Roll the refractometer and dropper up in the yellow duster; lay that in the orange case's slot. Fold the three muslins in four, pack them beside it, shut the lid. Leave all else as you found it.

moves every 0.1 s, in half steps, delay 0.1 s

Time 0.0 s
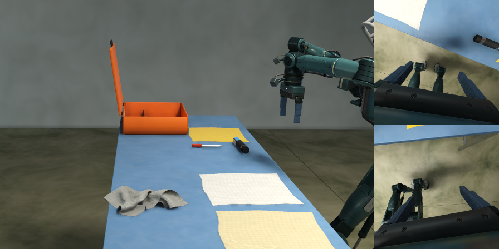C514 R625595812501600500476500597110e680562858 L601602705500600500476500597110e648550646

hold
B500499500
B502497499
B504493499
B505490498
B507486497
B508483496
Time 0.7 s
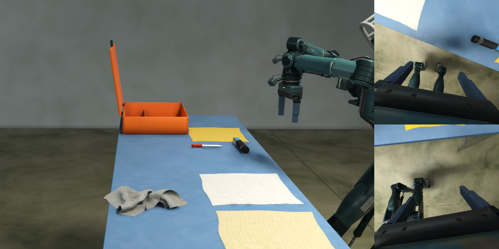C514 R623595815501600500476500597110e678562861 L598602708500600500477500597110e645550650

B510479496
B511477495
B513474494
B514471494
B516469494
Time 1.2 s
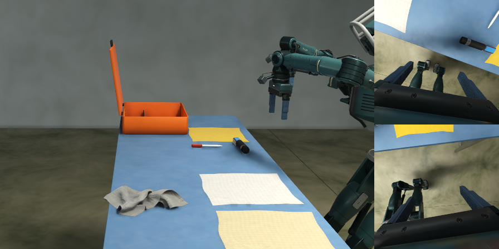C514 R617595827501600500478500598110e672562873 L590602720500600500478500598110e634550662

B517467493
B517465493
B518463492
B519462492
B519461492
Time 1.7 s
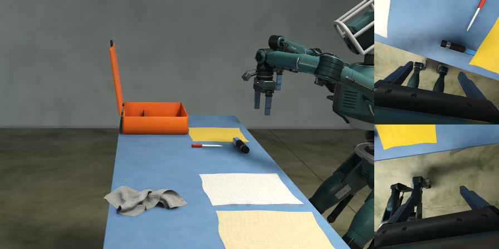C514 R606595845501600500481500598110e662562890 L577602739500600500481500598110e619550681

B519460492
B520459491
B520459491
B520459492
B520460492
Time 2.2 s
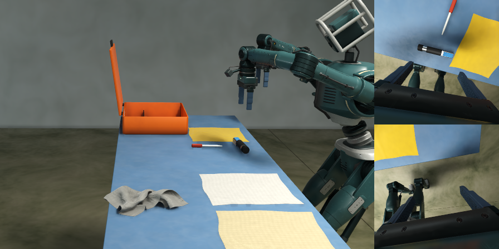C514 R595595866501600500484500599110e652562910 L562602762500600500484500599110e603550702

B520460492
B519461492
B518463492
B517465492
B516466493
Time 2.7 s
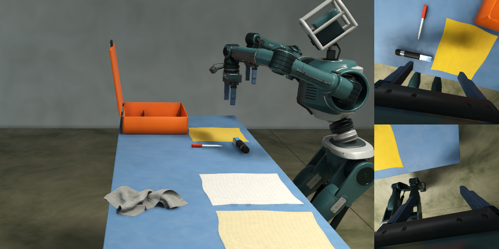C514 R584595887501600500487500599110e644562929 L548602784500600500487500599110e588550722

B516468493
B515470494
B513473494
B512476495
B510479496
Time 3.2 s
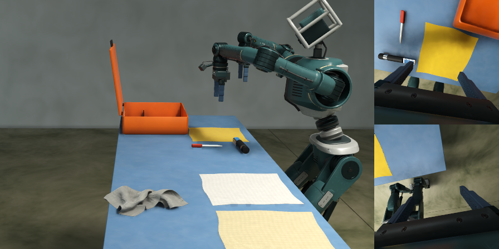C514 R577595904501600500489500599110e637562943 L539602801500600500489500599110e577550738

B509483497
B507486497
B506489497
B504492498
B502495499
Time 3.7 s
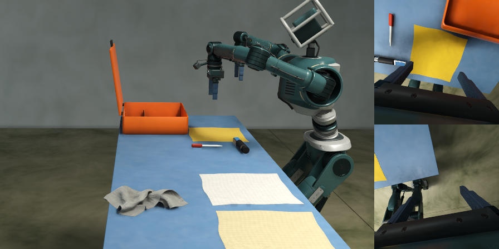C514 R573595912501600500490500600110e634562950 L534602810500600500490500600110e572550746

hold
hold
hold
hold
hold
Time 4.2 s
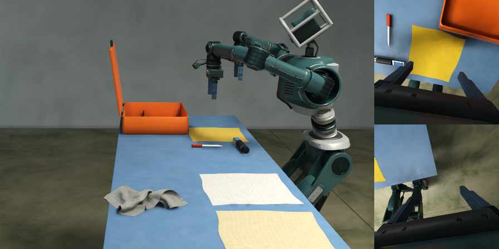C514 R573595913501600500490500600110e634562950 L533602811500600500491500600110e572550746

R493496496e492498500 L496502483500500500496
R485492492500500503495e483502501 L489504464500500500488
R475488483499500504500e473498500 L484508440500502500500
R466484478499500507495e469486496 L480510426500502500491
R463482472499500507500 L480514418500502500500
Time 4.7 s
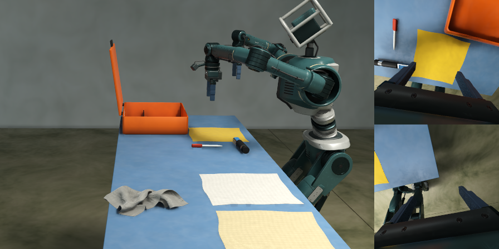C514 R568593910498600500490500600100e629561950 L530604800500600500491500600089e573551738

R460482470500502508494 L478516416500502500491
R457482464499502510500 L480518418
R454482459499500510492 L480520420499502501491
R448482453498498511500 L480526420
R445484448498500511492 L481528422500502500491
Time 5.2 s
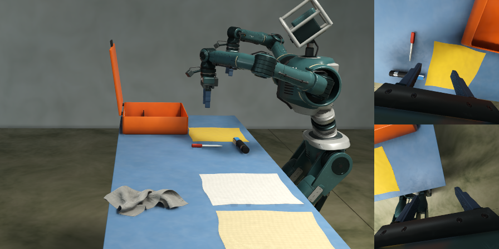C514 R556588901490599500491499600086e623544944 L525609779500600500493500600072e577556725

R441486442497500513500 L483530429500502500500
R438486440498500514491 L486534437500502500493
R440488436498500514500 L490536445499502499500
R441490434498500514490 L493538454499502499495e509514481
R444490434498500514500 L492540461e509512484
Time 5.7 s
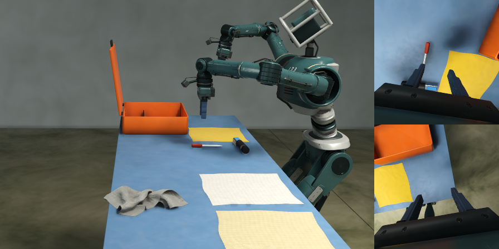C514 R541585884478598498491500600061e612530932 L521618763501600500495500600051e581561717

R448490432498500514490 L494540468500502500495
R449492431498500514500e451482459 L496542472
R451494432497500513495e444498469 L497542476
R459496444496500510500e451508477 L498534485
R471498461499500507500e464510484 L500526492
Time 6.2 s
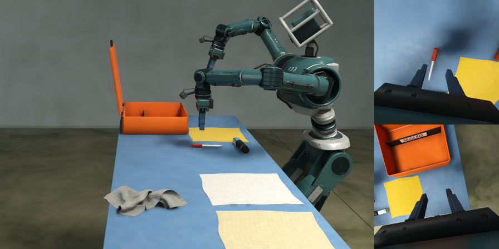C514 R528584867468595497491500600046e599526922 L520628756501600500496500600046e582566714

R486498480e480508493
R494498495500500503500
hold
L500500500
L500502500500500500496
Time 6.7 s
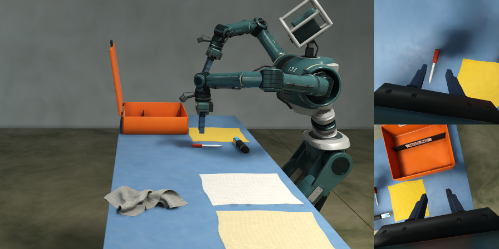C514 R526583865466594497491500600046e596527921 L520630755501600500496500600046e582567713

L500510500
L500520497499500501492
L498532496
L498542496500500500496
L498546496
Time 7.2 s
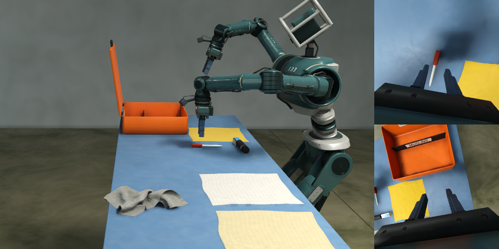C514 R526583865466594497491500600046e596527921 L520636755500600500496500600034e581569713

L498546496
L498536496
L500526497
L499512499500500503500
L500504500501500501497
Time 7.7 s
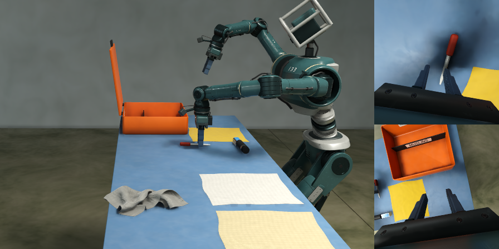C514 R526583865466594497491500600046e596527921 L520644754500600500496500600034e581573713

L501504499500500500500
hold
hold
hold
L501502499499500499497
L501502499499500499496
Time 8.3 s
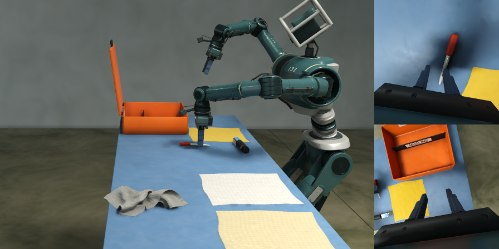C514 R526583865466594497491500600046e596527921 L520644754499600500496500600029e581573713

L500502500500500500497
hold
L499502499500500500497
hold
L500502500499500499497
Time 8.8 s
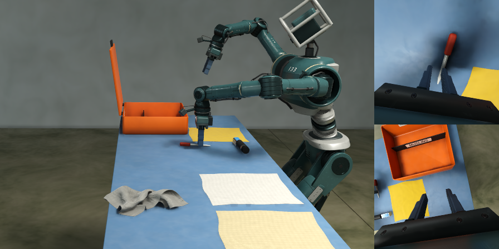C514 R526583865466594497491500600046e596527921 L520644754499600500496500600023e581573713

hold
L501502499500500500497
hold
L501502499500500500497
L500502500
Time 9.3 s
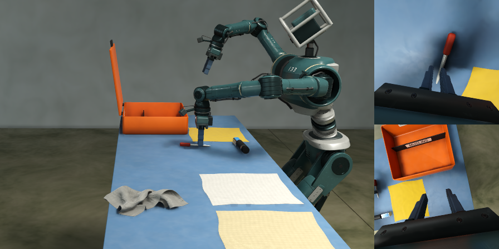C514 R526583865466594497491500600046e596527921 L520644754499600500496500600014e581573713

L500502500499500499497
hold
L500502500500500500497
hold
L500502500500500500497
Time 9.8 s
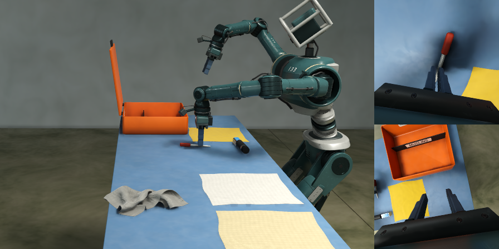C514 R526583865466594497491500600046e596527921 L520644754499600500496500600006e581573713

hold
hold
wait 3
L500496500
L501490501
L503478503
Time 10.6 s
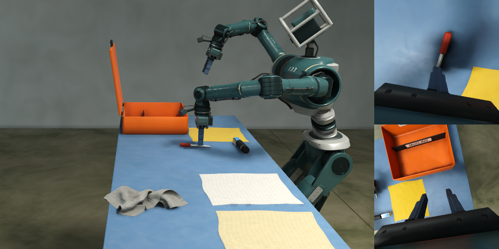C514 R526583865466594497491500600046e596527921 L520643754499600500496500600000e581573713

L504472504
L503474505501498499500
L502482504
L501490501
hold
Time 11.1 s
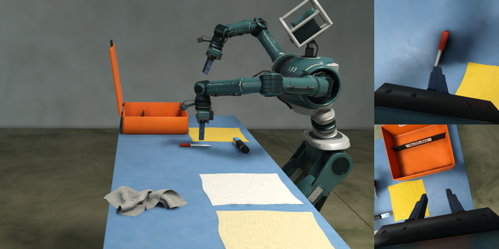C514 R526583865466594497491500600046e596527921 L521638755500600500495500600000e582571713

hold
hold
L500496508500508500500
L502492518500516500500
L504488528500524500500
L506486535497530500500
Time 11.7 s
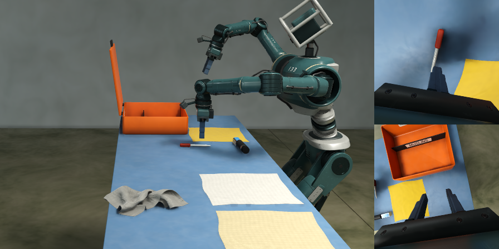C514 R526583865466594497491500600046e596527921 L521637758500600500505500600000e581570714

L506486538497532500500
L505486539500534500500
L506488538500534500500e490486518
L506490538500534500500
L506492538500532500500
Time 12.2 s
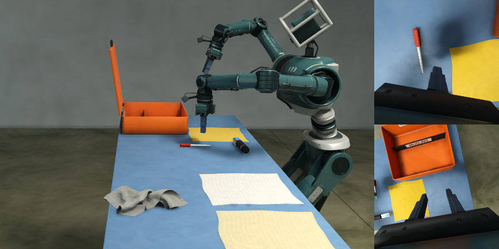C514 R526583865466594497491500600046e596527921 L523633768500600499535501594000e578567718

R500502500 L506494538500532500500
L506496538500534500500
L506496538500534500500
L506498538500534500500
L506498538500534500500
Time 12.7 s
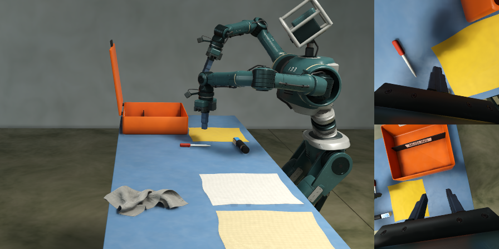C514 R526583865466594497491500600046e596527921 L525632778499600499562501579000e575567723

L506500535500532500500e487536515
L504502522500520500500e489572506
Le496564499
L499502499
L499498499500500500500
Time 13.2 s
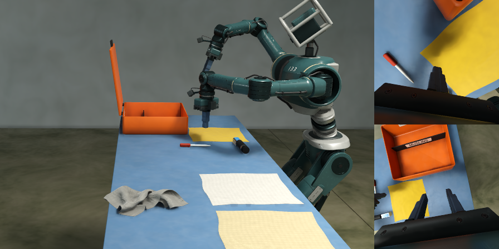C514 R526583865466594497491500600046e596526921 L526632783499600500573501568000e573578725

hold
hold
L497500495500492500507
L492500488500484500514
L486500477500476500500
L483502471500470500512
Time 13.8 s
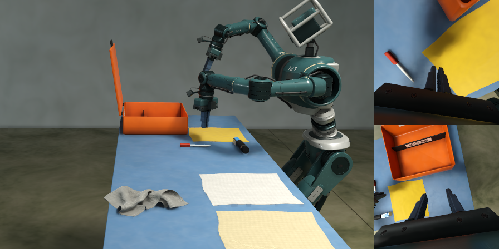C514 R526583865466594497491500600046e596527921 L524632781500600499568501573014e574578724

L478502467501466499500
L477502466501466499507
L474502463500466500500
L472502462500466500505
L472502459500466500500
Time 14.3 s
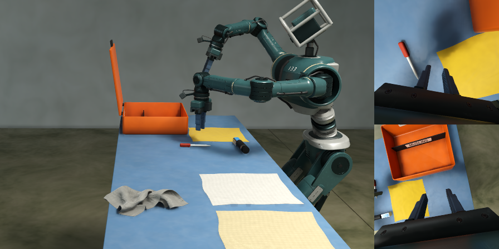C514 R526583865466594497491500600046e596527921 L518632772500600500543500590033e575578723

L471504458500466500500
L468506455500466500500
L463510454501466501500
L465528455500470503500
L466546459499476501503
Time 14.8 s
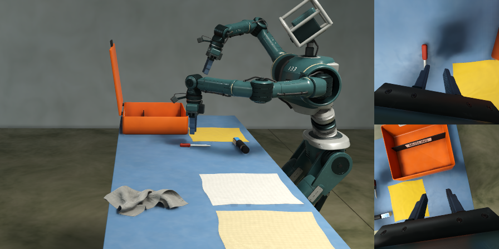C514 R526583865466594497491500600046e596527921 L510634761500600501513499599034e575580723

L474548469499482499500
R500500500 L482536478500488500500
L491518489
L497506497
hold
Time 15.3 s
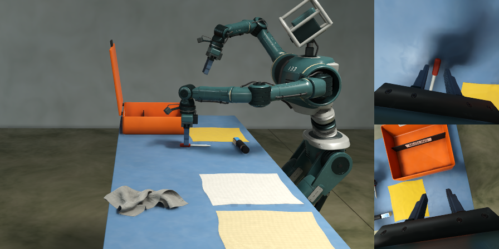C514 R526583865466594497491500600046e596527921 L505643755500600501501499600037e574583725

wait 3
L500500500
L500504500
L501506499500498500497
L501508499
L500506500
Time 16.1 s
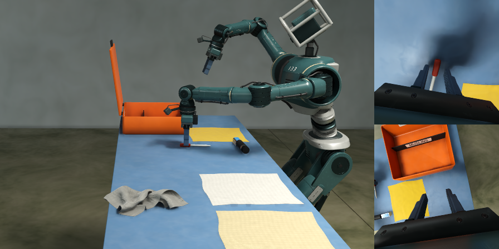C514 R526583865466594497491500600046e596527921 L505644755500600500500500600034e574584725

L500506500
L500508500
L500508497
L499508499
L500506500
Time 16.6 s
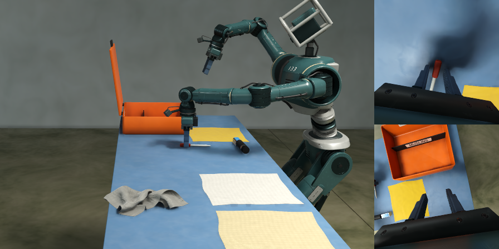C514 R526583865466594497491500600046e596527921 L505646754500600500500500600034e574585725

L500506500
L500506500
L500506500
L500500500
hold
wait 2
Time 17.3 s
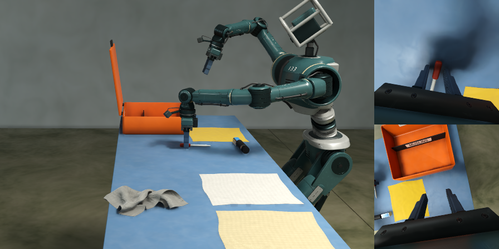C514 R526583865466594497491500600046e596527921 L505647754500600500500500600034e574585725

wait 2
L500500500500500500497
L500498500
L500498500500500500497
hold
L500500500500500500497
hold
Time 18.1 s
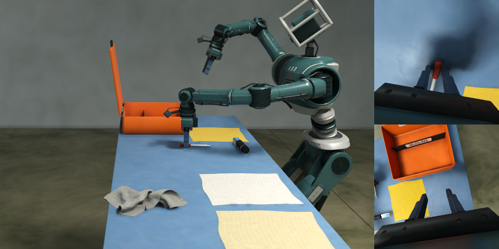C514 R526583865466594497491500600046e596527921 L505646754500600500500500600029e574585725

L500500500500500500497
hold
L500500500500500500497
hold
L500500500500500500497
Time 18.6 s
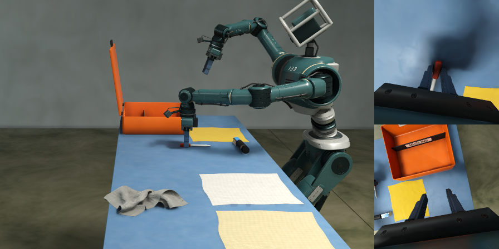C514 R526583865466594497491500600046e596527921 L505646754500600500500500600020e574585725

hold
L500500500500500500497
hold
L500500500500500500497
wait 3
L500498500
L503486503497494500500
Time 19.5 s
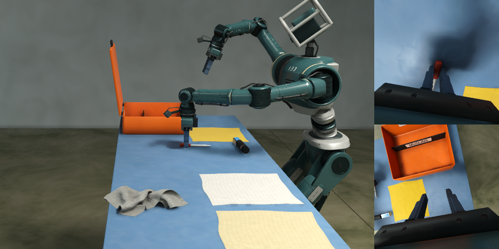C514 R526583865466594497491500600046e596527921 L505646754500600500500500600014e574585725

L505474507497488500500
L509468514500478500500
L514470520500470500500
L516474525500468500500
L516482527500468500500
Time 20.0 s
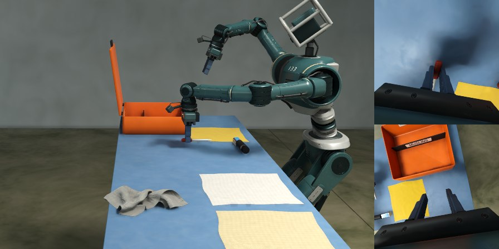C514 R526583865466594497491500600046e596527921 L507640758500600499483501599014e574581724

L516486530500466500500
L517488532500466500500
L516488533501466499500
L517492532503466500500
L518494534501466501500
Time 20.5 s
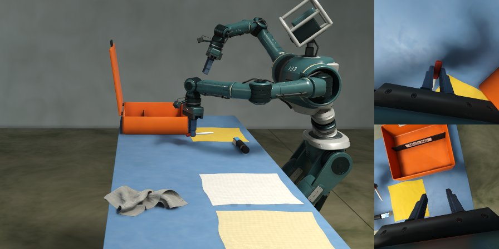C514 R526583865466594497491500600046e596527921 L511636766501600499454501589014e574580724

L519494536500466500500
L519494536500466500500
L518498534500468500500
L519500533500468500500
L519500533501466499500
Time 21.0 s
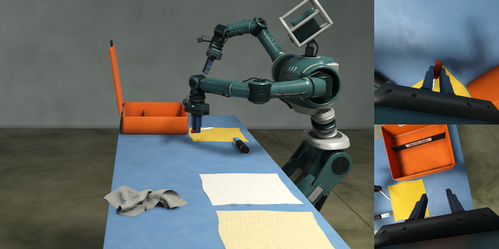C514 R526583865466594497491500600046e596527921 L516635775500600499430500571014e573580726

L517500532501466499500
L517502532500466500500
L517502532500466500500
L519502533500466500500
L517504532500466500500
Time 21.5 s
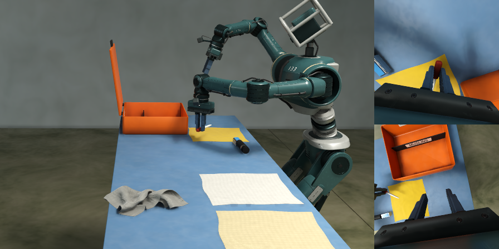C514 R526583865466594497491500600046e596527921 L521635783501600500411501546014e572581728

L517506532500466500500
L517508532500466500500
L517508532501468501500
L517510532501468501500
L517514532500466500500
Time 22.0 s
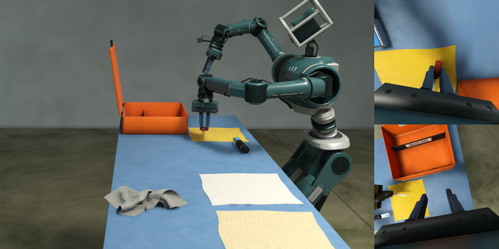C514 R526583865466594497491500600046e596527921 L526637791500600500402500517014e571582731

L516522533501466499500
L513528530501470499500
L508532521500480500500
L505532512500488500500
L502522504
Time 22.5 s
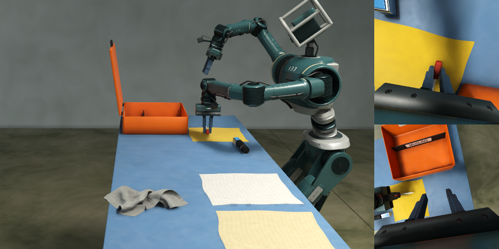C514 R526583865466594497491500600046e596527921 L529644798501600500400501493014e569586735

L500508500
hold
hold
L500500500500500500514
hold
hold
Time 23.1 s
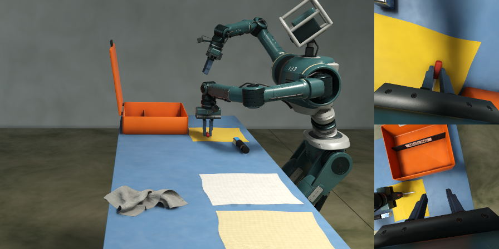C514 R526583865466594497491500600046e596527921 L529646799501600500400501491024e569587735

hold
hold
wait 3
L501482499499500501503
L505464494499500501510
L517448481499498501500
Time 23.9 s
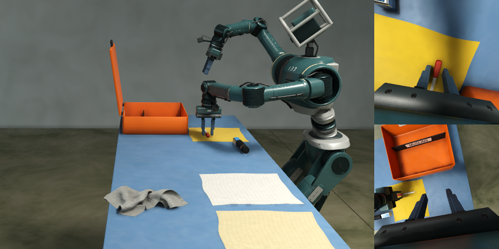C514 R526583865466594497491500600046e596527921 L530642798500600500400500491038e569585735

L529446464500498500505
L540452450500496500500
L546464442500496500504
L549474436
L550482435500498500504
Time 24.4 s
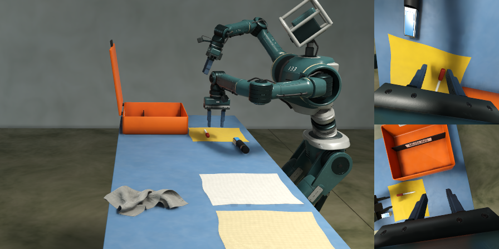C514 R526583865466594497491500600046e596527921 L540631785499600500401499489047e576580720

L551492433
L553500432499498499500e552492436
L551506430500498497500
L550508432501498499505
L549514433500498500500
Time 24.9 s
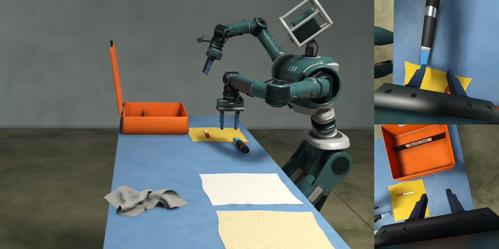C514 R526583865466594497491500600046e596527921 L553631767499600500401500487056e591579702

L546518436
L538520448499498499500
L528516463
L514510481
L504504493
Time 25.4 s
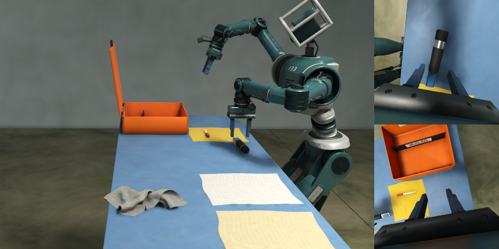C514 R526583865466594497491500600046e596527921 L562635756500600500401500485056e604581693

hold
hold
L500506500500500500497
L501514499500500500494
L503524500
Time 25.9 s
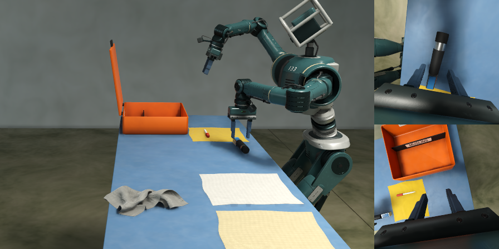C514 R526583865466594497491500600046e596526921 L562636755500600500401500486050e604581693

L503528500500500500496
L503532500
L503532500
L503526500
L501518499500498500500
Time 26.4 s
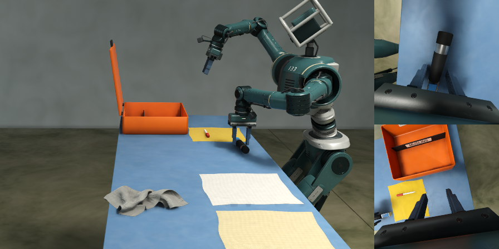C514 R526583865466594497491500600046e596526921 L563644755500600500401500486046e604584693

L500510500
L500504500500500500497
L500500500500500500497
L500500500500500500494
hold
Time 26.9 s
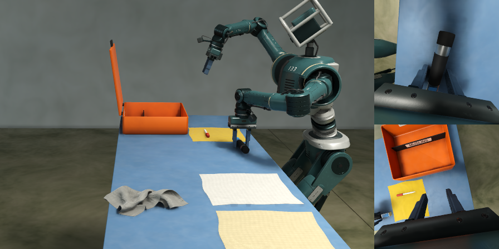C514 R526583865466594497491500600046e596526921 L563645755500600500401500485038e604585693

L500500500500500500494
hold
L500500500500500500494
hold
L500500500500500500494
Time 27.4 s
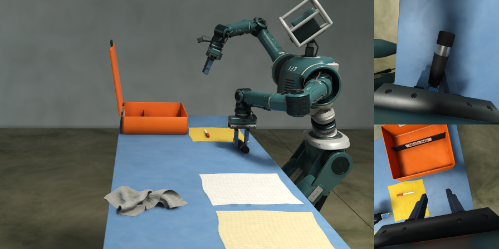C514 R526583865466594497491500600046e596526921 L563645755500600500401500485029e604585693

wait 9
L499486504
L494470510501502499500
L483460528
L476458543500504500500
L471468557500504500500e444482536
L468478563e439490547
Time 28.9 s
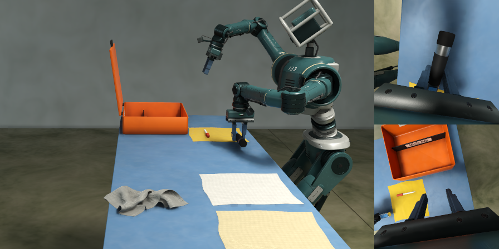C514 R526583865466594497491500600046e596527921 L559637762500600500401500487029e596582699

L469488568500502500500e441494549
L469492568
L470494567500502500500
L470492567
L470496567501502501500
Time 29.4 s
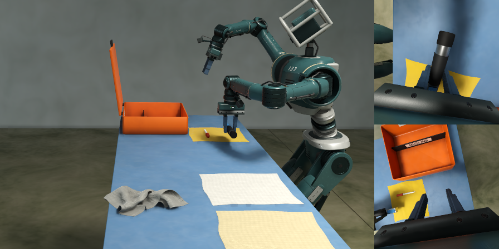C514 R526583865466594497491500600046e596527921 L552635778501600500401501488029e584581710

L469498568501502501500
L469500568
L469504568500502500500
L468508566
L470514564501502501500
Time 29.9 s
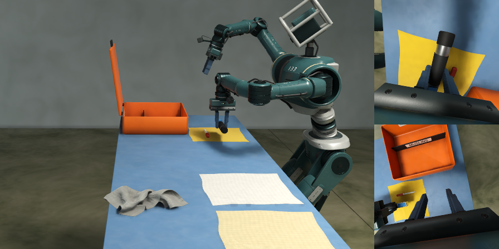C514 R526583865466594497491500600046e596526921 L543635797501600500401501490029e571582730

L471524557501502501500
L473536548
L483540531
L491534513
L497520503
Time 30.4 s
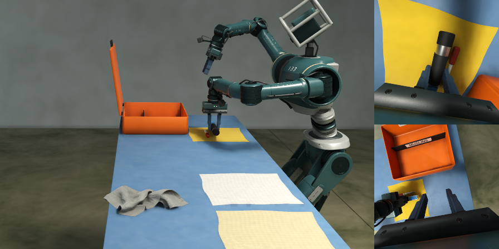C514 R526583865466594497491500600046e596527921 L537643809501600500400501491029e568586741

hold
hold
hold
L500500500500500500490
L500502500500500500510
L500502500500500500505
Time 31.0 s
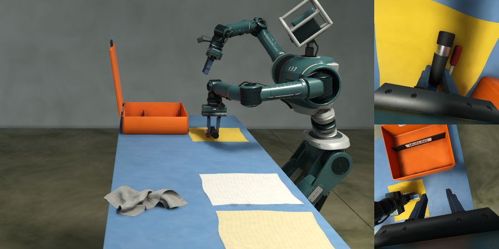C514 R526583865466594497491500600046e596527921 L536645809500600501400500491029e568587741

hold
hold
hold
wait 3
L501484499
L501466499499500501500
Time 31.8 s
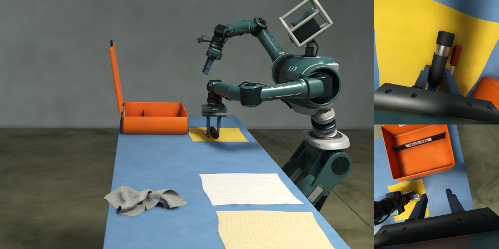C514 R526583865466594497491500600046e596527921 L536645809500600501400501491034e568586741

L498450487
L493446475500500500497
L482458454
L474476439
L467488428
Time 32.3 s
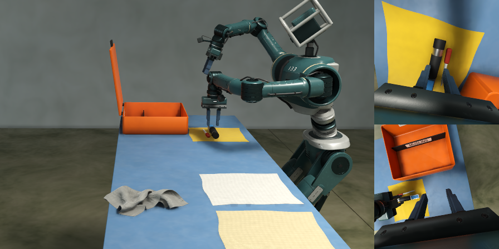C514 R526583865466594497491500600046e596527921 L535634804500600500400500491031e568581737

L465494428
L458502433497500500500
L454510438497500500497
L453524445
L456534453
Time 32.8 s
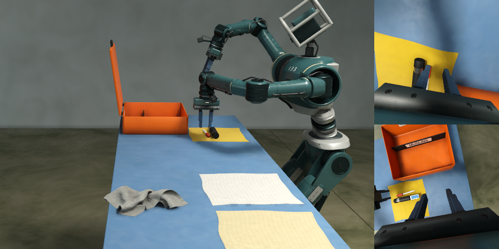C514 R526583865466594497491500600046e596527921 L523634785500600499400500491028e572581728

L470540473
L485538490
L496524499
hold
hold
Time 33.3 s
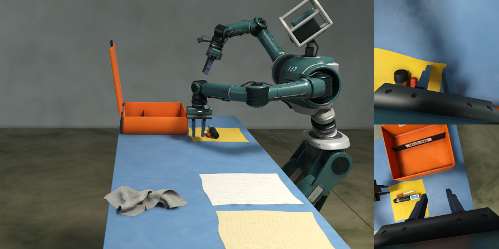C514 R526583865466594497491500600046e596527921 L518642780500600499400500491028e572584728

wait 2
R500500506499502499500
R502498515497506500500
R502496528494512500500
R504496538491516498500
R504496547489520498500e527510527
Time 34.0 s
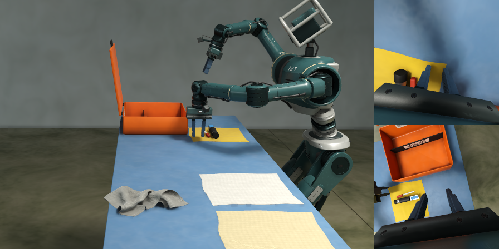C514 R526583869466594496497503600046e599528924 L518642780500600499400500491028e572584728

R507496555487524497500e534512531
R512498559483528495500e536518538
R515502564480532493500e539528543
R520508568477534493500e542536546
R524516567473534492500e545546548
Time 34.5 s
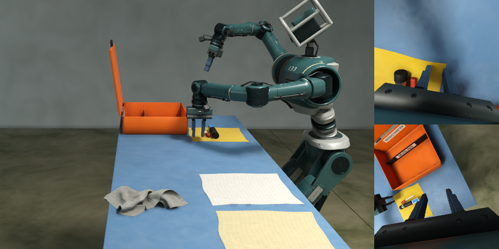C514 R529583884468594490521518596046e609534935 L518642780500600499400500491028e572584728

R528522559470534489500e544554550
R530530551465534485500e541564547
R532536539462534482500e538574545
R531544525459530480500e531584541
R532548507455526479500e522594536
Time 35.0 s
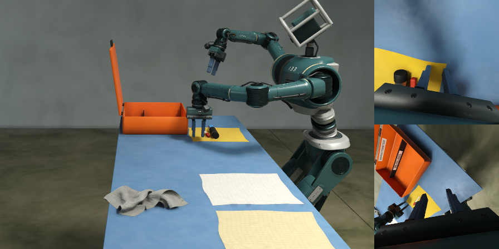C514 R537590897474592470552540575046e619553947 L518642780500600499400500491028e572584728

R529550488452522476500e513598528
R524548470453518474500e500602518
R516542455455514473500e484604509
R504530445459510477500e475600501
R490518443465508479500e463590491
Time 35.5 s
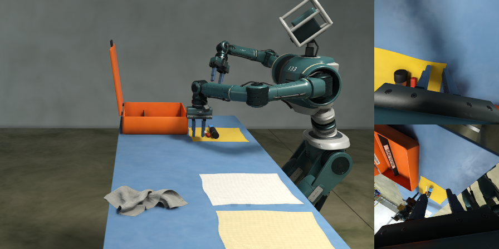C514 R543602890485576437573551545046e619580951 L518642780500600499400500491028e572584728

R475500443472508486500e451576483
R463490445480510490500e446558479
R453480450485512492500e442546475
R449474452490512494500e433530470
R446474449494512495500e434522468
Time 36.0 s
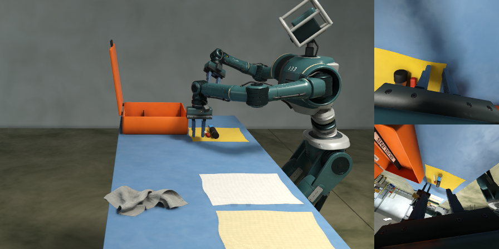C514 R534600876486563424582550527046e603594945 L518642780500600499400500491028e572584728

R450478442498512493500e428510463
R454490432502510486500e424504456
R462508423509508478500e419494449
R470530417518506473500e420486445
R481548419525504472500e427482443
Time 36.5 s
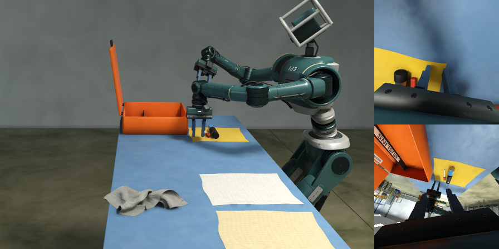C514 R522599858489567427590538521046e583595933 L518642780500600499400500491028e572584728

R489556428530504473500e434480441
R497560441534506477500e443476444
R499558451536508481500e452472449
R499552459537508485500e458466451
R500546470538508488500e460468448
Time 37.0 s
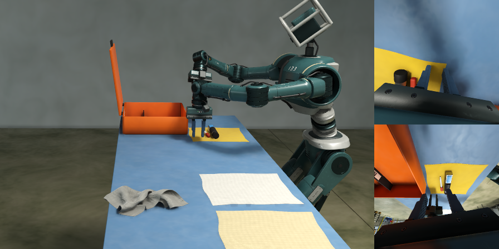C514 R520613842503587450597510523046e568588919 L518642780500600499400500491028e572584728

R497540479536508492500e466470451
R496534486535510497500e472468456
R494526492534510501500e476466460
R493520496531510501500e481468464
R492516500527508503500e485474465
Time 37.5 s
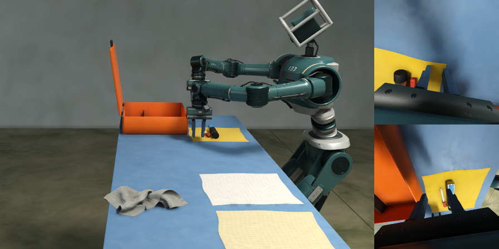C514 R519622838505597477599499517046e562581909 L518642780500600499400500491028e572584728

R492512503523508504500e490474475
R493508505520506504500
R495506503516506503500
R496502502510504504500
R496502502506502502500
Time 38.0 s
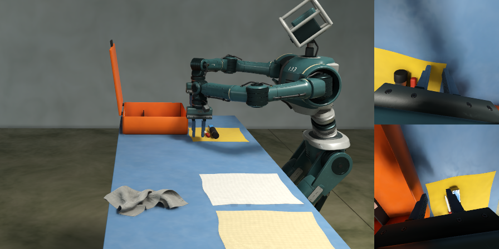C514 R517625838501600498600500510046e559575902 L518642780500600499400500491028e572584728

hold
hold
hold
R497508497500500500496
R493518493500500500488 L500502500
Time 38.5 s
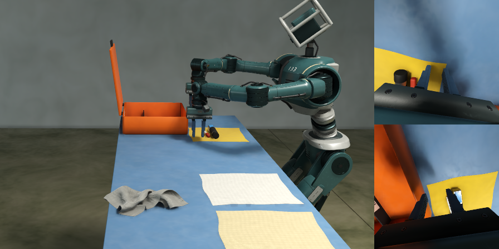C514 R517626838500600500600500509045e558575901 L518642780500600499400500491028e572584728

R491532489 L500504500
R488542487500502500495 L500506500501500499500
R487546488 L499508501
R490548491 L499508501
R493550493 L499508499
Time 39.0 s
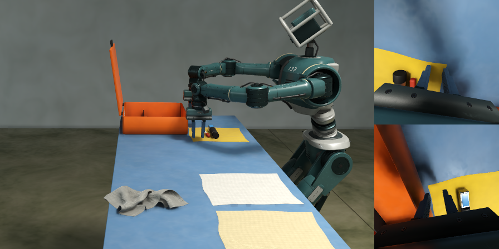C514 R514636835500600500600500509031e557580897 L518644781500600500400500491028e572585729

R494548498 L499508499
R496538499 L499508499
R499528499500500500497 L500506500
R499514499
hold
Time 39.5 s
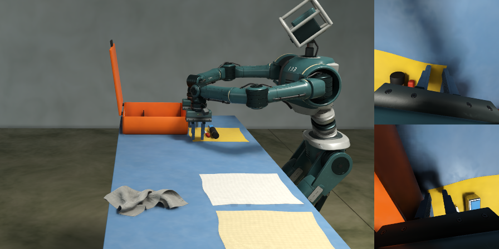C514 R513645835500600500600500509028e557584896 L518645780500600500400500491028e572586729

R500500500
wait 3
R500502500 L500502500
R500504500 L500504500
R500506500 L500506500
R500508500 L500508500
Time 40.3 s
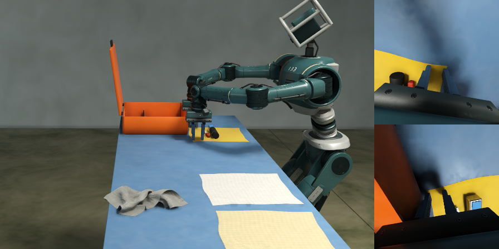C514 R513646835500600500600500509028e557585896 L518646780500600500400500491028e572586729

R500508500 L499508501
R500508500 L500508500
R500506500
R500508500
R500508500500500500494 L501508501500500500492
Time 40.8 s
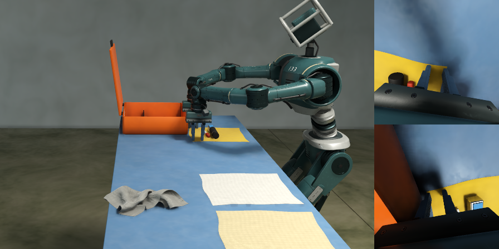C514 R513647835500600500600500509028e557585896 L518646780500600500400500491028e572587729

R501508501 L503508500
R504508501500500500493 L506508500500500500494
R504508501 L506508500
R504508501500500500496 L506508500500500500497
R507508501 L506508500
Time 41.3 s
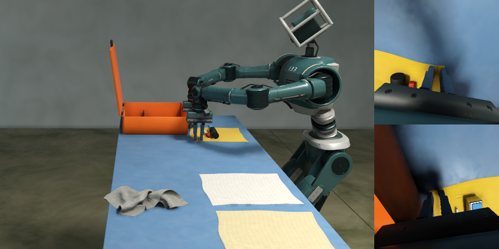C514 R514647835500600500600500509013e557585896 L519646781500600500400500491013e572587728

R507508501500500500497 L506508500500500500496
R507508501 L508508500
R506508502501500499497 L507508498499500499497
R506508502 L507510501
R504508501 L506508500
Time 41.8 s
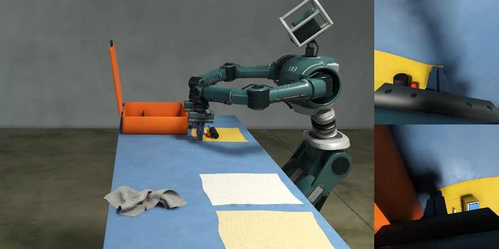C514 R515647835500600500600500509003e557585897 L520646781499600500400499491002e573587727

R504508501499500499495 L506508500
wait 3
L503510500
hold
L501508499
L501508499501500499500
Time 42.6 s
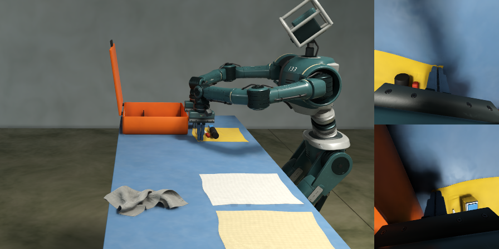C514 R516647835500600500600500509002e558585897 L521646781499600500400499491002e573587727

hold
hold
hold
L501510499
hold
hold
L501508499
hold
hold
hold
L501510499
hold
L501508499
hold
hold
L501510499
hold
L501508499
hold
hold
L501510499
hold
L501508499
hold
hold
L501510499
hold
hold
L501508499
hold
hold
hold
L501510499
hold
hold
L501508499
hold
hold
L501510499
hold
hold
L501508499
hold
hold
L501510499
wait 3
R501506501 L503508500
R506500502500500503500 L506502500499500501500
R509492502502498507500 L508494500498500506500
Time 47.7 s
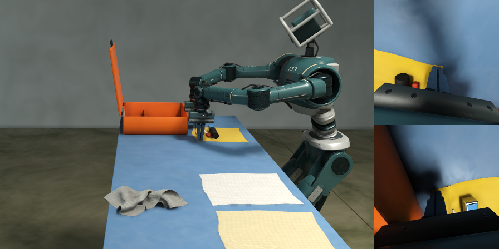C514 R516647835499600500600501509002e558585898 L521646781499600500400499491002e573587726

R514480502501498514500 L514484499497500513500
R517472502500500518500 L517474502497500519500
R519472503497500521500 L519472503497500521500
R517476502497500521500 L519476503497500521500
R517482502497500521500 L518482500498500523500
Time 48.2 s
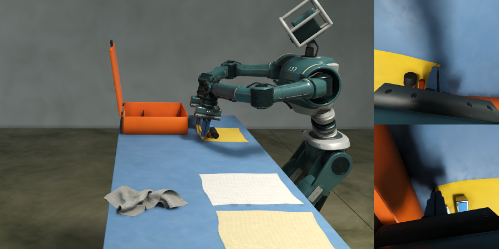C514 R521641836483599499598517509002e560582905 L525641781483599498402483491002e576584720

R517486502500500521500 L517486502500500521500
R517490502500500521500 L517490502498500520500
R517492502498500520500 L517492502497500521500
R519494503497500521500 L519494503497500521500
R520494502497500521500 L520494502497500521500
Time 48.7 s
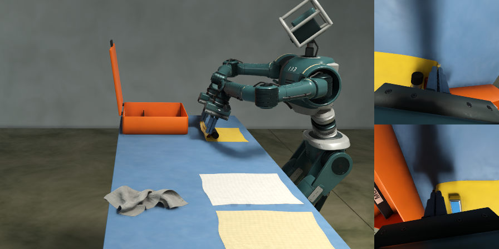C514 R525638836464593497593536509002e563581911 L530638782464593496407464492002e580583715

R518496500498500523500 L518496500498500520500
R517498502498500523500 L518498500498500520500
R517500502498500520500 L517498502498500523500
R517500502498500520500 L517498502498500523500
R517502502498500523500 L517502502497500521500
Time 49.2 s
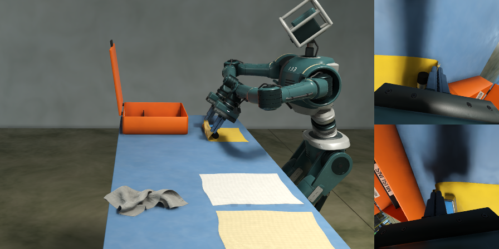C514 R530637836447585495584553508002e564582914 L535637782446584495416446492002e582584712

R517506502498502523500 L517506502497500521500
R519508503498502523500 L519508503497500521500
R520508502498500520500 L520510502498500520500
R520510502498500517500 L520510502498500517500
R517510502499500513500 L517510502498500511500
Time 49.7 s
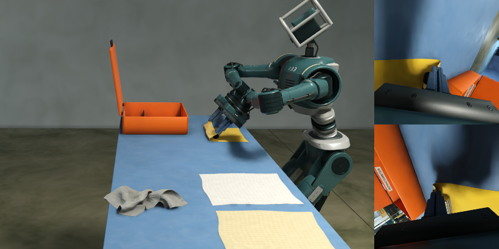C514 R535639837432573494573568507002e565587914 L540639782432573493427432493002e583588712

L510506501
R503502500 L503502500500500503500
hold
hold
hold
hold
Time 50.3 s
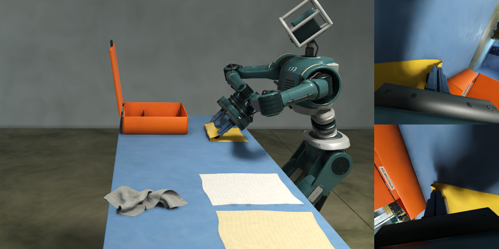C514 R536639837430571494571570507002e565588914 L541639783430571493429429494002e583589712

hold
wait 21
R504500501 L504502501
R507500501499500501500 L507502501
R511502499 L511502502
R516504501 L514502502
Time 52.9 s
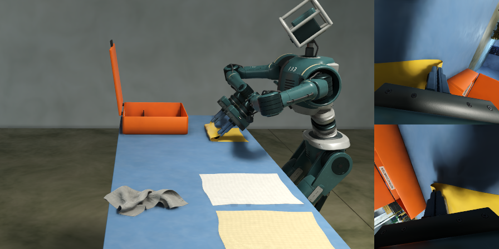C514 R537639837430571494570571506002e565588914 L542640783430571493429429494002e583590712

R516504501 L516502503
R514506502e499498499 L516504503
R514508502 L514506502
R513508501 L513508501
R510508501 L510510501
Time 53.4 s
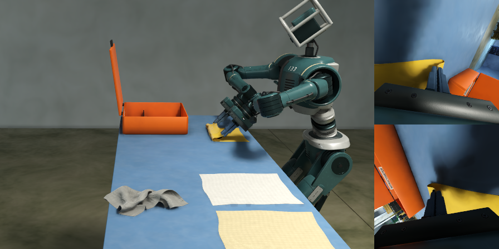C514 R541641837429571494570571506002e565589913 L546641783430571493430429494002e583591713

R507508501 L507508501
hold
hold
hold
hold
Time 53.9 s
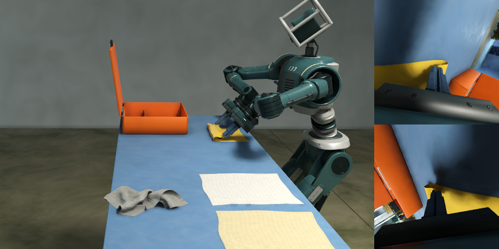C514 R542642837430571494570571506002e565590913 L547642783430571493430429494002e583592713

hold
hold
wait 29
R500500500500500500510 L500500500500500500506
R500500500500500500507
hold
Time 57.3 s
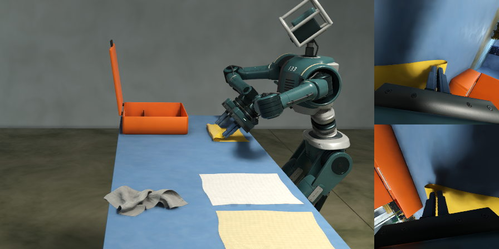C514 R542642837430571494570571506012e565590913 L547642783430571493430429494006e583592713

hold
R500500500500500500505 L500500500500500500507
hold
hold
hold
R511492502 L513494501501500499500
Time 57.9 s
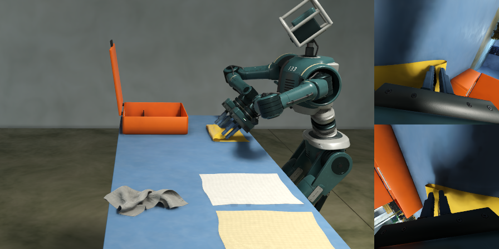C514 R542642837430571494570571506013e565590913 L547642783430571493430429494013e583592713

R524484503500498497505 L526486501501500496504
R538478502501498487500 L538478499502500489500e500482497
R546478503503500479500 L544476499502500480500
R541482502503500473500 L538482499503500473500
R533488500502500467500 L531488501502500467500
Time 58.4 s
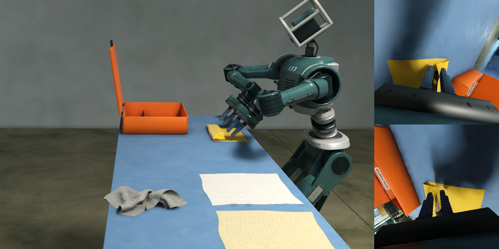C514 R549638838436576494576565507018e565588913 L554638783436576494424435493017e583589712

R526492501504500466500 L524494500504498466500
R524496500504500466503 L524496500504498466503
R525498499504500466500 L524500500504500466500
R527502500504500466500 L524502500504502466500
R527506500502500464500 L526506501504500466500
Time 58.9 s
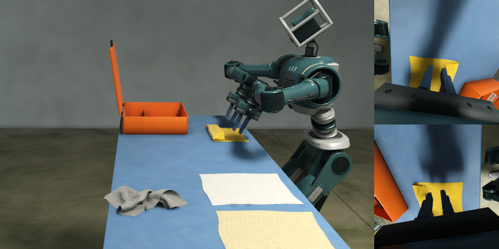C514 R558636838464593497593536509021e565584914 L562636783464593497407464491020e584585710

R527512500501500466500 L527512500504500466500
R527518500502500467500 L526518501504500466500
R527522500504500469500 L523522499504500466500
R520520499503500473500 L518520500503500473500
R514516499502500480500 L514516499502500480500
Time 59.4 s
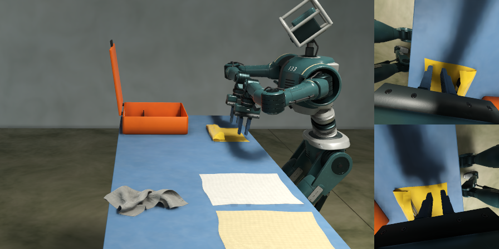C514 R565640838493600499599507509021e565586914 L568640783494600500401494491020e585588710

R507508501502500489500
hold
R500500500 L500500500500500500500
hold
hold
R501504501 L500504500
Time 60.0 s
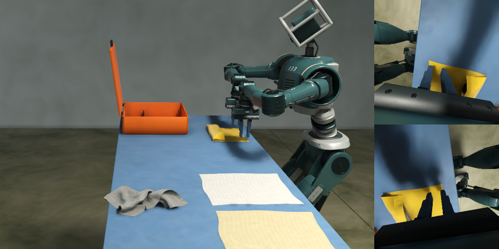C514 R566641838500600500600500509021e565587913 L570641783500600500400500491020e585588710

R500510503500500500497 L503510500500500500497
R500516506 L508514500
R500520506 L511516499
R503516505 L508516500
R503512503e502498504 L504512501
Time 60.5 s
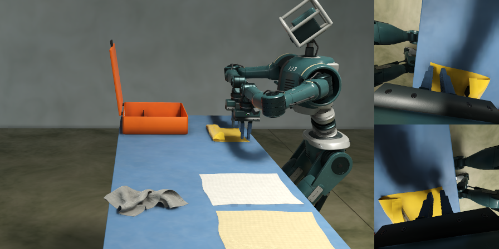C514 R566645839500600500600500509018e566589914 L571644783500600500400500491017e585590709

L503506500
R499502501
hold
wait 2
R500502500 L500502500
R500504500 L500504500
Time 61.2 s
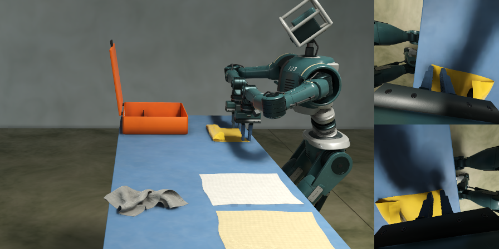C514 R566646839500600500600500509018e566588915 L572646783500600500400500491017e586591709

R500506500 L500506500
R500506500500500500494 L499506501500500500496
R499508499 L497508500
R496508499500500500495 L496508499499500499494
R493506499 L493506499
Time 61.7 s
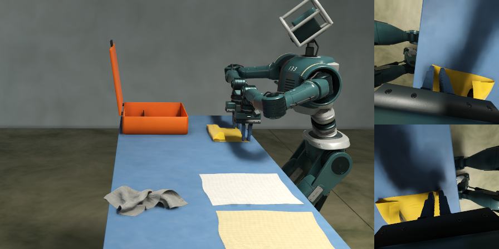C514 R566646839500600500600500509008e566589914 L572646783500600500400500491010e585591709

R494506500500500500497 L493506499500500500497
R494506500 L493506499
R494506500 L494506498
L494506498
R494506500
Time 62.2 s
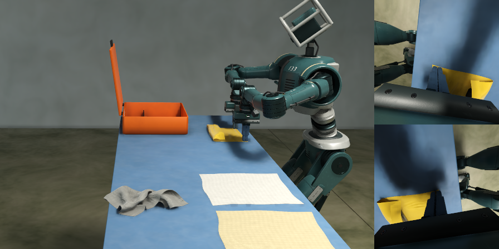C514 R565646839500600500600500509002e566589914 L570646783500600500400500491000e585591710

hold
L497504497
R499504501
L499506499
R499506501
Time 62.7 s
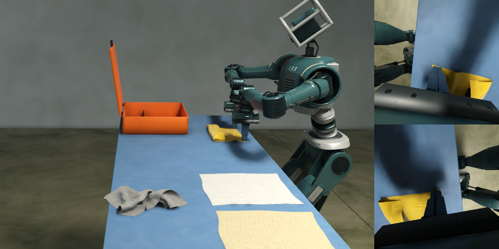C514 R564646839500600499600501509002e566589914 L570646783500600500400500491000e585591709

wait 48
L499500499
L499494499500500500514
L493490499
L490492499500500500526
L490496499
L492500500
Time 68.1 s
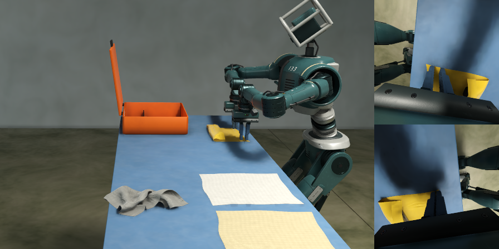C514 R564646839500600500600500509002e566589914 L569645783500600500400500491018e585590710

L494500500
hold
hold
L503502503
L509504505
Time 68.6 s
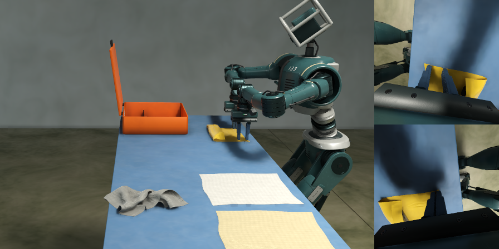C514 R564646839500600500600500509002e566589914 L568645783500600500400500491026e585590710

L512506505
L510506506
hold
hold
hold
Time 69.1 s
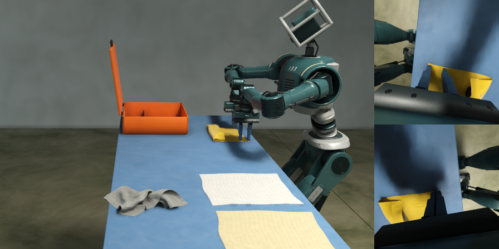C514 R564646839500600500600500509002e566589914 L570646784500600500400500491026e584591710

L500502500
L500506500
L500508500
L500508500
L499508499499500499490
L494508498499500499490
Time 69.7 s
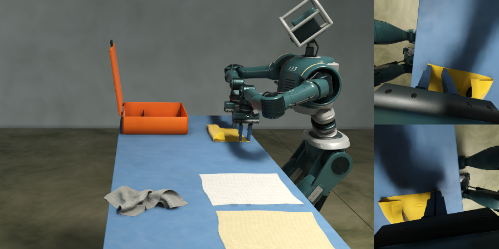C514 R564646839499600500600501509002e566589914 L570646784500600500400500491022e584591711

L491508498500500500490
L490508499500500500493
L489508498500500500494
L489508498500500500495
L491508498
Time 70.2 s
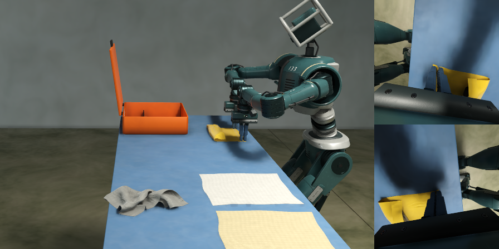C514 R564646839499600499600501509002e566589914 L568646784500600500400500491002e584591711

hold
hold
L499506499
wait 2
R497496500 L496498499
R494484500501502499500 L494486498499500501500
R491468498 L491470498
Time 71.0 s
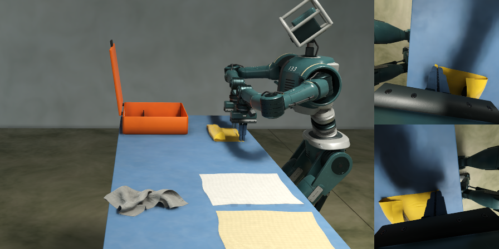C514 R564645839500600500600500509002e566588914 L567645784500600500400500491002e584590711

R489456498 L490458499
R486452498 L484454499
R480452498 L480454498
R476454497 L477458498
R473458497 L476460497
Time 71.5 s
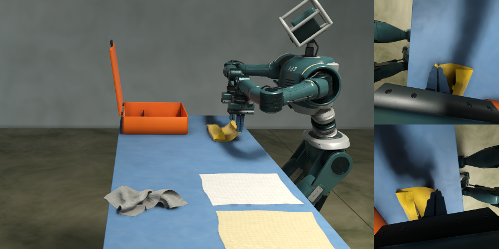C514 R559633838500600500600500509002e564582913 L563634784500600500400500491002e583585711

R467462498501500499500 L470464497499500499500
R463466496 L466470496
R457472497 L461476495
R457476497500500497500 L459478495500500497500
R454480497 L459480495
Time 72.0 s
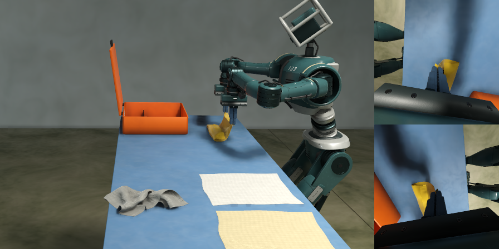C514 R550625837502600500600498509002e563578911 L553626783501600499400501491002e580581714

R452484497500500497500 L456486495500500497500
R452492494501500496500 L456494495500500497500
R452500494501500496500 L456500495501500496500
R450508496501500496500 L456506495500500494500
R452514497500500494500 L457512494500500494500
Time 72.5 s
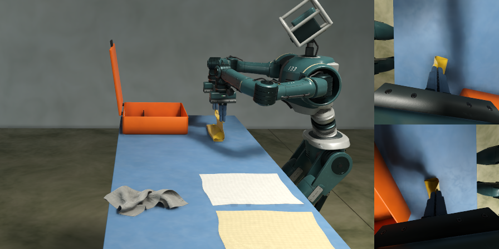C514 R537623836506600501599494509002e560578906 L542624782505600500401505491002e577580718

R454520497501500493500 L459518495501500493500
R459524495501500493500 L461522495501500493500
R463530496501500493500 L466528496501500493500
R467536498501500490500 L471534496501500490500
R474542499501500490500 L479538497501500490500
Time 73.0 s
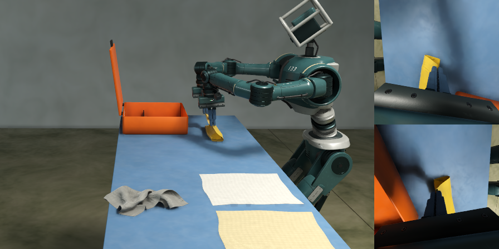C514 R526630835514599501599486509002e558581899 L532631781513599501401513491002e574583724

R480546498501500493500 L483540498500500492500
R490550499501500496500 L491542498
R499548501 L499542499
R504540501 L504536498500500500500
R507528501 L507526501
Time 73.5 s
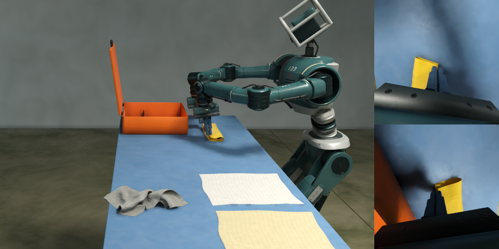C514 R524642835518598502598482509002e557586896 L531641781517599501402517491002e573588726

R506514500 L506514500
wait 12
L500500500
hold
R500498500 L500498500
R500492500 L500492500
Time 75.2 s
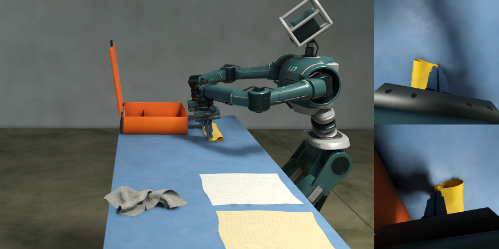C514 R525644835517598502598482509002e558587896 L531643781517599501402517491002e574588726

R500482500499500501500 L500482500501500501500
R501470501499500504500 L501472501500500503500
R504462501499500504500 L503466500499498504500
R504460501499500504500 L504462501500500506500
R507460501499500504500 L507464501
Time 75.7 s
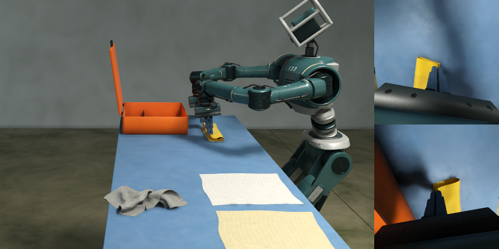C514 R525637835515599501598485509002e558584898 L532637781514599501402514490002e574585724

R513464501500500506500 L513468501500500503500
R517466502500500506500 L517470502499500504500
R521468503 L521472503499500504500
R524472503500500503500 L523474502499500504500
R521478503500500503500 L518480500
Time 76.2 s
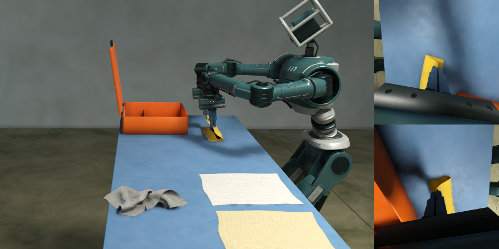C514 R529628836511599501599489509002e559580902 L536629781511599501401511491002e576582721

R516486501500500503500 L513488501500500503500
R507494501 L507496501
hold
L500500500
R500500500
hold
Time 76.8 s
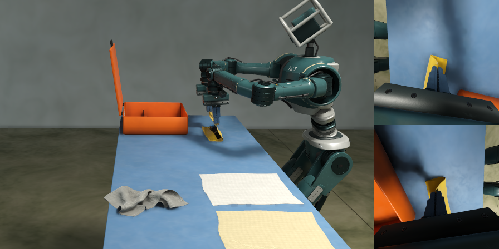C514 R532625836509600501599491509002e559579903 L538626781509600501401509491002e576581720

hold
R500498500 L500498500
R500494500 L500494500
R499490499500498503500 L500490500
R499486499 L497488500500500503500
R500484500e501484501 L497486500
R500484500499500501500 L497484500
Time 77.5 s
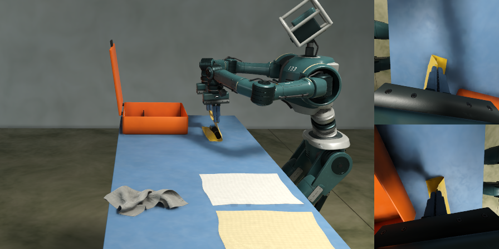C514 R532623836508600501599492510002e559577903 L538624781508600501401508491002e576580720

R499486499 L497484500499500501500
R499486499500500503500 L496486499
R496486499 L496488499500500503500
R494486500 L494488500
R493486499 L493488499
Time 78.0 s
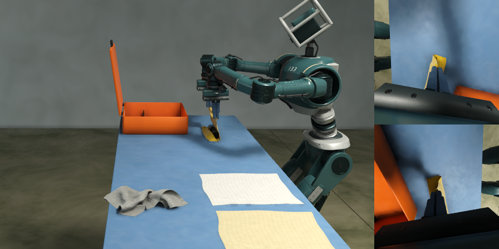C514 R531619836506600501599494510002e559575903 L537620781506600501401506491002e576578720

R493486499 L493488499
R493490499 L493490499
R494492500500500503500 L494492500499500501500
hold
hold
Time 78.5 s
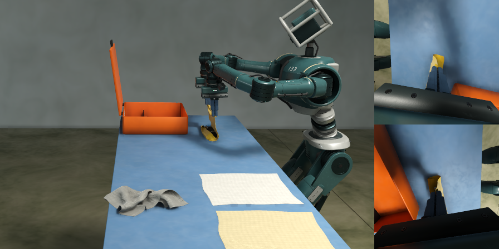C514 R530616835505600501599495510002e559573902 L535618781505600500401505491002e575577721

hold
R500500500
hold
L499500499
R493502499 L493502499
R484506499499500501500 L486506498500500503500
R474512499500500503500 L476512497500500506500
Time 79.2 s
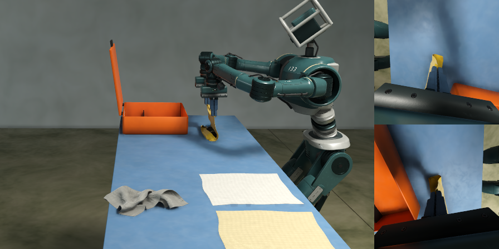C514 R528617835505600500599495510002e559574902 L534618781505600500401505491002e575577722

R467516498499500504500 L469514496500500506500
R464518495499500504500 L467518495499500504500
R464522498499500504500 L469520496499500504500
R467524498 L470522497
R470528497500500503500 L473524497500500503500
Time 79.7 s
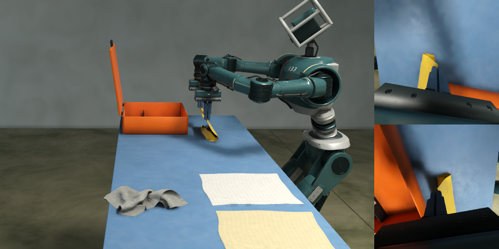C514 R520622835502600500600498510002e558576898 L526623780501600500400501491002e574579724

R473528497 L474526496
R474530499 L476528497
R477532498 L479530497
R480534498 L483532498
R487536499 L489534498
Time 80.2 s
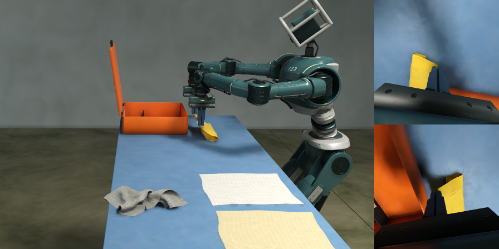C514 R513630834501600500600499510002e557579895 L520631780500600500400500491002e573582727

R494538500 L493536499
R501540501 L499538501
R504538501 L503538500
R507538501 L506538500
R507538501 L506536500
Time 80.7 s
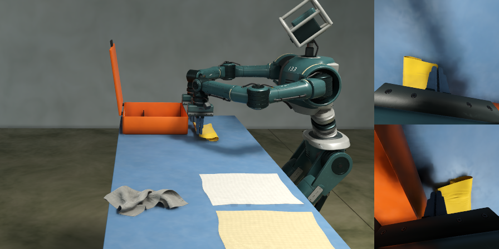C514 R513640834501600500600499510002e557584895 L519641780500600500400500491002e573587727

R507532501 L507530501
R504524501 L506520500
R503512500 L504512498
hold
hold
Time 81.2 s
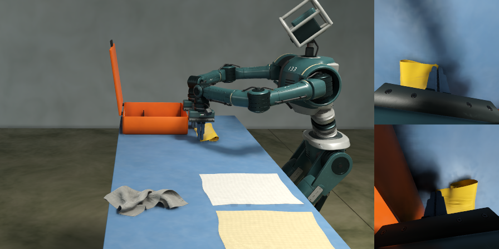C514 R515645834501600500600499510002e557587896 L521645780500600500400500491002e574589726

hold
R501498501500502500500 L501500499
R504494501 L504498498
R507492501501502501500 L508496500
R510494501 L510496501
R513498503 L513496501
R514500502 L513498501
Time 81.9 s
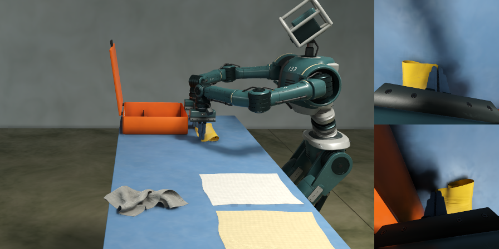C514 R516644834500600500600500509002e558586897 L522645780500600500400500491002e574589725

R514500502 L514500502
R514500502 L513500501
R517500502 L514500502
R517500502 L514500502
R514500502 L516502501
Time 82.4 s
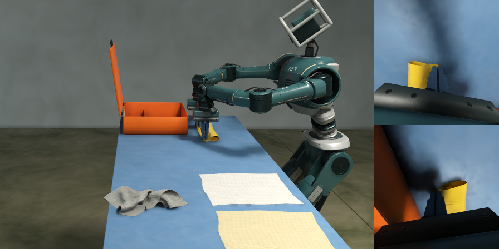C514 R520644835500600500600500508002e558586899 L526644780500600500400500491002e575589723

R514502502 L514502499
R516504501 L513502501
R516504501 L513502501
R514502502 L514504502
R514502502 L514504502
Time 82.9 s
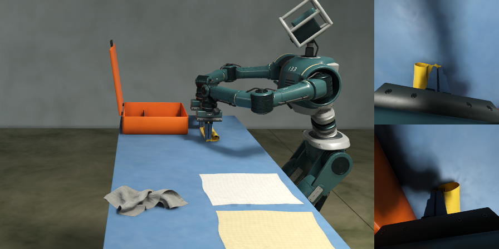C514 R524645835500600500600500508002e559587902 L530645780500600500400500491002e576589721

R516502503 L513502501
R516502503 L513502501
R514502502 L514502499e502492494
R516502501 L516500501e502492494
R517500502 L514500502
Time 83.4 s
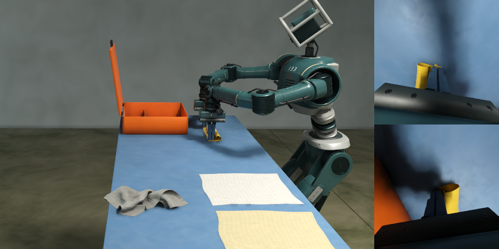C514 R528645835500600500600500508002e560587904 L533645781500600500400500491002e577589720

R516500503 L513502501
R511500502 L510500501
R507500501 L508500500
R504500501
hold
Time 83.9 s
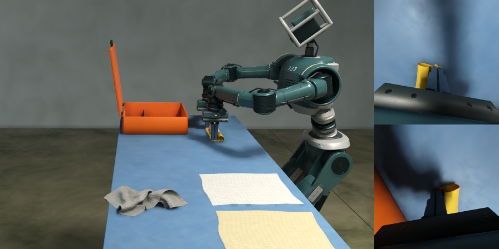C514 R531645836500600500600500508002e561587905 L536645781500600500400500491002e578589718

hold
hold
R493500499 L494500500
R484498497 L487498499497498500500
R474494496500498500500 L480494498
R470488497 L476488497
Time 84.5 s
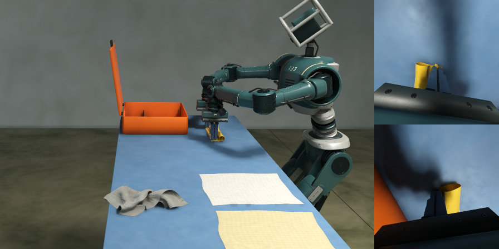C514 R529645835500600500600500509002e560587904 L534645781500600499400500490002e577588720

R474478499 L480478498
R483470498 L487470499
R493464499 L494466500
R500464500 L500466500
R507464501 L507468501
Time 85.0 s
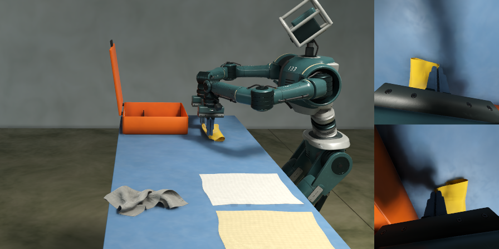C514 R525638835500600500600500509002e559583902 L531638781500600499400500490002e576585721

R513466501 L513470501
R517468502 L517470502
R521470503 L520472502
R524472503 L523476502
R527476503 L526478501
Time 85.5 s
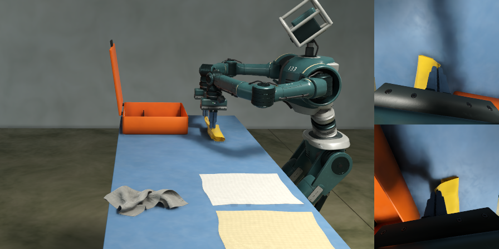C514 R529629836500600500600500509002e560580904 L535631781500600499400500490002e577582719

R530480503 L529480504
R531482504 L529484504
R533486502 L530486503
R533488502 L530488503
R529492504 L527492503
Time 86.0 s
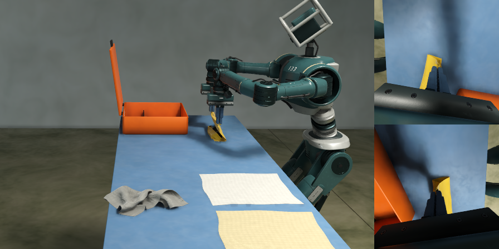C514 R537625836500600500600500509002e561578907 L542626782500600499400500490002e578580717

R521496503 L520496502
hold
R503500500
hold
hold
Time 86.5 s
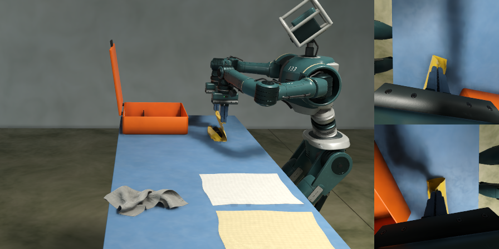C514 R541624837500600500600500509002e561578908 L546625782500600499400500490002e579580716

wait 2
R499492499 L497494500
R494484500 L494486500500502500500
R487474499 L489476501501502501500
R481472497 L484472499
R474476496 L477476498
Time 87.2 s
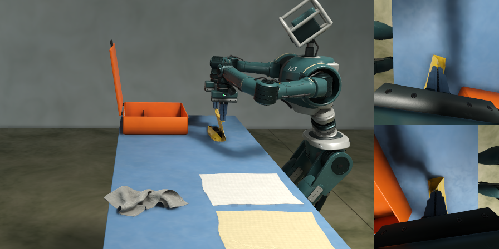C514 R539620836500600500600500509002e561576907 L544622782500600500400500491002e578578717

R467486498 L470486497
R464502498 L467500498
R464512498 L467512495
R466520496 L469520496
R466522496 L470520497
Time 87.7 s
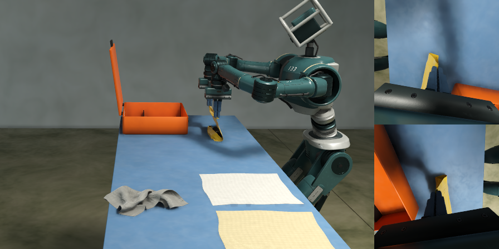C514 R530619836500600500600500509002e559576903 L536621781500600500400500491002e576578719

R469524496 L471522496
R470526497499500501500 L471524496500500500500
R473528497 L476528497
R476530500 L477528498
R479532497 L480528498
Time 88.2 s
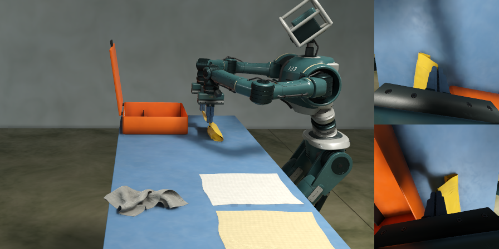C514 R522626835500600500600500509002e558579900 L529627781500600500400500491002e575581722

R483536498 L483530498
R490538499 L490536499
R494538500 L496538499
R500538500 L500538500
R504538501 L503538500
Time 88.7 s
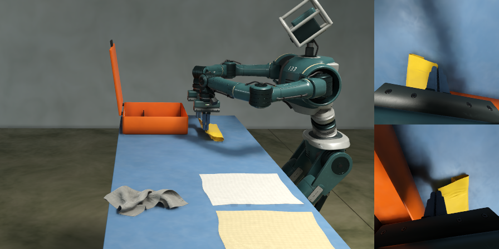C514 R519636835500600500600500509002e558583899 L526636780500600500400500491002e575585723

R506538502 L503538500
R507536501 L506536500
R506530500 L507528501
R504522501 L506518500
R501512501 L503510500
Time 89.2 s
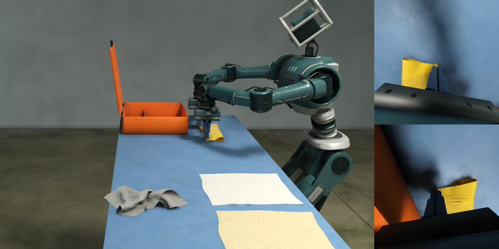C514 R521644835500600500600500509002e559587900 L527645781500600500400500491002e575589723

hold
hold
L501502499
R500500500500500500507 L501502499500500500507
R499500499 L499502499
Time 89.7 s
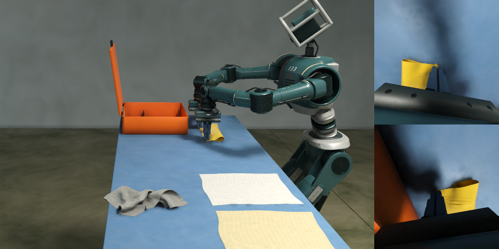C514 R521645835500600500600500509003e559588900 L528645781500600500400500491002e575589723

R496502499500500500508 L494502500500500500507
R493502499 L492500500
R492502500 L492500500
R490500499 L487500499
R489500498 L484500499
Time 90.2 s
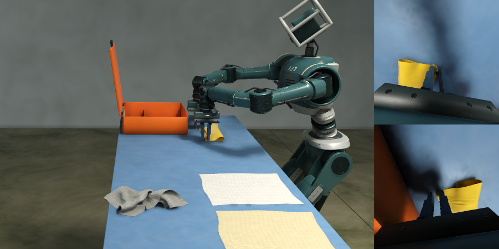C514 R519646835500600500600500509014e558588899 L526646780500600500400500491013e575589724

R486500498 L483500498
R486500498 L481500497
R486500498 L480500498
R486500498 L482500500
R487500499 L483500498
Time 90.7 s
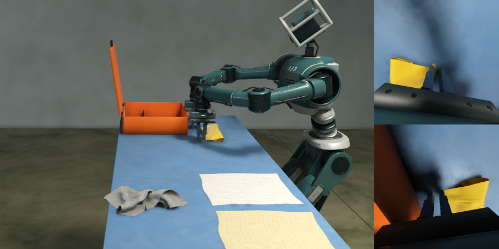C514 R516646834500600500600500509014e558588897 L521646780500600500400500491013e574589726

R487500499 L483500498
R486500498 L481500497
R486498498 L483498498
R492490500 L490490499
R499480501 L497482500
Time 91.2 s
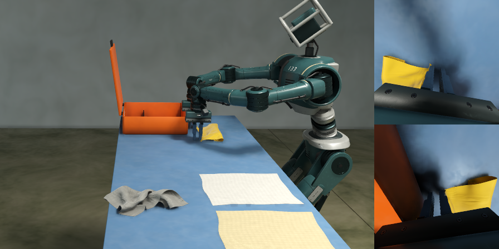C514 R512645834500600500600500509014e557587895 L517645779500600500400500491013e572588729

R504468501 L504468501
R508458500 L508458500
R513450501 L513450501
R516452501 L516452501
R511470502 L511468502
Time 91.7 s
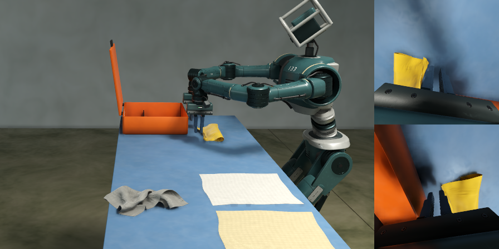C514 R515634834500600500600500509014e557582897 L519634780499600500400499491013e573583727

hold
hold
hold
R505496494501500499506 L504492490
R509492487501500499517e498490493 L507484480500500500503
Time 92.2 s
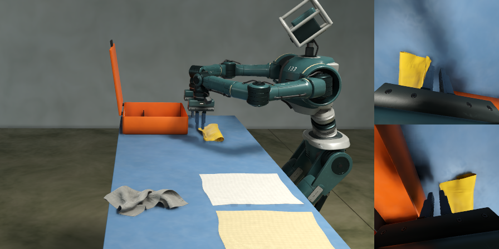C514 R516633834500600500600500509014e557582897 L520633779500600500400500491013e573583726

R516488479500500497500e495484488 L512472465
R522486472501500496518e495488482 L519468458501500499505
R528488466500500494500e495496479 L523466453
R529490461501500493511e494502473 L524466452
R533496460501500493500e493500469 L524470452
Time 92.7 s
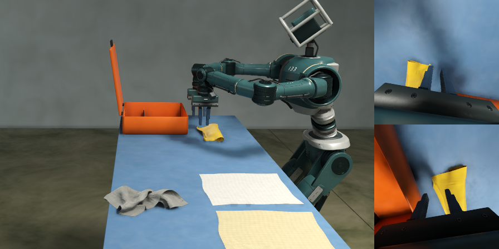C514 R521630826504600500600496509050e556580892 L525624768500600501400500491019e578579717

R536500457501500493509 L527474452499500499504
R538504454501500490500 L529476456
R540506452501500490507 L529478459500500500503
R540510455501500490500 L530480457
R537514458501500493500 L531480453
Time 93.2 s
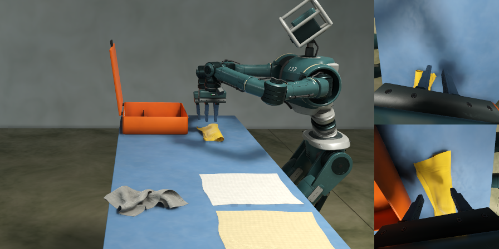C514 R531631815512599501599488509066e554581883 L532618757500600501400500491026e586577707

R531524468500500494500 L533480451
R521532479 L531482453
R512536489 L526486462
R508530494500500500503 L517490472499500499503
R504518498 L509496484
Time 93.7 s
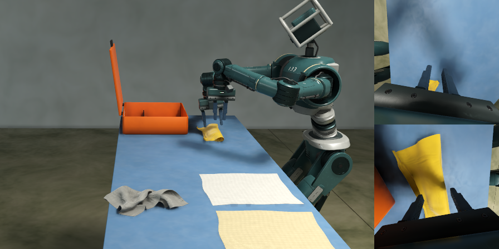C514 R537638809515599502599485509068e554585879 L539614746500600500400500491029e595576699

L502498494
hold
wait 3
R499504501
R499508501
R499514501
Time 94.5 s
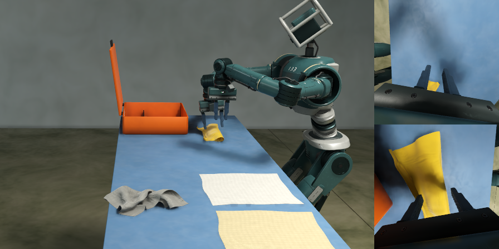C514 R537640809514599501599486509069e554586879 L539614745500600500400500491029e595576699

R497516500499500501500
R497516500
R499516499
R499514499
R500510500500500500497
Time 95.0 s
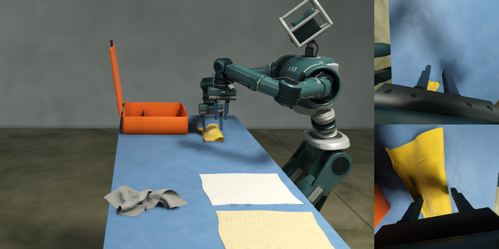C514 R536644809514599501599486509069e555588880 L539614745500600500400500491029e595576699

R501506501
R504504501500500500497
R504502501500500500497
R504500501500500500497
R504500501500500500497
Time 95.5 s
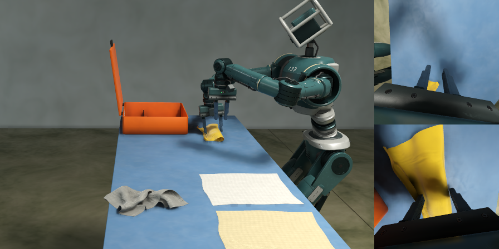C514 R537645810514599501599486509061e555588880 L539614745500600500400500491029e595576699

R504502501500500500497
R503502500500500500497
R500500500500500500497
R500500500500500500497
R500500500500500500497
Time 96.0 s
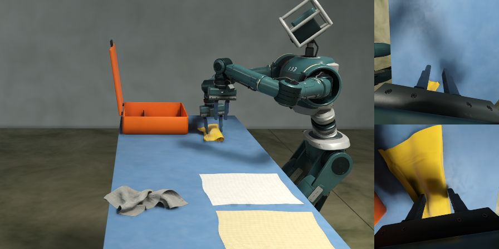C514 R538645810514599501599486509054e555588880 L539614745500600500400500491029e595576699

R500500500500500500497
R500500500500500500497
R500500500500500500497
R500500500500500500497
R500500500500500500497
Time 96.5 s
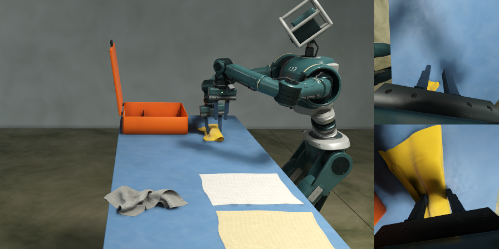C514 R538645810514599501599486509047e555588880 L539614745500600500400500491029e595576699

R500500500500500500497
R500500500500500500497
R500500500500500500497
hold
R500500500500500500497
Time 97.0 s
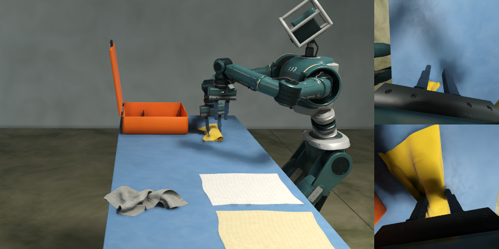C514 R538645810514599501599486509043e555588880 L539614745500600500400500491029e595576699

R500500500500500500497
R500500500500500500497
R500500500500500500497
R500500500500500500497
R500500500500500500497
R500502500500500500497
R500502500500500500497
R500502500501500499497
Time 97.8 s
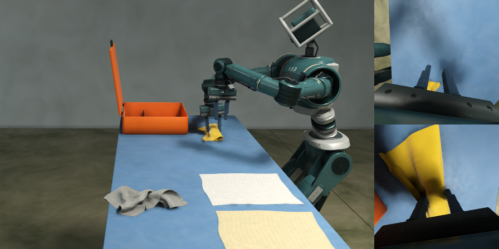C514 R538645810513599501599487509043e555588880 L539614745500600500400500491029e595576699

R500502500501500499497
R501502501500500500497
R501502501500500500497
R500502500501500499497
R501504499501500499497
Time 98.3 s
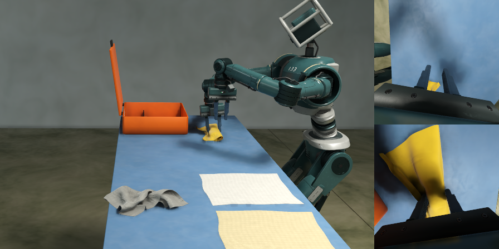C514 R538645810513599501599487509043e555588880 L539614745500600500400500491029e595576699

R503504500500498500497
hold
hold
R500498500500500497500
R500492500
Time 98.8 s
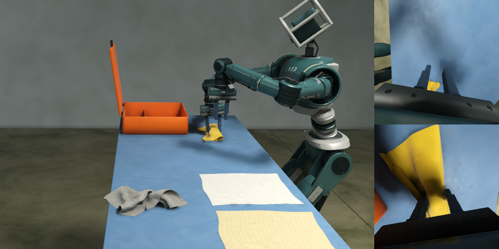C514 R538645810513599501599487509043e555588880 L539614745500600500400500491029e595576699

R500484500501500499497
R500474497501500499497
R500472497500500500497
R499474499500500500497
R499474501500500500497
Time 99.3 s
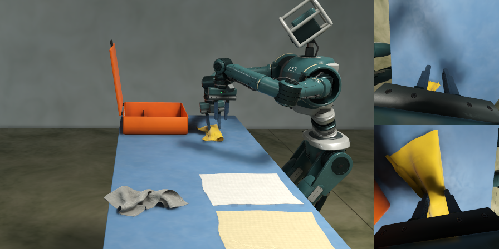C514 R538639809514599501599486509036e554585880 L539614745500600500400500491029e595576699

R500476500500500497497
R500486500499500499497
R500494500500500500497
R500500500500500500497
R500500500500500500497
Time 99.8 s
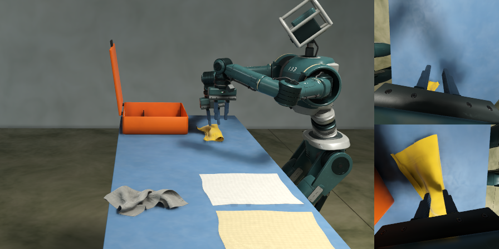C514 R537635810514599501599486509029e554583880 L539614745500600500400500491029e595576699

R500502500500500500497
R500500500500500500497
R500500500500500500497
R500500500500500500497
R500500500500500500497
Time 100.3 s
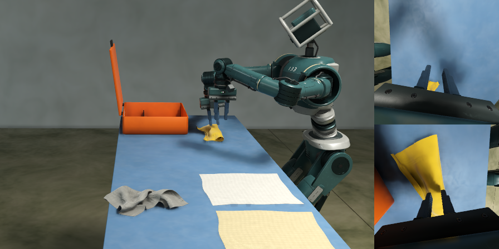C514 R537636809514599501599486509021e554584880 L539614745500600500400500491029e595576699

R500500500500500500497
R500500500500500500497
R500500500500500500497
R500500500500500500497
R500500500500500500497
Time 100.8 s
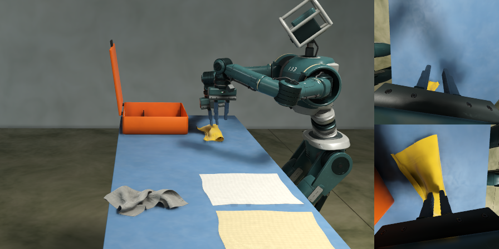C514 R537636809514599501599486509014e554584880 L539614745500600500400500491029e595576699

R500500500500500500497
R500500500500500500497
hold
R500500500500500500497
hold
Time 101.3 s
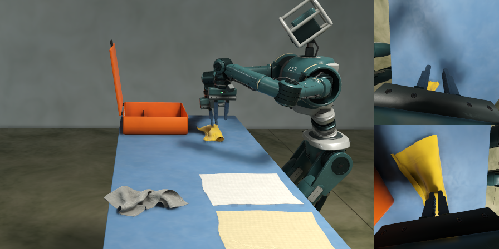C514 R537636809514599501599486509004e554584880 L539614745500600500400500491029e595576699

R500500500500500500512
R493500502500500503500
R485498502499500507520
R473498503499500510500
R465500503499500513505
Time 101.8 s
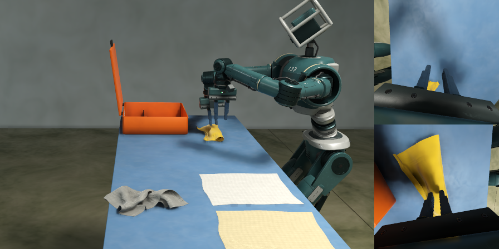C514 R535635810511599501599489509021e554583880 L539614745500600500400500491029e595576699

R465508503498500514500
R469514505499500513500
R478524504499500510500
R483530501
R490534502500500503500
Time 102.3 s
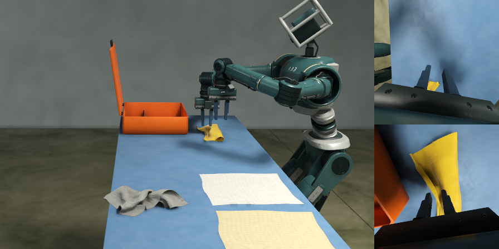C514 R528639811501600500600499509024e554584881 L539614745500600500400500491029e595576699

R494532500
R497528500
R500522500500500500493
R506512500
R508504500500500500490
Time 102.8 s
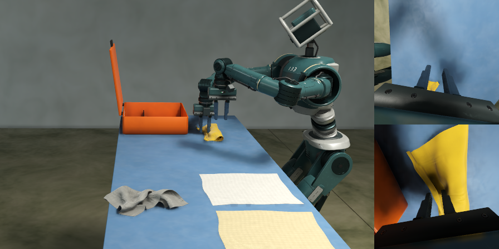C514 R527646811500600500600500509019e555587880 L539614745500600500400500491029e595576699

R510500501499500501491
R509500502500500500493
R507500501
R507500501
R506500500
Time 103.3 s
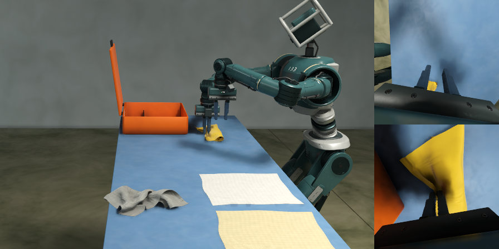C514 R529646811500600500600500509007e555587882 L539614745500600500400500491029e595576699

hold
hold
hold
hold
hold
hold
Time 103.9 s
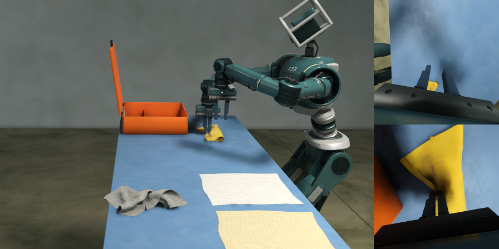C514 R529646811500600500600500509007e555587882 L539614745500600500400500491029e595576699

hold
R500498500
R496490499
R493478496499502501500
R496462496
R499450499
R503444500
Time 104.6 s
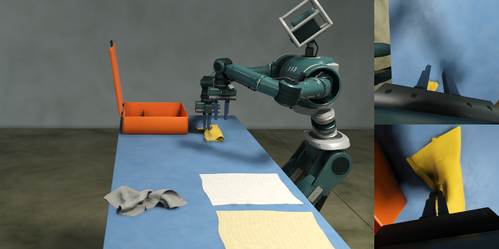C514 R528639810500600500600500509007e554584881 L539614745500600500400500491029e595576699

R508444500
R518448500
R526452504
R533458505
R540464503
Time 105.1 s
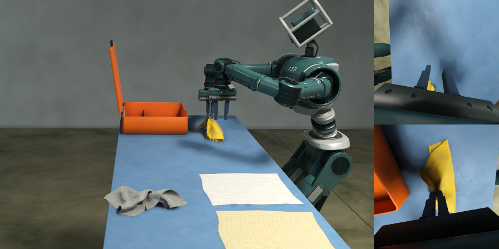C514 R533626811499600500600501509007e554577883 L539614745500600500400500491029e595576699

R547478504
R553488504
R554500505
R554506505
R554510505
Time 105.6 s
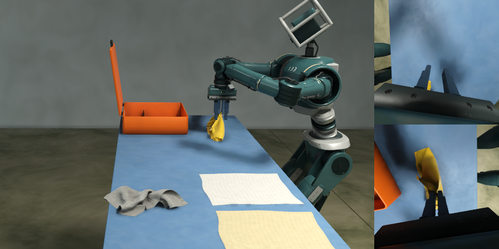C514 R547623812499600500600501509007e555576887 L539614745500600500400500491029e595576699

R554514505
R553520504
R550524504
R544530505
R541536505
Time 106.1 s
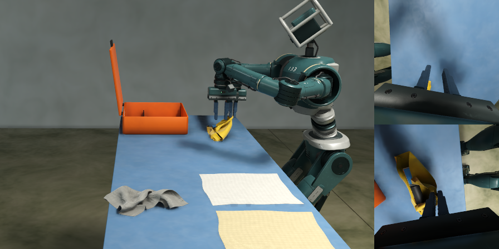C514 R560628813499600500600501509007e555579888 L539614745500600500400500491029e595576699

R537542504
R533546502
R528548501
R526548501
R517540502
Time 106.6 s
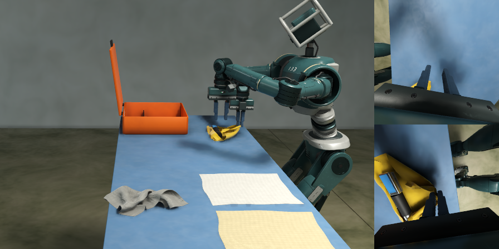C514 R569640814500600500600500509007e555586888 L539614745500600500400500491029e595576699

R511530502
R504516501
hold
R500500500
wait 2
R500500500500500500507
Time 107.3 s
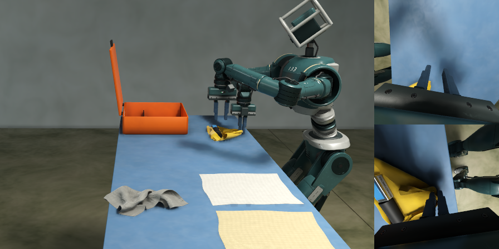C514 R570644814500600500600500509007e556588888 L539614745500600500400500491029e595576699

hold
R500500500500500500509
hold
hold
R500494500500498500500
R500486500500496500503
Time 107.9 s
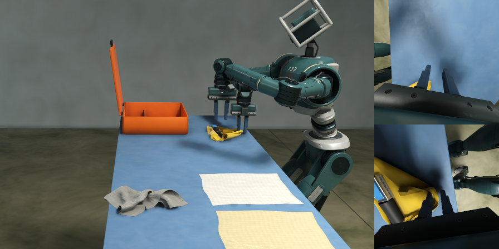C514 R570644814500600500600500509020e556588888 L539614745500600500400500491029e595576699

R497476500500492500500
R496468502501488499503
R493470502501480499500
R490478502500472500500
R489486503500466500500
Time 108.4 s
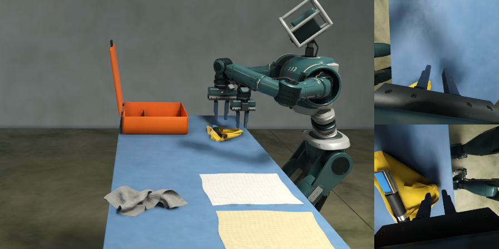C514 R569638815500600500598500521026e555584889 L539614745500600500400500491029e595576699

R488490505500464500500
R485494505500464500500
R485494505500464500503
R485496505500464500500
R485496505501464501500
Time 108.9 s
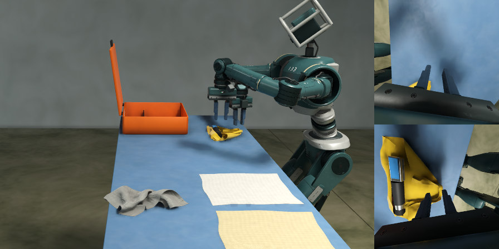C514 R566636816500600500586500551029e556583891 L539614745500600500400500491029e595576699

R485498505501466501500
R485498505500466500500
R485498505500464500500
R483498504500464500500
R483498504500464500500
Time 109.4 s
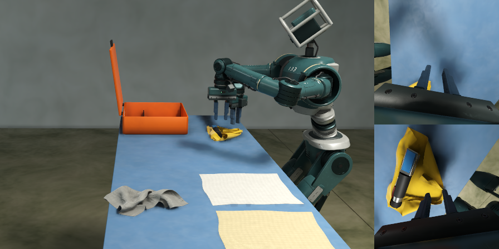C514 R561635817500600500565500576029e556582892 L539614745500600500400500491029e595576699

R486500504500464500503
R486500504500464500500
R486502504500464500500
R486504504500466500500
R486508504500466500500
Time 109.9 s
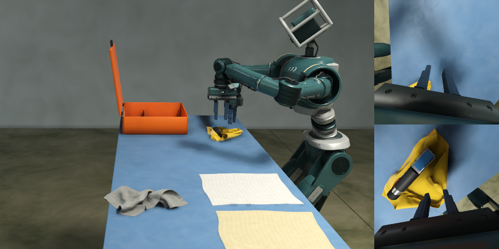C514 R558635818500600500537500593032e556582893 L539614745500600500400500491029e595576699

R486508504500464500500
R487510502500464500500
R487512502500464500500
R487514502501464501500
R487512502501470501500
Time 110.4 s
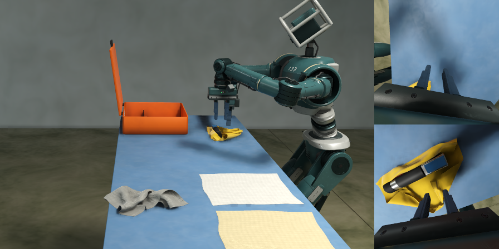C514 R554638819500600500506500600032e556583894 L539614745500600500400500491029e595576699

R492508500500476500500
R494504500500486500500
R497502500500494500500
hold
R500500500
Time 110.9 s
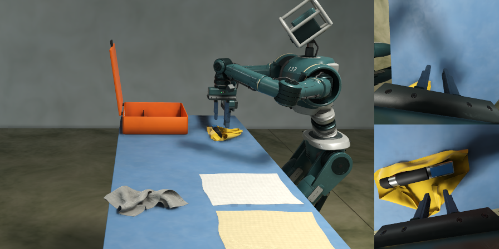C514 R552639819500600501491499600032e556584894 L539614745500600500400500491029e595576699

hold
R500502500
R500506500
R497512500
R497518500
R497520500
R497522500
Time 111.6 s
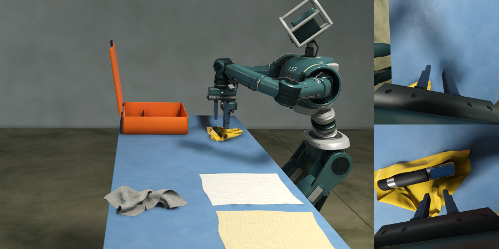C514 R552642819500600501491499600032e557585894 L539614745500600500400500491029e595576699

R496518499497500500500
R497514497
R499508499
R500504500
hold
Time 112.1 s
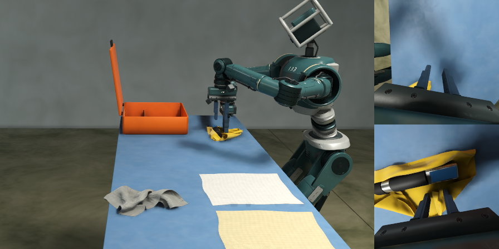C514 R551646819500600499491501600032e557587894 L539614745500600500400500491029e595576699

R500500500500500500490
hold
hold
hold
R500500500500500500490
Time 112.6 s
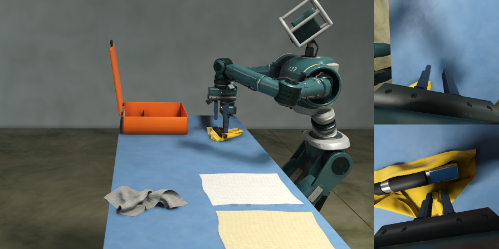C514 R551646819500600499491501600022e557587894 L539614745500600500400500491029e595576699

hold
hold
hold
R500500500500500500494
R500500500500500500494
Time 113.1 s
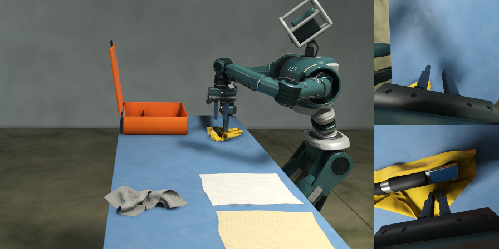C514 R551646819500600499491501600008e557587894 L539614745500600500400500491029e595576699

hold
R500500500500500500495
hold
hold
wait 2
R501490501500508500500 L503502508500508500500
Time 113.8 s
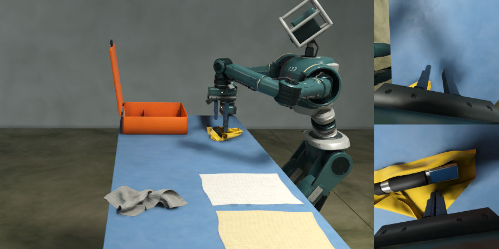C514 R551646819500600499491501600002e557587894 L539614745500600500400500491029e595576699

R503478505501516499500 L507504517500516500500
R506468508501524499500 L511508526500524500500
R509464511501530501500 L512510532500528500500
R512466513501534501500e502478513 L512510532500530500500
R514472515500536500500e504482514 L510510531500530500500
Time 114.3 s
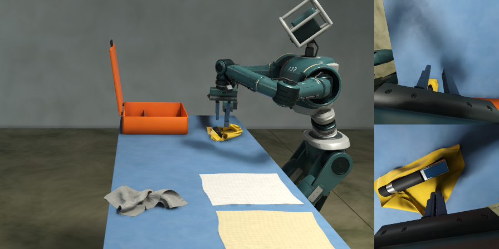C514 R553638821500600500513500599002e557583896 L542616752500600500401500512029e594577700

R515476516499536499500e504486517 L509510526500528500500
R515480519501536499500 L507510525500526500500
R517482520501536499500 L507508525500524500500
R518480519500534500500 L507506525500524500500
R517486520500534500500 L508510524500524500500
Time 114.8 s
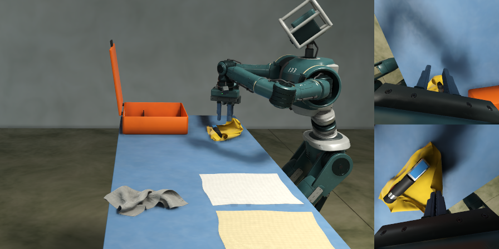C514 R557633826500600500544500590002e558580901 L544618758500600500406500535029e591579702

R515490519500536500500 L506510524500524500500
R517496517500536500500 L506512527500522500500
R517498517500536500500 L506512529500524500500e489496509
R517502517500534500500 L506512529500524500500e489496509
R515504516499534499500 L506512529500524500500
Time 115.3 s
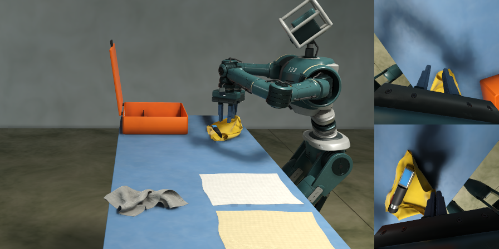C514 R562631831500600500570500571002e560579906 L546621765500600500416500555029e588579705

R516508515499536499500 L507514531501524499500
R515508513500536500500 L507512531501524499500
R515510513501534499500 L506512532500524500500
R516512515501534499500 L506514535500524500500
R517514517500536500500 L506516538500524500500
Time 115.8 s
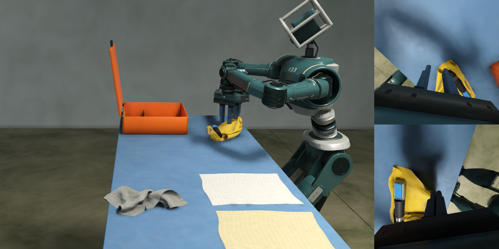C514 R566634834501600500589499546002e562581909 L547624774500600500430500572029e584581709

R518518516500536500500 L507518541500526500500
R516520515500534500500 L506522548500528500500
R518524513500532500500 L507526555500528500500
R516530512500526500500 L508530558500524500500
R515534510500522500500 L506530556500522500500
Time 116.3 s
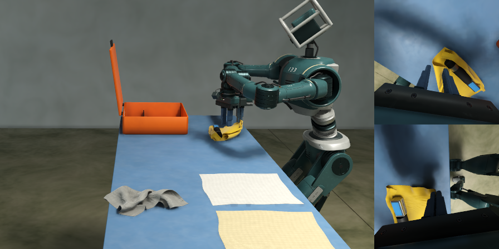C514 R570639838500600500598500520002e564584912 L549630785500600500448500585029e579583716

R512528508500516500500 L503524545500516500500
R509520505500512500500 L502518534501512501500
R503510503 L501510517
R501504501
L500500500500500500500
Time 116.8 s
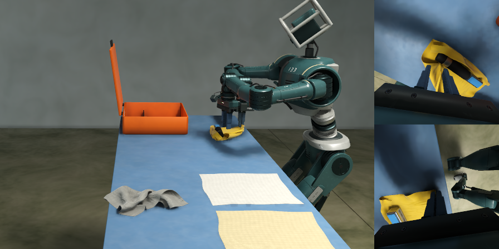C514 R572644839500600500600500509002e565587914 L550635794500600500457500590029e575586723

R500500500
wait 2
R499504499
R499508499500500500510
R500508500500500500508
R500506500500500500513
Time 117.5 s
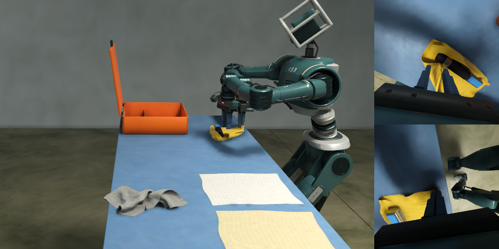C514 R572645839500600500600500509008e565588914 L550635794500600500457500590029e575586723

R500502500
hold
R500498500
hold
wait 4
R497488500
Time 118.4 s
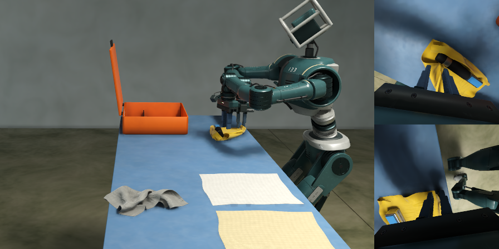C514 R572646839500600500600500509016e565588914 L550635794500600500457500590029e575586723

R494476500500500500504
R489462501 L500500503500498500500
R480456501500500500503 L502500504500496500500
R467458500 L503500505500496500500
R457466500 L503502508500496500497
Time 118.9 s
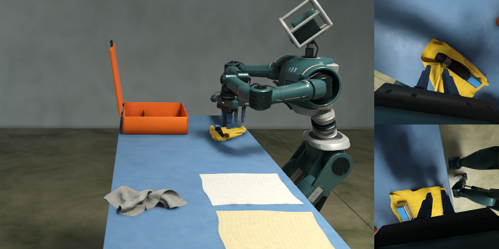C514 R568636839500600500600500509022e565583915 L550635795500600500455500589029e574586724

R451474501e500480503 L503502508500494500500
R448482502e499480499 L502504507500494500500
R446488500e497490495 L503504508500496500500
R445492499500500500503e497498497 L505504510500496500500
R443494498 L505502512500496500500
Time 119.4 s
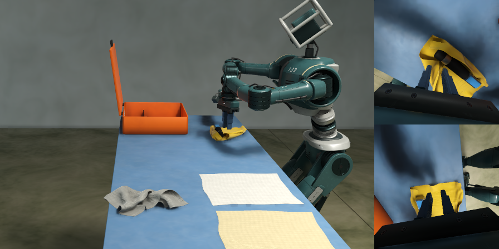C514 R554632839501600500600499509025e565580914 L551635797500600500451500587026e574586725

R445500499 L506506514500496500500
R445502499 L506512514500496500500
R443500500 L505514512500496500500
R449500500 L505526510
R456502498 L500536506500498500500
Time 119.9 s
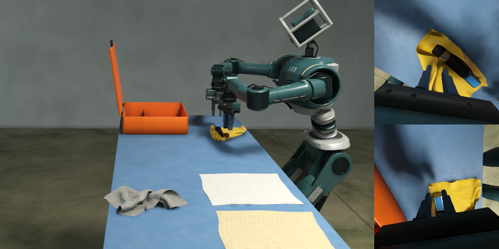C514 R539632839501600500600499509025e563580911 L553639800500600500449500586026e573588728

R470502497 L500538503
R486502498 L500530500
R496502499 L500516500
hold
L500500500
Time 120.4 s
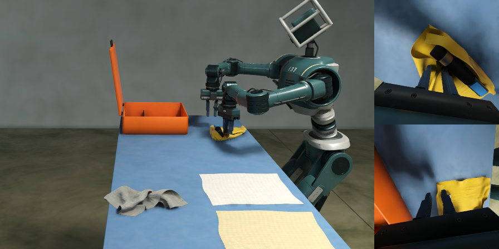C514 R535632839501600500600499509025e562580909 L553645800500600500448500586026e573591728

R500500500 L501500499500500500491
hold
L500500500
hold
L500500500500500500491
L500500500
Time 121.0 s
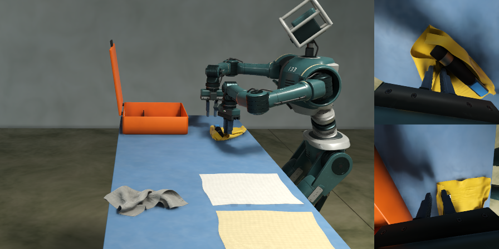C514 R535632839500600500600500509025e562580909 L553645800500600500448500585013e573591728

hold
hold
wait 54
L501490499500496500500
L504478496500490500500
L507468493500480500500
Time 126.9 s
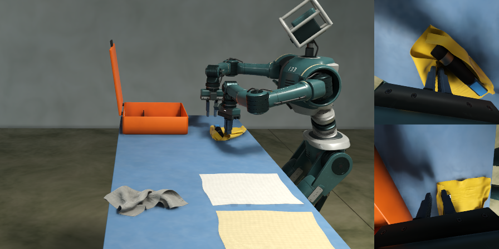C514 R535632839500600500600500509025e562580909 L553643800500600500445500584007e573590728

L512464489500474500500
L516468488500470500500
L520476486500468500500
L520480486500466500500
L523482486500466500500
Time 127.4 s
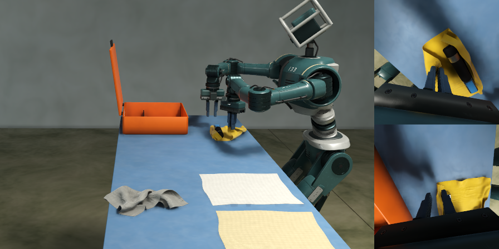C514 R535632839500600500600500509025e562580909 L557636797500600500425500566007e574587724

L523488486500468500500
L525492487500468500500
L523496489500468500500
L522500487500468500500
L521504489501468499500
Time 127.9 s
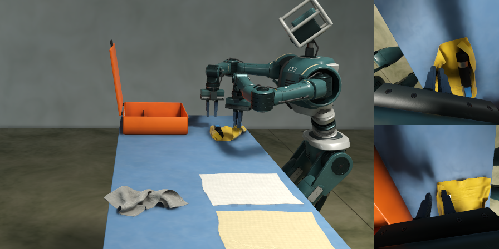C514 R535632839500600500600500509025e562580909 L563634793500600500409500541007e577587720

L519506490501466499500
L519508490500466500500
L519512490500468500500
L522516490500468500500
L522520490500468500500
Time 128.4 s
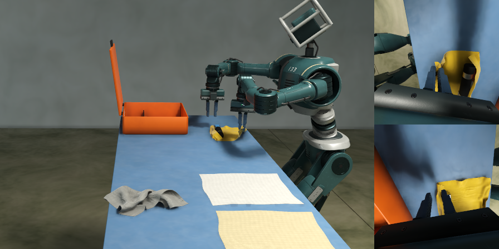C514 R535632839500600500600500509025e562580909 L569636791500600500401500512007e579589717

L524528492500470500500
L522536493500474500500
L518534495500482500500
L511526497500488500500
L505514497
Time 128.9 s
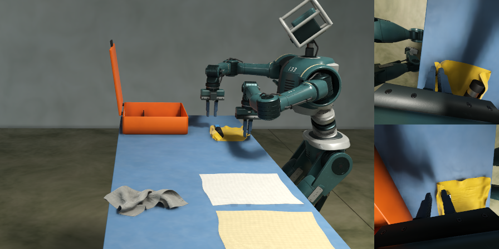C514 R535632839500600500600500509025e562580909 L574644789500600500400500492007e582594714

hold
hold
hold
L500504500500500500508
L500506500500500500513
hold
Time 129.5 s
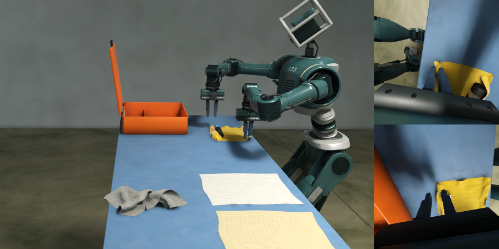C514 R535632839500600500600500509025e562580909 L574645789500600500400500491018e582595714

hold
hold
R500502500 L497486500
R501506499 L494472500500500500505
R504510498499500501500 L483460498
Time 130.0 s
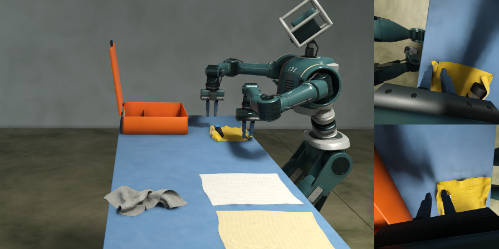C514 R535633839500600500600500509025e562580909 L573643789500600500400500491025e582593714

R504512498499498501503 L473456495
R504510498 L458462492
R504508498 L446474492
R504506498 L439484491
R504506498 L439490491500500500503
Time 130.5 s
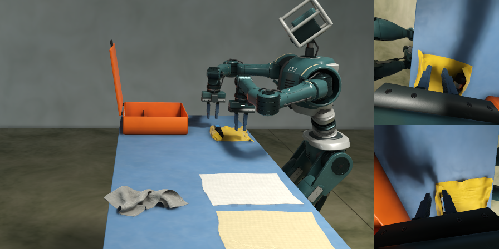C514 R536635838500600499600500510028e562582909 L562634787500600500400500491025e580589715

R503508497 L437496492
R503510497 L436502494500500500500
R503510497500500500503 L437510495
R504510496 L442516496
R503508497 L454518497
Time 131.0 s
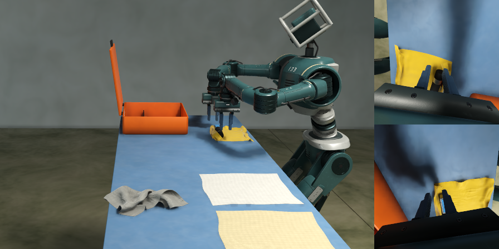C514 R537637838500600500600500510031e562583909 L546635786501600500400501491028e578588718

R501506499 L467516498
L482508500
hold
L500500500
hold
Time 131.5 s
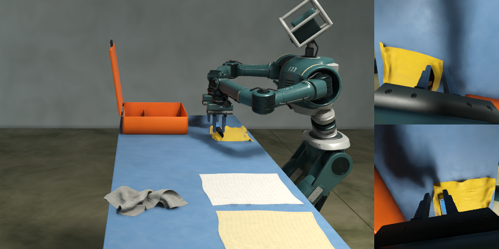C514 R538638837500600499600500510031e562583909 L541637785500600500400500491028e577589720

R503500500 L503500500
R514498502 L511498499
R530494503500502500497 L523496499
R548490503 L540494501
R562490502501500499500 L554494500
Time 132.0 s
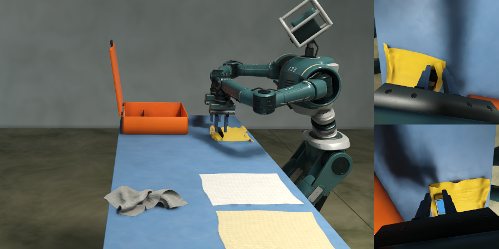C514 R543637838500600499600500509028e563583911 L546637785500600500400500491028e578589718

R567494503 L559496499
R570498503 L562498499
R570502503 L564502501
R570506503e505498510 L567506500
R567512503 L568512502
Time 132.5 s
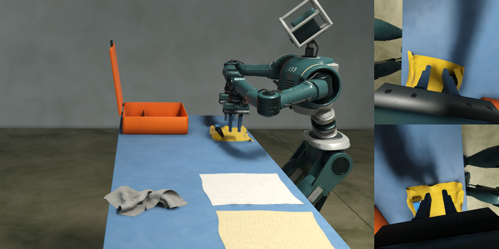C514 R561637839500600500600500509028e565583914 L562637785500600500400500491028e582590713

R562514502 L565514502
R550516501 L554514503
R534512501 L538510499
R518506500 L521506500
hold
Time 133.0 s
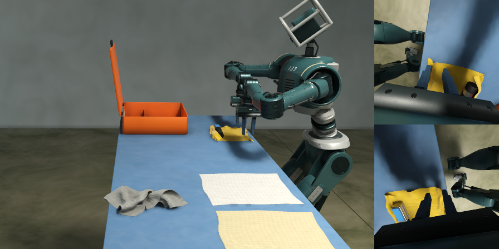C514 R573640839500600500600500509028e565585914 L575640785500600500400500491028e584592711

hold
R500500500
L500500500500498500497
R503502500 L503502503
R503506500501500501496 L507506504
R506512500 L513510506
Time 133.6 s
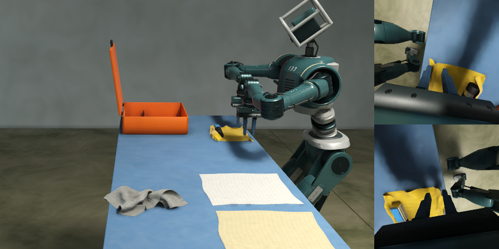C514 R573640839500600500600500509028e565585914 L575640786500600500400500490025e584593712

R506516500 L516514506
R506520500 L513520506
R503522500 L509524502500500500497
R501520501 L503520500
R499514501500502500491 L500514500500500500491
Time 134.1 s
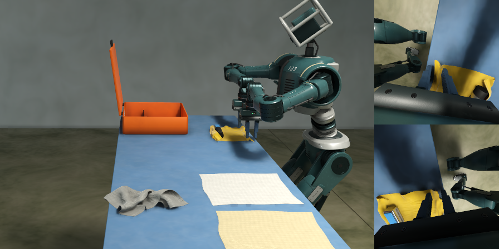C514 R574645839500600501600500509024e565588913 L578645787500600500400500490022e584595712

R497508500 L496508499
R493504499500500500477 L493504499500500500492
R490500499 L489500498500500500492
R489500498 L489500498
R492500500 L490500499
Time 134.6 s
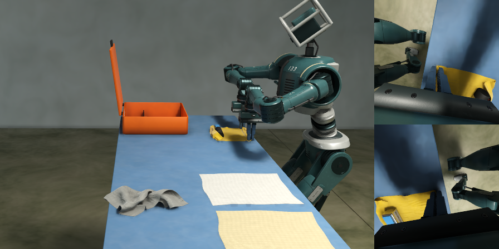C514 R573646839500600501600500509002e565588913 L576646787500600500400500490006e584596712

R494500500
hold
hold
hold
R499492499 L497492500
R497484500499500499500 L496482499501502501500
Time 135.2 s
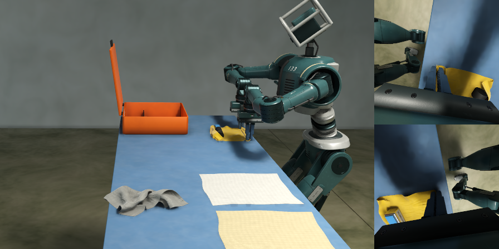C514 R572646839500600501600500509002e565588913 L576646786500600500400500490006e584595712

R492472500 L491470498
R489466501 L489462498
R486462498 L486460498
R486462498 L486460498
R483462498 L483460498
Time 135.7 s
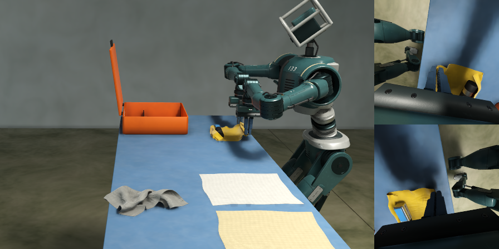C514 R569638839500600500600500509002e565584914 L573637786499600501400500491006e583591712

R482462500 L480460498
R480464498 L479462500e492470503
R479466497e500478497 L477464498e492472506
R476470497e499478499 L473468497e495486503
R473472497 L469470496e495486506
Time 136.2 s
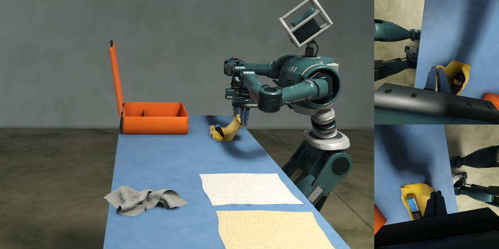C514 R564629838500600500600500509002e564578913 L567627786499600500400499491006e581585713

R470476497 L466474496
R466480496 L463476496
R464482498499498501500 L463482496e495474506
R463482496 L461482495e495466503
R463484496 L461482495e498472506
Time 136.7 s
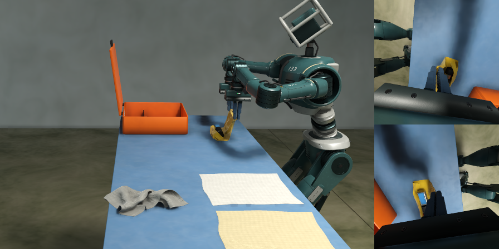C514 R555623837500600499600500510002e563575912 L558621785500600500400500491006e580579714

R463486496 L461484495
R460486497 L460486497
R460486497 L460486497
R460486497 L459488495
R461486495 L459490495
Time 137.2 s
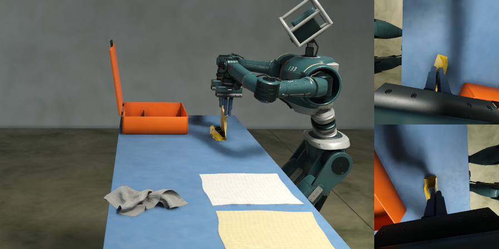C514 R546619837500600499600500509002e562574910 L549617784500600501400500491006e579576716

R467490498 L467492498
R474492499 L477494498
L489496498
hold
hold
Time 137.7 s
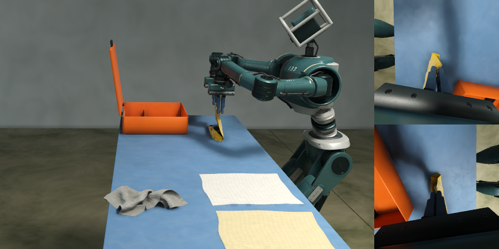C514 R539617836500600499600500510002e561573907 L541615783500600501400500491006e577575719

hold
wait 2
R493502499 L493504499
R484506499 L487506499499500499500
R474510499501502499500 L480510498
R469514496 L476514497
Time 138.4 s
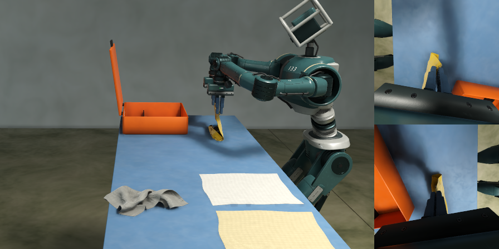C514 R537618836500600500600500509002e561574906 L539616783500600500400500491006e576576720

R466516496 L471518496
R467518498 L471520496
R470520497 L470520497
R470522497 L470522497
R473522497 L471524496500500500495
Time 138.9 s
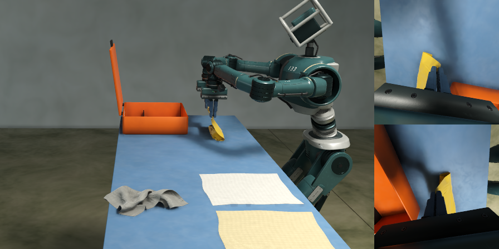C514 R529622835501600500600499509002e559576903 L532621782500600500400500491004e575578722

R476524497 L473526497
R479526497 L476528497
R480528498 L479530500
R483530498 L481532497
R484530499 L483532498
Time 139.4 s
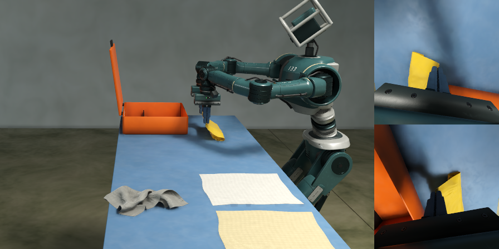C514 R523629834501600500600499509002e558579900 L525628782500600500400500491002e573581725

R487532499 L489534498
R493534499 L494536500
R496536499 L497536500
R497534500 L500536500
R500536500 L500538500
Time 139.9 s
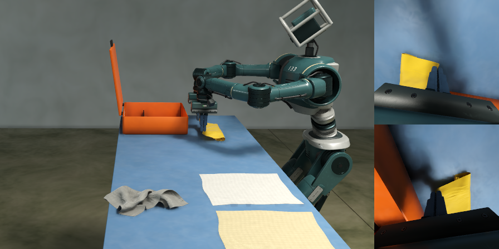C514 R520638834501600500600499509002e558583899 L523638782500600500400500491002e573585726

R503534500 L503536500
R504528501 L506530500
R504520501 L506520500
R504510501 L503510500
hold
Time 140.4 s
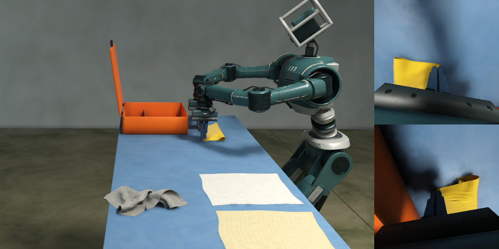C514 R521645834500600500600500509002e558586899 L524645782500600500400500491002e574589725

hold
hold
R497502500501500501510 L497502500500500500510
R494502500501500501516 L494502500500500500516
R493502499 L492502500
R491500498500498500508 L492502500500500500507
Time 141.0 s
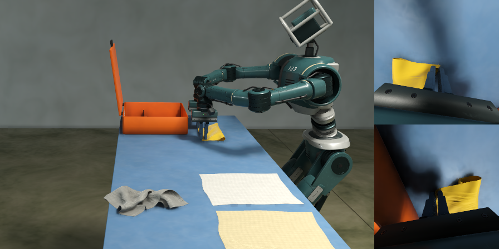C514 R521646834500600501600500509017e558586899 L524645782500600500400500491017e574589726

R489500498 L489500498
R483500498 L484500497
R480500498 L481498497
R481498497 L482498500
R484494499 L482494500
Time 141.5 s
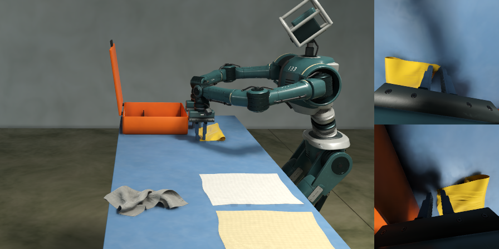C514 R517646834500600501600500510020e557586896 L520645781500600500400500491020e573588728

R487490499 L484492499
R491486498 L489488498
R494484498 L493486499
R497488500 L497488500
hold
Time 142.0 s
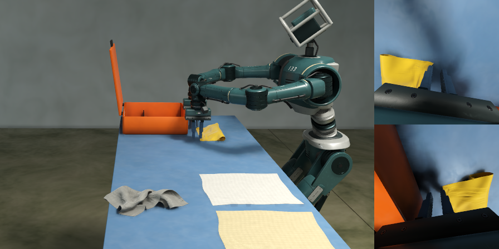C514 R514643833500600501600500510020e557585895 L517643781500600500400500491020e572587730

L500500500
hold
R500498500500502500507 L499498499500500500504
R504484496 L502486494
R509468490497500500518 L505470486500500500505
R520456480 L511456470
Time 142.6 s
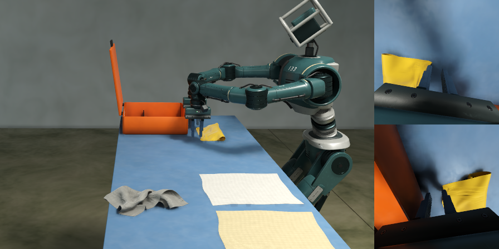C514 R514640833500600500600500509032e557583895 L517640780500600500400500491026e572585728

R528454471500500500512 L519448455
R536462462 L529450446
R539470459500500500507 L538460440
R539478459 L543468437
R540486461500500500507 L544474435
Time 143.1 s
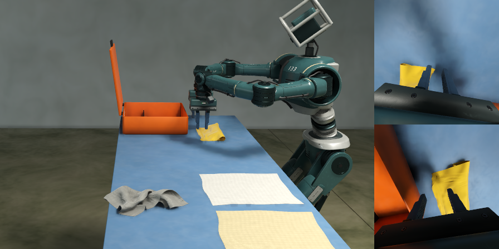C514 R523630824499600500600501509055e556579892 L524629767500600500400500491026e580581715

R540492461 L544478435
R539498462500500500506 L543482434
R539502465 L544486432
R538508467 L543488434
R531510474 L534490444
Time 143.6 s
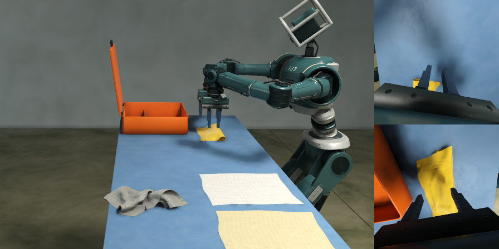C514 R533629815499600500600501509068e555579886 L535624750500600500400500491026e593579700

R522510482 L525494460
R511506491 L513498479
R504502498499500499503
hold
hold
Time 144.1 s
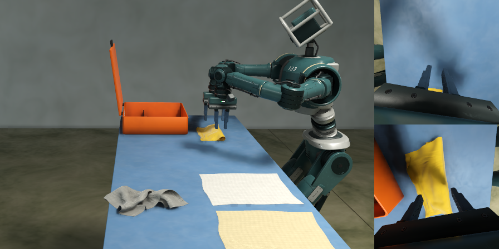C514 R537631811499600499600501509071e555580885 L540623743500600500400500491026e598579697

hold
hold
R501506499501500499497
R503512497503500500493
R507520495
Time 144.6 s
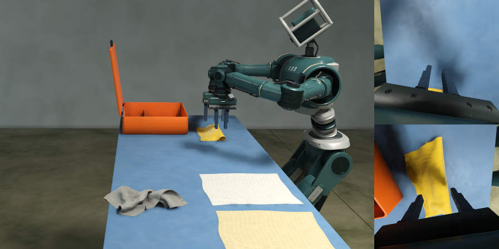C514 R537632811500600500600500509064e554581884 L540623743500600500400500491026e598579697

R507524495
R507528495
R505528497
R504530498
R501530499
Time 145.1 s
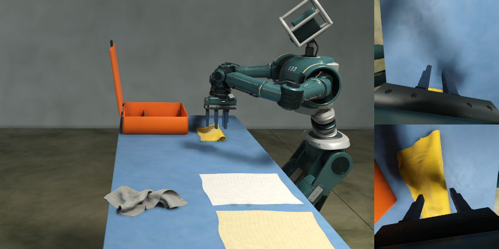C514 R539639810500600500600500509064e555584884 L540623743500600500400500491026e598579697

R500530500
R500528500
R499522501
R499516499
hold
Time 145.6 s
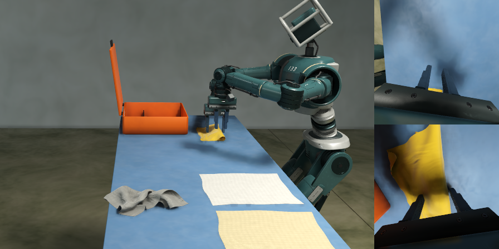C514 R539645810500600500600500509064e555587884 L540623743500600500400500491026e598579697

R500504500
hold
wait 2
R503500500500500500493
hold
R504500501500500500493
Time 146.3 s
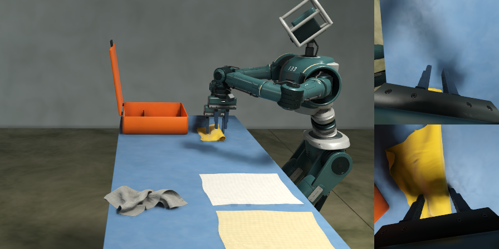C514 R539646810500600500600500509057e555587884 L540623743500600500400500491026e598579697

R504500501
R506500500500500500493
R506500500
R504500501500500500493
hold
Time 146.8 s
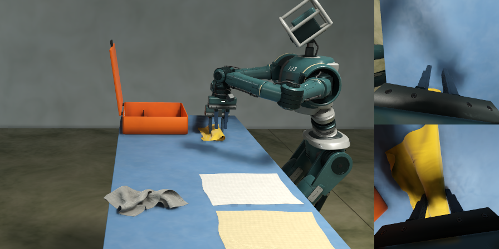C514 R540646810500600500600500509044e555588884 L540623743500600500400500491026e598579697

hold
hold
R500500500500500497493
R500500500499500499504
hold
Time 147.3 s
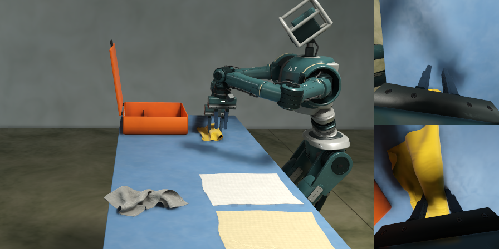C514 R537646811498600500600502508043e555588884 L539623743501600500400501491026e598579697

R517498499501498499500
hold
hold
hold
hold
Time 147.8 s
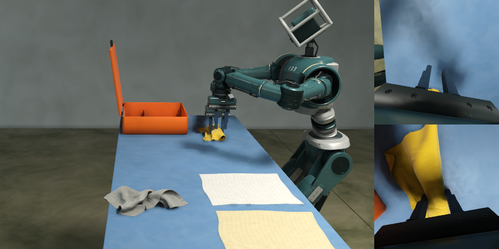C514 R540646811501600500600499509043e555588884 L540623743500600500400500491026e598579697

hold
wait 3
R500498500499500501500
R500496500
hold
R500496500
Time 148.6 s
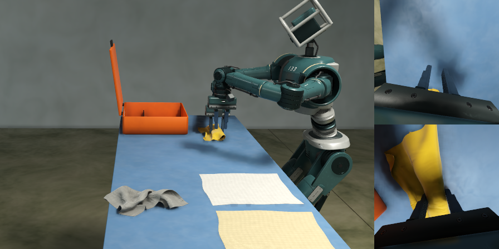C514 R540646810500600500600500509043e555588884 L539623743500600500400500491026e598579697

R500496500
R500494500
R500494500
hold
R500496500
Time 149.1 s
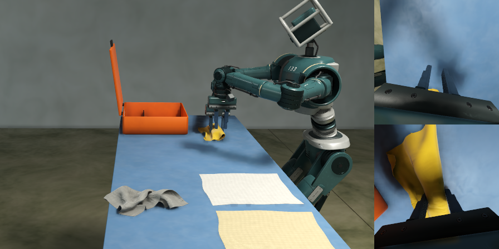C514 R540645811500600500600500509043e555587884 L539623743500600500400500491026e598579697

R500494500
R500492500
R500492500
hold
R500496500
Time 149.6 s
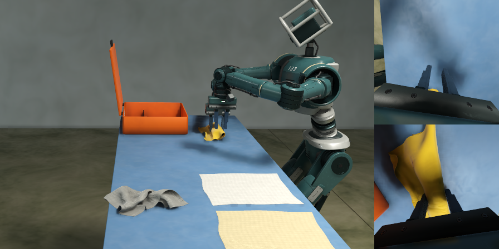C514 R540644811500600500600500509043e555586885 L539623743500600500400500491026e598579697

hold
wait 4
R500494500
R500486500
R499476501
R499472501
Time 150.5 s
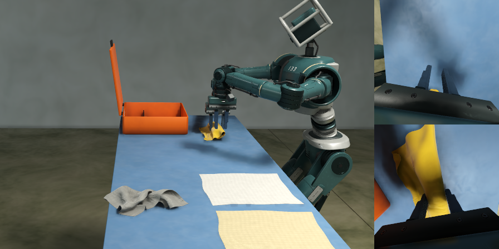C514 R540642811500600500600500509043e555585885 L539623743500600500400500491026e598579697

R497470503
R496470504501502499500
R492470506
R491472508
R489474509
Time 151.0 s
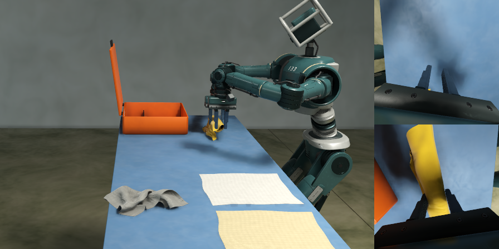C514 R539634812500600500600500508043e555581885 L539623743500600500400500491026e598579697

R486474509
R485474511
R484476512
R482480514
R482480514
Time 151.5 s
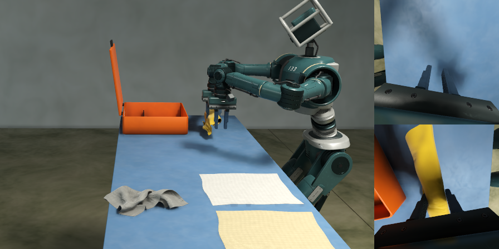C514 R535628814500600500600500508043e555578887 L540623743500600500400500491026e598579697

R481482515
R481482515
R484486512
R488490508
hold
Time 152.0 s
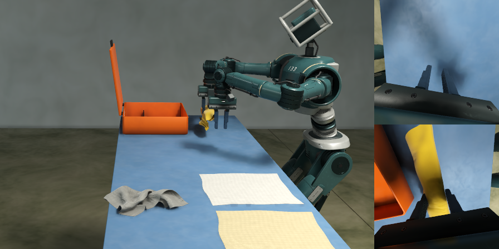C514 R531624818500600500600500508043e555577889 L539623743500600500400500491026e598579697

hold
hold
hold
hold
hold
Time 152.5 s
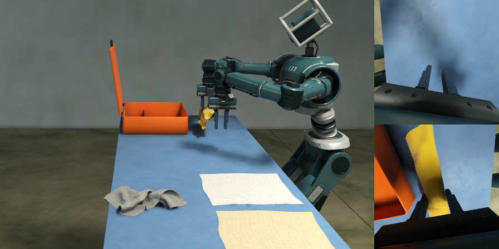C514 R530624818500600500600500508043e555577889 L539623743500600500400500491026e598579697

hold
hold
hold
hold
hold
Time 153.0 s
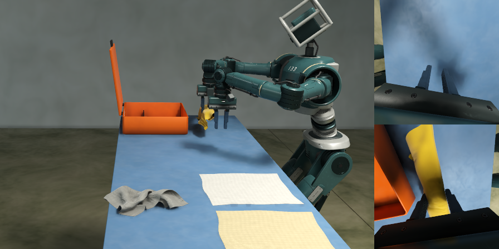C514 R530624818500600500600500508043e555577889 L539623743500600500400500491026e598579697

hold
hold
hold
hold
hold
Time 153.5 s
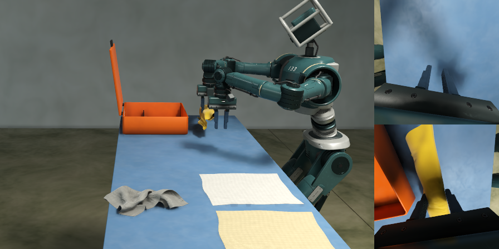C514 R530624818500600500600500508043e555577889 L539623743500600500400500491026e598579697

hold
hold
hold
hold
hold
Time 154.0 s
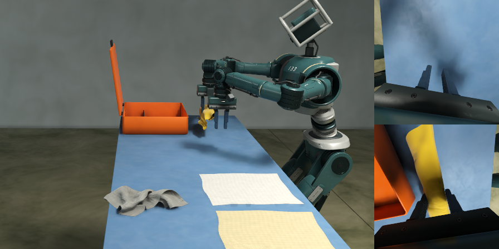C514 R530624818500600500600500508043e555577889 L539623743500600500400500491026e598579697

hold
hold
hold
hold
hold
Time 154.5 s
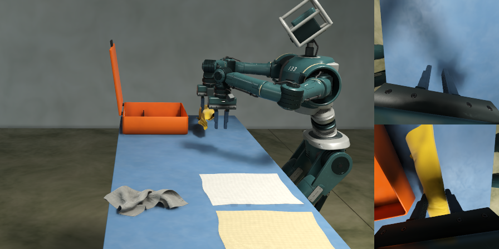C514 R530624818500600500600500508043e555577889 L539623743500600500400500491026e598579697

hold
hold
hold
hold
hold
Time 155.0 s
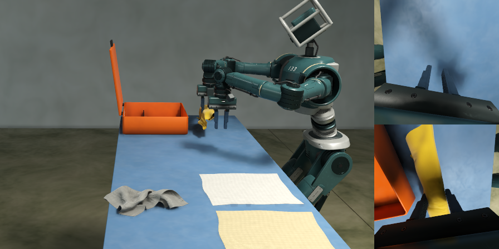C514 R530624818500600500600500508043e555577889 L539623743500600500400500491026e598579697

hold
hold
hold
hold
R501504499
R501512496500498500500
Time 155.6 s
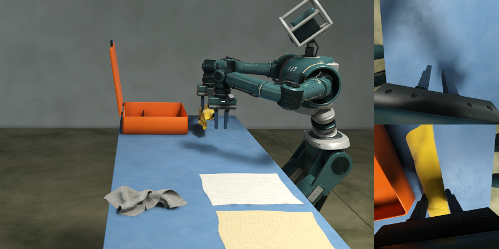C514 R530624818500600500600500508043e555577889 L539623743500600500400500491026e598579697

R502520491
R503524487
R505528486499500501500
R506528487
R506528487
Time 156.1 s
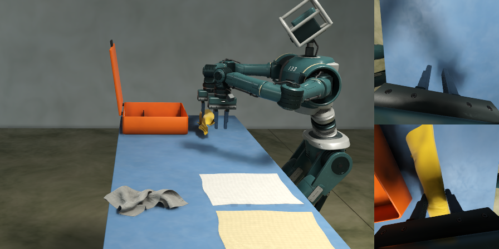C514 R531631815500600500600500509043e555580887 L539623743500600500400500491026e598579697

R509526487
R512524487
R513524488
R515524489
R516524491
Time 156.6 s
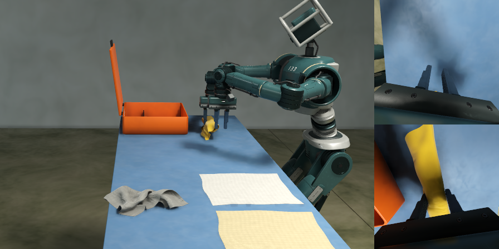C514 R534637812500600500600500509043e555583885 L540623743500600500400500491026e598579697

R519522490
R521522492
R521522492
R519522493
R515518495
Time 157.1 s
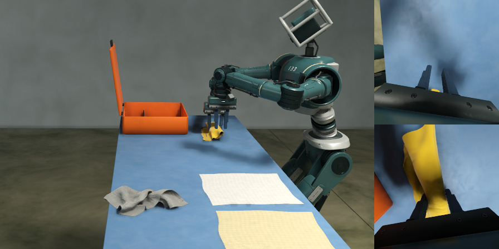C514 R539644810500600500600500509043e555587884 L539623743500600500400500491026e598579697

R510514498500500500510
R504508498500500500504
R500504500500500500510
hold
hold
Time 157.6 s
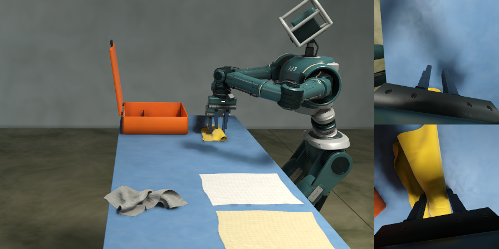C514 R541646809500600500600501509056e555588883 L540623743500600500400500491026e598579697

hold
hold
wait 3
R500486500 L499502501
R500470500 L496504507
R500454500501500499500 L493508517
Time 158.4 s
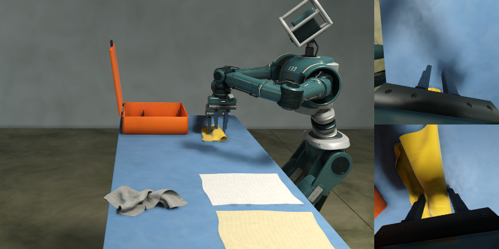C514 R540643809499600500600501509056e555586884 L539623743500600500400500491026e597579697

R499448501501500499496 L488512529
R491456510 L484518542
R482472524500500500494 L480520552
R474486536 L481520558
R470492540500500500494 L481518561
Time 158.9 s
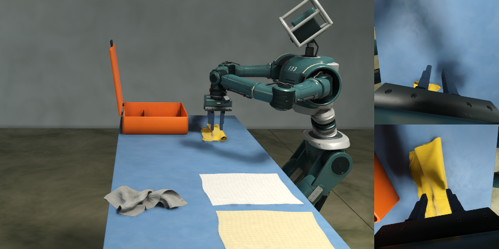C514 R537634814500600500600500509046e555582887 L535627754500600500400500491026e590581704

R470494540 L481518561e462498536
R471496541500500500495e503490530 L479520559e465500539
R471500541 L479518559
R470502540500500500495 L479516559
R470512543 L481522558
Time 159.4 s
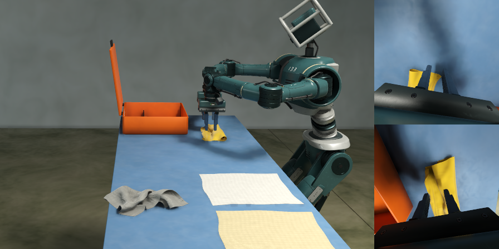C514 R529633824500600500600500509030e556580894 L530632770500600500400500491026e580582715

R468512542 L479518556
R475510534 L483514546
R482508524 L486510533
R489504512 L493506517
R496502504501500501497
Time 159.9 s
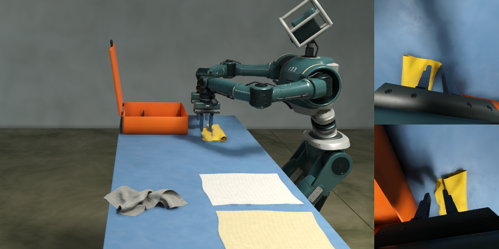C514 R524636832500600500600500509030e558582899 L526636781500600500400500491026e574584723

hold
hold
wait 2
R503506500 L500506500
R503514500 L499514501
R504526501499500499500 L497524503499498501500
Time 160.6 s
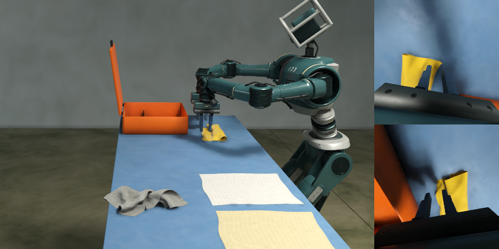C514 R524636832500600501600500509027e558582899 L526636781500600500400500491026e574585723

R504532501 L499530504
R504536501 L499534501
R503532500 L499534501
R501528501 L500528500
R500520500 L500520500
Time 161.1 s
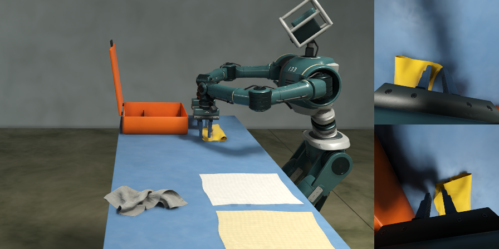C514 R525644832500600500600500509027e558586899 L526644781500600499400500490026e574588724

R500510500
hold
hold
R500500500499500501491 L500500500500500500490
L501500501500500500490
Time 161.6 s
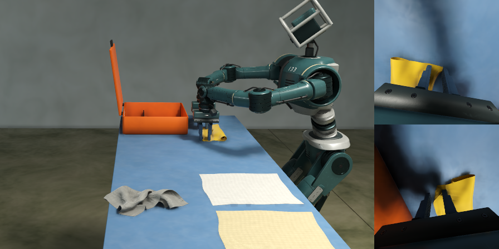C514 R525646832500600500600500509027e558587900 L526646781500600499400499490026e574589724

R500500500500500500500 L501500501500500500490
hold
hold
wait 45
R500500500500500500491 L501500499500500500492
L503500500500500500492
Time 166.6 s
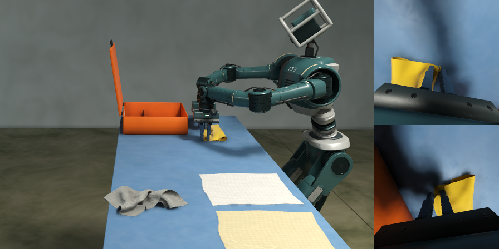C514 R525646832500600500600500509018e558587900 L526646781500600499400499490016e575589724

R501500501500500500493 L503500500500500500493
hold
hold
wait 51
R499490499 L500492500501502499500
R499478499 L500480500
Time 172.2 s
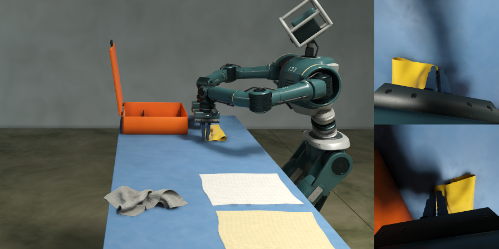C514 R525646832500600500600500509005e558586900 L526646781500600499400500490006e575589724

R497464500500500500495 L497464500
R497456500 L499454501
R497452500 L500448500
R500454500 L503448500
R506456500 L506450500
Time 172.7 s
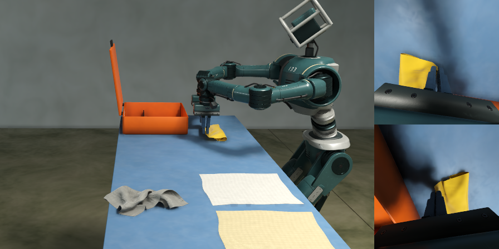C514 R524636832500600500600500509002e558581900 L526636781500600500400500491006e574583724

R510458501 L511452502
R517460502 L521456503
R527466503 L530462503
R533470502 L537466504
R537474504 L541470505
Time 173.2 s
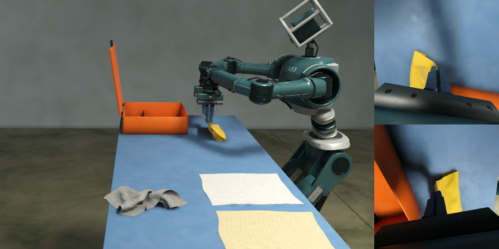C514 R529626833500600500600500509002e559577902 L531624782500600500400500491006e575579721

R539478505 L544476505
R540482503 L546480503
R543486503 L547482504
R544488505 L548486506
R544494505 L548494506501500499500
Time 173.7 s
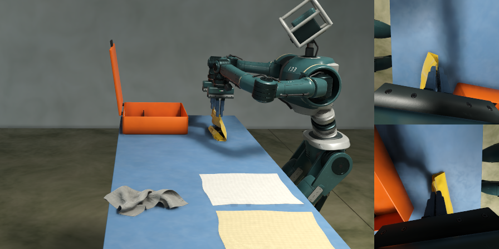C514 R539621834500600500600500509002e560575906 L543618783500600500400500491006e578577717

R544500505 L550500504
R544506505 L550508504
R544510505 L548512506500500500500
R543516503 L547516504
R543518503 L546518506
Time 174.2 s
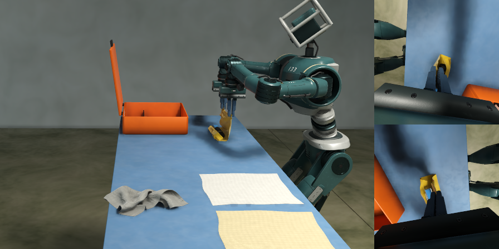C514 R551622835500600500600500509002e562576909 L556619784500600500400500491006e580578714

R540522503e505500510 L544524505
R539524505 L541528505
R536528502 L540532503
R533532502 L536534505e506510490
R530538503 L531540504
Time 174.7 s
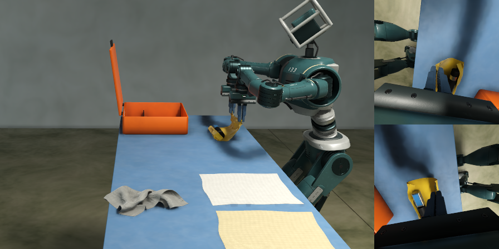C514 R561628836500600500600500509002e563578911 L567626785500600500400500491006e582582712

R524540503 L527542503
R520542502 L523546502
R517542502 L520546502
R514542502 L516548501
R511542502 L511546502
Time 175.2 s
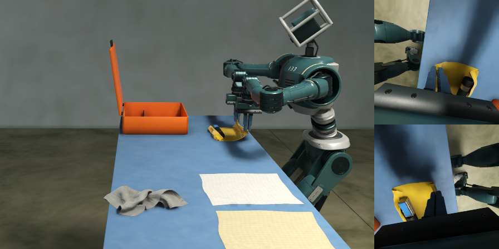C514 R567639836500600500600500509002e563584912 L574638786500600500400500491006e583588711

R506536500 L507538501
R501526499 L503528500
R500514500 L500516500
hold
hold
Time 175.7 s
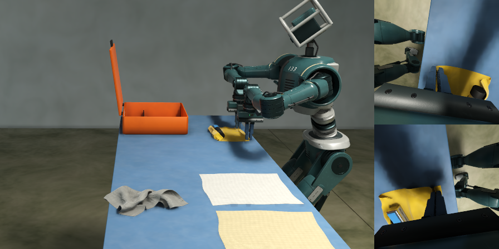C514 R568646836500600500600500509002e564587912 L575645786500600500400500491006e584591711

hold
hold
R500500500501500501510
R500500500501500501513 L499500499500500500509
hold
R499498499500500500510 L500500500500500500518
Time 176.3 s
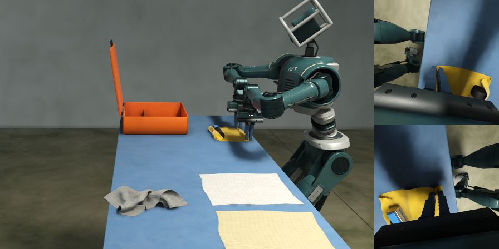C514 R568646836500600500600500509015e564587911 L575645786500600500400500491006e584591711

R499494499 L500494500
R500486500500500500503 L500486500500500500521
R499470501 L497470500
R492456500 L492456500
R476458500 L476458500
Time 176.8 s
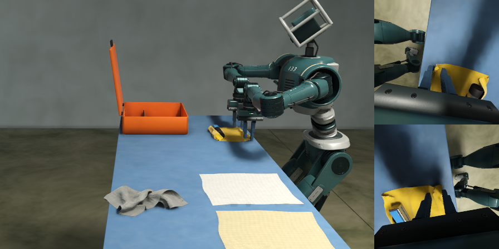C514 R568642836500600500600500509027e563585911 L575642786500600500400500491025e584590711

R463468499 L460468497
R453478498 L449478497
R450484499 L446484497
R448490499 L446490497
R448496499 L446496497
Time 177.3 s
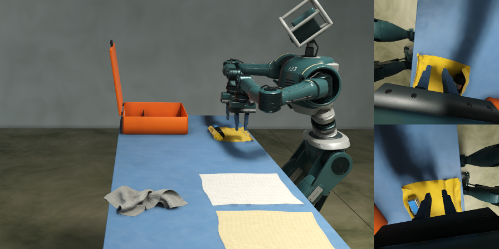C514 R558635836500600500600500509027e563581911 L564634785500600500400500491027e582585712

R448500499 L446502497
R446504497 L445504496
R446508497 L445508496
R448510499 L447510496
R457512500 L459512498
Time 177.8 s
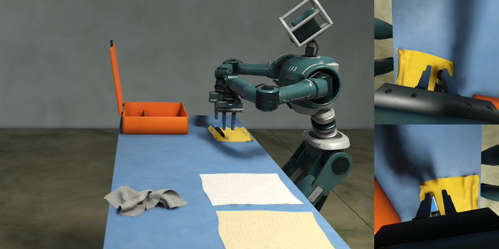C514 R543635836500600500600500509027e561582908 L549635785500600500400500491027e579585716

R470510500 L470510497
R484506499 L484506499
hold
hold
hold
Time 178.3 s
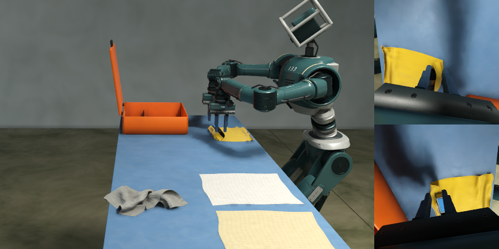C514 R537637836500600500600500509027e561582907 L543637784500600501400500491027e578586718

R499506499 L501506501
R498512496 L504512501
R498522493 L506520502499500501500
R495526493 L504524501
R496530496499500499500 L503530503
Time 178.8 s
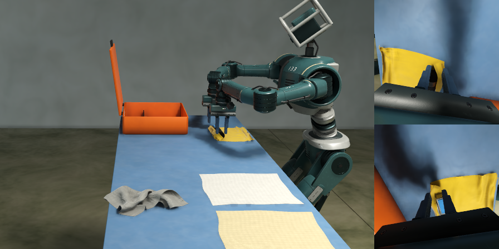C514 R537641834500600500600500509027e561584906 L544640785499600500400499491027e578588718

R499530499 L501530501
R500526500 L500524500
R500518500500502500493 L500516500500500500492
R497510500 L497510500
R493502499500500500490 L493504499500500500488
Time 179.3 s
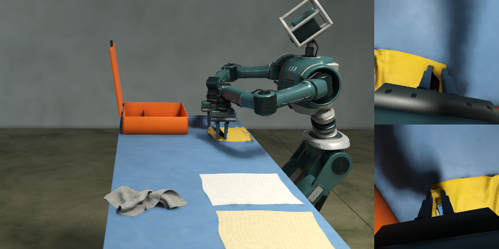C514 R536646834500600500600500509020e561587905 L544646785499600500400499491019e579590718

R491500498 L491500498
R491500498500500500494 L493500499500500500495
R493500499500500500495 L493500499500500500495
R492500500 L492500500
hold
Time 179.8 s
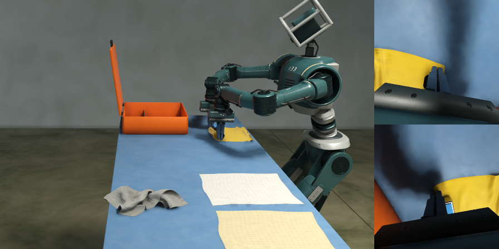C514 R535646834500600500600500509003e560587905 L542646785500600500400500491002e578590718

hold
hold
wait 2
R500498500 L500498500
R500496500 L499494499
R500492500 L499490499
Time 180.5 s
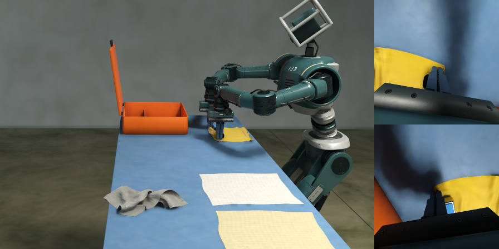C514 R534646834501600500600499509003e560587904 L542645785499600500400499491002e578590719

R499488501 L499486499499500499495
R499484501 L500484500
R500484500500500503500 L499484501
R500486500 L499486499
R500486500 L499486499
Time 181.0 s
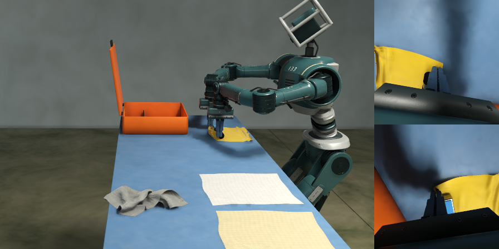C514 R534642834499600500600501509003e560585905 L542642785500600499400500491002e577588719

R499488501 L499490499
R500492500 L500492500
hold
hold
hold
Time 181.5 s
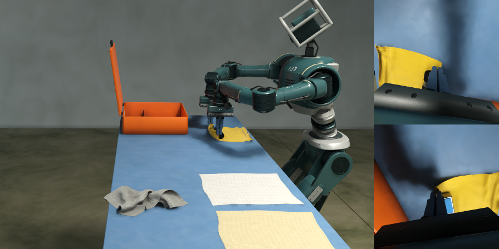C514 R534640834499600500600501509003e560584905 L541640784500600499400500491002e577587719

R499496501 L497496500
R499492501 L497492500501498499500
R499486501 L497488500
R499484501 L497484497
R499482501501498499500 L496482496
R497482500 L496482496501500501500
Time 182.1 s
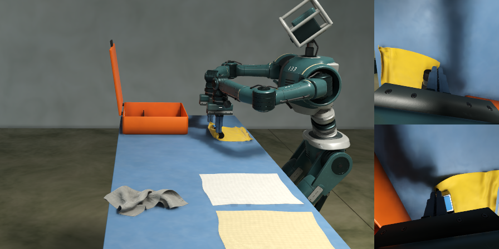C514 R534637835500600500600500509003e560583905 L541636784501600500400501490002e577586719

R497482500 L494482498
R499482501 L496482499
R499486501 L496486499
R499490501 L497490497
hold
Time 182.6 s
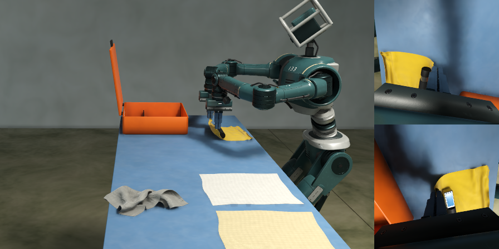C514 R533633835500600500600500510003e560581905 L539633783500600501400500490002e577584719

hold
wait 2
R500498500 L500498500
R500494500 L500496500
R500492500 L499492499
R500490500499500499500 L499490499
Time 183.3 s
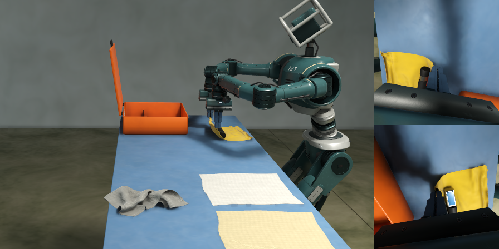C514 R533632835500600500600500510003e560580905 L539632783500600500400500490002e577584719

R499490501 L499490499
R499490501 L499490499
R499490501 L499490499
R500490500 L499490499500502500500
R500490500500502500500 L499490499
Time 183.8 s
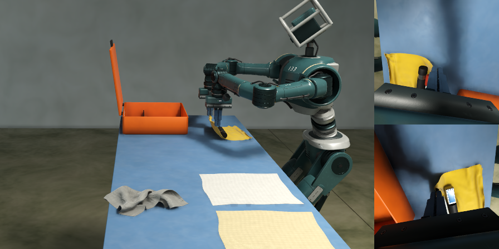C514 R533630835501600500600499510003e560579905 L539629783500600501400500490002e577582719

R501492501 L499490499
R501492501 L499492499
R500494500 L499496499
L499498499
hold
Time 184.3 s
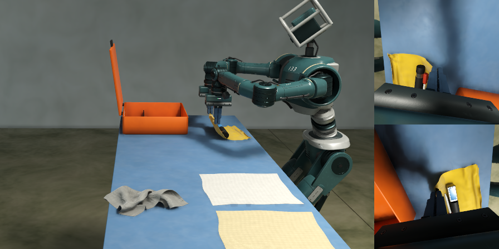C514 R533628835501600500600499509003e560579905 L539627783500600500400500491002e577582719

hold
hold
R504500501 L504500501
R510500501 L510500501497500500500e500494500
R517500502 L516500501e504490493
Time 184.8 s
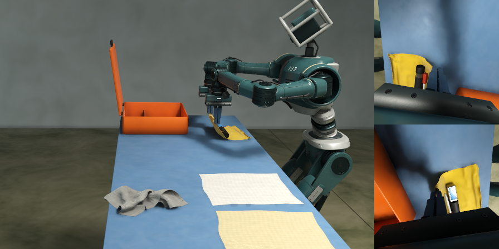C514 R533628835501600500600499509003e560578905 L539627783500600500400500491002e577581718

R521502503e505496510 L520500502e505492491
R523502504501498501500 L521502503e505500491
R523502504e500498506 L521502503e505504494
R523506504500500500500e505504512 L523506504
R521506503e505500512 L523506504
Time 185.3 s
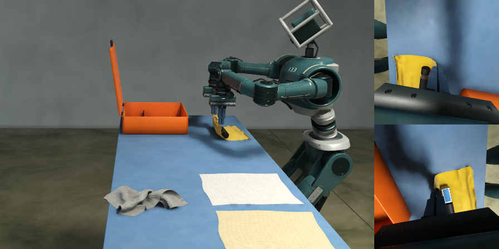C514 R539628836500600500600500510003e561578907 L544628783500600499400500491002e578581717

R523510504 L523510504
R520508504 L520508504
R520510504 L520510504
R520512504 L520512504
R520514504 L519514503
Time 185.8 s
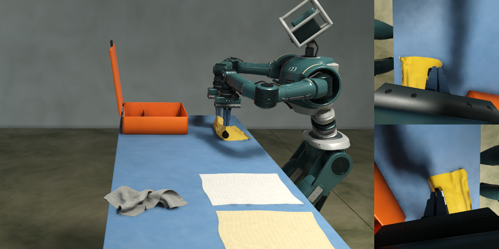C514 R545631837500600500600500509003e563579910 L550630784500600499400500491002e579583716

R517516505 L517516505
R516518503 L516518503
R514520502 L514520502
R513520501 L513520501
R510520501 L510520501
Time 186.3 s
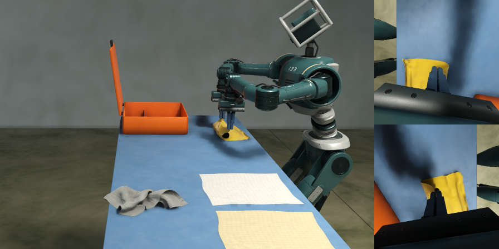C514 R549635838500600500600500509003e563582912 L554635785500600499400500491002e580585715

R506522500 L506522500
R503524500 L503522500
R503520500 L501520501
R501514501 L500514500
L500508500
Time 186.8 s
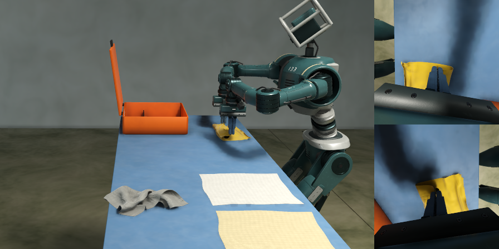C514 R550640838500600500600500509003e564584912 L555640785500600499400500491002e580588715

hold
hold
R500500500
R500500500500500500505 L500500500500500500510
L503500500500500500506
R503502500500500500509 L504502501501500501508
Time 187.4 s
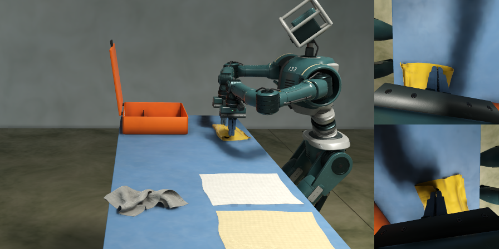C514 R550641838500600500600500509005e564585912 L555641785500600499400500491010e580588715

R506502500 L504502501
R507500501500500500510 L506500500501500501512
R507494501 L507494501
R509486502500500500505 L509484502500500500505
R510472504 L510470504
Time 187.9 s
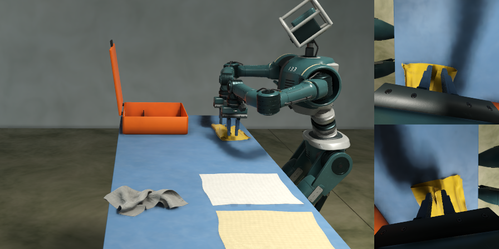C514 R552640838500600500600500509027e564584913 L557640785499600500400499491027e581588714

R513462503 L515464508
R522470506 L526472513e495478503
R529486510 L538486518e493486507
R535496512 L545496519
R536500511 L545500519
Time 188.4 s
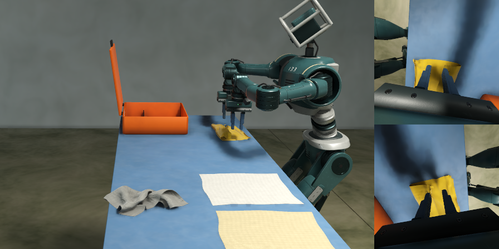C514 R557634840500600500600500509028e565582915 L564634788499600500400499491027e580585715

R533508508 L544506517
R529516510 L541514517
R522518509 L531518514
R514514505 L522516509501500499500
R507508501 L512508505
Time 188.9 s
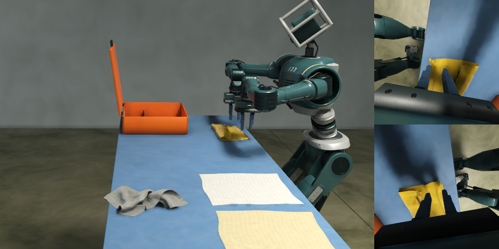C514 R564637842500600500600500509028e567583917 L573636792499600500400499491027e578586717

hold
L500500500
hold
hold
R501504499 L501504501
R504508498 L504508501
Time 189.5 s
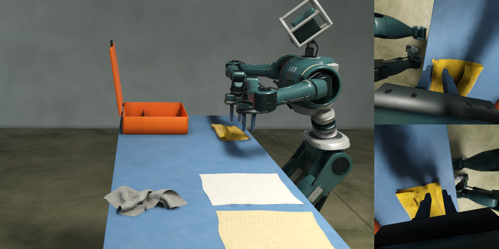C514 R565638842500600500600500509028e567584917 L575637793500600500400500491027e578587718

R508514500 L507514501
R508520500 L507520501
R507522501 L504522501
R503524500 L503522500
R501524499 L500522500
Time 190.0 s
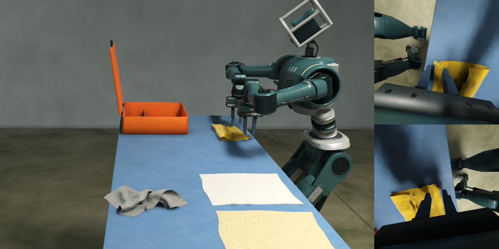C514 R567642842500600500600500509028e567586917 L576642793500600500400500491027e579590718

R500522500e500504497 L500522500
R500518500 L500518500
R500512500 L500514500
R500508500
R500504500500500500492 L499502499499498501492
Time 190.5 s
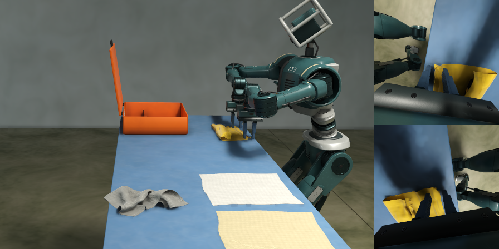C514 R567646842500600500600500509028e567588917 L576646793500600500400500491027e579592718

R497504500
R494504500500500500488 L500502500499500499489
R492504500
R492504500501500499494 L500502500500500500494
R490504499501500499495 L500502500500500500494
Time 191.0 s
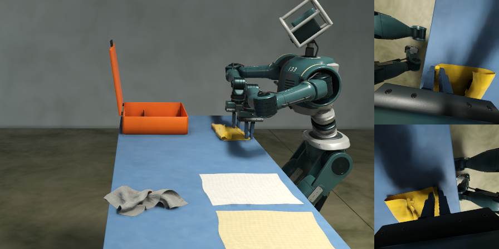C514 R566646842499600500600501509007e567587917 L576646793500600500400500490007e579592718

R493504499501500499495
R494504500
L499502499
hold
hold
hold
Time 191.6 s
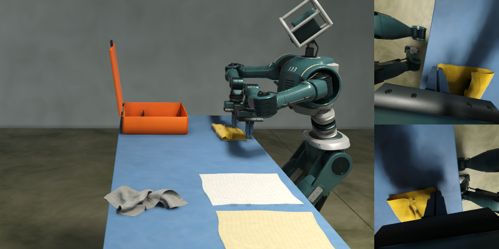C514 R564646842500600500600500509002e567587916 L576646793500600500400500490002e579592718

R499502501 L494496500
R499500501499500499500 L489488501501500499500
R497496500 L482480500
R497494500 L479474497
R496490499 L476474497
R493490499 L476474497
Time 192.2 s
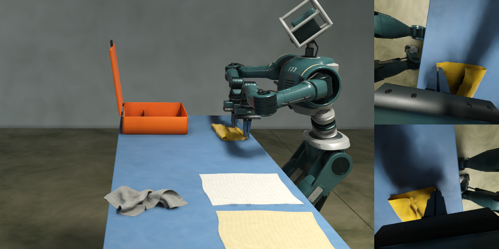C514 R564646842500600500600500509002e567587917 L572642793500600500400500490002e578589718

R489488498 L474474496
R487486497 L474474496
R484482497 L474474496
R481480497 L474474496
R476478497 L474474496
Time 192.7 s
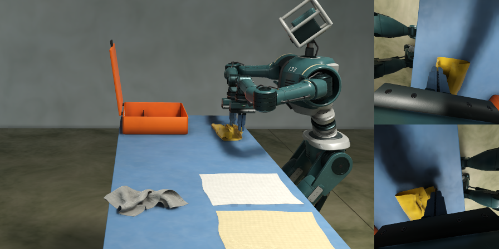C514 R561642841500600500600500509002e566585916 L566636792500600500400500490002e578586718

R474476496 L474474496
R474474496 L476474497
R476474497 L477474498
R476474497 L477472498
R476474497 L476472497
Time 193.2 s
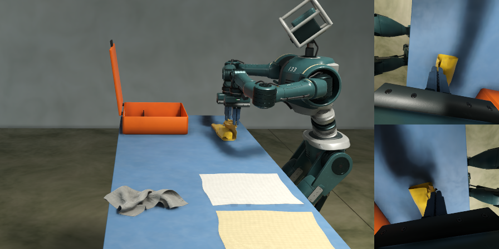C514 R554635840500600500600500509002e565582915 L559628791500600500400500490002e577582719

R476480497 L474480496
R473488497 L469488496
R473494497 L464496495
R474498496499502501500 L464502495
R476502497 L464506495
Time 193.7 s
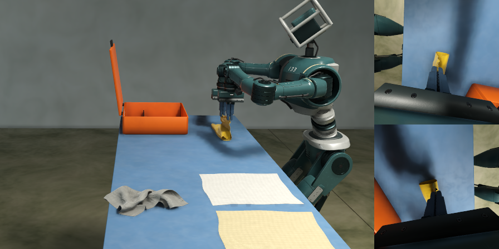C514 R547631839500600500600500509002e564580913 L551624790500600500400500491002e576580720

R479504497 L464508495
R480506498 L466512496
R481506497 L469516496
R483510498 L471522496
R486514498 L476526494
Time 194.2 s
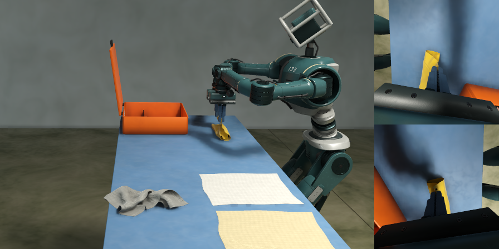C514 R542633839500600499600500508002e563581911 L542627789500600500400500490002e575582722

R489516498 L481530497
R490516499 L486534498
R490518499 L491536498
R491518498 L497536497
R494518498 L500536497
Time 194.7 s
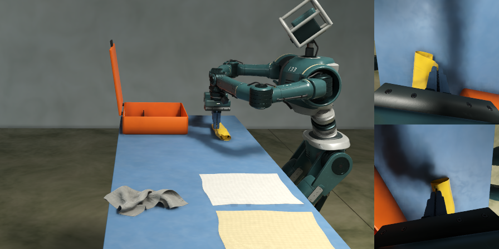C514 R539637838500600499600500508002e563583910 L538636788500600500400500491002e575586723

R494516498 L503534497
R496514499 L506528500
R499512499 L506520500
hold
R500502500 L503504500
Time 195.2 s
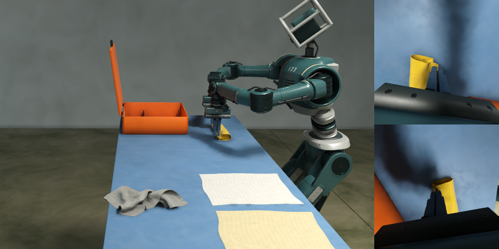C514 R538641838500600499600500508002e562585909 L539643788500600500400500491002e576589722

hold
L500500500
hold
R497500500501498499510 L497500500500502500507
R496500499501498499507 L496500499
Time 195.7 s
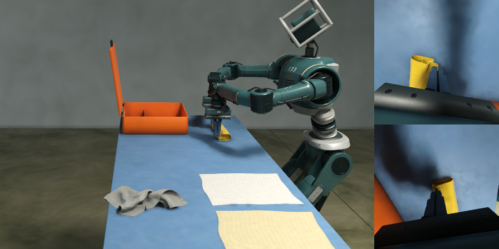C514 R538641838500600500600500509008e562585909 L539643788500600500400500491008e576589722

R494502500501498499510 L493502499499500501509
R493502499 L493504499
R490504499500500500507 L492504500500500500503
R487506499 L490504499
R486510498 L487506499
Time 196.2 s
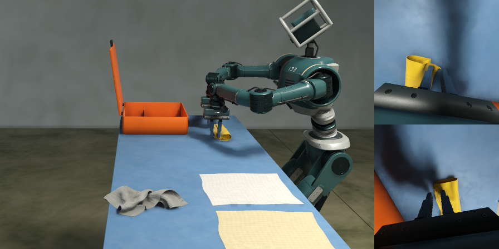C514 R535642838501600500600499510020e562585908 L537644788500600500400500491020e575589723

R486512498 L487506499
R486510498 L487504499
R484508499 L487502499
R484504499 L486500498
R484500499 L487496497
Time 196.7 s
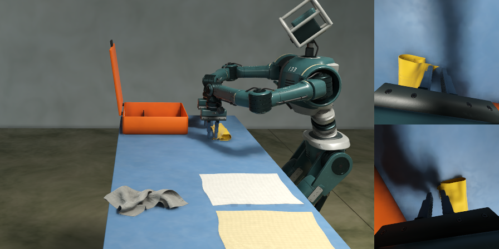C514 R532644837501600500600499510020e561586906 L533645787500600500400500491020e574589724

R486492498 L489490498
R489486498 L490484499
R491488498 L494486500
R496494499
L500498500
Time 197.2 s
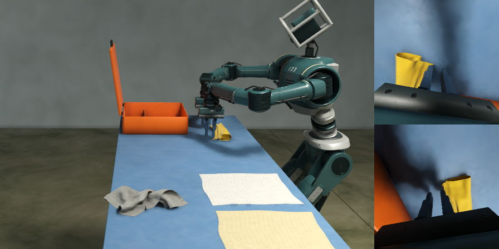C514 R529642837501600500600499510020e560585905 L532642787500600500400500491020e574588725

hold
hold
R503486497501500501506 L501488496500500500503
R505470491501500501518 L501472490500500500506
R510458482e494472489 L504456477
R514456475499502501517 L508450461
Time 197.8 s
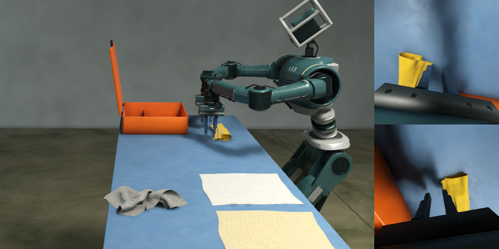C514 R530637835500600501600500510038e560582904 L532637785500600500400500491026e575586723

R519462466 L511454448
R523472462500500500506 L515462441
R525482460 L517472435
R523486462500500500506 L516476434
R525490463 L517480432
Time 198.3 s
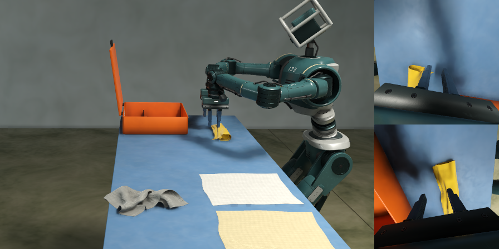C514 R535630826499600500600501509058e557578898 L535628769500600500400500491026e582581711

R525494463500500500506 L519482434e541484454
R525498463 L520484432
R523502465499500499504 L521486431
R522506466 L526490432
R522510469 L526492435
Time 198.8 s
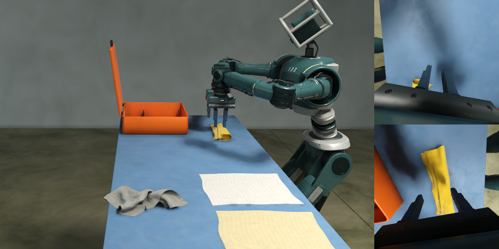C514 R542629816500600500600500509068e555578890 L541624752500600500400500491026e594579700

R518510473 L522494448
R513508482 L516496464
R507504493 L509498481
R501502499500500500503
R500500500
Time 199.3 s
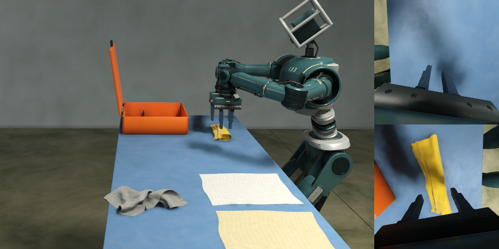C514 R545631812500600500600500509070e555579887 L545623743500600500400500491026e601579695

hold
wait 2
R501506499500500500496
R501512499500500500493
R504520498500500500495
R504526498
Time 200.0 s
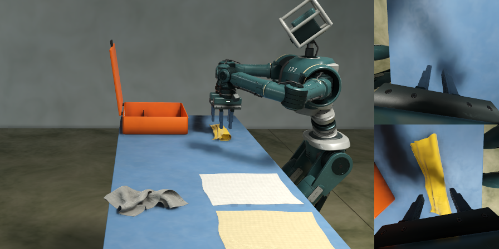C514 R545632812500600500600500509062e555580887 L545623743500600500400500491026e601579695

R503530500
R503530500501500499500
R500528500
R500528500
R500528500
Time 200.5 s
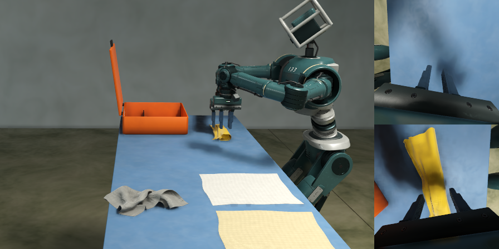C514 R546640812500600501600500509062e555584886 L545623743500600500400500491026e601579695

R500528500
R499524499
R500518500
hold
hold
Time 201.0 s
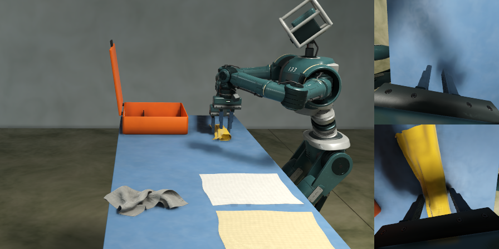C514 R546646812500600500600500509062e555587886 L545623743500600500400500491026e601579695

hold
R500500500500500500493
hold
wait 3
R500500500500500500494
hold
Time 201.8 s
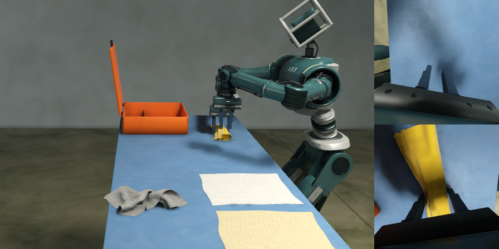C514 R546646812500600500600500509054e555587886 L545623743500600500400500491026e601579695

hold
R500500500500500500493
hold
R500500500500500500497
hold
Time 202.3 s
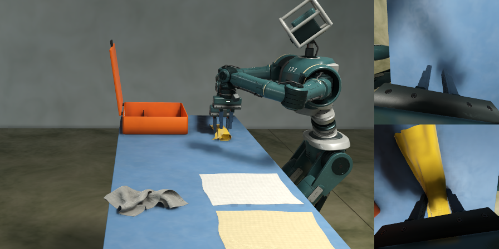C514 R546646812500600500600500509044e555587886 L545623743500600500400500491026e601579695

hold
hold
R500500500500500500493
hold
R503500500
hold
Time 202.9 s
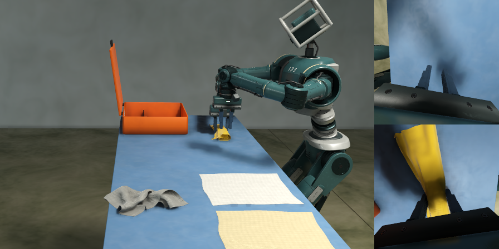C514 R546646812500600500600500509042e555587886 L545623743500600500400500491026e601579695

R500500500500500500493
R500500500500500500504
hold
hold
R525500499500498494504
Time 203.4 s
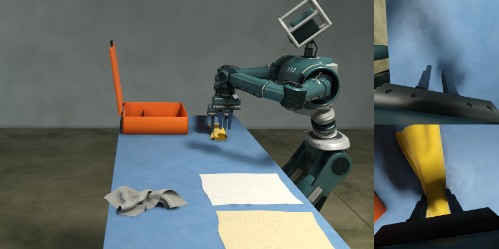C514 R543646812497600500600503508043e555586887 L544623743500600500400500491026e601579695

hold
hold
hold
hold
hold
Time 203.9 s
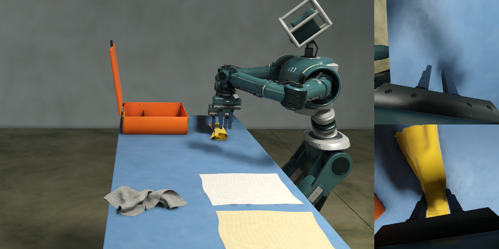C514 R543646812498600500600502508043e555586887 L544623743500600500400500491026e601579695

hold
hold
hold
hold
hold
hold
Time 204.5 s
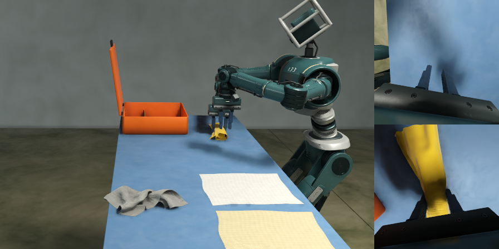C514 R543646812498600500600502508043e555587887 L544623743500600500400500491026e601579695

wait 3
R520498499
hold
R523496499
R523496499
R520496499
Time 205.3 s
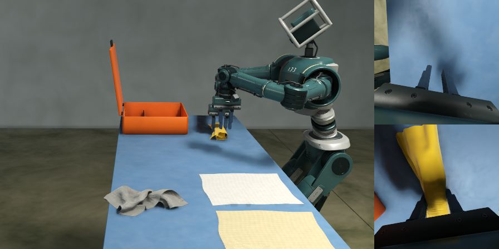C514 R543645812498600500600502508043e555586887 L544623743500600500400500491026e601579695

R520496499
R520494499
R521494500
R521494500
hold
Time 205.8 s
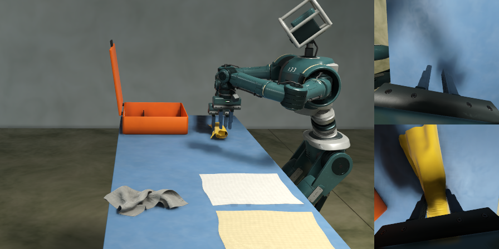C514 R543644812498600500600502508043e555586887 L544623743500600500400500491026e601579695

R521496497
hold
hold
hold
hold
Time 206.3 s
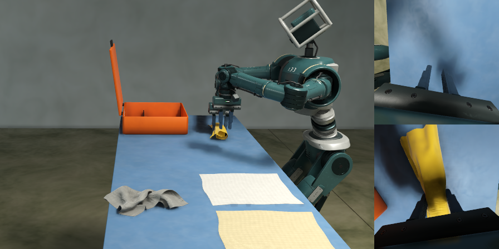C514 R546644812499600500600501509037e555586887 L545623743500600500400500491026e601579695

R501500501501500499493
hold
R500500500500500500493
hold
hold
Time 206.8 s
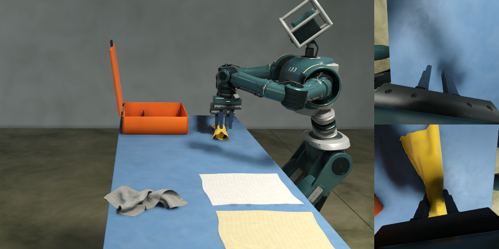C514 R546643812500600500600500509032e555586886 L545623743500600500400500491026e601579695

hold
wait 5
R500502500499500499510
R500502500499500499507
hold
R500502500
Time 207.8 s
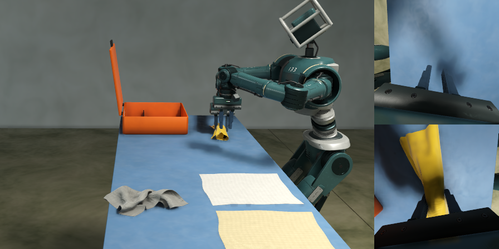C514 R546644812500600500600500509039e555586887 L545623743500600500400500491026e601579695

R500508500
R500512500
R500512500
R500510500
hold
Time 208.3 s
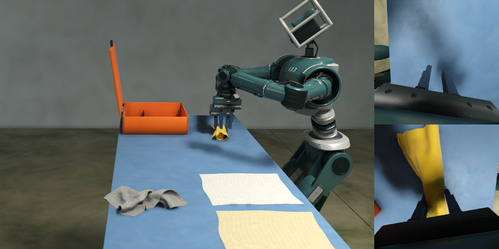C514 R546646812500600500600500509039e555587887 L545623743500600500400500491026e601579695

hold
R500500500500500500493
hold
R500500500500500500493
R500500500500500500493
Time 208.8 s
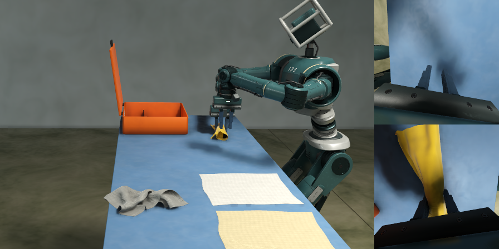C514 R546646812500600500600500509032e555587887 L545623743500600500400500491026e601579695

hold
hold
hold
hold
hold
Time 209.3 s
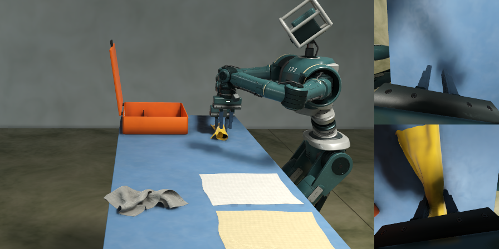C514 R546646812501600500600499509032e555587887 L545623743500600500400500491026e601579695

hold
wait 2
R500500500
R500498500500500503500
hold
R500496500
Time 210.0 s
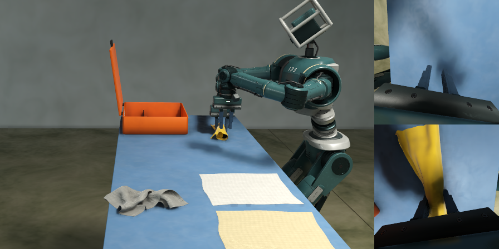C514 R546646812500600500600500509032e555587887 L545623743500600500400500491026e601579695

hold
R500494500
R500494500
R500492500
R500494500
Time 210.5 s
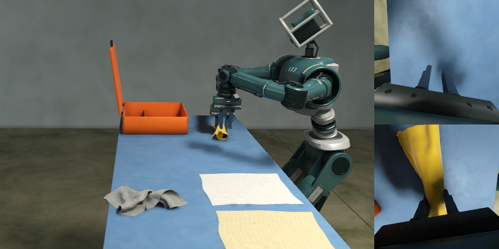C514 R546645812499600500600501509032e555586887 L545623743500600500400500491026e601579695

R500494500
R500492500
R500490500
R500490500
R500492500
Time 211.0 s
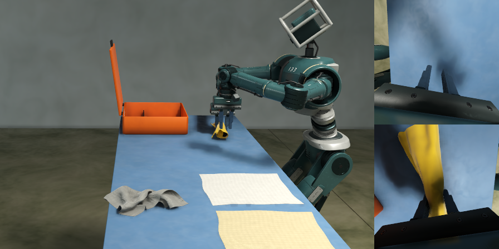C514 R546643812499600500600501509032e555586887 L545623743500600500400500491026e601579695

hold
hold
hold
hold
hold
R500488500
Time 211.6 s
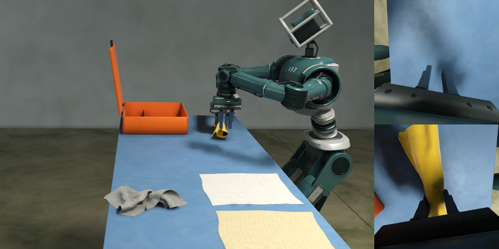C514 R546643812499600500600501509032e555585887 L545623743500600500400500491026e601579695

R499476501
R493464505500498497500
R488456508
R484452509
R479454511
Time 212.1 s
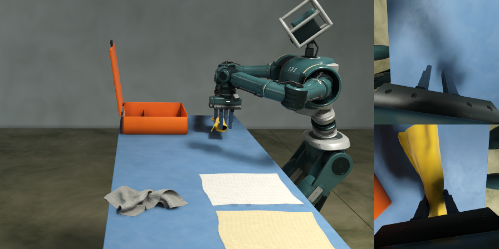C514 R544634813501600500600499510032e555581888 L545623743500600500400500491026e601579695

R474458514
R471462517
R467466519
R466468518
R463472518
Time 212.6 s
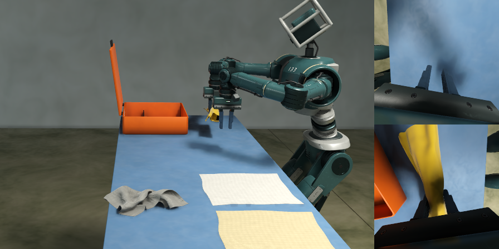C514 R536624818501600500600499510032e555576890 L545623743500600500400500491026e601579695

R461474519
R459478522
R459480522
R459484522
R459486522
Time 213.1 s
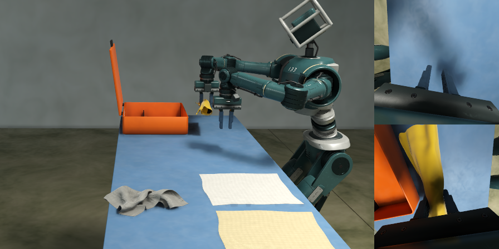C514 R525619823501600500600499510032e556574891 L545623743500600500400500491026e601579695

R466490518
R474494511
R486496506
hold
hold
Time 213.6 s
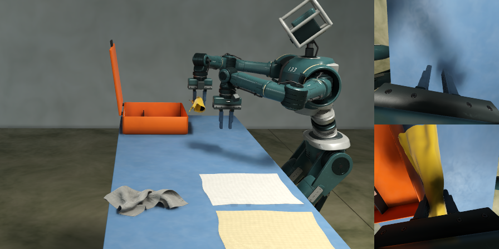C514 R519617826501600500600499510032e556573891 L545623743500600500400500491026e601579695

hold
hold
hold
R503500503500502500500 B500500502
R503500505 B501500504
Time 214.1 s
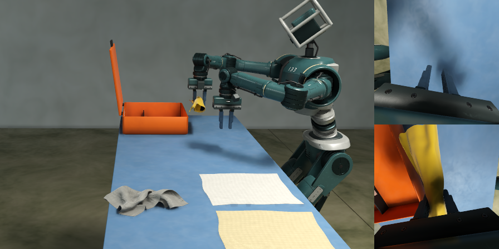C514 R520618826501600500600499509032e556573891 L545623743500600500400500491026e601579695

R503498511500502500500 B502499506
R505498515500504500500 B502499508
R507498519500504500500 B503499510
R510498522500504500500 B503499513
R508500524500506500500 B504499515
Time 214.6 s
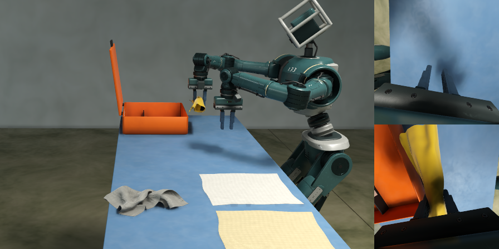C514 R520617826500600500600500510032e553573893 L546623740500600500401500488026e604579694

R510500528500508500500 B504499516
R513498530500508500500 B505499517
R513498533500508500500 B505499519
R513500536500508500500 B505499521
R514500539501508499500 B505499522
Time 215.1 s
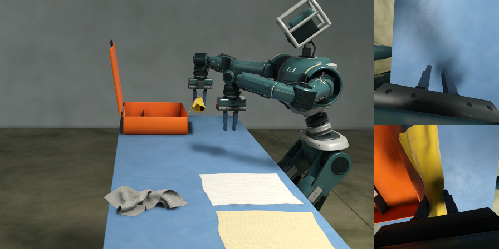C514 R520618826500600500600500509032e548574895 L549623734500600500402500481026e610579691

R515498540501508499500 B506498523
R517498542500510500500 B506498523
R517500542500510500500 B507498524
R517500542500510500500 B507498524
R517498542500510500500 B506498525
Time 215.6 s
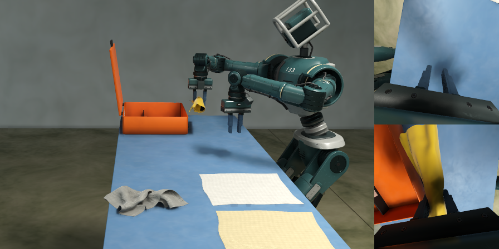C514 R520618827500600500600500509032e541575898 L553623726500600500404500473026e618579689

R517498542500510500500 B506499525
R518498543500510500500e518496543 B506499525
R517498542501510499500e518492540 B507498524
R515500540501510499500 B506498524
R516500539500508500500 B506498523
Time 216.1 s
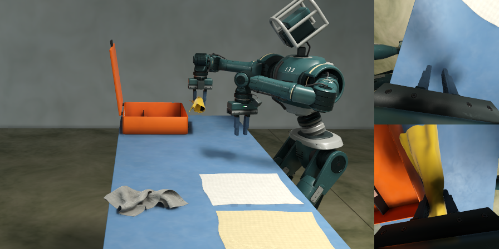C514 R520618827501600500600499509032e535574899 L558623718500600500407500464026e626579687

R515498537500508500500 B506499522
R513498536500508500500 B505499521
R512500535500508500500 B505499519
R513498530500508500500 B505498518
R510498528500506500500 B504499516
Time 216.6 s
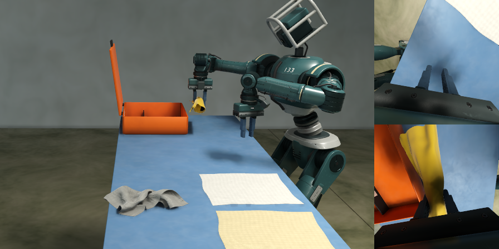C514 R520617827500600500600500509032e531575900 L563623712500600500410500457026e633579686

R508500524500506500500 B503499515
R510498522500506500500 B503499513
R508498518 B503499511
R505500515501502499500 B503499508
R505500510500502500500 B502500506
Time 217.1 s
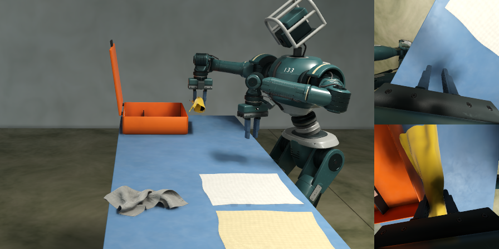C514 R520618827501600500600499509032e528575901 L566623709500600500412500453026e637579686

R502498507500502500500 B501500504
R502498504
hold
hold
hold
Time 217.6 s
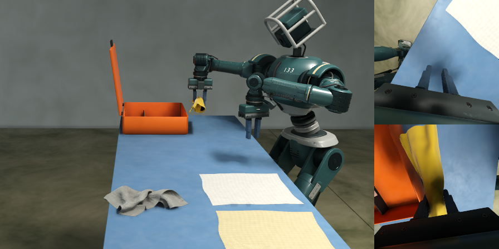C514 R520618827501600500600499509032e528575901 L567623708500600500412500453026e638579686

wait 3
R488496508500500503500
R473494516
R455490524499500504500
R444490527499502507500
R437490529499502510500
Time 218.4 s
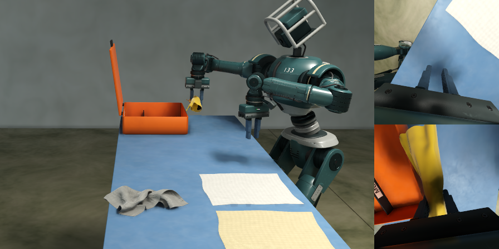C514 R513616831498600500600502509032e530575904 L567623708500600500412500453026e638579686

R435492528499500510500
R432494525499500510500
R431496524499500510500
R430498521499500510500
R432498520499500510500
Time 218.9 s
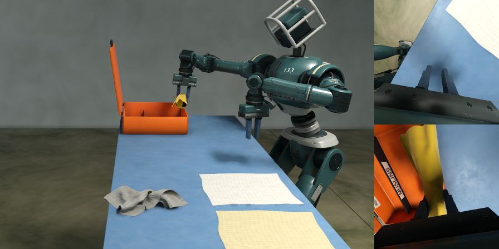C514 R495615837490599499599510508032e531576905 L567623708500600500412500453026e638579686

R432500517499500510500
R430502515499500510500
R431506514500500508500
R430506513499500510500
R430508510499500510500
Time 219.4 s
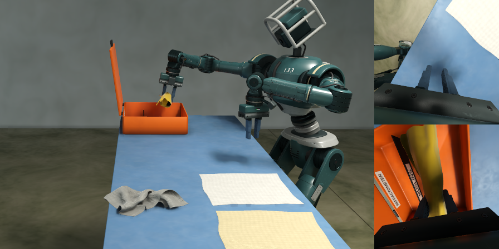C514 R477616842482598498598518508032e529576903 L567623708500600500412500453026e638579686

R432508507499500510500
R445508505
R460504502500500506500e494494486
R479502503
hold
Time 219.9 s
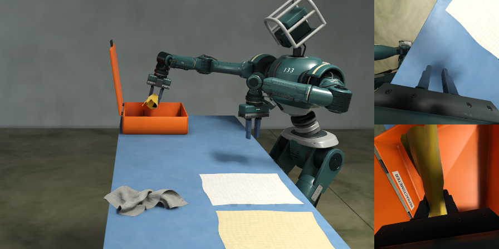C514 R463618843477597498597523508032e527576899 L567623708500600500412500453026e638579686

hold
R501498499
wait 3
R501498499
hold
hold
R500498500
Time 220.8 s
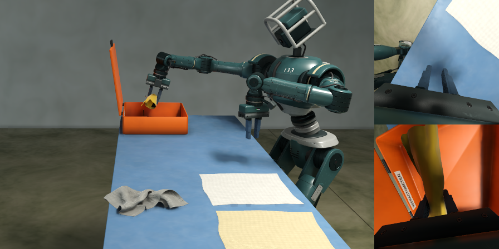C514 R463618843476597498597524508032e527576899 L567623708500600500412500453026e638579686

hold
R496498499
R489498498
R477500496500498500500
R466504494
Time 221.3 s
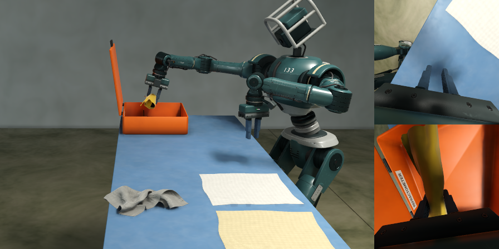C514 R460618843476597498597524509032e526576897 L567623708500600500412500453026e638579686

R460508494
R460510494500498500500
R460514494
R463518494
R467524495
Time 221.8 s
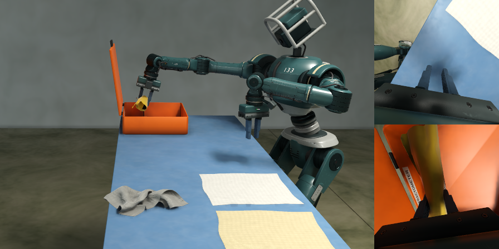C514 R450622841477597498597524510032e522577888 L567623708500600500412500453026e638579686

R471528496
R477532496
R481536497
R483538498
R486538498
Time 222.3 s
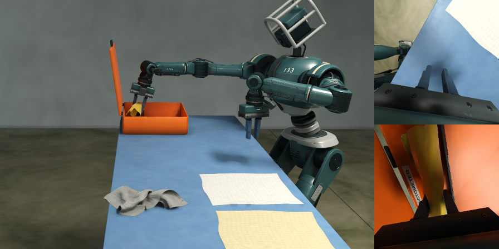C514 R444631840476597498597524510032e520580881 L567623708500600500412500453026e638579686

R487540499
R490540499
R493536499
R496526499
R499516501
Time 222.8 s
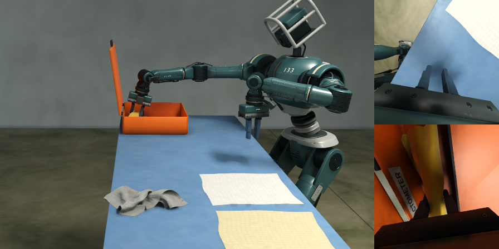C514 R441640840476597498597524510032e520584878 L567623708500600500412500453026e638579686

R500506500
hold
hold
R500500500
R500502500
R500502500
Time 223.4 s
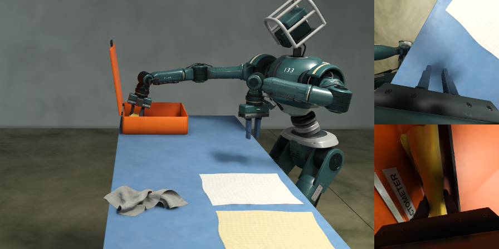C514 R441642840476597498597524510032e520585878 L567623708500600500412500453026e638579686

R500502500
R500504500
R499504499
R499504499
R500504500
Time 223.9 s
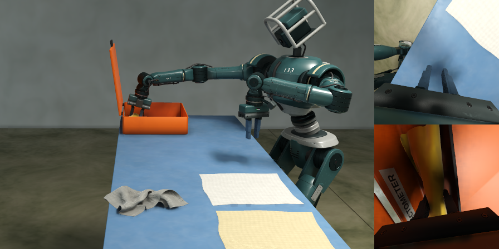C514 R441643840476597498597524510032e520585877 L567623708500600500412500453026e638579686

R500504500
hold
R500502500
hold
hold
R500500500
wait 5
R499500499500500500510
R497500500500500500513
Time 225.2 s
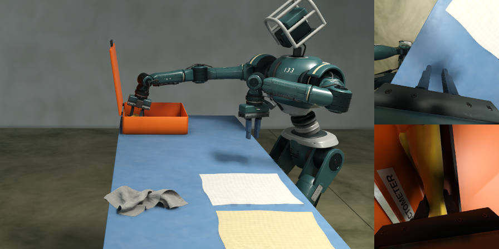C514 R441644840476597498597524510032e520586877 L567623708500600500412500453026e638579686

R497498500
R496498499
R497498500
hold
R501496501
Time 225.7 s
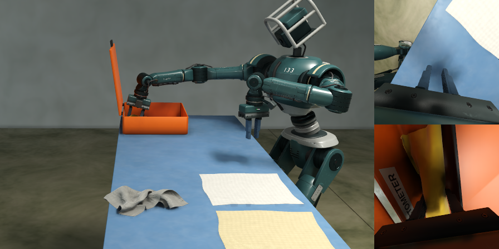C514 R440643840476597498597524510045e520585876 L567623708500600500412500453026e638579686

R503492500
R503484500
R504480501
R506476502
R507474501500500500505
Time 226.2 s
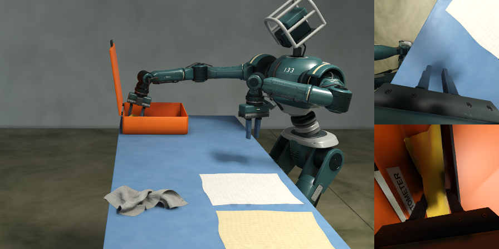C514 R441639840476597498597524510045e520584878 L567623708500600500412500453026e638579686

R508470500
R508468500
R507464501
R510460501
R511458502
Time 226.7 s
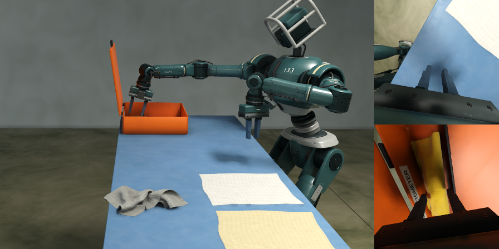C514 R443630840476597498597524510050e520580881 L567623708500600500412500453026e638579686

R510458501500500500503
R507472501
hold
hold
hold
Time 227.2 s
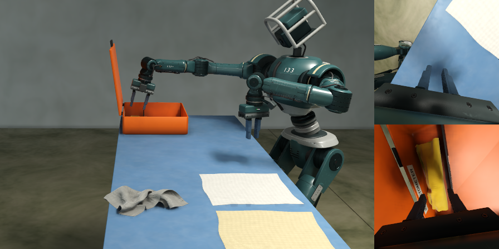C514 R445624840476597498597524510053e521578883 L567623708500600500412500453026e638579686

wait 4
R499502501
hold
hold
hold
R514488494500498500497 L498492509
R531474490501496499494 L496482520500500500504
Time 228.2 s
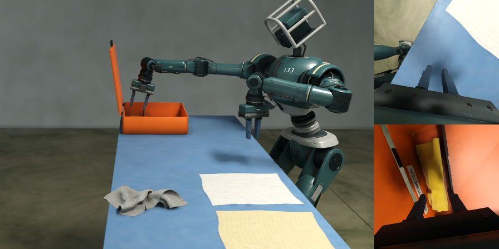C514 R445625840476597498597524510053e521578883 L567623708500600500412500453026e638579686

R549456484503496497500 L493468532
R563446481501494496500 L491462537500498500503
R572442473501492496500 L488460540
R573448472502492494495 L490462542
R576454469504492493500 L488464540
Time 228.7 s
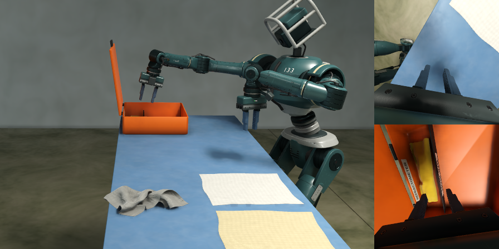C514 R460612835478598498596522516043e523573889 L565614717500600500412500452033e631575687

R579462466502490491500 L491468537
R583468461501490493500 L489470536e475472510
R583472458501490493496 L489472533e481464510
R582476456501488493500 L489474530e479466511
R581480454502488491500 L489476530
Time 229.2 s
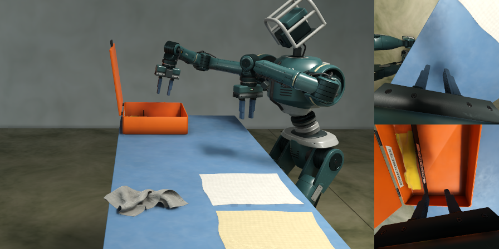C514 R481603825484599498596516524038e523570889 L562606726500600500412500452033e625568690

R581482451502488491500 L489476530e478474513
R579482450502488491500e494478476 L489478528e484470512
R579482450501488493500e499466475 L489480525e485472511
R578484449501488493497e498462472 L490482523
R579488447502488491500e495476463 L490484523
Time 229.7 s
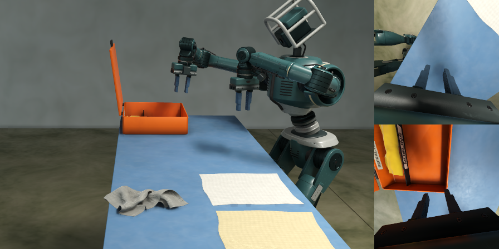C514 R501598813491600499593509535037e522564883 L559600734500600500412500452033e619562693

R578490446501486490500e493484454 L490486520
R577494443501486490500e494484452 L490488518
R573494445501488493500e500470452 L490490515
R561498455502490494500e502472459 L492492512
R545498468501492496500e501484469 L495496509
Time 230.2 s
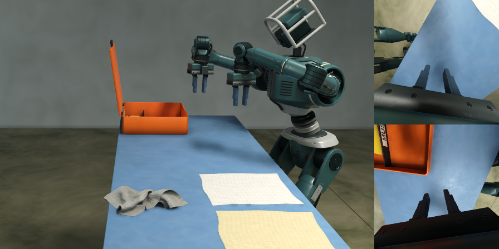C514 R521596798498600500589502546035e521558871 L557597738500600500412500452033e615560696

R523500483e499496483
R507500493499498499500e500500494
hold
L500500500
hold
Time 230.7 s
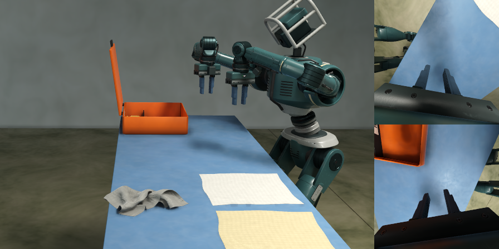C514 R526596795499600500588501548035e521557869 L556596739500600500412500452033e615559696

B500501500
B500503499
B501505498
B501507497
B502509497
B502512496
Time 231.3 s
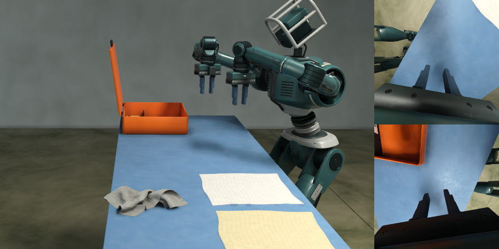C514 R526596794500600500588501548035e523557867 L557596738500600500412500453033e615559693

B502514495
B502516494
B502517494
B503519494
B503521493
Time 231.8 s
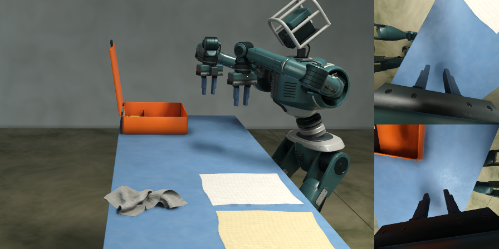C514 R528596788500600500589501546035e527557861 L558596732500600500411500454033e615559686

B504523492
B504525491
B504527490
B504529490
B504530490
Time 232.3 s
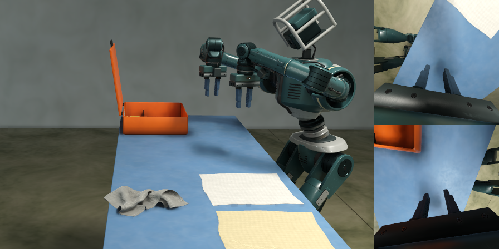C514 R532596779500600500590501543035e533557852 L559596722500600500410500457033e615559674

B505531489
B505532488
B505534488
B505535488
B506537487
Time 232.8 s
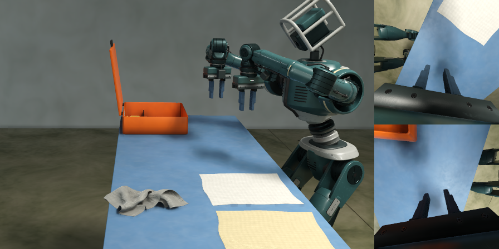C514 R536596767499600500592501539035e540557840 L561596709500600500408500461033e615559658

R500500500 B506538487
B506538487
B506539486
B506540486
B506541486
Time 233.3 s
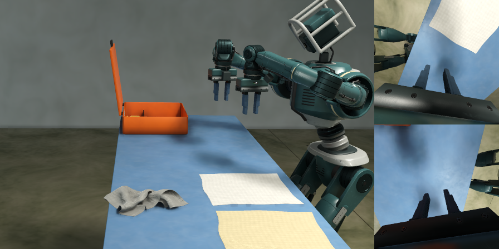C514 R540596753499600500594501535035e548557825 L562596693500600500406500465033e614559640

B506541486
B507541485
B507542485
B507542485
B506542485
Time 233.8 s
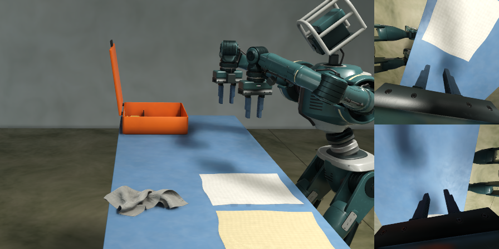C514 R544596737499600500596501530035e555557808 L563596676500600500404500470033e611559620

B506542485
B506542485
B507542486
B507542486
B506541486
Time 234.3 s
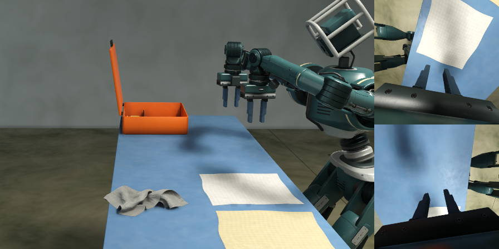C514 R547596721499600500597501524035e562557792 L563596659500600500403500476033e608559600

B506540485
B506539486
B506539486
B506539487
B506538487
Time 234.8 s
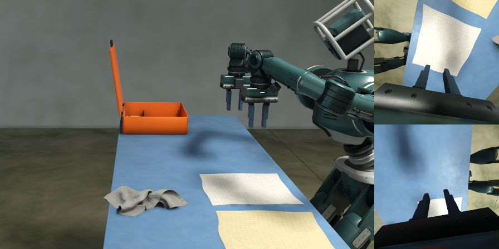C514 R549596706499600500598501519035e568557775 L561596643500600500402500481033e604559582

B506536487
B505535487
B505534488
B505532489
B505531489
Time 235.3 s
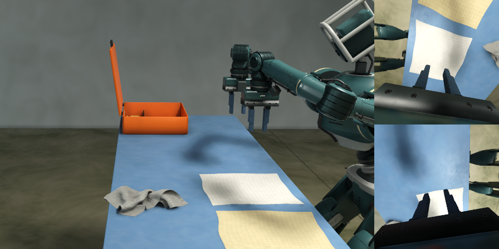C514 R550596692499600500599501515035e572557761 L560596629500600500401500485033e599559566

B504530490
B504528490
B504526491
B504525491
B503523492
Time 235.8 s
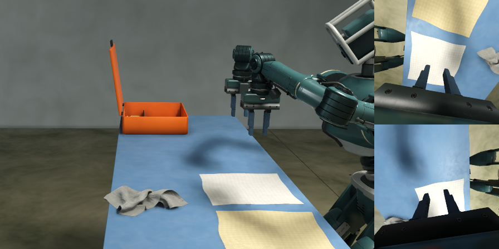C514 R551596681499600500599501511035e575557749 L558596617500600500401500489033e595559554

B503521493
B503519493
B503517494
B502515495
B502513495
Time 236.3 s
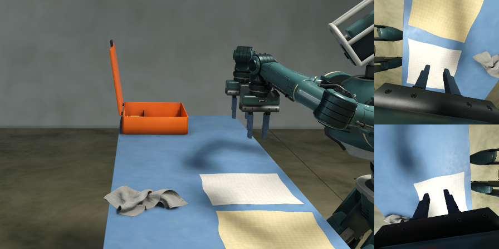C514 R551596673499600500600501509035e576557742 L556596610500600500400500491033e592559546

B502511496
B501509497
B501507498
B501505498
hold
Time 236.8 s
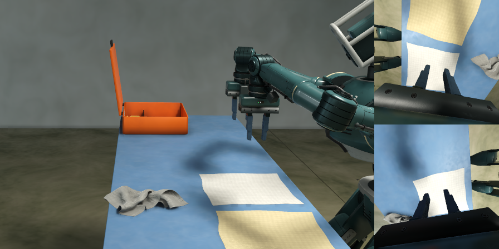C514 R551596669499600500600501508035e577557738 L556596606500600500400500493033e591559542

hold
hold
hold
hold
R500520500 L503520500
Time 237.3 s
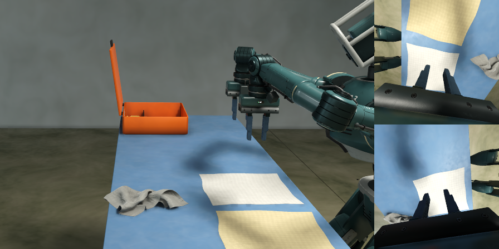C514 R550596669499600500600501507035e577557738 L555596606500600500400500493033e591559542

R501544501500498500500 L504544501500498500500
R500572503 L507570501
R501588501500496500500 L507588501500496500500
R503598503500496500500 L510598501500496500500
R503598503500496500500 L510598501500496500500
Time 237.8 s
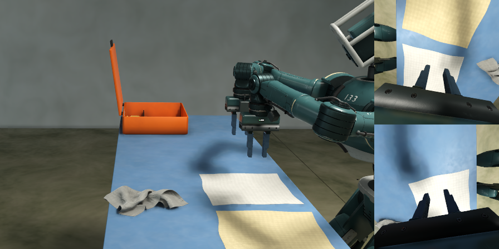C514 R551615670499600500600501510035e576566740 L557615606500600500400500490033e591568539

R503598503500496500500 L513598501500496500500
R501594501500496500500e497540503 L510594501500496500500
R501578501e499528501 L508578500
R501556501500498500500 L506556500501498501500e501520499
R500530500 L504530501
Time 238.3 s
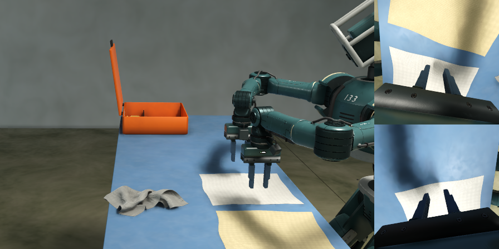C514 R552636670500600500599500513035e576575741 L560636606500600500401500487033e591578538

hold
hold
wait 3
R499498501
hold
hold
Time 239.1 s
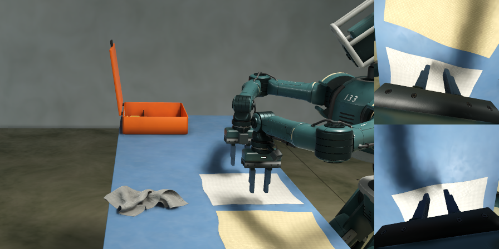C514 R551638670500600500599500513035e576576741 L560638606500600500401500487033e591578538

hold
R500506500 L500506500
R500512500 L500512500
R503520500 L500520500
R503524500 L500524500
R503528500 L500526500499498499500
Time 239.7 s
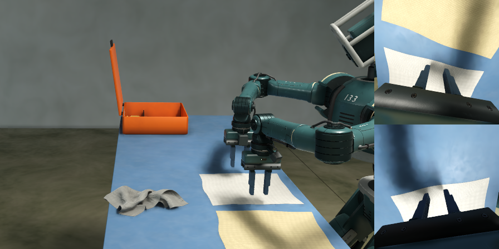C514 R552640670500600500599500513035e576578741 L560641606500600500401500487033e591580538

R500528500 L500526500
R500522500499500499500 L501522501
R500516500 L501516501
R500508500 L500508500
R500504500
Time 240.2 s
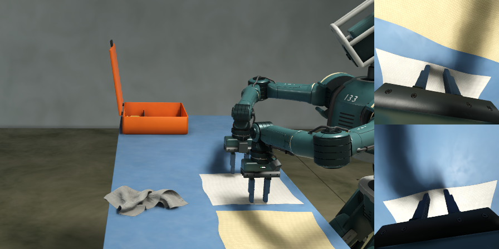C514 R552646670500600500599500513035e575580741 L560646606500600500401500486033e590582538

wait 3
R500502500 L500502500
R500504500 L500506500
R500508500500500500497 L500508500
R500508500500500500490 L500510500500500500490
R500508500501500499490 L500510500500500500490
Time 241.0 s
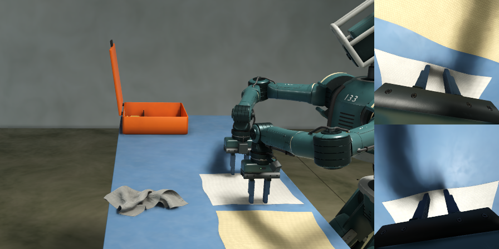C514 R552647670500600499599500513028e575580741 L560646606500600500401500486033e590582538

L500508500
R499508501500500500504
L499508499500500500503
hold
R500508500501500499490 L501506499500500500490
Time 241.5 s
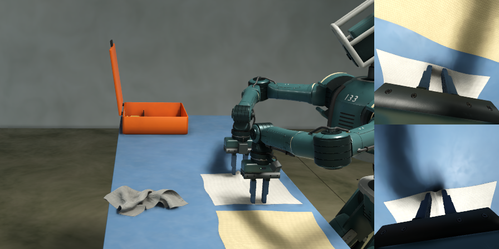C514 R552647670500600500599500513026e575580741 L560646606500600500401500486026e590582538

R500506500500500500490 L501506499500500500490
R500506500500500500500
L499508499
R500508500501500499493 L499508499500500500491
L499508499500500500491
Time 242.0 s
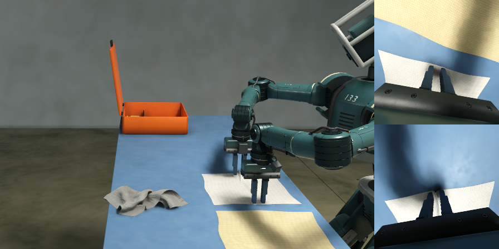C514 R552647670500600500599500513017e575580741 L560646606500600500401500486017e591582538

R501508501500500500500 L499508499500500500495
L499508499497500500504
R501508501500500500495 L500508500499500499495
L501508499500500500495
R499508501
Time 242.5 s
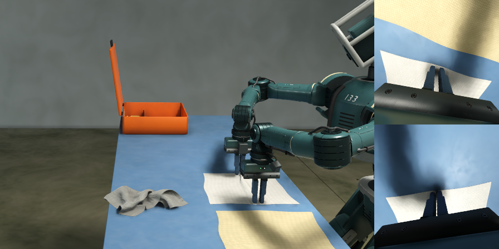C514 R552647670500600500599500513002e575580741 L560646606500600500401500487002e591582538

hold
L500508500
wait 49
L500502500499500499507
L499496499500502497520
L496496499500506497500
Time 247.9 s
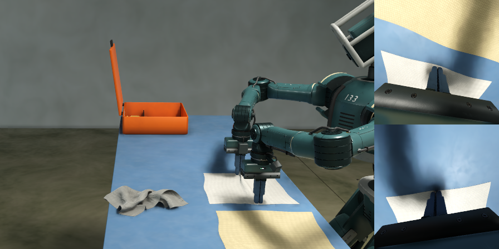C514 R552647670500600500599500513002e575580741 L560646606500600499401500487009e590582538

L493496499500508497520
L487498499
L484500499
L490502499
L497506500
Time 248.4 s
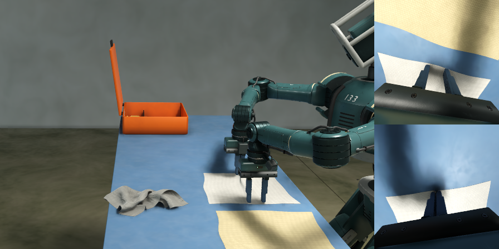C514 R552647670500600500599500513002e575580741 L558645606502600499400502491034e590582539

L500508500
L500510500
hold
hold
hold
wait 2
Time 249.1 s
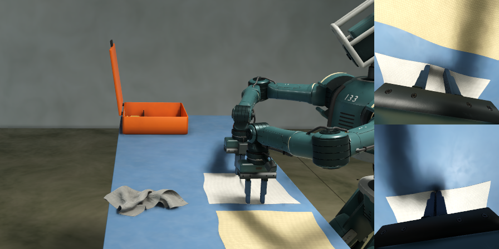C514 R552647670500600500599500513002e575580741 L558646606501600500400501491034e590583539

L500508500
L500510500500500500500
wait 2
L500510500500500500490
L500512500500500500490
hold
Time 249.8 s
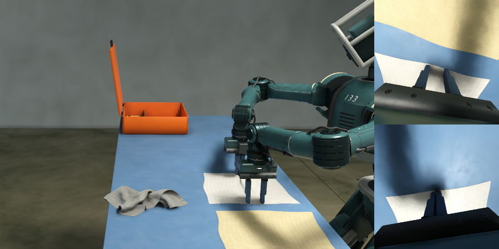C514 R552647670500600500599500513002e575580741 L558646606500600500400500491029e590583539

hold
L501510499500500497490
L501510499499500499490
hold
L500512500499500499503
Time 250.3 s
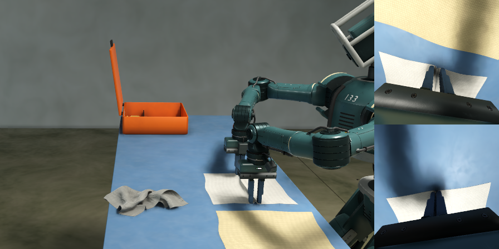C514 R552647670500600500599500513002e575580741 L558646606500600500400500491014e590583539

L499512499501500499495
L501512499
hold
L501510499499500499500
L501510499499500499495
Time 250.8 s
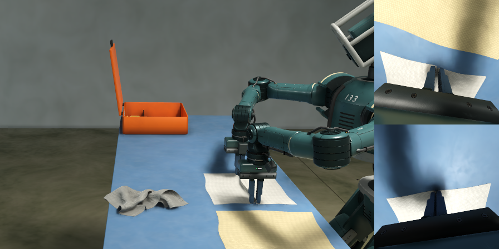C514 R552647670500600500599500513002e575580741 L557646606500600500400500491009e590583539

L501512499499500499495
hold
hold
hold
hold
hold
hold
L501510499
hold
L501512499
hold
hold
hold
hold
hold
hold
hold
hold
hold
L501510499
hold
L501512499
hold
hold
hold
hold
hold
hold
hold
hold
hold
L501510499
hold
L501512499
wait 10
L501510499
hold
L501512499
hold
hold
hold
hold
hold
hold
R499496501501504499500 L501500499
R499484501501508499500 L501488499
R496466499 L497468500500500500500
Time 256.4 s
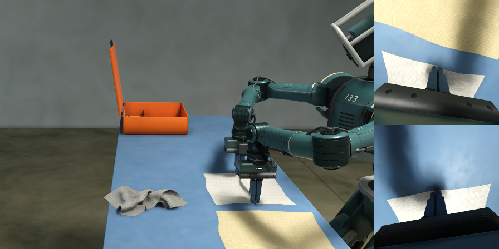C514 R552646670501600500599499511002e575580741 L558646606501600500400501491002e590582539

R494452500 L496452499
R492448500500502500500 L493446499
R490448499 L490448499
R490448499 L487448499
R487448499 L486448498
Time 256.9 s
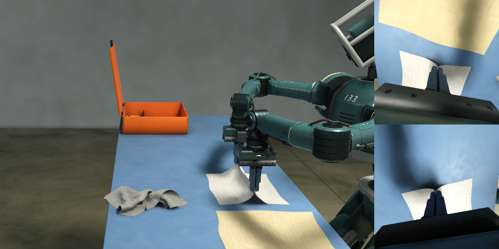C514 R550633670500600500600500508002e575574741 L556634606501600500400501491002e590577539

R484450499 L483448498
R483450498 L482450500
R480452498 L480452498
R476452497 L476452497
R473454497 L473454497
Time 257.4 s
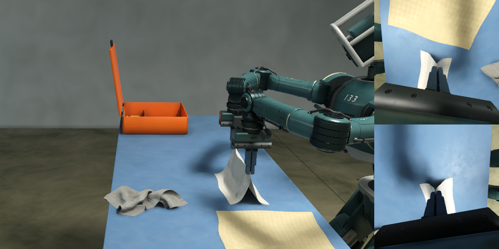C514 R545620670501600500600499509002e575569738 L551620605501600500400501491002e589571541

R473456497 L473456497
R477466498 L477466498
R483474498 L483476498
R490488499 L490488499
hold
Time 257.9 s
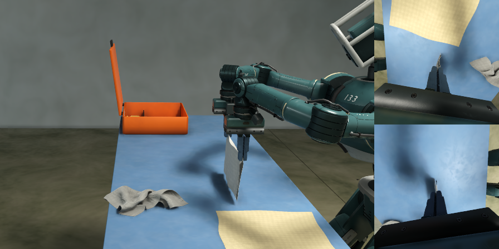C514 R539611669501600500600499509002e574565735 L545611605501600500400501491002e587567544

hold
hold
hold
hold
R499502501
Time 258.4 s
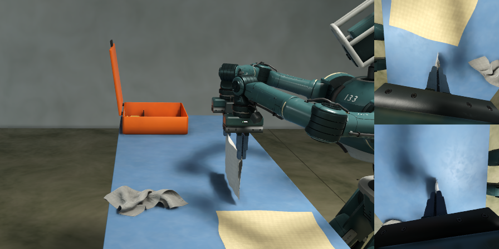C514 R539611669500600500600500509002e574565735 L545611605501600500400501491002e587567544

hold
R500502500
hold
hold
hold
hold
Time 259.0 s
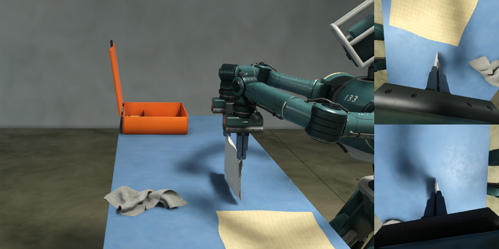C514 R539611669500600500600500508002e574565735 L545611605501600500400501491002e587567544

hold
hold
hold
hold
R507506501 L507504501
R517512502e505498510 L517510502
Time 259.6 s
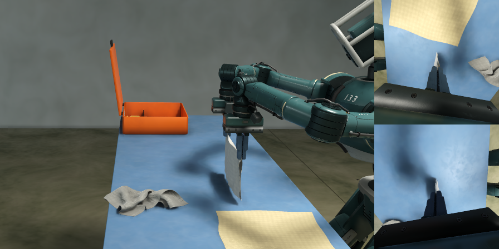C514 R540612669500600500600500509002e574566736 L545611605501600500400501491002e587567544

R527518503 L527518503501500501500
R533520502 L531522504
R537524504 L536524502
R537526504 L537524504e512504484
R538526502 L539526505
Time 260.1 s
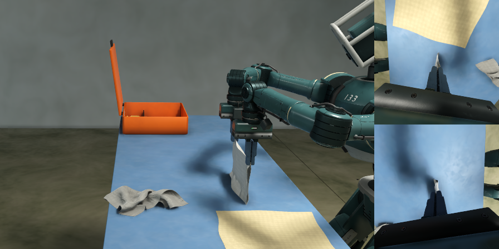C514 R548617670500600500600500509002e576567740 L554617606500600500400500491002e590570540

R537526504 L537526504
R536526502500498500500 L534528504
R533530502 L534528504
R533530502 L533530502
R533532502 L531532504
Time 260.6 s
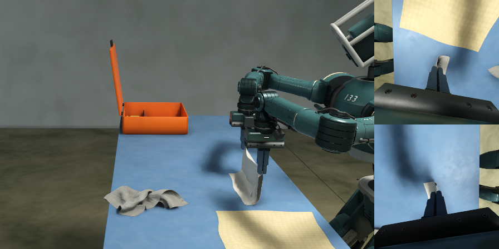C514 R557624671500600500600500509002e577570743 L563624606500600500400500491002e592572537

R531532504 L531534504
R531534504 L530532503
R530532503 L530532503
R530534503 L530534503
R530534503 L530534503
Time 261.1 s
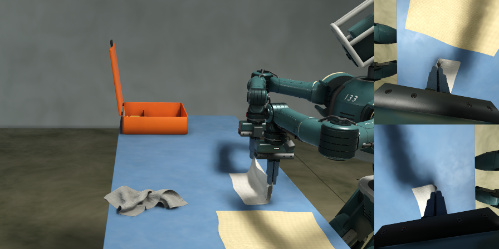C514 R566633671500600500600500509002e578575745 L571633607500600500400500491002e593577535

R530534503 L530534503
R530532503e503508505 L530532503
R530532503 L530534503e503512500
R530532503 L530532503
R530532503 L530530503
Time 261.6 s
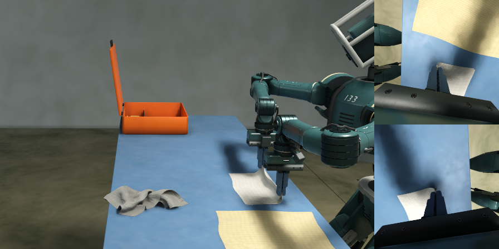C514 R573642672500600500600500509002e579577747 L579641608500600500400500491002e594580534

R527526503 L527526503
R520516502 L520516502
R511508502 L511508502
hold
hold
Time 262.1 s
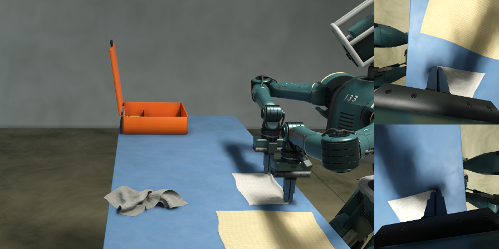C514 R578646673500600500600500509002e579580747 L583645608500600500400500491002e594583534

hold
R503500500500500500508 L503500500500502500508
R506500500500500500517 L506500500500500500517
R507500501 L508500500
R510500501 L510502501500500500500
R514502502 L513502501
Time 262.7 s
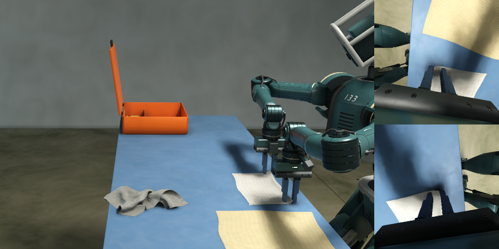C514 R579646673500600500600500509019e579580747 L585645608500600500400500491019e594583534

R517502502 L517500502
R517500502 L517500502
R516498501 L517500502
R514494502 L514494502
R513488501 L513488501
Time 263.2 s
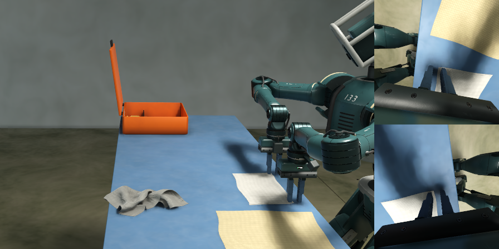C514 R584645673500600500600500509019e580580748 L589645609500600500400500491019e595583534

R507490501 L507490501
hold
hold
R497482497500504500505 L497482503500502500505
R491464495500508500510 L496462507499506501510
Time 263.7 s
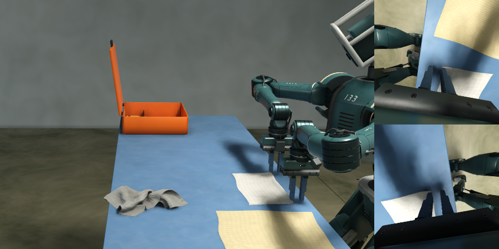C514 R584643673500600500600500508019e580579748 L590643609500600500400500492023e594582534

R477456490500518500500 L492456515499516501500
R462460485500526500503 L488460519500526500500
R455468481500532500500 L488468519500532500500
R455476481500534500500 L490476518500534500503
R456484483500534500500 L494484516500534500500
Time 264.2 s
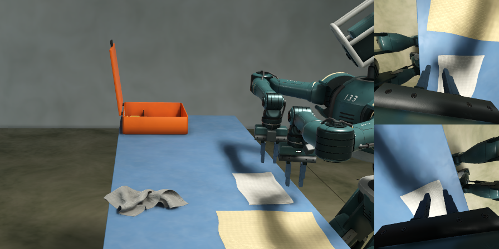C514 R575633669500600500599500485031e578575744 L588633613500600500401500514032e591577538

R458488484499534501500 L494486516500534500500e488488516
R459490483499534501500 L492490515500534500500e490486515
R461490481500534500503 L494492516500534500500
R463492481500534500500 L495494514500534500500
R465494482500534500500 L495494514500534500500
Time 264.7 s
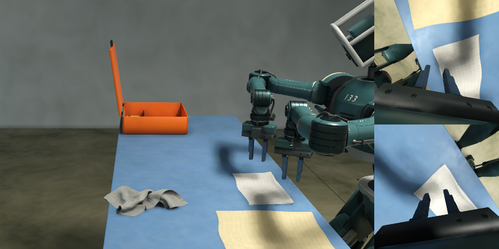C514 R565631665500600500590500455034e575573739 L586630617500600500410500544032e588575542

R469496483500534500500e490490481 L495496517500534500500
R472498483500532500500 L494498519500534500500
R475500480499532501500 L494500522500534500500
R479502479499534501500 L494502522500534500500
R482502476500534500500 L496502523500534500500
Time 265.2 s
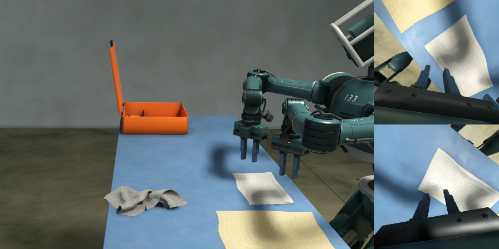C514 R558630660500600500572500430034e572572734 L585630622500600500428500570032e584575547

R484504473500534500500 L494502524500534500500
R484506470500534500500 L493504526500534500500
R485506468500534500500 L493506529500534500500
R488508465500534500500 L493510529500534500500
R491510462500534500500 L495512530500534500500
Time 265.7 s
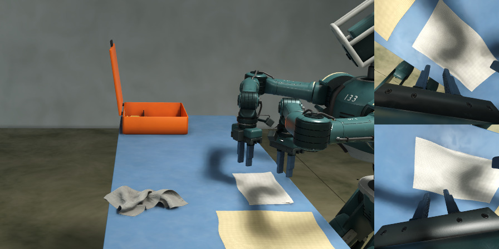C514 R554632652500600500547500412034e569573725 L583631629500600500453500588032e580576554

R492512461499534501500 L495512530500534500500
R495512458499534501500 L492512530500534500500
R498516458500534500500 L493516532500534500500
R498516458500534500500 L493518532500532500500
R499514465500528500500 L495514527501526501500
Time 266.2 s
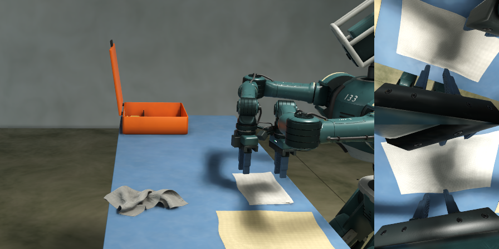C514 R552636641500600500517500402034e566575715 L581635637500600500482500598032e577579562

R501510474500520500500 L496510520501520501500
R502506486 L499506510
hold
L500500500500500500500
hold
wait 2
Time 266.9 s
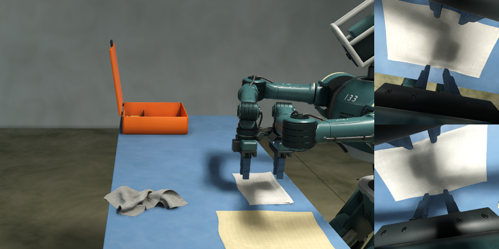C514 R552637637500600500509500400034e565575711 L581637640500600501491499600032e576579565

hold
hold
R500498500
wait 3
R503506500499502501500 L499504501500502500500
R503512500499504501500 L499510501
R506518500499504499500 L497518503499504501500
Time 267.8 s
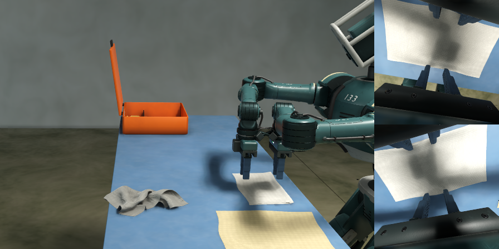C514 R553638637499600500507500400034e565576711 L581638640500600501492499600032e576580565

R506522500499504499500 L496522502499504501500
R506524500500504500500 L496524502499504499500
R503524500500504500500 L499524501499504499500
R503524500 L499524501
R500524500 L500524500
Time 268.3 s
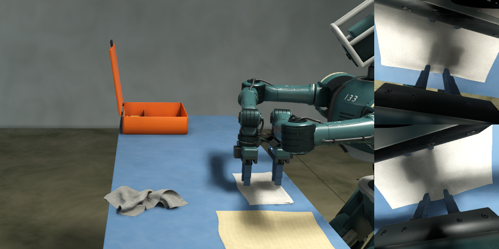C514 R554644637500600499504499400034e565579711 L580644641500600499496501600032e576583566

R500520500 L500520500
R500516500 L499514499
L500506500
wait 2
R500508500 L499506499
R500508500503500500500 L499508499
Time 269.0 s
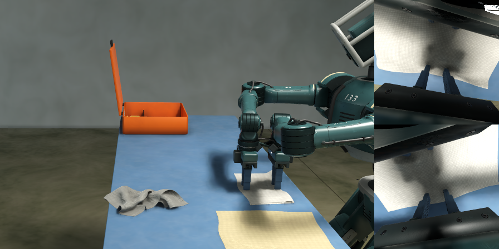C514 R554646637500600499504499400034e565581711 L580646641500600499496501600032e576584566

hold
R500508500500500500490 L499508499500500500490
R500508500499500499490 L500508500500500500490
R500508500500500500490
L500508500500500500503
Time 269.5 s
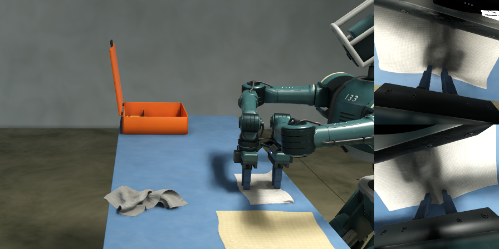C514 R554646637500600500504500400023e565580711 L580646641499600499496501600023e576584566

R500508500501500499492 L499508499501500499492
L500508497501500499490
L500508497500500500490
L500508500
R501508501500500500494 L500508500500500500493
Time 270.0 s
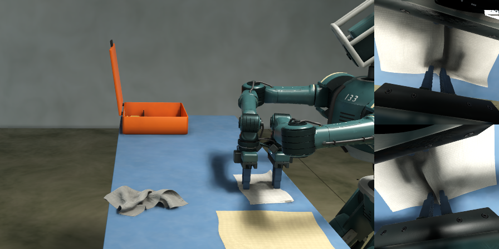C514 R554646637500600500504500400016e565580710 L580646641499600500496500600016e576584566

L500508500
hold
hold
R499508501501500499495 L500508500501500499495
R499508501501500499495 L500508500501500499495
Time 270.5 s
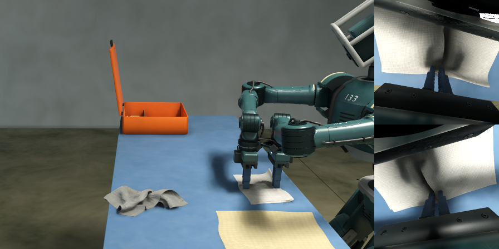C514 R554646637499600500504500400006e565580711 L580646641499600500496500600005e576584566

hold
R500508503500500500500
hold
hold
hold
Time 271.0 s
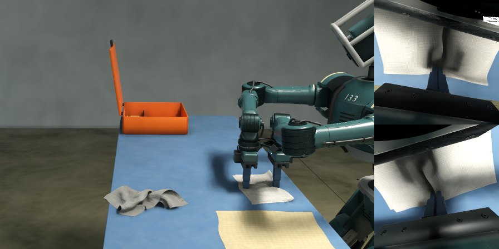C514 R554646637499600500504500400002e565580711 L580646640500600500496500600000e576584566

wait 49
R499504501 L501504501
R499500501 L501500501
R500492500 L501492501
R500484500 L500482500
R500480500 L500478500
R501480501 L500478500
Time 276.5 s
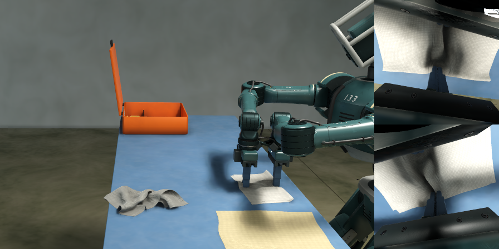C514 R554644637500600500504500400002e565579711 L580644641500600500496500600000e576583566

R500484500499498499500 L500484500
L500492500
R500498500
hold
R500500500 L500500500
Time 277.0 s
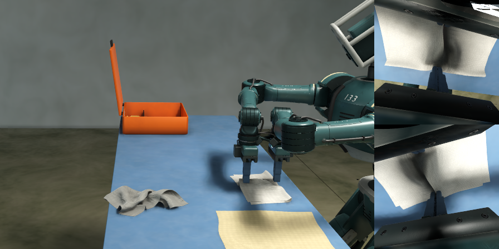C514 R554642637500600500505500400002e565578711 L580641641500600500496500600000e576582566

hold
R500504500
R500512500501500501500
R500520500
R501522499
R500518500
R500514500
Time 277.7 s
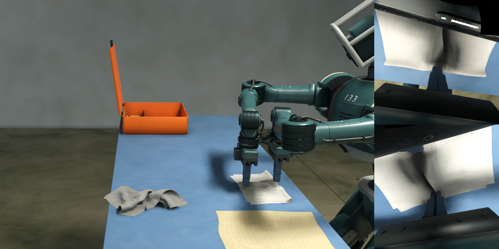C514 R554645637500600500505500400002e565580711 L580641641500600500496500600000e576582566

R500510500501500499508
hold
R500504500
hold
R500504500500500500509
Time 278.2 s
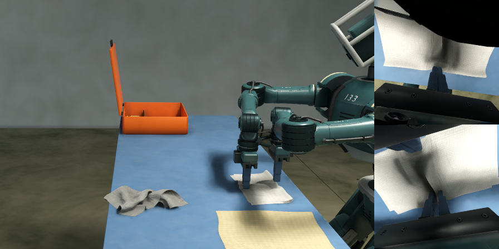C514 R554646637500600501505501400010e565581710 L580641641500600500496500600000e576582566

hold
hold
hold
R500504500500500500509
hold
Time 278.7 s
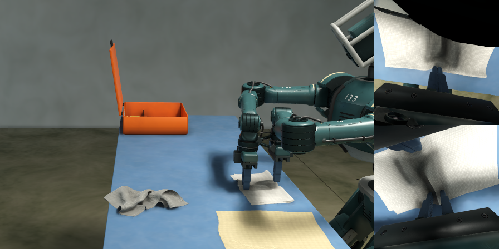C514 R554646637500600501505501400027e565581710 L580641641500600500496500600000e576582566

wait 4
R500500503
R500490503
R500474503
R500458503
R500460503
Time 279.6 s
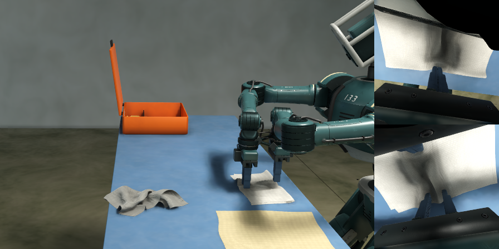C514 R554643637500600501505501400028e565578711 L580641641500600500496500600000e576582566

R500478500
R500494500
hold
hold
R499494504500498500500 L502490494500494500507
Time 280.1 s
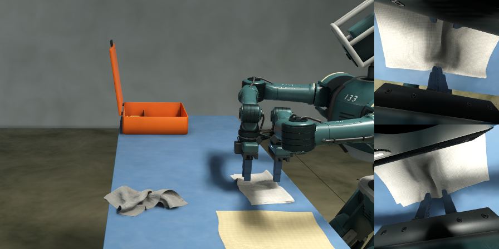C514 R554639638500600501505501400028e565577711 L580641641500600500496500600000e576582566

R499486510500494500503 L505480488500486500513
R501476517500488500500 L509470481500476500500
R503472521500482500500 L511466475500470500505
R503476527500476500500 L508472473500466500500
R503486530500474500500 L507480471500466500503
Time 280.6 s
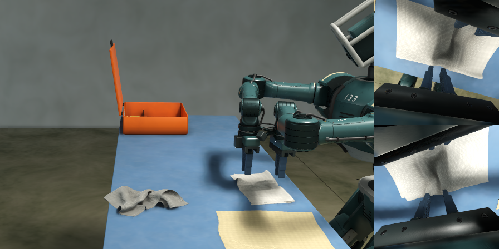C514 R554633642500600501517501402031e566574716 L582634635500600500474500597017e578578560

R505492534500470500500 L507488471500466500500
R508492536500468500500 L505490470499468499503
R509492538500466500500 L505492473500470497500
R511494536500466500500 L503492476500472500500
R509496535500466500500 L503494476500472500500
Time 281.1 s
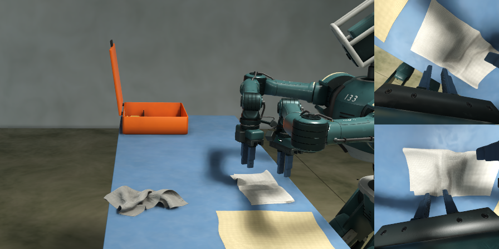C514 R556631651500600500545500411031e569573726 L583631628500600500448500585023e581577553

R510496533500466500500 L503494476500474500503
R512496532501466499500 L502496477500474500500
R514498529501466499500 L503496479500474500500
R516498527500468500500 L503498479500472500500
R516500525500468500500 L502500480500472500500
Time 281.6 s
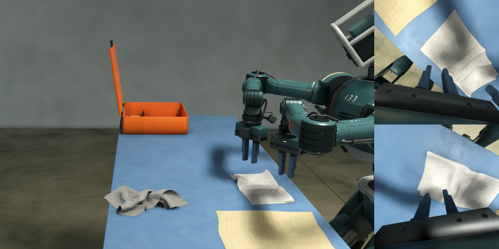C514 R559630659500600500568500427031e571573732 L584630623500600500431500572026e583576548

R518500522500466500500 L502500480500470500500
R520502520500466500500 L502502480500468500503
R521504519500466500500 L502502480500468500500
R521504519500466500500 L502504480500468500504
R522506517501466499500 L500506482500468500500
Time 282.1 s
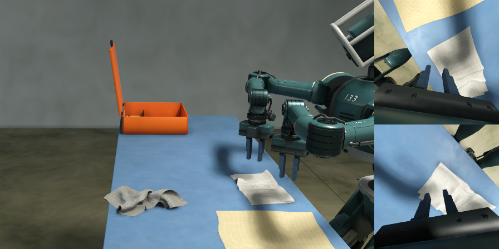C514 R565631665500600500589500454031e575574740 L584631617500600500412500547031e588577542

R522508517501468499500e509498516 L500508482500468500500e513498482
R522510517500468500500 L500510482500468500500e513500482
R525510517500466500500 L499510483500466500500e513498482
R526512515500466500500 L501512484500466500500e511506488
R526514513500468500500 L501512484500466500500e511510488
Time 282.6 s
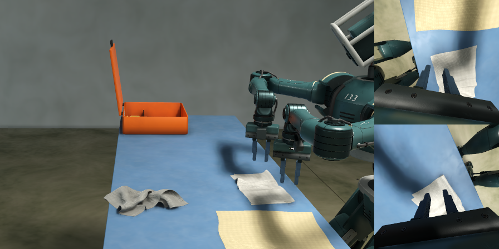C514 R571633669500600500598500483031e577575744 L584633613500600500402500519031e591577538

R526512513500468500500 L499512486500466500500e511506488
R528514511501468501500 L499514486500468500500
R523512507500474500500 L498512490500474500500
R517508505500482500500 L501510493500480500500
hold
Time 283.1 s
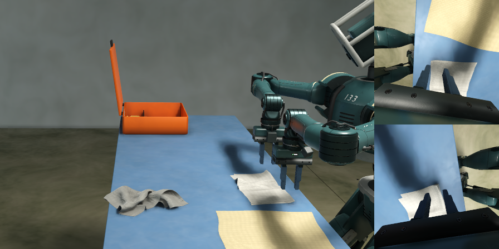C514 R577636671500600500600500507031e579577747 L584636610500600500400500493031e593579535

hold
L499500499500500500500
hold
R500502500 L500500500
R499506499500498500500 L503504503500498500500
R497510495501494499500 L507508504500496500500
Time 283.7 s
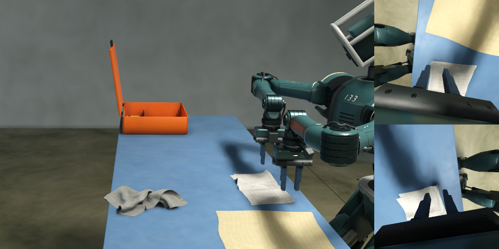C514 R578637672500600500600500508031e579577747 L584636609500600500400500491031e593579535

R495514493501492499500 L512514505500494500500
R495520493500492500500 L512520505500494500500
R496524496 L509524505501496499500
R496526496500498500500 L506524502500496500500
R497526497500498500500 L504526501500498500500
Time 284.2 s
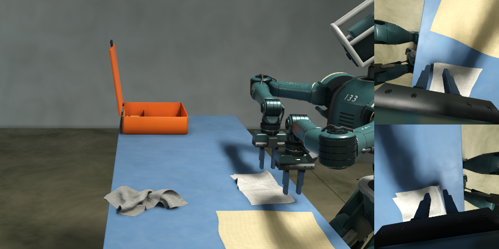C514 R577642670500600500599500513031e578580745 L587641610500600500401500487031e593582536

R499526499 L501526501
R500522500 L500520500
R501516501 L500514500
L500508500
R500506500500500500492 L497504500500500500492
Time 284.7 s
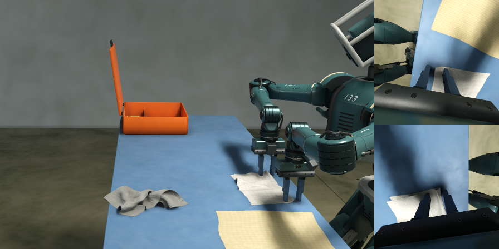C514 R576646670500600500599500514031e578582745 L587646611500600500401500486031e593585536

L496504499
R501506501500500497490 L493504499500500500488
L493504499
R501506501501500499492 L490504499500500497492
L490504499
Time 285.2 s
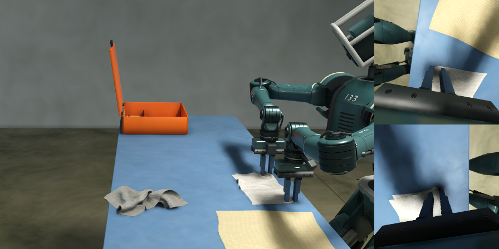C514 R576646670500600500599500514012e578582745 L586646611500600500401500486012e593585536

L490504499500500500495
L491504498500500500495
L491504498
hold
hold
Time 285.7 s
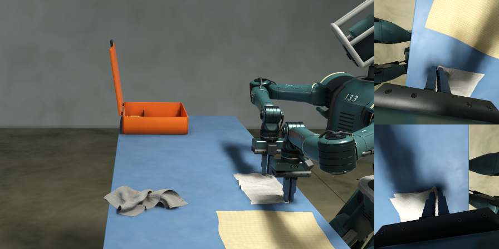C514 R576646670499600500599501514008e578582744 L584646610500600501401501486005e593585536

hold
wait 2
R501500501 L499500499
R501494501500502497500 L499494499499500501500
R499484501499502499495 L499486499
R499474501499500499500 L499478499
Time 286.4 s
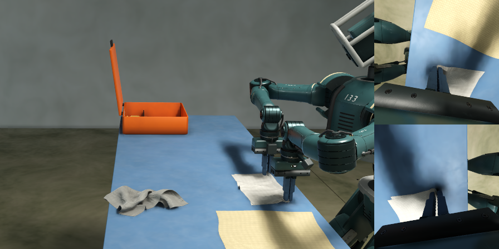C514 R576645670500600500599500513002e578581745 L584644610500600500401500486002e593584536

R501472501 L499472499
R501472501 L499472499
R501474501 L501474499
R500474503 L501472499
R499474501 L499472499
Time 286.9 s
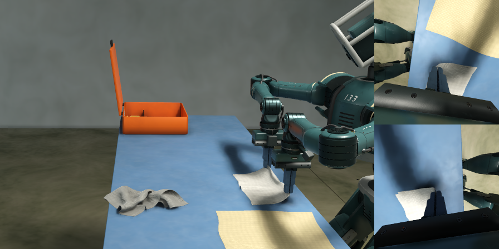C514 R577638671501600500599499514002e578578746 L583637610500600500401500486002e593580535

R499474501 L499474499
R500480500 L499478499
R500486500 L499484499
R500492500
hold
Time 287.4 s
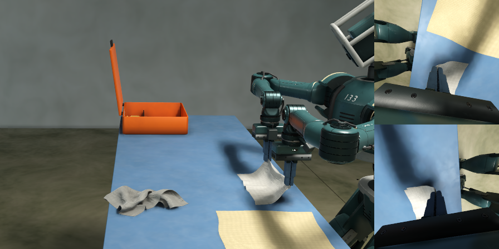C514 R576633671501600500599499514002e579576746 L583632610500600500401500486002e593578535

hold
L500500500
R500498500 L500498500e500492500
R500490500 L500488500
R503478500 L500478500
R504462501 L501464499
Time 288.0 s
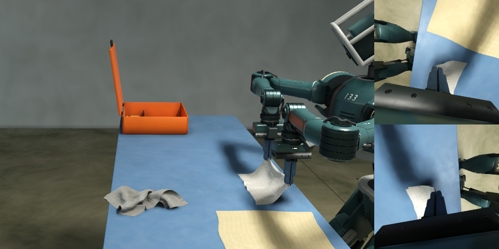C514 R577631671501600500599499514002e579574746 L583630609500600500401500486002e593576535

R504450501 L501450499
R504444501e504466498 L501444499
R503444500500500503500 L500444500
R503444500 L500446500
R504446498500500500500 L500446500
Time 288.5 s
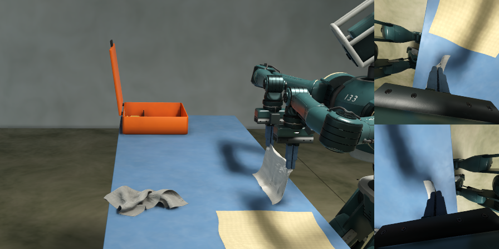C514 R578617671499600500599501514002e580566746 L583616609500600500401500486002e594569535

R503456500 L500456500
R501470501 L500468500e503478503
R501484501 L500484500
R500494500
hold
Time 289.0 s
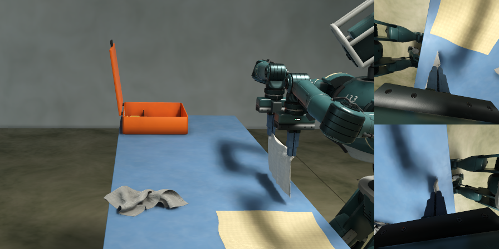C514 R578609671500600500599500514002e580563746 L583609609500600500401500486002e594565536

hold
hold
hold
hold
hold
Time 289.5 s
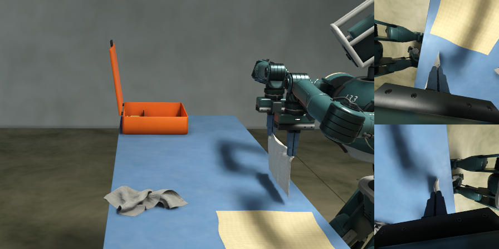C514 R578610671500600500599500514002e580563746 L583609609500600500401500486002e594565536

hold
hold
hold
hold
hold
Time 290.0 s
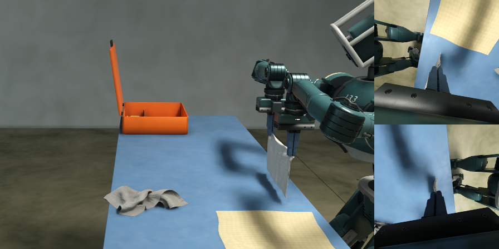C514 R578610671500600500599500514002e580563746 L583609609500600500401500486002e594565536

hold
hold
hold
hold
R493506499 L494508500
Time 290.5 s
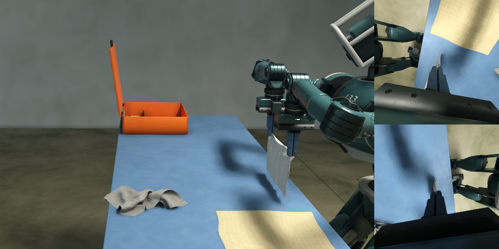C514 R578610671500600500599500514002e580563746 L583609609500600500401500486002e594565536

R486514498 L487516499
R477524498 L477524498
R470528497 L470528497
R464528498 L466528496
R463526496 L463526496
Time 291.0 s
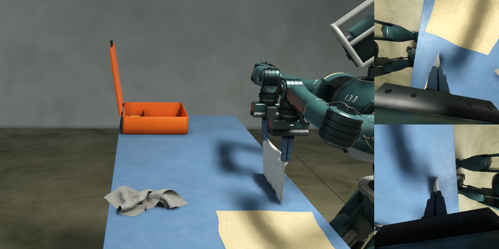C514 R572615670500600500599500514002e579567745 L577615609500600500401500486002e593569536

R463526496 L463526496
R463526496e494508492 L463526496
R464526498e494506489 L464528495
R464528498 L464528495
R466530496 L466530496
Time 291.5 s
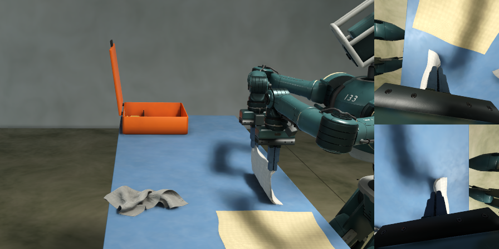C514 R562622670500600500599500514002e577570743 L568622608500600500401500486002e592573537

R467532498 L467532498
R469532496 L470532497
R469532496 L470532497
R470532497 L469532496
R470532497 L469534496
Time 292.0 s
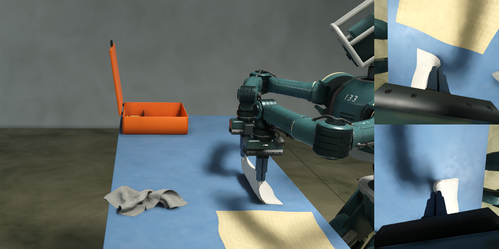C514 R554631669500600500599500514002e575574741 L559630607500600500401500486002e590577539

R470534497 L470532497
R470534497 L470534497
R470534497 L470534497
R470534497 L470534497
R469532496 L470532497
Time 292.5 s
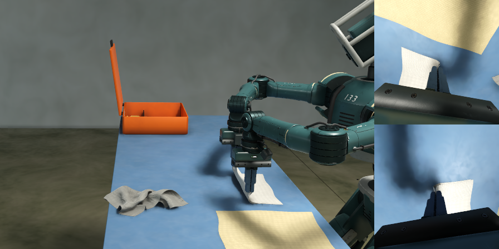C514 R546640668500600500599500514002e574579738 L551639607500600500401500486002e588581541

R470530497 L469530496
R473524497 L473524497
R479516500 L480516498
R489508501 L489508498
hold
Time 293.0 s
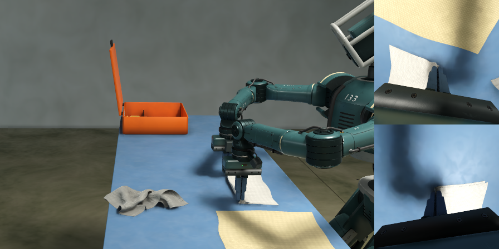C514 R540645668500600500599500514002e572581735 L546644606500600500401500486002e587584543

R500504500
hold
R500502500501500499510 L501506499500498500507
R500500500500500500507 L501502499
R500496500500500500516 L500496500500500500510
R497496500 L497492500
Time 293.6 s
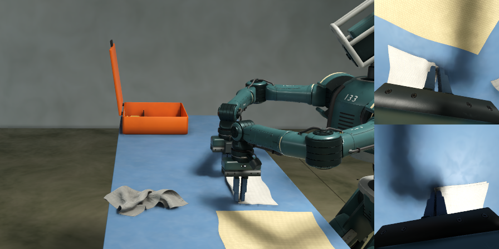C514 R540645668500600500599500514002e572581735 L545644606500600500401500485013e587584543

R491498498 L492494500
R486500498 L486498498
R483498498 L483498498
R480496498 L479498497
R479494497 L477494498500500500503
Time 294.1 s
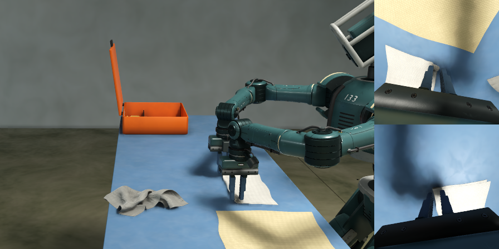C514 R537644667500600500599500514018e571581733 L542643606500600500401500486018e586583545

R483486498 L483486498
R490476499500500500506 L490474499500500500503
R500464500 L500464500
R507460501 L509460502e501474496
R507472501 L508472500
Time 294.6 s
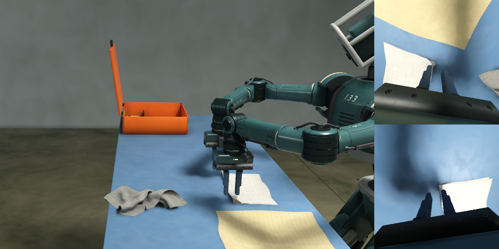C514 R534638667500600500599500514024e571578733 L540638606500600500401500486024e585580545

R504488501
L500500500
hold
hold
hold
R500500497 L506498502500508500500
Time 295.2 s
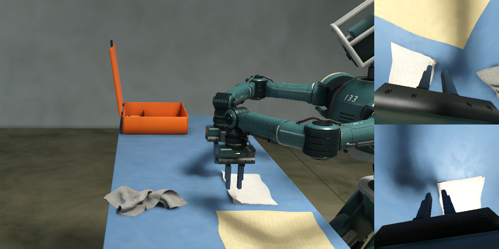C514 R535636667500600500599500514024e571578733 L540635606500600500401500486024e585579545

L514496505499516501504
R502496494 L524492506499524501500
R502494491500502500500 L530490505499530501506
R502494489 L533490508499534501500
R502496489 L532492509499536501503
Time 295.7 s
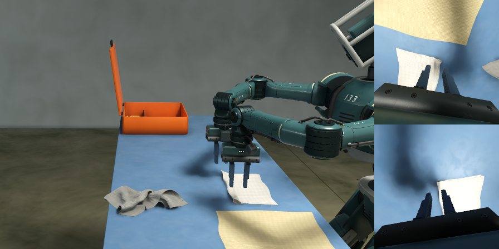C514 R535635666500600500599500513024e571577732 L546633607499600500400499505030e587578543

R502496489 L532492509499536501500
R502496489500502500500 L530492508499534501500
R502498486 L530494508499534501500
R502498486500502500503 L530498508499534501505
R503500484 L529500510499536501500
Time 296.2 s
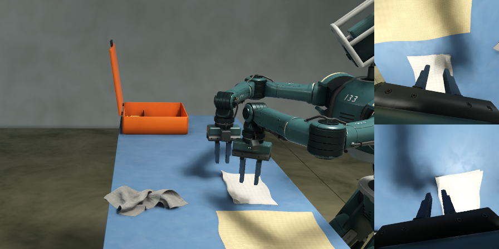C514 R536634663500600500599500512024e570577730 L553631609497600499406497533033e588577542

R502500483e497492489 L528500514499536501503
R503500481500502500500 L527500518499534501500
R503500481 L527500524499534501503
R503500479500502500500 L526500528497534500500
R502500477500504500503 L523500531497534500500
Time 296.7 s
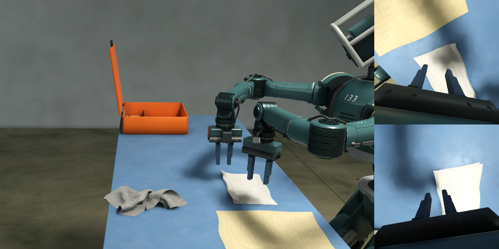C514 R537634658500600500599500511027e568576725 L561631614495600499423496564044e587577543

R503500476 L520500531499534501500
R504500474 L519500533499536501505
R504500471499502501500 L518500534499536501500
R504500471 L516500536497534500500
R504502471 L515502535497534500500
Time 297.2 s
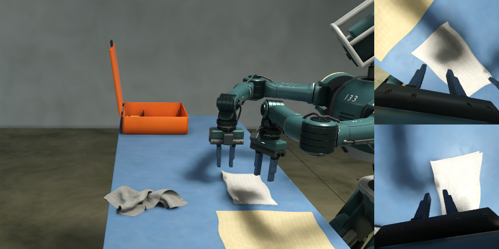C514 R537634651500600500600500508030e567576720 L566631622493600499447497585049e583577549

R505502467 L513502533496534502503
R505506464 L510508533497534503500
R506508460 L509514535499536501500
R506512457 L506520538497536500500
R507512456 L504522538497534500500
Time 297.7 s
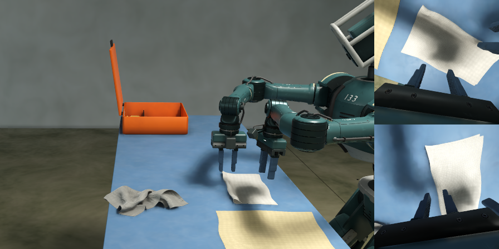C514 R539635642500600500600500508030e565577711 L570634631492600499477499597052e579578558

R506512463 L503520532499526501500
R504508471500500500500 L501516523499520501500
R503504484 L501508511
hold
R500500500
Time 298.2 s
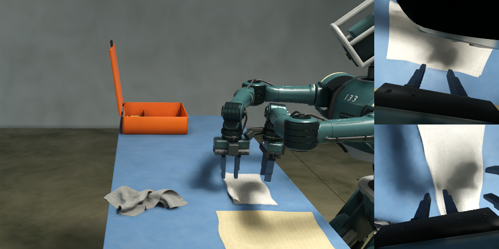C514 R540637634500600500600500508030e565578705 L570637637491600499495501600052e577579563

L500500500
hold
R497506500 L500506500
R497514500 L500512500
R497522500 L499520499
R497528500 L499526499501502499500
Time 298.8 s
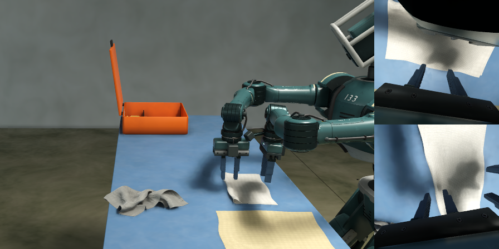C514 R540639634500600500600500508030e565579705 L570639637491600499494500600052e577580563

R497530500 L500530500
R497528500 L500530500500500500500
R497522500 L500524500
R500516500 L500518500
R500508500
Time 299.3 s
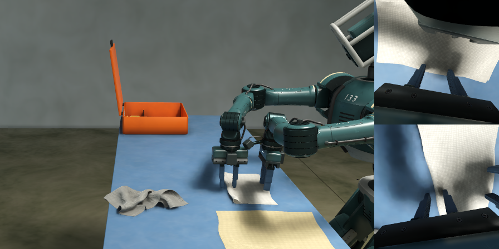C514 R539646634500600500600500508030e565583704 L570646637491600499495500600052e577584563

R500504500
hold
hold
hold
R503502500500500500492 L500506500
R507502501500500500485 L500508500500500500490
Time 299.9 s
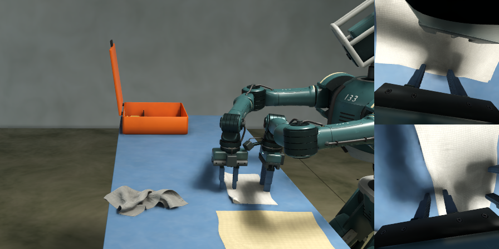C514 R539647634500600500600500508025e565583704 L570646637491600499495500600052e577584563

R509502502 L500508500500500500490
R507502501500500500492 L500508500500500500490
R507502501 L500508500499500499492
R507502501500500500495 L500508500499500499490
R507502501
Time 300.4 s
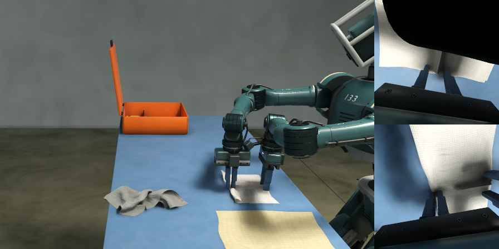C514 R541647635500600500600500508002e565583706 L570646638491600499495500600031e577584563

R507502501
hold
L500508497500500500500
R501502499
L501508499500500500490
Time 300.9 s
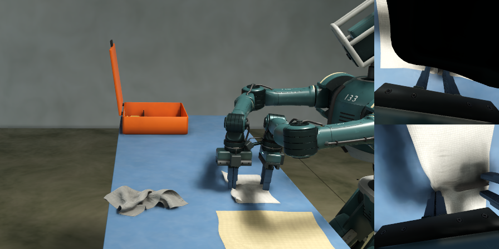C514 R542647635500600500600500508002e565583706 L570646638491600500495500600030e577584563

L501508499499500499490
hold
L499508499500500500503
L500508497500500500494
L500508497500500500490
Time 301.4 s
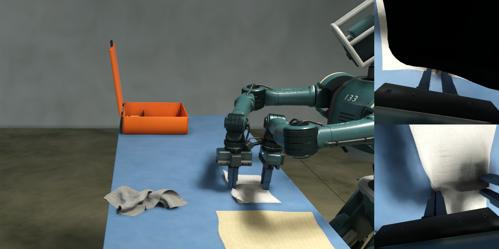C514 R543647635500600500600500508002e565583706 L570646637491600500495500600020e577584563

hold
hold
L500508500499500499494
hold
hold
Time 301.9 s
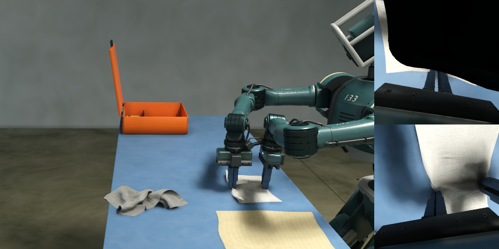C514 R543647635500600500600500508002e565583706 L570646638491600499495500600008e577584563

hold
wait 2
L500500500500500500505
hold
R500500500 L497502500500500500497
hold
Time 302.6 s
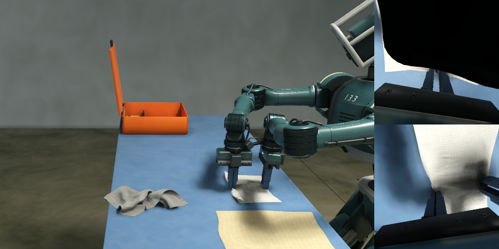C514 R543647635500600500600500508002e565583706 L570646638491600499495500600013e577584563

L500500500
L500500500500500500495
L500502500500500500495
L500504500
hold
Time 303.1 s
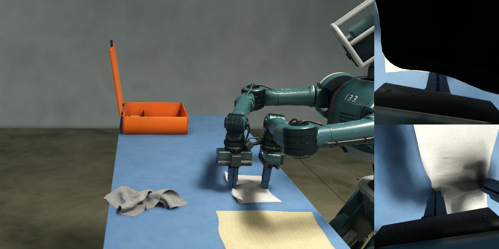C514 R543646635500600500600500508002e565583706 L570646638491600499495500600003e577584563

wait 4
R500496500 L500500500
R500490500 L500498500
R499482499 L500492500
R499478499 L500486500
R501476499 L500484500
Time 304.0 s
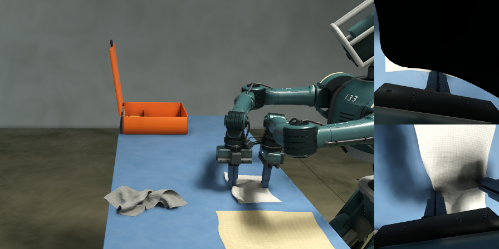C514 R542643634500600500600500508002e565581706 L570644638491600499495500600003e577583563

R501476499 L500484500
R500476500 L500484500
R500476500 L500484500
R500474500 L500486500
R501476499 L500486500
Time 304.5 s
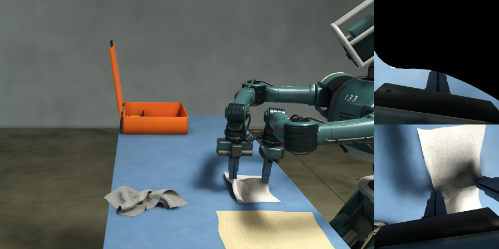C514 R543637634500600500600500508002e565578706 L570640638491600499495500600003e577581563

R500480497 L500488500
R500486500 L500492500500498500500
L500496500
R500498500
hold
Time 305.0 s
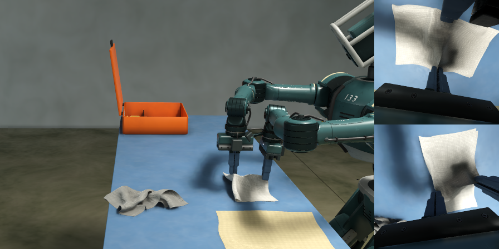C514 R543634634500600500600500508002e565576706 L570638638491600499494500600003e577580563

hold
R500492500 L500490500
R501480501 L500478500
R502466504500498500500 L503466503
R503456505 L503458505
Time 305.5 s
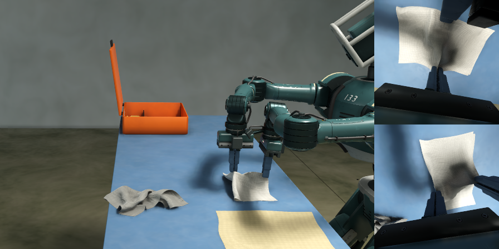C514 R543630634500600500600500509002e565574706 L570634638491600499494500600003e577578563

R503452508 L506454508
R506452511 L508454509
R507454517 L509456514
R510458519 L511458518499502499500
R513462525 L513462525
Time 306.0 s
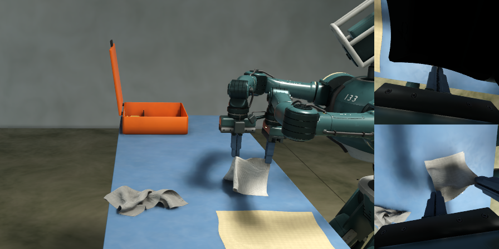C514 R544618638500600500600500509002e566568710 L572623641491600499495500600003e576572566

R516464527 L516464527500500500500
R519468533 L517468532
R519472536 L519472533
R519476536 L521476537
R519478536 L521478537
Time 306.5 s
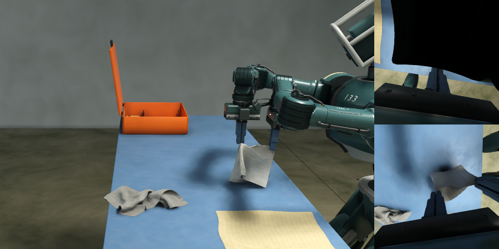C514 R549609646500600500600500509002e568565718 L577615649491600499495501600003e575567575

R517484532 L517484532
R514490523 L513490522
R506494511 L505494512
L502498504
hold
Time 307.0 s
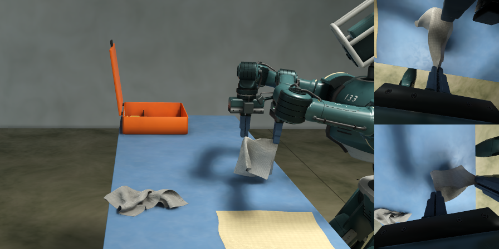C514 R552607651500600500600500509002e569564723 L579612654491600499495501600003e574565581

hold
hold
hold
hold
hold
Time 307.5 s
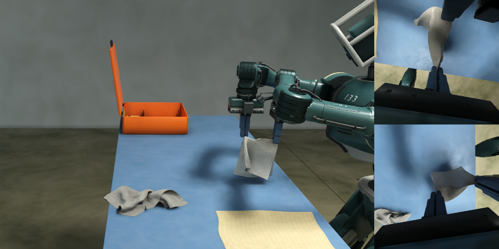C514 R552607651500600500600500509002e569564723 L579612654491600499495501600003e574565580

hold
hold
hold
hold
hold
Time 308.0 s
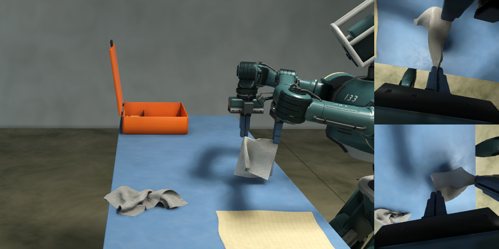C514 R552607651500600500600500509002e569564723 L579612654491600499495501600003e574565580

hold
R493504505 L495504503
R485508508 L486508506
R477514514 L478514513
R473516519 L473516519
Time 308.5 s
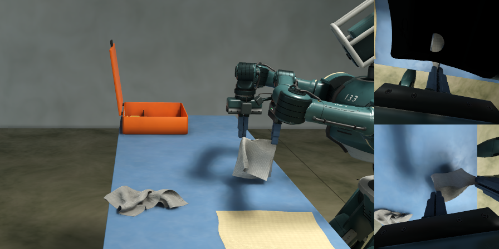C514 R550608652500600500600500509002e569564724 L578613655491600499495501600003e574565581

R473518524 L474518523
R478520528500502500500 L479518527
R485520532 L486518531
R491518535 L491518535
R492516536 L492518536
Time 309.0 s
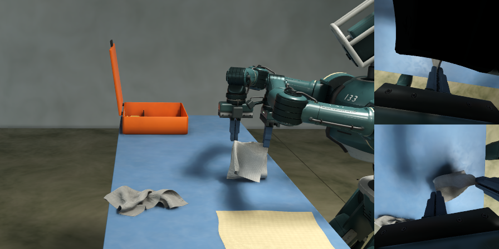C514 R544613660500600500600500508002e571568730 L572618663492600499495501600003e574568588

R492516536 L491516535
R492518536 L492518533
R494522534 L493520532
R495524533 L496522531
R495524533 L496522531
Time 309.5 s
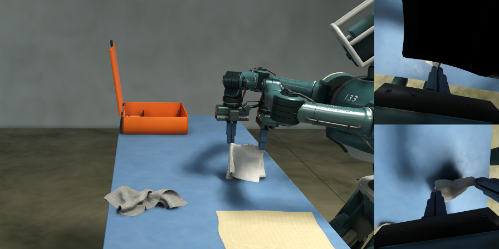C514 R542618669500600500600500508002e574571737 L570623671491600499495501600003e574570597

R496526531 L497524530
R497528530 L497526527
R497528530 L499526528
R499526528 L499524528
R499528528 L499526526
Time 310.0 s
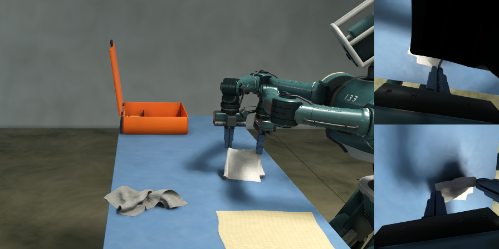C514 R542625677500600500600500508002e577575744 L570630679491600499495501600003e575574605

R497530530 L499528526
R496530529 L496526526
R497530527 L496526526
R497530527e512504516 L497526524
R497530527 L500526524
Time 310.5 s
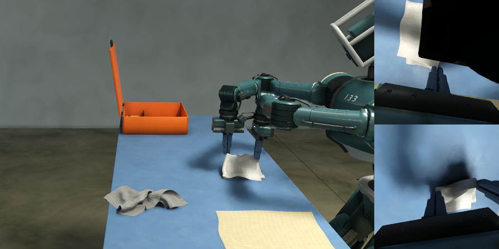C514 R541633685500600500600500508002e581578749 L569637686491600499495501600003e577578611

R497530527 L500524524
R497530527 L498524523
R497530527 L497522521
R499530526 L497520519
R498526520 L498516514e506524511
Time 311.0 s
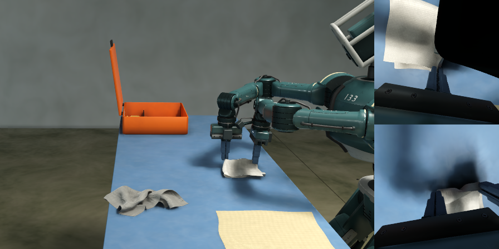C514 R540641692500600500600500508002e584581753 L569643691491600499495501600003e579581617

R498518514 L498510509501498499500e504536504
R499510507 L497504503e503530500
R500502503 Le501512499
hold
R500500500
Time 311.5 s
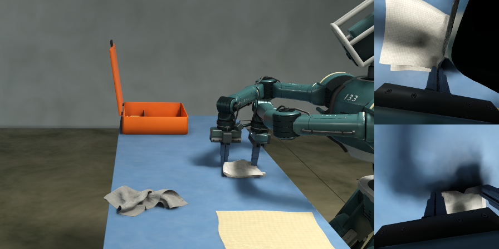C514 R540644694500600500600500508002e585582754 L568644693492600500494500600003e580586618

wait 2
R499500507 L500500508503500503500
R498502514500498500500 L501500517510502504500
R498502520 L501500523511502502500
R498502520 L498500523511502502500
R498502520 L498502520511500502500
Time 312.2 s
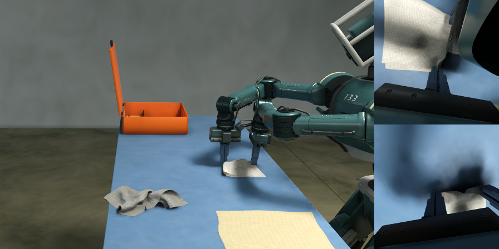C514 R540644697500600500600500509002e587582756 L568644696490599506495494600003e580587618

R498502517500500500511 L499502516510500501509
R495502509 L498500511508500500500
R492500503500500500515 L498500511507500501512
R490500502 L498500511507500501500
R490500502 L499500513507500501500
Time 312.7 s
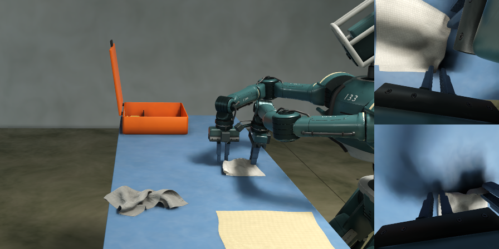C514 R539645700500600500600500509020e587582756 L568644700489598514495486599020e579588617

R486500501 L498500517510500501500
R484500499 L498500523514500502500
R484496499 L498498523516500501500
R486492501 L498496523514500502500
R489484501 L497488519510500501500
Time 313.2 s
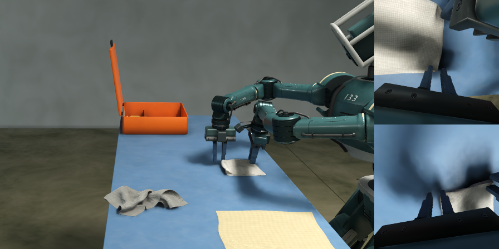C514 R536644700500600500600500509020e586582755 L568644704489597523495476597020e579589617

R493474499500500500504 L499478510506500500503
R501460493 L501460493496500499500
R506452487 L503452479487500499500
R508466488 L503464481
hold
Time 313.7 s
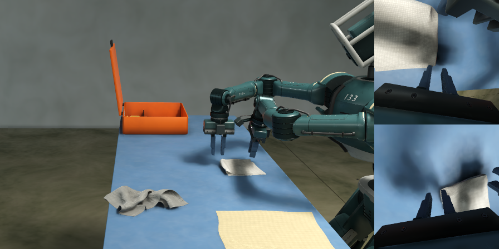C514 R535635698500600500600500509024e585579754 L568636704489597522495477597023e579585617

L497500497499500499500
hold
hold
L501500501
hold
hold
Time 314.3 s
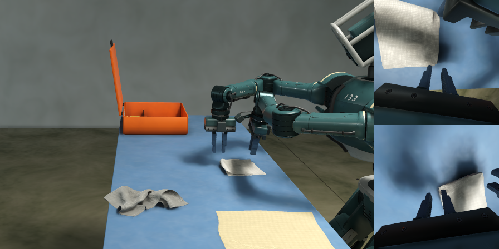C514 R535635698500600500600500509024e585579754 L568635704489597522495478597023e579584617

hold
R500490497 L500488482496498499500
R500480492500500500503 L502476459491494498504
R501468484 L502462432486488495500
R500462479501500501504 L502456413484486494504
R501464474 L501460402487482494500
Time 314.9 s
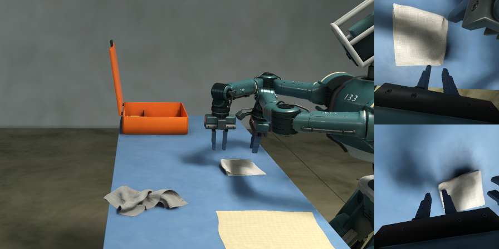C514 R535630696500600500600500509029e584576752 L568629694490599514489485598029e576580609

R504472469 L501468399491478495500e481490425
R504480463 L501476397494476495500e485498417
R503482460 L500482395494474495500
R503484457 L498484394496470496500
R504486453500500500503 L498486397498466496503
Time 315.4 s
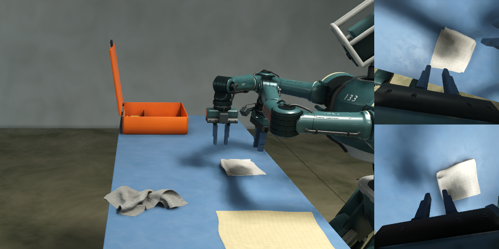C514 R536624688500600501600500509029e580574748 L568623670492600506471492595029e573578592

R504488450 L498488397498466496500
R506488449e481484467 L498490397497466495500
R506490449 L498490400497466495500
R505490446 L499490402498466496500
R507492444 L497492401498466496500
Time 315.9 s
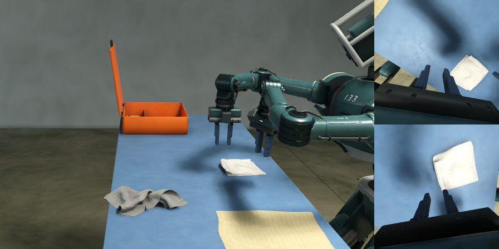C514 R537621674500600501600500509032e574571737 L567619641495600502441495581032e577578563

R508494443 L496494400498466496500e539476411
R509494439 L497496398497466497500e546474410
R511494437499500499503 L497494398499468499503
R512496436 L498496397500470497500
R513500437 L498500397500470497500
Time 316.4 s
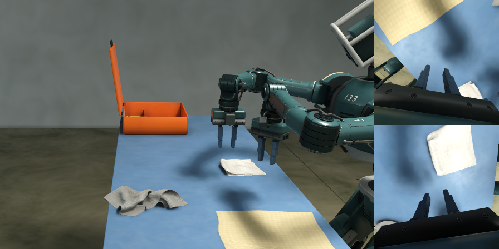C514 R539619658500600500600500509035e569570725 L566618614497600500420497560035e589575540

R516500434 L500502395498472496500
R517502432 L500502395497472497500
R517506430 L500504395499474499500
R518508428 L498508397499474499500
R523510426 L498512397499476499500
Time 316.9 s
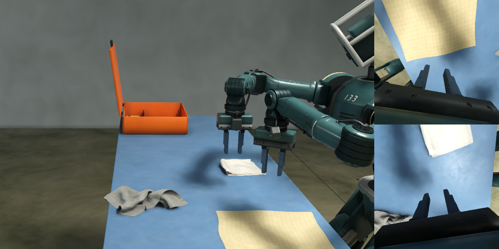C514 R543620640500600500600500509035e566570710 L566618587499600499407499538035e607577523

R525512423 L500514398499476499500
R527516422 L501516397500476500500
R528518420 L500518398500476500500
R529520419 L500520398499478499500
R529522416 L500522398499478499500
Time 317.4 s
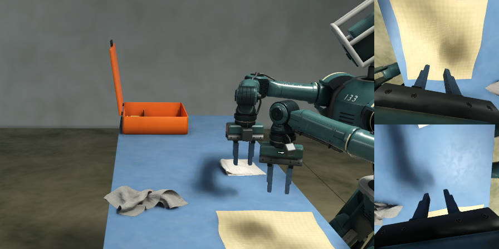C514 R550623620500600500600500509035e566571691 L566622560500600499401500516035e626579514

R530524415 L501526399501478499500
R533524414 L500528401500480500500
R535526413 L500528401500482500500
R533528414 L500528404500482500500
R528524429 L501524421500484500500
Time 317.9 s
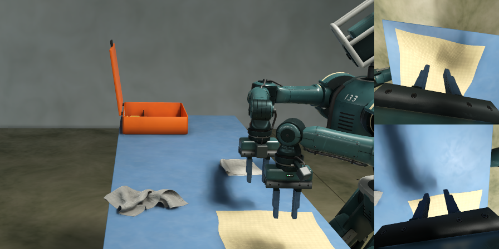C514 R559630597500600500600500509035e572575669 L566629534501600500400501498035e637580511

R521516449 L500518443499490501500
R510508474 L500510470
R504504490 L501502490499498501500
L500500500
hold
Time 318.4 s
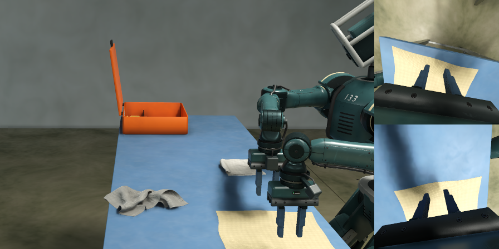C514 R562633588500600500600500509035e576576662 L566633523500600500400500491035e640580511

hold
hold
R499504501500502500500 L499506501
R499510501 L497512503501502499500
R499520501500504500500 L497520503501504499500
R499526501 L499524504
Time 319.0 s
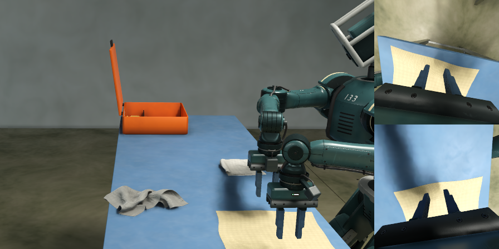C514 R562635588500600500600500507035e576577662 L565635524501600500400501493035e639581511

R499528501500504500500 L497526503500502500500
R500526500 L497526503500504500500
R500528500500502500500 L499528501
R500528500 L500528500
R499528501500502500500 L500528500e496498499
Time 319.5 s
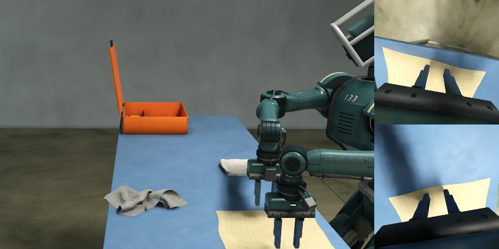C514 R562642588500600500600500505035e576581662 L565642525501600500400501495035e638582511

R500526500 L500526500
R500522500 L500520500
R500516500 L500516500
hold
R500506500500500500497 L500506500500500500497
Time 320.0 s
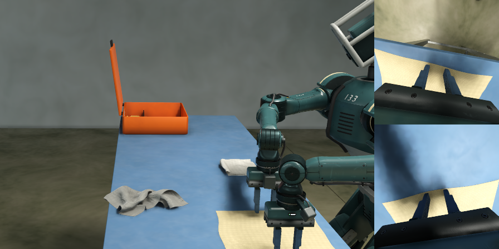C514 R562646588500600500600500504035e576584662 L565646525501600500400501495035e638582511

hold
hold
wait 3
R500508500500500500503 L500508500500500497503
hold
hold
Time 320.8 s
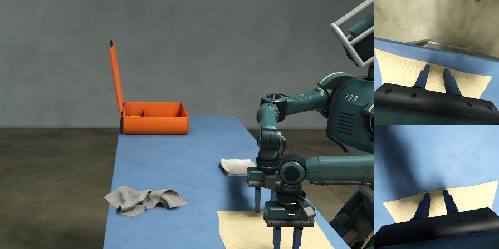C514 R562647588500600500600500504035e576584662 L565646525501600500400501495035e637582511

R500508500501500499490 L500508500500500500490
hold
hold
R500508500500500500497 L501508499501500499497
hold
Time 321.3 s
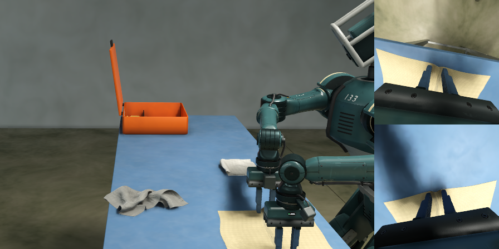C514 R562647588500600500600500504022e576584662 L565646525500600500400500495022e638582511

hold
hold
R499508501500500500492 L501508499500500497491
hold
R497508500500500500503 L503508500499502499503
hold
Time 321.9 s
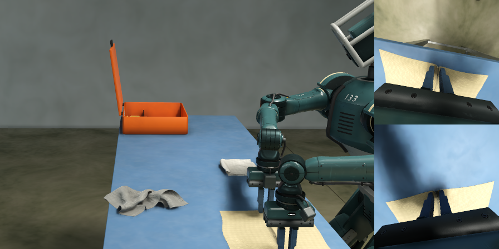C514 R562647588500600499600500504015e576584662 L565646525501600500400501495014e638582511

R500508500501500499492 L501508499501500499495
R500508500501500499491 L500508500
hold
R500508500500500500503
R500508500500500500495 L501508499499500499495
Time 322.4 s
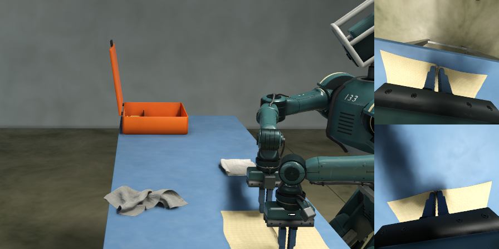C514 R562647588500600500600500504010e576584662 L565646525501600500400501495009e638582511

R500508500500500500495
hold
hold
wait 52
R499492501 L501494501501502499500
R499476501501500499500 L501478501
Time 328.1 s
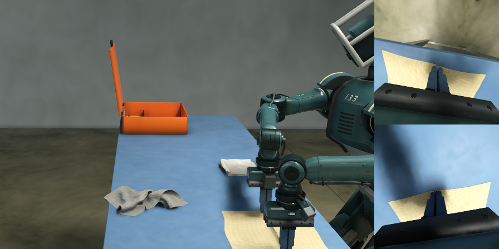C514 R562646588500600500600500505002e576583662 L565646525501600500400501495002e638582511

R499452504 L500452503
R500436506 L500434506
R500428506 L500428506
R500428506 L500430506
R502430507 L502430507
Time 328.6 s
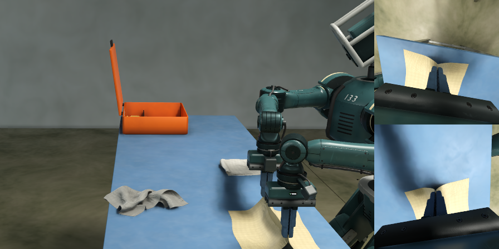C514 R562630590500600500600500504002e575575664 L565630526501600500400501496002e638580511

R502430510 L502430510500500500500
R501432514 L501432514
R500434521 L501434520
R502438531 L505438531500500500500
R505446539501498501500 L508446542500498500500
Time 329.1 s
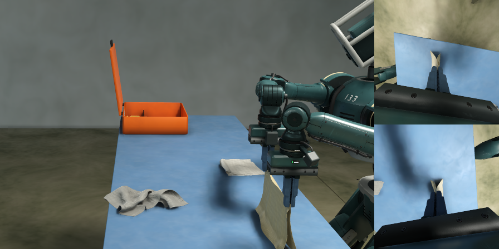C514 R562613594500600500600500504002e574566668 L566613530501600500400501496002e635577511

R509462553 L512462553
R512480562501498499500 L514480563500498500500e492488503
R515490567 L518492567
R518496567 L522494568
R520496568500498500500 L522496568501498499500
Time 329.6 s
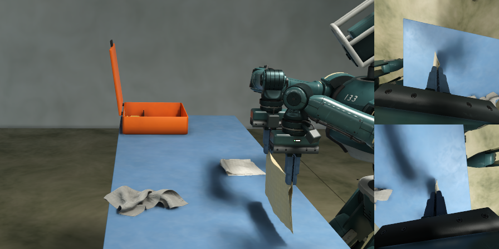C514 R566607610500600500600500506002e569563684 L570607546500600500400500494002e632575512

R521498567 L522498568
R521498567 L522498568
R521498567 L522498568
R518498567501498499500 L521498567501498501500
R517500568 L520500568
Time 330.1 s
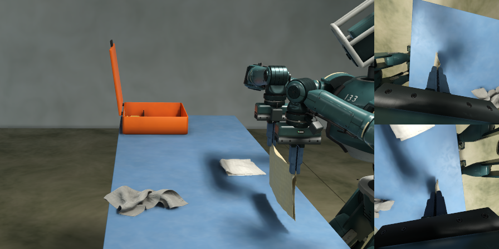C514 R571606628500600500600500507002e566563702 L576606564500600500400500493002e627574514

R517502568 L520502568
R517502568500498500500 L521502570
R517502568 L521502570501498499500
R517504568 L518504570e452488524
R515508567 L517508568e452484527
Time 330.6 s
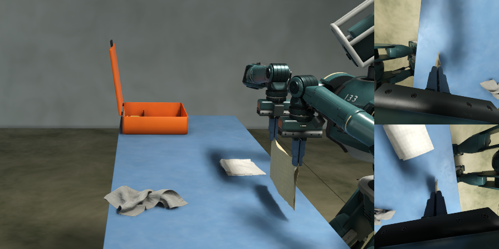C514 R576607646500600500600500508002e568565719 L581607582501600500400501492002e615572518

R512512564 L514510566
R510516552 L510514552
R506518535 L506518535
R502512515 L502514515
R500504506503498500500
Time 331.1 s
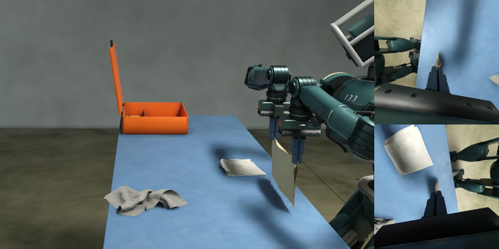C514 R578610657500600500600500508002e571568731 L584610594501600500400501492002e607571524

hold
hold
hold
hold
hold
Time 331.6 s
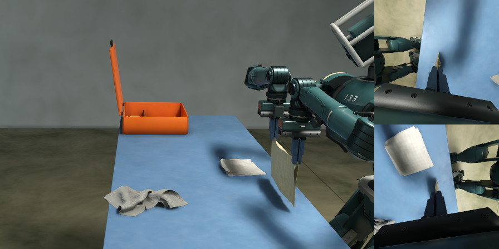C514 R578610657500600501600499509002e571568731 L584610594501600501400501492002e607571524

hold
hold
R491508498499500501500 L490508499
R481516497 L480516498499500501500
R469524496497502500500 L467524498
R460530497 L459528498499498501500
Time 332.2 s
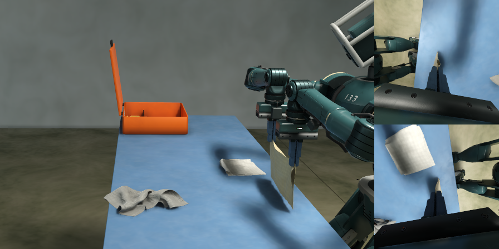C514 R574613657500600500600500509002e571570731 L580613593500600500400500492002e606573524

R456532495 L454532497
R456532495 L454532494
R456532495 L454532494
R457534497 L457534497
R457536497 L460536497
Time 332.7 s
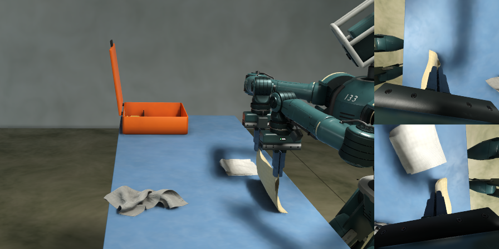C514 R563622656500600500600500508002e570575730 L568621592500600500400500491002e602577527

R460538497 L461538495
R461540495 L461540495
R463540496 L460540497
R463540496 L463540496
R462540498 L463540496
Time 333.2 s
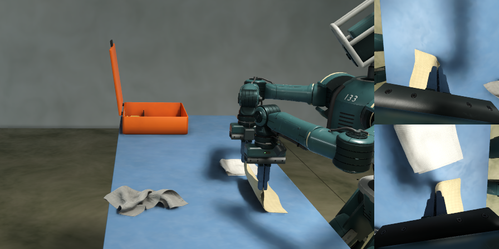C514 R553632655500600500600500508002e569580728 L558632591500600500400500491002e600582529

R463540496 L463540496
R463540496 L463540496
R463540496 L463540496
R463538496 L463538496
R467528498 L467530498
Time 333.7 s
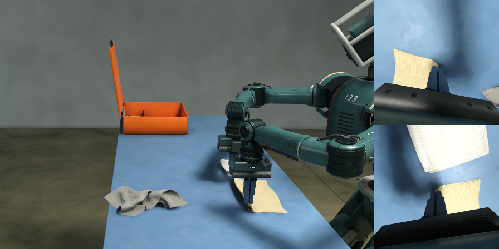C514 R543642654500600500600500508002e569585725 L548642591500600500400500491002e596586533

R476518497 L476518497
R486508498 L486508498
R494502500
hold
hold
R497500500500500500508 L499500499500500500508
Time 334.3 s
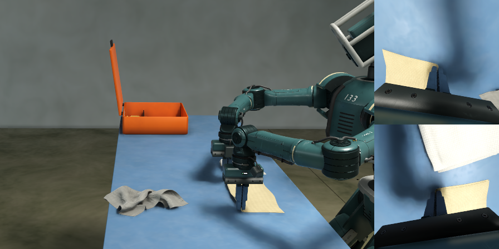C514 R539645654500600499600500508002e568586723 L545645590500600500400500491002e595587534

R493500499500500500517 L494500500500500500517
R491502498 L492500500
R491502498 L490502499
R487504499 L486504498
R484504499 L483504498
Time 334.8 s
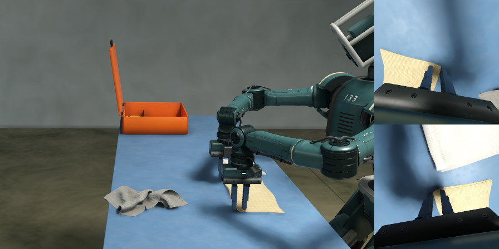C514 R537645653500600499600500508019e568587722 L543645590500600500400500491019e594587535

R483504498 L483502498
R483500498 L484500499
R486492498 L486492498
R489484498 L487484499500502500500
R493478496 L493476502500506500500e495482503
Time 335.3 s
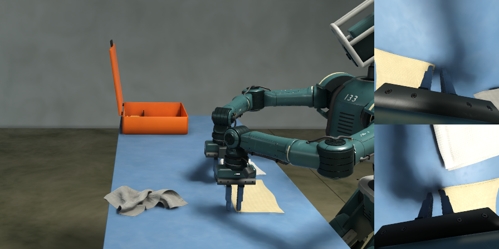C514 R533645653500600499600500508019e567586720 L539644590500600500400500491019e592587537

R497472495501500501503 L502468507500510500504
R501466490 L509458514500520500500
R502464483 L514456518500528500507
R502470483 L522462520499534501500
R502478483 L531472519499534501503
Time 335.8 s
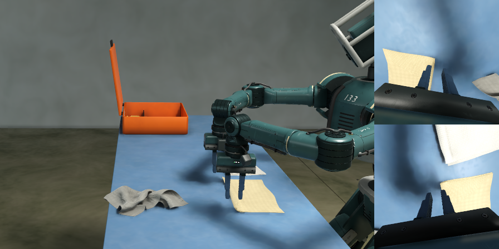C514 R533637650499600500600501508022e566582717 L540635593500600500400500508026e591582537

R502484483 L538478520499534501500
R501486484500500500503 L541482520499534501503
R501488484 L542484522499534501500
R502490483 L542488522500534503500
R503494481 L541492523501534501500
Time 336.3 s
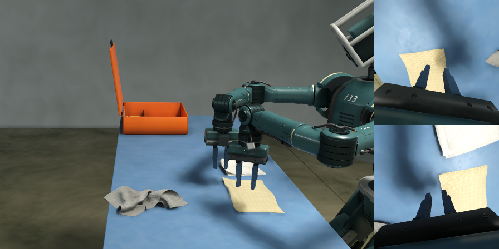C514 R533633646500600500600500508025e566580714 L551630598497600499408498538032e593580535

R503496481 L538494520500534500505
R503498479 L534498522499534501500
R503500479 L530500524499534501503
R506500476500500500503 L526502525499534501500
R504500474 L526502525497534500503
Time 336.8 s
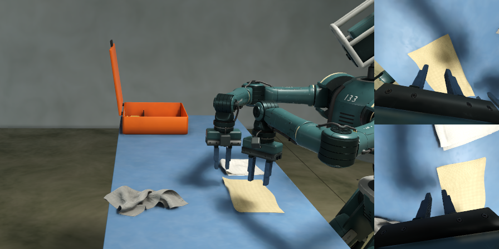C514 R534632641500600500600500508025e565580710 L559629603496600500422497563040e593580535

R503500473 L524502527497534500500
R504500471 L523502526499534501500
R505500470 L521502527499534501500
R507500468 L520504529499534501504
R507500468 L517506529497534500500
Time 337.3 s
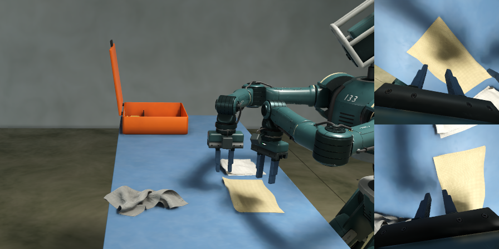C514 R535632633500600500600500508028e565580702 L566629611494600500448497585047e589580540

R505500467 L516506527497534500503
R506500466 L514506529499534501500
R506502466 L513508530499534501500
R508508464 L510514531497534503500e484496524
R508514464 L506518529497534503500e484500524
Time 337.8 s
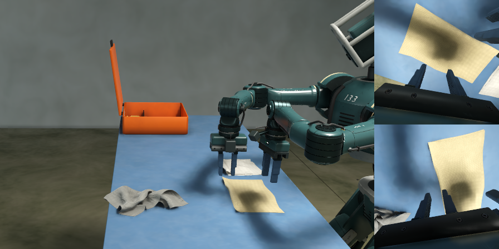C514 R537632624500600500600500508028e565580693 L570631618493600500477499597050e585581545

R508516470 L504520525497528503500
R507516477 L502516518499520501503
L499506510
R501502496 L500504503
hold
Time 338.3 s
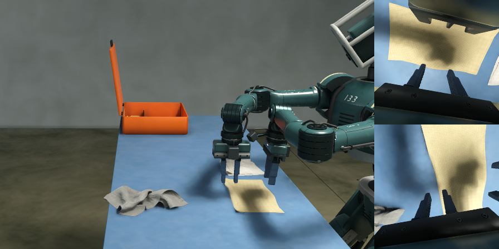C514 R538635619499600500600501508028e566581689 L571635623491600500495500600053e583582549

hold
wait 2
R501506501 L501506499
R504512501 L501512499
R506518500 L504520498499500499500
R506522500500498497500 L504524498
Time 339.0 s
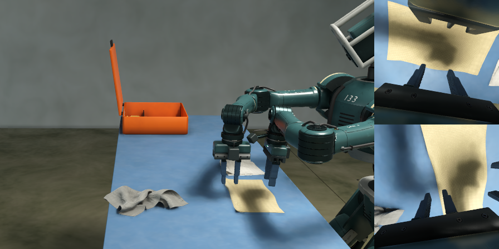C514 R539637619499600500600501508028e566582689 L571636623491600500495500600053e583583549

R506526502 L504528498
R506528502 L503528497
R503528500 L501528499
R500526500 L501526499
R500522500 L500522500
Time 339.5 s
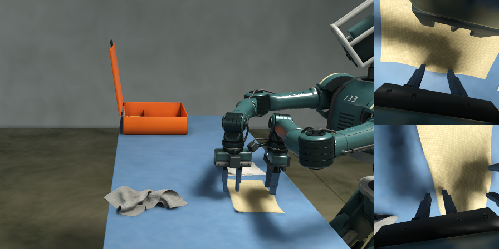C514 R540644619501600500600499509028e566586689 L572644623492600499495501600053e584587548

R500518500 L500516500
hold
L500506500499500501497
hold
hold
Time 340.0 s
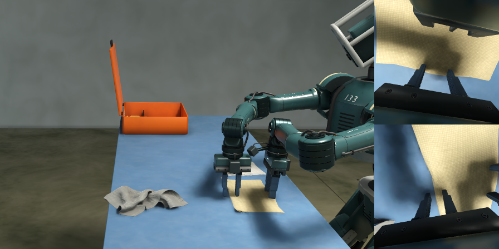C514 R540647619501600500600499509028e566587689 L572646623491600499495500600050e584588549

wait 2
R499502501
L500506497499500499490
L500506497500500500490
hold
L501506499499500499503
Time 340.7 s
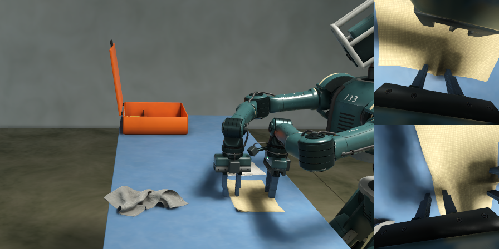C514 R540647619501600500600499509028e566587689 L572646623491600500495500600040e584588548

hold
L500506500499500499490
L500506500500500500490
L500506500500500500490
hold
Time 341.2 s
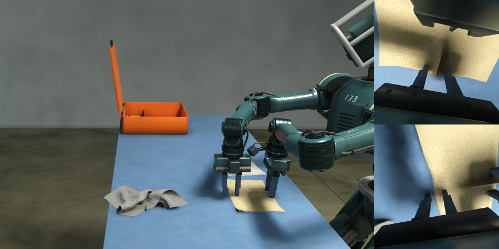C514 R540647619501600500600499509028e566587689 L572646623491600500495500600034e584588548

L501506499499500499503
hold
R501502499500500500495 L501506499500500500492
R503502500 L501506499500500500490
R506502500500500500493 L501506499499500499490
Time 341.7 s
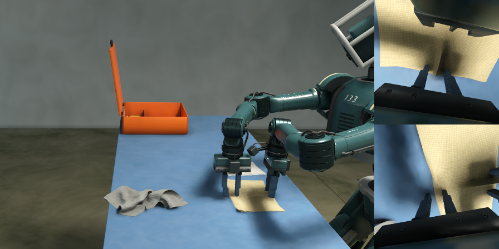C514 R540647619501600500600499509024e566587689 L572646623491600500495500600032e584588548

R506502500 L500506500499500499492
R504502501501500501492 L500506500500500500490
R507502501500500500492
R507502501 L501506499499500499491
R509502502500500500495 L501506499
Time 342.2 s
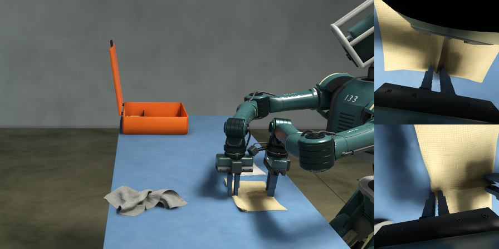C514 R542647619501600500600499509008e566587690 L572646623491600500495500600013e584588548

R507502501
L501506499500500500500
hold
hold
L501506499500500500495
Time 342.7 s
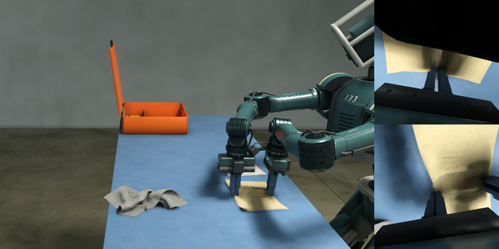C514 R543646619500600500600500509002e566587690 L572646623491600499495500600008e584588548

hold
hold
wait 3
L501506499500500497490
hold
hold
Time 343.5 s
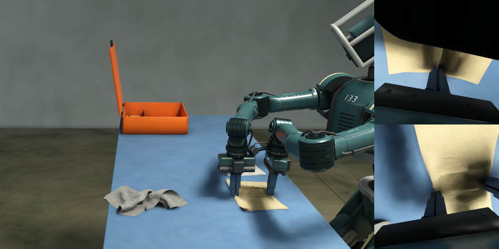C514 R543646619500600500600500509002e566587690 L572646623491600500495500600002e584588548

hold
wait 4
R500490500 L501494499
R500474500 L501480499
R499452499499500501500 L499462499
R499440499 L500450500
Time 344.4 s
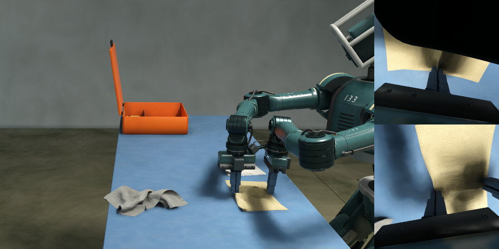C514 R543641619500600500600500509002e566585691 L572642622492600499495500600002e584586548

R499434499 L500444500499498501500
R500434500 L501444499
R501434499 L500446500500500500500
R500434497 L499446499
R498434496 L500446497
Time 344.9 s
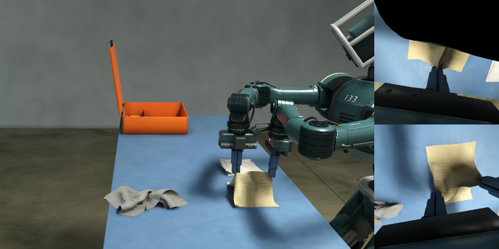C514 R543626619500600500600500509002e566577691 L572629622491600499495500600002e584580548

R500434494 L500444494
R501436490 L501442490
R501440484 L502444483
R504454469 L504458469
R505470456 L505474456
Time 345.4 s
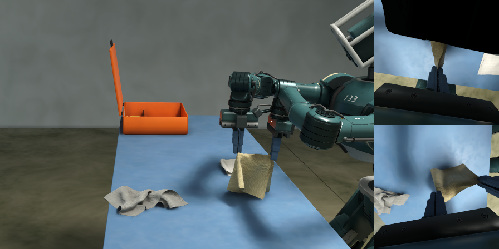C514 R543608615500600500600500509002e568567685 L572614618491600499495500600002e586572545

R503488454 L504488453
R502496464 L502496464
R502500480 L502500480
hold
L500502500
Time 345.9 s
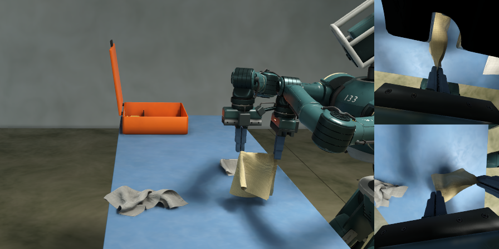C514 R544606607500600500600500509002e570565676 L573612611491600499495500600002e591572539

hold
hold
hold
hold
hold
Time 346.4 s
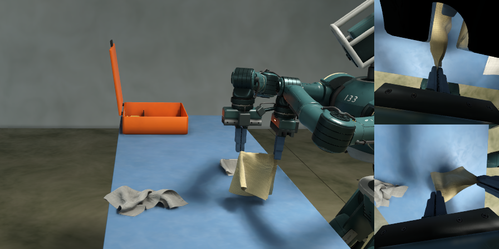C514 R544606607500600500600500509002e570566676 L573612611491600499495501600002e590572539

hold
hold
hold
hold
hold
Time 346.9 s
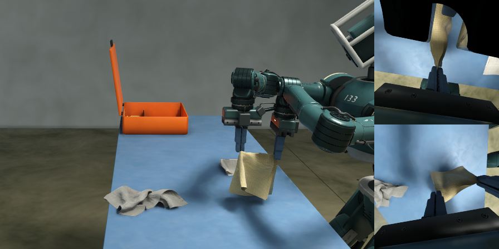C514 R544607607500600500600500509002e570566676 L573612611491600499495501600002e590572539

hold
hold
R499506510 L500504508
R497510521 L498510520e488498513
R495518536 L498518533e480498525
R494522543 L497522540
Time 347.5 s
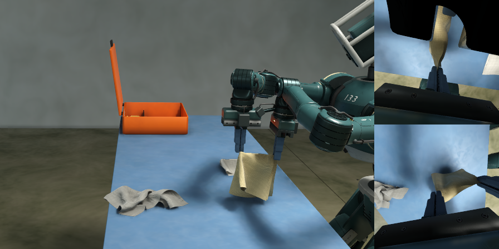C514 R543608611500600500600500509002e568567681 L573614614491600499495501600002e588571542

R496528547 L497526540
R496528547 L495526541
R495530544501502499500 L497528540
R494532543 L497528540
R495534541 L496530537
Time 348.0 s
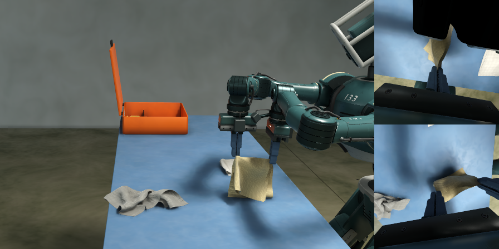C514 R542616623500600500600500508002e565571694 L572621625492600499495501600002e582574551

R495536541 L496532537
R497538540 L498534536
R498538538 L496534534
R496538537 L496534534
R496540537 L496534534
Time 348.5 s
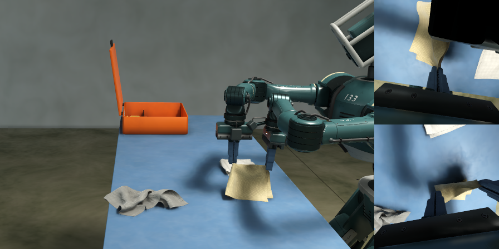C514 R541626634500600500600500508002e565577705 L571630634492600499495501600002e578579560

R496540537 L495532533
R496540537 L498532533
R495538539 L498532533
R495538539 L498530533
R497538540 L496528534
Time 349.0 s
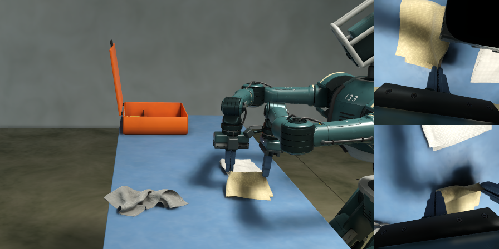C514 R540636643500600500600500508002e566582714 L570638643491600499495501600002e575583568

R497536540 L498526538
R495530544 L495522544
R496522547 L496518547
R495514541 L497512540
R497508530 L499506528
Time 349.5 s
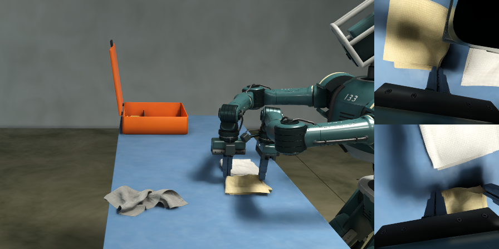C514 R539643655500600500600500508002e568585724 L569644654492600499495501600002e574586579

R499504516 L498502514
hold
hold
L500500500
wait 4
R496500499499500501508 L500500503500500500510
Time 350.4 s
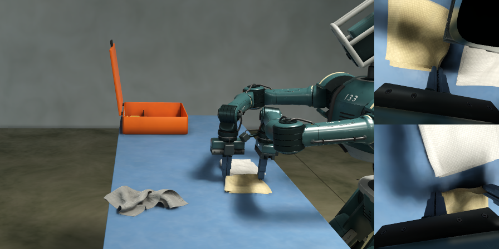C514 R539644657501600500600499508002e569586725 L569644656491600499495501600002e573586581

R491502498499500501519 L499500507500500500517
R489504501500500500500 L498502509
R490504499501500499506 L499504510
R493500499 L499506510
R496496499 L499506513
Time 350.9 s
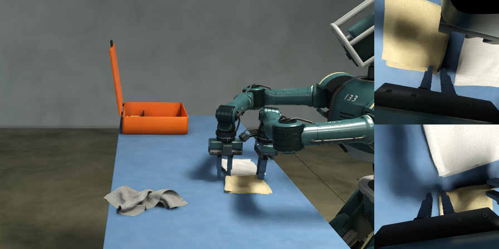C514 R537645656501600500600499508022e568586724 L569645658491600499495501600019e573587583

R497490500 L498504514
R497486500 L498500517
R497480500 L499492516
R497480500 L499486513
R500486500
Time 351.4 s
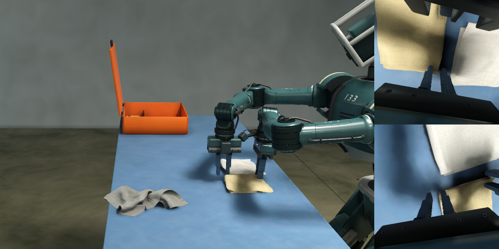C514 R536641656500600500600500508022e568584724 L568644661491600499495501600019e573586587

R500494500
hold
L500500500
R500498500 L500498500
R500484500499498501500 L500484500
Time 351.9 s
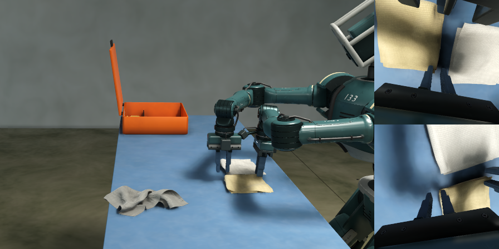C514 R536640656500600500600500508022e568584724 L568643662491600499495501600019e573586587

R497466500499496501503 L499468499500500500504
R493444499499490501500 L497446492
R490432496500482500500 L495432482
R487438494500476500500 L492432461500498500500
R485454492500474500500 L491442441501496499500
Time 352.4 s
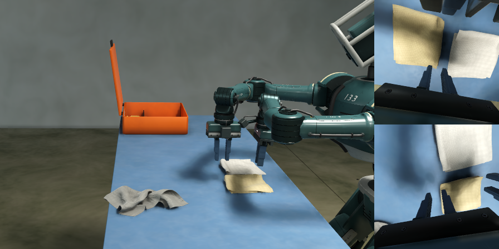C514 R534626656500600499598501520025e568577723 L567630658491600499494500600023e573579583

R485466490500472500500 L490454427501496499500
R485470490501470501500 L487460421500496500503
R485476490501468501503 L485466420
R485478490500468500500 L483470420
R485480487500466500500 L482476417
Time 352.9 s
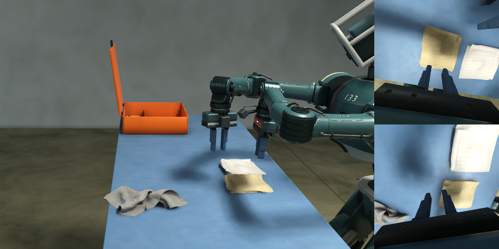C514 R530619653500600500589501546028e567573718 L564619638491600500491500600026e577575564

R486482485500466500500 L478478416
R488486484500466500500 L478482416
R488486484500466500500 L475484416500500500503
R488486481500466500500 L474484418
R489488479500466500500 L474486418
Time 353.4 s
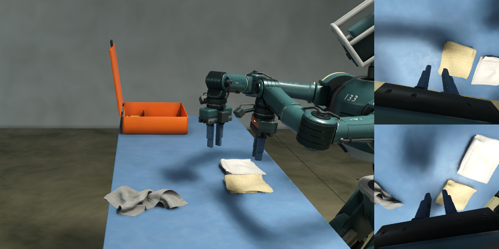C514 R527614649500600499570500571028e566571712 L558614616491600500492499600029e585574546

R489490479500466500500 L473488422
R490490481500466500503 L472488427
R492490479501466501500 L471490434
R492492479501464501500 L471492442
R492494479500464500500 L471494448
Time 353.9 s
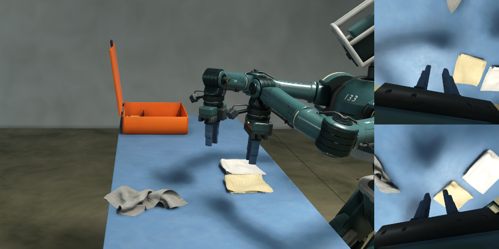C514 R524612643500600500545500590031e565570705 L550612598491600500492499600029e593574535

R492494479499466501500 L472494453499502499503
R493494478500466503500 L472494456499504499500
R494494476500466503500 L472492459499506499500
R494494476501466501500 L472494459499506499500
R494494476500466503500 L472494462499508499500
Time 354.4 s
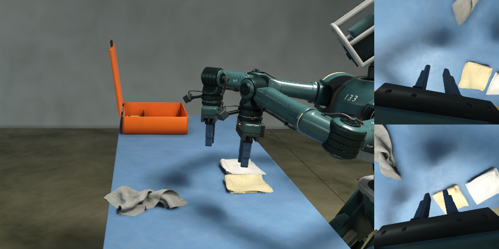C514 R522610638499600500515500599031e565568698 L543610586493600500495500600032e596574533

R497496476500464503500 L474496466499510499500
R497496476500464503503 L474496469499510499500
R497498473502466504500 L473498473499512499500
R497498473502468504500 L475498477499512499500
R497498479500472503500 L479498484499510499500
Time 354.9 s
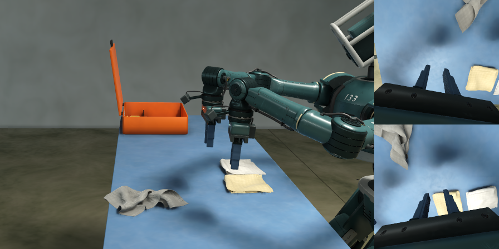C514 R521609631496600500483500599034e566567692 L536609579494600499505501600032e595573533

R499498486500480503500 L484500491500506500500
R501500493500490503500 L491500498500504500500
hold
L500500500
hold
hold
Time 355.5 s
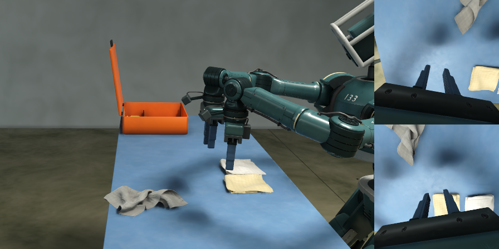C514 R521609629495600499474499597034e566567690 L533609577495600499509501600032e594573534

B501503500
B502508501
B503515501
B504520501
B505525501
R499500499 B506529502
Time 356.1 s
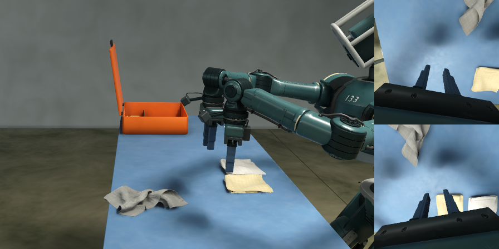C514 R521609622495600499474499596034e565567682 L533609570495600499509501600032e594573526

B507533502
B508536502
B508537502
B508537503
B508536503
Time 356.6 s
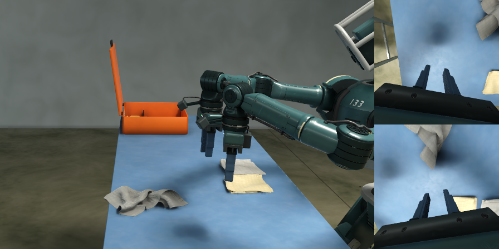C514 R518609603495600499473499596034e562567662 L531609551495600499508501600032e592573506

B508534502
B507532502
B506528502
B505524502
B504519501
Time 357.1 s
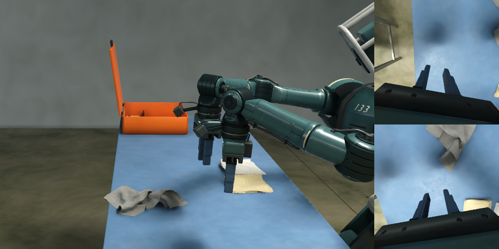C514 R516609586495600499472499596034e560567648 L529609534495600499507501600032e591573492

B503513500
B501507500
hold
hold
hold
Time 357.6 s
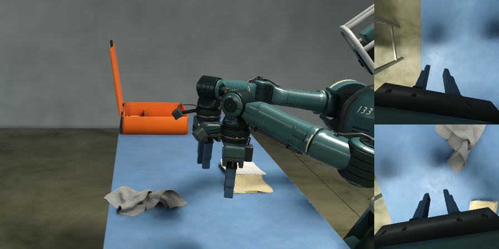C514 R516609579495600499472499596034e559567641 L529609528495600499507501600032e591573486

hold
hold
R498502511496506499500 L489502506500500503500
R495506527493512496497 L477502514502500507500
R491512546488520495500 L463506523501502511500
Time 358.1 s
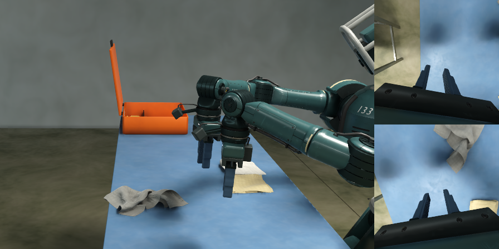C514 R515610582496600497476502597031e559568645 L526609529492600500507501600032e589574487

R489516557484524494500 L452508530501502514500
R488516562483526493500 L447510536502502515500
R487518560483528493500 L444508539502502515497
R489518552484526494500 L443510540502502518500
R490518545486522495500 L443512543502502518500
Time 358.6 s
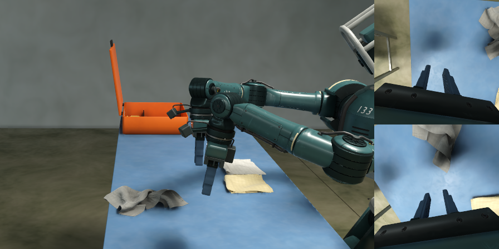C514 R512614597499599483500517599031e558574664 L513612539479598502509500600029e583575494

R491516535487520497500 L446514546502502518500
R492516527489518498500 L448512550501502517500
R491512522489516501500 L451512552502504515500
R491512522489514501500 L452510554502504515500
R491510519489512501500 L454512555502504515500
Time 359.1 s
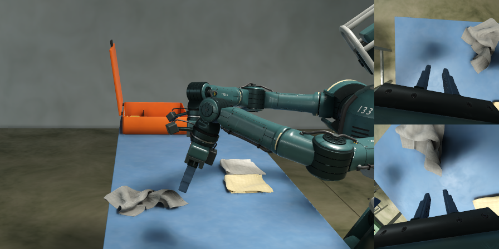C514 R510618604496596472515528595031e560579675 L499615552465594504511499599029e577577504

R493510517490512502497 L455512556501504517500
R492510515490512502500 L455514556501506517500
R492510515492512503500 L456512555502506515500
R491512513492512503500 L456514555504504514500
R491514513493512502500 L456516555502504515500
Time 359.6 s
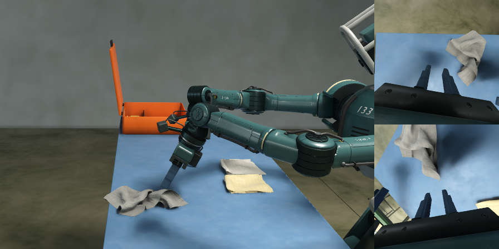C514 R508621608491593465525536590028e563582682 L488618566453588508515499599029e572579516

R489514512493510502500 L456520555501504514500
R491516510492508503500 L456524552502504513500
R491522508495508503500 L456528546502504510500
R490528505496506502500 L457536539500504508500
R490536496497504500500 L463548526500502506500
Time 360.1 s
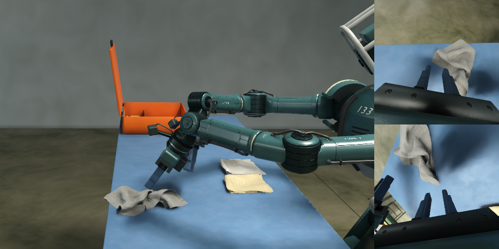C514 R505626610486591461531542586028e564586686 L476625579445583511519500598029e568583531

R491542489499502501500 L471556514
R492536485 L479550505
R496528486 L487538502
R498514493 L494520500
R500506497
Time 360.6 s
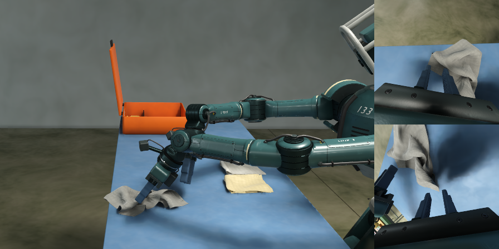C514 R504634608485591460531542585028e564590683 L471636582444582511519500598029e568588540

hold
hold
R499504499 L499502499500502500497
R496508496 L499506499500502500496
R493512496 L497510500500502500500
R491516495 L496512502499504501500
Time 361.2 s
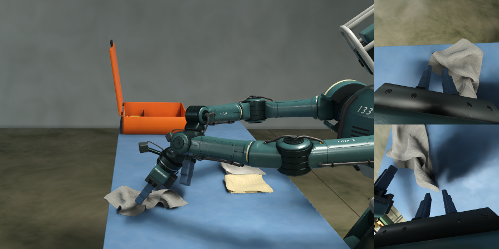C514 R503635607485591460531542585028e564590682 L471637581444582512520500598025e568588541

R491518495 L496514502
R491518492 L494516500500504500500
R493518493 L494518500
R494520492 L494518500
R495520493 L495518503
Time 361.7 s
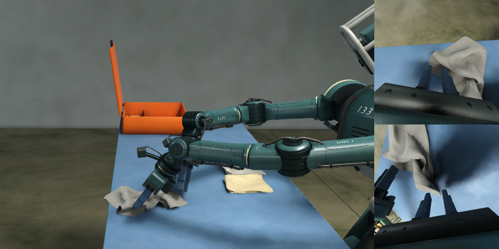C514 R501639606485591460531542585028e563592680 L470641581444582513523500597025e569590543

R497520492 L493518502
R498516493 L496514502
R498510496 L497510500
R499504499 L497506500
hold
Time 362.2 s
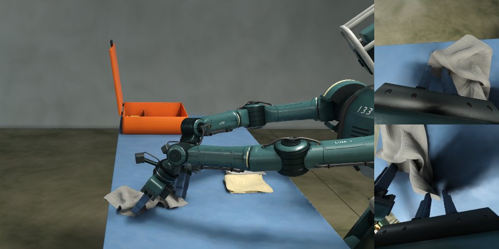C514 R500644604485591460531542585028e563594678 L468645582444582513523500597025e569591550

L500502500500500500497
hold
R500500500
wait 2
R500500500499500499493 L500504500
R500502500499500499486 L500508500503500500503
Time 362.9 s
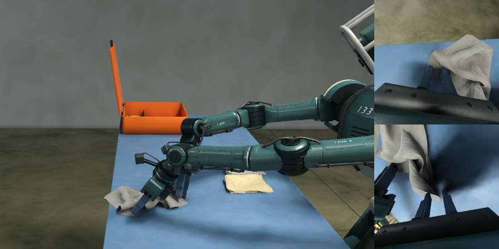C514 R500644604485591460531542585028e563594678 L468645582444582513523500597022e569591550

hold
R499504499501500499491
L501508499499500499497
R499504499500500500495
hold
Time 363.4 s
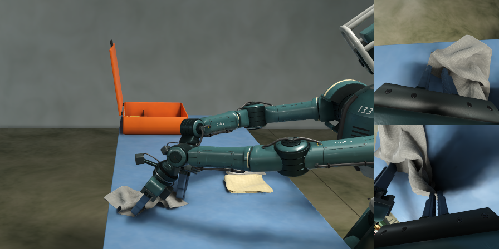C514 R500644604486591460532542585003e562594677 L468645582444581514523499597022e569591549

R500504500
hold
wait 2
L501508499501500499503
hold
hold
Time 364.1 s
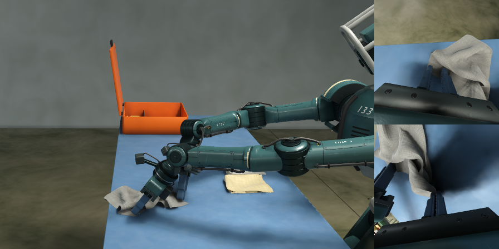C514 R500645604486591460532542585002e563595677 L468645582444581514523499597025e569591549

L500508497499500499497
hold
hold
hold
hold
L500510500
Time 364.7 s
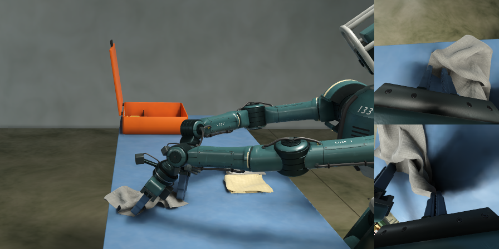C514 R500645604486591460532542585002e563595677 L468645582444581514523499597022e569591549

L500510500501500499492
hold
hold
hold
L503510500499498499495
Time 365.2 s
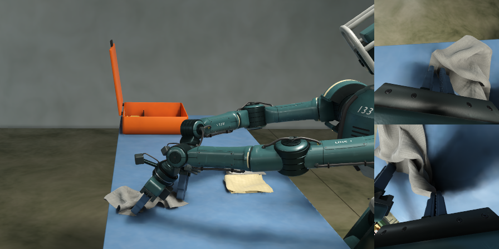C514 R500645604486591460532542585002e563595677 L468645582444581514523499597015e569591550

hold
hold
hold
L503510500501500499495
L503510500501500499495
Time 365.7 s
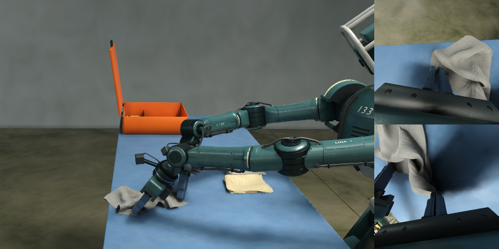C514 R500645604486591460532542585002e563595677 L468645582443581514523499597002e569591549

hold
hold
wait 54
R499488501503496500500 L504496496498500496500
R499472501504490498500 L507480495498498496500
R499452501508486500500 L511456494497494497500
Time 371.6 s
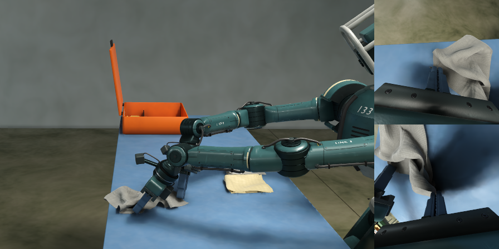C514 R500642604487591461529541586002e562593677 L469643582444582513522499597002e569591547

R503440503511482499500 L515438489499492499500
R504434504513480503500 L520432483499490499500
R504436504515480508500 L523436477500490497500
R506440502515480513500 L526438477500490497500
R509442502514478515500 L527440473501490499500
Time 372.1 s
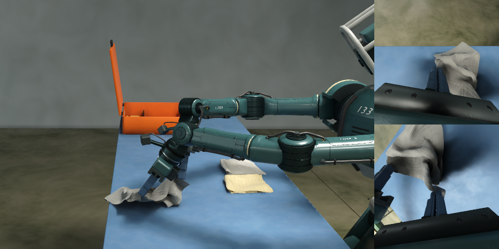C514 R501626605488595470512531594002e560583674 L474627577445583507514500599002e568583533

R509444505515478516500 L528442471500490500500
R509444505515478516500 L529444470500490500500
R510444504514480515500 L532444473500490497500
R511444502512480513500 L534444471500490497500e509480463
R514444502512478513500 L535446472500492497500
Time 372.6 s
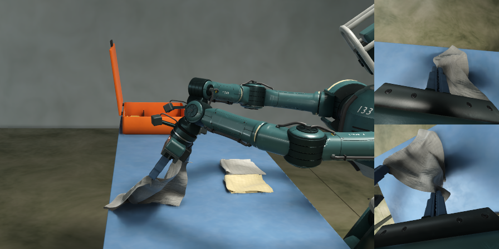C514 R504611606480596479489519598002e560574675 L482612570445584502505500600002e570576521

R516446501514478515500 L535448472500492497500
R520448499514480515500 L537448474500492497500
R523450499512480513500 L540448474500492497500
R524450497512478513500 L542450473500494494500
R525450496512478513500 L544450475500494494500
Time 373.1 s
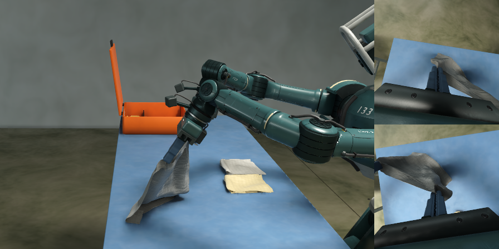C514 R509597606471595485469506595002e561566676 L492598562447585499498500600002e574569512

R528452496512480511500 L544454475500492494500
R530454497512480508500 L545456473501492496500
R532458494513478506500 L548458473502492494500
R532460494514478505500 L552460471501492493500
R534462492516478503500 L555462471501490490500
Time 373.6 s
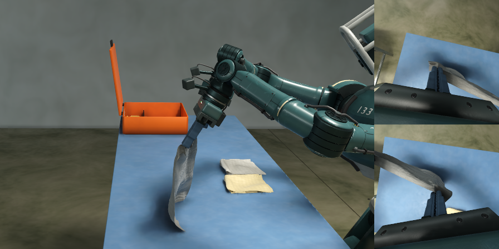C514 R517586604466594489451492587002e563559675 L505587556452587497492499600002e578564505

R534462492516478501500 L555464471502490489500
R535464491516478501500 L556466473503490487500
R536466489516478501500 L558468471503492487500
R539468489516476501500e512460487 L559470475503492487500e525472474
R540470488514476499500e516454491 L562472475502492486500e532458473
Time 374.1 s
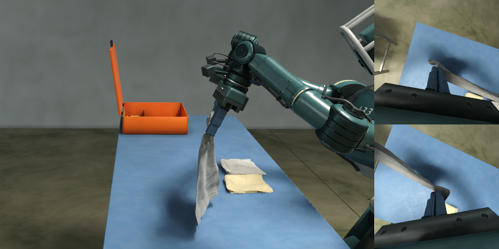C514 R526577600467594495433481572002e564551671 L520577550461592497484497599002e584558498

R543474490513478498500e514462491 L567476479502492486500e539452471
R545480492513478498500e509476492 L568482483503492487500e542456471
R548488494510480498500e511476499 L569490489504494490500e538472472
R552494498508482497500e516472506 L569494492502496491500e537480474
R554498503507484495500e515478510 L572498494501496493500e537480474
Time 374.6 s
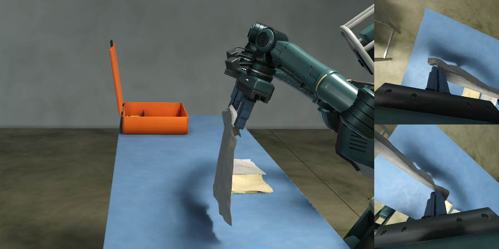C514 R538572598469595497420476556002e568543670 L538573547470595498479495598002e594549491

R557498502507484495500 L572500497500496494500e534484477
R558500504505484497500 L571502499500498494500e528492477
R560500505505486497500 L571502499500498494500
R561500509504488496500 L571500502501498496500
R563500511504488496500 L571500504501498496500
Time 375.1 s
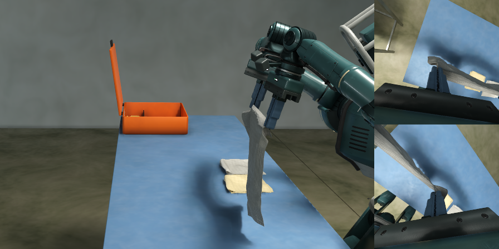C514 R554572598472596497413476543002e570540672 L557572547473596499476495597002e601547485

R564500512505488497500 L571500507
R562500512504490498500 L567500509
R552500511503494497500 L557502508
R537500509503496497500 L542502508e513490498
R519500506 L521502503e510490501
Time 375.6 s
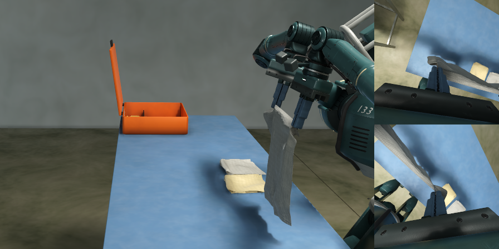C514 R568571600474596498409476534002e571538673 L573572549474597499476495597002e606546482

R507500504
hold
L499500499
hold
L499500499499500499500
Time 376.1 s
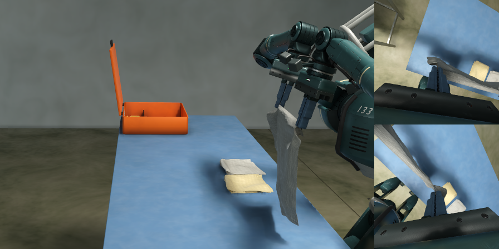C514 R569571601474597498409476534002e571538673 L573572550475597499476495597002e606545482

hold
hold
hold
hold
hold
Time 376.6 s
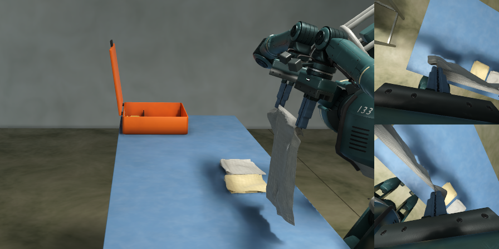C514 R569571601474597498409476534002e571538673 L573572550475597499475495597002e606545482

hold
hold
hold
hold
hold
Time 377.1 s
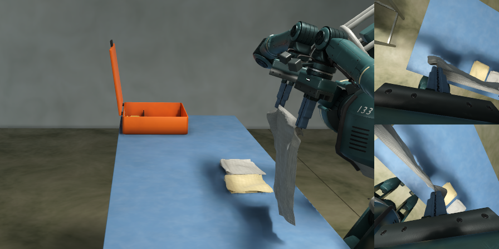C514 R569571601474597498409476534002e571538673 L573572550475597499475495597002e606545482

hold
hold
hold
hold
hold
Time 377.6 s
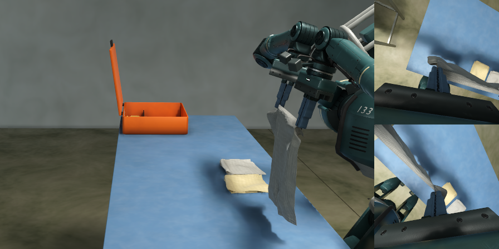C514 R569571601474597498409476534002e571538673 L573572550475597499475495597002e606545482

hold
hold
hold
hold
hold
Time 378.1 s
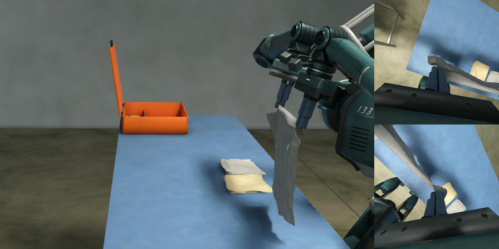C514 R569571601474597498409476534002e571538673 L573572550475597499475495597002e606545482

hold
hold
hold
hold
hold
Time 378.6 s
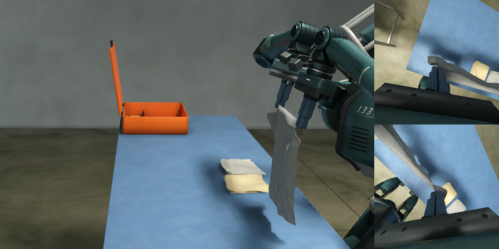C514 R569571601474597498409476534002e571538673 L573572550475597499475495597002e606545482

hold
hold
hold
hold
hold
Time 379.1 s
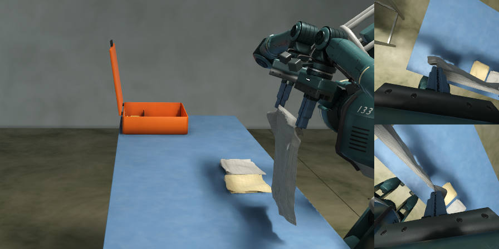C514 R569571601474597498409476534002e571538673 L573572550475597499475495597002e606545482

hold
hold
hold
hold
hold
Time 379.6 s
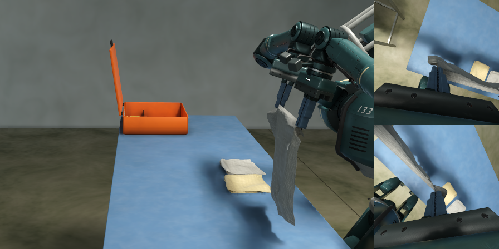C514 R569571601474597498409476534002e571538673 L573572550475597499475495597002e606545482

hold
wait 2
R499512499 L500512500499498499500
R500526497 L499524501499496499500
R497542497499502499500e495512506 L495540503500494500500
R493550496e492518506 L490548502500494500500
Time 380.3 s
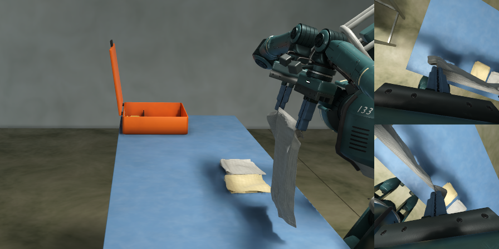C514 R569575600474596498409476534002e570540674 L573575550475597498474496596002e606546482

R484554497500502497500 L483552501
R476550497500502497500 L473548500500498497500
R467546498501502496500 L464546498501500496500
R461540495500502494500 L460540497501500496500
R457536494500504494500 L459536495500500494500
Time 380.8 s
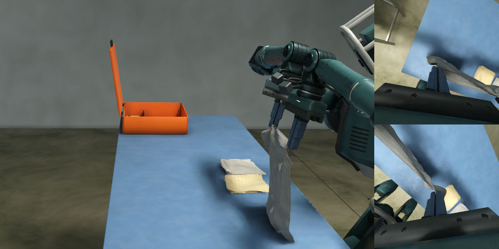C514 R563587599477597498409479536002e567547674 L567588550477597497471496596002e602552482

R457534497500506494500 L457534497500500494500
R456534498498508493500 L457534497501500493500
R454534497497508495500 L456534495
R456534495500506494500 L456534495501500496500e485512508
R457536497500506494500 L457536497500500494500
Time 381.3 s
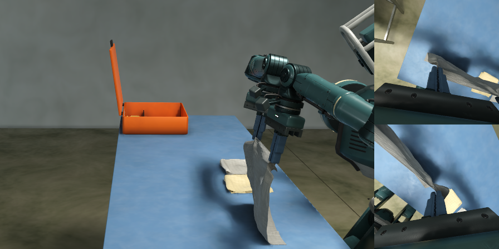C514 R552597598482598498410484541002e564554673 L556597549483598498471497596002e597557484

R459536495498506496500 L459536495500500494500
R457536497498508496500 L459536495501500496500
R457534497498508496500 L457536497501500496500
R457536497501506496500 L457536497
R459536495501506496500 L459536495498500496500
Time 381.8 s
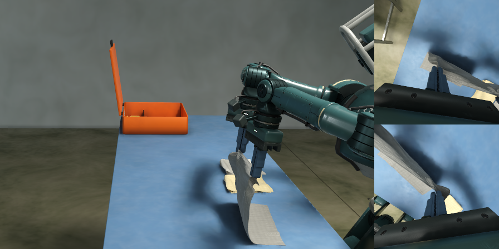C514 R542605598486599499412489546002e562559672 L546606548487599499471498596002e593560486

R459536495498508496500 L459536495501500496500
R457532497497508497500 L456534495500500497500
R454530497499508499500 L453530496
R450526496500510500500 L452524494500500500500
R450522496500512500500 L452522494
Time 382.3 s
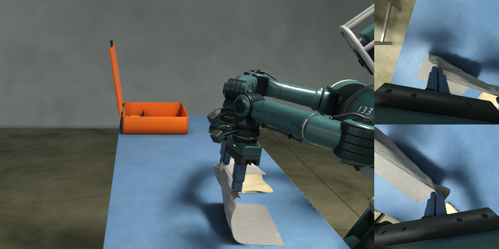C514 R529615596490599499415492553002e560566667 L533615547491600498471499596002e587566491

R457516497500510500500 L459516495
R469510499499506501500 L470510497
R484504499499504501500 L484504497
L494502498
hold
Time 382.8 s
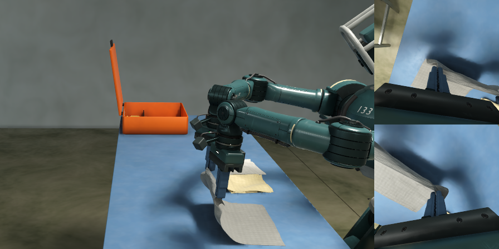C514 R521618596490599499419492558002e559567664 L525618546491600499471498596002e584567494

hold
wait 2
R509500502500498500500e502494507 L510500501499500501500
R520500502500496503500e504490514 L521500500499502504500
R533502502500492508500 L534500501499502507500
R541504502502490510500 L543504503499500510500e527494470
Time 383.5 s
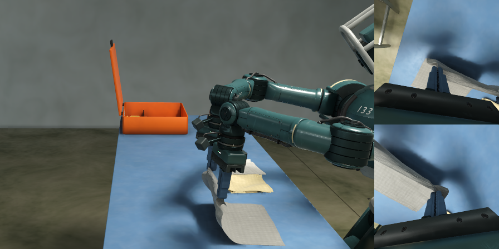C514 R524618596488599499418491556002e559566667 L528619546488599498471498596002e586567492

R546506503500488508500 L547506504501500511500e527492473
R548508503500488508500 L548508503499498510500
R547510502502486510500 L546512503499496510500
R544514502502486510500 L544514505499496510500
R544520502502486510500 L544520505500496508500
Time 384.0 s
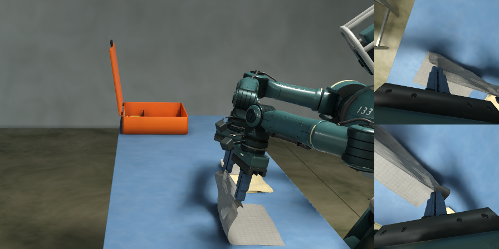C514 R536620596479598498413482546002e561565672 L540621547478598498470496595002e593567485

R543524503503486508500 L541522505500494508500
R541526502505486510500 L537526504502494510500
R538530502503486508500 L536530502502496510500
R536532502502486510500 L534532504500498508500
R534534504502488510500 L531534504500498508500
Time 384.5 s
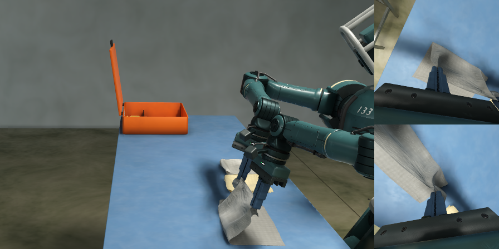C514 R547627597471596497410473535002e561567673 L550627548470595497466492594002e597570480

R534534504503490511500 L530536503499498510500
R531538501503490511500 L528538501499500510500
R526540501503490511500 L524538503499500510500
R521542503502492510500 L519538503499500510500
R517536502502494507500 L511532502498500509500
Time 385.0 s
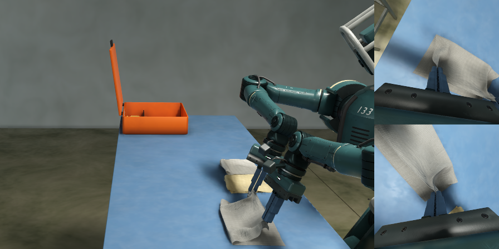C514 R554636598461592497411463525002e560571671 L558637549462592497466490594002e598575479

R510526501500496506500 L508524500
R506512500 L504514501500500503500
hold
R500500500 L500500500
hold
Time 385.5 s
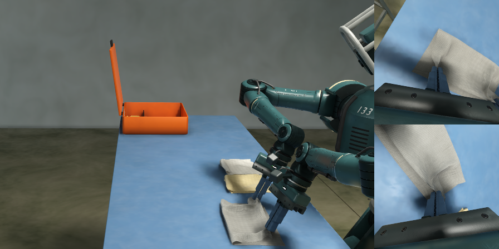C514 R556641598458591496411460523002e559573670 L559641549458591496467489594002e598578479

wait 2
R500504500 L501502499
R500506500501500501500 L501504499
R503510500 L501508499
R504512498 L503510497
R505512497 L503510497
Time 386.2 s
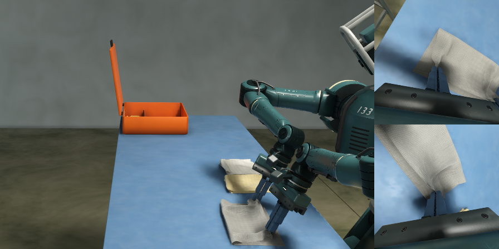C514 R557643598458591497411460523002e559574669 L559642549458591496467489594002e599578479

R504512498 L501508499
R504510498500502500500 L501506499
R503508500 L501506499
hold
hold
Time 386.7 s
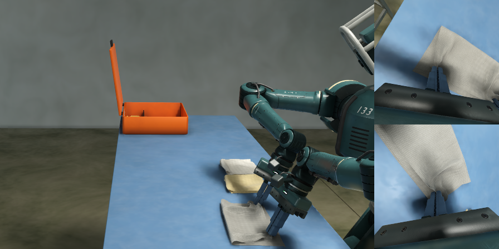C514 R558645597458591497412460524002e559575668 L560644548458591496467489594002e599579478

hold
R504498501 L504500501
R507496501 L507498501
R510498501 L510498501
R508500500501500501510 L508498500500500500508
R507498501501500501508 L505500497
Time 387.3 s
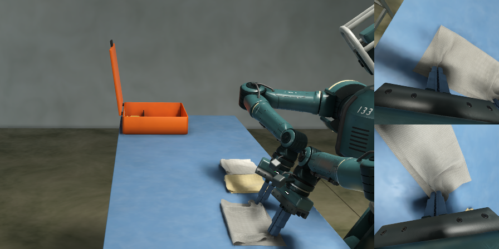C514 R559645598458591497412460524003e559575668 L561644548458591496467489594002e599579478

R504496501500500500511 L502500494500500500516
R506494500 L501498493
R506494500500500500507 L501496490500500500505
R506492500 L501494490
R506490500 L501492493
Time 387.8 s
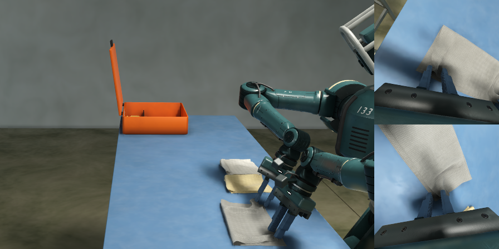C514 R561643598458591497412459524021e559574667 L562643546458591496467489594023e602579476

R506482500 L503484497e505484497
R507478501 L504478498
R504484501 L503484500
hold
hold
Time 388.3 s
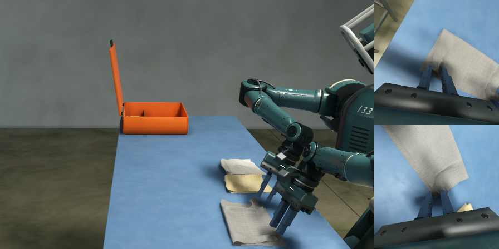C514 R562640598457590497412459524021e559572667 L563640546458591496467489594023e603576476

hold
R497490500497506495500 L500492500500502497500
R493480499494512489500 L503484500500506494503
R489468498491520484500 L504474501498508490500
R486464498490526481503 L507472504498510487500
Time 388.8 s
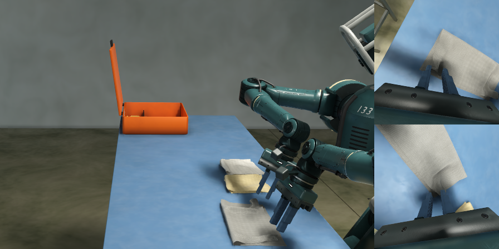C514 R561636598464593497412467532021e559571670 L563637546462592497470490595026e603574476

R483470498489530485500 L507478504498508487500
R481482497489534488500 L507486504498506490500
R480490496490536491500 L504492504498506493500
R480492496490536491500 L503492505500506494504
R481494494491534492500 L502494507500504494500
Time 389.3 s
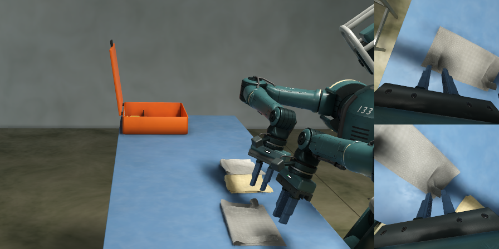C514 R556631597474596497423481561024e560571673 L565633547469595498475494597029e602571476

R480494493491534492500 L503494508500504494504
R480494493491536492500 L500496508500504494500
R480496496493536493500 L500496508500502494500
R480496493493536493500 L500496508498502496500
R480496493493536493500 L502496510498504496503
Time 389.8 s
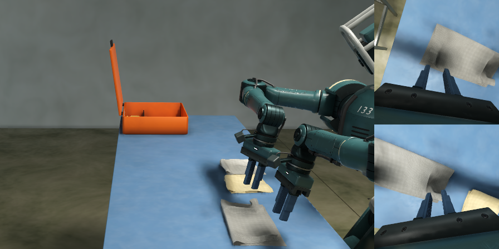C514 R551629595479598498445490583024e560572671 L565631549474597498478496597033e600570478

R480496493493536493500 L502498510
R481498494494536495500 L502498510501502496500
R481498494494536495500 L501498511500502494500
R481498494494536495500 L499498510500504494504
R481500494494536495500 L499500510
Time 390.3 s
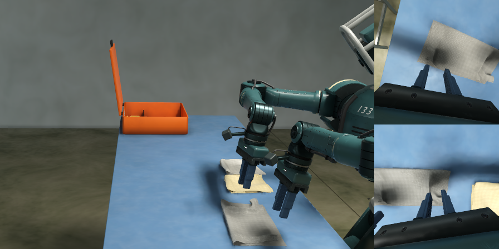C514 R545629593484599498475498597024e559574670 L565631552478598498480497598040e597570481

R481500494496536496500 L499500510500502497500
R483500493497536495500 L501500511500504497500
R483500493497536495503 L501500511500504494503
R484500491497538495500 L502502510500504494500
R485500490498538496500 L501502511
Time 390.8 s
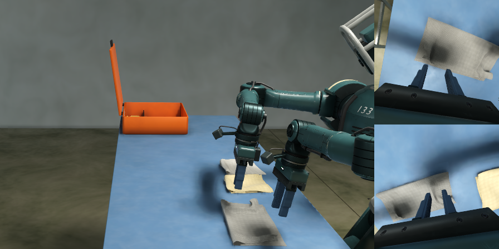C514 R541629591489599500509501600027e558575666 L565631555481598499483498599043e594569483

R486502485498536496500 L501502511500504497500
R486502485498536496500 L501502511501504496500
R486502482497536495500 L501502511500504494500
R486502482498538496500 L499502513498502496503
R488504481498538496500 L499502513500504497500
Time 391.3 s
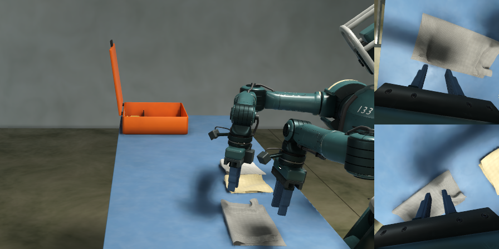C514 R537629587493600501542502591027e558575660 L565631558485599499486499599043e591569486

R488504481498536496500 L499502513500504497504
R489504479498536496500 L499502513500504497500
R490504478497538497500 L498502514500502497500
R492504476497538497500 L498502514500502497500
R492502476498536496500 L498502514500504497500
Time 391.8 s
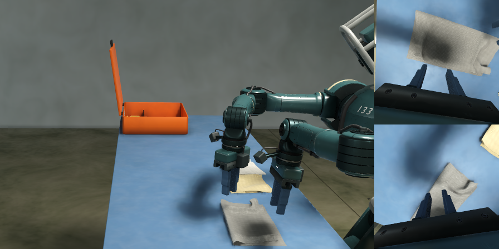C514 R534630582497600501570501571027e557577653 L565632561487599499489500599047e588570489

R492504476498536496500 L498502514500504497500
R492504476497536497503 L499504516500504497504
R494506476497538497500 L498504517e488496513
R496506475497538497500 L498504517501502499500e490494515
R497510470499536499500 L498504517501502499500
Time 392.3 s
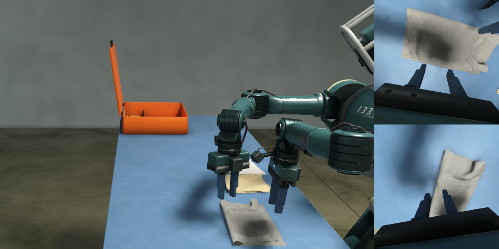C514 R533632575500600500590500544030e558578646 L565633565489599499492500600051e585569493

R497512468500536500500 L498506517500504497500
R498514466501538501500 L497508519
R500514467501536501500 L496510520
R501512472499530501500 L497508516500502500500
R500508479499522501500 L498506511
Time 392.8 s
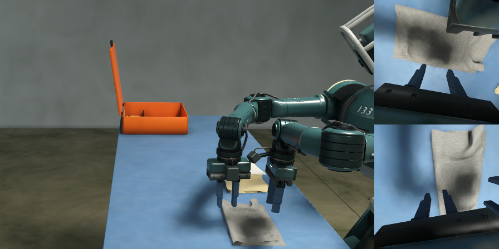C514 R532635567500600500599500514030e559579637 L564635570491600499494500600051e582570497

R499504489 L499502507500502500500
hold
R500500500500500500500 L500500500
hold
R500500500
R500504500 L499506499
R501510501 L498512496
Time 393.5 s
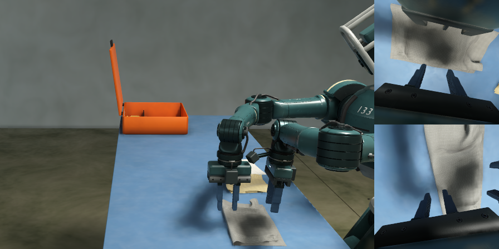C514 R532636566500600500600500509030e560580636 L564636571491600499495500600051e581570498

R503518503 L500520494501498499500
R503524503 L500524494
R503526503 L498528496500498500500
R502528504 L498528496500498500500
R500528503 L499528499
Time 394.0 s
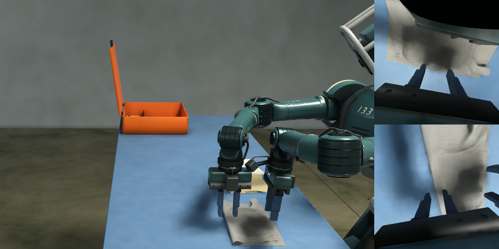C514 R533642566500600500600500509030e560583637 L564642569492600500494500600051e581574497

R500528500 L500526500
R500522500 L500522500
R500516500 L500514500
L500506500
hold
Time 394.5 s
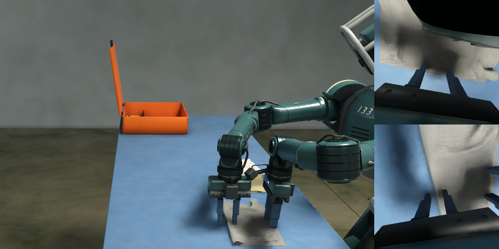C514 R533646566500600500600500509030e560585636 L563646569491600500493500600051e581576497

hold
R500502500 L500506500
L500506500500500500490
L500506500500500500490
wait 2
L500506500500500500493
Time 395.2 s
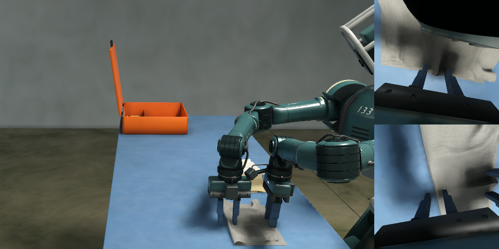C514 R533647566500600500600500509030e560585636 L563646569491600499493500600041e581576497

hold
hold
hold
R500502500500502500494 L501506499499500499493
R503502500
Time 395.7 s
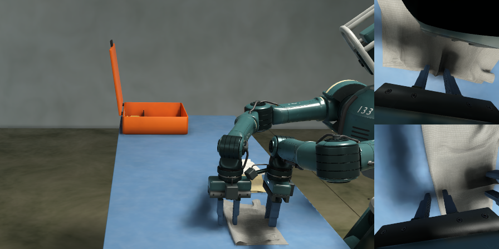C514 R533647566500600500600500509028e560585636 L563646570491600499493500600030e581576497

R504502501500500500493 L501506499500500500492
R506502500
R506502500500500500494 L501506499500500500493
R507502501
R507502501500500500494 L500506500499500499495
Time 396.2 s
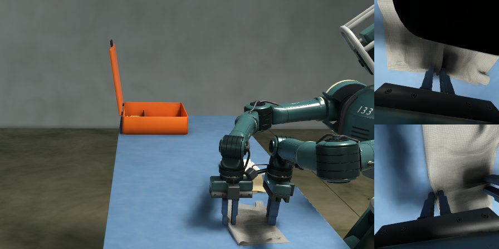C514 R534647566500600500600500508011e560585637 L563646570491600499493500600014e581576497

R507502501500500500494
R508502500
hold
hold
hold
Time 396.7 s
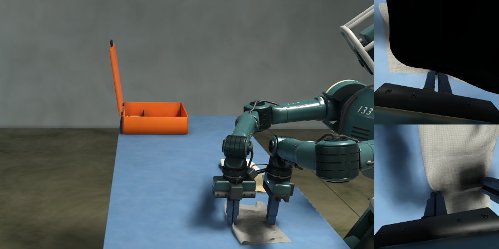C514 R536647567500600500600500508002e560585638 L563646570491600499493500600008e581576498

L501506499501500499495
hold
hold
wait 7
R500490500 L500496500
R500476500 L500484500
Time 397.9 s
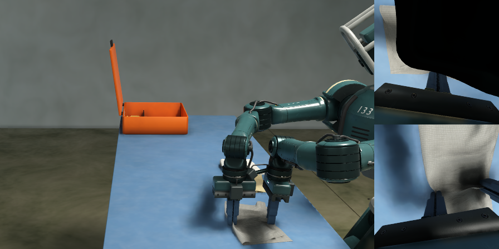C514 R536646567500600500600500508002e560585638 L563646570492600500493500600003e581576497

R500456500 L500466500499502501500
R500444500 L501454499
R500440500 L503448500
R500440500 L501450499
R500440500 L500450500
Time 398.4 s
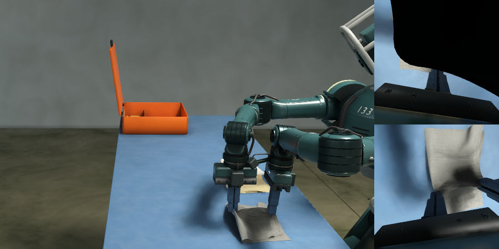C514 R536634567500600500600500508002e559578638 L564636569491600499494500600003e582571496

R500440497 L501450499
R503440497501498499500 L504450498e507468498
R503440497 L505448497
R504440496 L507448495
R507442493 L509450492
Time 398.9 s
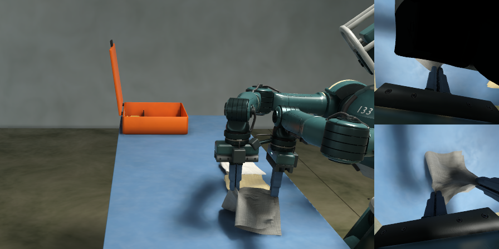C514 R537618566500600501600500509002e560570637 L564623569491600499494500600003e584563496

R516450485 L516456485
R521462476 L520464478
R521478473 L521480473
R518494476 L518494476
R510500485 L510502485
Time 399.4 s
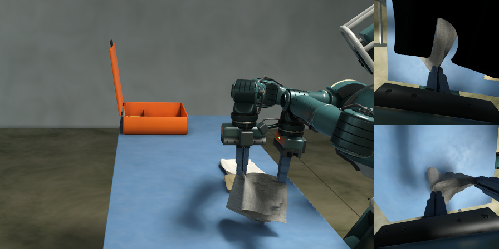C514 R541608561500600501600499509002e562565631 L569614564491600499494500600003e589560490

L504502496
hold
hold
L500500500
hold
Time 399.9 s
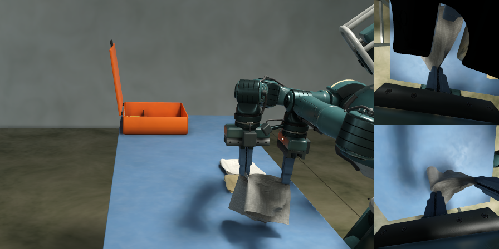C514 R542608560500600501600499509002e562565631 L570614563491600499494501600003e590561490

hold
hold
hold
hold
hold
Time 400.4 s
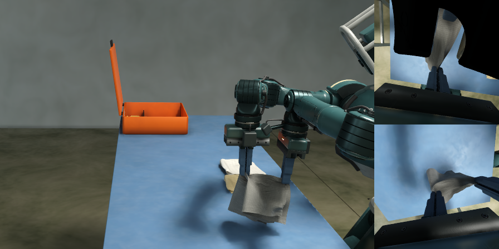C514 R542608560500600501600499509002e562565631 L570614563491600499494501600003e590561490

hold
hold
hold
hold
hold
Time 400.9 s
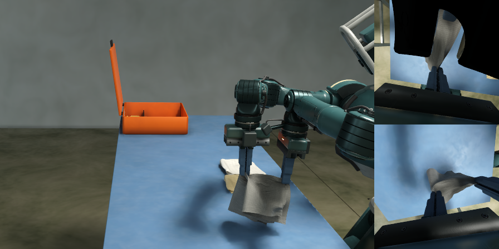C514 R542608560500600501600499509002e562565631 L570614563491600499494501600003e590561490

hold
hold
hold
hold
hold
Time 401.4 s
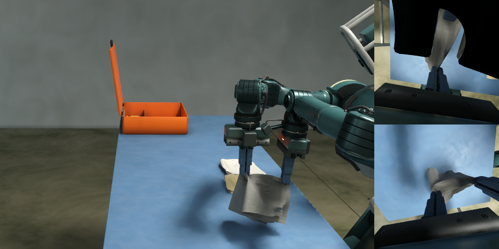C514 R542608560500600501600499509002e562565631 L570614563491600499494501600003e590561490

hold
hold
R501500490 L501500490
R502502477499500501500 L502500477
R505502461 L505500461
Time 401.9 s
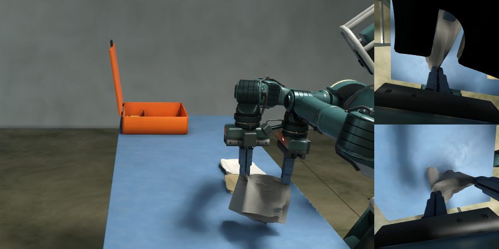C514 R542608558500600500600500509002e563565629 L570614561491600499494501600003e591561488

R503504457499502501500 L505502456501498499500
R503514476 L501512474
R499526504 L499522501
R495528530 L497524527e480498517
R495522544 L497522540
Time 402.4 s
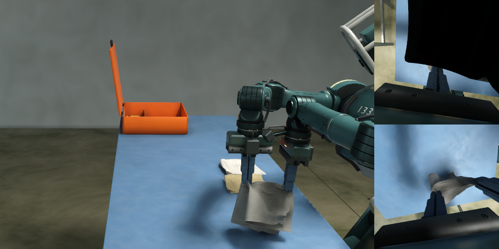C514 R542613555500600500600500508002e563567627 L570617557492600499493500600003e593563485

R496514550 L495518544
R496512550 L496516547
R496514550 L497516546
R496516550 L497518546
R494520548 L495520544
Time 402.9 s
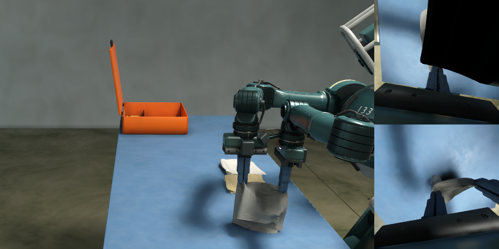C514 R541617568499600499600501508002e559570641 L569622569492600499493500600003e584564495

R494524546 L497522543
R495528544 L497524540
R497528543 L497526540
R497530543 L497528540
R495532541 L496526537
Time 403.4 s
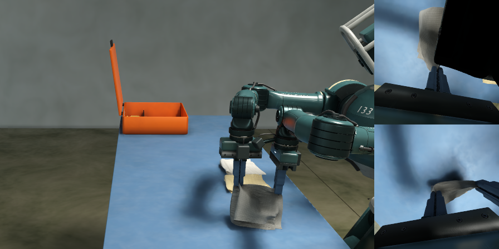C514 R540624580500600499600500508002e558574653 L568628580492600499493500600003e577567506

R495532541 L498526536
R497532540 L498528536
R497534540 L496528537
R495534539 L495528536e485508538
R495536539 L496528534
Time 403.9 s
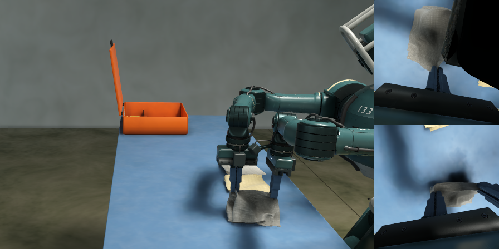C514 R539632590500600499600500508002e558578663 L567636589492600499493500600003e572570515

R498536538 L498526536
R497532540 L498524538
R495530541 L495524539
R495528544 L495522541
R495526544 L497518543
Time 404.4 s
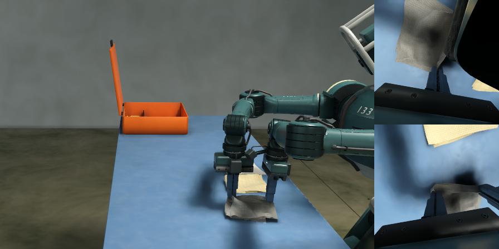C514 R538641601500600499600500508002e560583673 L566642599492600499493500600003e569574526

R496520537 L498512536
R499512526 L499508526
R499504513 L498504514
L500502506
hold
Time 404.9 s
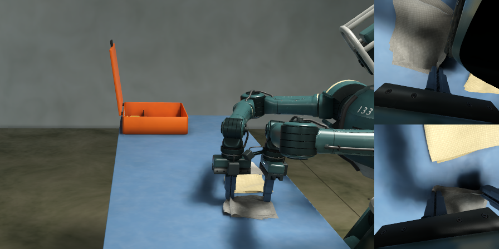C514 R538644607500600499600500508002e561584678 L566644605492600499493500600003e568575532

R500500500
L500502500500500500510
L500502503500500500507
L498500506500500500511
L498500509
L499504510
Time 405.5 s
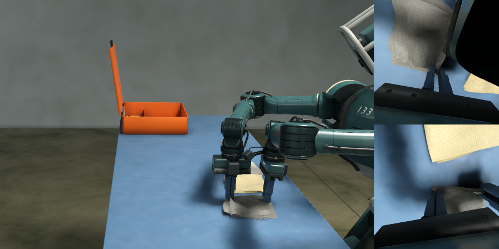C514 R538644607500600500600500508002e561584678 L566644606492600499493500600015e568575532

L499506513
L499504516
L500502518
L498500517
L499494516
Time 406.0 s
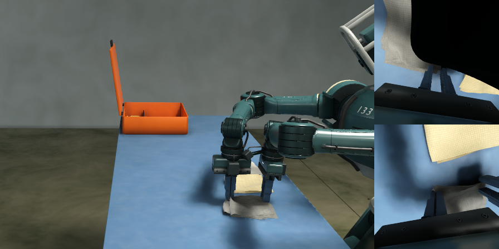C514 R538644607500600500600500508002e561584678 L566645610492600499493500600019e568576537

L499486513
L500478508
L500472506501500501504
L503462500
L505454494500500500500
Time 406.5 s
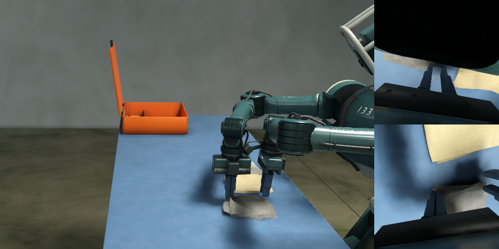C514 R538644607500600500600500508002e561584678 L566640612491600500493500600023e568573538

L507452483500500497500
L508458473500500494503
L507470471
L507480477500500497500
L506490487
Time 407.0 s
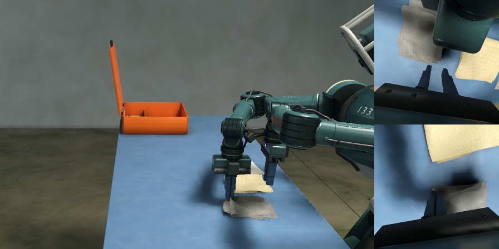C514 R538644607500600500600500508002e561584678 L567630607494600500493500600026e569568532

hold
hold
hold
hold
R496500499500500500508
R492498500500500500518
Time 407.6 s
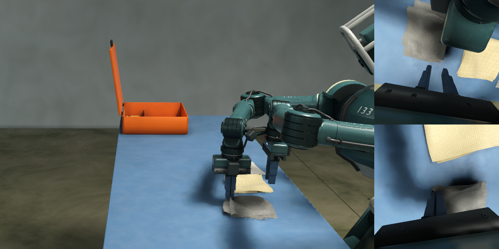C514 R538644607500600500600500508006e561584678 L568629606494600500493500600026e569568531

R490496499
R490494499500500500508
R493490499
R496486499
R497486495 L501500490
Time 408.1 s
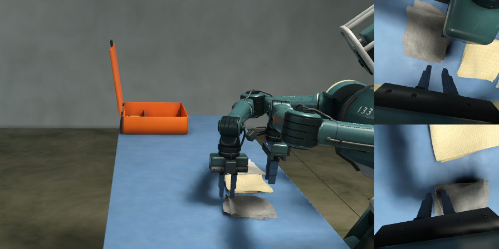C514 R536642607500600500600500508023e561583678 L568629606494600500493500600026e569568531

R499486489 L504498477
R502484480e493484478 L508494464
R504480471 L510492455499500499500
R504486463 L513496450
R505494459500498500500 L511500448
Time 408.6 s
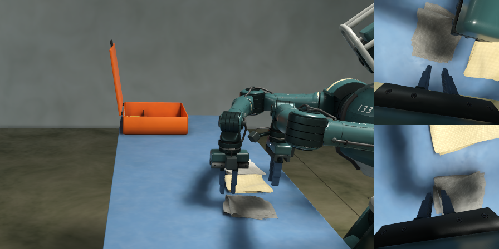C514 R536638602500600500600500508023e560580674 L570628598495600499493500600026e570567525

R506498454 L510500450
R506500452 L509500451
R507504450 L507500453
R509506451 L505500459
R506506460 L502500467
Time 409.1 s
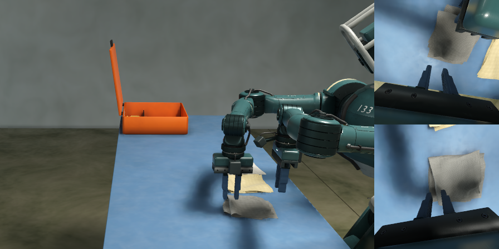C514 R537638588500600500600500509023e558580661 L572628584495600499493500600026e575568510

R504506471 L502500477
R502504486
hold
hold
R500504497
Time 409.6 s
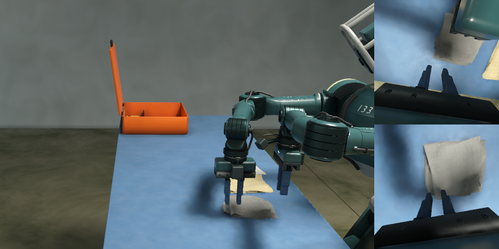C514 R538639584500600500600500509023e558581657 L572628581495600499493500600026e576568507

R500508494
R501516493501502499500
R500520494
R500522494
R501520496
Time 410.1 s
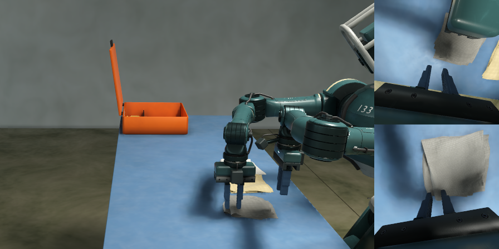C514 R538643583500600500600500508023e558583655 L572628581495600499493501600026e576568507

R501518496
R499512499500500500490
R497506500500500500490
R494502500500500500491
R493502499
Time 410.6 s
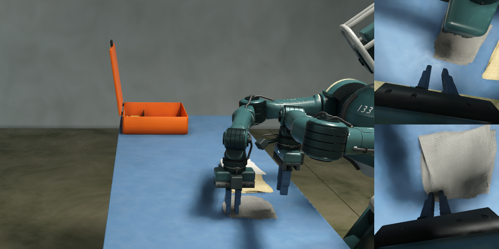C514 R538645582500600500600499508009e558584655 L572628581495600499493501600026e576568507

R493500499500500500495
R493500499
R493500499
R494500500
hold
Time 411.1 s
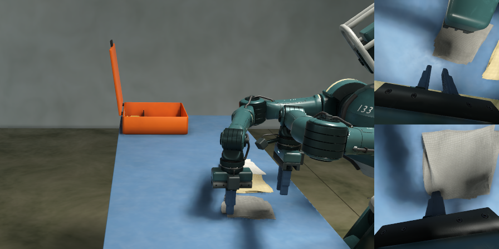C514 R536646582500600500600499508000e558584654 L572628581495600499493501600026e576568507

hold
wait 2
R501494499
R501488499499504501509
R501484496499512501500
R498484493500518500518
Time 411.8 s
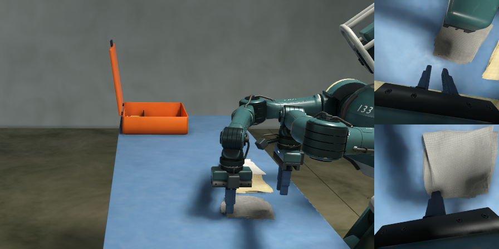C514 R536644582500600500600500506004e558583654 L572628581495600499493501600026e576568507

R498488490500522500500
R498494490500526500509
R497500489500530500500
R495504488500530497500
R497514492500522497500
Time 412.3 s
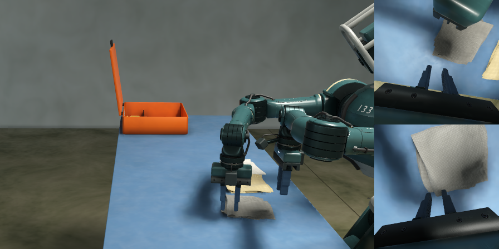C514 R535642580500600500599500483026e558583651 L572628581495600499493501600026e576568507

R497522497500514497500
R499522499
R499516499
R500508500
hold
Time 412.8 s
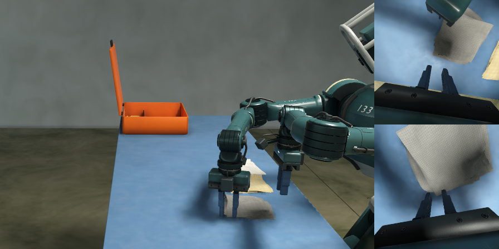C514 R535646579502600500597498474026e558585650 L572628581495600499493501600026e576568507

hold
R500504500499500499500
R500504500497502495491
R503502500
R506502500500500497491
R506502500
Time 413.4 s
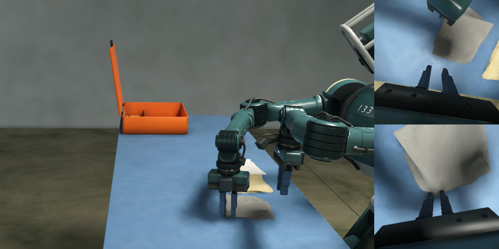C514 R535646579504600498596495473013e558586650 L572628581495600499493501600026e576568507

R507502498500500500497
R507502498
R507502498500500500495
R507502498
R507502498
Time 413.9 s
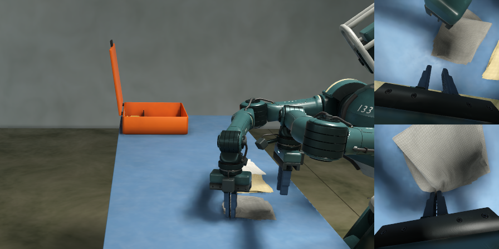C514 R537646578505600498596495473000e558586650 L572628581495600499493501600026e576568507

hold
R503502500
hold
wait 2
R500496500
R500490500
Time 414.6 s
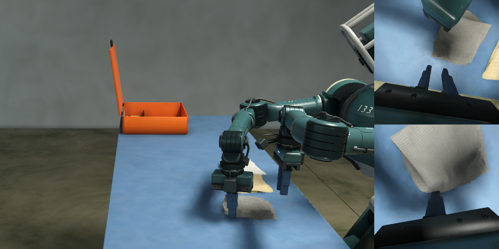C514 R538646578505600498596495474000e558586650 L572628581495600499493501600026e576568507

R497482503
R496478504
R495478506
R495480506
hold
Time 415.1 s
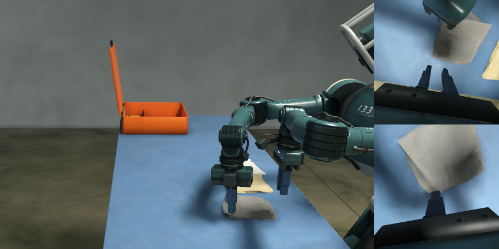C514 R537642579505600498596495474000e558583651 L572628581495600499493501600026e576568507

R499496501
hold
hold
R494490513500492503506
R488478529502484504509
R482466548502476507500 L501498501
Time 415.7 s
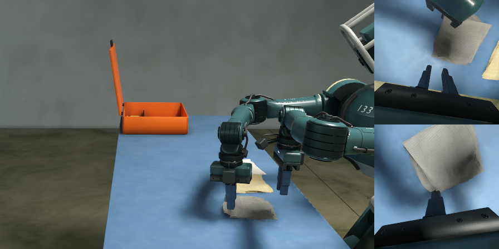C514 R536639581503600499597496477000e558582654 L572628581495600499493500600026e576568507

R478460561502470507512 L501498501501500501503
R477464571502464504500 L500500503
R482474572501462501512 L499500504
R486482573501462501500 L496500510500502497500
R490486574500462500500 L492500515
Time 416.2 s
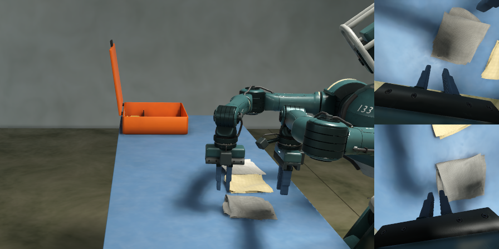C514 R531631598500600500600500507015e559577669 L572628582495600500493500600029e576568508

R496490577500462500500 L490502520
R497492575500462500505 L489502525
R501492574500462500500 L487502526
R504494571501462499500 L485502526501502499500
R505496566501462499500 L483502528
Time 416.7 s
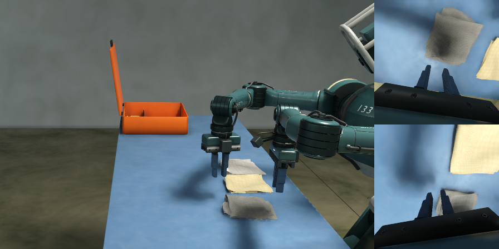C514 R530629615499600500593501537020e563577683 L570628587496600500494500600029e574568513

R508498560500462500504 L485502526
R510500557500462500500 L485504526499502499500
R515502556501462501500 L483504525500502497500
R517502556503462500500 L480504525
R522504554501462499503 L479504527501502499503
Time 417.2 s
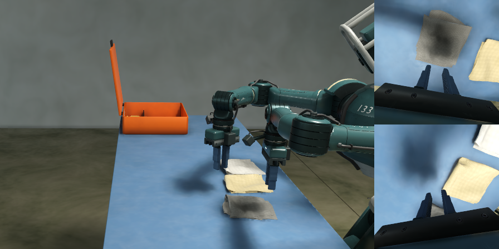C514 R533628633499600500572501569024e572577699 L565629595498600500496500600029e571570521

R526506552500462500500 L477506525
R529506552500462500500 L476508524500502497500
R530506548500462500500 L476510524
R530508545501462499500 L476510524501502499500
R531510541501462499500 L476510524
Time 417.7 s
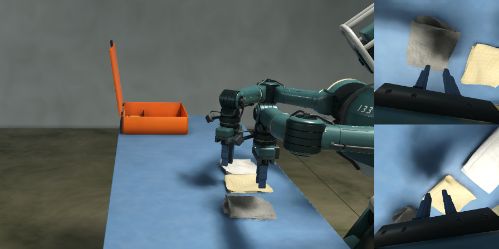C514 R540630646499600499544501590027e582578711 L559631602500600500497500600032e569572528

R532510536500464500504 L476510521500502500500
R532512534500464500500 L477512520499502499500
R532514531500462500500 L478514518499502499500
R531520525497462500500 L480516514497502500500
R530524521496464499500 L481516512496502502500
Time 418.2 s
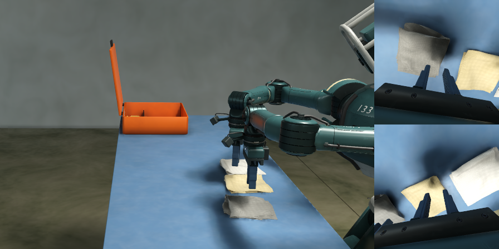C514 R548633655499600499511501599031e592580719 L553634607501600500499500600032e568574535

R526524515496470499500 L485514511496502502500
R518518510497478500500 L488512508497502500500
R510510504499488501500
R504504501500496500500
R500500500
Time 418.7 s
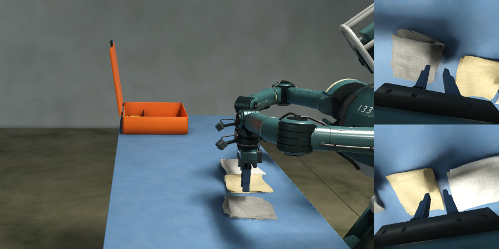C514 R553637658500600496491504600031e596581722 L550637609500600497501503600032e568575538

hold
L500502500
R500504500499500499500 L499504499497500500500
R499510499497498500500 L500510497496502502500
R499516499496498499500 L501516496494504500500
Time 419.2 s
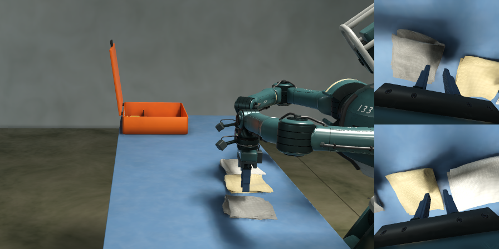C514 R553638658500600495491505599031e596581722 L550637609500600496501504600032e568575539

R499520499496498499500 L500520494494504500500
R500522500496498499500 L498522496
R500522500497498500500 L498522496497502500500
R500520500 L500522497
R500522500 L500522500
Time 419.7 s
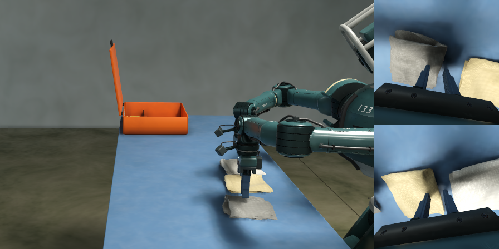C514 R553643658501600492489508599031e597583722 L550643608500600492503508600032e568577540

R500518500 L500518500
R500512500 L500512500
R500506500 L500506500
R500504500
hold
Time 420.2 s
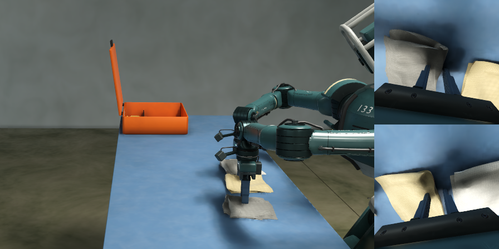C514 R553646658501600492489508599031e597583722 L550646608500600492503508600032e568579540

hold
hold
R500502497499500499495 L500502497497500500494
R500502494496500499489 L500502494494500500488
R500502494 L498502493494500500500
R500502494496500499492 L500502492494500500490
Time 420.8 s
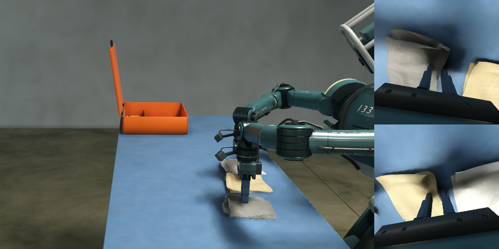C514 R553646657501600490489510599021e597584722 L550646607499600490503510599020e568578541

R501502493 L498502490496500502490
R500502494497500500497 L500502492497500500497
R501502493 L498502493
R501500493497500500495 L500502494500500500495
R500500492499500499495 L500502494500500500495
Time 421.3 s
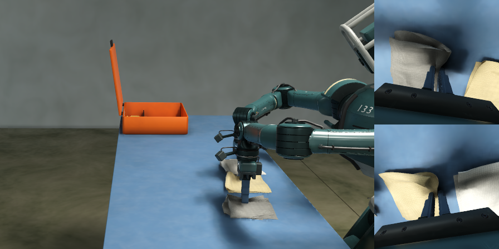C514 R553646656501599488489512599007e597584722 L550646605499599488503512599008e568578540

R500500494500500500500 L500504492
hold
hold
L500504500500500500490
hold
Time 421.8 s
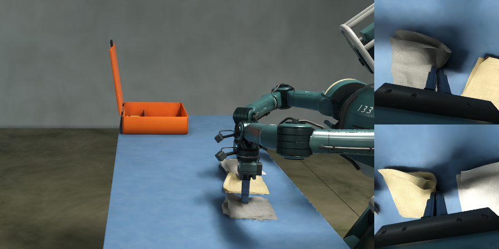C514 R553646655501599488489512599003e597584722 L550646604499599488503512599005e568578539

hold
R499502499
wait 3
R501488499 L499492499501500499500
R500474497 L500478497
R500458494503500500500e493480499 L500462494504500498500
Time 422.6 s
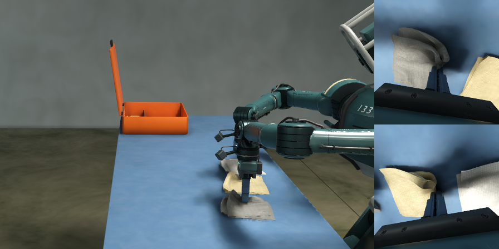C514 R553644654501599488489512599003e596583722 L549644604499599488503512599002e568577539

R501448490504498501500 L501448490504500498500e503470479
R502442483504500501500 L502442483504500498500
R503442479506500500500 L500442479506498500500
R503446476506502500500 L501448474506496500500
R503448470506502500500 L501448472506496500500
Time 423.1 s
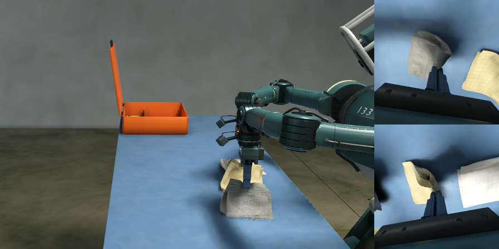C514 R554629650501600492489508599003e591578719 L550630599500600492502507600002e569569531

R502450467504502501500 L502448467504496498500
R501450466504502501500 L502450464504496498500
R501456463504502501500 L502456462504496501500
R501458460504502501500 L503460457506496502500
R498460458506502502500 L503460454506496502500
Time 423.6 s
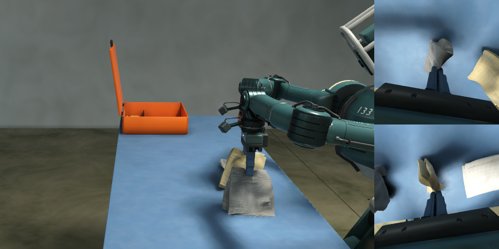C514 R554617641500600497490503599003e582573711 L550617590500600497499503600002e572564519

R499462456 L502462453503496503500
R496462456503500503500 L502462453503496503500
R495460458502502504500e471472461 L502460456503496503500
R492456461502502504500e477464463 L502456459502496504500
R489454464500500506500e481468467 L498454463
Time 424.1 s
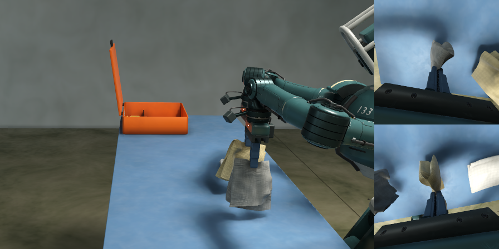C514 R553606630497600500492500600003e574566701 L551607578497600500495500600002e578560508

R487454467500500506500 L497452465500496503500
R484452467500500506500 L495450466500496506500
R483450468500500506500e488464465 L495450469499498507500
R481450470499500507500e497452470 L496450472499498507500
R479450473498500509500e500454473 L493450475499498507500
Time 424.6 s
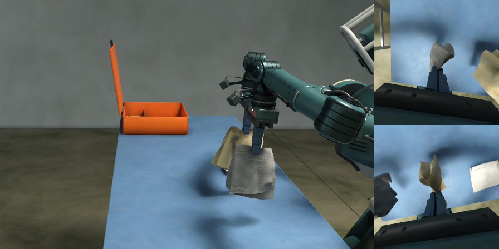C514 R548594621491600500492499600003e571557692 L550594570492600500493499600002e582555502

R477450474498500509500e497468473 L492450476499498507500
R480458480e496480478 L493460483499498507500
R485470487499500504500e498484482 L495470488
R493486493
L499494499499500501500
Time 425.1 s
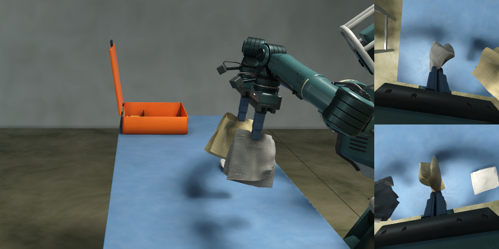C514 R544584617487599499492500600003e570551687 L548585566487599499492500600002e585551500

R497500500 L500500500
hold
R500500500
hold
hold
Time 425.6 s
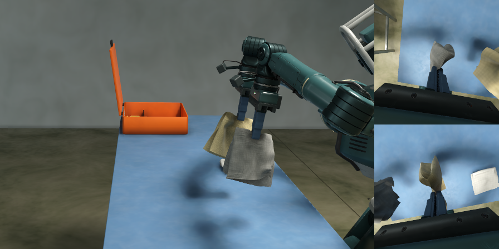C514 R544584616486599499492500600003e570551687 L548585565486599499492500600002e585551500

hold
hold
hold
hold
hold
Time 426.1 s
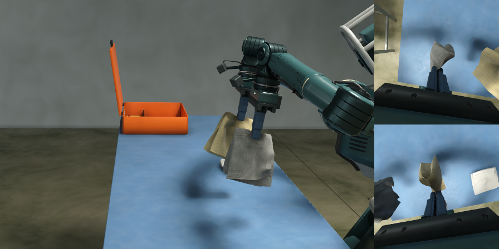C514 R544584617486599499492500600003e570551687 L548585565486599499492500600002e585551500

hold
hold
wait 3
B500499500
B500497500
B500496500
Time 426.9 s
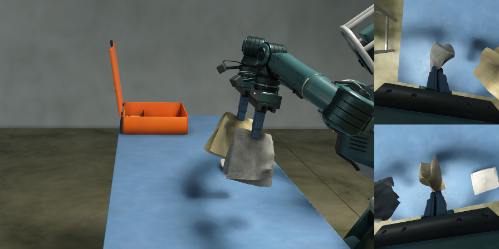C514 R544584617486599499492500600003e570551687 L548585566486599499492500600002e585551501

B500494500
B500493500
B500491500
B500490500
B500488500
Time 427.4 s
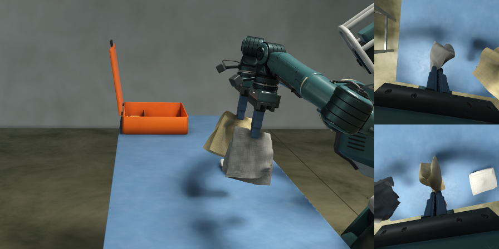C514 R543584620486599499492500600003e570551691 L548585569486599499492500600002e585551505

B500487500
B500486500
B500484499
B500482499
B499481500
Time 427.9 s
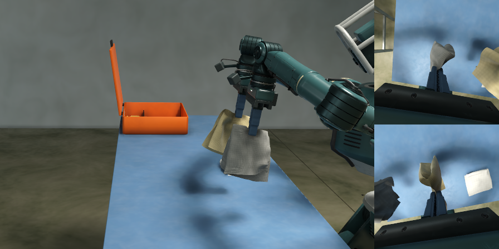C514 R543584628486599499492500600003e569551699 L547585577486599499492500600002e584551513

B499480500
B500479500
B500477500
B500475500
B500474500
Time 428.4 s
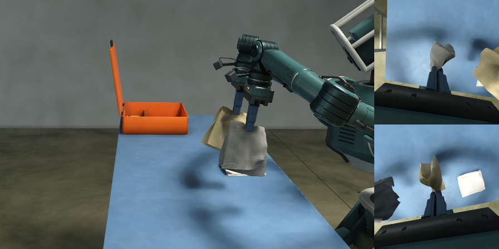C514 R542584639487599499492500600003e568551711 L546585588486599499492500600002e583551524

B500473499
B500472499
B500471500
B500470500
B499469500
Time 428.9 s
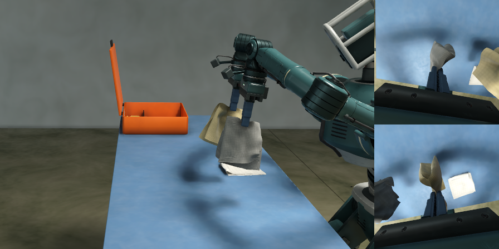C514 R541584654486599499492500600003e567551726 L545585603486599499492500600002e582551539

B499468499
B500467500
B500465500
B500464500
B500464499
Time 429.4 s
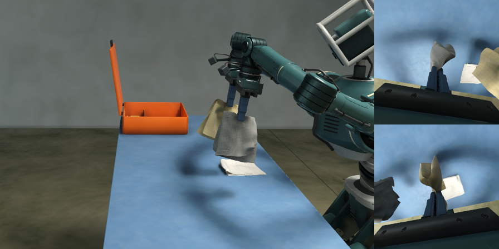C514 R539584671487599499492500600003e566551744 L543585620486599499492500600002e580551557

B500463499
B499462499
B499462500
B500461500
B500460500
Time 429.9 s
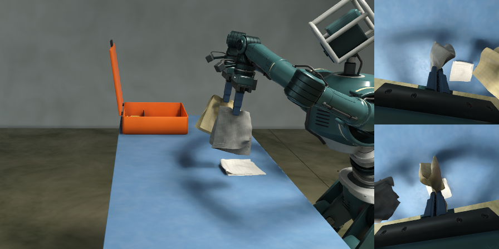C514 R538584691486599499492500600003e564551763 L542584640486599499492500600002e579551577

B500460499
B500460499
B500459499
B499458500
B499458500
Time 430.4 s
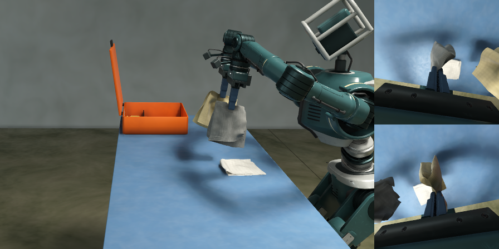C514 R536584713486599499493500600003e563551785 L540585662486599499493500600002e577551598

B500458500
B500457499
B500457499
B500457500
B500457500
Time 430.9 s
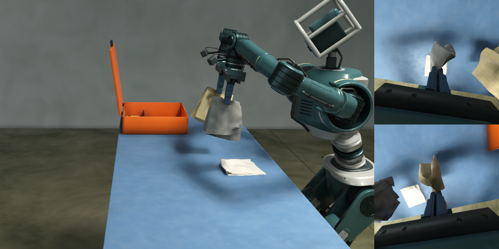C514 R535584735486599499493500600003e561551808 L538585684486599499493500600002e575551621

B499457500
B499457499
B500457499
B500458499
B500458500
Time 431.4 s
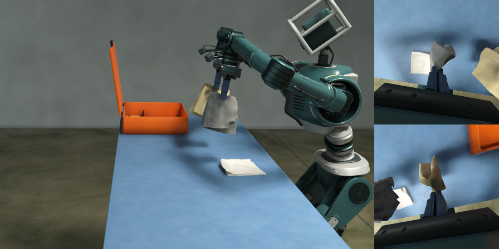C514 R533584758486599499493500600003e560551830 L537584707486599499493500600002e573551644

B499458500
B500458500
B500459499
B500459499
B499459499
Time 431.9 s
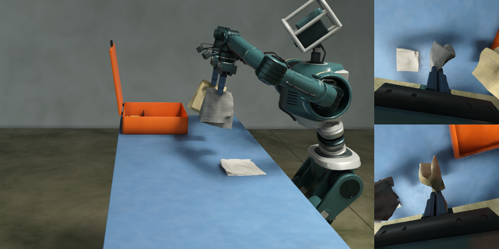C514 R531584780486599499493500600003e558551852 L535585729486599499493500600002e571551665

B499460500
B500461500
B500461500
B500462499
B500463499
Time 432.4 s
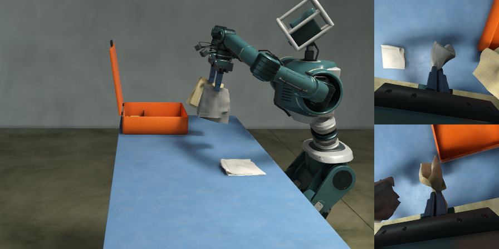C514 R530584801487599499493500600003e557551873 L533585750486599499493500600002e570551686

B500464500
B500464500
B499465500
B499466499
B500467499
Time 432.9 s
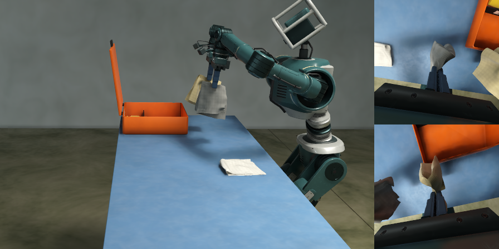C514 R529584820486599499493500600003e556551892 L532585769486599499493500600002e568551705

B500468500
B500469500
B500471500
B500472499
B500473500
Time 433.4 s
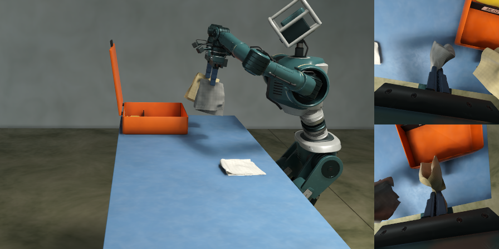C514 R528584836486599499493500600003e555551908 L531584785486599499494500600002e567551721

B500474500
B500475500
B499476499
B499478500
B500479500
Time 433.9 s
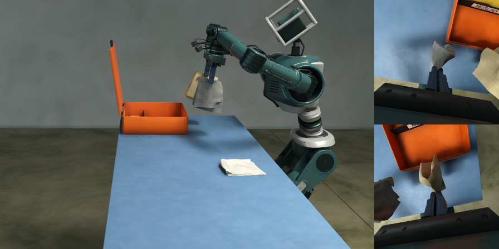C514 R527584850486599499494500600003e554551921 L530585799486599499494500600002e566551734

B500481500
B500482499
B500484500
B500485500
B500486500
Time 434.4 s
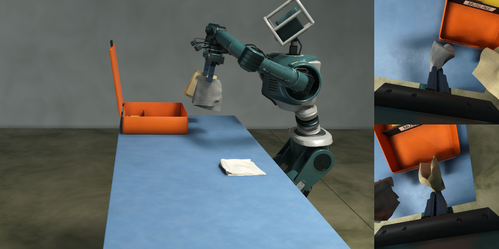C514 R526584859486599499494500600003e554551930 L530584808486599499494500600002e565551743

B500487500
B500489500
B500491500
B500493500
B500494500
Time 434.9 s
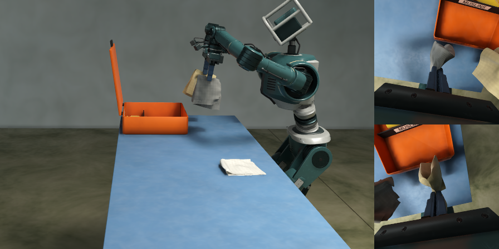C514 R526584865486599499494500600003e553551934 L529585814486599499494500600002e565551748

B500495500
hold
hold
hold
hold
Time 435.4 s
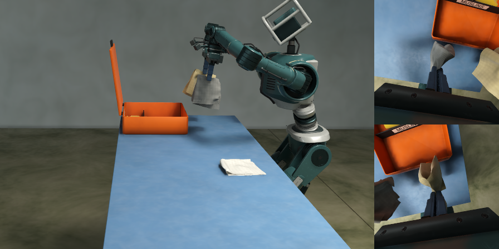C514 R526584867486599499494500600003e553551936 L529585815486599499494500600002e565551750

hold
hold
hold
hold
hold
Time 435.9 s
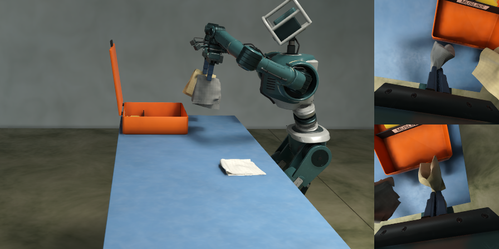C514 R526584867486599499494500600003e553551936 L529585815486599499494500600002e565551750

hold
hold
hold
hold
hold
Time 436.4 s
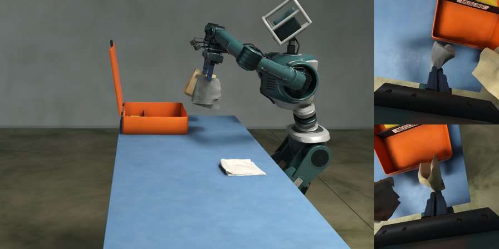C514 R526584867486599499494500600003e553551936 L529585815486599499494500600002e565551750

hold
hold
hold
hold
hold
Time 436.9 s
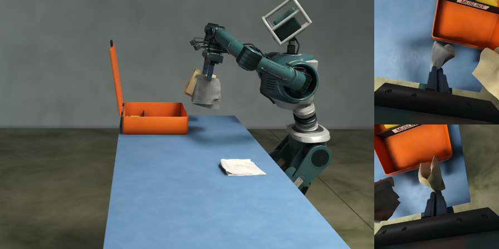C514 R526584867486599499494500600003e553551936 L529585815486599499494500600002e565551750

hold
B507500500
B519500500
B528500500
B525500500
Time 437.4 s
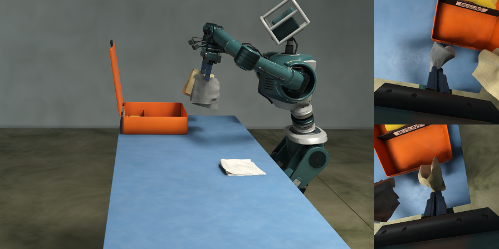C514 R519584866486599499494500600003e547551936 L523584815486599499494500600002e559551749

B513500500
hold
hold
hold
hold
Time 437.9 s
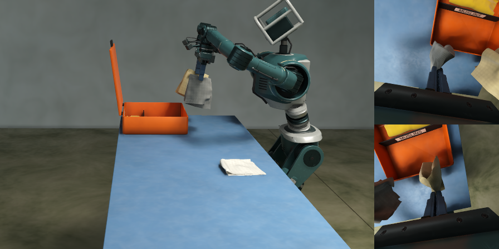C514 R516584866486599499494500600003e544551936 L520584815486599499494500600002e555551749

hold
hold
hold
hold
hold
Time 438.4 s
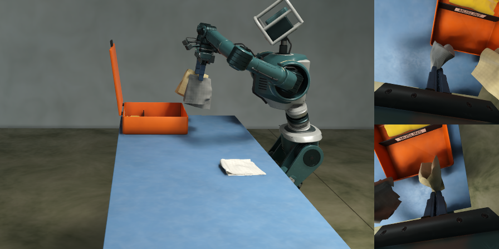C514 R516584866486599499494500600003e544551936 L519585815486599499494500600002e555551749

hold
hold
hold
hold
hold
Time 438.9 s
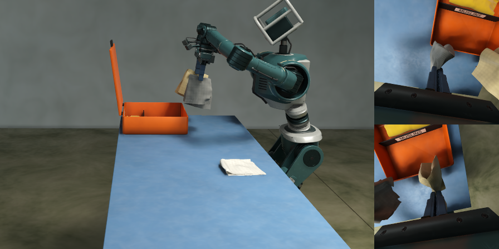C514 R516584866486599499494500600003e544551936 L519585815486599499494500600002e555551749

hold
hold
hold
hold
hold
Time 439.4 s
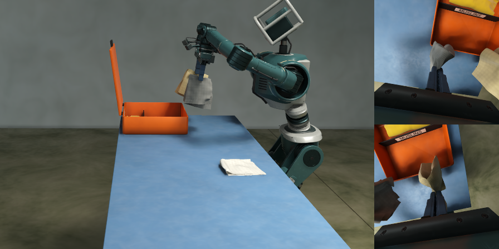C514 R516584866486599499494500600003e544551936 L519585815486599499494500600002e555551749

hold
hold
hold
hold
hold
hold
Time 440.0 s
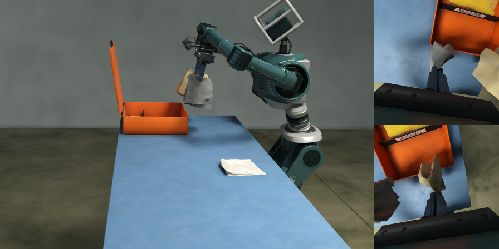C514 R516584866486599499494500600003e544551936 L519585815486599499494500600002e555551749

hold
R490500494 L498500493
R479500484500500497500 L495500485
R466500475 L491500474501498499500
R458500468501498496500 L490500467
R454500464501498496500 L489500464e517496478
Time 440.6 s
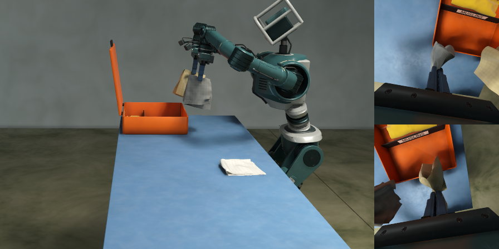C514 R510584861489599499493500600003e541551929 L518584810487599499493500600002e557552746

R454500464501498496500 L488500462499498499500e521488479
R454500464500498497500 L487500464e519490482
R454502464500498497500 L488502465500500497500
R454502464501498496500 L487500464
R454502464501498496500 L487502464500500497500
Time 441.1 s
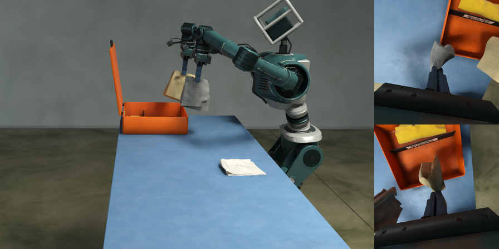C514 R498585852493600500492500600003e537551915 L515585801489599499492500600002e561551741

R455502463500500494500 L487500464
R455504463500500494500 L487502464500500497500
R458508463500498494500 L485502463500500497500
R460514464 L484504464501500496500
R469530472500500497500 L484504473
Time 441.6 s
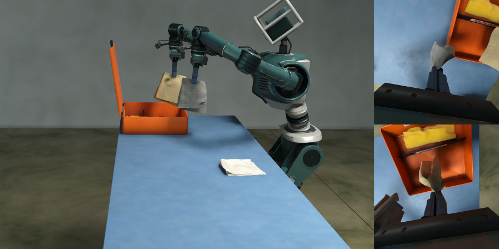C514 R486586842499600500490500600003e535552896 L511585791491600500493500600002e563553738

R479544481 L486504482500500497500
R488554489 L490502491
R491558495500500500500 L493502493
R494560498 L494500495
R497556497 L494500495
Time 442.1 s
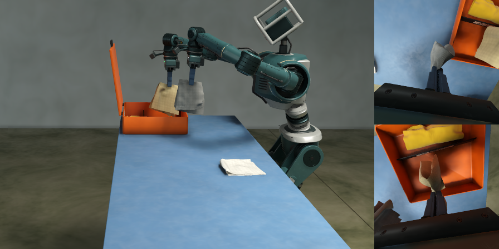C514 R483600839500600500490500600003e533560893 L508586788493600500493500600002e562554738

R499546499
R500534500
R500518500
L500500500
hold
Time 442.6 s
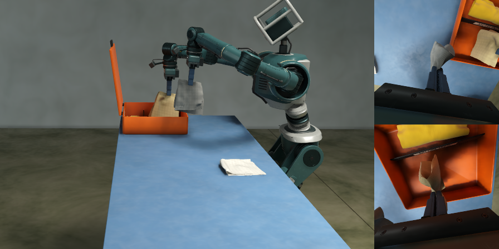C514 R483608839500600500490500600003e532563895 L508586788493600499493500600002e562554738

hold
hold
hold
hold
hold
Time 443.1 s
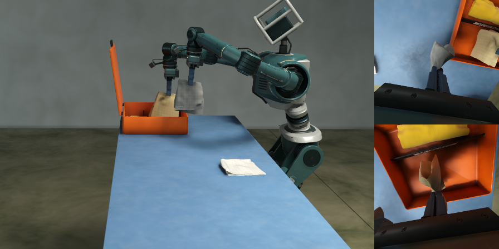C514 R483608839500600500490500600003e532563895 L508586788493600499493500600002e562554738

hold
hold
hold
hold
hold
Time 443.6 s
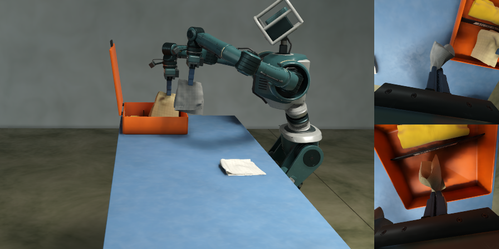C514 R483608839500600500490500600003e532563895 L508586788493600499493500600002e562554738

hold
hold
R500508503
R499518504
R498530509
R497536513501500499500
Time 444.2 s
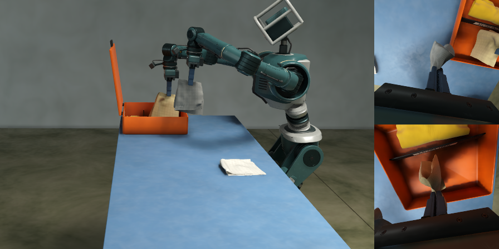C514 R483610840500600500490500600003e532565896 L508586788493600499493500600002e562554738

R495538517
R494538519
R493534523
R492532527
R492530530
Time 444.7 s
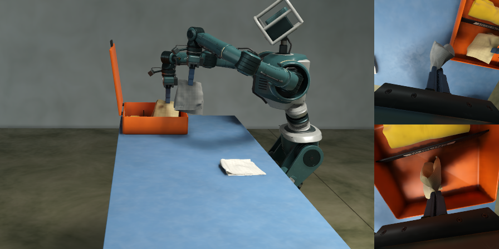C514 R481620845500600500490500600003e531570901 L508586788493600500493500600002e562554738

R492530530
R492528530
R492528530
R492528530
R495530530
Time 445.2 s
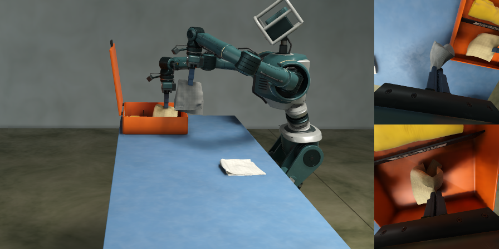C514 R479627853500600500490500600003e531574908 L508586788493600500493500600002e562554738

R495530530
R493530529
R492530530
R493530529
R493530532
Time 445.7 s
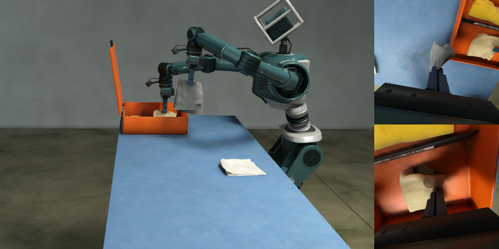C514 R477635860500600500490500600003e531578913 L508586788493600500493500600002e562554738

R493528532
R493526532
R495524533
R496518529
R496510523
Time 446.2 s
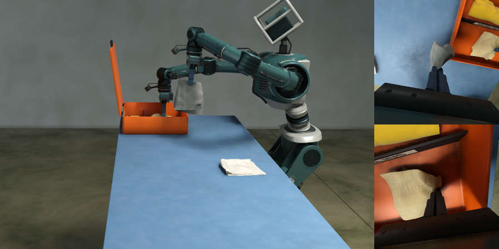C514 R476642869500600500490500600003e532581918 L508586788493600500493500600002e562554738

R498504511
hold
hold
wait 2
R500502503500502500508
R499502507500500500517
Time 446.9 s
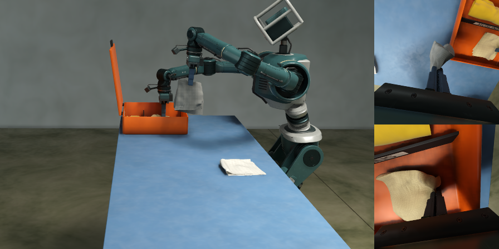C514 R476643871500600500490500600003e533581919 L508586788493600499493500600002e562554738

R499502510500500500500
R499502510
R499502510
R498498511
R499494513
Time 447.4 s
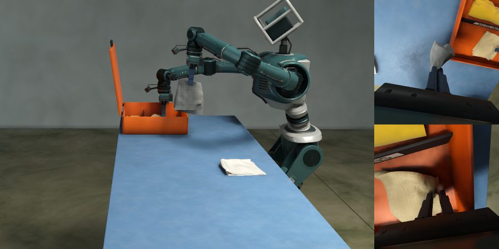C514 R475643873500600500491500600020e533581921 L508586788493600499493500600002e562554738

R499490510
R500482506
R499476501
R500482500
hold
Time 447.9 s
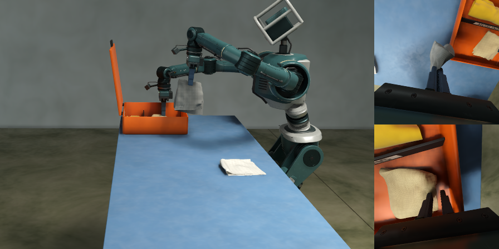C514 R475639875500600500491500600020e533579922 L508586788493600499493500600002e562554738

hold
R500500500
R500498500
R501486499 L499498499
R500474497 L497496500
R501458496 L492494503
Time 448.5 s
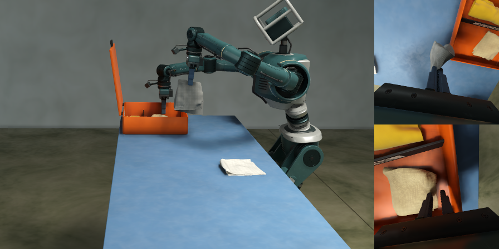C514 R475636875500600500491500600020e533578923 L507586788493600500493500600002e562554738

R503446497500500500503 L488492508
R501438499500502500500 L485492511500500497500
R501438501 L481492512
R503440500499502501500 L476496518500498500500
R506440502499504501500 L470496524500498500500
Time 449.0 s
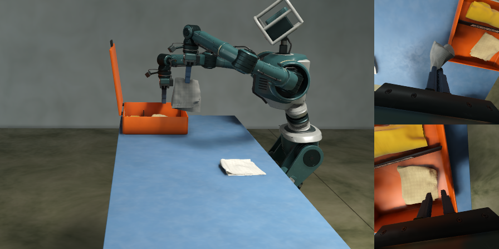C514 R476621875500600500492500600023e534571923 L503584790494600499492500600002e559553743

R507446507 L465496536
R507452507500502503500 L460496542501498499500
R509456508500502503500 L460498545
R510456509500504503503e509474514 L460498545500496497500
R512454513e512474516 L460500545
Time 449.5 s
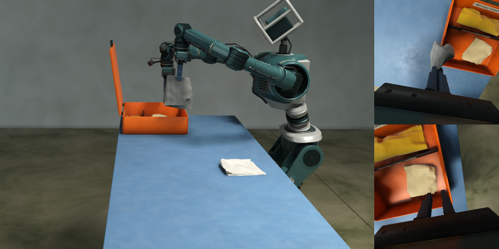C514 R478608876498600500495500600026e535564925 L493583801496600500490500600002e551551756

R515452516500504503500e511474518 L463502542500496497500
R515450522500508503500e516478525 L469508534500496497500
R517450526499510504500e516476527 L477518525500496497500
R515454532500510506500 L483534519501496496500
R515458537500508506503 L485546514
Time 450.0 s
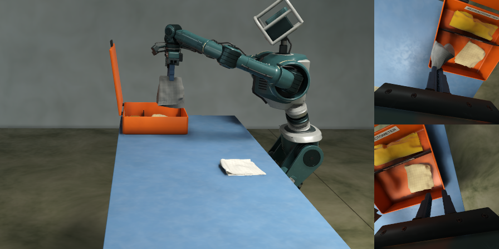C514 R482595883494600500502500600026e539558932 L486587809499600500487500599002e546552769

R515464543500508506500 L489556509501496499500
R515470546499508504503 L493558505
R513478546500508503500 L496560502501496499500
R510484546501506501500 L497558500
R506490538501504501500 L500548500500498500500
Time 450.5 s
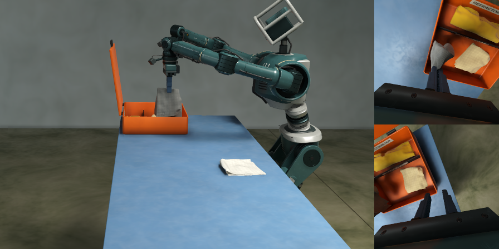C514 R485588894490600501508500600029e545556941 L484602811501600500484500599002e544560768

R504496528 L500534500
R502498515 L500518500
hold
hold
hold
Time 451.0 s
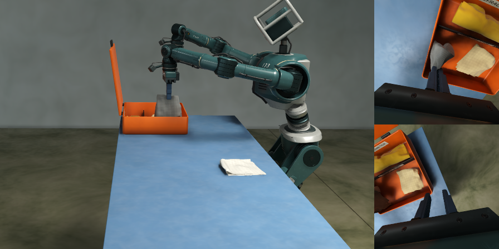C514 R486588898490599501509500600029e546556944 L484607811500600500484500599002e543562767

hold
hold
L500500500
hold
hold
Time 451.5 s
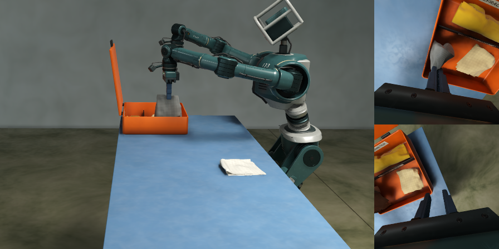C514 R486588898490599501509500600029e546556944 L484606811500600500484500599002e543562767

hold
L500510500
L500520500
L499532501
L499540504e499510499
L498544509
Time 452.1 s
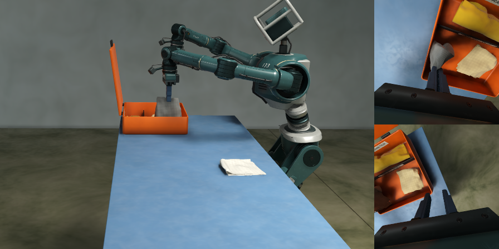C514 R486588898490599501509500600029e546556944 L484610811500600500483500599002e543564766

L495538514499502501500
L494534524
L493530532500502500500
L494528534500502500500
L494526534
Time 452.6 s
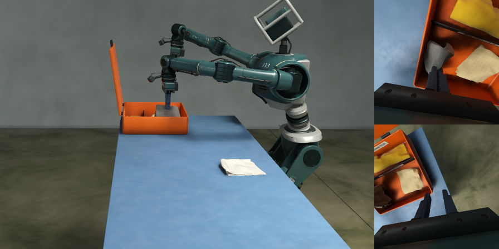C514 R486588898490599501509500600029e546556944 L483620816500600500485500599002e542568770

L494526537500502503500
L494526537
L494524537500502503500
L494524537500502503500
L494524537499504504500
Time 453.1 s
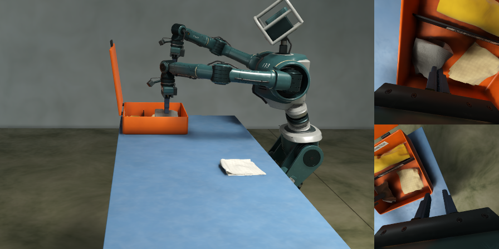C514 R486588898490599501509500600029e546556944 L481627826499600500487500599002e539572780

L494524534499502504500
L495524536500502506500
L494526537500502506500
L495526536
L494526537499502504500
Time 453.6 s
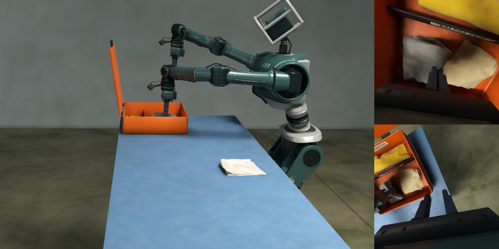C514 R486588898490599501509500600029e546556944 L479634836495600499489500599002e539575788

L494524537500502506500
L495524539500502506500
L496520537499502504500
L497518540
L498514533500500503500
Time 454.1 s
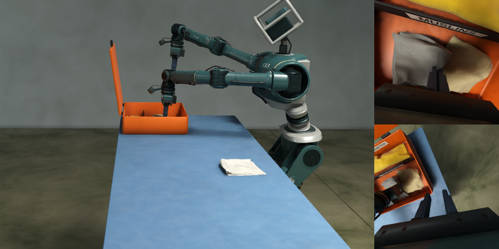C514 R486588898490599501509500600029e546556944 L478640846491600499490501600002e539579798

L499510526
hold
hold
hold
hold
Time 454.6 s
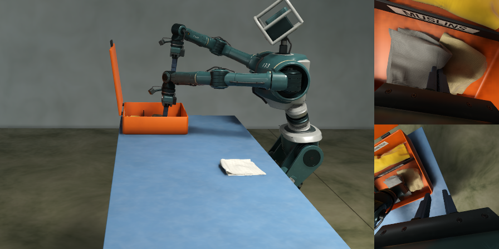C514 R486588898490599501509500600029e546556944 L478642850490599499490500600002e540580802

hold
L499502504500500500510
L499502507500500500516
L499500510
L499498507
L501496511
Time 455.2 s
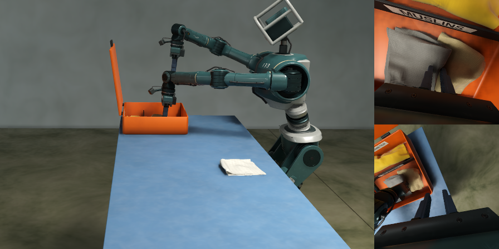C514 R486588898490599501509500600029e546556944 L478642851490599499490500600018e540580804

L499494516
L498492517
L498490514
L499482510
L499476504
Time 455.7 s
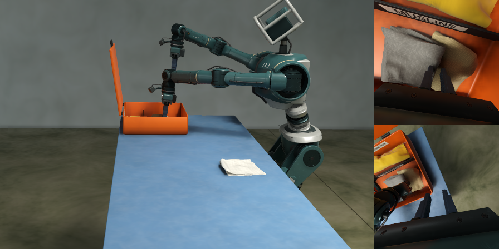C514 R486588898490599501509500600029e546556944 L477639855490599499490500600018e542579809

L499482501
hold
hold
hold
L503480497
L505458494500500500504
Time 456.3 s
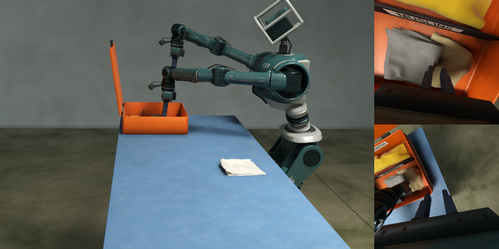C514 R486588898490599501509500600029e546556944 L477637855490599499490500600018e542577809

L506432487501500499500
L511420475501500496505
L519424455501500496500
L525440436501500496500
L529456422501498496500
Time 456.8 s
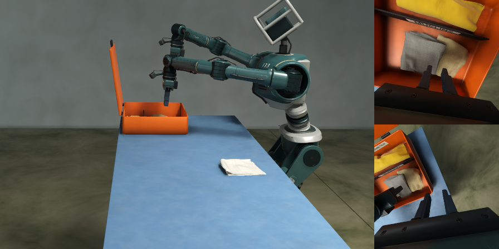C514 R486588898490599501509500600029e546556944 L481619848492600499490500600024e540567794

L532466416
L535480413500498497500
L535488413500498494503
L537496413
L540500413501498496500
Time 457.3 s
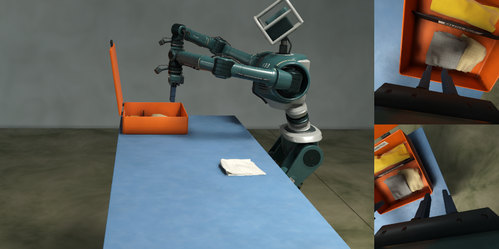C514 R486588898490599501509500600029e546556944 L489612826495600500489500599027e543564768

L543502412501498496500
L542500414
L543500415498498496500
L546500415498498496503
L546500415e551498428
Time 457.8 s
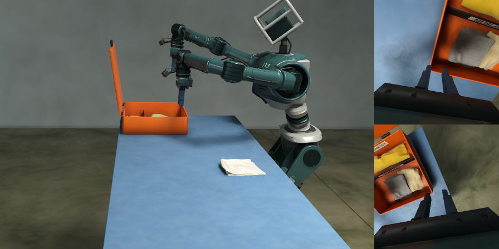C514 R486588898490599501509500600029e546556944 L500613803497600500487500599027e553565745

L545500417500498497500
L545500417
L545500414501498496500
L545500414
L545500414
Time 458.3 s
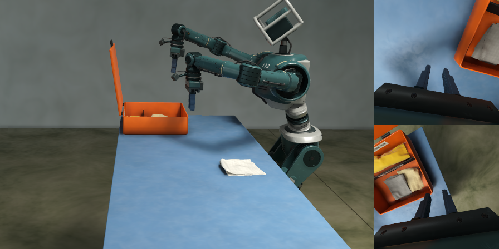C514 R486588898490599501509500600029e546556944 L512612781500600501486499599030e569567728

L543502415
L542504414499498499500
L542508414
L542512414497498500500e570512466
L542514414497498500500e572510470
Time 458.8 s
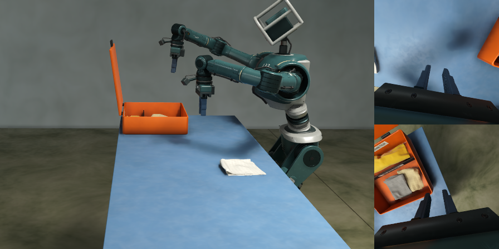C514 R486588898490599501509500600029e546556944 L523614758500600500485500599030e587570716

L542516414
L542518417499498499500
L542522417
L540522415499498499500
L540524415
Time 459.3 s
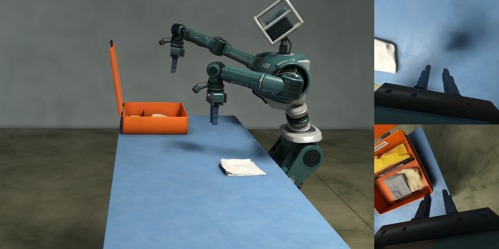C514 R486588898490599501509500600029e546556944 L534618736500600499483501599030e606575711

L542528417497498500500
L541530418
L541532418496500499500
L539534420
L537542423
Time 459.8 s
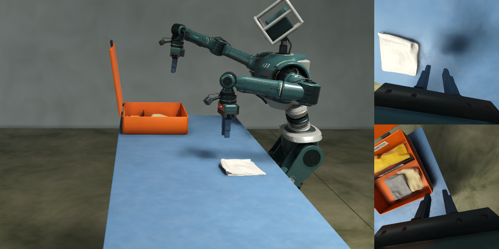C514 R486588898490599501509500600029e546556944 L545626715500600497483503598030e620579710

L534550429497498500500
L528546445496498499500
L518534462
L509518481
hold
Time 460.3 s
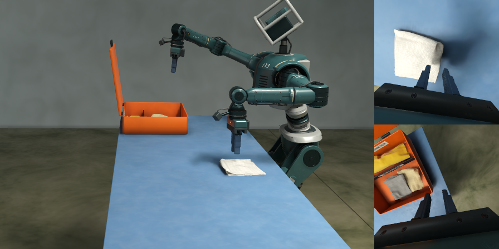C514 R486588898490599501509500600029e546556944 L552637700501600495482505598030e626579711

L500500500
hold
hold
L500504503
L500510503497498500500
L502516504496494499500
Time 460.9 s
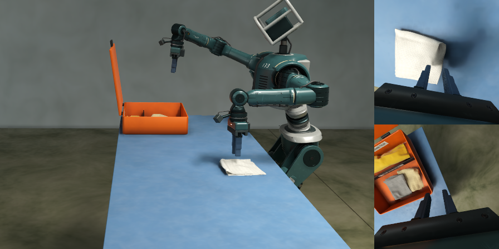C514 R486588898490599501509500600029e546556944 L552638700501600494481506598030e626579711

L500520506496494499500
L500522506499494499500
L500522503
L501522501500498500500
L500522500
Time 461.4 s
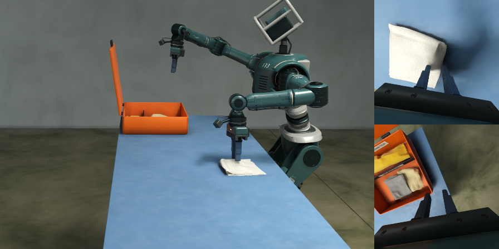C514 R486588898490599501509500600029e546556944 L552643701502600493477508597030e625579711

L500518500
L499514501
hold
L500502500
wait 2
L500502497497500500495
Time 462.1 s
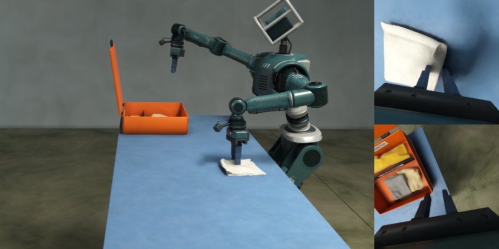C514 R486588898490599501509500600029e546556944 L552646701502600493477508597030e625579711

L501502496496500499490
L501502493496500499500
L501502493496500499491
L502502491
L502502494497500500497
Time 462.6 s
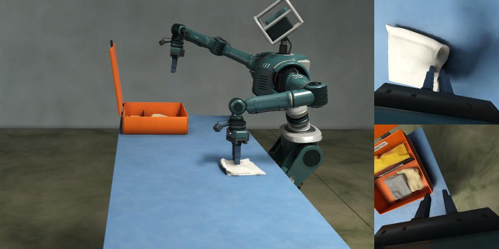C514 R486588898490599501509500600029e546556944 L552646700503599489477511597012e625579711

L502502494
L502502494499500499495
L501502493499500499495
L504506493
hold
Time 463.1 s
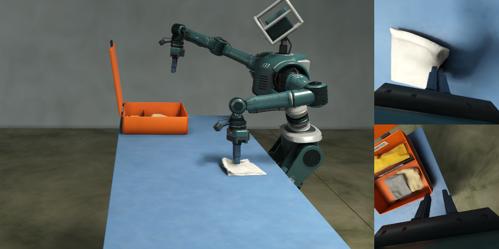C514 R486588898490599501509500600029e546556944 L552646698503599487477513597002e625579711

hold
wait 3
L501490499503498500500
L503474497503496500500
L502452491504492501500
L503438487507492501500
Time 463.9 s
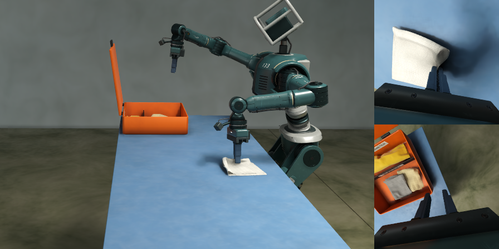C514 R486588898490599501509500600029e546556944 L553642698503599489475511596002e626579711

Re500498500 L504434480507492501500e503506500
L504436474506492502500
L503438473506492502500
L503438479504492501500
L496434486506492502500
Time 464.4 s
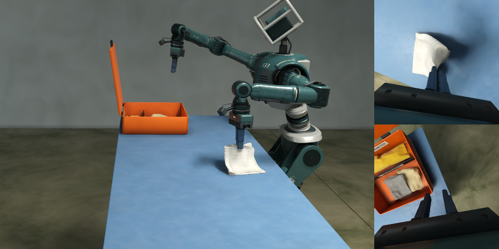C514 R486587898490599501509500600029e546556944 L554625692502600495468505595002e625579711

L494432492506494505500
L491430495505496507500
L487432499503496505500
L481436507502498504500
L473444519500500503500
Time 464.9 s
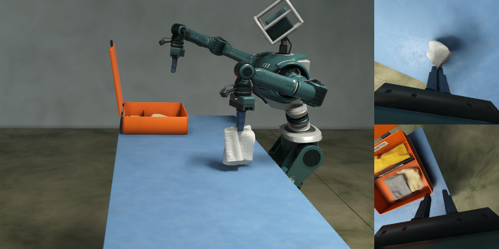C514 R486587898490599501509500600029e546556944 L551607690497600499464500593002e620577710

L469452532499504504500
L467460543
L466468550499504501500
L463472553499506501500
L464476556500506503500
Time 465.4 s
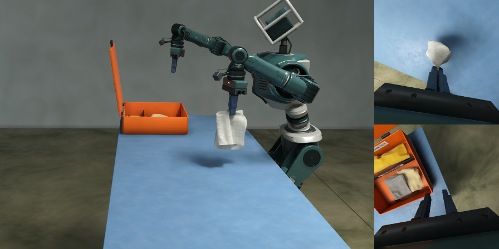C514 R486588898490599501509500600029e546556944 L543596700495600498466500594002e612574711

L465478557501506501500
L465480557500504500500
L464484559500504500500e468484506
L464486559499504501500e466478508
L465486557501506501500e466484508
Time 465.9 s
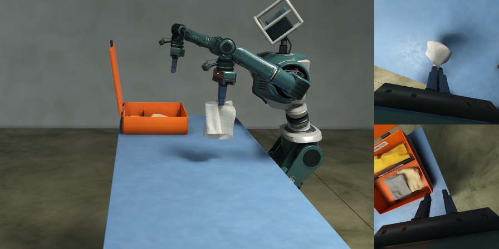C514 R486588898490599501509500600029e546556944 L534591715494600498471500596002e603570712

L465486557e462488509
L466490556500504500500e461486511
L478494537
R500500500
hold
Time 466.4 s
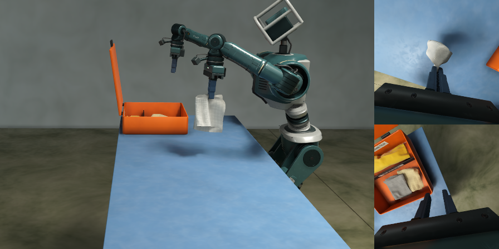C514 R486588898490599501509500600029e546556944 L526589728494600498474500597002e596568714

hold
L497498503
L484492524500502500500
L472488547500504500500
L464488559500504500500
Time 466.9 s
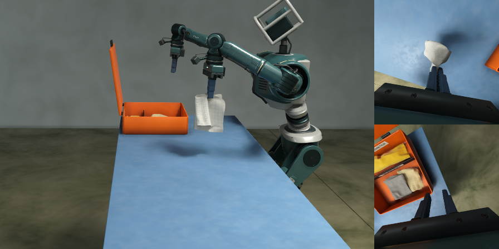C514 R486587898490599501509500600029e546556944 L525587731493600499475500597002e592566715

L464488562500504500500
L465490560500504500500e459476522
L465492560e463470523
L465492560501504501500e462472525
L465492560e459478528
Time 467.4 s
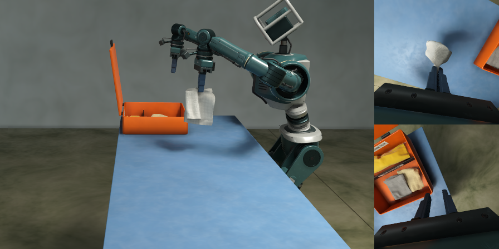C514 R486587898490599501509500600029e546556944 L515585746494600498478500598002e581560721

L465494560501504499500e461472532
L467494561e462470533
L467492561500504500500e461476535
L468496560e460484536
L467498561500504500500
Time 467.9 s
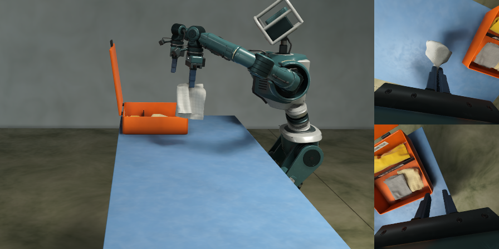C514 R486587898490599501509500600029e546556944 L507583762494600499481500598002e571554730

L468498563
L468498563501504499500
L470498561
L471500563500504500500
L471500563
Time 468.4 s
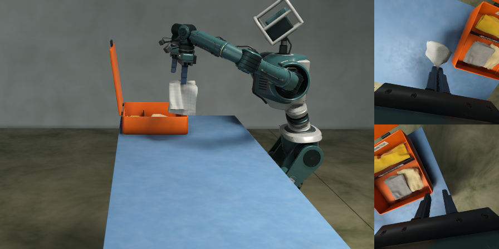C514 R486588898490599501509500600029e546556943 L498583779495600500484500599002e560552742

L470500564500504500500
L470500564
L473500564501504499500
L473500564
L473500564
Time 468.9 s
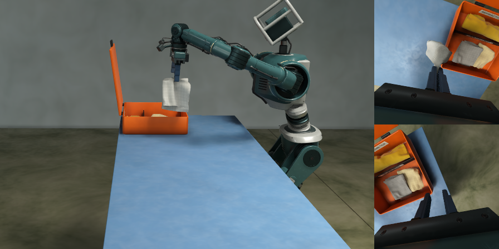C514 R486588898490599501509500600029e546556943 L491583796496600500487500599002e551550757

L474500562500502500500
L479500551500504500500
L484500536
L491500519
hold
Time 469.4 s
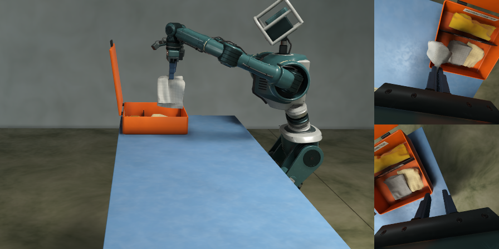C514 R486588898490599501509500600029e546556943 L485583809497600500489500599002e547550769

hold
hold
hold
hold
hold
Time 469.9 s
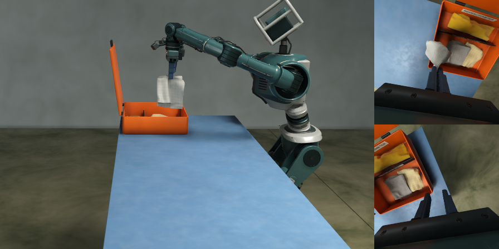C514 R486588898490599501509500600029e546556943 L485583809496600500489500599002e547550769

hold
hold
hold
hold
hold
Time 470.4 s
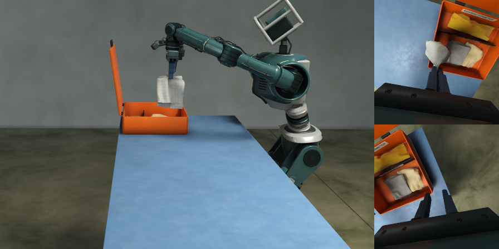C514 R486588898490599501509500600029e546556943 L485583809496600500489500599002e547550769

hold
L498504509
L495508517
L492518527500500497500
L490524529
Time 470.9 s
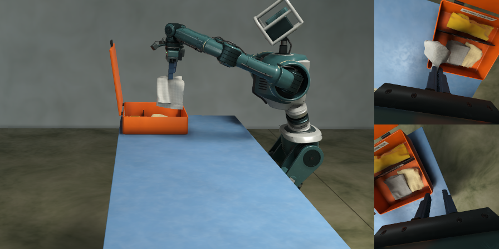C514 R486588898490599501509500600029e546556943 L485584811497600500489500599002e546551772

L492534525500500497500
L494540513500500497500
L496546504
L497546503
L499546501501500499500e495516490
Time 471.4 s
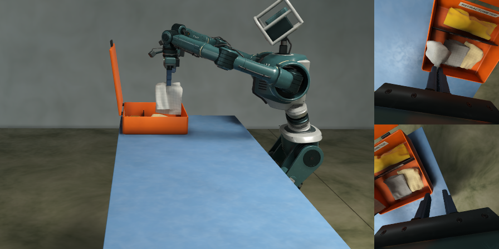C514 R486588898490599501509500600029e546556943 L483594816499600500489500599002e544556773

L499546501e495512493
L499548501e495516493
L497548503e494524495
L497544503
L499544504500500500500
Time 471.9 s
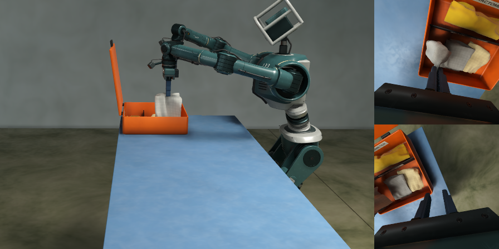C514 R486588898490599501509500600029e546556944 L483606816500600500489500599002e543561772

L498542509
L497540516
L495530527
L495520539
L494516543
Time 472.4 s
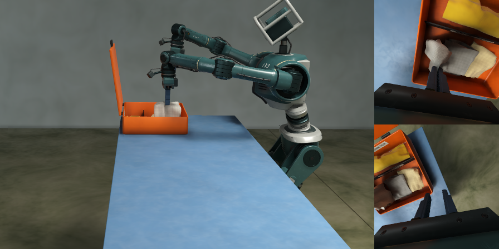C514 R486588898490599501509500600029e546556944 L482616821500600500489500599002e541565776

L494518543499502501500
L494522540500502503500
L494524540500502503500
L495524539500502503500
L494526540499502504500
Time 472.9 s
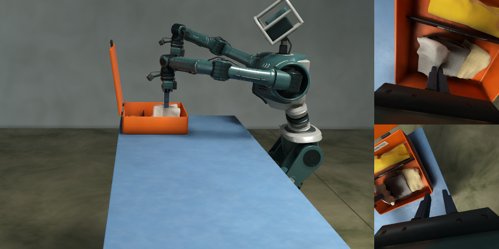C514 R486588898490599501509500600029e546556943 L480621831499600500490500600002e539569785

L495528539499500504500
L495528536500500506500
L495528536500500506500
L494530534500500506500
L495532533
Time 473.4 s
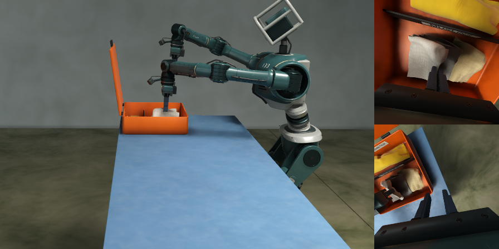C514 R486587898490599501509500600029e546556943 L479629841494600500491500600002e539573794

L493532532499500504500
L495534533500500506500
L496532531500500506500
L497526524
L500520518500500503500
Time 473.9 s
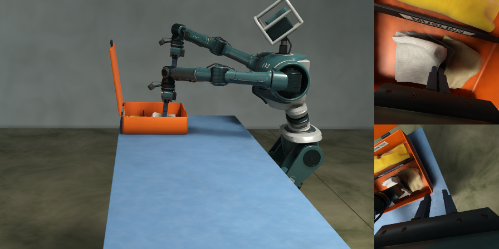C514 R486588898490599501509500600029e546556944 L478637849491600499490500600002e540577802

L499510510
hold
hold
hold
hold
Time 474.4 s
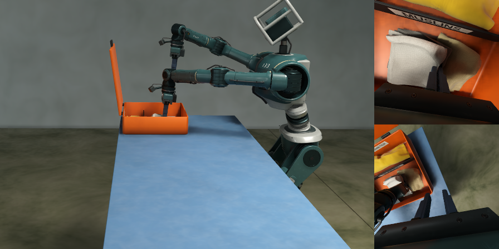C514 R486588898490599501509500600029e546556944 L478639851490599500490499600002e540578803

hold
L500502503500500500507
L500502506500500500516
L500502508
L499502510
L499502513
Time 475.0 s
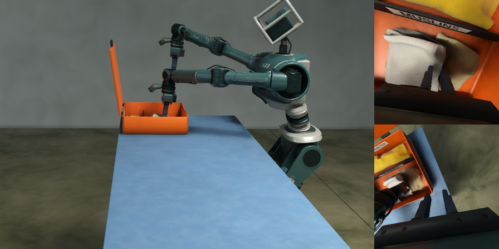C514 R486588898490599501509500600029e546556944 L478639853490599500490499600018e541579805

L499500516
L499494516
L499490516
L498482511
L499474507
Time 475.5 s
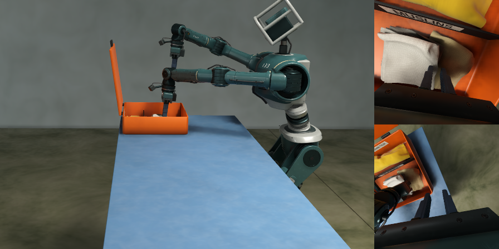C514 R486588898490599501509500600029e546556944 L477637857490599500490499600018e542578810

L500464500499500499500
L502456494499500499503
L505442488
L509428478500500497500
L513426464
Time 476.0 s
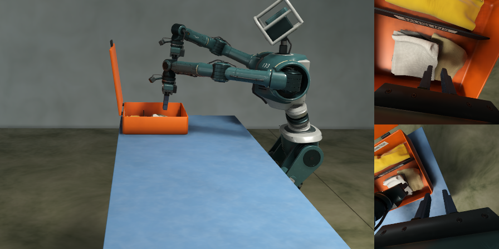C514 R486588898490599501509500600029e546556944 L478626855490600499490500600021e542573809

L517434454501500496503
L518444441501498496500
L519450434
L521456431500498497500
L523460429500500494503
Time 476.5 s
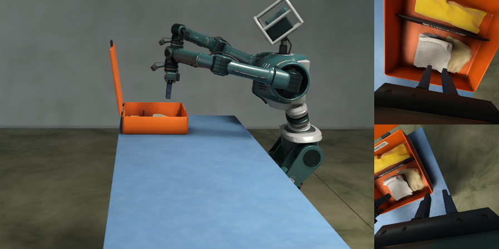C514 R486588898490599501509500600029e546556944 L483609839493600499489500599024e541562787

L524462428500500494500
L527462428500500494500
L530464427500500494500
L530468430501500493500
L525476442
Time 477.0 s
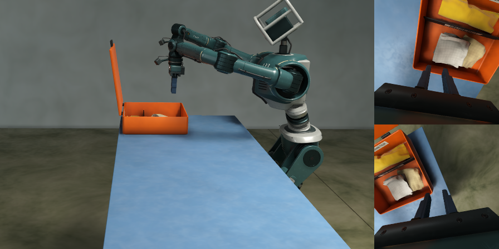C514 R486588898490599501509500600029e546556944 L490600820498600500489500599027e544557769

L516484458501500496503
L509494478e507492483
L504498493
hold
hold
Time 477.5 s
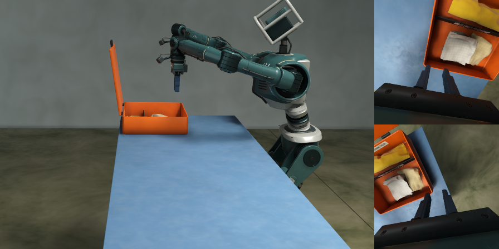C514 R486588898490599501509500600029e546556944 L493598814500600500489500599030e546556763

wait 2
R500496500 L500498500
R500488500e501488501 L500488500e500488503
R500474500e501474501 L500474500e500474503
R500462500e500462500 L500462500e500462503
R501452499e499458499 L500452500e499456504
R500450500e499454499 L500450500e499454504
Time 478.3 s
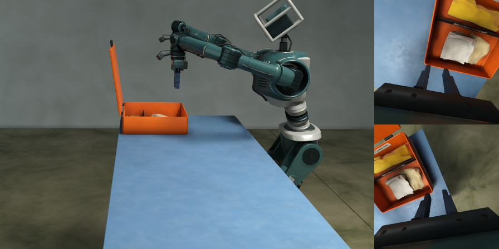C514 R486581898490599501509500600029e546549943 L493591814500600500489500599030e546549764

R500454500e500456500 L500454500e500456503
R500462500e500460500 L500462500e499460501
R500462500e500462500 L500462500e499462501
R500462500e500462500 L500462500e499462501
R500462500e500462500 L500464500e499462501
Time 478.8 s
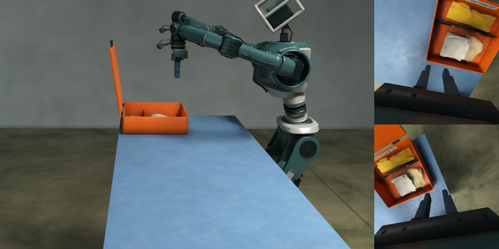C514 R486570898490599501509500600029e546538943 L493580814500600500490500599030e546538764

R500464500e500464503 L500464500e499462501
R500462500e500462503 L500462500e499462501
R500462500e501460501 L500460500e499460501
R500462500e500460500 L500462500e499460501
R500460500e500462500 L500460500e499460501
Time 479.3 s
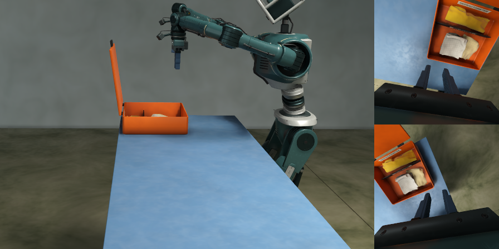C514 R486560898490599501509500600029e547528943 L492570814500600500489500599030e546528764

R500462500e499462501 L500462500e499462501
R500460500e500460500 L500460500e500460500
R500464500e500462503 L500464500e500462500
R500472500e502466504 L500474500e499466499
R500488500e502480504 L500488500e497482497
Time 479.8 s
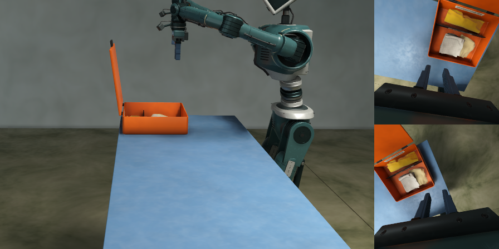C514 R486550898490599501509500600029e546520943 L492560814500600500490500599030e546519764

hold
hold
hold
hold
R496494499498506506503 L511498491500502500500
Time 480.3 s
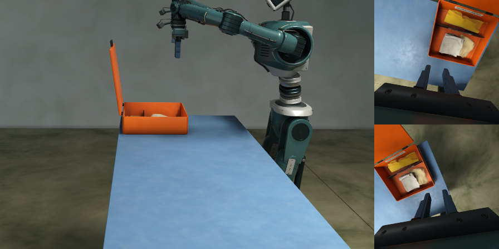C514 R486549898490599501509500600029e547517944 L492559814500600500489500599030e546517764

R490490496496514510506 L520500480499504501500
R483486495494520516500 L532502467500508503500
R478482494493526520503 L542502459500512503500
R474482493490528523500 L546502455500514503500
R473484492489528522504 L546504458497514503500
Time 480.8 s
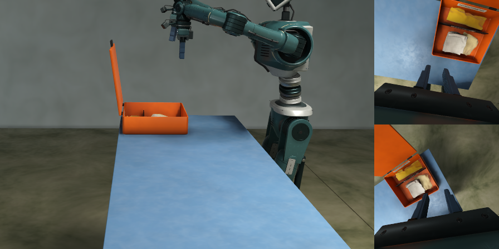C514 R482546897477597499525507597038e548517945 L500559807498600500496500600030e552518751

R470488492489528522500 L544506456497514503500
R468490491487528521505 L543506458499514501500
R467492489487528521500 L543508458500514503500
R465494488486528522505 L543508461500514503500
R464496487484526521500 L540510461499514501500
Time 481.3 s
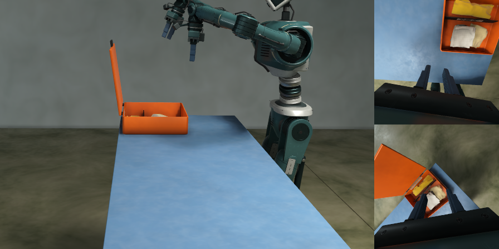C514 R474543894458591497546524586051e548517946 L511561796494600499509501600030e561520737

R462498485484526521505 L539512462499514501500
R462498482483526519500 L538514464499514501500e540508461
R462498480481526521505 L535514464497514503500e540506464
R460498478480526520500 L535514464497512503500
R459500477480524520505 L535516467499512501500
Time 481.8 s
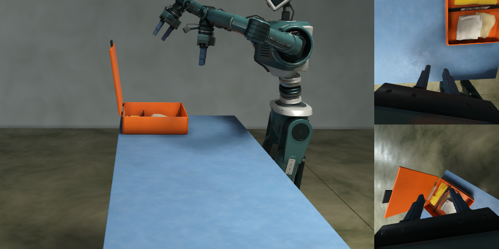C514 R465543890443582496557543570062e547519945 L520564787492600499521503598030e569522729

R455500476478524518500 L535518467499514501500
R453500474477522520506 L535520467497516503500
R450500475477522520500 L535520467497516503500
R449502473477522520506 L534520468497518503500
R442508472476520518500 L534522468497518503500
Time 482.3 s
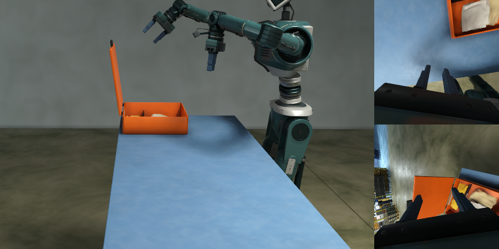C514 R452543883427569495560567543078e542522939 L531569778489599499535505594030e583528719

R435514471474518520506 L534524468497520503500
R432524471476518518500 L534524471497520503500
R433532473474516517505 L531522474496522504500
R433540473475512516500 L527522476496520504500
R435542477478510515500 L524520479497520503500
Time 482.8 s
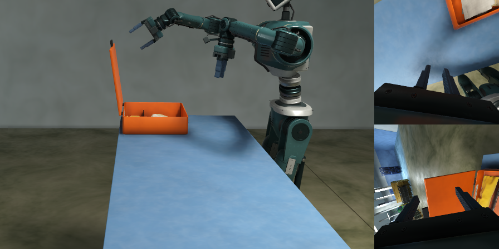C514 R435549876417555493553583517090e536530928 L539575770484599499551509585030e596533713

R447536482484508512500 L519516485497516503500
R461526487488506508500 L514512491497512503500
R480512493493502505500 L508506494
R494504498497500503503
L500500500
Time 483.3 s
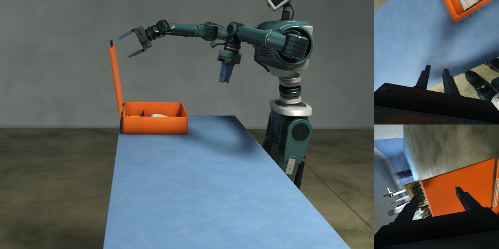C514 R424556872412547492547588504090e533535921 L543579767482598499560512579030e602535712

hold
hold
hold
R497502500
R494504500
R491506498
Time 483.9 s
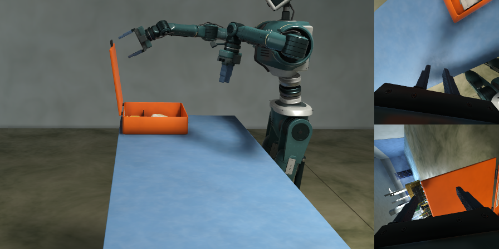C514 R424556872412547491546588504093e533536921 L543579767482598499560512579030e602535712

R490506499
R490506499
R490506499
R490506499
R490506499
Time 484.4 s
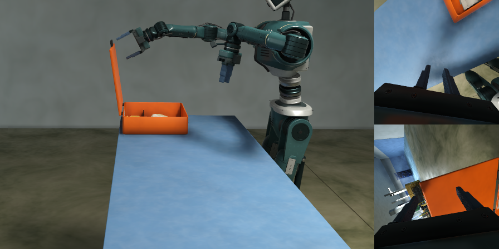C514 R421557872412547491547588504093e532536918 L543579767482598499560512579030e602535712

R489506498
R490506499
R490506499501500499500
R490504499
R490504496
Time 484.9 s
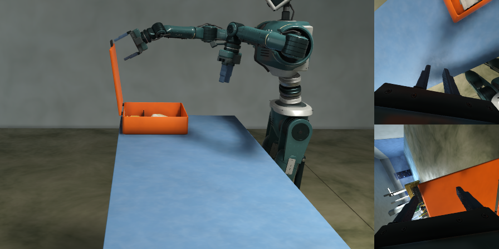C514 R418559872412547492547588505093e532537914 L543579767482598499560512579030e602535712

R490506499
R490506499
R489506501
R489506498
R489506498
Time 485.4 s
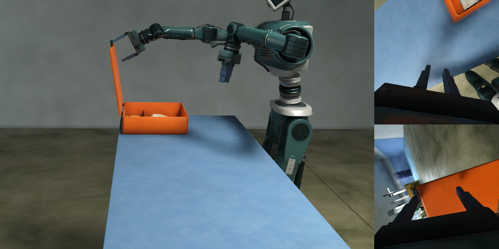C514 R416560871412547492547588505093e531538910 L543579767482598499560512579030e602535712

R490504499
R490506499
R490506499
R490506499
R493506499
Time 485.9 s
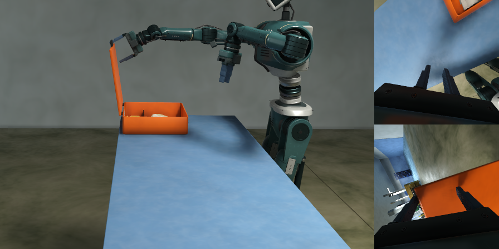C514 R413562871412547492547588505093e531539905 L543579767482598499560512579030e602535712

R494504500
hold
R500500500
hold
hold
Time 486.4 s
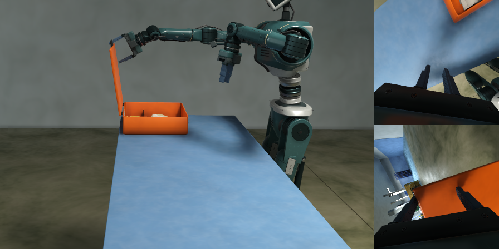C514 R412562871412547491547588505093e531539903 L543579767482598499560512579030e602535712

R500500500500500500496
hold
R503500500500500500494
R506498500
R508500500500498500493
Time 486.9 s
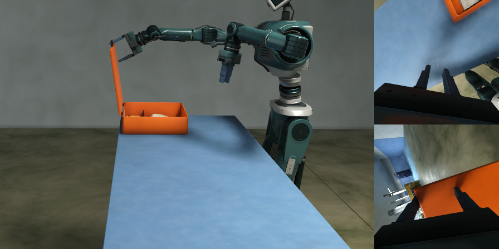C514 R413562871412547492547588505084e531539905 L543579767482598499560512579030e602535712

R510500501
R510504501500500500494
R510502501
R510506501
R511504499501500496493
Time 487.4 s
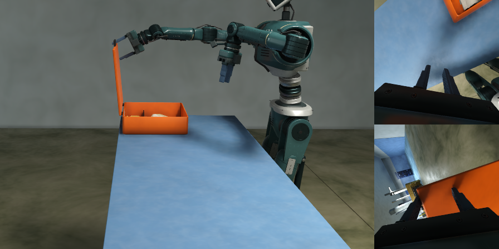C514 R415560871412546491546589505072e531538910 L543579767482598499560512579030e602535712

R513502501
R511506499
R510504501
R510502501500500497494
R511500499
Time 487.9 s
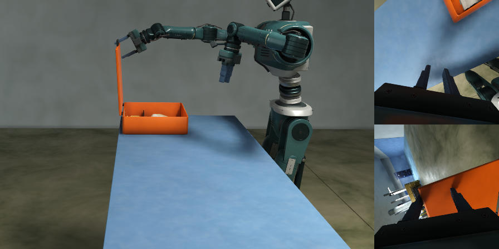C514 R418559872412547491547588505061e532537914 L543579767482598499560512579030e602535712

R511504499501500496500
R511502499501500496495
R511502499
R511504499
R511502499500498497495
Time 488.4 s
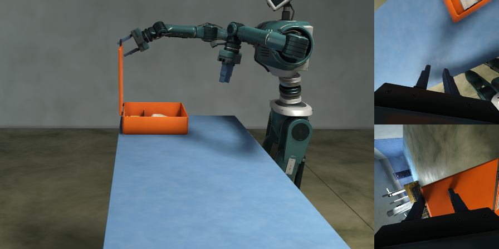C514 R421558872413548492548588505056e532536917 L543579767482598499560512579030e602535712

R511502499
R511504499
R511502499500500497500
R511502499501500496495
R511500499
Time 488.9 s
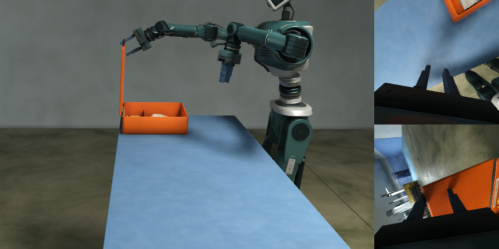C514 R424557872414550491549587505048e533536920 L543579767482598499560512579030e602535712

R511504499
R511502499500500497496
R511500499
R511502499501500496500
R510500501501500496496
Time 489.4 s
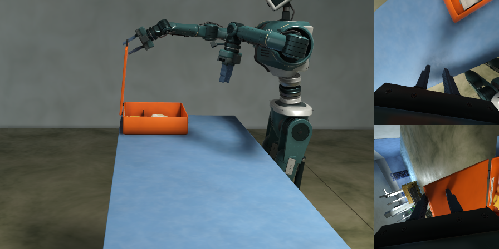C514 R427557872415551492551586506044e533535923 L543579767482598499560512579030e602535712

R511498502
R511498502500500497500
R511498502
R510496501500500497497e503488505
R511496499 Le499498501
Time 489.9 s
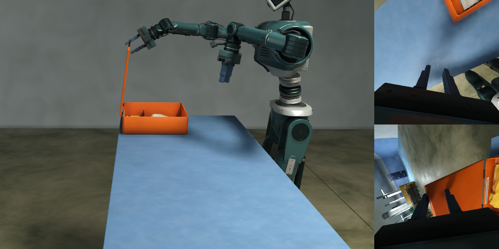C514 R430556873416553492553585506037e534534925 L543579767482598499560512579030e602535712

R511496499500500497500
R513496501500500497500
R511500502500500497500
R507498501500500497500
R504498501500500497497
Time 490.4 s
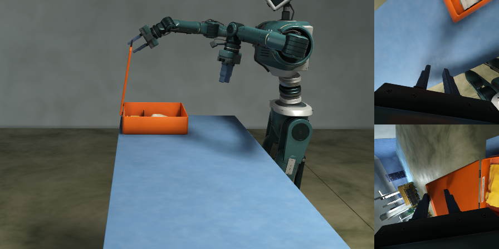C514 R433556873417555492555583506037e535532927 L543579767482598499560512579030e602535712

R503498500500500500497
hold
hold
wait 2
R507504501500500497500
R516506501501500496497
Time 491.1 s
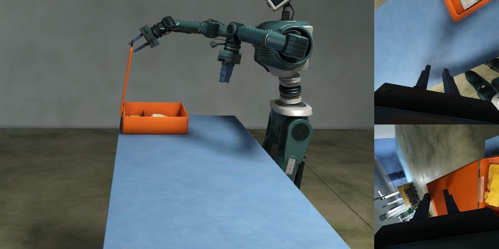C514 R434555873417555492555583506034e535532927 L543579767482598499560512579030e602535712

R528508501501500493500
R535510499501500490496
R538512499501500490500
R538512499500500492497
R540512501501500493500
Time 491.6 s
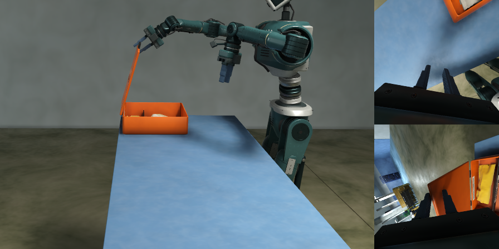C514 R442558873421561492561579506026e537531932 L543579767482598499560512579030e602535712

R538512499502500491497
R538514496501500490500
R538516496500500492500
R538516496501498493500
R537516495500500494496
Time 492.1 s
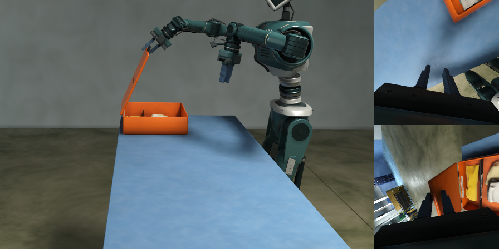C514 R452561872426567493567574507023e539531936 L543579767482598499560512579030e602535712

R535516494501500496500
R535518491500500497500
R533518490
R533520490500500497500
R530520487
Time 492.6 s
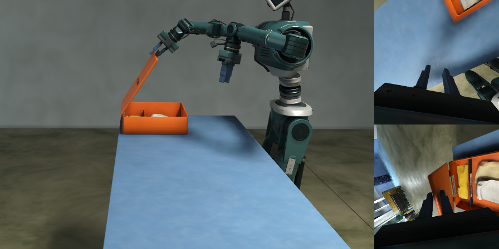C514 R462566870428569493569572507019e540533939 L543579767482598499560512579030e602535712

R532520485501500499497
R532520485
R529522486
R529522486499500501500
R527522484
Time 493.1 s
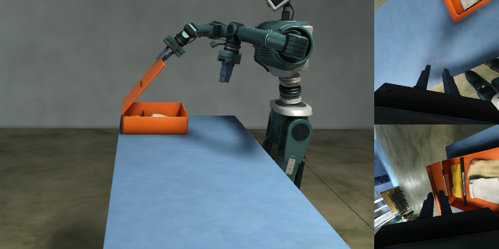C514 R470571867429570493569572507016e540535939 L543579767482598499560512579030e602535712

R527522484499500504500
R526522483499500507500
R520518486
R514512491499500504500
R507506495
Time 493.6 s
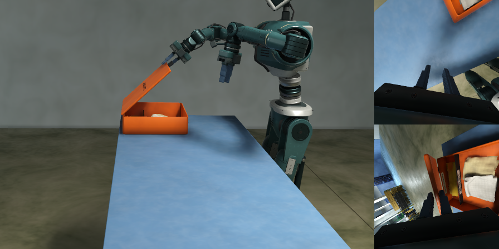C514 R476576863426567493566575506016e540538939 L543579767482598499560512579030e602535712

hold
R500500500
hold
R501500499
R504504493500500503500
R509508487500498506500
R516512476500498508500
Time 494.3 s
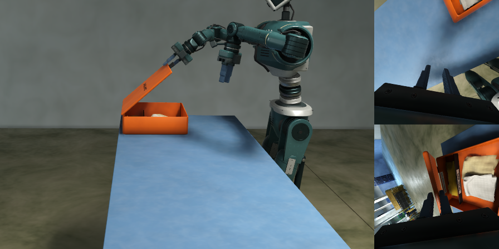C514 R477577862425565492565576506016e540538939 L543579767482598499560512579030e602535712

R520514472500500508500
R522518469500500508500
R521520468499500510500
R521520468499500510500
R521520468498500509500
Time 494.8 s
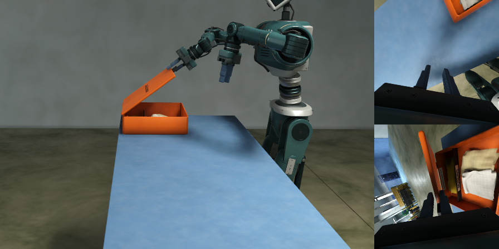C514 R482582855419559492558581507016e537543932 L543579767482598499560512579030e602535712

R518522468499500507500
R518522468499500507500
R518522468499500507500
R520524472499500507500
R524528479500500506500
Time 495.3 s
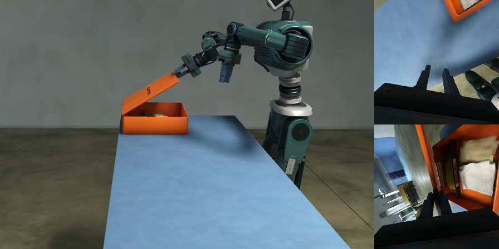C514 R487588846416553491553585506016e534548925 L543579767482598499560512579030e602535712

R528528487499500504503
R532528494500500503500e498510487
R532528497e497500489
R531530498e494486486
R528532501e493482483
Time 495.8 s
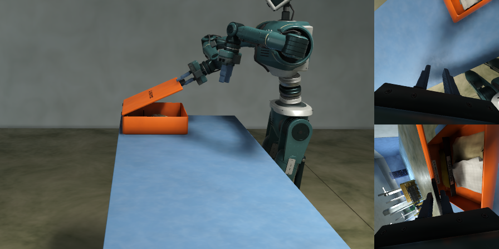C514 R495595844414550491550586506019e534550921 L543579767482598499560512579030e602535712

R527534503500500500500e493480481
R524534503500500500503e493478478
R523538502e493478469
R518540500e492478466
R516542501e494484465
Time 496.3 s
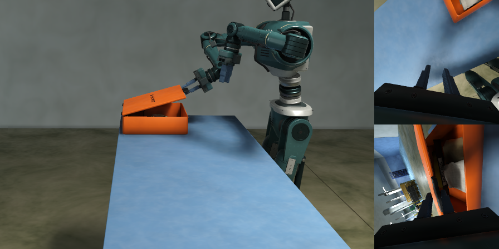C514 R502605844414550491550587506022e532544914 L543579767482598499560512579030e602535712

R511540502e495488466
R509542502e497492465
R504540501e498496463
R503534500500500500503e498496469
R503526500e499498477
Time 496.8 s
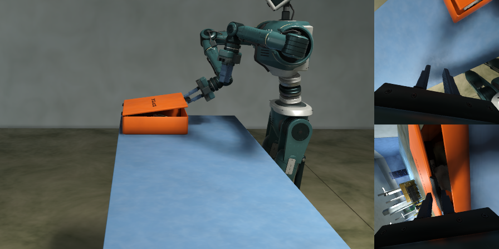C514 R504615845414550491550587506023e531543905 L543579767482598499560512579030e602535712

R500518500e499498486
R500514500e501504487
R500510500e501504490
R500510500e500500494
R500510500e500500494
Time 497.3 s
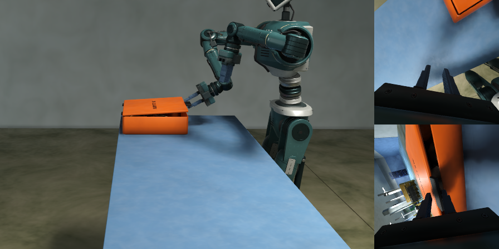C514 R504620845414550491550587506025e531543902 L543578767482598499560512579030e602534712

R500510500e500498492
R501510499e500498492
R501510499e501504490
R501512501e501504490
R501512501e500502494
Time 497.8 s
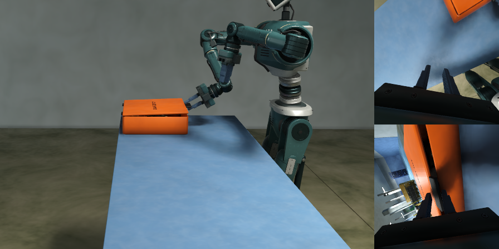C514 R504622844414550491550587506025e531543900 L543579767482598499560512579030e602534712

R500510500e501502490
R500512500e501502490
R500514500e501506493
R501516501e501506493
R501516501e501506493
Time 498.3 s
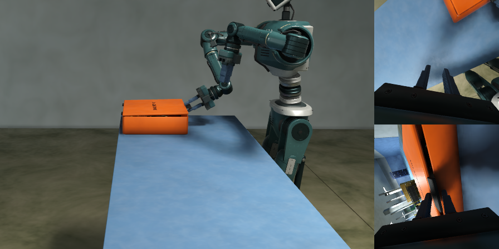C514 R504624844413549491548587505026e531544898 L543579767482598499560512579030e602534712

hold
hold
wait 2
R500508500
R500510500500500494500
hold
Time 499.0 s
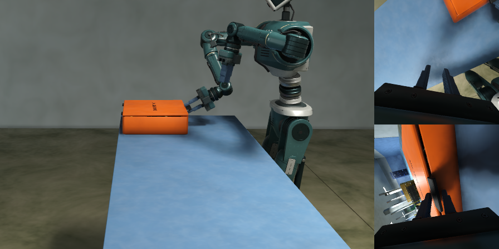C514 R504625844413549491549587506026e531544897 L543579767482598499560512579030e602535712

R501512501501500493500
R501512501
R500512500
R500512500500500494500
R501514501501500493500
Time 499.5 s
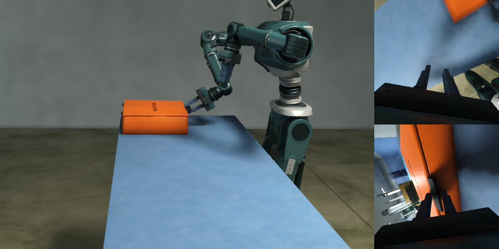C514 R504626844414551491550586505026e531544898 L543578767482598499560512579030e602535712

R501516501
R501518501501500493500
hold
R501520501501500490500
R501522501
R501524501
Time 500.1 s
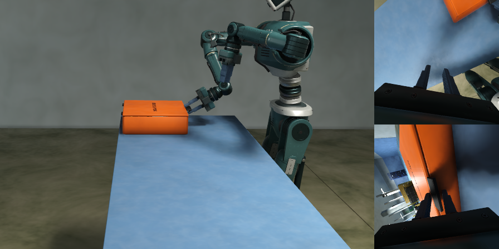C514 R504626844415552491552586505028e531544898 L543578767482598499560512579030e602535712

hold
hold
R500518500
R501514501
R501510501
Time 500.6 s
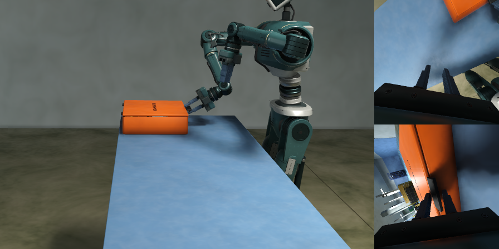C514 R504626844415552492552585505027e531544898 L543579767482598499560512579030e602535712

R501506501
R501502501
R501500501
R501500501501500496500
hold
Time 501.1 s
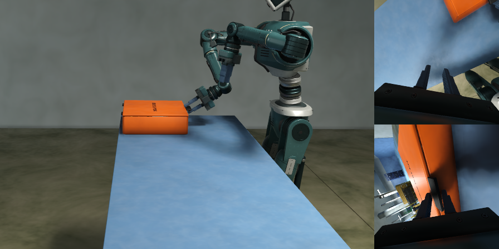C514 R505626845417555492554584506025e531542899 L543579767482598499560512579030e602535712

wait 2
R499500499
R499498499
R500496500
R500496500
R499496501
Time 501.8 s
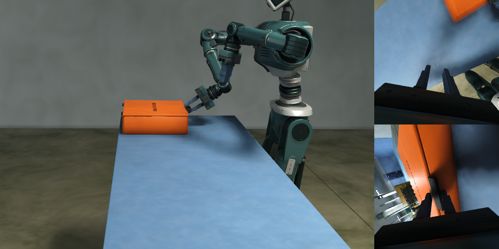C514 R505625844417555492555583506025e531542899 L543579767482598499560512579030e602535712

hold
R500500500
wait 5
R500500500500500500507 L500500500500500500506
hold
hold
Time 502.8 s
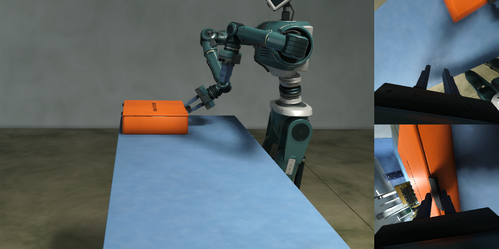C514 R505625844417555492555583506032e531542899 L543579767482598499560512579035e602535712

hold
R501502501500500500510 L500500500500500500514
R504500501
R511496502500500500513 L500500500500500500518
R523486502
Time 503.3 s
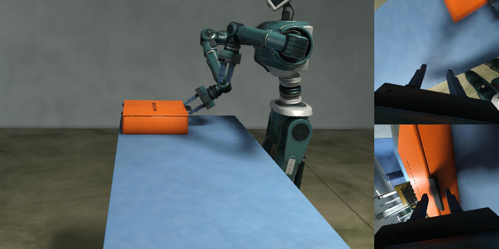C514 R505625845417555492555583506047e531542899 L543579767482598499560512579055e602535712

R536478502500500500515 L500500500500500500517
R539470505
R537466509501500499516 L500500500500500500515
R533464514501498496500
R531464517501498493514 L500500500500500500511
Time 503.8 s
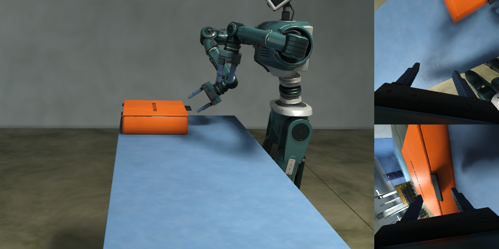C514 R514618846417556492555583506079e531537901 L543579767482598499560512579087e602535712

R527464524501498490500
R523464528501498487511 L500500500500500500507
R517466532501498484500
R516466533502498483509e513448549 L500500500500500500505
R512466535502496483500
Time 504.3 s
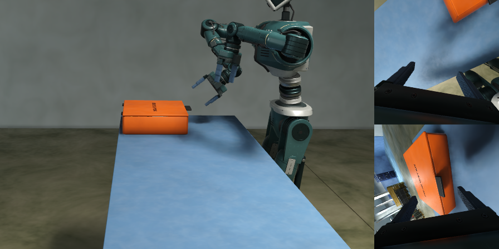C514 R520608853424565491564576508103e532526912 L543579767482598499560512579107e602535712

R511468536502496483503
R507474531503498484500
R507480522502498489500
R503488511
R500496503500500497500
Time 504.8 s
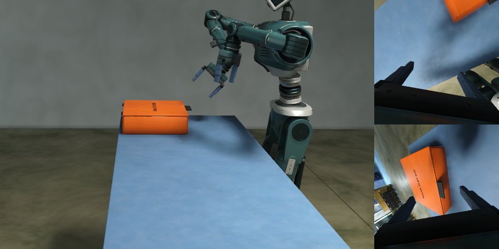C514 R523601861433574490573567511110e537517924 L543579767482598499560512579108e602535712

hold
hold
R500500500
hold
hold
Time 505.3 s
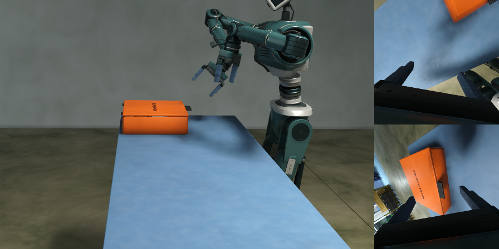C514 R523601861434575490574567511110e537517924 L543579767482598499560512579108e602535712

hold
hold
hold
hold
hold
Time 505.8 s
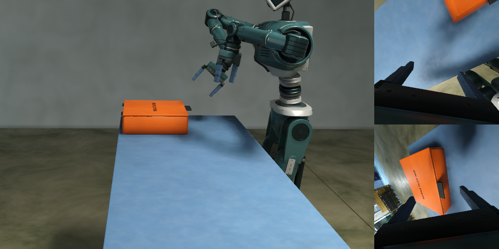C514 R523601861434574490574567511110e537517924 L543579767482598499560512579108e602535712

done
